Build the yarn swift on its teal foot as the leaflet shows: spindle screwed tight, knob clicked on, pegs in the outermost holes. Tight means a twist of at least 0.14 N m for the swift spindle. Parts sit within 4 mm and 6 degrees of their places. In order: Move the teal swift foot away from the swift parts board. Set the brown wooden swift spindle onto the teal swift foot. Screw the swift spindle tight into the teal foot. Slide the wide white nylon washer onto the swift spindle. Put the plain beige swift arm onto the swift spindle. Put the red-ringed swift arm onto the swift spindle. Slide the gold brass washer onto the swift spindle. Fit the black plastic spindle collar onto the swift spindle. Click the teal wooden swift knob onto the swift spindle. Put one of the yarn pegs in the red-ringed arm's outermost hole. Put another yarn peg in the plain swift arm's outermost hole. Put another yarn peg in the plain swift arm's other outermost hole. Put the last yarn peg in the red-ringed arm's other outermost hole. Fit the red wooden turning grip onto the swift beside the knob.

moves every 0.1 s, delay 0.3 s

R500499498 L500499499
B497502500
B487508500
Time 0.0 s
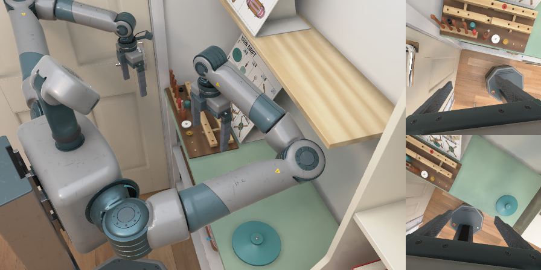C545 R504703449500600500560500420128e558673395 L430726544500600500560500420128e347639541

B475516500
L495498498 B463524500
R493497499 B455529500
B449533500
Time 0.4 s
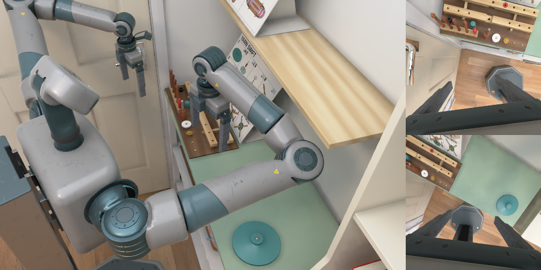C545 R500703448499600500560500420128e552673395 L426726543499600500560501420128e341639540

B447534500
B449532500
B455528501
B463523501
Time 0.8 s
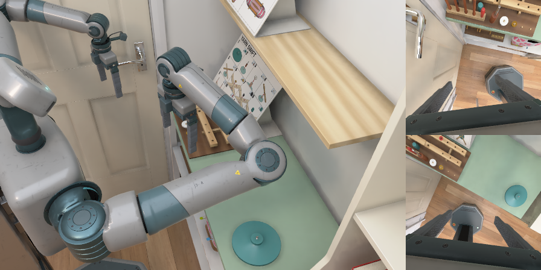C545 R474702447500600500560500420128e528673393 L400726542500600500560500420128e317639539

B474517500
B487509500
hold
hold
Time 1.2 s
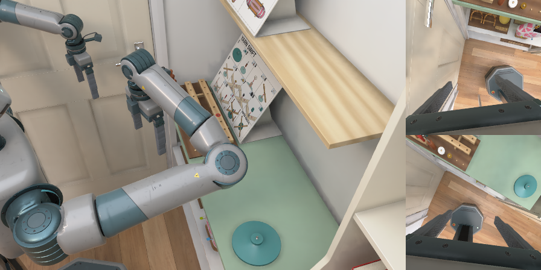C545 R455702445500600500560500420128e509673392 L381726540500600500560500420128e299639537

hold
hold
hold
hold
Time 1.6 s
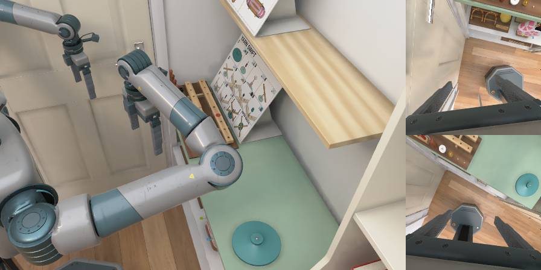C545 R456703445499600500560500420128e509673392 L381726540499600500560500420128e298639537

hold
hold
hold
hold
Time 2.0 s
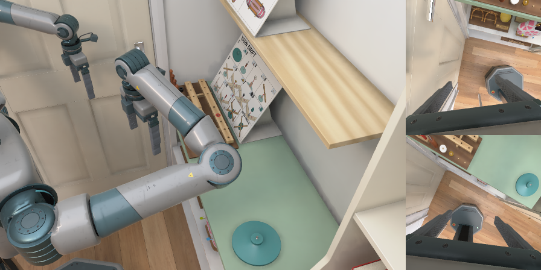C545 R454702445500600500560500420128e508673392 L380726540500600500560500420128e297639537

hold
hold
R510507493e506496482
R522515486500501500460e511492464
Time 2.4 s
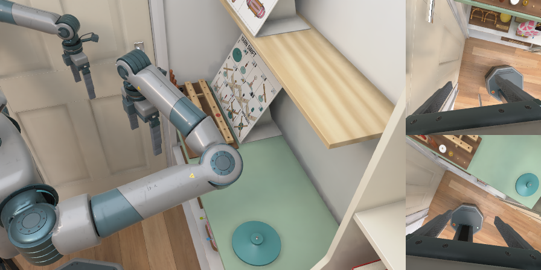C545 R455703445500600500560500420128e508673392 L380726540500600500560500420128e298639537

R537525477500502500460e516487441
R547531471500503500460e516485428
R553534468501503500464e512485424
R555536468501503500500e510501428
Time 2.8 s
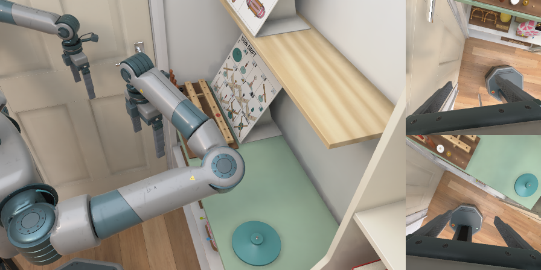C545 R460707443500600499559499419095e511671383 L380726540500600500560500420128e298639537

R555536468501503500500e507515436
R555537468e505526442
R555538468500503500500e502529448
R555538468e500527449
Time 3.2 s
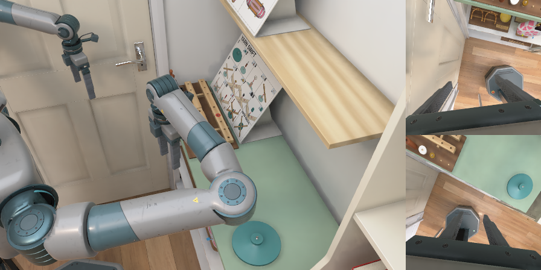C545 R478718433500600500556500417059e516669360 L380726540500600500560500420128e297639537

R555538467500503499500 Le503499500
R555537467500503499500
R555538467500503499500e494520459
R555537468500503499500
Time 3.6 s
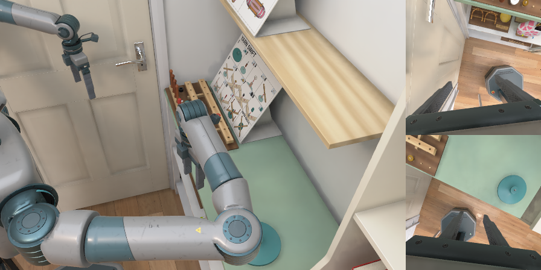C545 R496731424499600500554500416059e516678343 L381726540500600500560500420128e298638537

R555537468500503499500
R555537468500503499500
R555538469500503499500
R554538469500503499500
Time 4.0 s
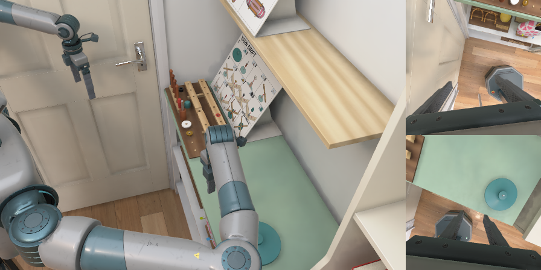C545 R512742415499600500552500414059e515683332 L380726540500600500560500420128e297639537

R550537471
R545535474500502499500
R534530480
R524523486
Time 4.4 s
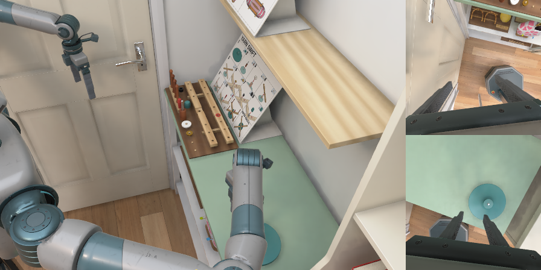C545 R532756405499600500549500413059e512690322 L381726540500600500560500420128e297639537

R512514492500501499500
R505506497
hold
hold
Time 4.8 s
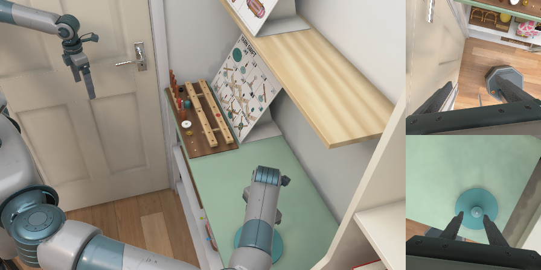C545 R542764399499600500548500412059e512693320 L381726540500600500560500420128e297639537

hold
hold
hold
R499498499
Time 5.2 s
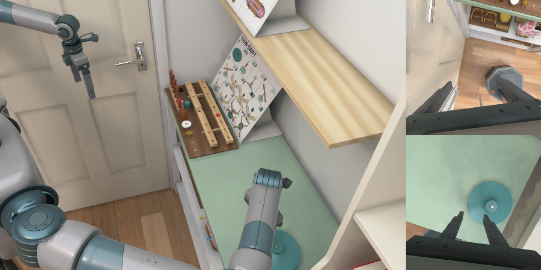C545 R542765399500600500547500412059e511693320 L380726540500600500560500420128e297639537

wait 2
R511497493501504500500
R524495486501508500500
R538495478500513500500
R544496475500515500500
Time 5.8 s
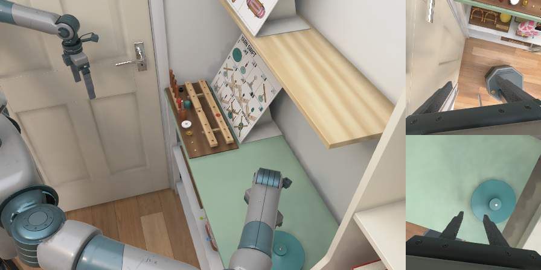C545 R542765399500600500547500412059e511693320 L380726540500600500560500420128e298639537

R539500477500514499500
R530502483500510499500
R517503490500506499500
hold
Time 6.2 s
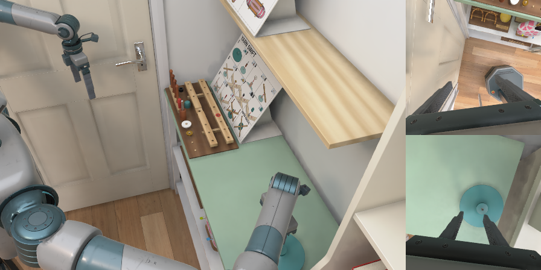C545 R555764392499600500533501406059e511693320 L381726540500600500560500420128e297639537

hold
hold
hold
R499508499
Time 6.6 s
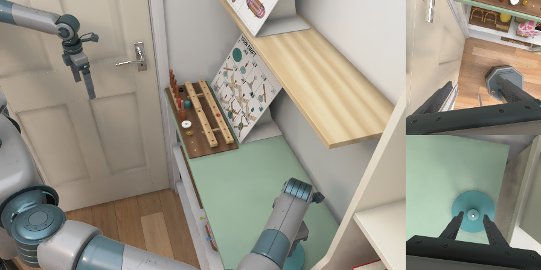C545 R560765390500600500528500404059e511693320 L380726540500600500560500420128e297639537

R500516499
R500521499
R500520500
R499513500
hold
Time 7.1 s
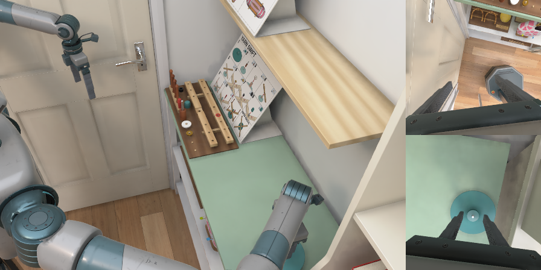C545 R560769390500600500528500404059e511695320 L380726540500600500560500420128e297639537

hold
hold
R500499499500500500460
R500499499500500500460
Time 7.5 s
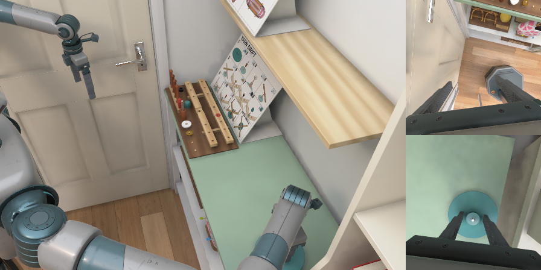C545 R560772390500600500528500404059e511696320 L381726540500600500560500420128e297639537

R500499499500500500460
R499500499500500500490
R499500499500500500490
R499497499500500500490
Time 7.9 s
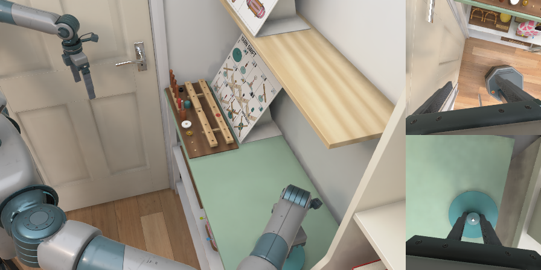C545 R560772390500600500528500404040e511696321 L380726540500600500560500420128e297639537

R499493499
R499490499
R499486501
R494481509500499499500
R487476522500498499500
R478478539500496499500
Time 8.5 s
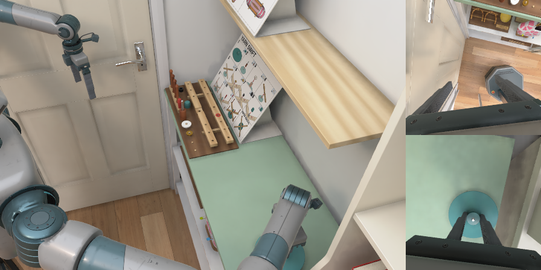C545 R560772390500600500528500404039e511696320 L381726540499600500560500420128e297639537

R471477551500495500500
R468482559500494500500
R466486561500494500500
R466492561500494500500
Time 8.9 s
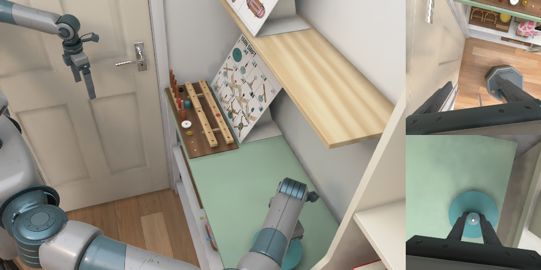C545 R556767397500600500530500405039e513695325 L381726540499600500560500420128e297639537

R465494561501494500500
R465494561501494500500
R465494561501494500500
R465495561500494500500
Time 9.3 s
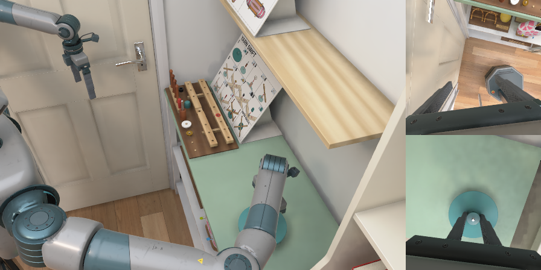C545 R547765414500600499535499407039e515695335 L381726540499600500560500420128e297639537

R465496561500494500500
R465496561500493500500
R466497560501494500500
R467498557501494500500
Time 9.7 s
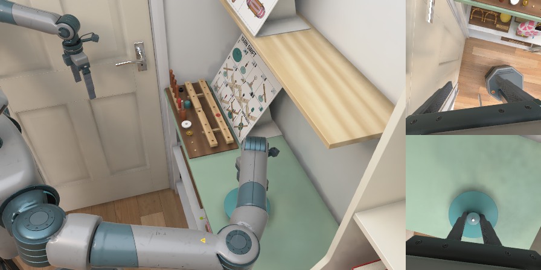C545 R534765436500600500542500409039e516697355 L381726540499600500560500420128e297639537

R470500552501495500500
R476503541500495500500
R483504529
R490505516
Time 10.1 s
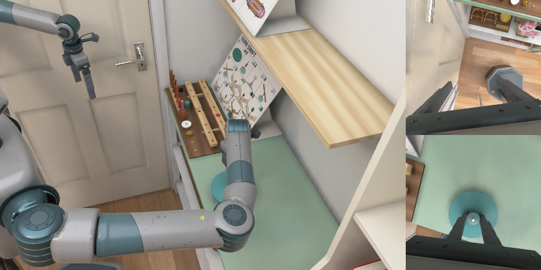C545 R523766456500600500548500412039e513698373 L381726540499600500560500420128e297639537

R495504506
R498503501
R499502499
R499500499
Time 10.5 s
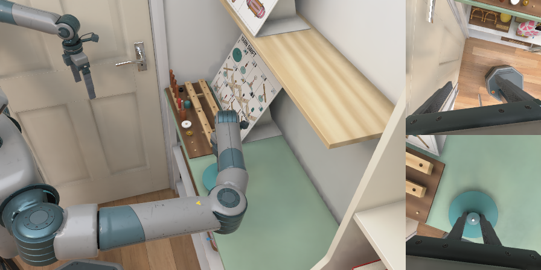C545 R517770466500600500551500414039e511700380 L380726540500600500560500420128e297639537

hold
hold
hold
R499494499
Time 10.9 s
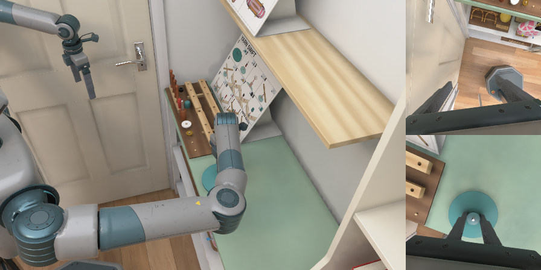C545 R517772466500600500551500414039e511701381 L381726540500600500560500420128e297639537

hold
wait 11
R499499498500500500520
hold
hold
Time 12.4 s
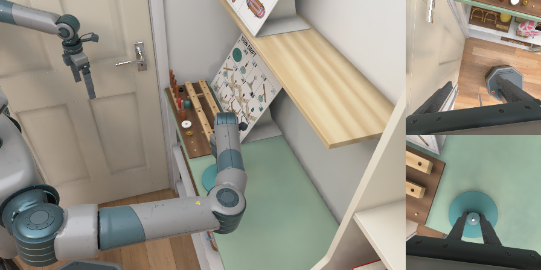C545 R517772466500600500552500414039e511701381 L381726540500600500560500420128e297639537

hold
R500501498
R500497498
R499494498
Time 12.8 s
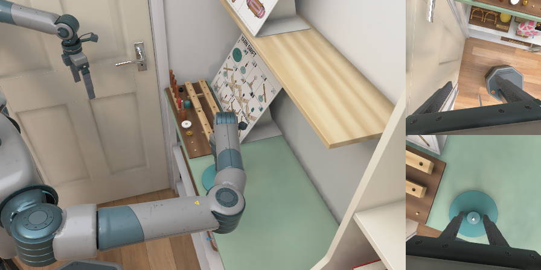C545 R517771466500600500552500414059e511701381 L380726540500600500560500420128e297639537

R499490498
R497485498
R492475496
R483463493
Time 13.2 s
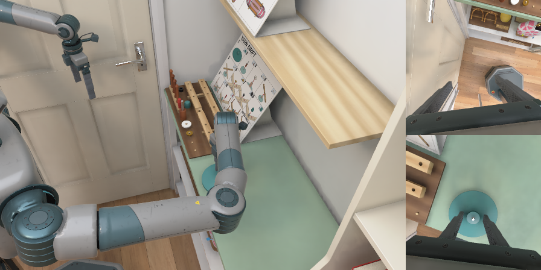C545 R517770466500600500551500414059e511700381 L380726540500600500560500420128e297639537

R473451490
R465444487
R461442485
R458441484
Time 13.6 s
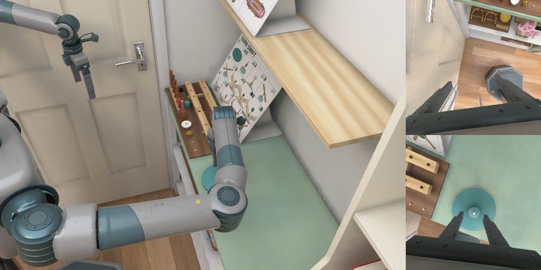C545 R513760464500600500552500414059e512696379 L380726540500600500560500420128e297639537

R457441484
R457441484e501459497
R457442483e500455497
R456442483e498448497
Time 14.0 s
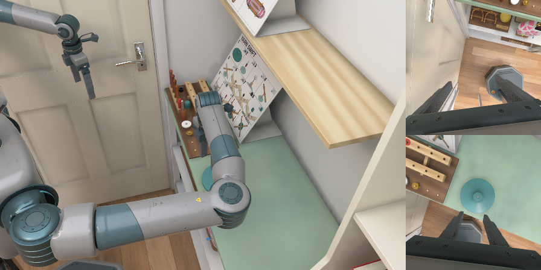C545 R500742460501600500551500414059e514687376 L380726540500600500560500420128e297639537

R455442483e495445498
R456441484e493447500
R456442484e491451502
R456442483e488446500
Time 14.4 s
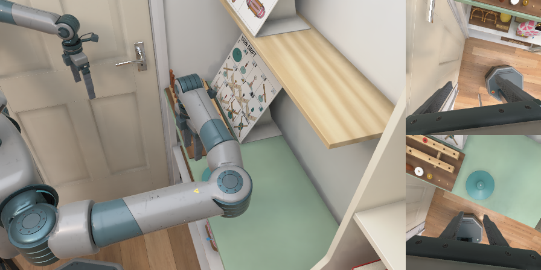C545 R486723455501600501552500414059e513671375 L380726540500600500560500420128e297639537

R456442483e486447500
R457443484e484449501
R459447485e484457503
R465454487
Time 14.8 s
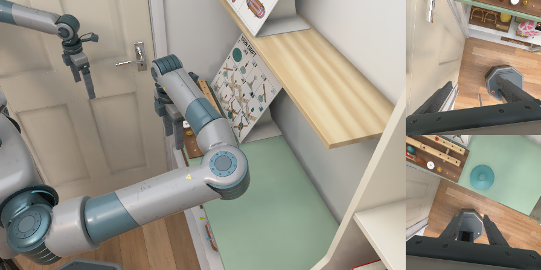C545 R473705449501600500551500414059e510653375 L380726540500600500560500420128e298639537

R473464489
R482476492
R490487495
hold
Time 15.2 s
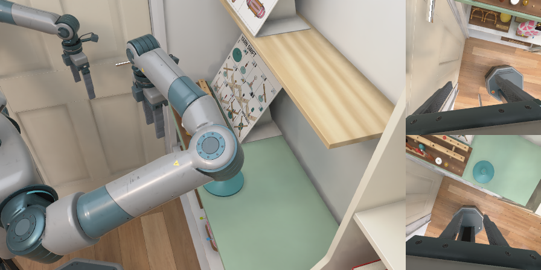C545 R461689445501600500551500414059e505640375 L380726540500600500560500420128e298639537

hold
hold
hold
hold
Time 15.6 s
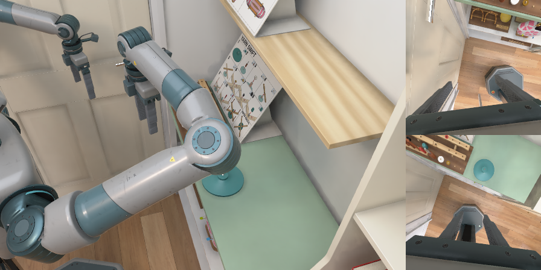C545 R459686444500600500552500414059e504638376 L380726540500600500560500420128e298639537

hold
R500500497
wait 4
B500500498
B500500491
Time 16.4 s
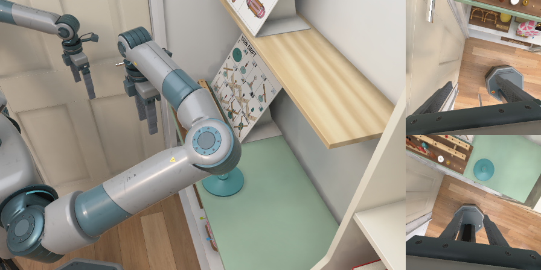C545 R459686444500600500552500414059e504638375 L380726540500600500560500420128e298639537

B500500480
B500500468
B500500457
B500500447
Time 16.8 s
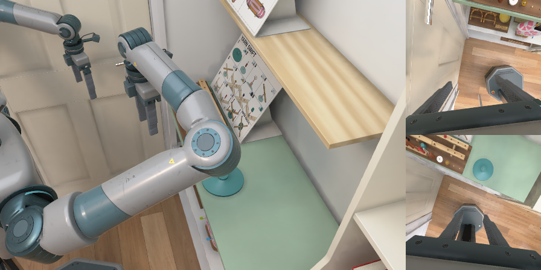C545 R460686442500600500549500413059e504638372 L384726540500600500558500418128e301639539

B500500438
B500500431
B500500425
B500500420
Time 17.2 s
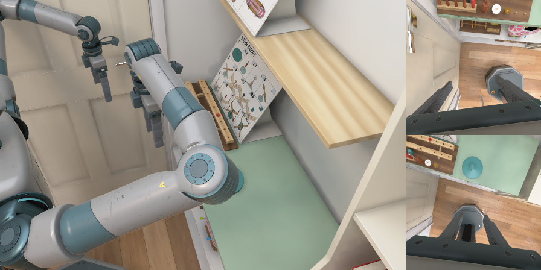C545 R467686426500600500536500407059e500638351 L406726534500600500545500411128e324639545

B500500418
B500500417
B500500418
B500500421
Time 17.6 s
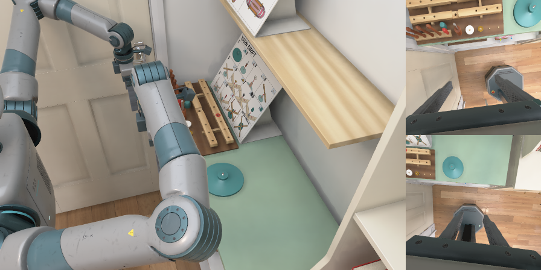C545 R472686401500600500514500401059e488638320 L437726520499600500524500403128e360639549

B500500426
B500500432
B500500439
B500500448
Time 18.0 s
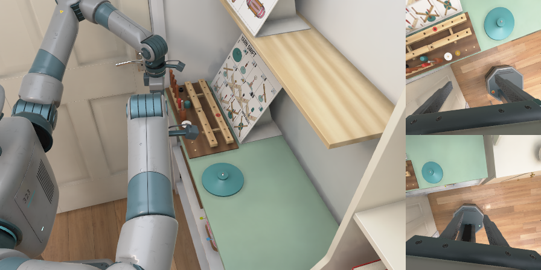C545 R472686375500600500491500400059e469638293 L465726499499600500502500400128e396639545

B500500458
B500500469
B500500481
hold
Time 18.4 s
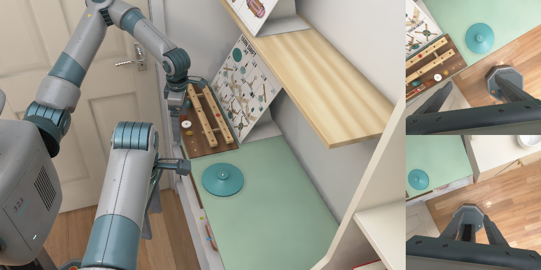C545 R469686358500600500476500403059e453638277 L481726482499600500486500401128e420639538

hold
hold
hold
hold
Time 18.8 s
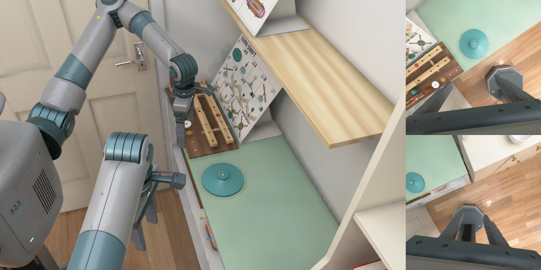C545 R468686355500600500473500404059e449638274 L484726478500600500483500401128e425639536

L499499501500499500500
L498501511500495500500
L497505523500490500500
L495508538500484500500
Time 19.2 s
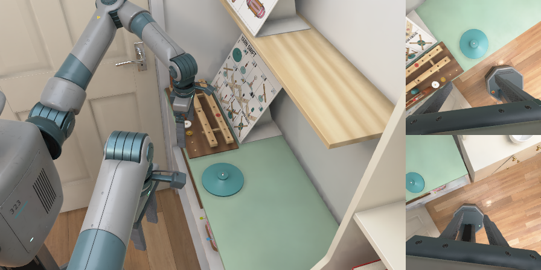C545 R468686355500600500473500404059e449638274 L484726478500600500483500401128e425639536

L494511548500480500460
L494511549500480500460e473552526
L494510545501481500460e476550522
L495510540501483500500e479527513
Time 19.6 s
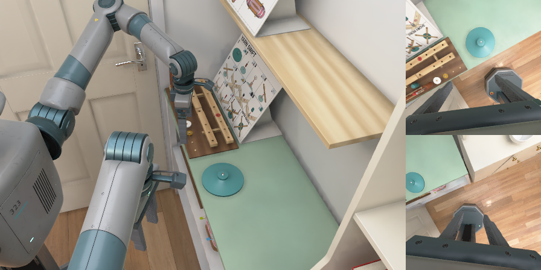C545 R468686355500600500473500404059e449638274 L483728486500600500495500400128e421644539

L495510542502482500500e476496505
L494510547502480500460e473475500
L493511554501478500461
L493512557501476500500
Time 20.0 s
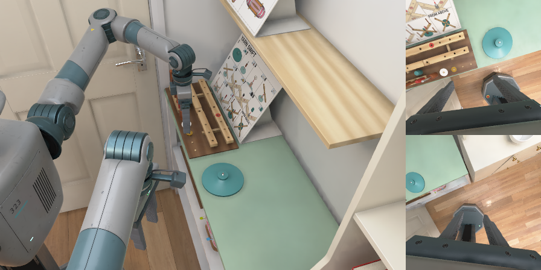C545 R468686355500600500473500404059e449638274 L482732502500600499518499402088e409659548

L493513559501475500500
L493514560501475500500
L493514560501475500500
L494515559501475500500
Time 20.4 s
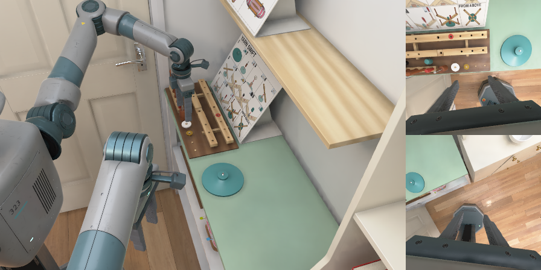C545 R467686355500600500473500404059e449638274 L479736519500600499543500410088e401651547

L494515556501477500500
L494515551501478499500
L495515542501482499500
L496514531501486499500
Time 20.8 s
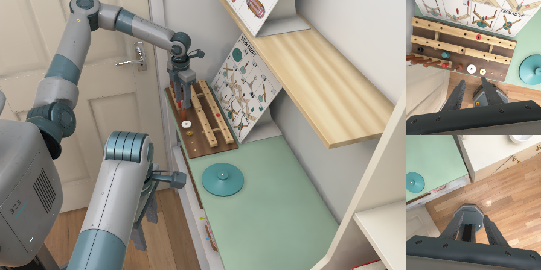C545 R468686355500600500473500404059e449638274 L477741539500600499566500425049e396648546

L497510518501492500500
L498505508
hold
L499499500
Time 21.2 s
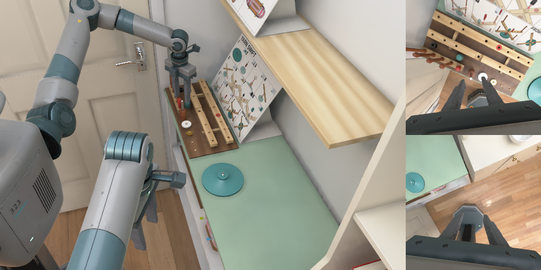C545 R468686355500600500473500404059e449638274 L476746551500600500578499438049e396649547

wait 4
L498498498
L498497498
hold
hold
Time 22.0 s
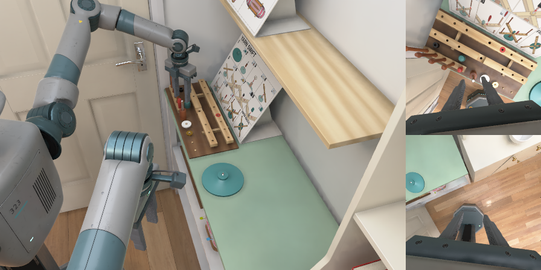C545 R468686355500600500473500404059e449638274 L476747551500600500579500438049e396649547

hold
L498509500
L498521500
L498532500
L499536500
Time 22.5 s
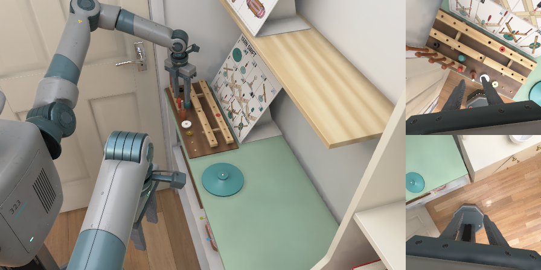C545 R468686355500600500473500404059e449638274 L476747551500600500579500438049e396649547

L499537499
L499537499
L499533499
L498526499
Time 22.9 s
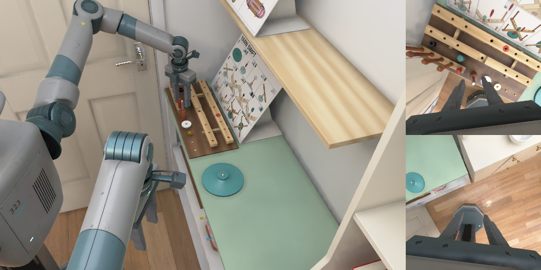C545 R468686355500600500473500404059e449638274 L476757551500600500579500438049e399654548

L498516500
hold
L499502499
hold
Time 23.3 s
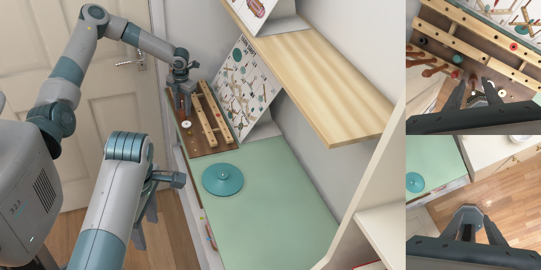C545 R468686355500600500473500404059e449638274 L475767551500600500579500438049e401658549

hold
L499499499500500500460
L499498499500500500460
L499498500500500500465
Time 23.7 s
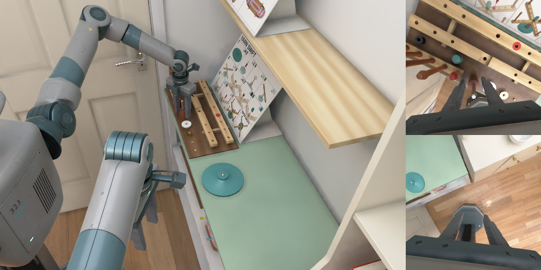C545 R468686355500600500473500404059e449638274 L475769551500600500579500438049e401659549

hold
hold
hold
L499493499
L499486498500499500500
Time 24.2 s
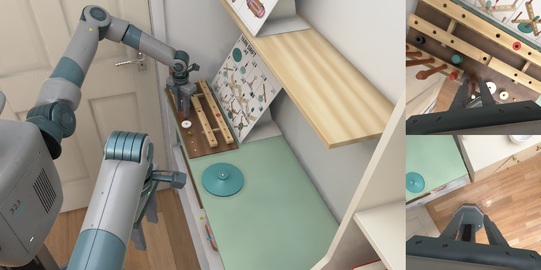C545 R468686355500600500473500404059e449638274 L475769551500600500579500438028e401659549

L501475494500498500500
L505467486500495499500
L512464471500491500500
L518468456500486500500
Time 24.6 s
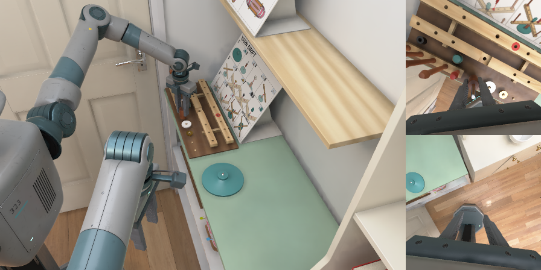C545 R468686355500600500473500404059e449638274 L475767551500600500579500439028e401658549

L524476444499483500500
L527485438499482500500
L528492435499482500500
L528497436500482500500
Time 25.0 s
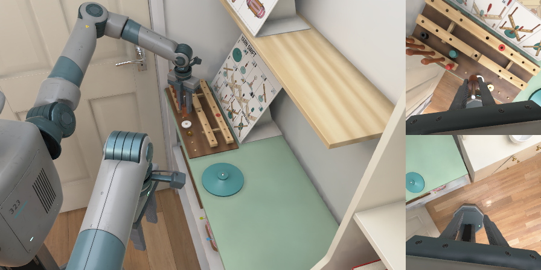C545 R467686355500600500473500404059e449638274 L481755539500600501586500450028e402657548

L526499439500482499500
L525500442500482499500e542606487
L526500442500482499500e550600475
L528500438500482500500e557581467
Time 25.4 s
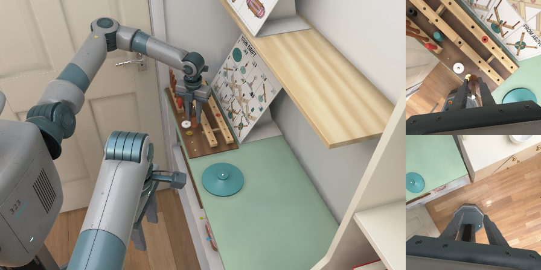C545 R468686355500600500473500404059e449638274 L491754519500600500595500468028e412678549

L529501434500482500500e561555463
L530501432500482500500e559530464
L529501432500482500500e557513465
L529502434500481499500e554503465
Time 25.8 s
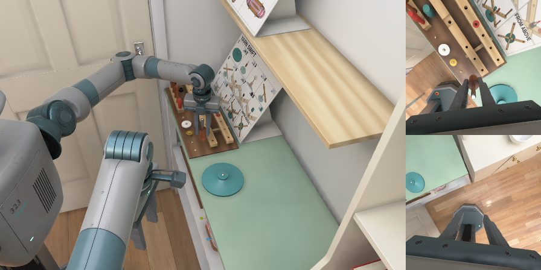C545 R468686355500600500473500404059e449638274 L500755500500600500599500488028e428706541

L527503437500482499500e550498466
L526505442500483499500e545502465
L521507452499486499500
L515508464499490499500
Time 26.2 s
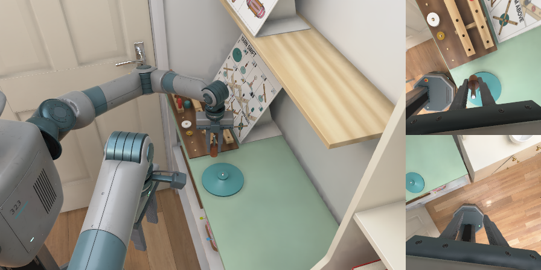C545 R468686355500600500473500404059e449638274 L511756479500600500600500509028e447709530

L508507478500494499500
L503504489
L500501496500499500500
hold
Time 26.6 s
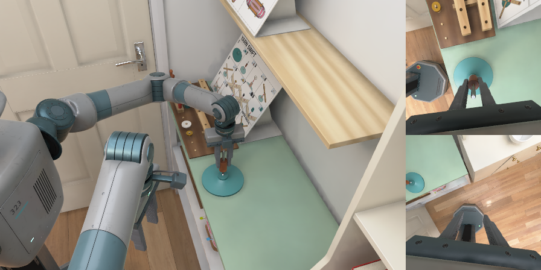C545 R468686355500600500473500404059e449638275 L517759466500600500598500522028e456711522

hold
hold
hold
hold
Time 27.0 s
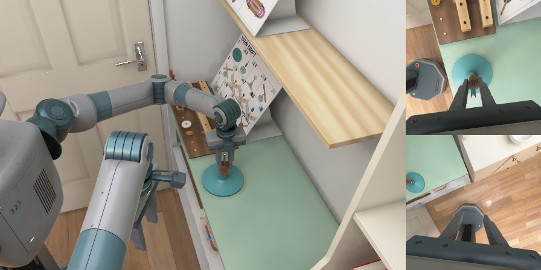C545 R468686355500600500473500404059e449638274 L517759465500600500597500523028e457712521

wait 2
L498500500
L497501501
L496501501
L496501501
hold
L498501499
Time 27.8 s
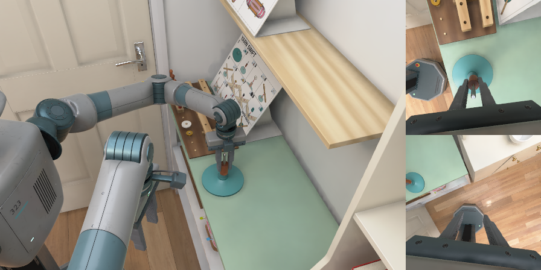C545 R468686355500600500473500404059e449638274 L517760466500600500597500523028e456712522

L499502499
L499503499
L499504499
hold
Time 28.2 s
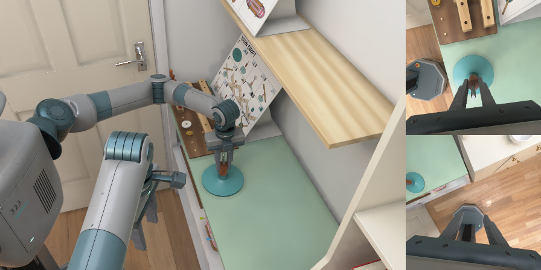C545 R468686355500600500473500404059e449638274 L517761466500600500597500523028e456712522

hold
hold
hold
hold
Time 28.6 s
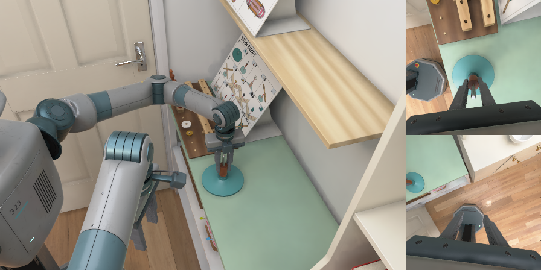C545 R468686355500600500473500404059e449638274 L517762466500600500597500523028e456713522

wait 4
L499498499500522499500
L499498499500544499500
L498499499500562499500
L498499499500569499500
L498499499500571499500
L498499499500571499500
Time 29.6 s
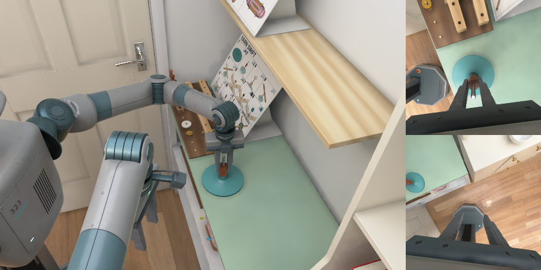C545 R468686355500600500473500404059e449638274 L517762466500600500600500496028e456712522

L498499499500571499500
L498499500500571499500
L498499500500572499500e501492502
L498499500500572499500
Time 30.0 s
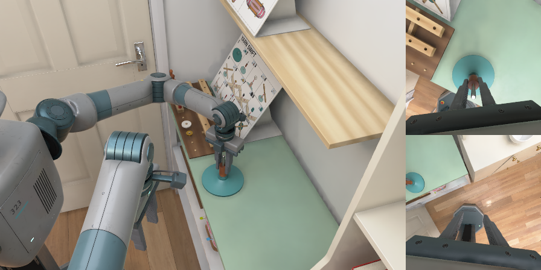C545 R468686355500600500473500404059e449638274 L516762466500600500568500426028e456710523

L498499500500572499500
L498499500500571499500
L498499501500571499500
L498499501500571499500
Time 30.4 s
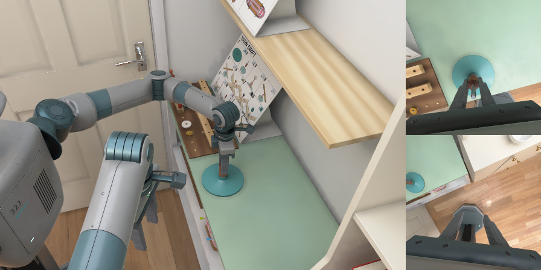C545 R468686355500600500473500404059e449638274 L516762466500600500504500400028e456708524

L499499501500571499500
L499499501500571499500
L499499501500571499500e502493500
L499499501500572499500
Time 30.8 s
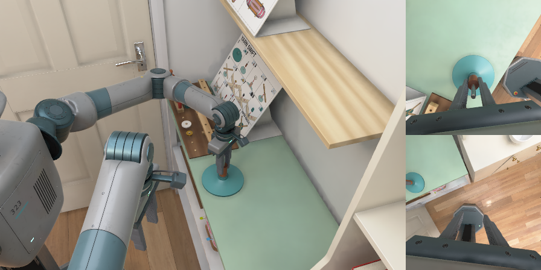C545 R468686355500600500473500404059e449638274 L516762466500600500424500434028e455707524

L499499501501572499500
L500499501500571499500
L500499501500571499500
L500499500500571499500
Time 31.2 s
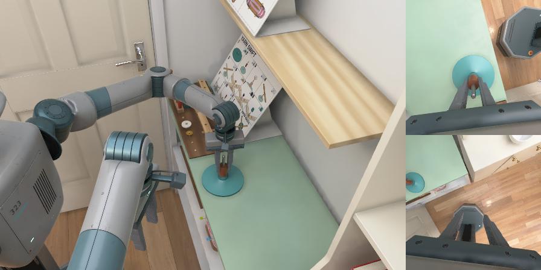C545 R468686355500600500473500404059e449638275 L517762466500600500400500508028e456705525

L500499500500571499500
L500499500500571499500
L500499500500571499500
L500499500500572499500e501493501
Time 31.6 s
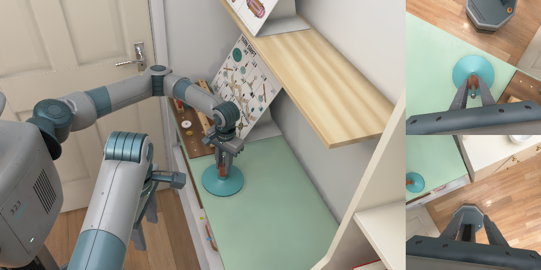C545 R467686355500600500473500404059e449638275 L517762466499600500436500577028e456704525

L500499499500572499500
L500499499500568499500
L500499499499549499500
L500499499499528499500
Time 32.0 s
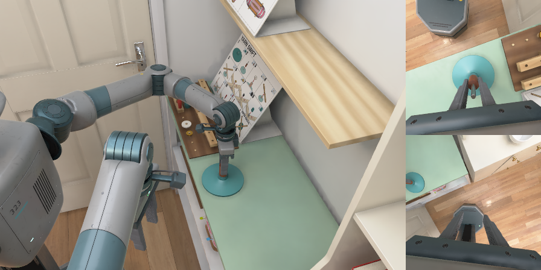C545 R468686355500600500473500404059e449638275 L517762466499600500511500599028e456702525

hold
hold
hold
hold
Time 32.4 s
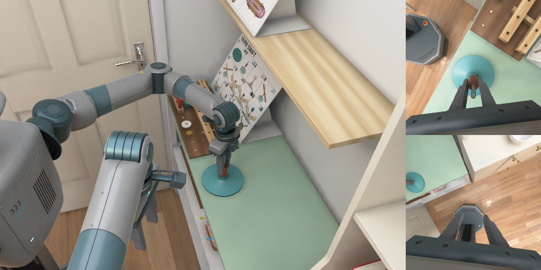C545 R468686355500600500473500404059e449638275 L517762466500600500560500580028e456701525

L500499499499499499511
hold
hold
hold
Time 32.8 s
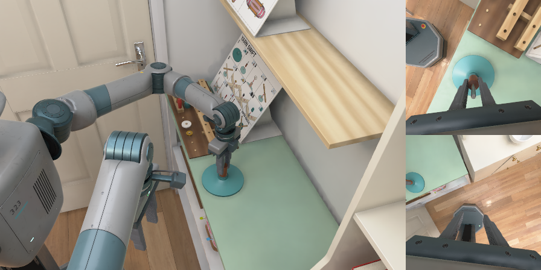C545 R468686355500600500473500404059e449638275 L517762466500600500561500579028e456701525

L498498500500487500500
L498498500500465500500
L498498500500444500500
L498498500500432500500
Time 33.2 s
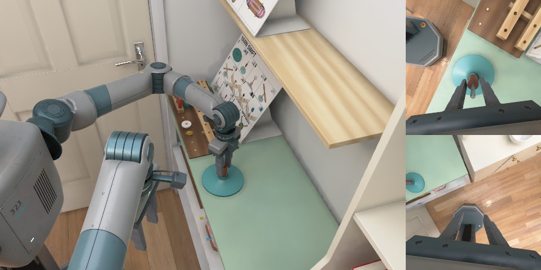C545 R468686355500600500473500404059e449638274 L517763466500600500560500580039e456701525

L498499500500427500500
L499499500500426500500
L499499499500426501500
L499498499500426500500e502503497
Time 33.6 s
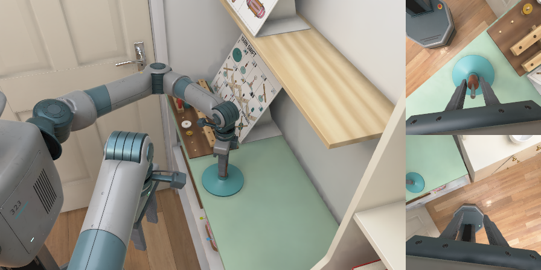C545 R468686355500600500473500404059e449638274 L517762466500600500506500600039e456703525

L499499499500425500500
L499499499500425500500
L499499499500425500500
L499498499500426500500
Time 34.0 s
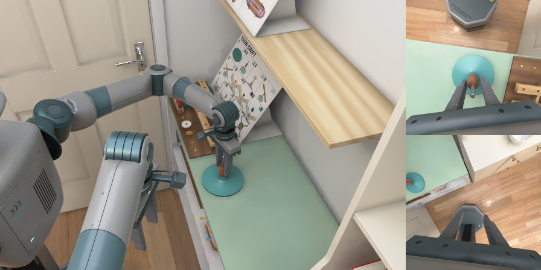C545 R468686355500600500473500404059e449638274 L517762466500600500438500578039e456704525

L498499499500426500500
L498499500499425500500e501504498
L499499500499425500500
L499498500499425500500
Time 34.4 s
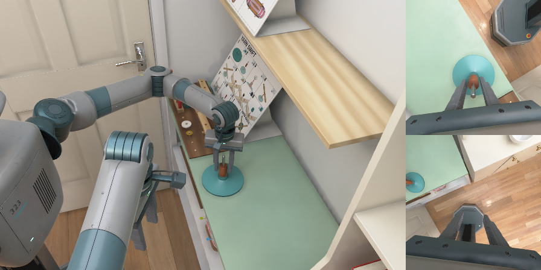C545 R468686355500600500473500404059e449638274 L517762466500600500400500496039e456706524

L499498499500426501500
L499499499500426501500
L499499499500425501500
L499499499500425500500e501504498
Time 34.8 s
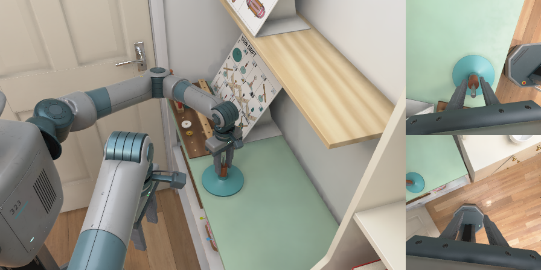C545 R468686355500600500473500404059e449638274 L517762466501600500436500423039e455707524

L499499499500425500500
L498499499500426500500
L499499499499426500500
L499499499499426500500
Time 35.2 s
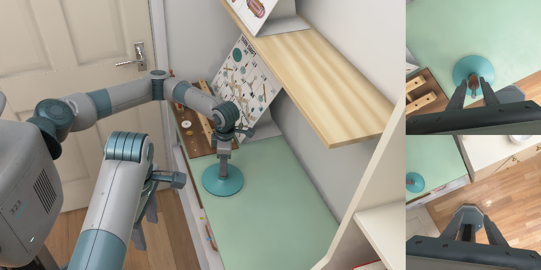C545 R468686355500600500473500404059e449638274 L517762466500600500514500401039e456709524

L499499500500425500500
L499498500500425500500
L499499499500425500500
L499498499500425500500e501506497
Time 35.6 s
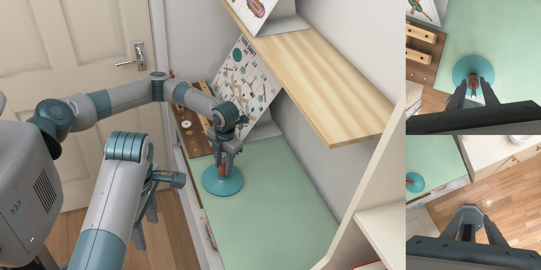C545 R468686355500600500473500404059e449638274 L517762466500600500583500444039e455711523

L498499499500438500500
L499499500500460500500
hold
L499499499
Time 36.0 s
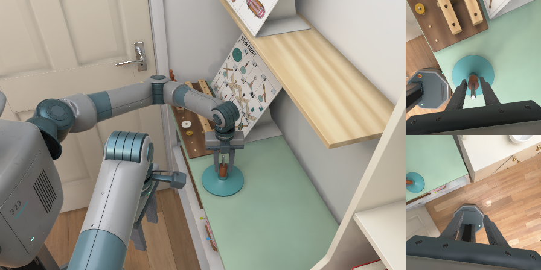C545 R468686355500600500473500404059e449638274 L517762466500600500597500524039e455713522

L499498499500499500460
hold
hold
hold
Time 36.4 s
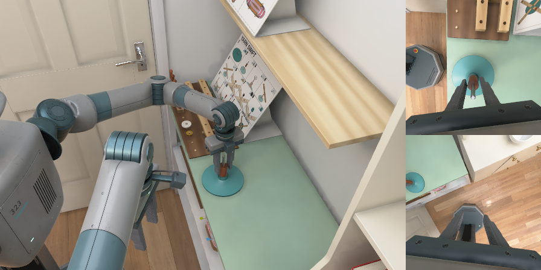C545 R468686355500600500473500404059e449638275 L517762466500600500588500547039e455714522

L499498499500512500500
L499498499500535500500
L499498499500556499500
L499499499500569499500
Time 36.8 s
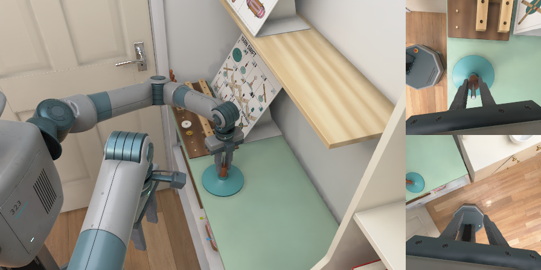C545 R468686355500600500473500404059e449638275 L516762466500600500589500545028e455714522

L499499499500573499500
L499499499500574499500
L499499499500574499500
L499499499500574499500e501491502
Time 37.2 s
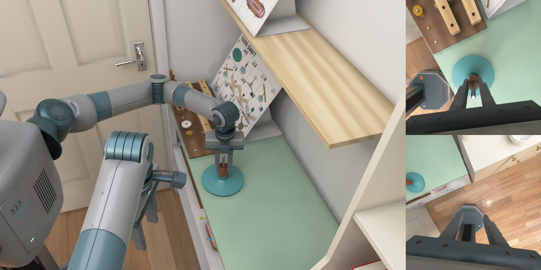C545 R468686355500600500473500404059e449638275 L517763466500600500598500479028e455712523

L499499499500575499500
L498499499500575499500
L498499500500575499500
L498499500500575499500
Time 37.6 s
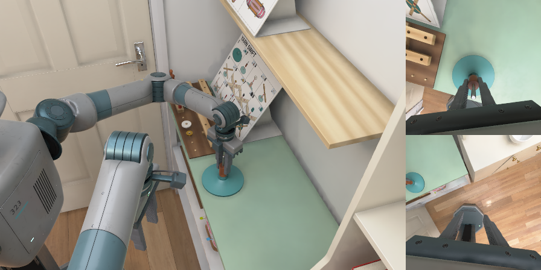C545 R468686355500600500473500404059e449638274 L517763466500600500551500414028e456709523

L498499500500575499500
L498499500500574499500
L498499500500574499500
L498499500500574499500
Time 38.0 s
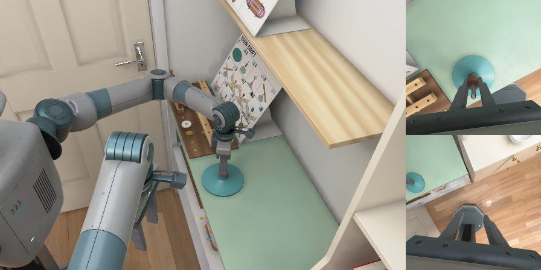C545 R468686355500600500473500404059e449638274 L517763466500600500470500405028e456708524

L499499500501575499500e502494500
L499499500501575499500
L499499500501575499500
L499499500501575499500
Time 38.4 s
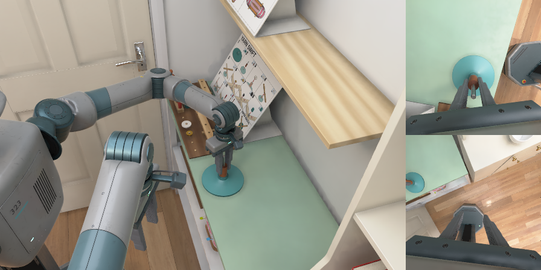C545 R468686355500600500473500404059e449638274 L517763466500600500409500458028e456706524

L499499500500575499500
L499499500500575499500
L499499500500574499500
L499499500500574499500
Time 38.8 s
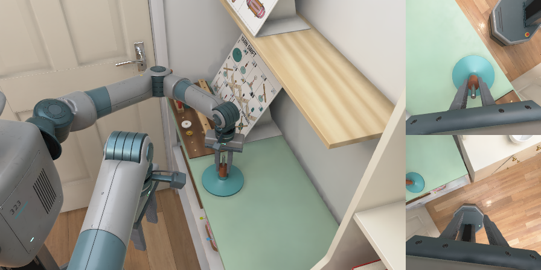C545 R468686355500600500473500404059e449638275 L516763466500600500408500540028e456705525

L499499500500574499500e501493501
L499499500500575499500
L500499500500575499500
L500499500500575499500
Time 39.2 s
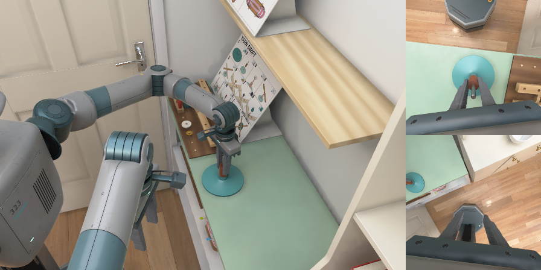C545 R468686355500600500473500404059e449638275 L516763466499600500467500594028e456703525

L500499500500562499500
L499499500500540499500
hold
hold
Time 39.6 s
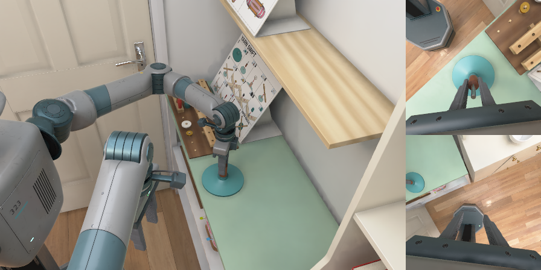C545 R467686355500600500473500404059e449638275 L516763466500600500546500589028e456702525

hold
hold
L499499499499500499511
hold
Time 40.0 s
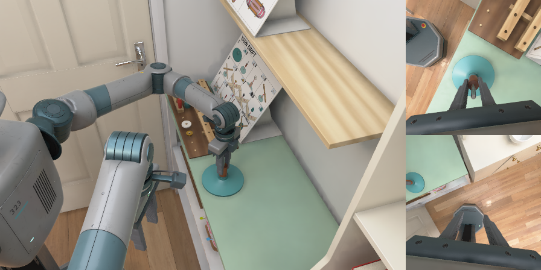C545 R468686355500600500473500404059e449638275 L516763466500600501560500580028e456702525

hold
L499498499
L499498499500496500500
L499498499500477500500
L499499499500455500500
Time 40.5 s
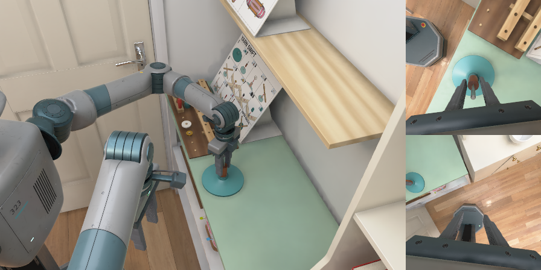C545 R468686355500600500473500404059e449638275 L516763466500600500560500580039e456702526

L499499499500437500500
L499499499500429500500
L499498500500426500500e502504497
L499499500500425500500
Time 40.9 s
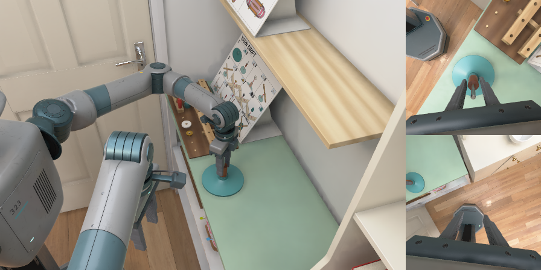C545 R468686355500600500473500404059e449638274 L516763466500600500535500594039e456702525

L499498499500425500500
L499499499500425500500
L499499499500426500500e502504497
L499499499500426500500
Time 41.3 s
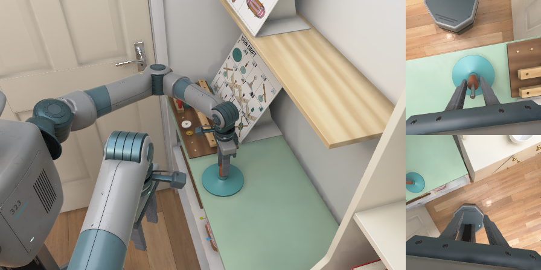C545 R468686355500600500473500404059e449638274 L517763466501600500455500589039e455704525

L499498499499426500500
L499499499499425500500
L499499500499425500500
L499499500500425501500e502504497
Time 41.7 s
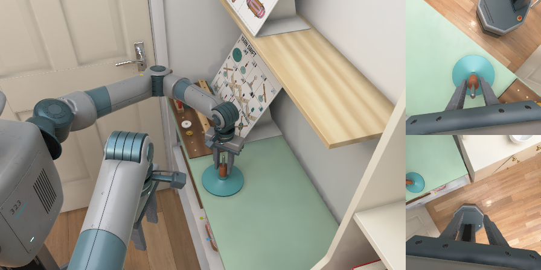C545 R468686355500600500473500404059e449638274 L517763466501600500404500527039e456705525

L499498500500426501500
L499499499500426501500
L499499499500426500500
L499499499500425500500
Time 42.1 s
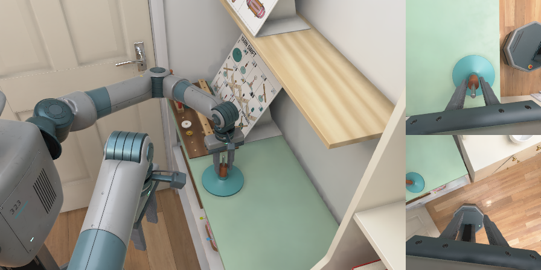C545 R468686355500600500473500404059e449638274 L517763466500600500416500446039e455706524

L498499499500425500500
L498498499500425500500e501505498
L498499499500425500500
L499498499499425500500
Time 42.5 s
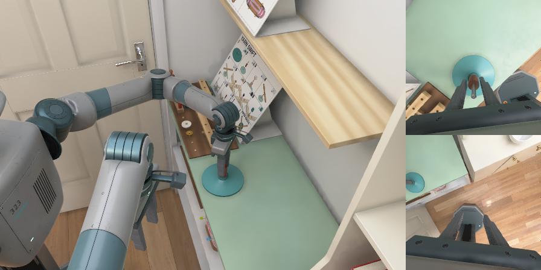C545 R468686355500600500473500404059e449638274 L517763466500600500483500402039e455708524

L499498499499426500500
L499499500499426500500
L499499500500426500500
L499499500500425500500
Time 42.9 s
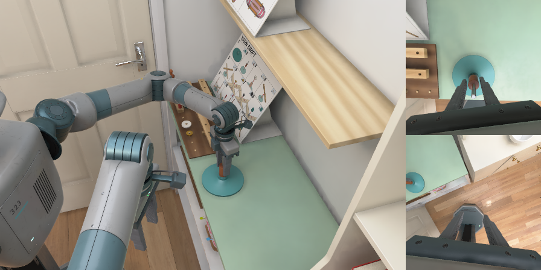C545 R468686355500600500473500404059e449638274 L516763466500600500553500415039e455710523

L499499499500425500500e502506496
L499499499500429500500
L499499499500449500500
L499498499500471500500
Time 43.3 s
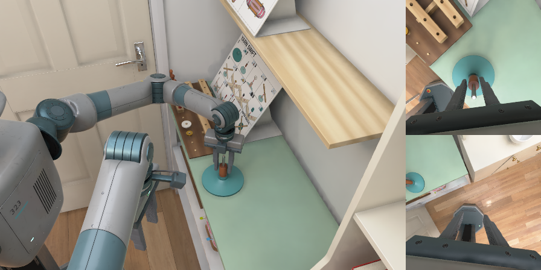C545 R468686355500600500473500404059e449638274 L517763466500600500598500482039e455712523

hold
L499499499500497500461
hold
hold
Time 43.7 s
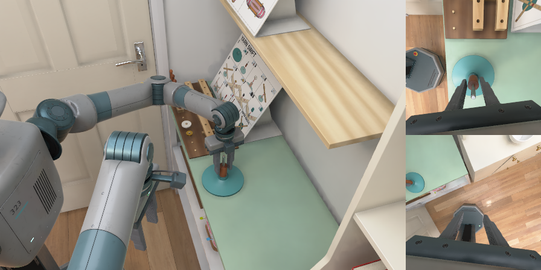C545 R468686355500600500473500404059e449638275 L517763466500600500589500546039e455714522

hold
L499499500500504500500
L499499500500523500500
L499499500500546500500
L499499499500564500500
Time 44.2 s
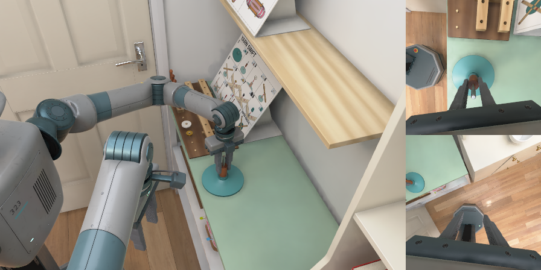C545 R468686355500600500473500404059e449638275 L517763466500600500588500547028e455714522

L499499499500571500500
L499499499500574500500
L499499499500574499500
L499499500500575499500e501491502
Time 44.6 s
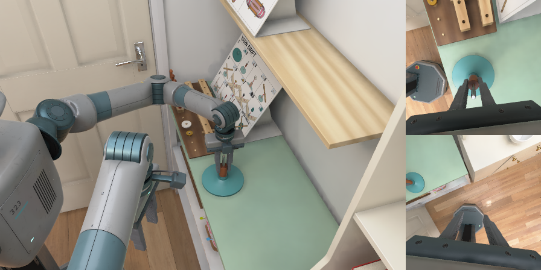C545 R468686355500600500473500404059e449638275 L517763466500600500600500500028e455712522

L499499500500575499500
L499499500500575499500
L499499500500574499500
L499499499500574499500
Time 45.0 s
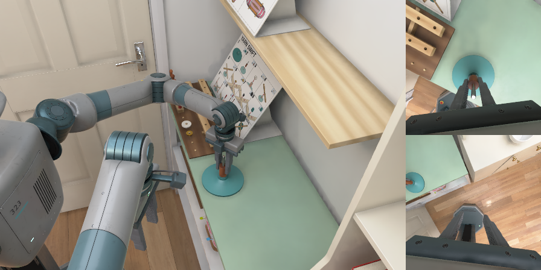C545 R468686355500600500473500404059e449638275 L517763466500600500567500426028e456710523

L499499500500575499500
L499499500500575499500
L499499500500575499500
L499499500500574499500e501493501
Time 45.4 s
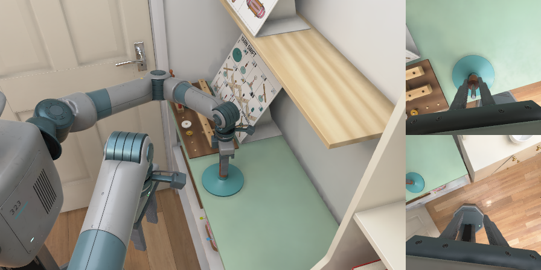C545 R468686355500600500473500404059e449638275 L517763466500600500491500400028e456708524

L499499500500575499500
L499499500500575499500
L499499500500575499500
L499499500500574499500
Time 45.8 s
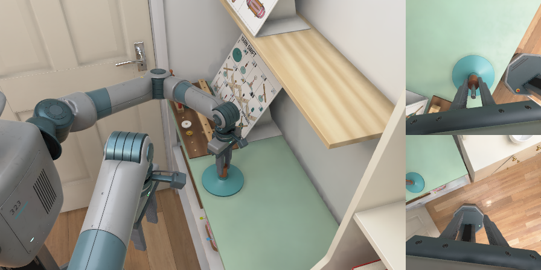C545 R468686355500600500473500404059e449638275 L517763466500600500426500432028e456707524

L499499500500574499500
L499499500500575499500
L499499500500575499500
L499499500500575499500e501494501
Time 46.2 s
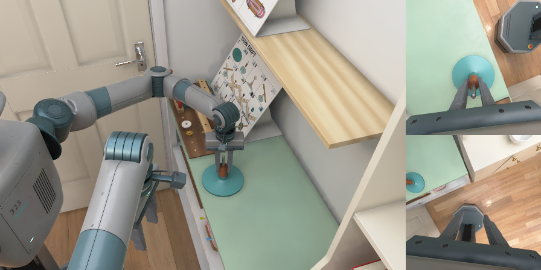C545 R468686355500600500473500404059e449638275 L517763466500600500402500519028e456705525

L499499500500574499500
L499499500500574499500
L499499500500575499500
L499499500500575499500
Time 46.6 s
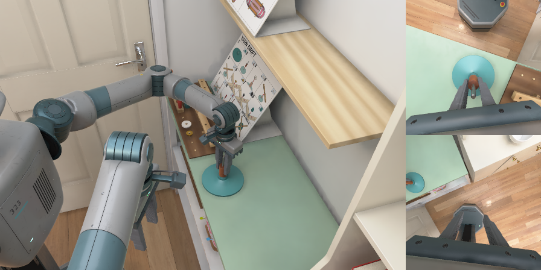C545 R468686355500600500473500404059e449638275 L516763466500600500449500586028e456703525

L499499500500571499500
L499499500500551499500
L499499500500529499500
hold
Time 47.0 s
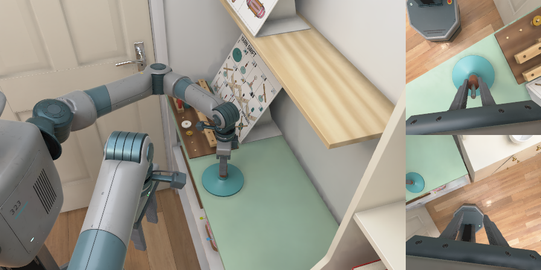C545 R468686355500600500473500404059e449638275 L516763466500600500529500596028e456702525

hold
hold
hold
L499499499500500500512
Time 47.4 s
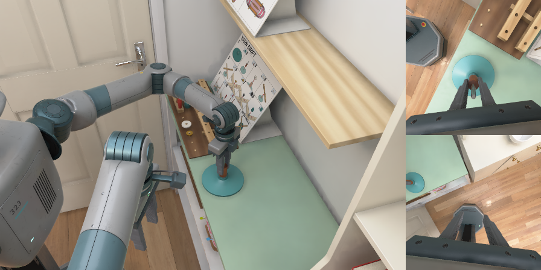C545 R468686355500600500473500404059e449638275 L516763466500600500560500580028e456702525

hold
hold
L499499499
L499499499500487499500
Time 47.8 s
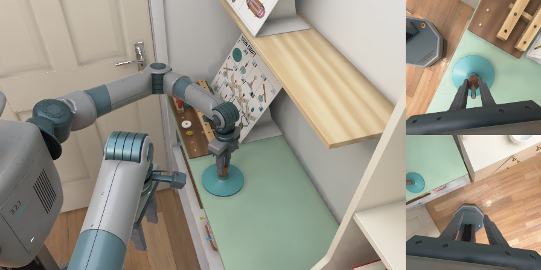C545 R468686355500600500473500404059e449638275 L516763466500600500560500580039e456702525

L499499499500465500500
L499499499500444500500e501501499
L499499499500432500500
L499498499500427500500
L499498500500426500500
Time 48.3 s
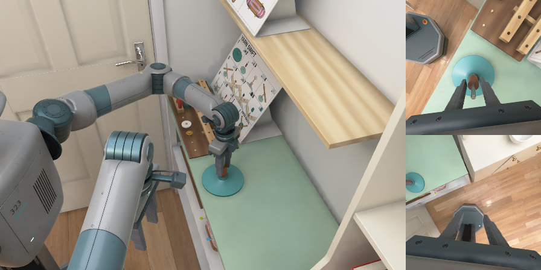C545 R468686355500600500473500404059e449638274 L516763466500600500543500590040e456702525

L499498500500425500500
L499499500500425500500
L499499499500425500500
L499499499500426500500e501503498
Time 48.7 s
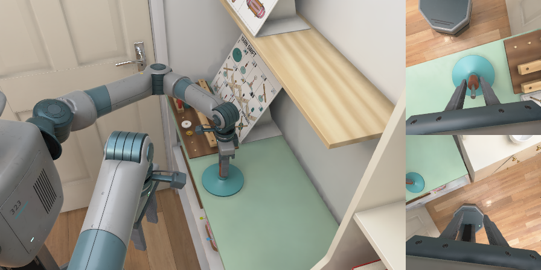C545 R468686355500600500473500404059e449638274 L517763466500600500475500597040e456703525

L499499499500426500500
L499498499500426500500
L499499499500425500500
L498499499500425500500
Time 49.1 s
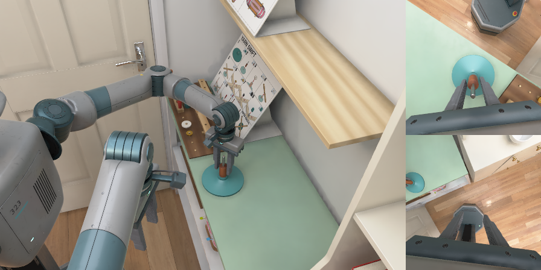C545 R468686355500600500473500404059e449638274 L517763466500600500407500537040e456704525

L498499499500425500500
L499498499500426500500
L499499500500426500500e501504498
L499499500499425500500
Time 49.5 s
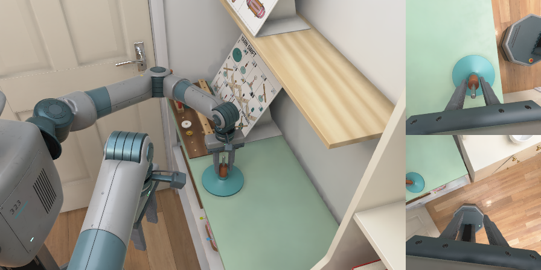C545 R468686355500600500473500404059e449638274 L517763466500600500410500456040e455706524

L499499500499425500500
L499498499499425500500
L499498499500426501500
L499499499500426501500
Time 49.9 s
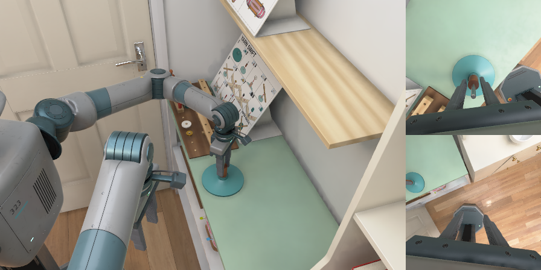C545 R468686355500600500473500404059e449638274 L517763466501600500473500404040e455708524

L499499499500426501500
L499499499500425500500e501506497
L498499499500425500500
L498499500500425500500
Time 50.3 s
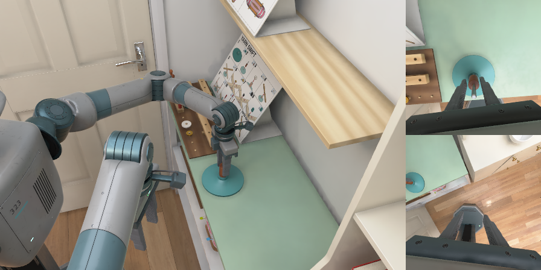C545 R468686355500600500473500404059e449638274 L517763466500600500553500415040e455710523

L499499499500426500500
L499498499500426500500
L499499499500438500500
L499499500500460500500
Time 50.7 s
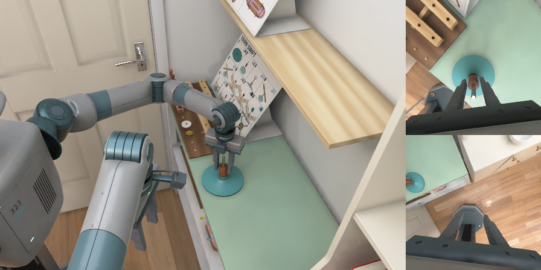C545 R468686355500600500473500404059e449638274 L516763466500600500598500482040e455712523

hold
hold
L499499499500498499460
hold
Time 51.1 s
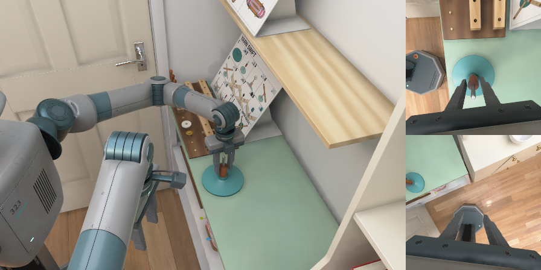C545 R468686355500600500473500404059e449638274 L517763466500600500590500544040e455714522

hold
hold
L499499499500513500500
L499499499500535500500e502494501
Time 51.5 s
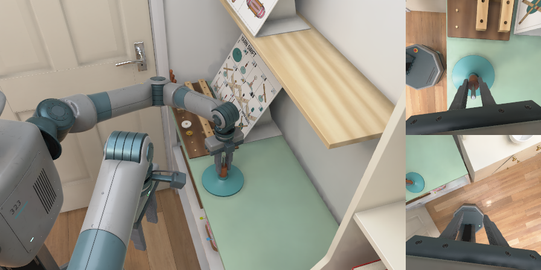C545 R468686355500600500473500404059e449638274 L516763466500600500588500547028e455714522

L499499499500556500500
L499499499500568499500
L499499499500573499500
L499499499500574499500
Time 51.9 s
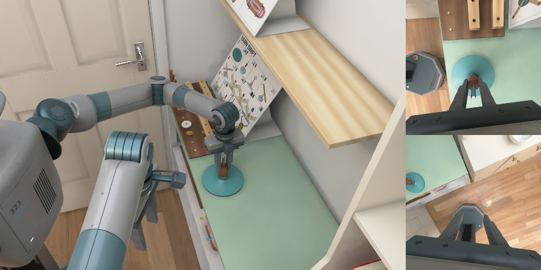C545 R468686355500600500473500404059e449638275 L517763466500600500598500520028e455713522

L499499499500575499500
L499499499500575499500
L499499499500575499500e502491501
L498499499500575499500
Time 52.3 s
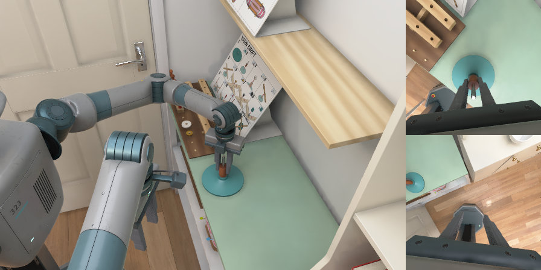C545 R468686355500600500473500404059e449638274 L517763466500600500581500442028e455711523

L498499499500575499500
L498499500500574499500
L498499500500574499500
L498499500500574499500
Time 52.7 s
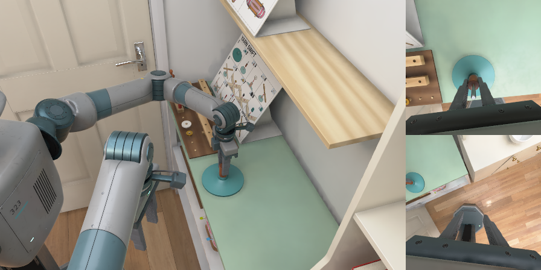C545 R468686355500600500473500404059e449638274 L517763466500600500511500401028e456708524

L498499500500575499500
L498499500500575499500
L499499500500575499500
L499499500500575499500
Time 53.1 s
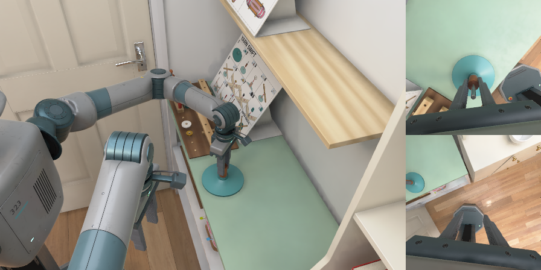C545 R468686355500600500473500404059e449638274 L517763466500600500434500425028e456707524

L499499500500575499500e501494501
L499499500500575499500
L499499500500574499500
L499499500500574499500
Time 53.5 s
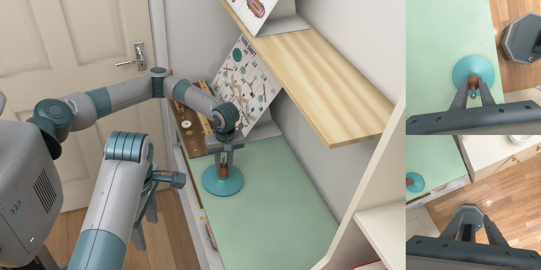C545 R468686355500600500473500404059e449638275 L517763466500600500400500499028e456706524

L499499500500574499500
L499499500500575499500
L499499500500575499500
L499499500500575499500e501493501
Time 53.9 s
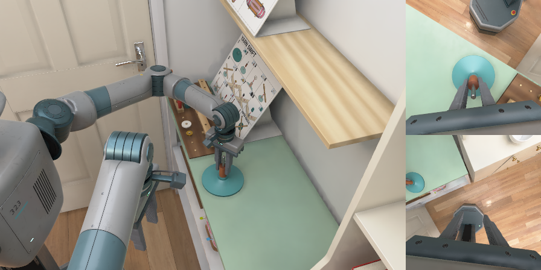C545 R468686355500600500473500404059e449638275 L516763466500600500432500573028e456704525

L499499500500575499500
L499499500500575499500
L499499500500562499500
L499499500500540499500
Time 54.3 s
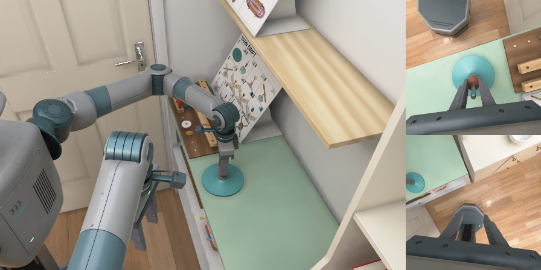C545 R468686355500600500473500404059e449638275 L516763466500600500498500600028e456703525

hold
hold
hold
hold
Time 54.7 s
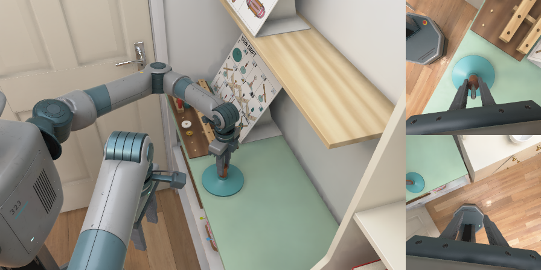C545 R468686355500600500473500404059e449638275 L516763466500600500559500580028e456701525

L499499499500500500511
hold
L499498499500496500500
L499498499500477499500
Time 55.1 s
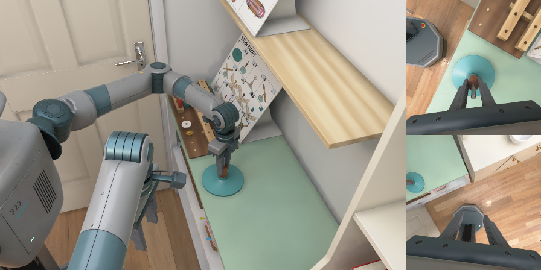C545 R468686355500600500473500404059e449638275 L516763466500600500560500580039e456701525

L499498499500454499500
L499499499500437500500
L499499499499429500500
L499499499499426500500
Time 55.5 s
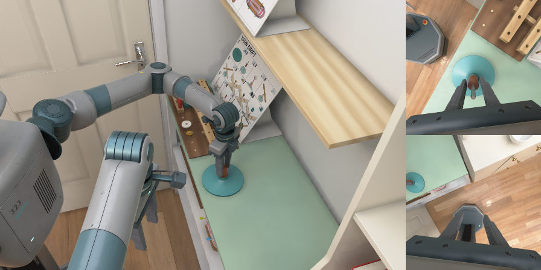C545 R468686355500600500473500404059e449638274 L516763466500600500543500590039e456702525

L499499499500425500500e501504498
L499499499500425500500
L499499499500426500500
L499499499500426500500
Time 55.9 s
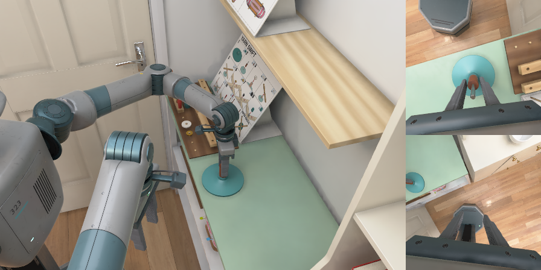C545 R468686355500600500473500404059e449638274 L516763466500600500465500594039e455703525

L499499500500426500500
L499498500500425501500e502504497
L499498499500425500500
L499499499500425500500
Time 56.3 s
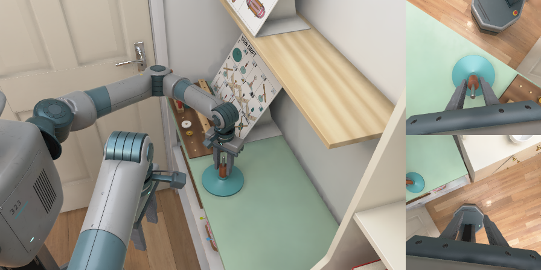C545 R468686355500600500473500404059e449638274 L516764466500600500407500537039e455705525

L499499499500426500500
L499499500499426500500
L499498500499425500500
L498499500499425500500e501504498
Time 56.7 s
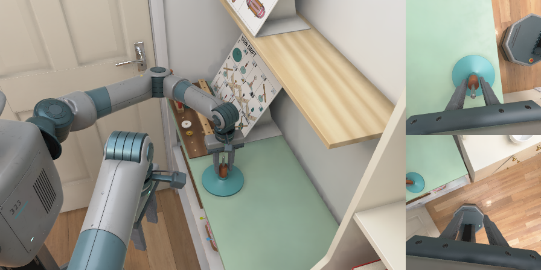C545 R468686355500600500473500404059e449638274 L517763466500600500410500456039e456706524

L498499499500425501500
L499499499500426501500
L499498499500426500500
L499498499500425500500
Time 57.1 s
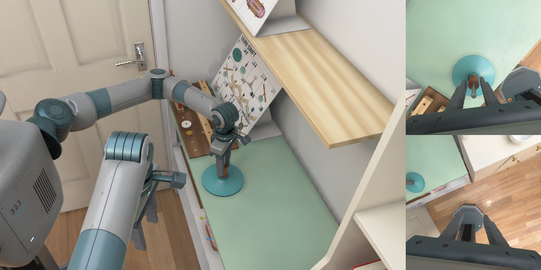C545 R468686355500600500473500404059e449638274 L517763466501600500463500407039e455708524

L498499499500425500500
L499499499499425500500e501506497
L499499499500426500500
L499499500500426500500
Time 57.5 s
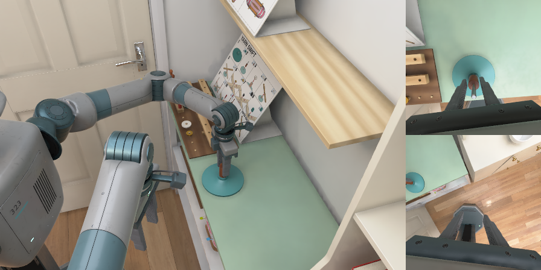C545 R468686355500600500473500404059e449638274 L516763466500600500553500415039e455710523

L499499499500425500500
L499499499500425500500
L499498499499429500500e500507497
L499499500500449500500
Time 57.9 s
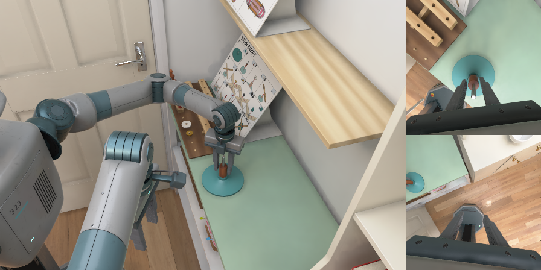C545 R468686355500600500473500404059e449638274 L516763466500600500598500482039e455712523

L499498500500471500500
hold
L499499499500497500461
hold
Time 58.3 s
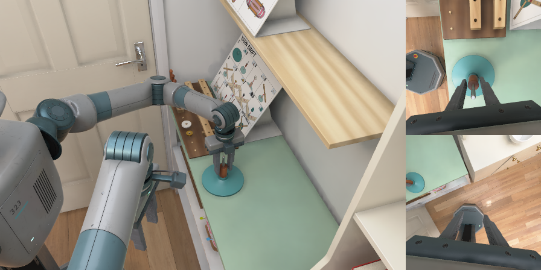C545 R468686355500600500473500404059e449638274 L517763466500600500590500545039e455714522

hold
hold
L499499499500503499500
L499499499500519499500
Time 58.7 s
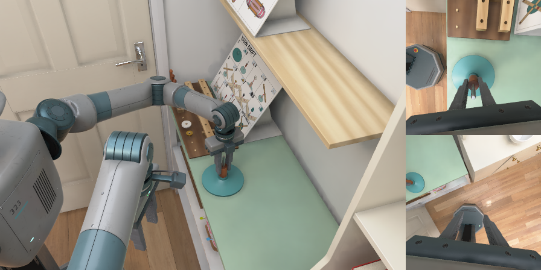C545 R467686355500600500473500404059e449638274 L516763466500600500588500547028e455714522

L499499499500537499500
L499499499500551499500
L499499499500557499500
L499499499500559499500
L499499499500560499500
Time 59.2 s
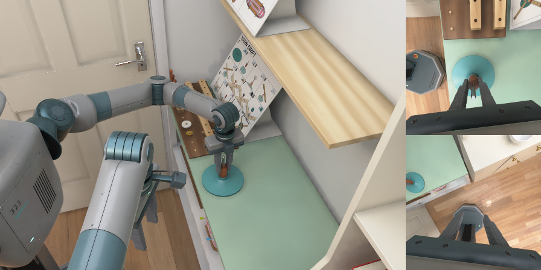C545 R468686355500600500473500404059e449638275 L517763466500600500597500525028e455713522

L499499499500560499500e501493502
L499499499500558499500
L499499499500549499500
L499499499500538499500
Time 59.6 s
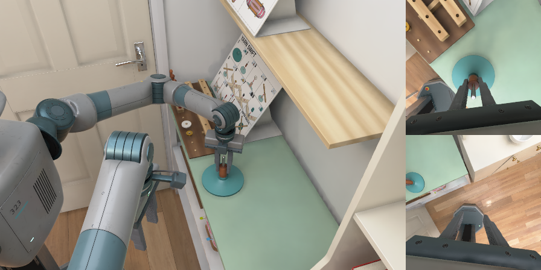C545 R468686355500600500473500404059e449638274 L517763466500600500592500461028e455711523

L498499499500530499500
L498499499500526499500
L498499499500525499500
L498499499500525499500
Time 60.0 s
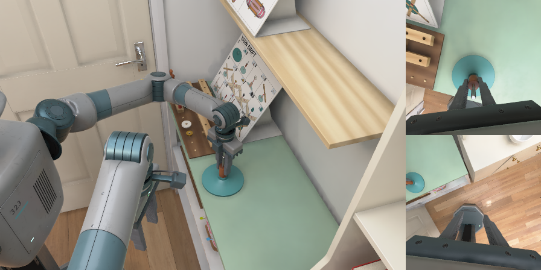C545 R468686355500600500473500404059e449638274 L517763466500600500559500419028e456710523

L498499499500525499500
L498499499500525500500
L498499499500525500500
L498499500500524500500
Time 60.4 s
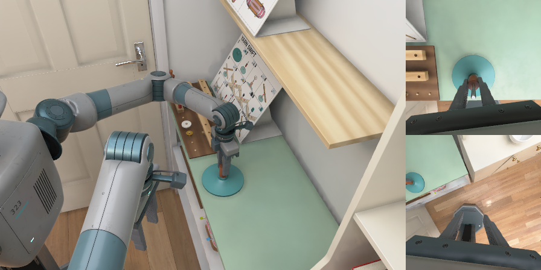C545 R468686355500600500473500404059e449638274 L517763466500600500534500406028e455709524

L498499500500520500500
L499499499500494500500
hold
hold
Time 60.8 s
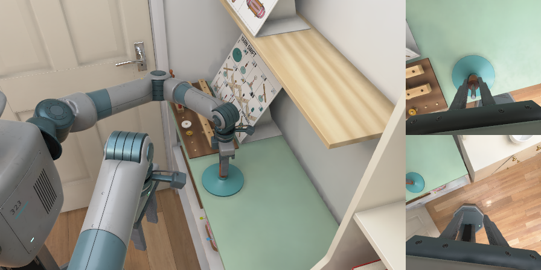C545 R468686355500600500473500404059e449638275 L517763466500600500511500401028e455709524

hold
hold
L499499500500499500516
hold
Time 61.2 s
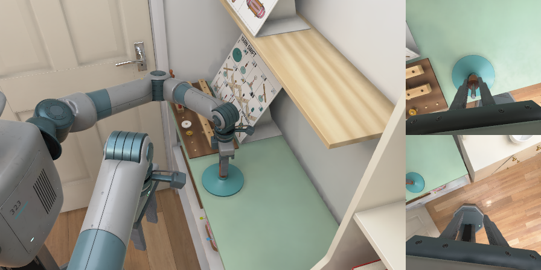C545 R468686355500600500473500404059e449638275 L516763466500600500515500401028e456709523

hold
L499498499
L496497498
L489496497
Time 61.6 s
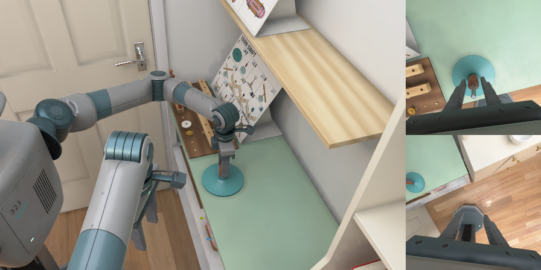C545 R468686355500600500473500404059e449638275 L517764466500600500516500401044e455709524

L479494496
L470492496
L464491501500497500516
L464492514500490500500
L467496529500483500500
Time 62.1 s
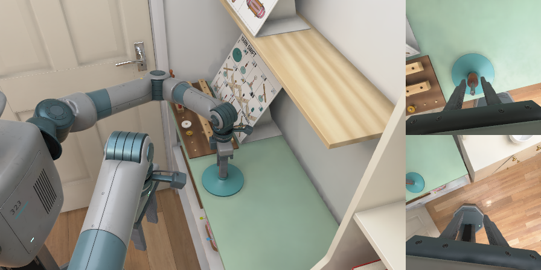C545 R468686355500600500473500404059e449638274 L513763465500600500516500401044e453709525

L471499542500478500500
L475501550500476500500
L478501554500476501500
L479502556500476501500
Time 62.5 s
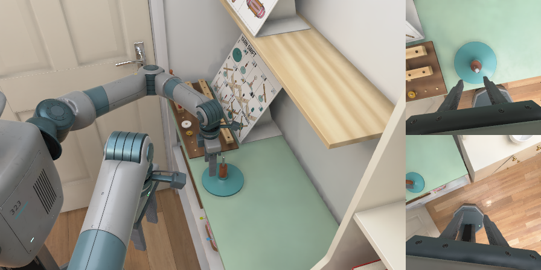C545 R468686355500600500473500404059e449638274 L503761468501600500524500403060e447706531

L480502558500477501500
L481502559500477500500
L481502560500477500500
L481503560500476500500
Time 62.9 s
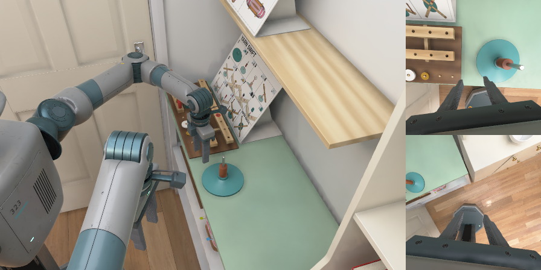C545 R468686355500600500473500404059e449638274 L495762487500600500552500415060e428696543

L481503560500476500500
L482503560500476500500
L482504560500476499500
L483505558500477499500
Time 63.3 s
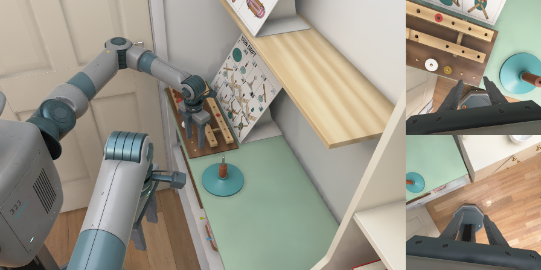C545 R468686355500600500473500404059e449638274 L489763504500600500570500429060e417687548

L483506553501479500500e477479503
L486507545501482500500e482486502
L489508533501487500500
L493507522500491500500
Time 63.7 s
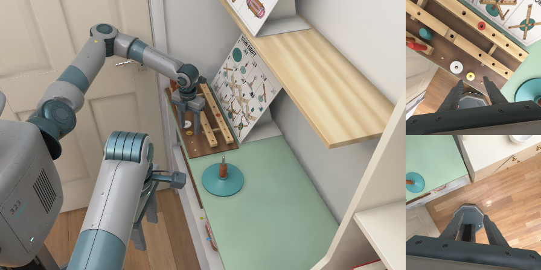C545 R468686355500600500473500404059e449639274 L482765526500600500588500453060e403673551

hold
hold
hold
hold
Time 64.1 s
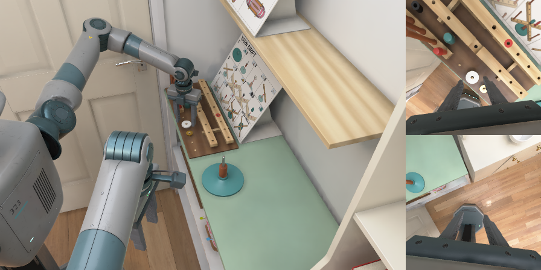C545 R468686355500600500473500404059e449639274 L479768536500600500594500466060e400671551

L499505501
L500510502501501500500
L501513502
L501512501
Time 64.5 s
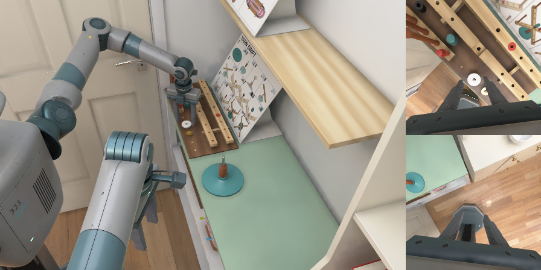C545 R468686355500600500473500404059e449639274 L479768537500600500595500467060e400671551

hold
L499503500500500499500
hold
hold
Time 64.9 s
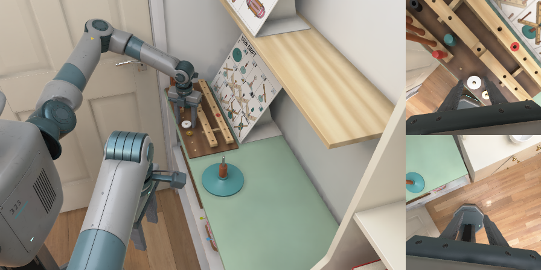C545 R468686355500600500473500404059e449639274 L479773538500600500594500467060e402673551

hold
L499499499500500500460
L499499499500500500460
L499499499500500500460
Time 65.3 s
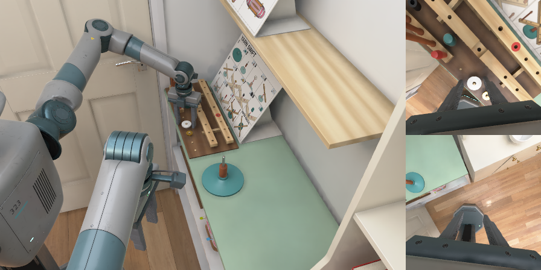C545 R468686355500600500473500404059e449639274 L479773538500600500594500466060e401673551

L499499499500500500490
L499498499500500500490
L499495499500500500490
L499492500
L499489500
L500487498
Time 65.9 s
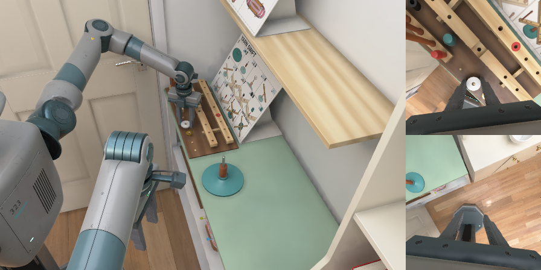C545 R468686355500600500473500404059e449639274 L479773538500600500594500466040e401673551

L503482490500498500500
L509477480500496500500
L515474465500493500500
L522473453500491500500
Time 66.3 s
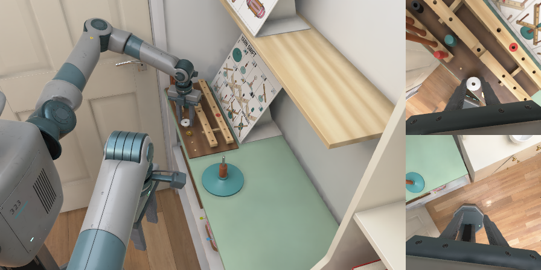C545 R468686355500600500473500404059e449639274 L480769538500600500594500467040e401672551

L525474445500489500500
L527475442500488500500
L528476440500488500500
L528477439500488500500
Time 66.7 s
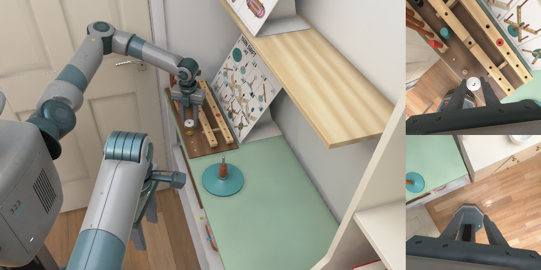C545 R467686355500600500473500404059e449639274 L485762527500600500597500474040e404675551

L528478439500488500500
L528478439500488500500e556535475
L528478439500488500500
L528478439500488500500
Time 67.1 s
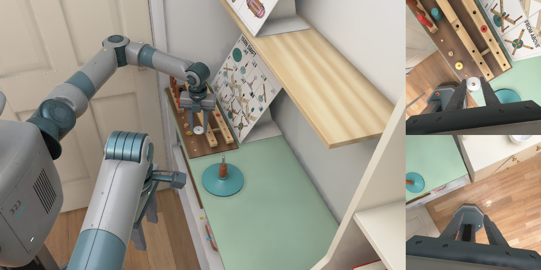C545 R468686355500600500473500404059e449638274 L496754506500600500599500489040e422690547

L528480439500488500500
L528481439500488499500e556510462
L526484443500489499500e551497464
L523486449500490499500e544491467
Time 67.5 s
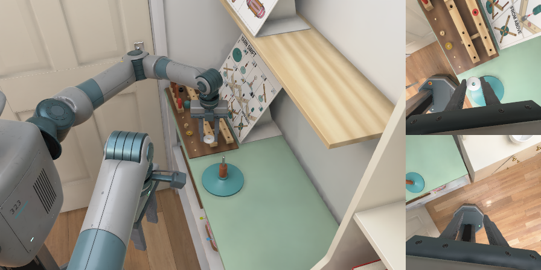C545 R468686355500600500473500404059e449638274 L506747487500600500600500503040e440699537

L518492460500492499500e533490474
L512497471500494500500e522492482
L507500483e512494490
hold
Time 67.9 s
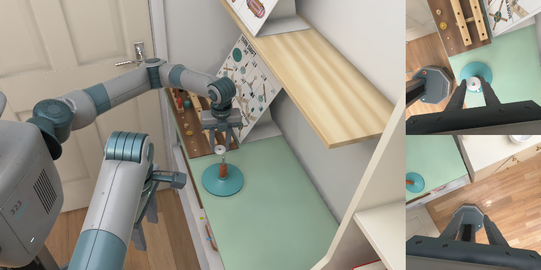C545 R468686355500600500473500404059e449638275 L515743470500600501599500515040e456698526

hold
hold
hold
L499500498
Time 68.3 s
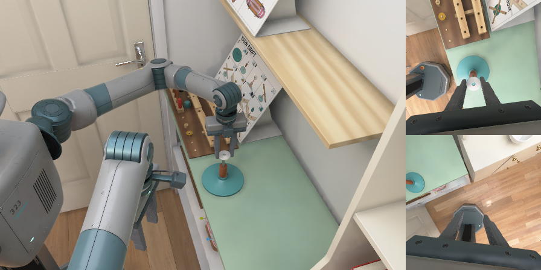C545 R468686355500600500473500404059e449638275 L517744466500600500598500518040e459696524

L499500497
hold
L499500498499500499500
hold
hold
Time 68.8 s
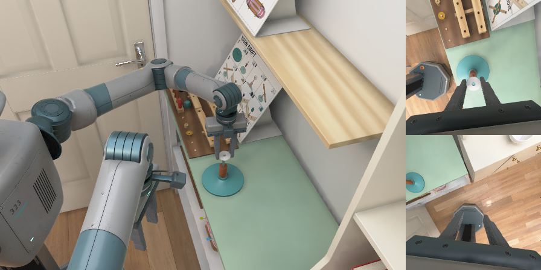C545 R468686355500600500473500404059e449638274 L517744466500600501598500517040e459696524

L499499500500500500500
hold
hold
hold
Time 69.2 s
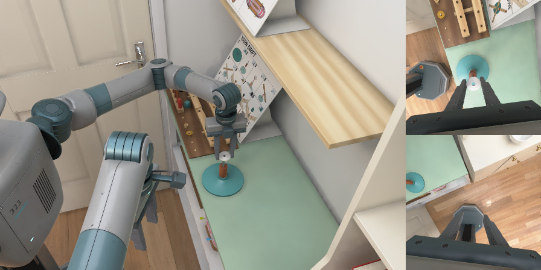C545 R468686355500600500473500404059e449638274 L517744466501600500598500517040e458697524

hold
L498498499
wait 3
L497498501
L496498503
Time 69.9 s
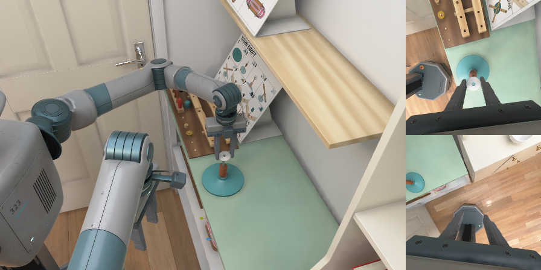C545 R468686355500600500473500404059e449638274 L517744466500600500598500517040e458696524

L496498503
L497499502
hold
hold
hold
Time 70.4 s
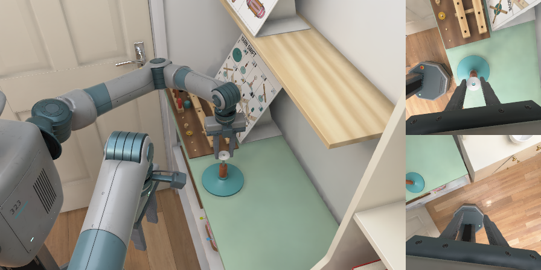C545 R468686355500600500473500404059e449638274 L516744466500600500598500517040e458696525

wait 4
L499499499
L499501500
L499503500
L499505500
L499505499
L499505499
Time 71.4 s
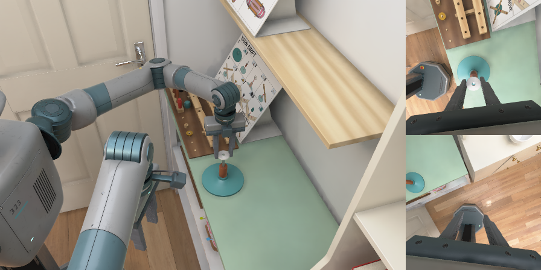C545 R468686355500600500473500404059e449638274 L516744467500600500598500518040e457696525

L499506499
L499506499
L499506499
L499506499
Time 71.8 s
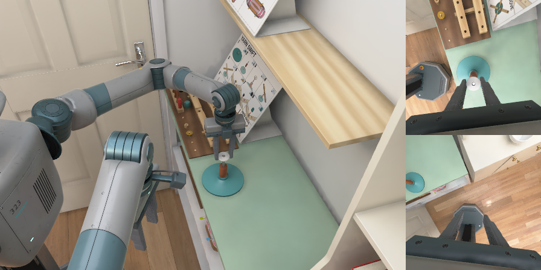C545 R468686355500600500473500404059e449638274 L516746467500600500598500518040e457697525

L499506499
L499506499
L499506500
L499505500
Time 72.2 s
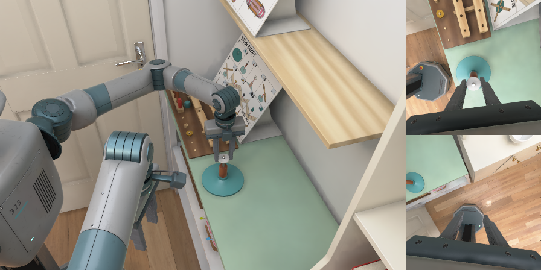C545 R468686355500600500473500404059e449638274 L516749467500600500598500517040e457698525

L498505500
L498505499
L498506499
L499506499
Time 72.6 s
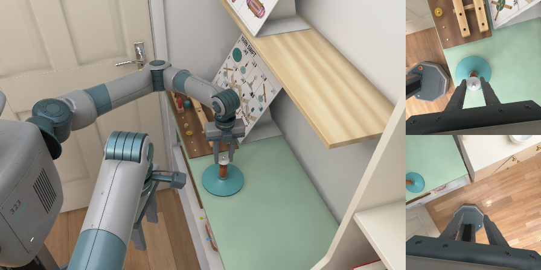C545 R468686355500600500473500404059e449638274 L516751467500600500598500517040e456699525

L499506499
L499506499
L499506499
L499506499
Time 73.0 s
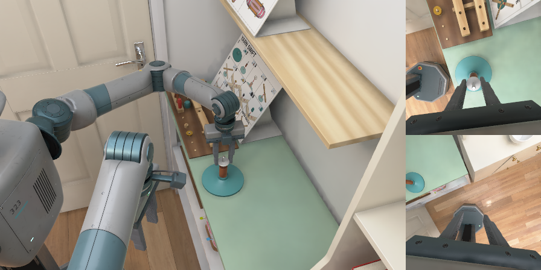C545 R468686355500600500473500404059e449638274 L516753467500600500598500518040e456700525

L499505500
L499505500
L499506500
L499505499
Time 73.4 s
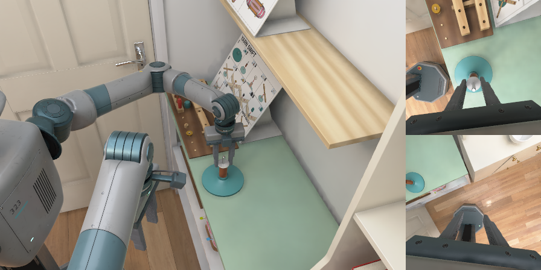C545 R468686355500600500473500404059e449638274 L516756467500600500598500518040e456701525

hold
hold
hold
L498499499500501500516
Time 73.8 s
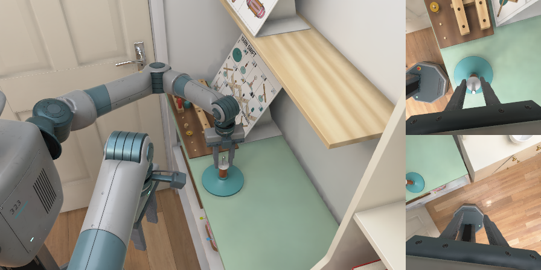C545 R468686355500600500473500404059e449638274 L516758467500600500598500518040e456702525

hold
hold
hold
L499497500
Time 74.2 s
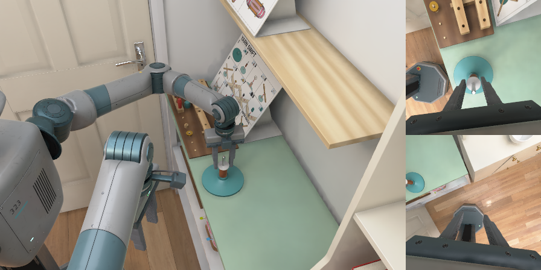C545 R468686355500600500473500404059e449638274 L516758467500600500599500517056e456702525

L499494499
L499490499
L499488499
L498487505500499500500
L495487516
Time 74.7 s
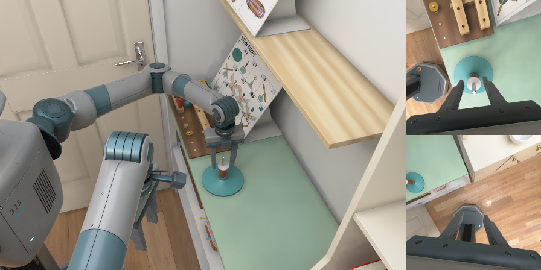C545 R468686355500600500473500404059e449638274 L516757467500600500599500517056e456701525

L492488533
L488492548500498500500
L485498558500498500493
L484502564500497500500
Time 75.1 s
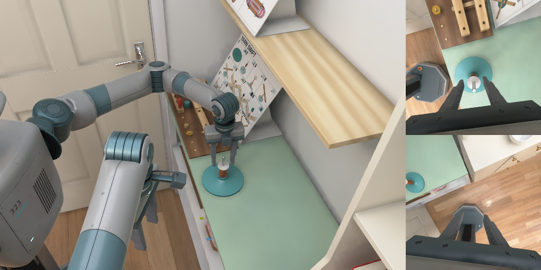C545 R468686355500600500473500404059e449638274 L516754469500600500598500517056e453699528

L484504565
L484505566501498500500
L484506565501498500500
L484507565501498500500
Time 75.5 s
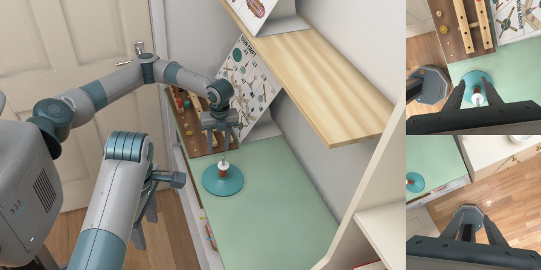C545 R467686355500600500473500404059e449638274 L511753488500600500598500520049e440695538

L485507566500497500500
L484507566
L484507566500497500500
L484507565
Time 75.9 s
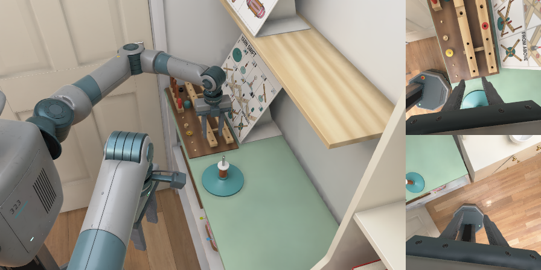C545 R468686355500600500473500404059e449638274 L506755506500600500598500521049e430692543

L484508565501498499500
L485508565501498499500
L485509562501498499500
L486509557501498500500
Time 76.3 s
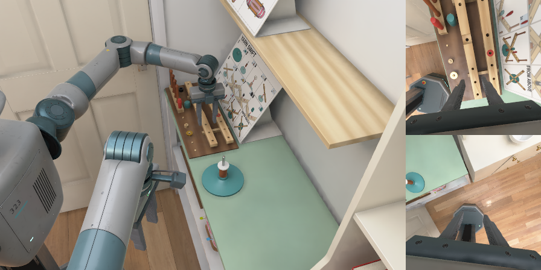C545 R468686355500600500473500404059e449638274 L501759530500600499597501524049e416685548

L488510546501498500500
L491510535
L494508521
hold
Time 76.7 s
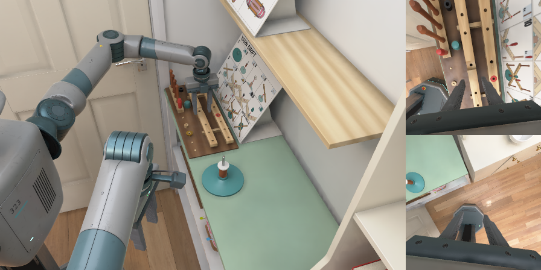C545 R467686355500600500473500404059e449638274 L496762550500600500596500526049e411682550

L498501504
hold
hold
hold
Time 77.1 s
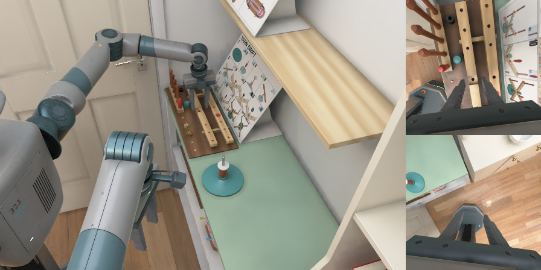C545 R468686355500600500473500404059e449638274 L494765557500600500596500527049e410681550

L497500506
L495503514
L493508520
L492512521500499500500
L494514515
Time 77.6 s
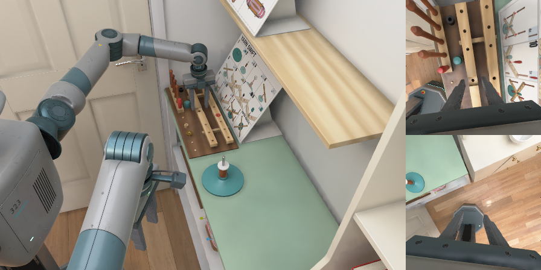C545 R468686355500600500473500404059e449638274 L494765558500600500596500527049e410681550

L496514509
L498509504
hold
hold
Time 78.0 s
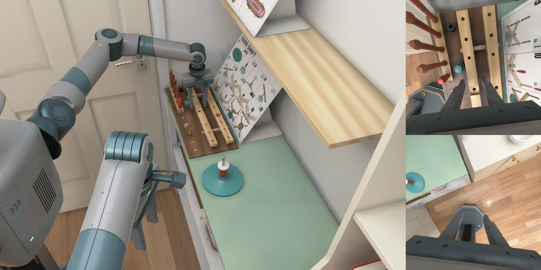C545 R468686355500600500473500404059e449638274 L491769565500600500596500528049e410682550

hold
L498499499500500500460
L499499499500500500460
L499499499500500500468
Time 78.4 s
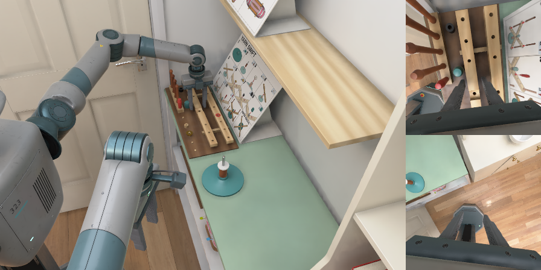C545 R468686355500600500473500404059e449638274 L491771565500600500596500528049e410682550

hold
L499498499
L499493499
L499486498500501500500
L499479491500505499500
L499474481500510499500e495497502
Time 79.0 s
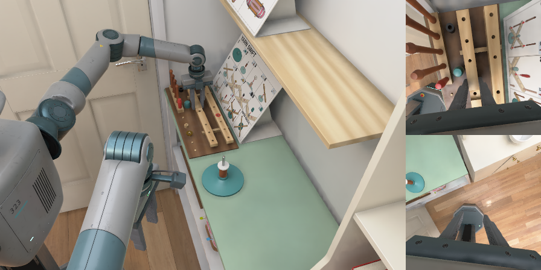C545 R468686355500600500473500404059e449638274 L491771565500600500596500528029e410682550

L499472469500517500500e495498502
L499472460500521500500e498499501
L500474454500524500500e499500501
L500477452499525500500
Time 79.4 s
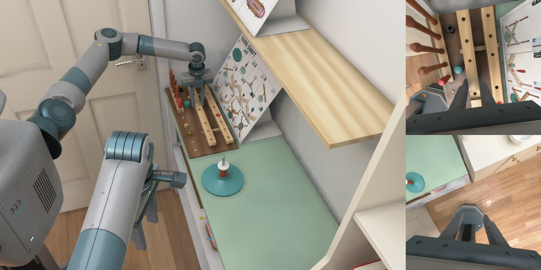C545 R468686355500600500473500404059e449639274 L491766562500600501598500522029e408680550

L500479451499526500500
L499479451499526501500
L500480451499525500500
L501481451500525500500
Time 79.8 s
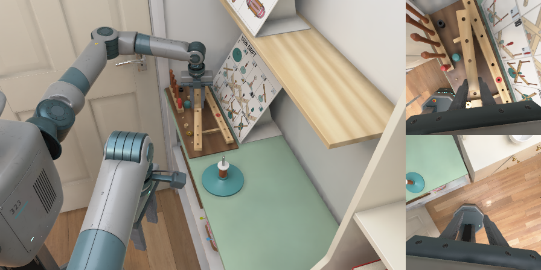C545 R468686355500600500473500404059e449639274 L492758548500600501600500495029e407680550

L502481451500525500500
L504481451500525500500
L506480452499525501500
L507481453499526501500
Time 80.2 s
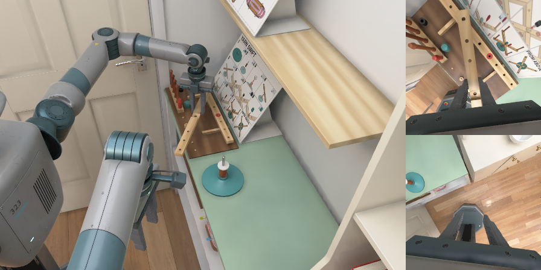C545 R468686355500600500473500404059e449639274 L493752532501600501594500467029e410681550

L509481454499526500500
L511481454500526500500
L513481454500525500500e538511486
L514481455500525500500e540511483
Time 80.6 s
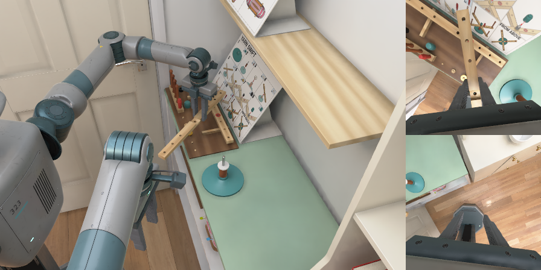C545 R468686355500600500473500404059e449639274 L495747519500600500583500444029e415684549

L516480456500525500500e540510482
L518481456500525500500
L520481456500526500500
L522481457500526500500
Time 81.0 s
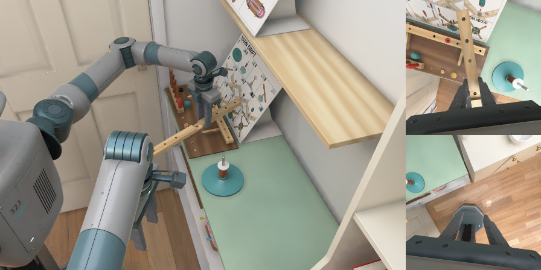C545 R468686355500600500473500404059e449638274 L500741505500600500564500423029e426687545

L523481458500525500500
L524483458500525500500e543497471
L524486458500525500500e539492472
L524489459500525499500e537485472
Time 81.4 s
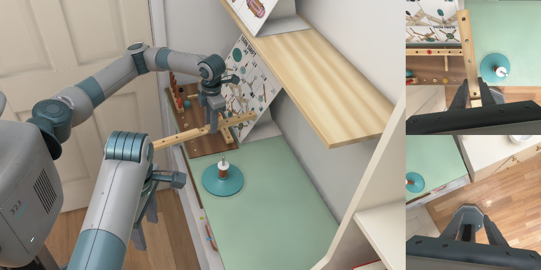C545 R468686355500600500473500404059e449638274 L508735489500600500535500406029e443691536

L523495460500525499500e533492472
L523502462500525499500e530492474
L520514465500524500500e525496476
L516526471500521500500e519503481
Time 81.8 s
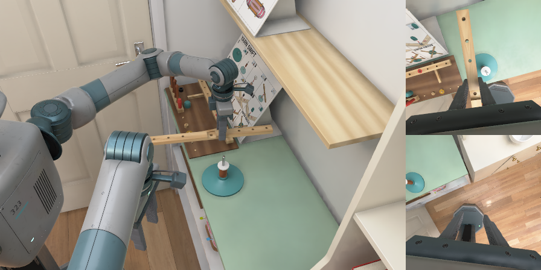C545 R468686355500600500473500404059e449639275 L516731476500600500508500400029e456688528

L511529480500515499500e512508487
L505528489500509499500e506511493
L501517495e503508496
Le502503498
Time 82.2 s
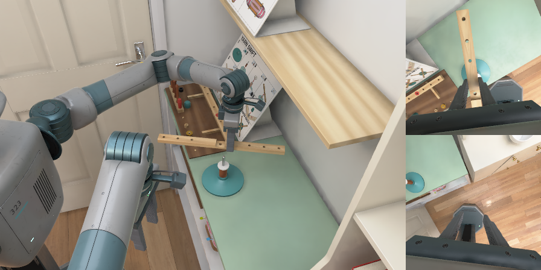C545 R468686355500600500473500404059e449638274 L523735467500600500484500401029e462687522

L499501499
hold
hold
hold
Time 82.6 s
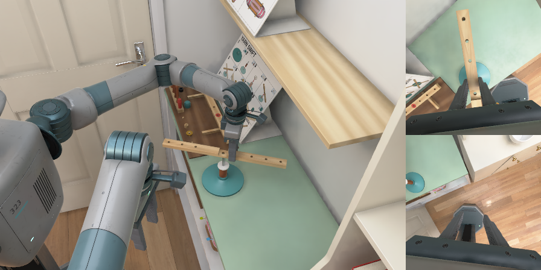C545 R468686355500600500473500404059e449638274 L524742464500600500476500403029e463690521

L499499499
L499500499
L499502499
L499503499
L499504499
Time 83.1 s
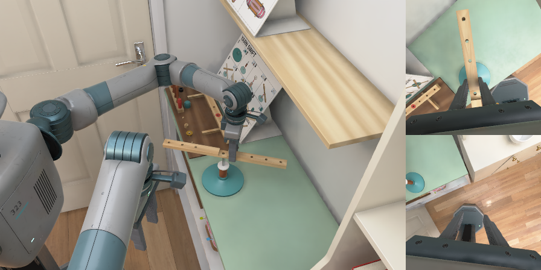C545 R468686355500600500473500404059e449638275 L525743464500600500476500403029e463690521

L499505499
L499505499
L498507499
L498509500
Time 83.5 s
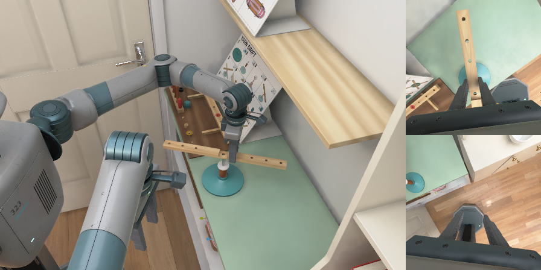C545 R468686355500600500473500404059e449638275 L525744464501600500476500403029e463690521

L498508500
L498505500
L498505500
L498505500
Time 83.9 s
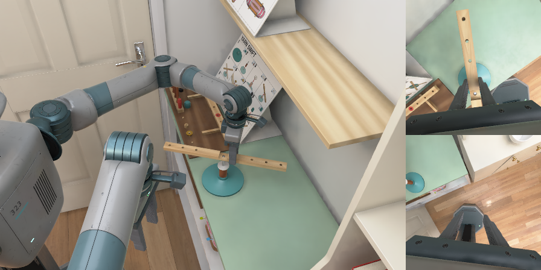C545 R468686355500600500473500404059e449639275 L525747464501600500476500403029e463691521

L498506500
L498506500
L498506500
L498506500
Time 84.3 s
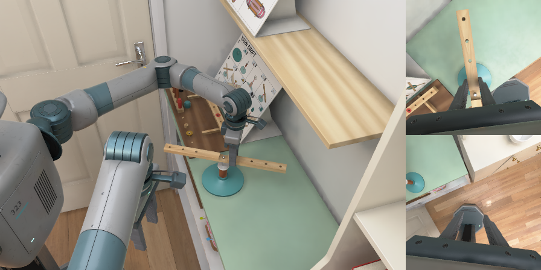C545 R468686355500600500473500404059e449638275 L525748464501600500476500403029e462692521

L498505500
L498505500
L498505500
L498506500
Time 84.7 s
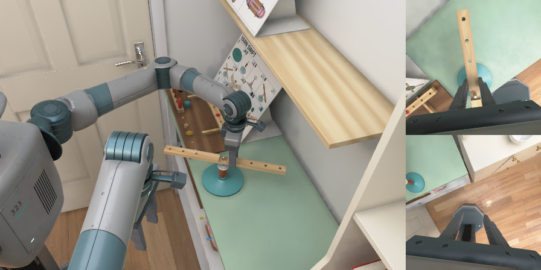C545 R468686355500600500473500404059e449638275 L525751464501600500476500403029e462693521

L498506500
L498506500
L498506500
L498505500
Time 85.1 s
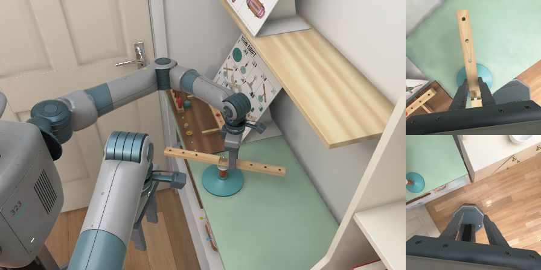C545 R468686355500600500473500404059e449638275 L525753464501600500476500403029e462694521

hold
hold
hold
L498500500500500501516
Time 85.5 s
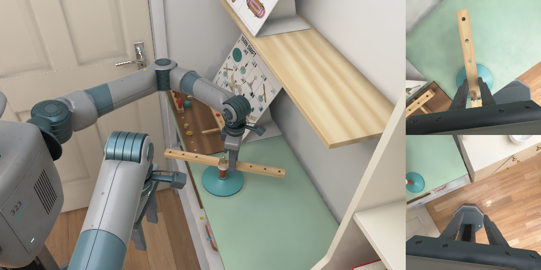C545 R468686355500600500473500404059e449638275 L525755464501600500476500403029e462695521

hold
hold
hold
L499498499
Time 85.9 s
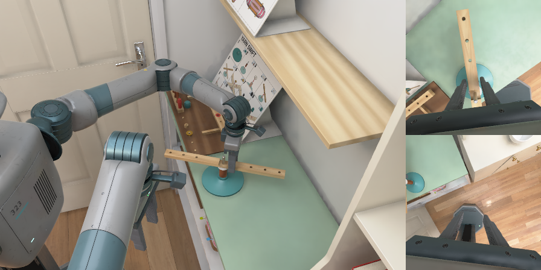C545 R468686355500600500473500404059e449638275 L525756464500600500476500403045e462695521

L499495499
L499491499
L499489499
L498486500500500499504
L498477503500497499500
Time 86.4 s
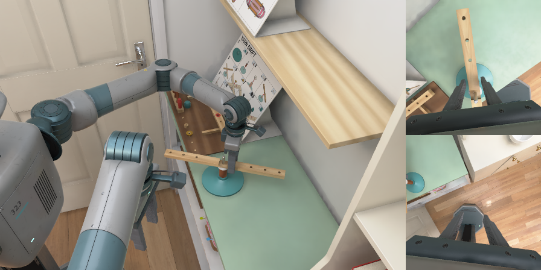C545 R468686355500600500473500404059e449638275 L525755464500600500476500403045e462695521

L497467508500493500500
L497463517500486500500
L495466526500481500500
L494476534500477500500
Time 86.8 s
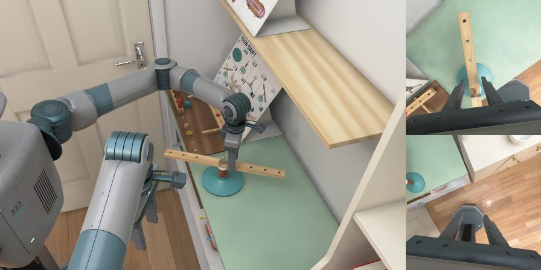C545 R468686355500600500473500404059e449638275 L525752464500600500477500403049e462694521

L494484538500475500500
L494492540500474500500e480493518
L494498541501474501500
L493502541501474500500
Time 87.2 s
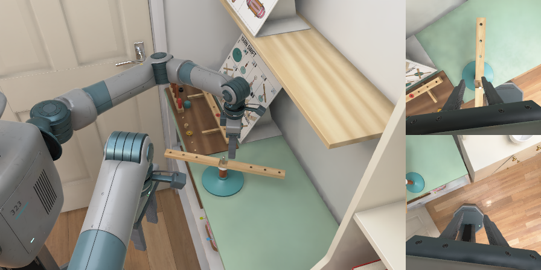C545 R468686355500600500473500404059e449638275 L524741471500600500495500400049e459690525

L493506541500475500500
L493508542500475500500
L494509542500475500500
L494510542500474500500
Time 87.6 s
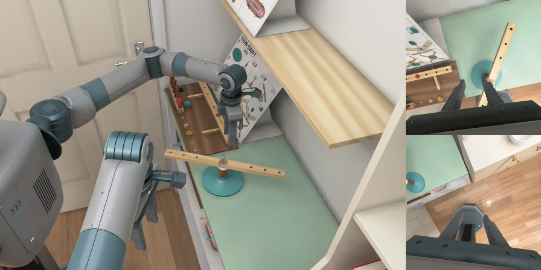C545 R468686355500600500473500404059e449638274 L521740486500600500527500404049e450688532

L494511542500474500500
L494511543500474500500
L493511543501475500500
L493511543501475500500
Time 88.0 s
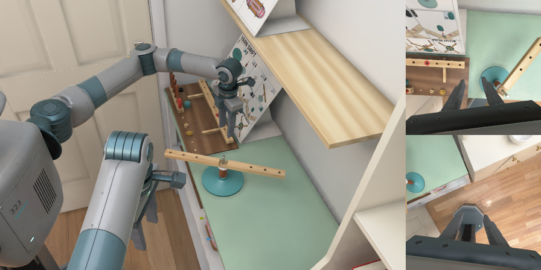C545 R468686355500600500473500404059e449638274 L519744500500600500553500415049e442688537

L493511542501475500500
L493511542500474500500
L493511542500474499500
L494511542500474499500
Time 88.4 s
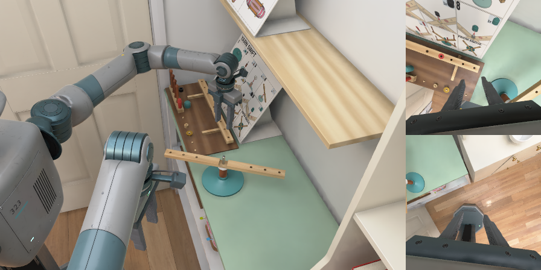C545 R468686355500600500473500404059e449638274 L517748514500600500575500434049e436688540

L493511542501475500500
L494511542501475500500
L494512542501475500500
L494512543500474499500
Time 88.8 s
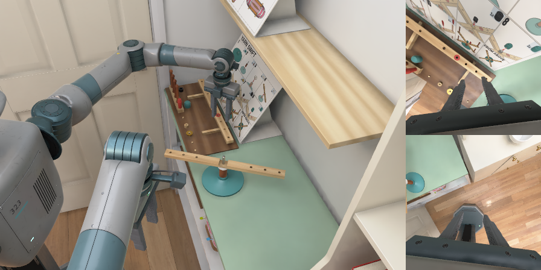C545 R468686355500600500473500404059e449638274 L515752528500600500591500459049e431688543

L493512543500474499500
L493513543500474500500
L493513542501475500500
L494514539501476500500
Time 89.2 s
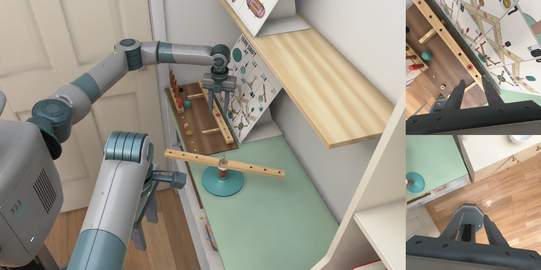C545 R468686355500600500473500404059e449638274 L513756542500600500599500486049e427688544

L494514535501479500500
L495513528501483499500
L496511520501488499500
L498507511501493499500
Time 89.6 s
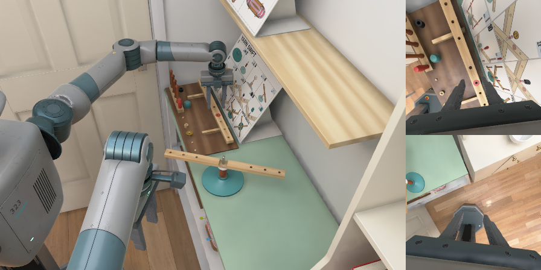C545 R468686355500600500473500404059e449638274 L511761555500600500599500514049e427689545

L498502505500496500500
hold
hold
hold
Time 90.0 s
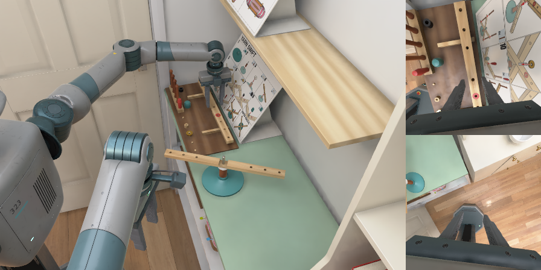C545 R468686355500600500473500404059e449638274 L510765562500600500596500527049e427690545

L497501506
L495503514
L493508520501499500500
L493512520
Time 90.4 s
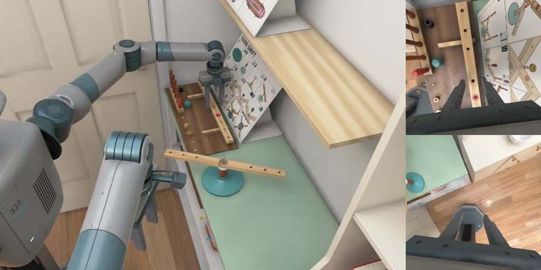C545 R468686355500600500473500404059e449638274 L510765562500600500596500528049e427690545

L494514515
L496514509e504501498
L497509504
hold
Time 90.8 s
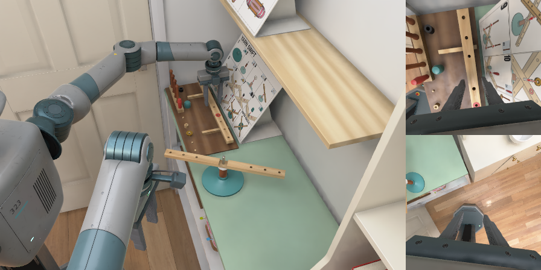C545 R468686355500600500473500404059e449638274 L508769569500600500596500529049e427690545

hold
hold
hold
L499498500500500500460
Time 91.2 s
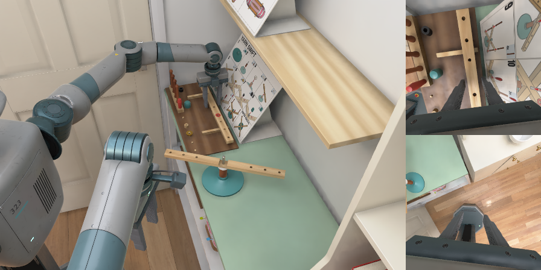C545 R468686355500600500473500404059e449638274 L508771570500600500596500529049e427690544

L499498499500500500460
L499498499500500500460
L499499499500500499490
L499498499500500499490
L499493499500500500490
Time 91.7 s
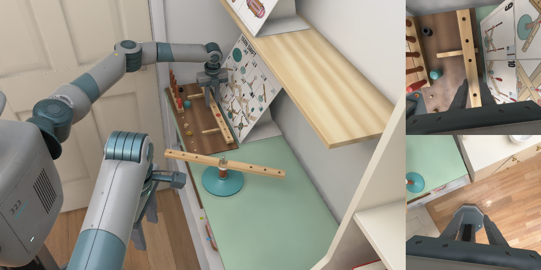C545 R468686355500600500473500404059e449638274 L508771570500600500596500529029e427690544

L499486499
L498473497500504500500
L496463493500508500500
L492457487500515500500
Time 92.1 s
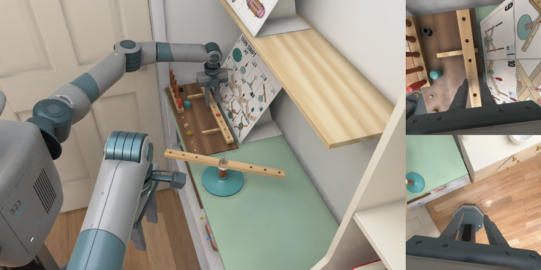C545 R468686355500600500473500404059e449638274 L508770570500600500596500529029e427690545

L489458481499520500500
L486464477499523500500
L485470474499524500500
L485477473500525500500
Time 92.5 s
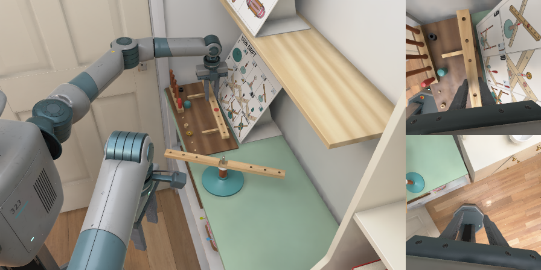C545 R468686355500600500473500404059e449638274 L506758567500600501599500516029e423687546

L485481472500525500500
L485485472499526500500
L484487472499525501500
L483489471499525501500
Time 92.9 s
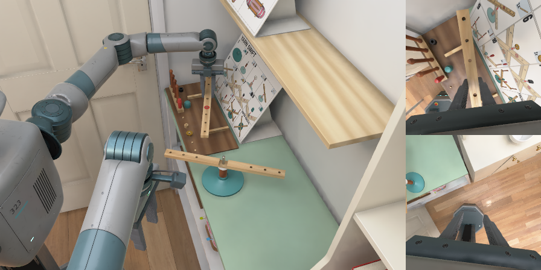C545 R468686355500600500473500404059e449638274 L502750559500600501599500488029e417684548

L483490471500525500500
L484492471500525500500
L484493471500525500500
L484493471499525501500
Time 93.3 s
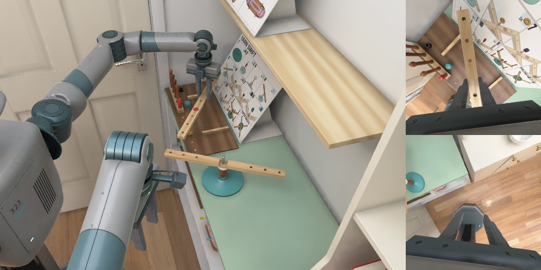C545 R468686355500600500473500404059e449638274 L497747550500600501592500460029e412682550

L485494471499525501500
L485494471499525500500
L486495471500526500500
L487495471500526500500
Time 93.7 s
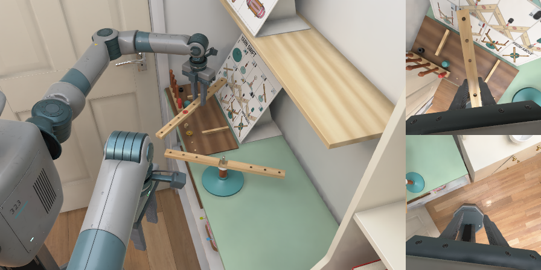C545 R468686355500600500473500404059e449638274 L493745540500600501577500436029e408681550

L488495470500526500500
L490495471499525501500
L491495471499525501500
L492495471499525501500
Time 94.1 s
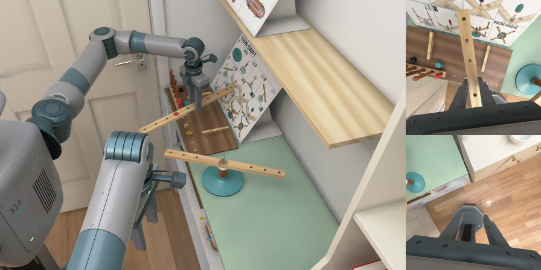C545 R468686355500600500473500404059e449638274 L489744531501600501555500416029e406680551

L493495471500525500500
L495495471500525500500
L496495471500525500500
L498495471500525500500
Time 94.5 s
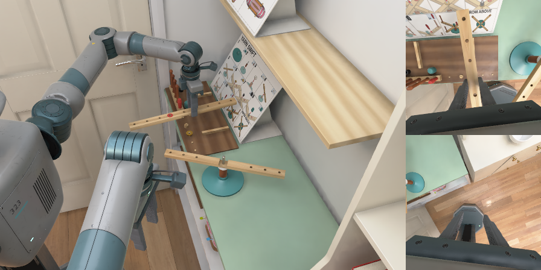C545 R468686355500600500473500404059e449638274 L487743522500600500529500404029e407680551

L499495471500525500500
L500495471500525500500
L501495471500525500500
L503495472500525500500
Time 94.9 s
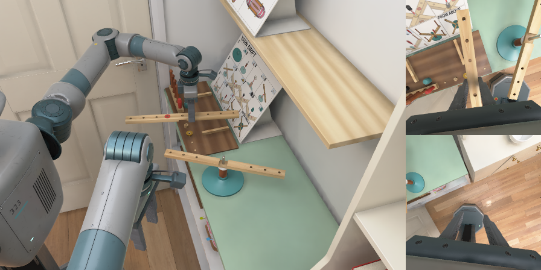C545 R468686355500600500473500404059e449638274 L487742513500600500501500400029e410681550

L504495472500525500500
L506495471500525501500
L507495471500525501500
Re501501501 L508495471500525500500e527504490
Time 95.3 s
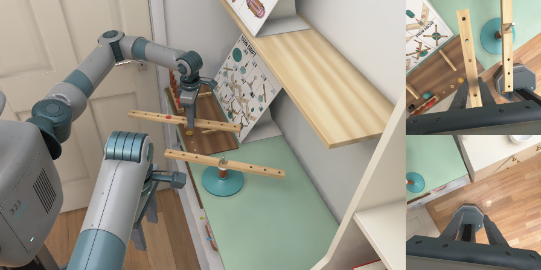C545 R468686355500600500473500404059e449638274 L488741504500600500473500404029e416683548

L509495472500525500500
L510494472500525500500
L511494472500525500500
L514495472500526500500
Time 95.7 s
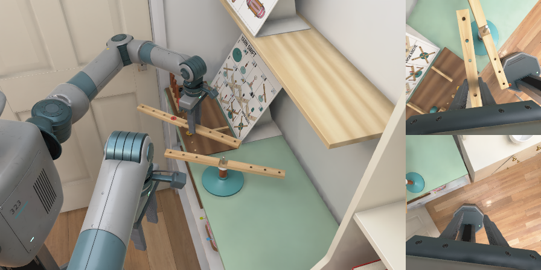C545 R468686355500600500473500404059e449638274 L491740495500600500447500415029e424685546

L515496472500526499500
L515496472500525499500
L515495472500525499500
L516495472500525500500
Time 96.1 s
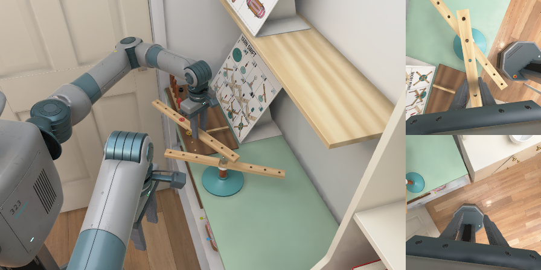C545 R468686355500600500473500404059e449638274 L496739486500600500425500434029e434686542

L516496472500525500500
L516497472500525500500
L516497472500525499500
L516497472500525499500
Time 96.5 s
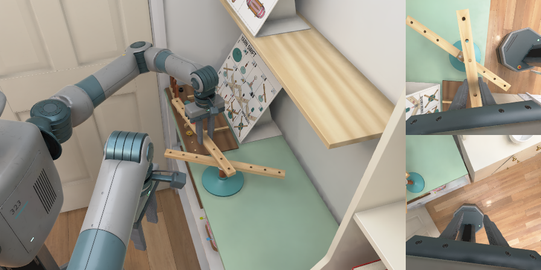C545 R468686355500600500473500404059e449638274 L502738477500600500409500458029e443688536

L515498474500524499500e526502479
L510499481501517500500e519500485
hold
hold
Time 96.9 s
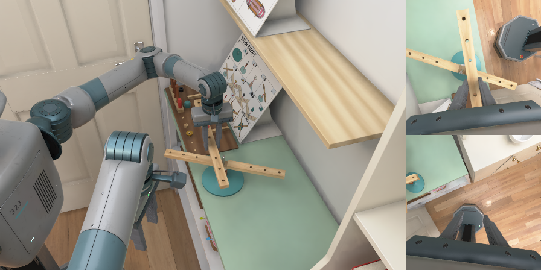C545 R468686355500600500473500404059e449638274 L507738469500600500401500485029e452689530

hold
hold
L499498499
L502499494500505500500
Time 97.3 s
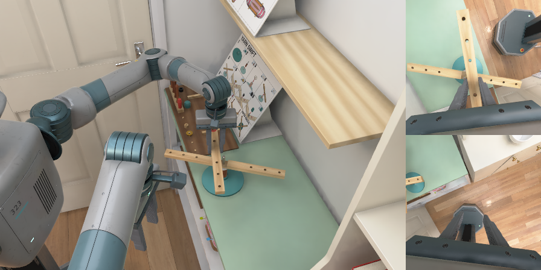C545 R468686355500600500473500404059e449638275 L509738467500600500400500493029e454689529

L507500487500513500500
L511502480500519500500
L512505478500521500500
L511508480500519499500
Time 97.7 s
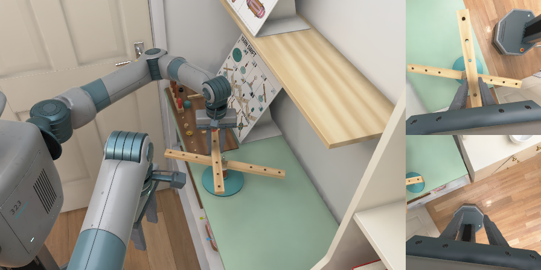C545 R468686355500600500473500404059e449638274 L510738465500600500400500498029e455689528

L507510485500514499500
L504509491500509499500
L501506495
hold
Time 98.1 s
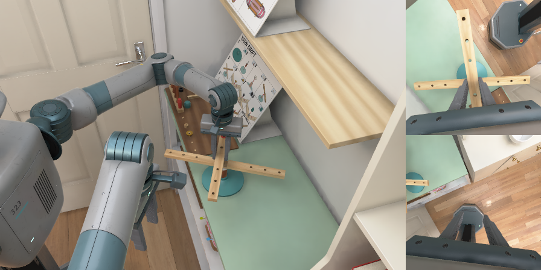C545 R468686355500600500473500404059e449638275 L514741459500600500402500520029e461691523

hold
hold
hold
L499498500501501500500
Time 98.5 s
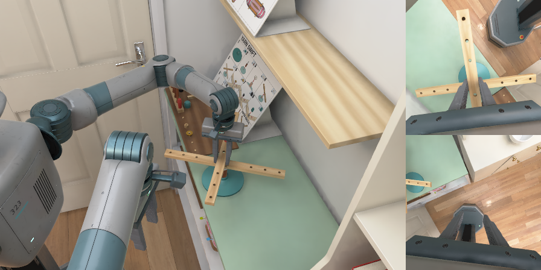C545 R468686355500600500473500404059e449638275 L515743458500600500403500523029e461692522

L498499499
L498501499
L498503499500501500500
L498505499
L499505500
L499505500
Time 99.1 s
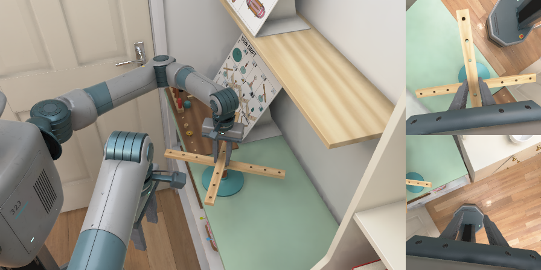C545 R468686355500600500473500404059e449638275 L514743458500600501403500524029e461692522

L499505499
L499505499
L498505499
L498506499
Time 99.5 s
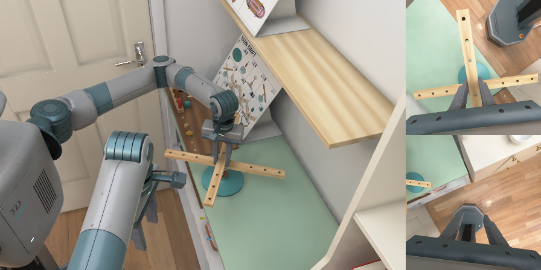C545 R468686355500600500473500404059e449638275 L514745458500600500403500525029e461693522

L498508499
L499499500500500500500
L499498499
hold
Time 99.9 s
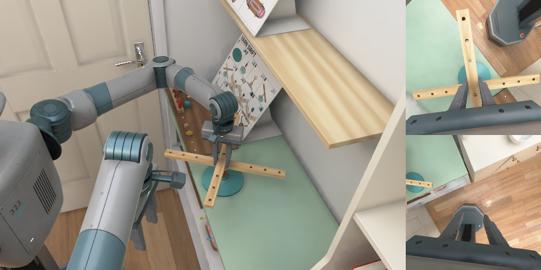C545 R467686355500600500473500404059e449638275 L514746458501600501403500525029e461693522

hold
hold
hold
hold
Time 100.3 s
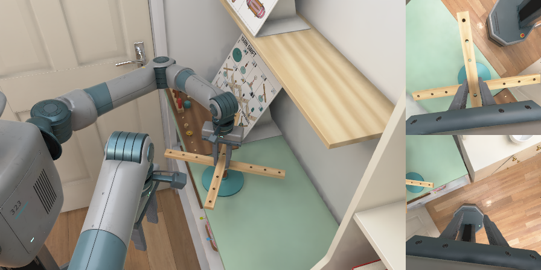C545 R468686355500600500473500404059e449638275 L515746458500600501403500525029e461693522

L498500499500500500500
L498502499
L498504499
L499505500
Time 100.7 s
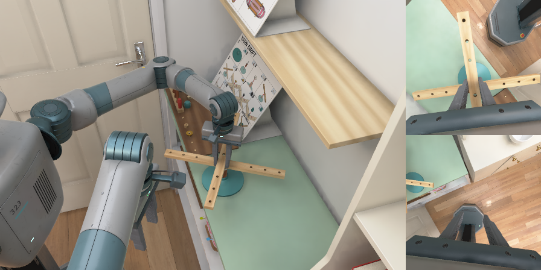C545 R468686355500600500473500404059e449638275 L514746458500600501403500525029e461693522

L499507500
L499508501
L499506501
L499505501
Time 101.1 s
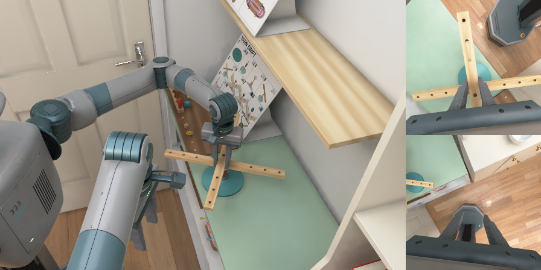C545 R467686355500600500473500404059e449638275 L514748458500600500403500525029e461694522

L499506501
L499507501
L499507501
L499506501
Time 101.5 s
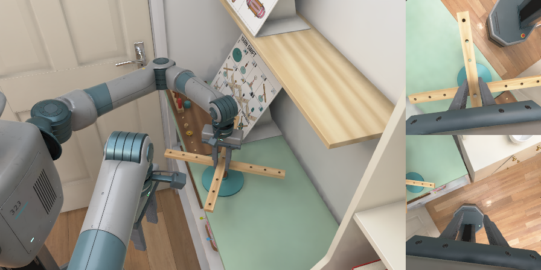C545 R468686355500600500473500404059e449638275 L514750458500600500403500525029e461695522

L499506501
L499506501
L499506501
L499506501
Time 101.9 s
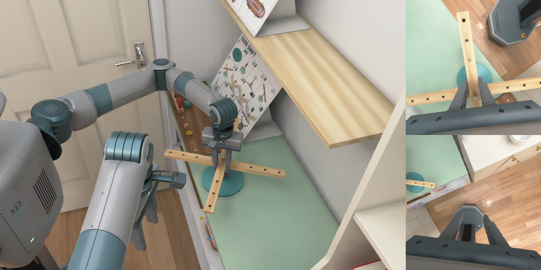C545 R468686355500600500473500404059e449638275 L514753458500600500403500525029e460696523

L499505501
L499503501
hold
hold
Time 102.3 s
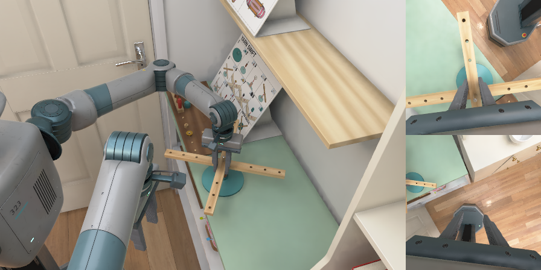C545 R468686355500600500473500404059e449638275 L514755458500600500403500525029e460697523

L499498500
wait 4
L499498499
hold
hold
hold
L499499499500500500516
hold
hold
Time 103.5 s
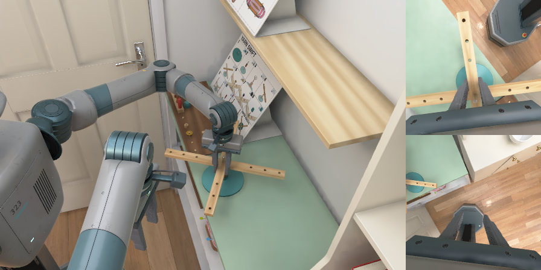C545 R468686355500600500473500404059e449638275 L514755458500600500403500525029e460697522

hold
L498498500
L499495501
L499492501
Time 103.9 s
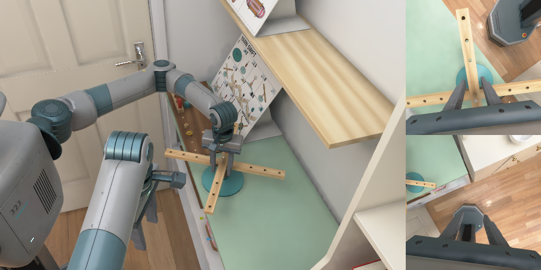C545 R468686355500600500473500404059e449638275 L514755458500600500403500525045e460697522

L499489500
L498485500
L498474502500498500500
L496462507500496500500
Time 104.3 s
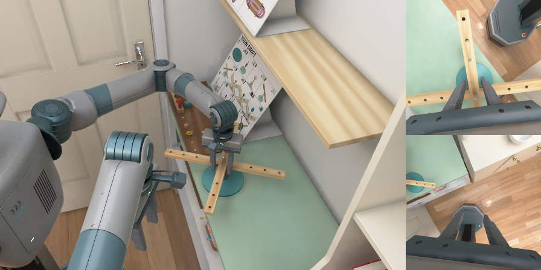C545 R468686355500600500473500404059e449638275 L514754458500600500403500525045e460696523

L491452518500490500500
L484454532500484500500
L478470546500479500500
L474490556500476500500
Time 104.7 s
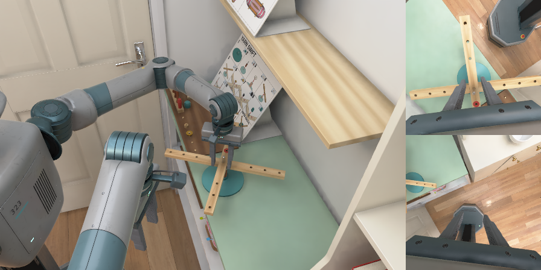C545 R468686355500600500473500404059e449638275 L514744460500600500402500521045e460693524

L472509561500475501500
L472522562500476501500
L472529560500476501500
L472533560500477500500
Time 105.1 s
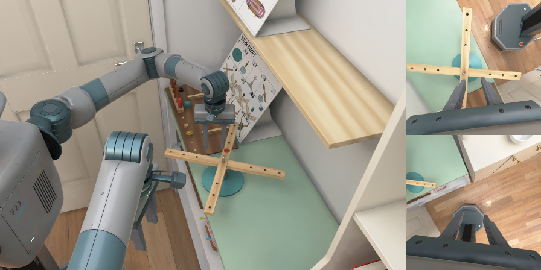C545 R467686355500600500473500404059e449638275 L506738476500600500400500496045e446689534

L472534559500477500500
L472535560500477500500
L473536559501477500500
L473536558501478500500
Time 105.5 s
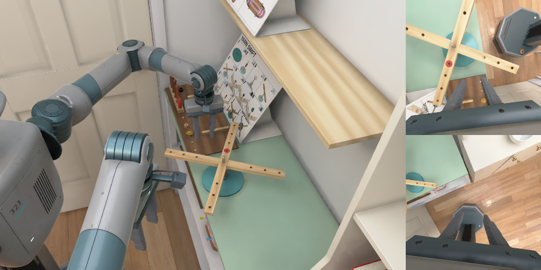C545 R468686355500600500473500404059e449638274 L497748496500600499405500470045e427687545

L475535554501479500500
L478532547500482500500
L483527536500486500500
L489520524500490500500
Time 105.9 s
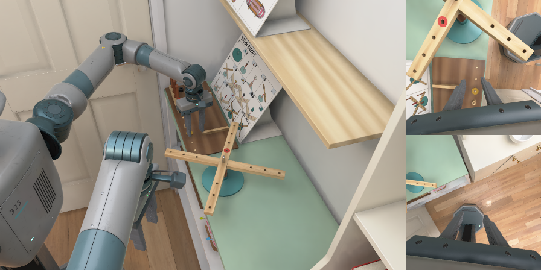C545 R468686355500600500473500404059e449638274 L489759512500600500414500449045e415684549

L493512512
hold
hold
hold
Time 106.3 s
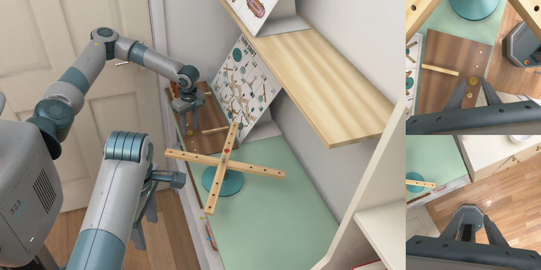C545 R468686355500600500473500404059e449639274 L484768524499600499423499436045e406680551

L498503499
L498508500501500499500
L498510500
L499509500
hold
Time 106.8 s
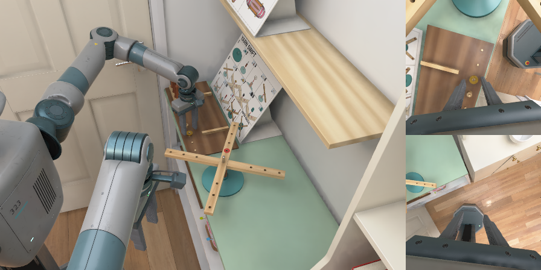C545 R468686355500600500473500404059e449638274 L483769525499600500423499436045e405680551

L500502499
hold
L499499499
L499499499500500500460
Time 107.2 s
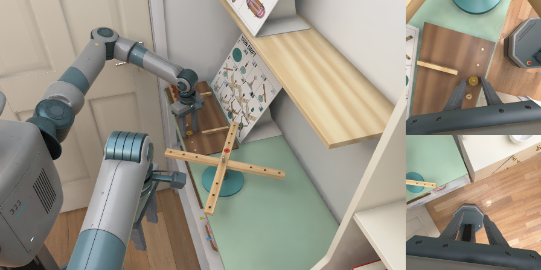C545 R468686355500600500473500404059e449638274 L483772525500600500423500436045e406681551

L499498499500500500460
L499498499500500500469
hold
hold
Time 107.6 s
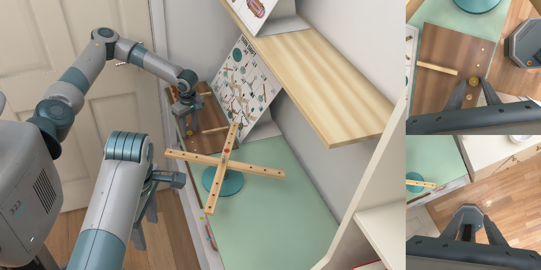C545 R468686355500600500473500404059e449638274 L483773525500600500423500436025e406681551

L499495500
L499492500
L499489500
L499487498500499500500
L503482490500496500500
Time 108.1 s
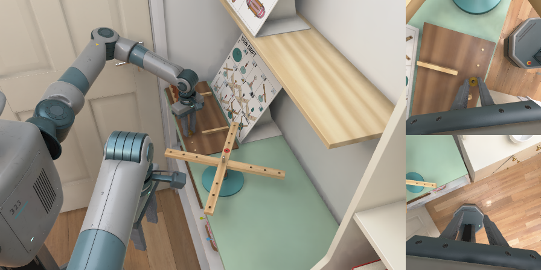C545 R468686355500600500473500404059e449638274 L483772525500600500423500436025e406681551

L509476480500491500500
L517472466500485500500
L522470455500480500500
L527470447500477500500
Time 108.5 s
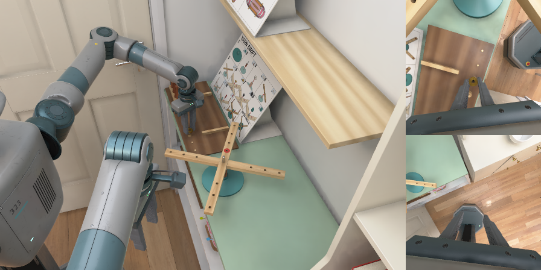C545 R467686355500600500473500404059e449638274 L484767523500600500426500433025e406680551

L528471444500476500500
L529473443500476500500e553516481
L528474443500476500500e554512478
L529474443500476500500
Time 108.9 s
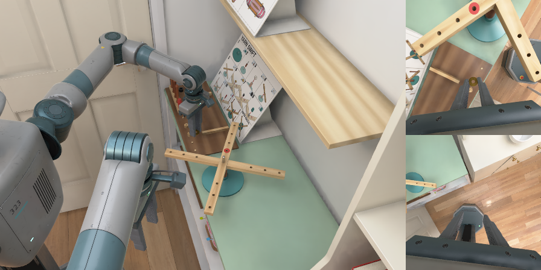C545 R468686355500600500473500404059e449638274 L493758508500600500444500417025e418686548

L528476443500475500500
L528477443500475500500
L528478444499476500500
L526480447499477500500
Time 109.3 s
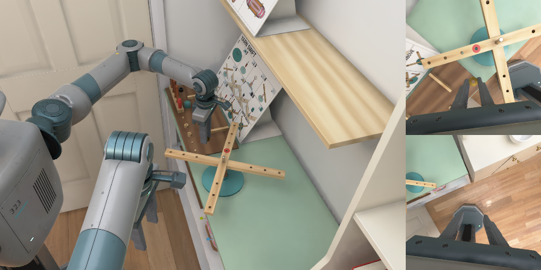C545 R468686355500600500473500404059e449638274 L503750490500600500468500405025e436689541

L523484452500479500500
L518491463500484500500
L512497473500488499500
L506500485
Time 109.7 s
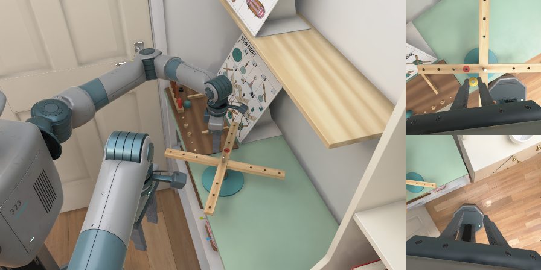C545 R468686355500600500473500404059e449638274 L512743473499600500494500400025e452692530

hold
L500499497
hold
hold
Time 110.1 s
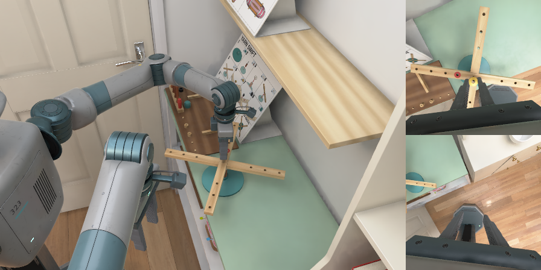C545 R468686355500600500473500404059e449638275 L516743466500600500505500400025e457693526

hold
L499496500500496500500
L499493500500492500500
L499494500500487500500
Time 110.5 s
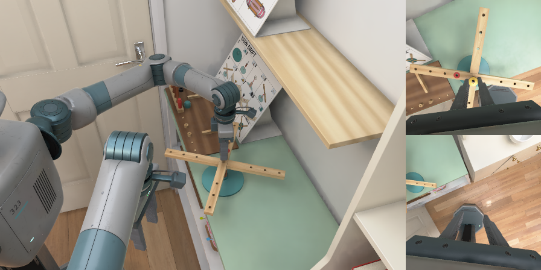C545 R468686355500600500473500404059e449638274 L516743466500600500505500400025e458693525

L499497500500486500500
L499501499500487500500e502499498
L499504499500490500500
hold
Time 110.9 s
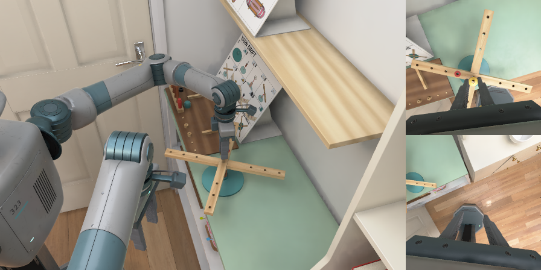C545 R468686355500600500473500404059e449638274 L516742466500600500514500401025e458692525

hold
hold
hold
hold
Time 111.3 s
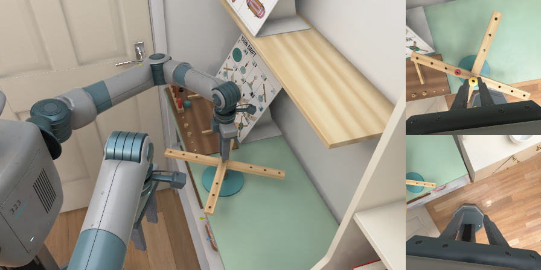C545 R468686355500600500473500404059e449638274 L516743466500600500524500403025e458692525

L497499499
L496500499
hold
L498501499
hold
L499502499
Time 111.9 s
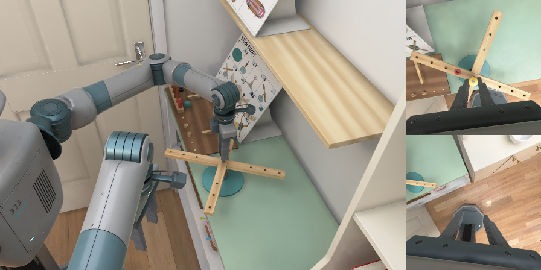C545 R468686355500600500473500404059e449638274 L516744466500600500525500403025e457692526

L499503499
L498504499
L498505499
L498505499
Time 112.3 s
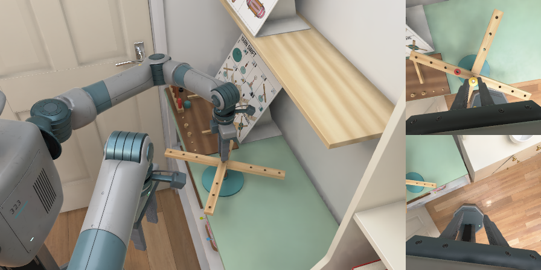C545 R468686355500600500473500404059e449638274 L516744466500600500525500403025e457693526

L498507500
L498508500
L498507500
L498506500
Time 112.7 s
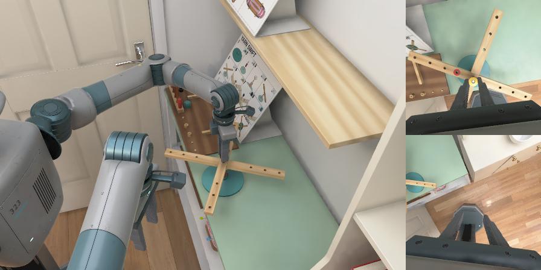C545 R468686355500600500473500404059e449638274 L516746466501600500525500403025e457693526

L498506500
L498506500
L498506500
L498506500
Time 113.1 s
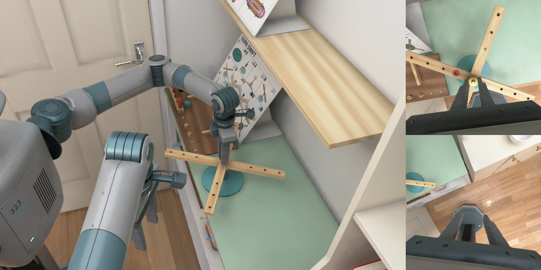C545 R468686355500600500473500404059e449638274 L516748466500600500525500403025e457694526

L498506500
L498505500
hold
hold
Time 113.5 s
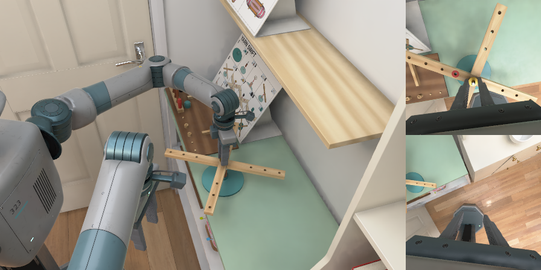C545 R468686355500600500473500404059e449638274 L516750466500600500525500403025e456695526

hold
hold
L498499500501500500518
hold
hold
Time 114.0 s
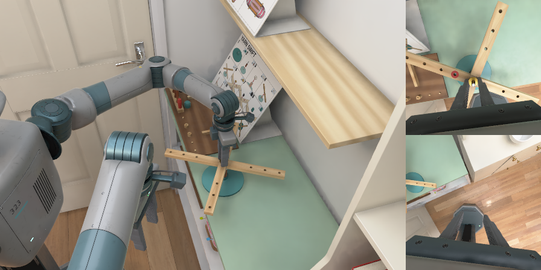C545 R468686355500600500473500404059e449638274 L516752466500600500525499403025e456695526

hold
L499497499
L499494499
L499490499
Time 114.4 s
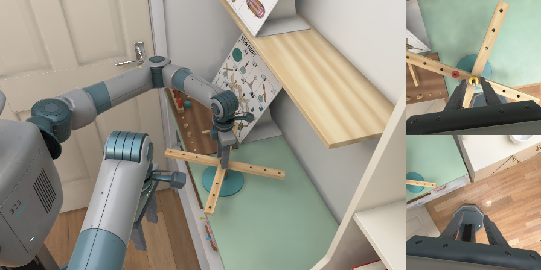C545 R468686355500600500473500404059e449638274 L516752466500600500525500403043e456695526

L499488499
L498483502500499500526
L496474508
L492469523
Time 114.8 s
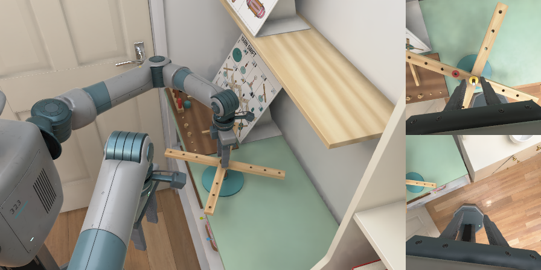C545 R468686355500600500473500404059e449638274 L516750466500600500525500403043e457695526

L487470540500499500500
L483479556
L481488565500498500500
L480497569500498500500
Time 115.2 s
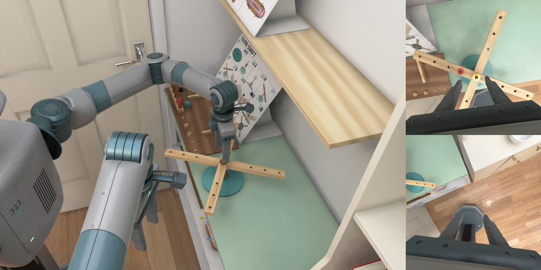C545 R468686355500600500473500404059e449638274 L514741472500600500526500403069e453691529

L479503570500497500500
L479506570
L480507569501498500500
L480508569501498500500
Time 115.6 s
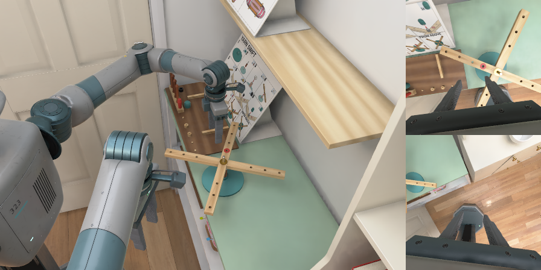C545 R467686355500600500473500404059e449638274 L508739493500600500528500404069e438688540

L480508569501498500500
L479509570500498500500
L480509570500498500500
L480509570500498500500
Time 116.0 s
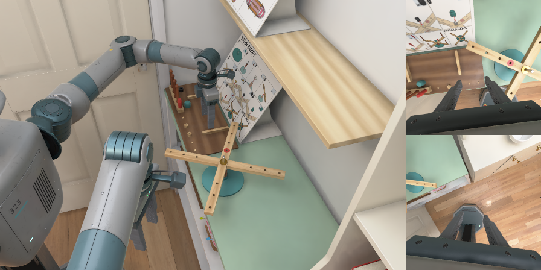C545 R468686355500600500473500404059e449638274 L501742516500600500530500405069e422685547

L480508569501498500500e471493508
L480508569501498500500e474495507
L479508569501498500500e478497505
L479508570501498500500
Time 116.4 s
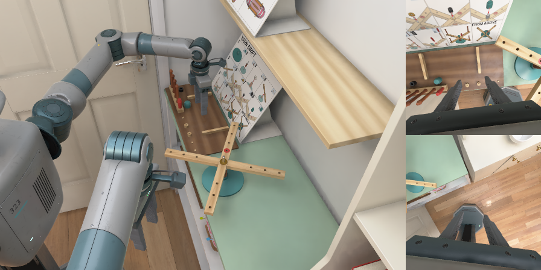C545 R468686355500600500473500404059e449638274 L494746539500600499532499405069e410681550

L479509570501498499500
L480510569501498499500
L480511569501498499500
L480514568501498500500
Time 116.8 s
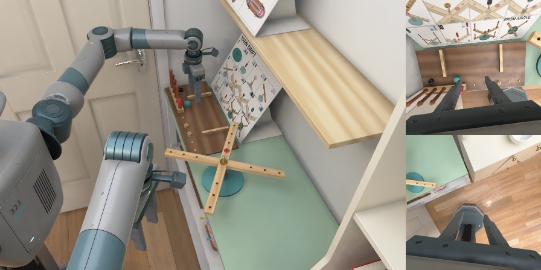C545 R468686355500600500473500404059e449639274 L487749561500600499534499406069e403679551

L480518567501498500500
L482523562502498500500
L484528555502498500500
L488530542
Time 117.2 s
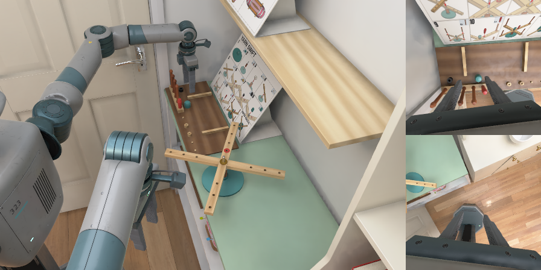C545 R468686355500600500473500404059e449639274 L481754583500600499536499407069e402679551

L492528526
L495521513
hold
L499504501
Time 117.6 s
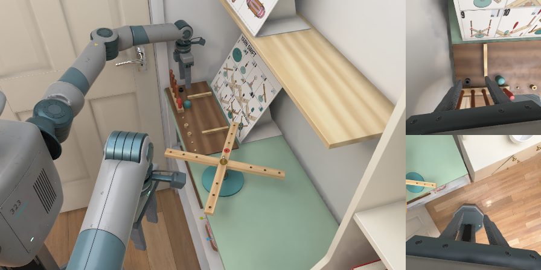C545 R468686355500600500473500404059e449639274 L476763599500600499537500407069e407682551

hold
hold
L499499499
L498500499
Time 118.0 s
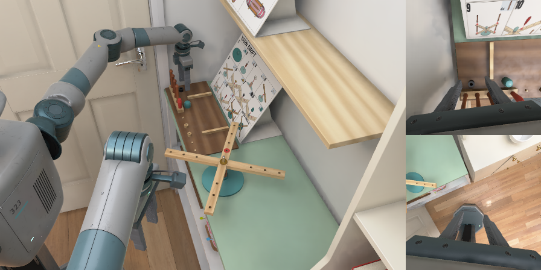C545 R468686355500600500473500404059e449639274 L476766600500600500537500407069e408682550

L493507496
L489515494
L489521494
L491521495
L495514497
hold
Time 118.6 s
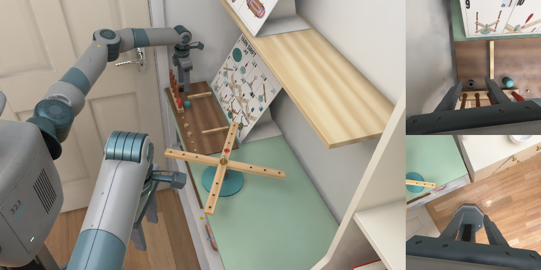C545 R468686355500600500473500404059e449639274 L474769599500600500537501407069e406682551

hold
hold
L498498499500499500460
L499498499500499500460
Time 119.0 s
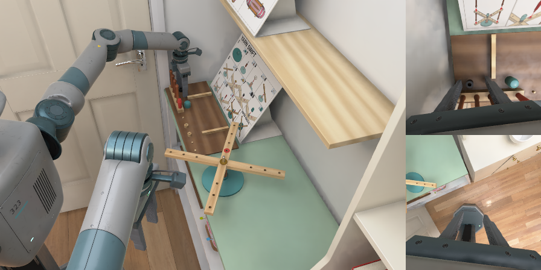C545 R468686355500600500473500404059e449639274 L473774598500600500537500407069e406682551

L499499499500500500460
L499499499500500500471
hold
hold
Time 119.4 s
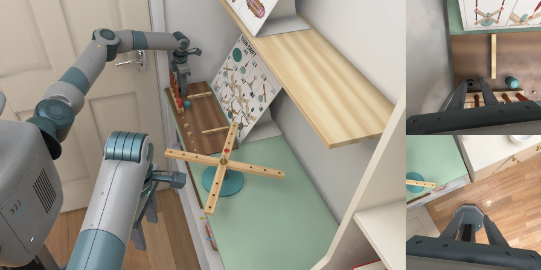C545 R468686355500600500473500404059e449639274 L472774598500600500538500408019e406682551

L499498499
L499493499
L499486498
L503479488
L506475474
L512475456
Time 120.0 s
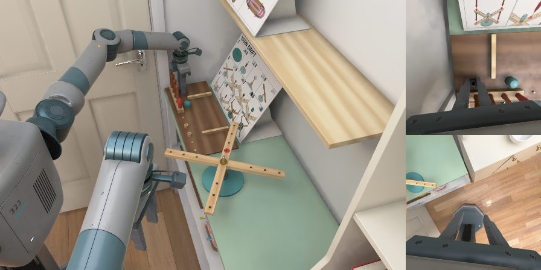C545 R468686355500600500473500404059e449639274 L473773598500600500538500407019e405682551

L516475443e488495502
L519477434e493498501
L520480430e498501500
L520482429
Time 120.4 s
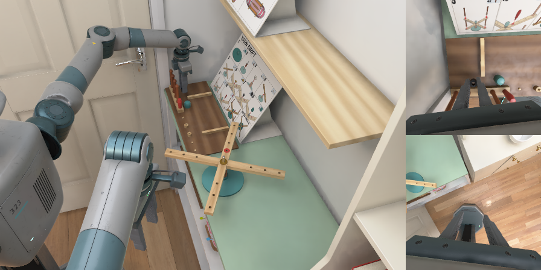C545 R467686355500600500473500404059e449639274 L476766587500600501538501408019e401679551

L520483429
L521483429
L521483428
L521484428
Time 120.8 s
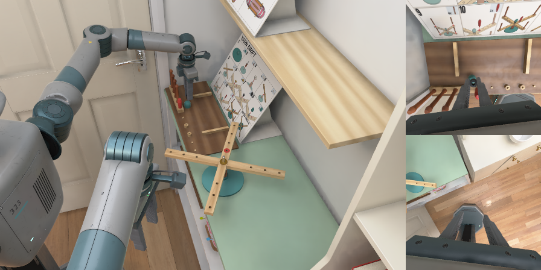C545 R468686355500600500473500404059e449639274 L483761568500600501538501408019e400678552

L520484428
L520484428
L520483429
L520483428
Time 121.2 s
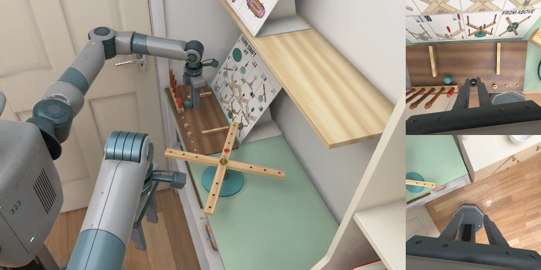C545 R468686355500600500473500404059e449639274 L491755542500600501538501408019e407681551

L520484429
L521484429e547511484
L521484429
L521483428
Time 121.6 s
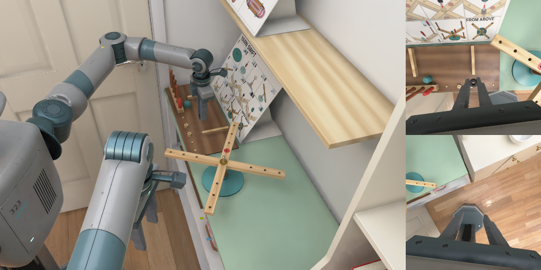C545 R468686355500600500473500404059e449639274 L499750520500600501538501408019e419685548

L520484428
L520485428
L520486429
L519488432
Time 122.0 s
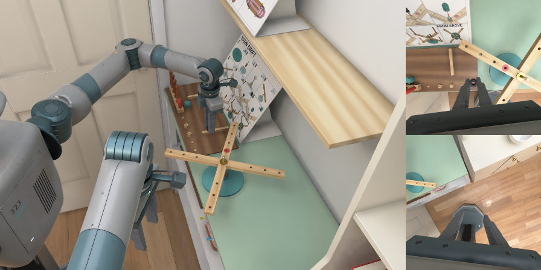C545 R468686355500600500473500404059e449638274 L507745497500600501538501408019e435688541

L517491438
L513495451
L509500464
L505502479
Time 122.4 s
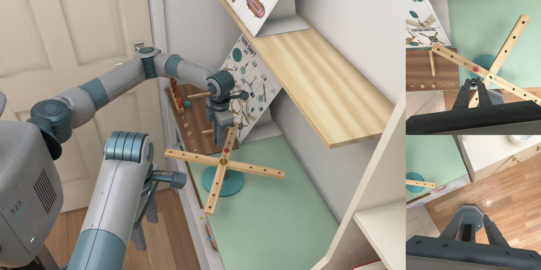C545 R468686355500600500473500404059e449638274 L514742475499600501538501407019e452691530

hold
hold
hold
hold
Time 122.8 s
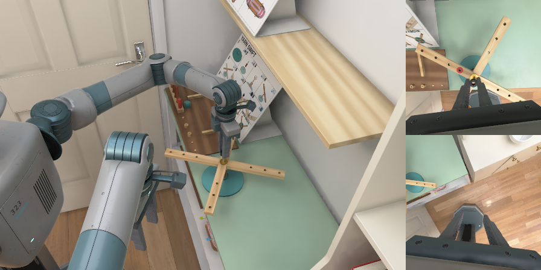C545 R468686355500600500473500404059e449638275 L517742466500600501538501407019e458692525

hold
L498499499
L497501500
L497502500
L498504500
L499505499
L499505499
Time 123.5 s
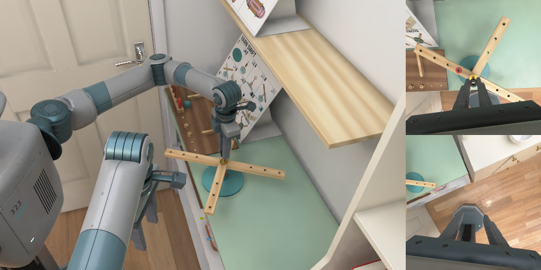C545 R468686355500600500473500404059e449638274 L517742466500600500538500407019e458692525

L499506499
L499508499
L499499499
hold
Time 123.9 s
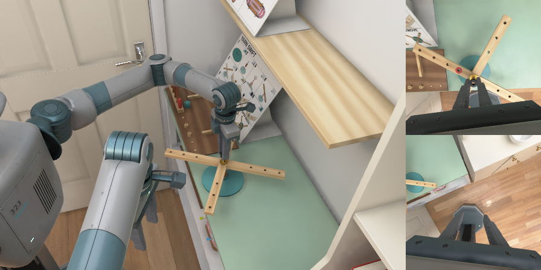C545 R467686355500600500473500404059e449638275 L516743466500600500538500408019e458693525

hold
hold
hold
hold
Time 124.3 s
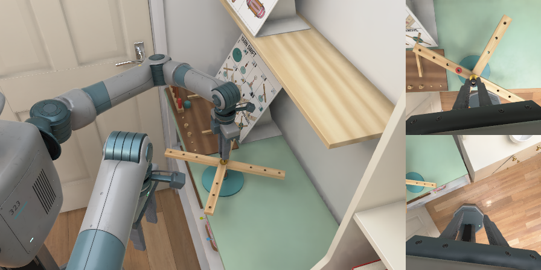C545 R468686355500600500473500404059e449638275 L516743466500600500538500407019e458693525

L498497500
L498496500
L498495500
L498495499
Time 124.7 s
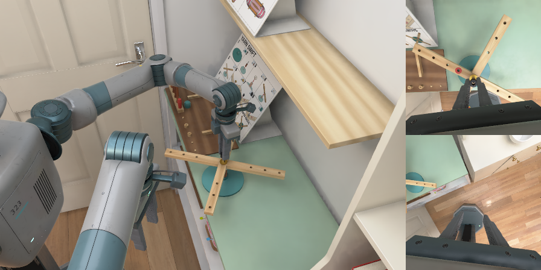C545 R468686355500600500473500404059e449638275 L517744466500600500538500407019e458693525

L498496499
hold
L499498499
hold
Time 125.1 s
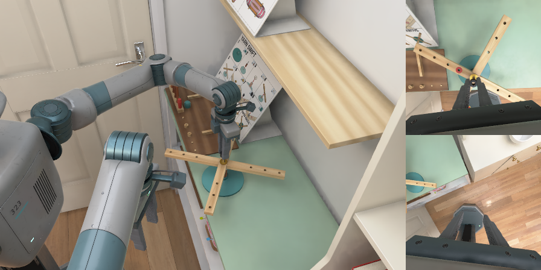C545 R468686355500600500473500404059e449638275 L516743466500600500538500407019e458692525

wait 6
L498499500
hold
hold
hold
L500499499499501499500
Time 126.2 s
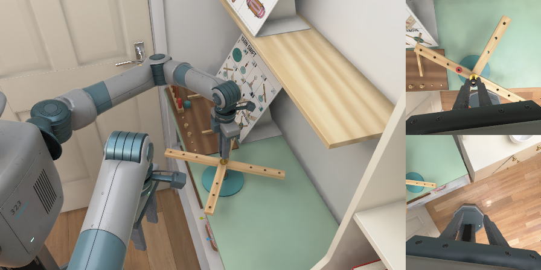C545 R468686355500600500473500404059e449638275 L516742466500600500538500407019e458692525

L501500499
hold
L500501500
L499502500
L499504499
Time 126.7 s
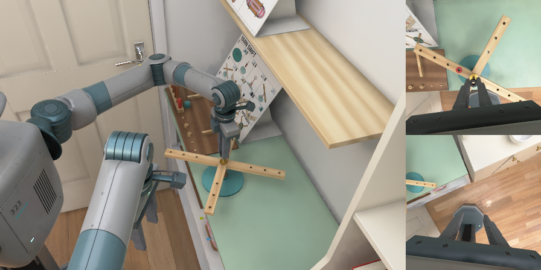C545 R468686355500600500473500404059e449638275 L516743466500600500537499407019e457692526

L498505499
L498505499
L498507499
L499509499
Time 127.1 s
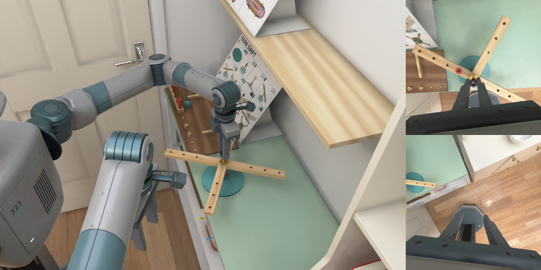C545 R468686355500600500473500404059e449638275 L517743466501600499537499407019e457693526

L499499499
hold
hold
hold
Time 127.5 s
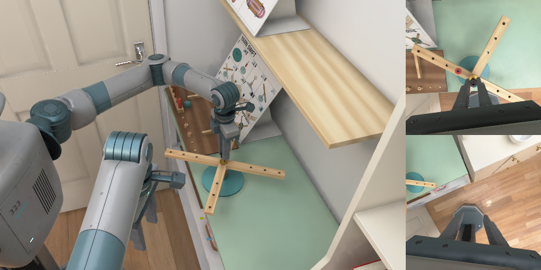C545 R468686355500600500473500404059e449638275 L517745466501600499537499407019e457694526

hold
hold
L499498499
L499497499
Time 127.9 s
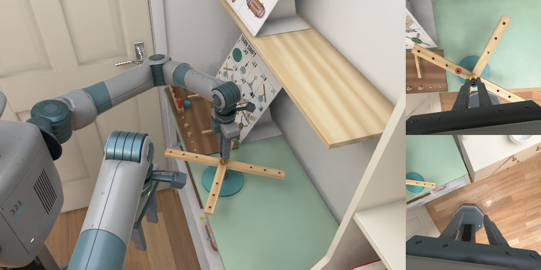C545 R467686355500600500473500404059e449638275 L517744466501600499537499407019e457693526

L499495499
L499495499
L499495499
hold
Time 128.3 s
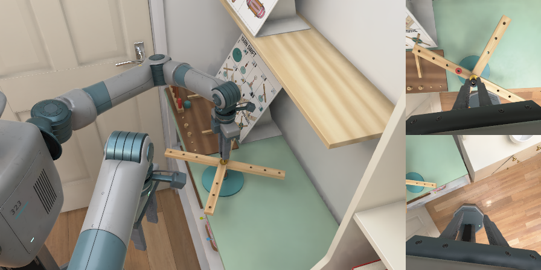C545 R468686355500600500473500404059e449638275 L517743466500600499537499407019e457693526

hold
hold
hold
hold
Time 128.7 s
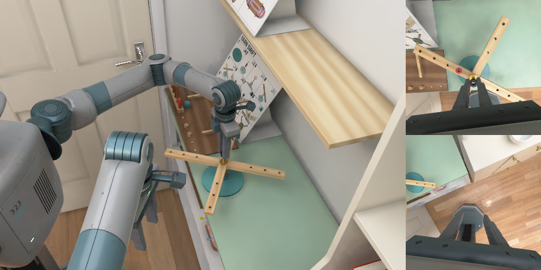C545 R468686355500600500473500404059e449638275 L517742466500600499537499407019e458693525

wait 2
L499500499501499501500
L499501499
L499503498
L499504499
L498505499
L498506499
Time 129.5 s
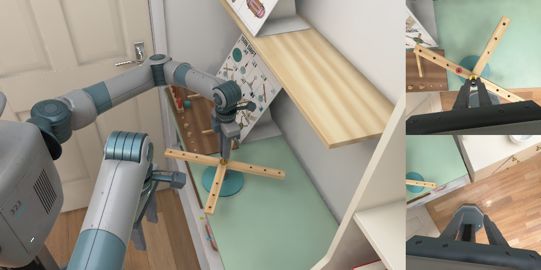C545 R468686355500600500473500404059e449638275 L517743466500600500538500407019e458693525

L498506499
L498506499
L499506499
L499506499
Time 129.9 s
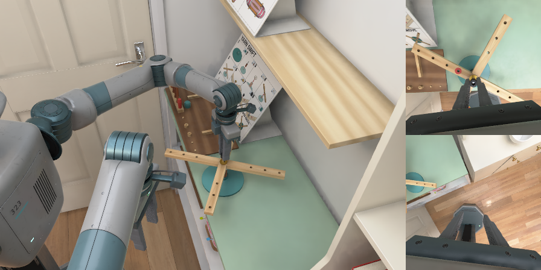C545 R468686355500600500473500404059e449638275 L517745466500600500538500407019e458693525

L499506499
L498505499
L498505499
L498505500
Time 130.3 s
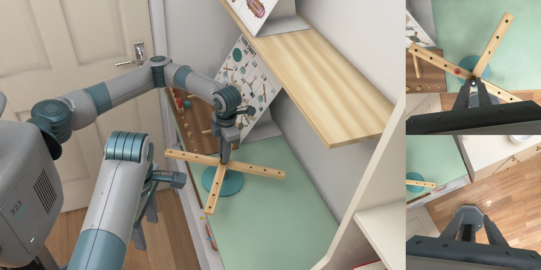C545 R468686355500600500473500404059e449638275 L517747466500600500538500407019e458694525

L499505500
L499504499
hold
L498501499
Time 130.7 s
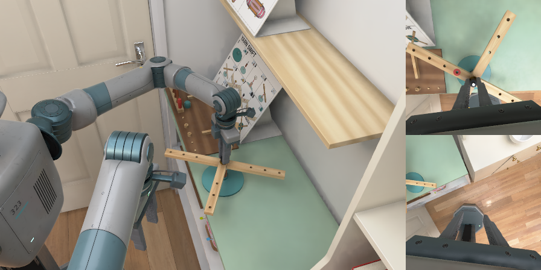C545 R468686355500600500473500404059e449638275 L517749466500600500538500407019e458695525

hold
hold
hold
L499498499500500500517
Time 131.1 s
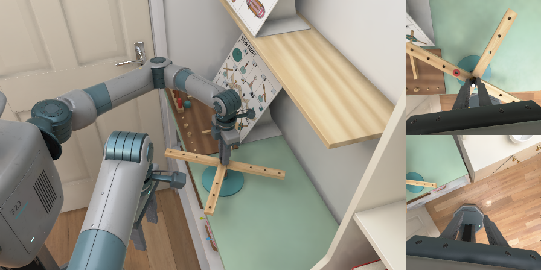C545 R468686355500600500473500404059e449638274 L517750466500600500538500407019e457696525

hold
hold
hold
hold
L498496500
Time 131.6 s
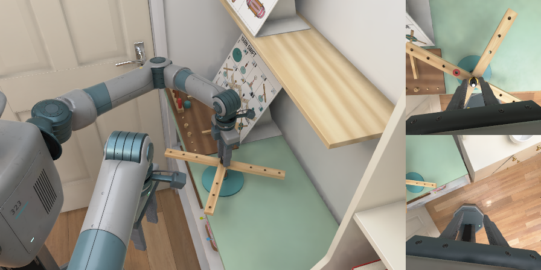C545 R468686355500600500473500404059e449638275 L517750466500600500538500407036e457696525

L498492500
L498489500
L499486500500500500513
L498478502
L497468507
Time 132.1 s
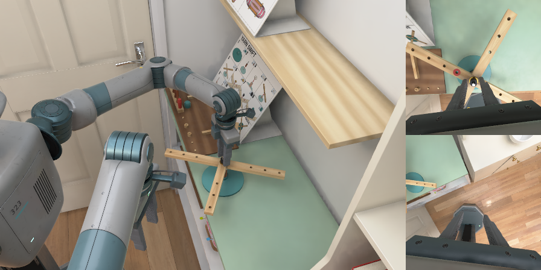C545 R468686355500600500473500404059e449638275 L517749466500600500538500407036e457695525

L491462522
L486464539
L481476554
L478490563
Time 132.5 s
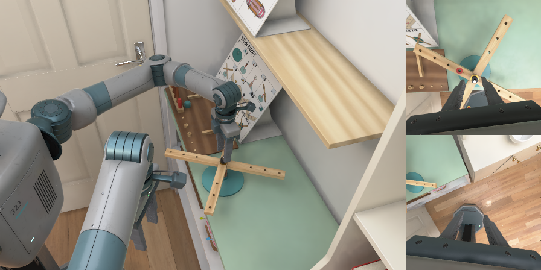C545 R468686355500600500473500404059e449638275 L516740468500600500538500407049e457692526

L477503566
L477511566
L477516565
L477518565
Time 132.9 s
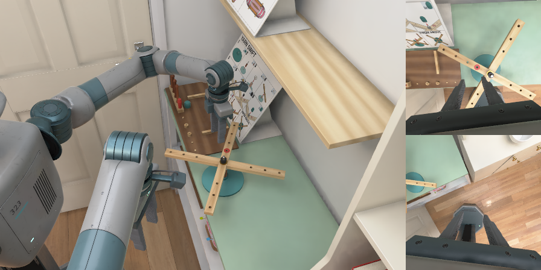C545 R467686355500600500473500404059e449638275 L509735487500600500538500407049e443689536

L478519565
L478520565
L477520565
L477520565
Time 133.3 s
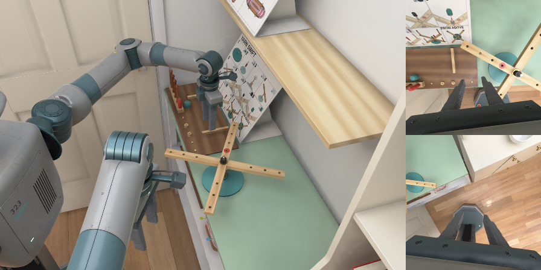C545 R468686355500600500473500404059e449638274 L502741508499600500538500407049e426686545

L478519565
L478520565
L478520565
L478520565e474492506
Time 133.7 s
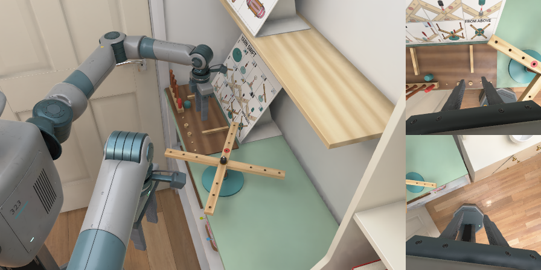C545 R468686355500600500473500404059e449639274 L495748529499600499538500407049e412682549

L478521565e478495504
L478521564501500499500
L479522560
L481521553
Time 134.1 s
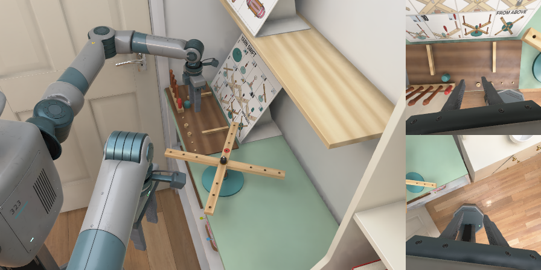C545 R468686355500600500473500404059e449639274 L487755550499600499538500407049e403679551

L485518541
L489515529
L493509515
L497504507
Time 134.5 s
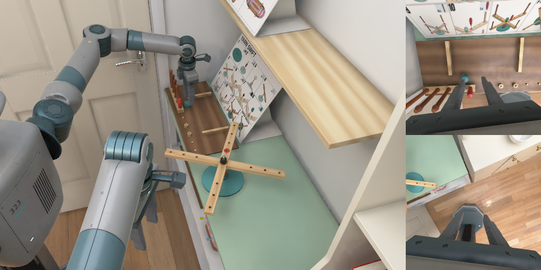C545 R468686355500600500473500404059e449639274 L481763568500600499538500407049e399678552

hold
hold
hold
L500509499
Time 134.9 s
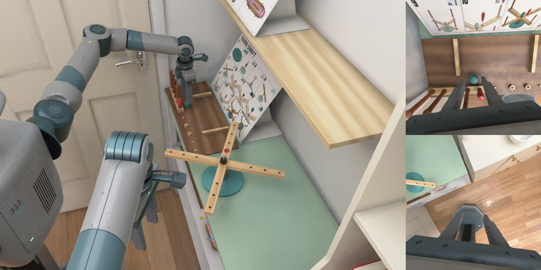C545 R468686355500600500473500404059e449639274 L479765572500600500538500407049e399678552

L500519498
L500525499
L499523499
L499514499
hold
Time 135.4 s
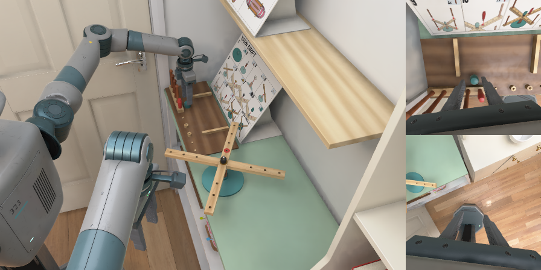C545 R468686355500600500473500404059e449639274 L480769572500600500538500407049e400679552

hold
L499499499
L499499499500500500460
L499499499500500500460
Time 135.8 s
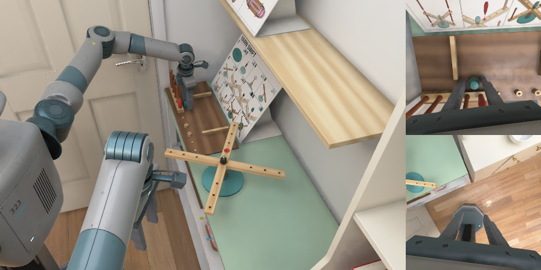C545 R468686355500600500473500404059e449639274 L480774572500600500538500407049e401679551

L499498499500500500462
hold
hold
L499493500
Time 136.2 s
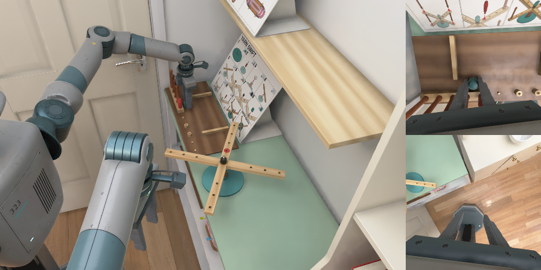C545 R468686355500600500473500404059e449639274 L480774572500600500538500407029e402679551

L500486499
L501475495500498500500
L502467488500495500500
L507461474500490500500
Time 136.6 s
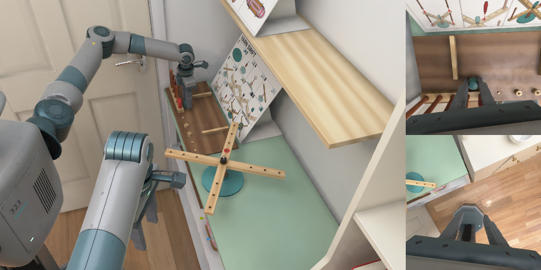C545 R468686355500600500473500404059e449639274 L480773572500600500538500407029e401679551

L511460460500485500500
L516464448500481500500
L518470441500478500500
L519476437499477500500
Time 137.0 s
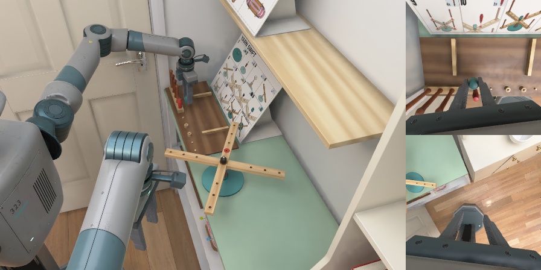C545 R467686355500600500473500404059e449639274 L482762566500600500546500411029e399678552

L519480435499477500500
L519484434499477500500
L520485433499477500500
L520487433499477500500
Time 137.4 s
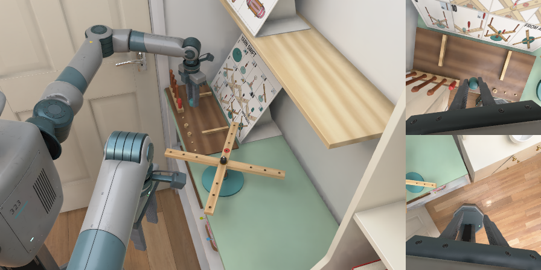C545 R468686355500600500473500404059e449639274 L489754547500600501566501425029e404679551

L520487433499477500500
L520487433500477500500
L520487433500477500500e546513485
L520486433500477500500
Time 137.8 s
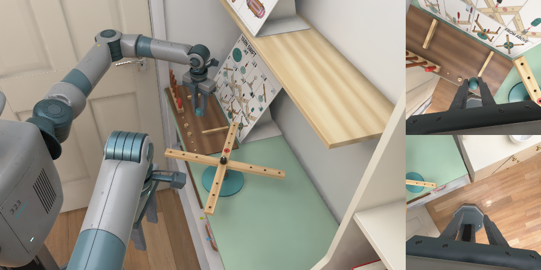C545 R468686355500600500473500404059e449638274 L496749526500600500583500445029e414683549

L520486434500476500500
L520486433499476500500
L519488433499477500500
L520488433500477500500
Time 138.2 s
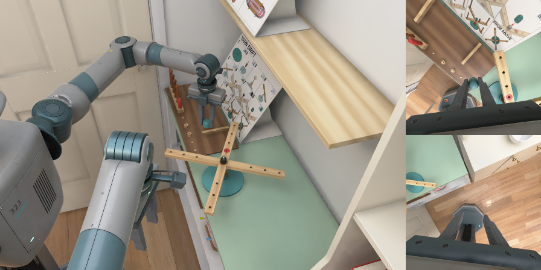C545 R468686355500600500473500404059e449638274 L503746507500600501594500465029e425686545

L519489434500477500500
L518491438500478500500
L516494444500480499500
L512499456500485499500
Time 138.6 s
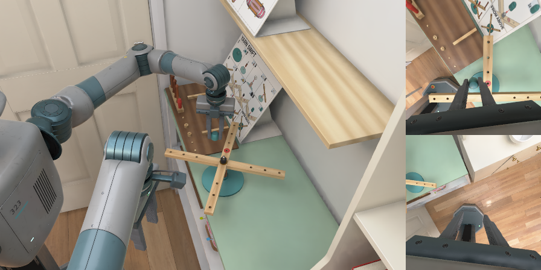C545 R468686355500600500473500404059e449638274 L511742483499600500600501494029e446691535

L508502469500489499500e522504480
L504503483e512501489
L502501491499497500500
hold
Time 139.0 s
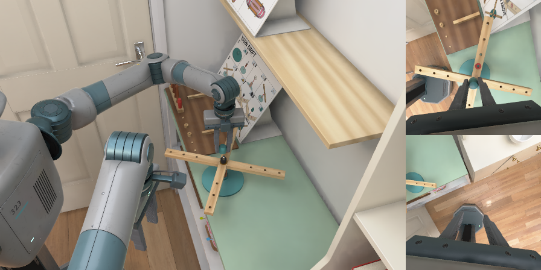C545 R468686355500600500473500404059e449638275 L516741468500600501599500513029e457693526

hold
hold
hold
L498500500
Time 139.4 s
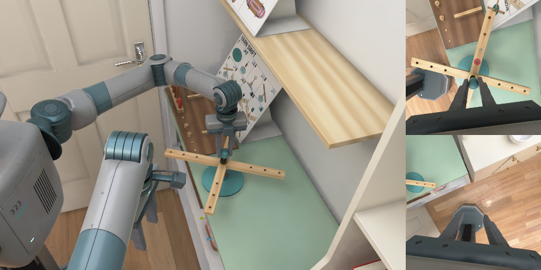C545 R468686355500600500473500404059e449638275 L517742466500600500599500516029e458692525

L497501500
L497503500
L498505500
L499506500
L499506499
L499506499
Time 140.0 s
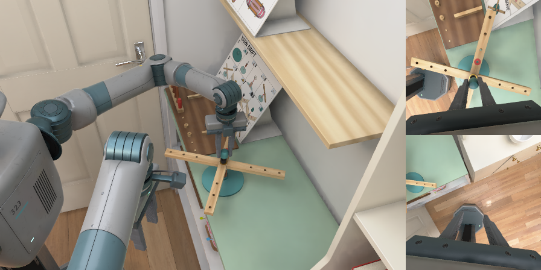C545 R468686355500600500473500404059e449638275 L517743466500600500599500516029e458693525

L499508499
L499508499
L499507499
L499506499
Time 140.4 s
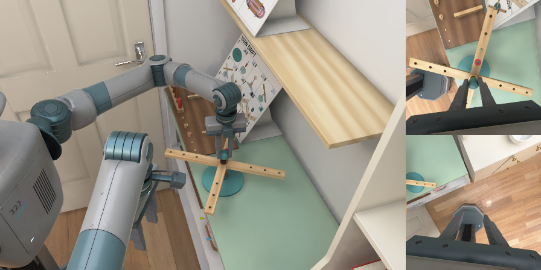C545 R467686355500600500473500404059e449638275 L517745466500600500599500516029e458694525

L499508499
hold
hold
hold
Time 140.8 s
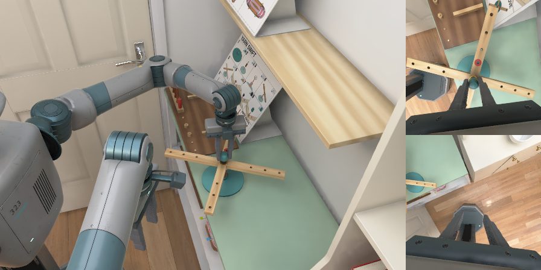C545 R467686355500600500473500404059e449638275 L517746466500600500599500516029e458694525

hold
hold
L499504499
L499501499
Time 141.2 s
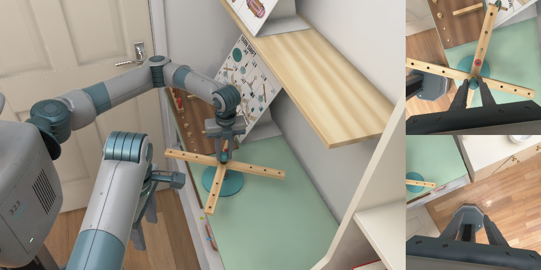C545 R467686355500600500473500404059e449638275 L517747466500600500599500516029e458694525

L499499499
L499497499
hold
L499497499
hold
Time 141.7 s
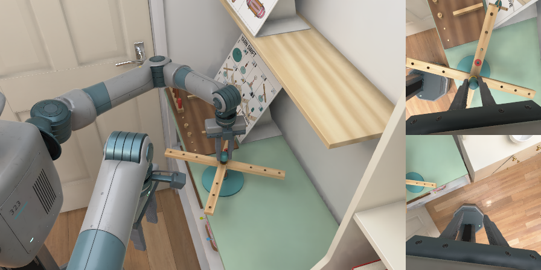C545 R468686355500600500473500404059e449638275 L517747466500600500599500516029e458694525

L499497499
hold
hold
hold
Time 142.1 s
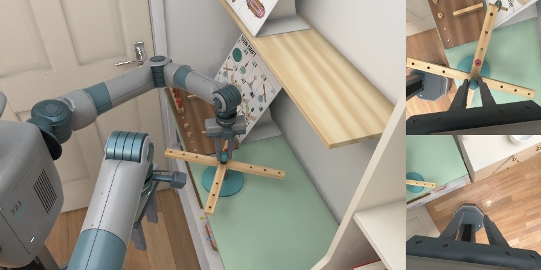C545 R468686355500600500473500404059e449638275 L517746466499600500599501516029e458694525

L499497499
L499495499
L499493499
L499491499
L499491499
L499491499
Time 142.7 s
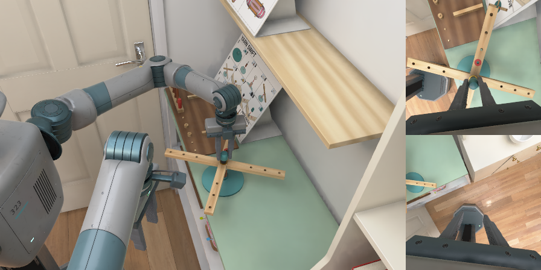C545 R468686355500600500473500404059e449638274 L517746466500600500599500516029e458694525

hold
hold
L499501499
L499503499
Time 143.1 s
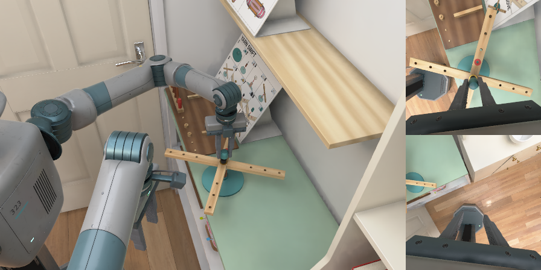C545 R468686355500600500473500404059e449638274 L517743466500600500599500516029e458693525

L499505499
L499506499
L498506500
L498507499
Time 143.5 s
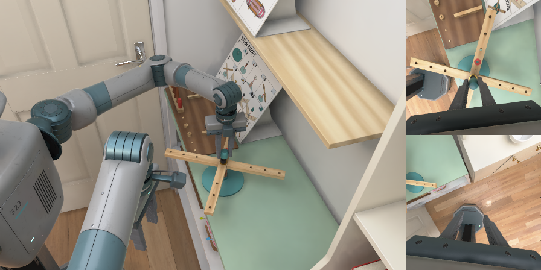C545 R468686355500600500473500404059e449638275 L517744466500600500599500516029e458694525

L499509499
L499507499
L499505499
L499506499
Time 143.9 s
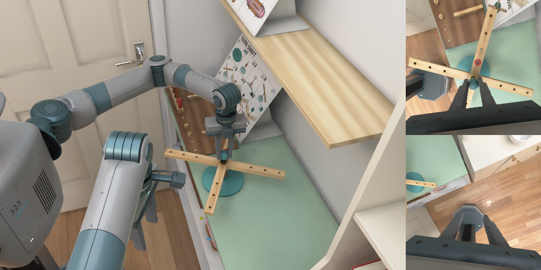C545 R467686355500600500473500404059e449638275 L517746466500600500599500516029e458694525

L499508499
L499510499
hold
hold
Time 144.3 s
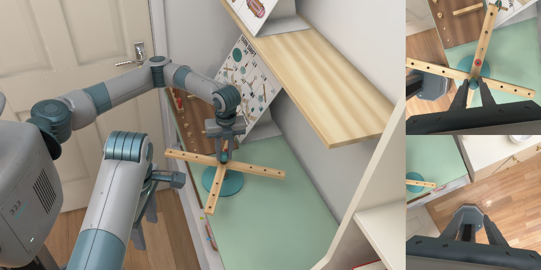C545 R467686355500600500473500404059e449638275 L517747466500600500599500516029e458695525

hold
hold
hold
L499504500
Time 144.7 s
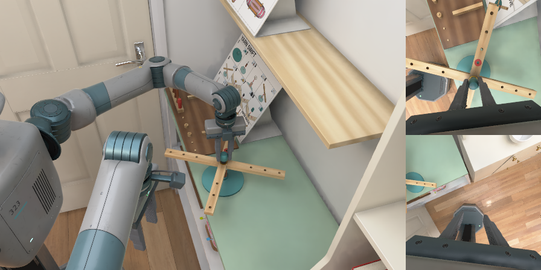C545 R467686355500600500473500404059e449638275 L517747466500600500599500515029e458695525

L499501500
L499499499
L499497499
hold
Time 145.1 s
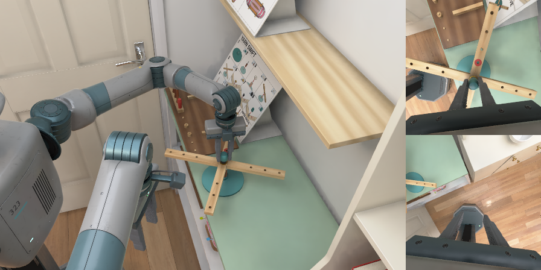C545 R467686355500600500473500404059e449638275 L517748466500600500599500516028e458695525

hold
hold
hold
hold
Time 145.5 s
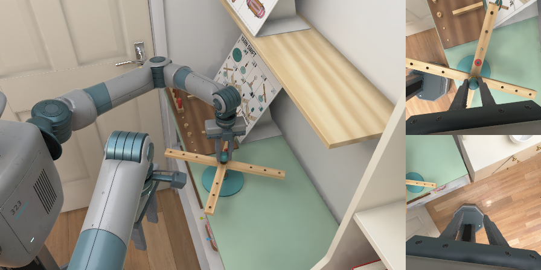C545 R468686355500600500473500404059e449638275 L517748466500600500599500516028e457695525

L499498499
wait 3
L499498499500500500517
hold
L498499499
hold
L498498500
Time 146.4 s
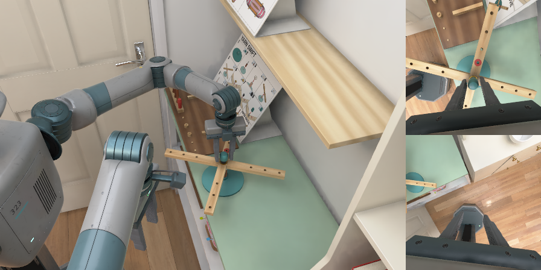C545 R468686355500600500473500404059e449638274 L517747466500600500599500516045e457695525

L499494500
L499489500
L499487499
L498484502
L496476507500499500500
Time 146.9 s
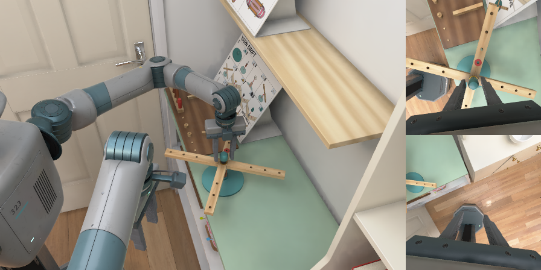C545 R468686355500600500473500404059e449638275 L517746466500600500599500516045e458695525

L491471519
L483473536500498500500
L475482552501498500490
L471493562
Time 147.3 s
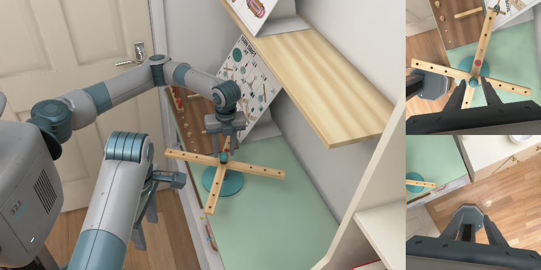C545 R468686355500600500473500404059e449638275 L516740468500600500599500516045e457692526

L469502566500498500500
L470508566500497500500
L470512565
L470513565501498500500
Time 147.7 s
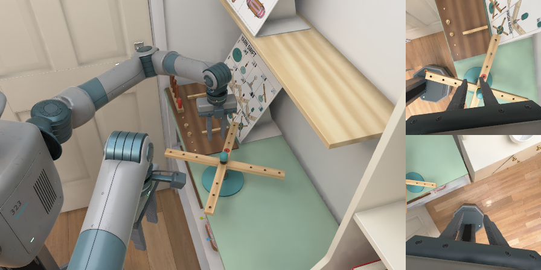C545 R467686355500600500473500404059e449638275 L507736486500600500598500518035e442689537

L470514565501498500500
L470515566
L470515566500497500500
L470515566
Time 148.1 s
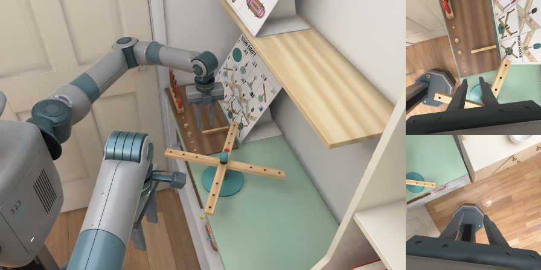C545 R468686355500600500473500404059e449638274 L498741507500600500598500521035e423685546

L470515566500497500500
L470515565e457487508
L470515565501498500500
L471516566501498500500
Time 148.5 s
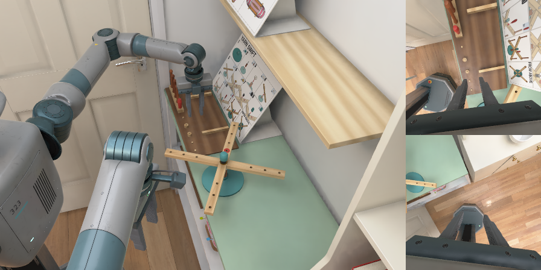C545 R468686355500600500473500404059e449639274 L488746529500600500597500523035e405679551

L472516564501497500500
L474516561
L478514552
L483512541501498500500
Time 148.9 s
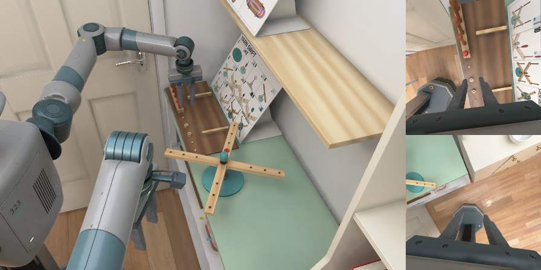C545 R468686355500600500473500404059e449639274 L478752550500600500597500526035e394676552

L488509528
L493504516
hold
hold
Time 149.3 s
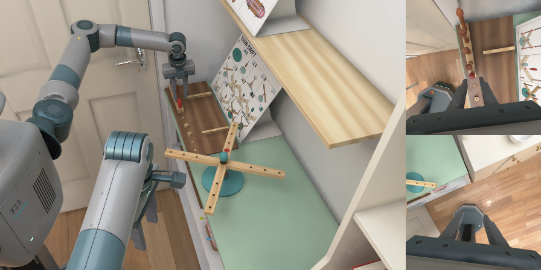C545 R468686355500600500473500404059e449639274 L472757565500600500596500528035e389674552

hold
hold
L497506507
L494514515
L493524521
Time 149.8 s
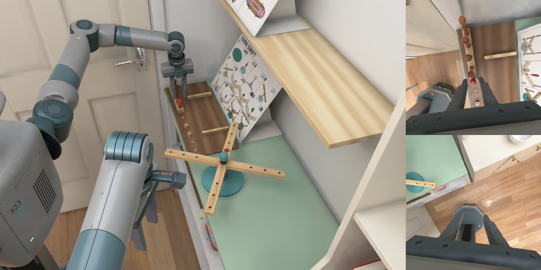C545 R468686355500600500473500404059e449639274 L471757567500600500596500528035e389673552

L493528522
L494528517
L496524511500500499500
L497515505
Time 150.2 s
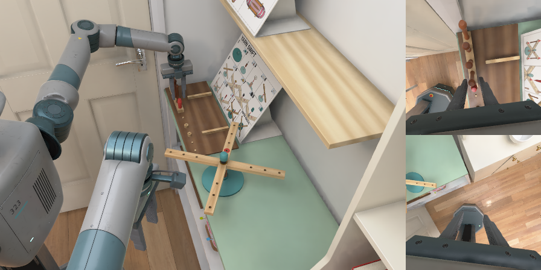C545 R468686355500600500473500404059e449639274 L470764572499600500596501528035e390674552

hold
hold
hold
hold
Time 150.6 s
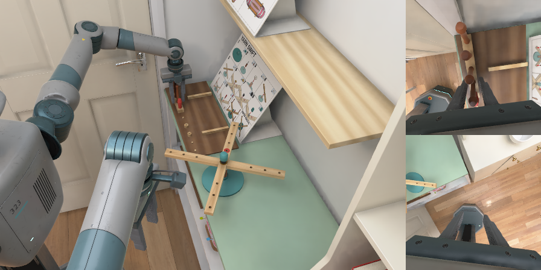C545 R468686355500600500473500404059e449639274 L469770575500600500596500528035e391675552

L499499499500500500465
hold
hold
hold
L499496500
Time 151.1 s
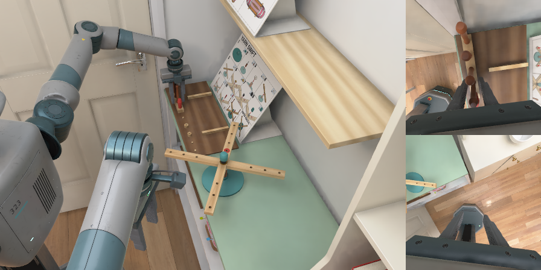C545 R468686355500600500473500404059e449639274 L469770575500600500596500528024e391675552

L499491500
L499486500
L499482499
L499474498500501500500
L500462495500502500500e493499500
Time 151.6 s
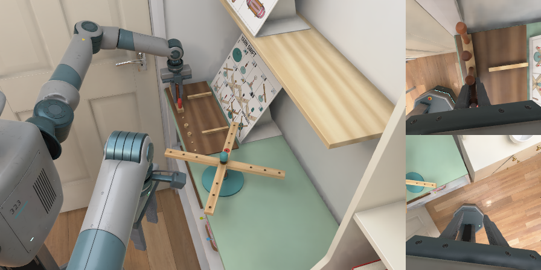C545 R468686355500600500473500404059e449639274 L469769575500600500596500528015e391674552

L501450488500505500500
L503443477500508500500
L505444464500512500500
L508452451500515500500
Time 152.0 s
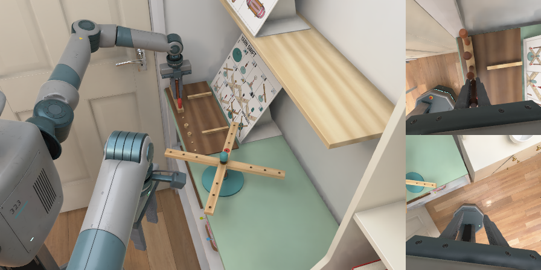C545 R468686355500600500473500404059e449639274 L469761575500600500596500527015e388673552

L511463440500518500500
L512475433500519501500
L513485429499520501500
L513493428499519501500
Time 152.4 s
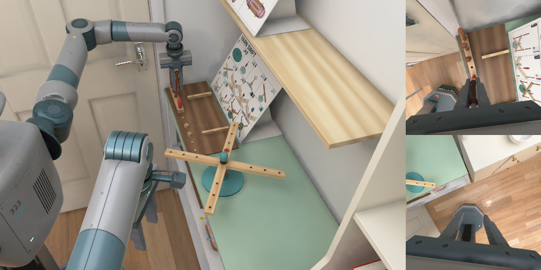C545 R467686355500600500473500404059e449639274 L471744563501600501599499514015e387672552

L513498427499520500500
L513501427499519500500
L513501427499520500500
L513501427499519500500
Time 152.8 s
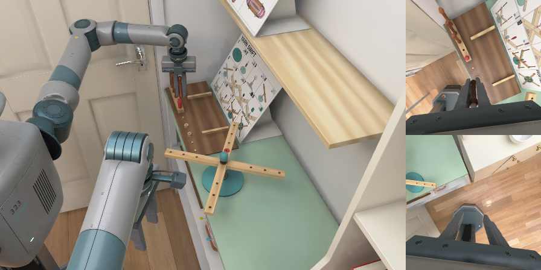C545 R468686355500600500473500404059e449639274 L476739541500600501600500492015e393674552

L513501427499520500500
L513502427499520500500
L513502427500520500500
L513501427500519500500e560522482
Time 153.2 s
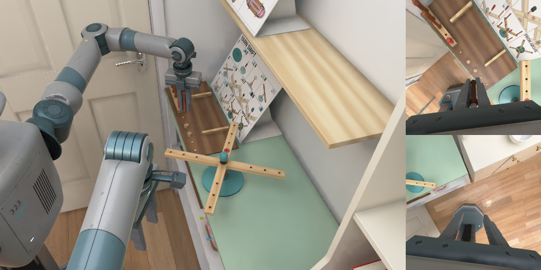C545 R468686355500600500473500404059e449639274 L482739518500600501596500471015e405679551

L513501427500519500500e562520477
L513501427500519500500
L513501427499520500500
L513501427499520500500
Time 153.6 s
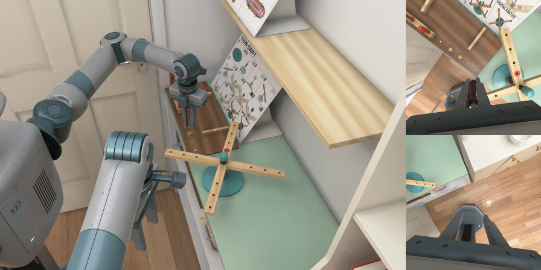C545 R468686355500600500473500404059e449638274 L487740495500600501587500450015e424686546

L513501427499520500500
L513501427500519500500
L513501427500519500500
L513501427500519499500e556502449
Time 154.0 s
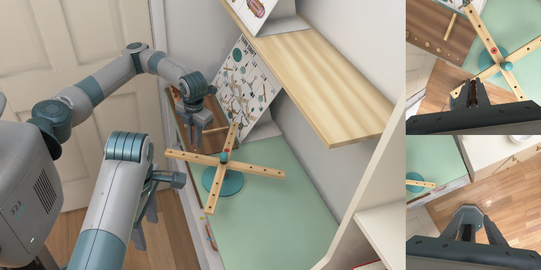C545 R468686355500600500473500404059e449639275 L492741471500600500574500432015e444692535

L513502427500520499500e552497448
L513502427499520499500e548492446
L512504430499519500500e544491445
L512505435499517500500e538494447
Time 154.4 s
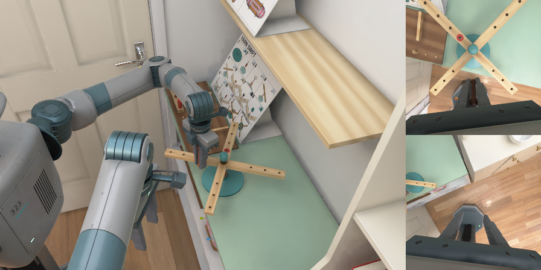C545 R468686355500600500473500404059e449638275 L497742451499600500560501420015e459695524

L510507445500515500500
L507508459500511499500
L504508474500507499500
L501505487
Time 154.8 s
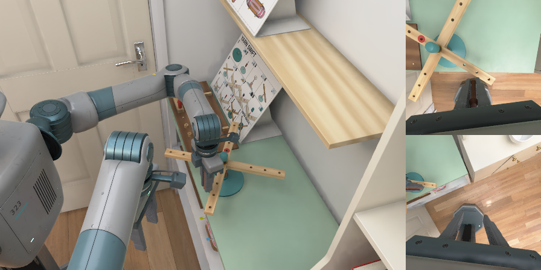C545 R468686355500600500473500404059e449638275 L502744426499600500539501408015e477692503

hold
hold
hold
hold
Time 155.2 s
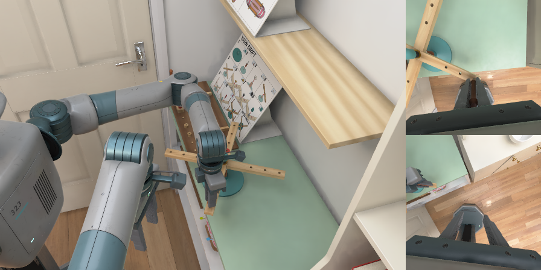C545 R468686355500600500473500404059e449638275 L504746418500600501532501405015e480693497

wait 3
L499500500
L500500501
L500501501499501500500
L499501501
L499501500
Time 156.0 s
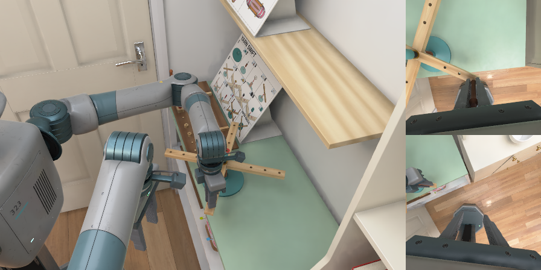C545 R468686355500600500473500404059e449638275 L504747418500600500531500405015e480693497

L499501500
L499501500
L499502500
L499502500
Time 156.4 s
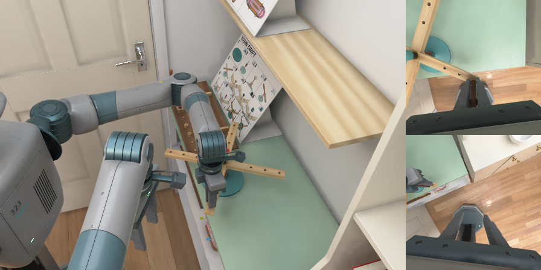C545 R468686355500600500473500404059e449638275 L505747418500600499531499405015e480694498

L499502499
hold
L498501498
hold
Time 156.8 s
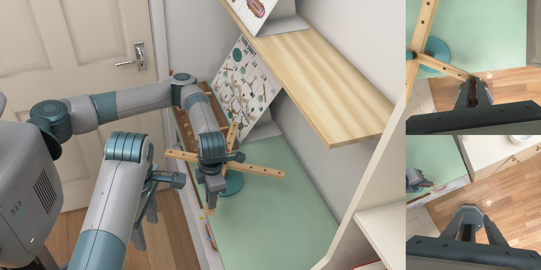C545 R468686355500600500473500404059e449638275 L505748418500600499531500405015e480694498

L498501500
L499500500
L499500500
hold
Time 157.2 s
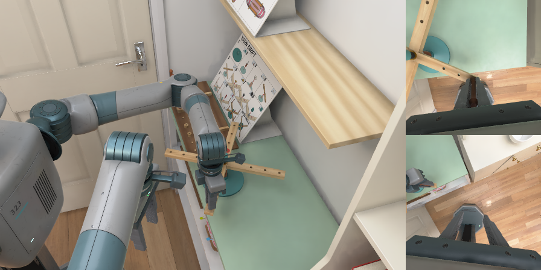C545 R468686355500600500473500404059e449638275 L505749418500600500531500405015e480695498

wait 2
L499500499
L499502499
L499503500
L499503500
L499503500
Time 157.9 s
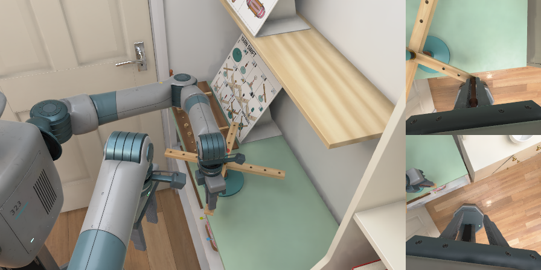C545 R468686355500600500473500404059e449638275 L505749418500600499531500405015e480695498

hold
L500501499
hold
hold
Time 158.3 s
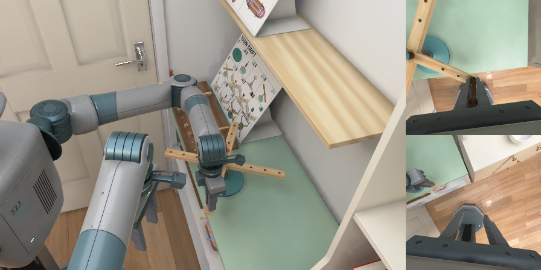C545 R468686355500600500473500404059e449638275 L505750418500600499531500405015e480696498

L500499500
hold
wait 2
L499499499501500500536
hold
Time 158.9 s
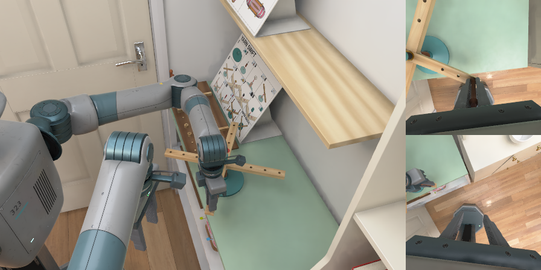C545 R468686355500600500473500404059e449638275 L505751418500600499531500405015e480696498

hold
hold
L498499500
L492497498
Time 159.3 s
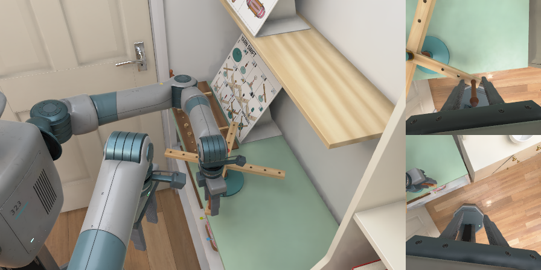C545 R468686355500600500473500404059e449638275 L505751418500600500531500405051e480696497

L484495496
L474493492
L467490493500499500500
L465487510500493500500
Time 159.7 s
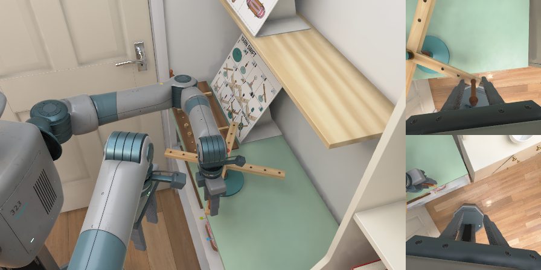C545 R468686355500600500473500404059e449638275 L503750417500600500531500405051e480696497

L468484532500486500500
L475486553500481500500
L480490565499479500484
L485496571500479500500
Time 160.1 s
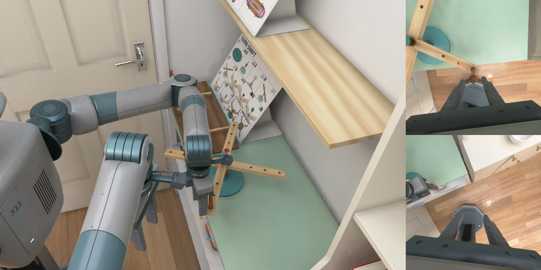C545 R468686354500600500473500404059e449638275 L495748417500600500534500406051e480695498

L488499572500480501500
L490501572500481501500
L491501572500481501500e439489555
L491501572501481500500
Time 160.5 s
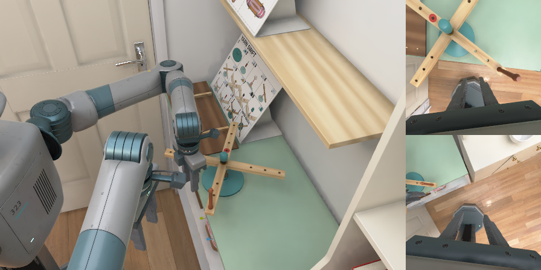C545 R467686355500600500473500404059e449638275 L488745440501600500557499418035e463692520

L490502572501481500500
L490502572501481500500
L491502572500481500500
L491502572501481500500
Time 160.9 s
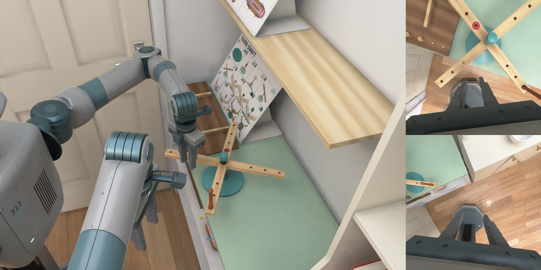C545 R468686355500600500473500404059e449639275 L484746464500600500573499432035e442689537

L491502572501481500500
L491502572501481500500
L491501572501481500500
L491501572501481500500
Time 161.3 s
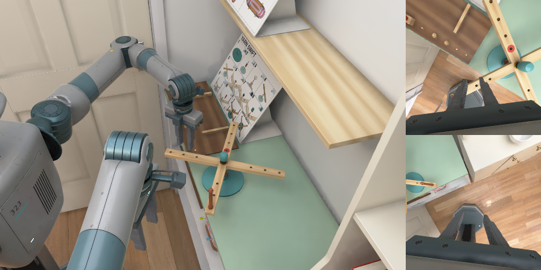C545 R468686355500600500473500404059e449639274 L481747487500600500586500449035e421685547

L491501572501481500500
L491502572500481499500
L491502572500481499500
L491502573501481499500e469492503
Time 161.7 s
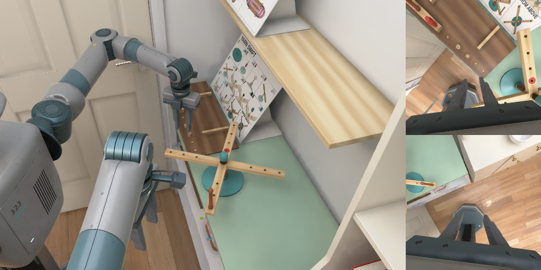C545 R468686355500600500473500404059e449639274 L478748511500600500595500468035e403680551

L491502572501481500500e475495502
L491502572501480500500e482497501
L491504572501481500500e484498501
L491506572501481500500
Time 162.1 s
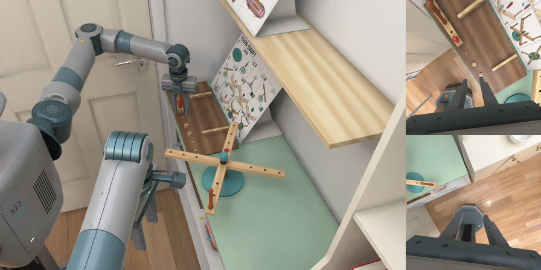C545 R467686355500600500473500404059e449639274 L475749534500600499599500489035e392677552

L490508571501481500500
L490511566501482500500
L491514558501484500500
L493514545502488499500
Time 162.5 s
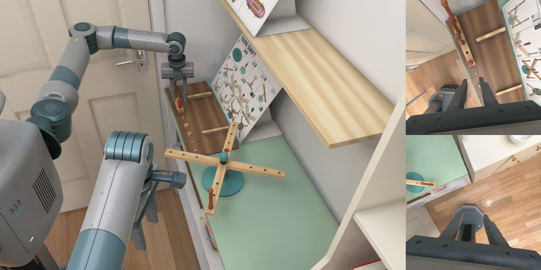C545 R468686355500600500473500404059e449638274 L472751558500600499599500511035e387676552

L494513531502492499500
L496509517
L497504507501498500500
hold
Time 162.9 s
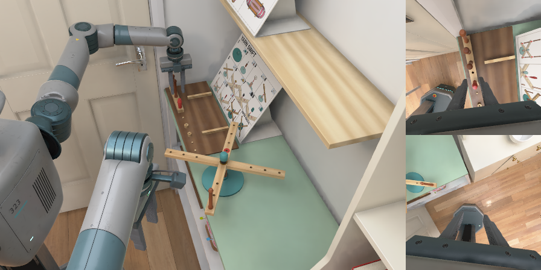C545 R468686355500600500473500404059e449638274 L469756574500600499597500526035e387676552

hold
hold
L497506508
L495514516
L493523522
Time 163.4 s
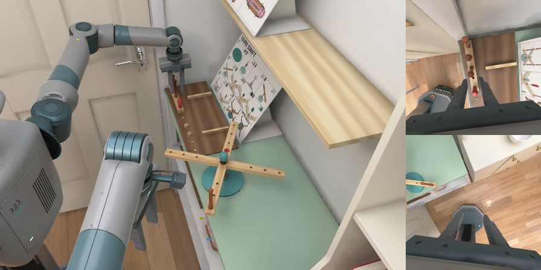C545 R468686355500600500473500404059e449638274 L468757576500600500596500528035e388676552

L493527521
L494527517
L496524510
L498515505
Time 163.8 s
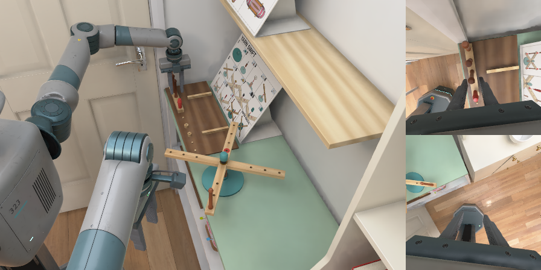C545 R468686355500600500473500404059e449638274 L467762581500600500596500528035e389677552

hold
hold
hold
L498499499500500500465
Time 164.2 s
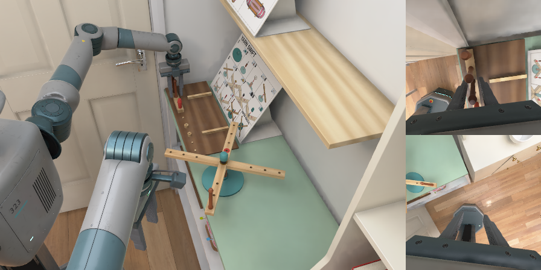C545 R468686355500600500473500404059e449638274 L466770585500600500596500528035e391677552

hold
hold
hold
L499498499
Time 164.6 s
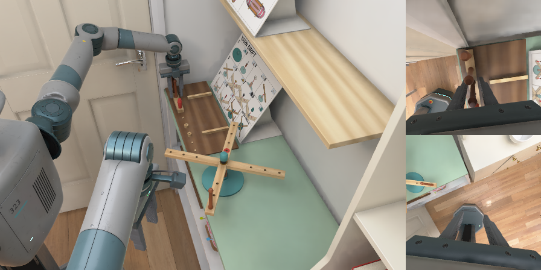C545 R468686355500600500473500404059e449638274 L466770585500600500596500528018e391677552

L499494499
L499488499
L499484499
L500479499e497503500
L502469496e497502500
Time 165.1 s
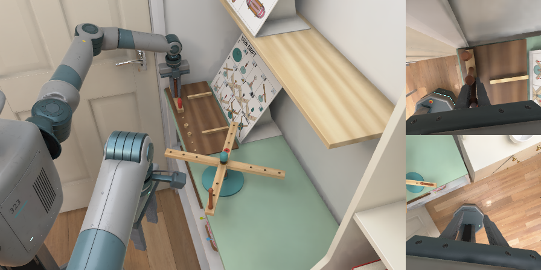C545 R468686355500600500473500404059e449638274 L466770585500600500596500528015e391677552

L505459491
L514452479
L522453466
L531461455
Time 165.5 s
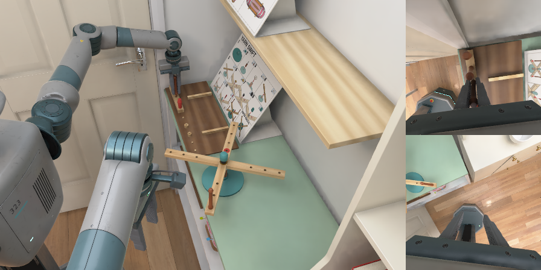C545 R468686355500600500473500404059e449639274 L467762584500600500596500528015e389677552

L536471448
L539481443
L540488441
L540492441
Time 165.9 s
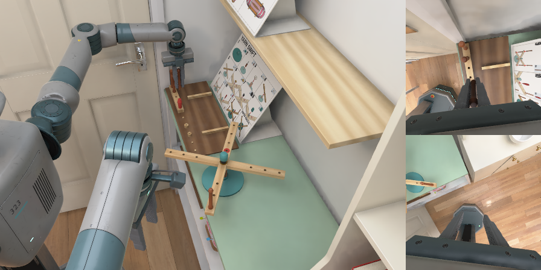C545 R467686355500600500473500404059e449639274 L474748574500600500596500528015e393677552

L541495440
L541497440
L541498440
L541498440
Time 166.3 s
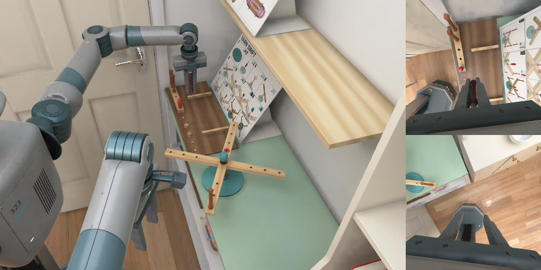C545 R468686355500600500473500404059e449639274 L488745556499600500596500528015e405680551

L541497440
L541497440
L542497440e554509477
L541498440
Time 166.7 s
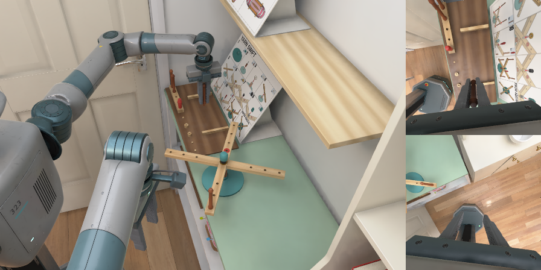C545 R468686355500600500473500404059e449639274 L502744537499600500596501528015e420685547

L541498441500500499500
L541497441
L541497441
L541497440
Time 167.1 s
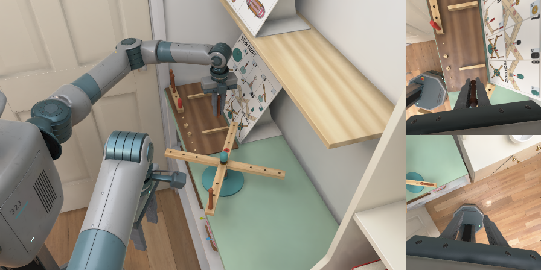C545 R468686355500600500473500404059e449638274 L517744518499600500596501528015e437687540

L541497440
L541497440
L541497440
L541498440e547500448
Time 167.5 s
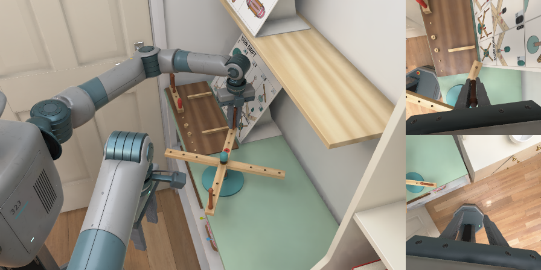C545 R468686355500600500473500404059e449638274 L531744500500600500596500528015e454690528

L541498440e545497445
L541499441
L541500441
L538501445
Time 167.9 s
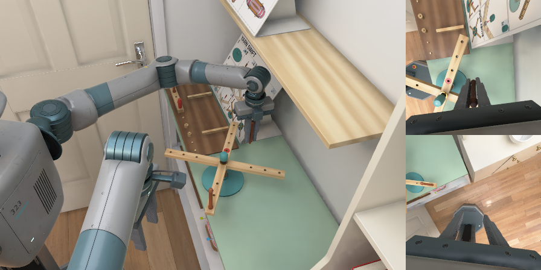C545 R468686355500600500473500404059e449638274 L545743481499600500596501528015e470690513

L534503450
L526505461
L518507472
L509506485
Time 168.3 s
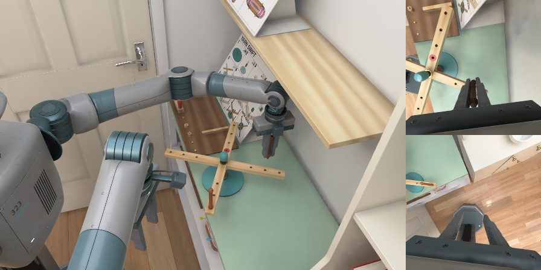C545 R468686355500600500473500404059e449638275 L559744463499600500596501528015e483689494

hold
L500500498
hold
hold
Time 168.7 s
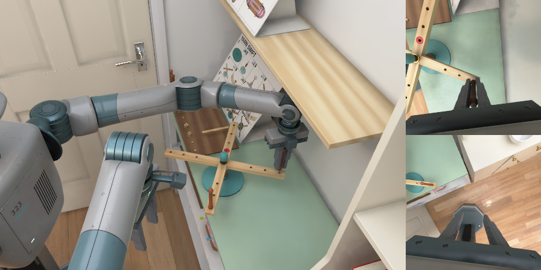C545 R468686355500600500473500404059e449638275 L565746454500600500596500528015e486690486

hold
hold
hold
hold
L497499500
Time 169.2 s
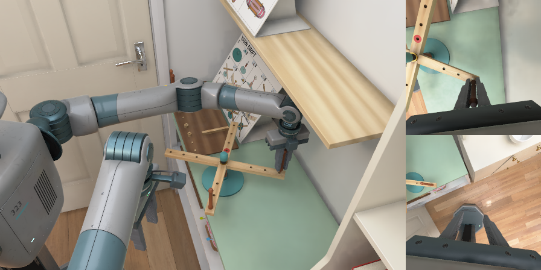C545 R468686355500600500473500404059e449638275 L565746454500600500596500528015e486690485

L496500500
L496501500
L497501499
L498501499
L498501499
L498501500
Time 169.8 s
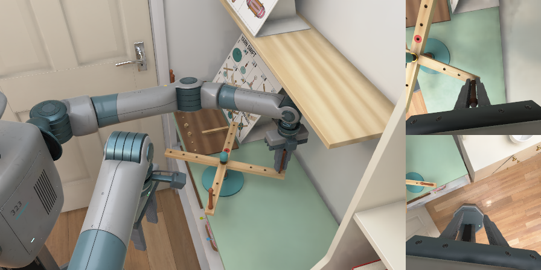C545 R468686355500600500473500404059e449638275 L565747454500600500596500528015e486690486

L498501500
L498501500
L499501499
L499501499
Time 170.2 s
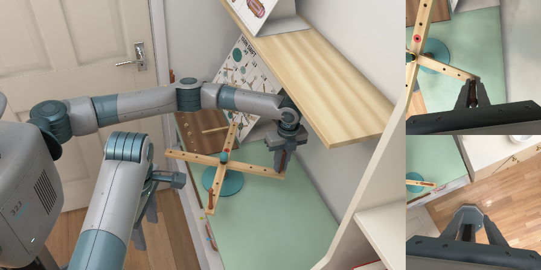C545 R468686355500600500473500404059e449638275 L565748454500600500596500528015e486691486

L500501499
L499501499
hold
L498500499
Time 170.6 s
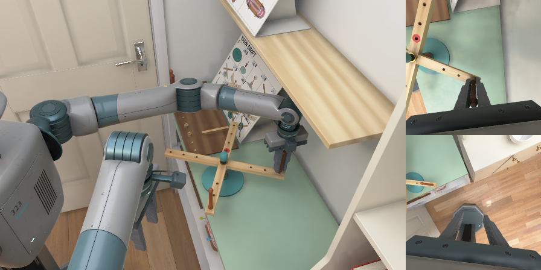C545 R468686355500600500473500404059e449638275 L565748454500600500596500528015e486691486

hold
hold
hold
hold
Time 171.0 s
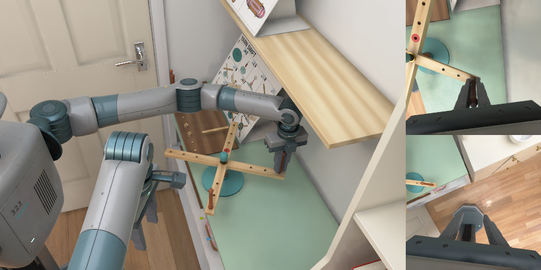C545 R468686355500600500473500404059e449638275 L565749454500600500596500528015e486691486

L498500500
L498502500
L498503500
L498503500
L498502499
L499501499
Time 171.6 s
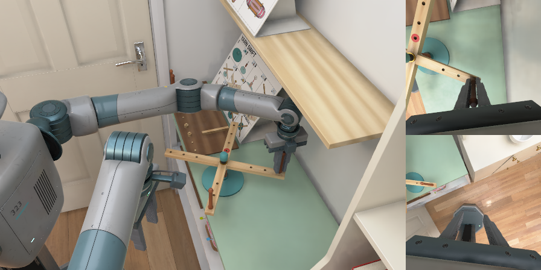C545 R468686355500600500473500404059e449638275 L565750454500600500596500528015e486692486

L499500500
L499500501
hold
hold
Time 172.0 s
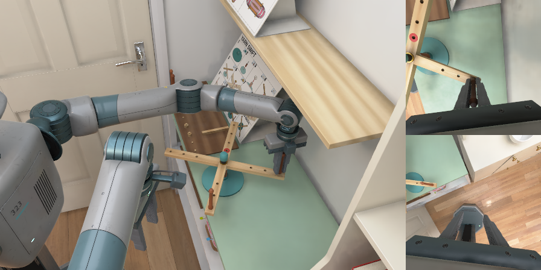C545 R468686355500600500473500404059e449638275 L565751454500600500596500528015e486692487

hold
hold
L498498500500500500536
hold
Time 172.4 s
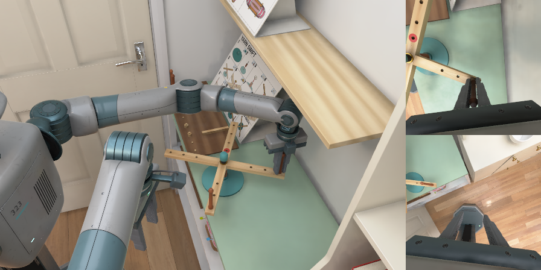C545 R468686355500600500473500404059e449638275 L565751455500600500596500528015e486692487

hold
hold
L498497502
L497495506
L496493511
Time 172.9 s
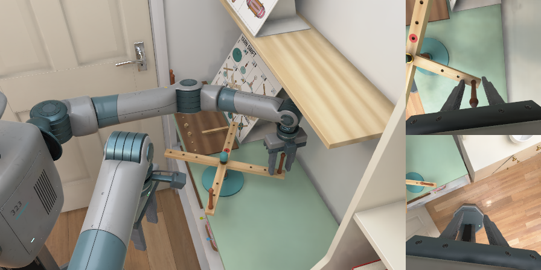C545 R468686355500600500473500404059e449638275 L565751455500600500596500528051e486692487

L495492515
L490491522e494494516
L482491531
L472492542500500500484
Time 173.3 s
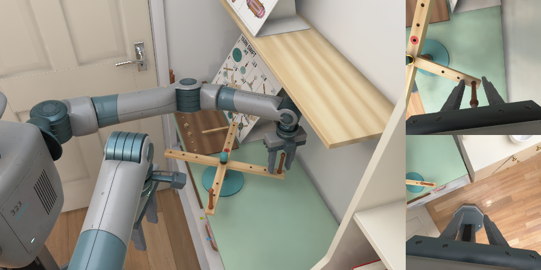C545 R468686355500600500473500404059e449638275 L564750457500600500596500528051e485692489

L464494551
L459497555
L457498557
L456499556
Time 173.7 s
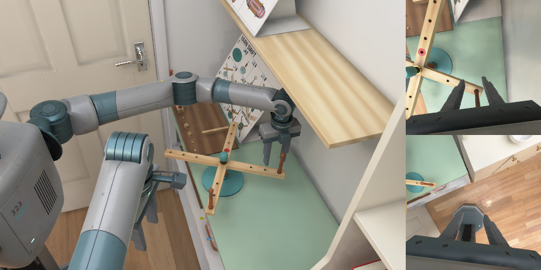C545 R468686355500600500473500404059e449638275 L558747467501600500596499528035e478691502

L455500555
L455500555e457497545
L455500555e454495543
L455500556
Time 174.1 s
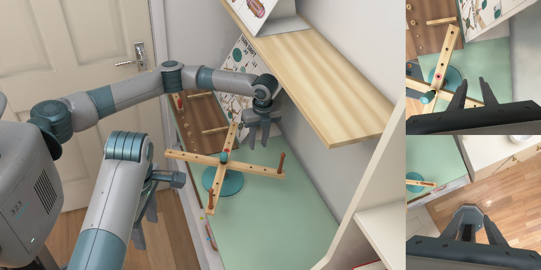C545 R468686355500600500473500404059e448638275 L545747485501600500596499528035e464692519

L454501555
L455501556
L455500555
L455500555
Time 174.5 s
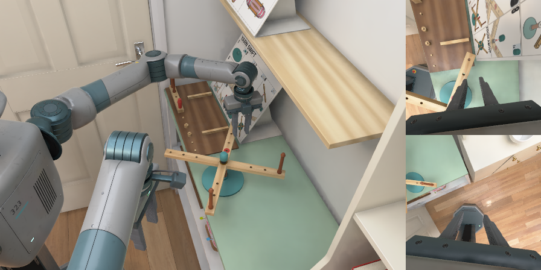C545 R468686355500600500473500404059e449638274 L532748501501600500596499528035e452691530

L455500555
L455500555
L455500556
L455500556
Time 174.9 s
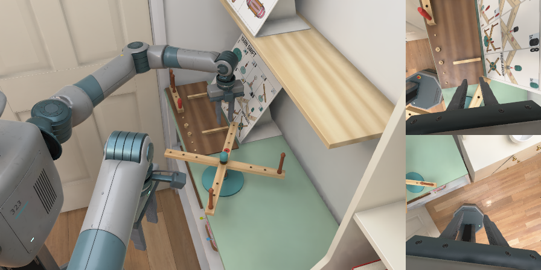C545 R468686355500600500473500404059e449638274 L515749521500600500596500528035e430688543

L454500556
L455500556
L455500555
L456501555e460489508
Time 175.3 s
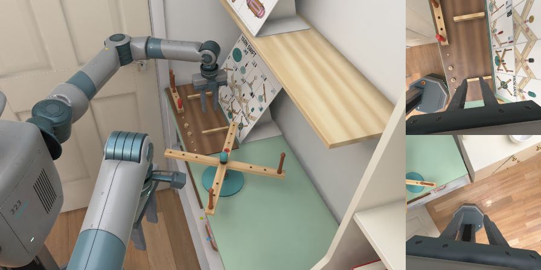C545 R468686355500600500473500404059e449639274 L501749539500600500596500527035e414683549

L455502555
L456504556
L456506557
L460508555
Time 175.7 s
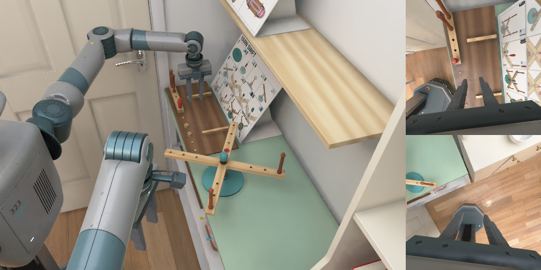C545 R468686355500600500473500404059e449639274 L486750557500600500596500527035e399679552

L464511551
L472513542
L480513532
L488510521
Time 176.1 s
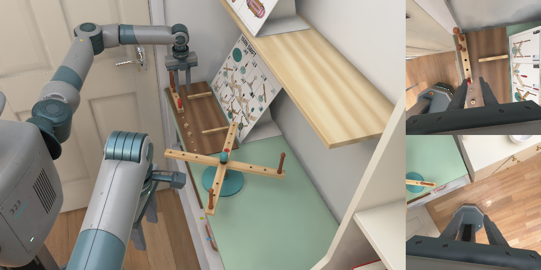C545 R467686355500600500473500404059e449639274 L474752573500600499596500528035e391676552

L494506511
hold
hold
hold
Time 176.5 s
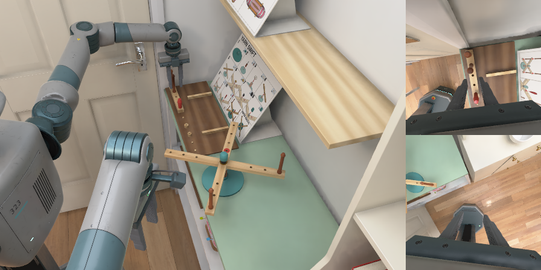C545 R468686355500600500473500404059e449639274 L466757585500600499596500528035e388675552

hold
L496506507
L494514515
L493523521
L494527521
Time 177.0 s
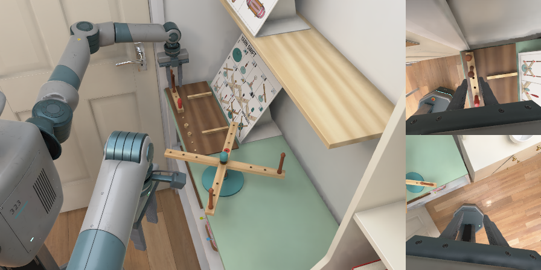C545 R468686355500600500473500404059e449639274 L466757586500600500596500528035e388675552

L495527516
L496524510
L497515505
L498507502
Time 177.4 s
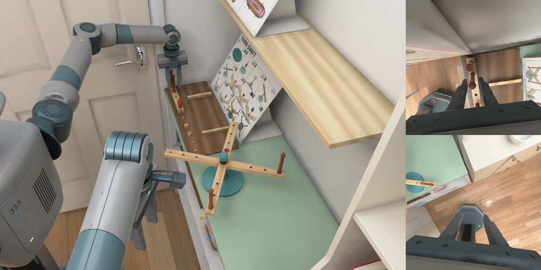C545 R468686355500600500473500404059e449639274 L464765592500600499596500528035e392677552

hold
hold
hold
L499499499501500500465
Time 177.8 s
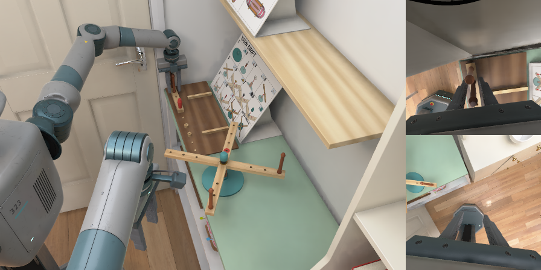C545 R468686355500600500473500404059e449639274 L463770594500600500596500528035e393678552

hold
hold
hold
L499495499
L499491500
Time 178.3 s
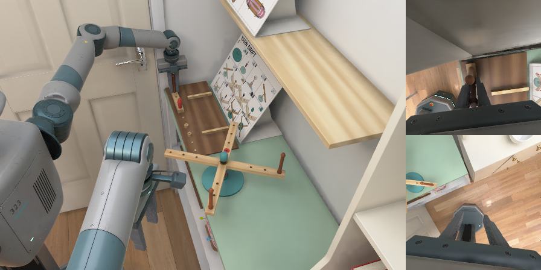C545 R468686355500600500473500404059e449639274 L463770594500600500596500528015e393678552

L499486500
L499483499
L499477492
L499470480500501500500e488497501
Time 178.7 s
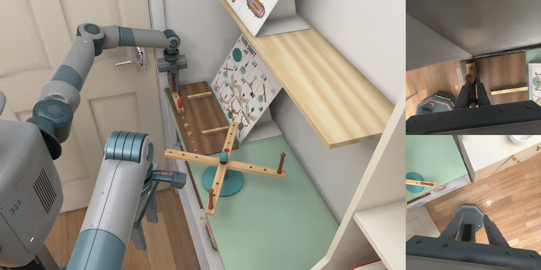C545 R468686355500600500473500404059e449639274 L463768594500600500596500528015e392677552

L499467463499502500500
L500469447499504500500
L500475435499505500500
L500481428499505500500
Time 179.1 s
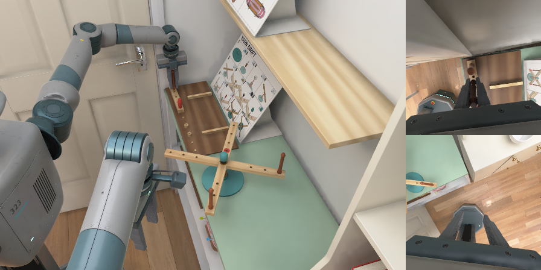C545 R468686355500600500473500404059e449639274 L463762591500600501596500527015e390676552

L500485425499506500500
L500488424499505500500e493499500
L500489424499506500500
L500490424499505500500
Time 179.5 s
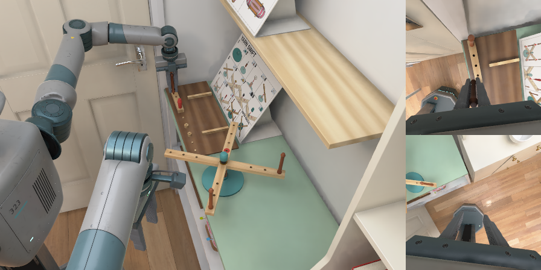C545 R468686355500600500473500404059e449639274 L464754568500600501598500521015e381672552

L500491423499506500500
L500491423499505501500
L500490423499506501500
L500490423499505501500e526510501
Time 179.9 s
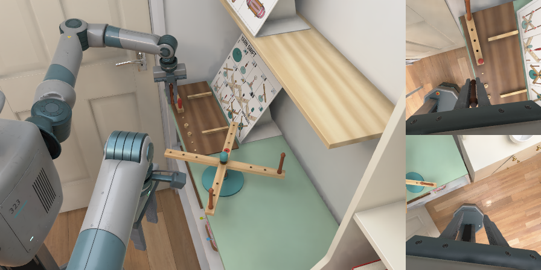C545 R468686355500600500473500404059e449638274 L465750544501600501599499515015e381672552

L500491424499505500500e531512500
L500491423499505500500e539516499
L500491424499506500500
L500492424499506501500
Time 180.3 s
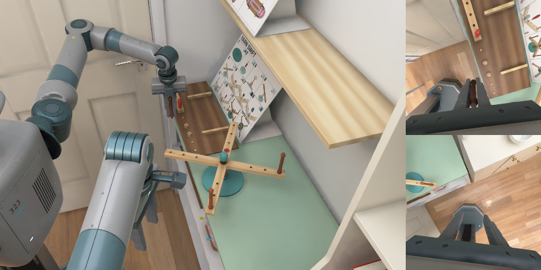C545 R468686355500600500473500404059e449638274 L466748523500600501599500510015e386673552

L500494426499506501500
L500496430499505501500
L500499441499504500500
L500503455499503500500
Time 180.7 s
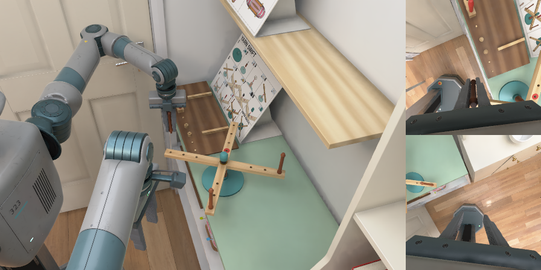C545 R468686355500600500473500404059e449638274 L467745496500600501600500503015e404679551

L499504471
hold
hold
hold
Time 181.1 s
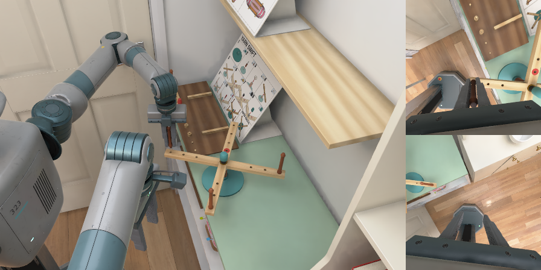C545 R468686355500600500473500404059e449638274 L468746479500600501600500499015e419684548

hold
L499499499
hold
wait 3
L498500500
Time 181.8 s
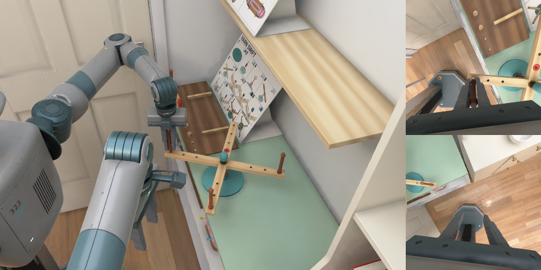C545 R468686355500600500473500404059e449638274 L468746478500600500600500499015e420685547

L498501501
L498502501
hold
L499501500
L499501499
L499501499
L499502499
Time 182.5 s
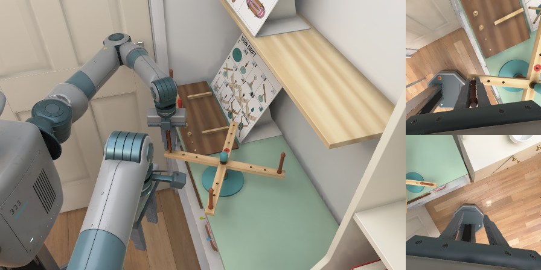C545 R468686355500600500473500404059e449638274 L468747479500600500600500499015e419684548

hold
L498501500
L498501500
hold
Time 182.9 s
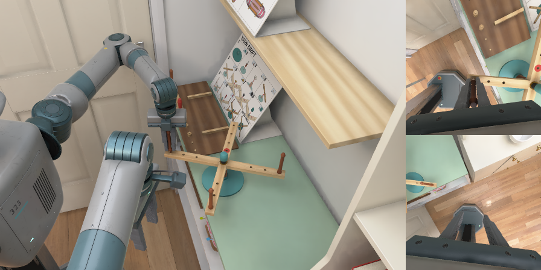C545 R468686355500600500473500404059e449638274 L468748478500600500600500499015e419685547

L498501499
L499501499
hold
hold
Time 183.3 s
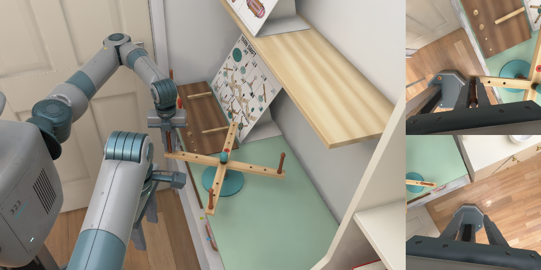C545 R468686355500600500473500404059e449638274 L468749479500600500600500499015e419685548

hold
hold
hold
L499501499
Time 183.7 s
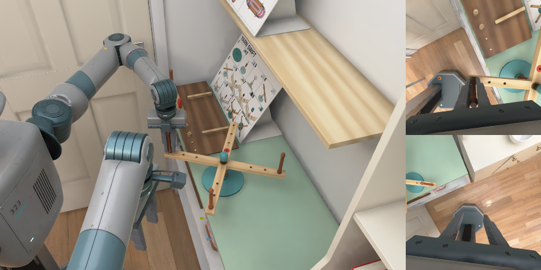C545 R468686355500600500473500404059e449638274 L468749479500600500600500499015e419685548

L499502499
L499503499
L500503499
L499502499
L499502500
hold
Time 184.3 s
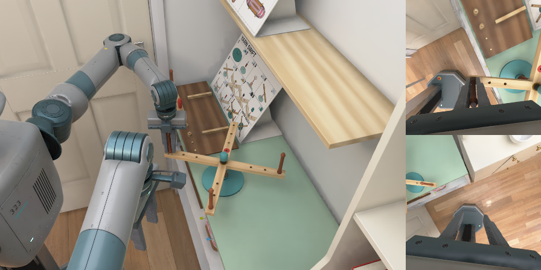C545 R468686355500600500473500404059e449638274 L468750479500600500600500499015e419685548

hold
hold
L499499499
hold
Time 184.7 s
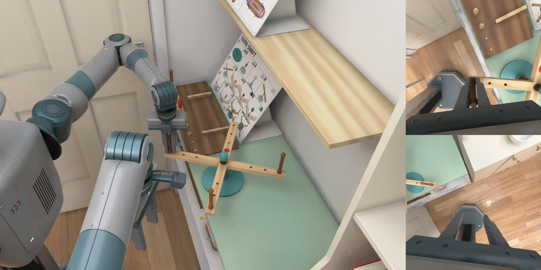C545 R468686355500600500473500404059e449638274 L468751479500600500600500499015e419685548

hold
L499499499500501500536
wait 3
L499498503
L499496510
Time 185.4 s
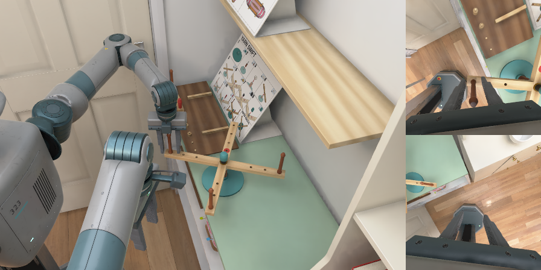C545 R468686355500600500473500404059e449638274 L468751479500600500600500498051e419685548

L499494520
L499491530
L500491542501499499500
L500493555502497499500
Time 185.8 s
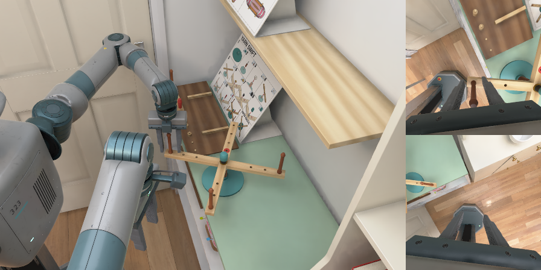C545 R468686355500600500473500404059e449638274 L468751480500600500600500498051e418685548

L500496564503495499484e456485508
L499499570503494500500e457487506
L499501572504494500500
L498502573504494500500
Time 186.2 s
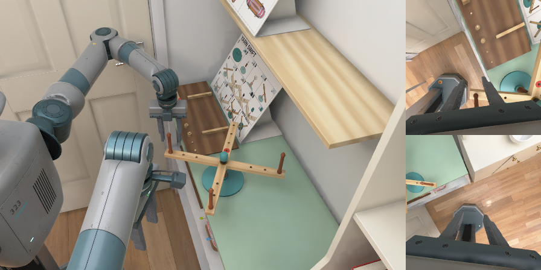C545 R468686355500600500473500404059e449638274 L468748497500600501600500501035e403679551

L498503573504494500500
L498503573504494500500
L498503573504495500500
L498503573505495500500e484496500
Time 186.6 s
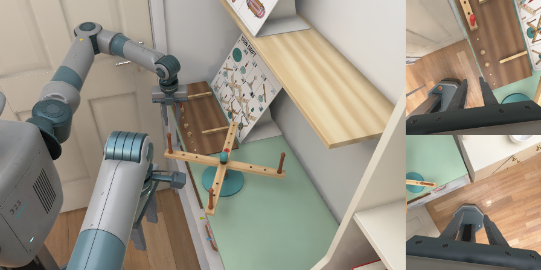C545 R468686355500600500473500404059e449639274 L467749521499600504600500507035e390675552

L498503573505495500500
L498503572505494500500
L498503573504494500500
L497503573504494500500
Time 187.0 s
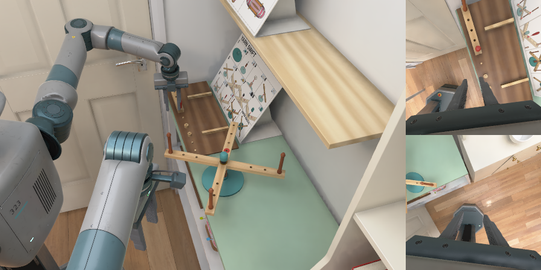C545 R468686355500600500473500404059e449639274 L467751541498600508599501513035e385672552

L497504573504494500500
L496505572505494500500e509506501
L496506569505495500500
L496507565505495500500
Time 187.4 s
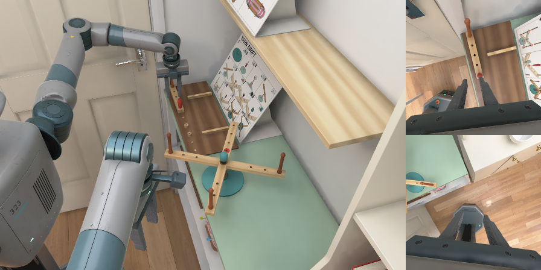C545 R468686355500600500473500404059e449639274 L465752568497599511598501520035e384672552

L496508554504496500500
L496507541503497500500
L496505526502498500500
L498503513
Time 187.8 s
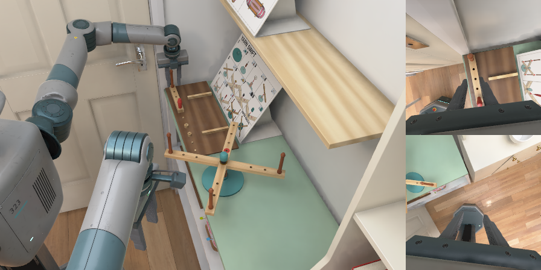C545 R468686355500600500473500404059e449638274 L464755590496599515597500526035e387674552

hold
hold
hold
hold
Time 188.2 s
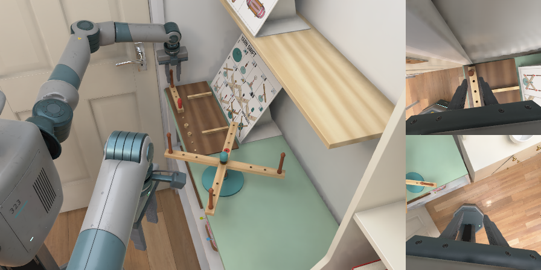C545 R468686355500600500473500404059e449638274 L463757597495599516596500527035e389674552

L499498499
hold
hold
L499498498
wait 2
L499498499
hold
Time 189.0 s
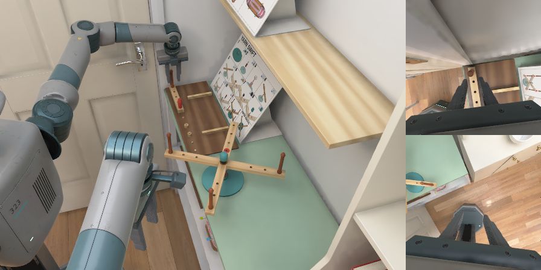C545 R468686355500600500473500404059e449638274 L463757597495599516596500527035e389674552

L499499501
L497506508
L494514516
L492522521
L492527523
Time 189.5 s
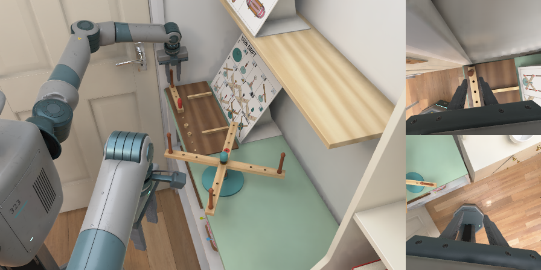C545 R468686355500600500473500404059e449638274 L463757597495599516596500527035e389674552

L494527517
L496524511
L497516505
hold
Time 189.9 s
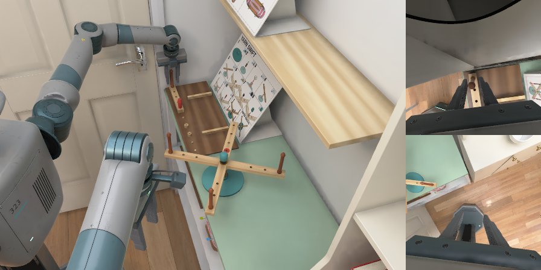C545 R468686355500600500473500404059e449638274 L461765604495599516596500527035e392676552

hold
hold
hold
L499498499501500500465
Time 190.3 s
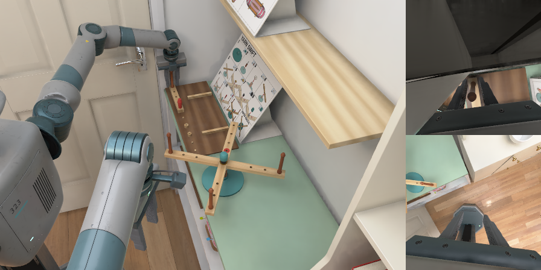C545 R468686355500600500473500404059e449638274 L460770605495599516596500527035e394677552

hold
hold
hold
L499496499
L499491499
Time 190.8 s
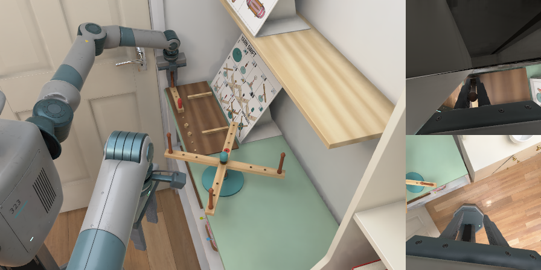C545 R468686355500600500473500404059e449638274 L460770605495598517596500527015e394677552

L499486499
L499483499
L504480493500499500500
L512476481500497500500
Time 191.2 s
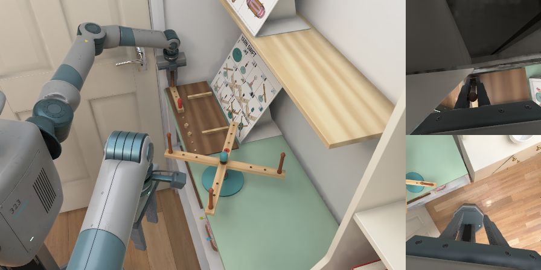C545 R468686355500600500473500404059e449638274 L460768605495598517596500527015e393676552

L523475467500495500500
L531477455500493500500
L536480447500493500500
L539483443499492500500
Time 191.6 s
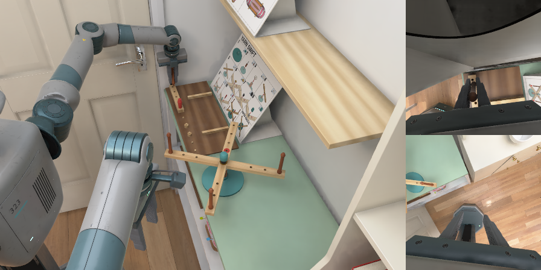C545 R467686355500600500473500404059e449638274 L464761601495598517595500530015e393675552

L540485442499492500500
L540487442499492500500
L540487441500492500500
L540487441500492500500
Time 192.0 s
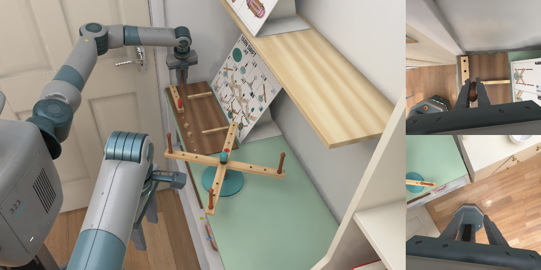C545 R468686355500600500473500404059e449638274 L476755584493598516593500538015e399677552

L541487441500492500500
L541487441500493500500
L541488441500493500500
L540488441500492500500
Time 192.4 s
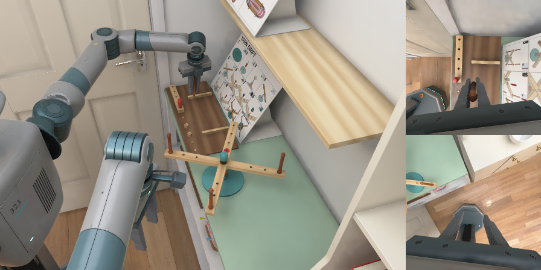C545 R468686355500600500473500404059e449638274 L490752566492598516589500546015e411682550

L540488441500492500500
L540488441500492500500
L541488441500492499500e554510473
L541489441500492499500e554507470
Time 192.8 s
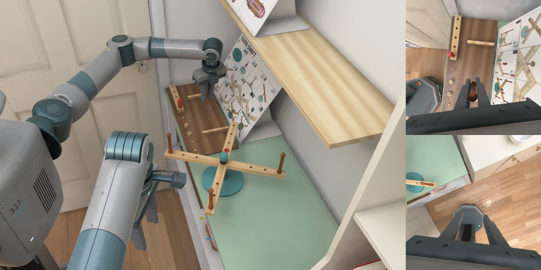C545 R468686355500600500473500404059e449638274 L503749549491598515585500553015e422686547

L539490443500492499500e550505469
L536492447500493500500e549504467
L530496455500494500500
L522501466500496499500
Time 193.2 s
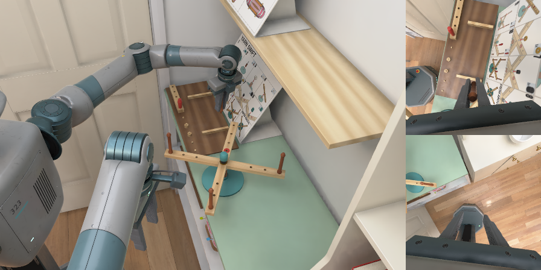C545 R468686355500600500473500404059e449638274 L518745529489598514579500561015e443690537

L514503478
L506502489500499499500
L502500495
hold
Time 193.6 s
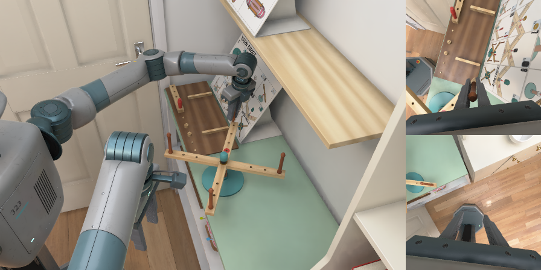C545 R468686355500600500473500404059e449638274 L527745517489598513576500565015e452691530

hold
hold
hold
hold
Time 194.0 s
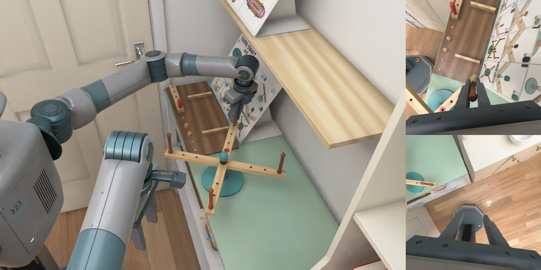C545 R468686355500600500473500404059e449638274 L528745516489599513575500566015e454691529

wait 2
L496500500
L493500501500499500500
L493500501
L495500501
hold
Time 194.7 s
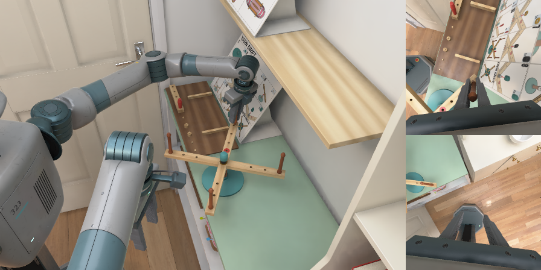C545 R468686355500600500473500404059e449638274 L528746516489598513575500566015e454691529

hold
hold
hold
hold
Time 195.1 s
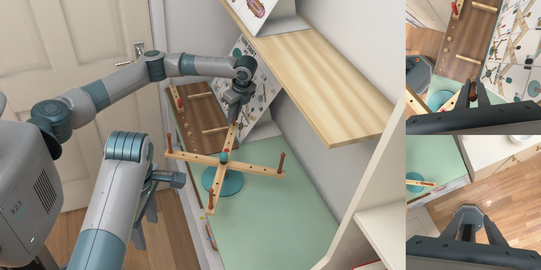C545 R468686355500600500473500404059e449638274 L527746516489598513575500566015e453691530

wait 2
L499499499
hold
L499500498
L499500498
L499501498
L499501499
L499502499
L499501500
L499501501
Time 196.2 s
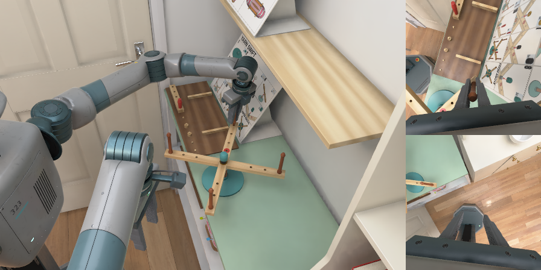C545 R468686355500600500473500404059e449638274 L527747516489598513575500566015e453692529

hold
L499500500
L499500499
hold
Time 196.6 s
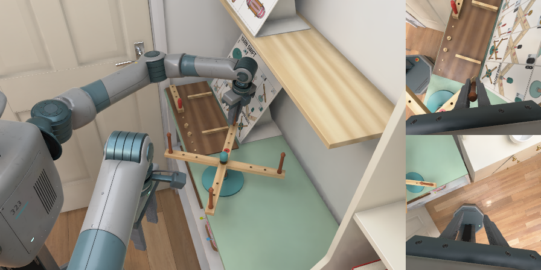C545 R468686355500600500473500404059e449638274 L527748516489598513575500566015e453692529

L499500499
hold
hold
hold
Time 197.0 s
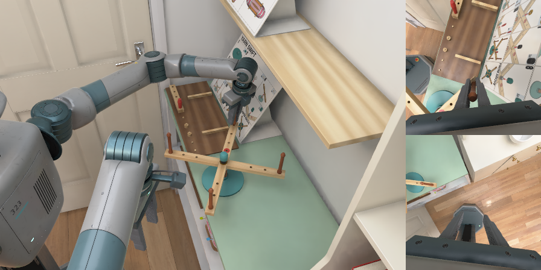C545 R468686355500600500473500404059e449638274 L527748516489598513575500566015e453692529

L498500499
L498501499
L498503499
L498503498
L499502499
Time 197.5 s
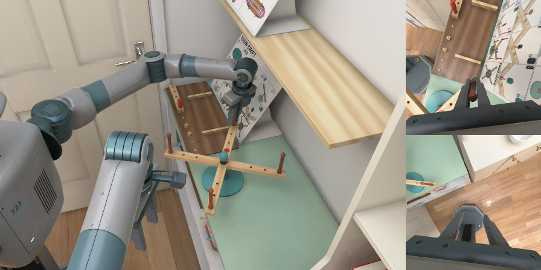C545 R468686355500600500473500404059e449638274 L527749516489598513575500566015e453692530

L499501499
L500500499
hold
L501499499
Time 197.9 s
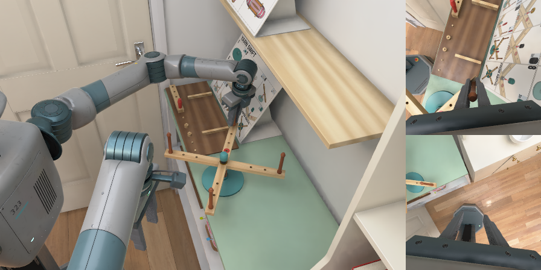C545 R468686355500600500473500404059e449638274 L527750516489598513575500566015e453693530

hold
hold
hold
hold
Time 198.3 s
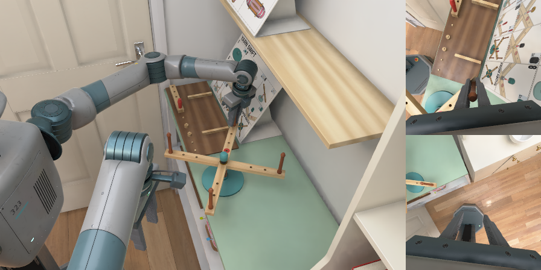C545 R468686355500600500473500404059e449638274 L527750516489598513575500566015e453693529

L499498498500501500536
hold
hold
L499499499
L496498503
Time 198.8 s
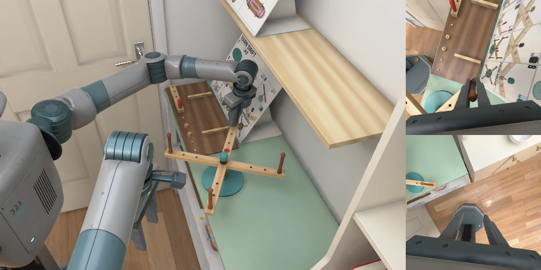C545 R468686355500600500473500404059e449638274 L528750516489598513575500566039e453693529

L492496508
L485494516
L479491523
L472491530499502500500
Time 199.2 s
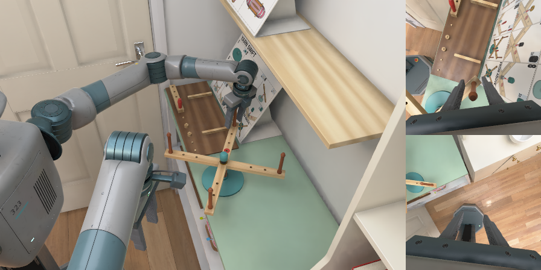C545 R468686355500600500473500404059e449638274 L527750517489598513576500566051e453693530

L464493537498506499500
L457497542497509498488
L451500544496512497500
L450502544496512497500
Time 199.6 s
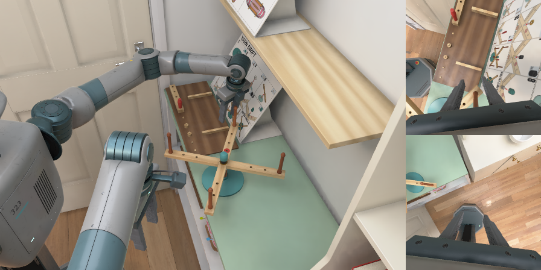C545 R468686355500600500473500404059e449638274 L519748525489599513577500564051e444691536

L449503543496513497500
L450504543496513498500
L449504543495513498500
L449505543495513498500
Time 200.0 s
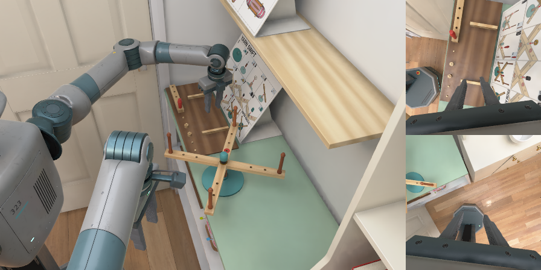C545 R467686355500600500473500404059e448639274 L503749539494599510585500553039e423686546

L449506543495513498500e445479511
L451507541495512498500e450482507
L455508537496511498500e458488505
L463508531496509499500e467489502
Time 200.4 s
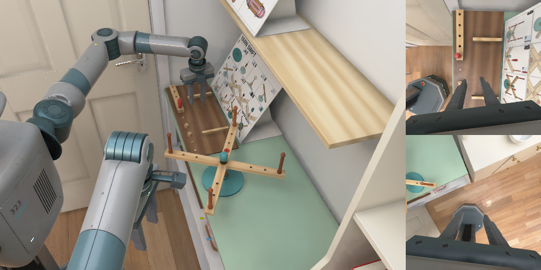C545 R468686355500600500473500404059e449639274 L487751553498600505592500540039e403679551

L473509522497507499500e477492501
L482508514e488495500
Le495498500
L495501502500501500500
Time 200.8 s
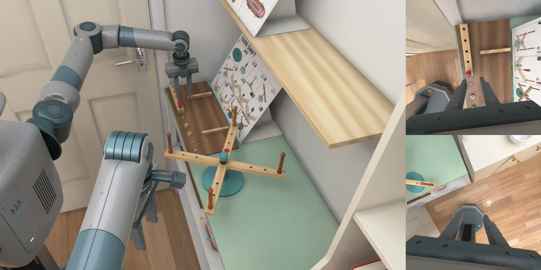C545 R467686355500600500473500404059e448639274 L474754564500600500596500529039e391675552

hold
hold
hold
L499508499
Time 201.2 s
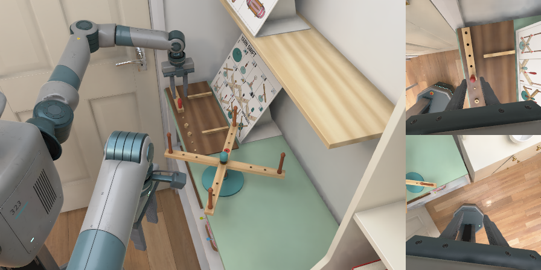C545 R468686355500600500473500404059e448639274 L472756566500600500596500528039e389674552

L498518499
L498528499
L498532499
L499529499
L499523499
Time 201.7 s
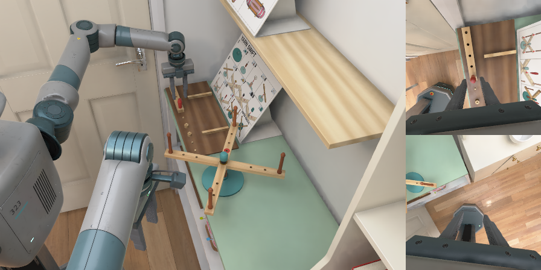C545 R468686355500600500473500404059e449639274 L472759565500600500596500527039e389674552

L499514499
hold
hold
hold
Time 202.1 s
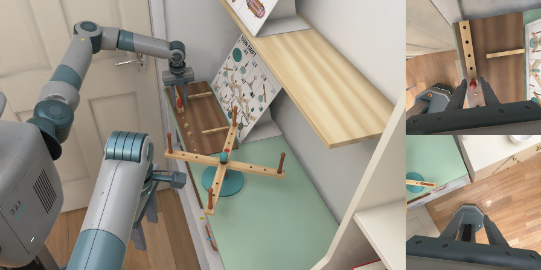C545 R468686355500600500473500404059e448639274 L472768565500600500596500527039e391675552

L499498499500500500461
hold
hold
hold
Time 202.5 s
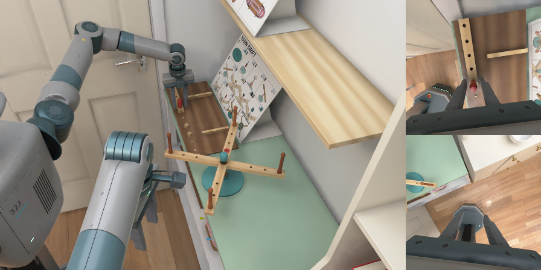C545 R468686355500600500473500404059e448639274 L472770565500600500596500527039e392675552

hold
L499494500
L499489500
L499484500
L500481497500501500500
L504479489500506500500
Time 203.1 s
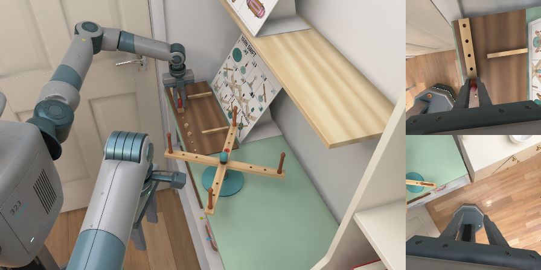C545 R468686355500600500473500404059e448639274 L472769565500600500596500527019e391675552

L510477479500512500500
L516478468500518500500
L520480460500522500500
L522483456500524500500
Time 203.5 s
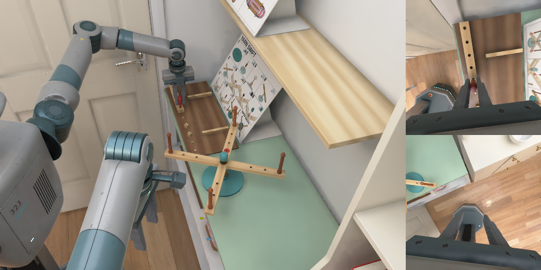C545 R467686355500600500473500404059e448639274 L472763564500600500597500524019e391674552

L523486454500525500500
L523487454500525500500
L523488454500525500500
L523488454500525500500
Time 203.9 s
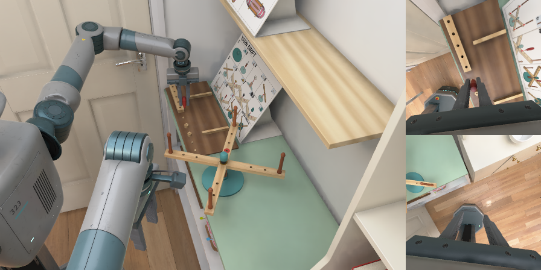C545 R468686355500600500473500404059e449639274 L479757552500600500600500501019e396676552

L523489453500525500500
L523489453500525500500
L523490453500525500500
L523490454500525500500
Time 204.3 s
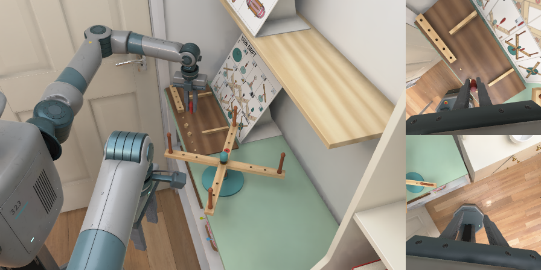C545 R468686355500600500473500404059e449639274 L488754537500600500596500473019e405680551

L523490454500525500500
L524489454500525500500e540511488
L524489454500525500500e541509485
L524489454500525500500
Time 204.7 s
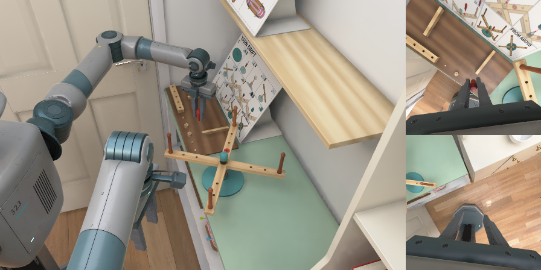C545 R468686355500600500473500404059e448639274 L496751523500600500585501447019e416685548

L523490453499525499500
L523490453499525500500
L523491453500525499500
L523491454500524500500
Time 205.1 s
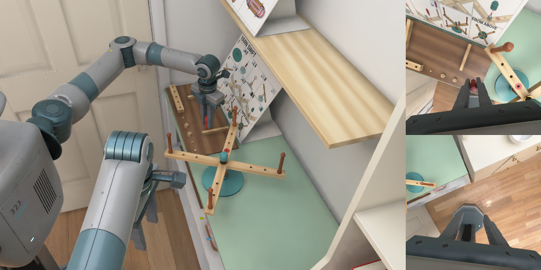C545 R468686355500600500473500404059e449638274 L504748508500600500566501425019e429687544

L523493454500524499500
L521494457500523500500
L519496462500521499500
L514499470500517500500
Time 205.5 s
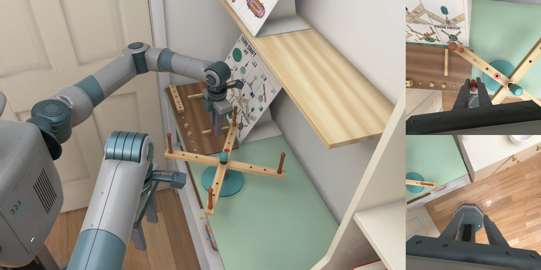C545 R468686355500600500473500404059e449638274 L512745494500600500543500410019e442690537

L510503478500512499500
L505503487500507500500
hold
hold
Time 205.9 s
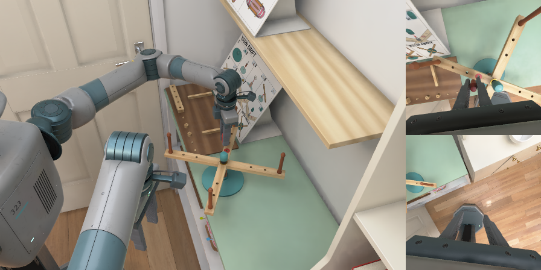C545 R468686355500600500473500404059e449638274 L519745483500600500524500403019e450692532

hold
hold
hold
hold
hold
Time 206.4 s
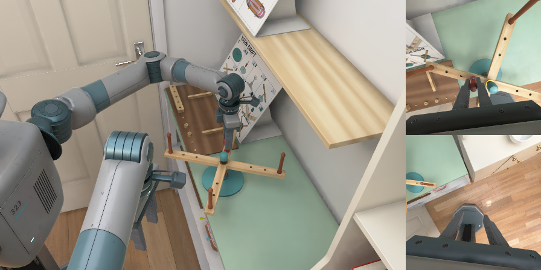C545 R468686355500600500473500404059e449638275 L520746480500600500518500402019e453692530

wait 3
L499499500
hold
hold
L499500500
L499501499
L499502499
L499502499
L499501499
L499501499
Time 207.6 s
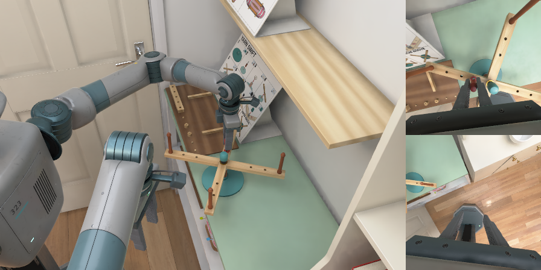C545 R468686355500600500473500404059e449638274 L520746480500600500518500402019e453693530

hold
L499500500
L499500500
hold
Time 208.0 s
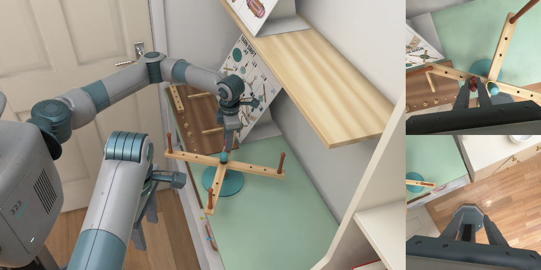C545 R468686355500600500473500404059e449638274 L520747480500600500518500402019e453693530

L499500500
hold
L499500499
hold
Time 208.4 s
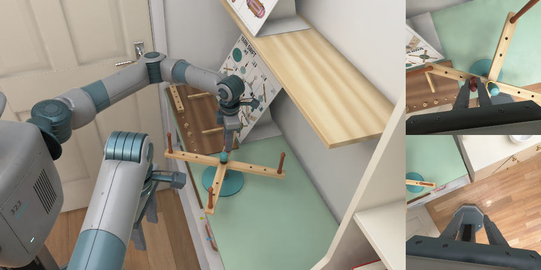C545 R468686355500600500473500404059e449638274 L520748480500600500518500402019e452693530

hold
hold
hold
hold
L498500500
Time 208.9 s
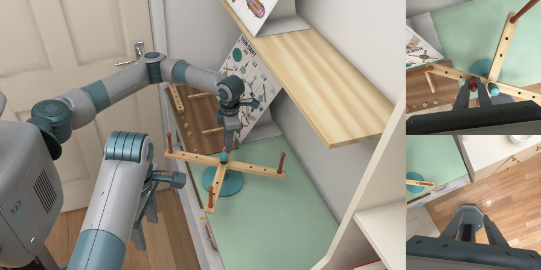C545 R468686355500600500473500404059e449638274 L520748480500600500518500402019e452693530

L498501499
L498502499
L499502499
hold
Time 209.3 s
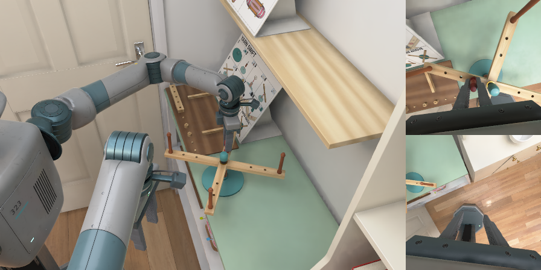C545 R468686355500600500473500404059e449638275 L520748480500600500518500402019e452693530

L499501499
L499502499
hold
hold
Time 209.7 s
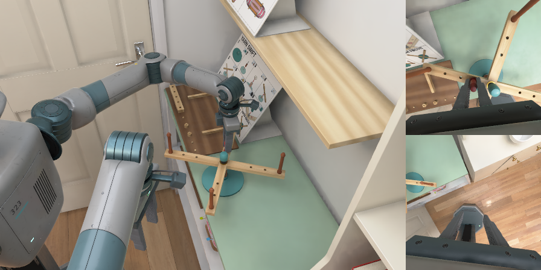C545 R468686355500600500473500404059e449638274 L520749480500600500518500402019e452694530

L499500500
hold
hold
hold
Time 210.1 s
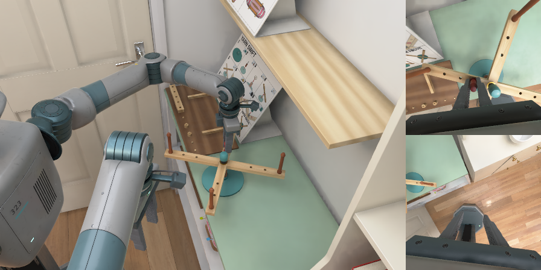C545 R468686355500600500473500404059e449638274 L520750480500600500518500402019e452694530

L499499499500500500516
hold
hold
L498498499
L498497499
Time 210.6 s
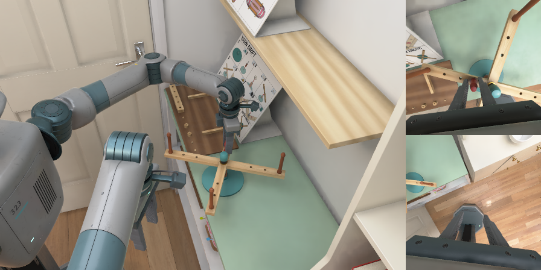C545 R468686355500600500473500404059e449638274 L520750480500600500518500402035e452694530

L498488499e501493500
L499479499
L499469500
L499463498501500500505
L498457491
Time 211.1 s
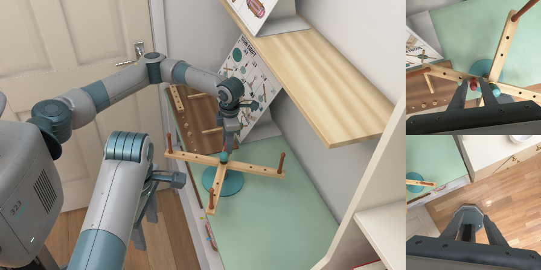C545 R468686355500600500473500404059e449638274 L520748480500600500518500402035e452692530

L497454480500500500509
L496455466e522481482
Re502503501 L494459453500500500510e525473478
L494463445e526464474
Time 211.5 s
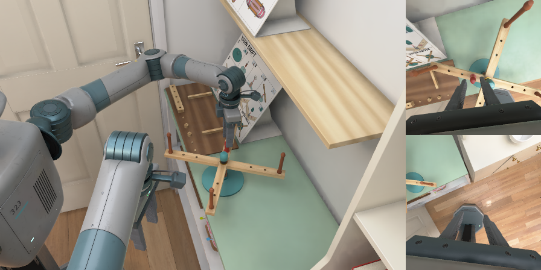C545 R468686355500600500473500404059e449638274 L520737479500600500518500402049e454689529

L493464443500500500507e526463472
L493467446e525465470
L494470452500500500504e520468474
L495477462e517474476
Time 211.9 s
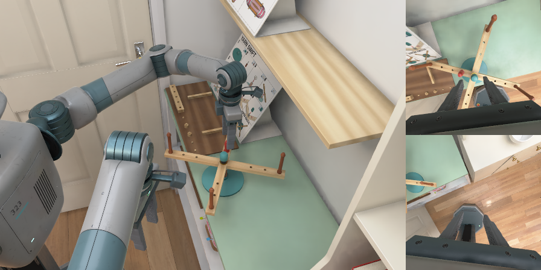C545 R468686355500600500473500404059e449639275 L519723462500600500518500402066e463679521

L496483473
L497490484
hold
hold
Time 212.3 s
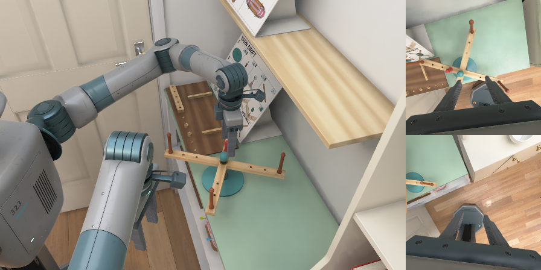C545 R468686355500600500473500404059e449639275 L518715449500600501518501402070e468669514

hold
hold
hold
hold
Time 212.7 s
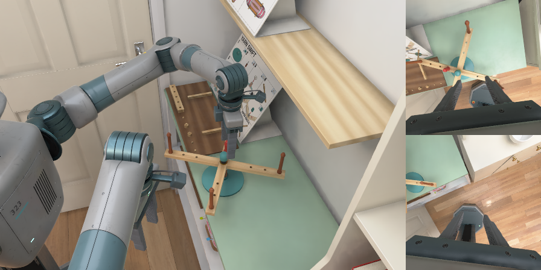C545 R468686355500600500473500404059e449639275 L518714447500600500518500402070e469669513

hold
hold
hold
hold
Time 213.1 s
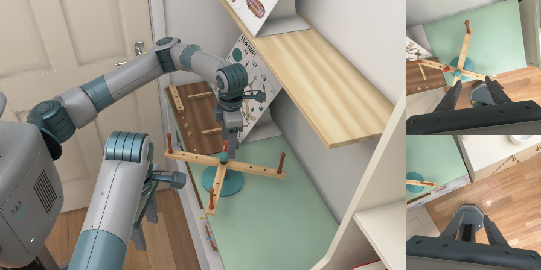C545 R468686355500600500473500404059e449639275 L518714447500600500518500402070e469669513

hold
hold
hold
hold
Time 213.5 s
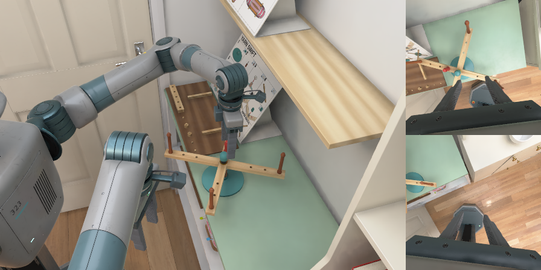C545 R468686355500600500473500404059e449639275 L518714447500600500518500402070e469669513

done
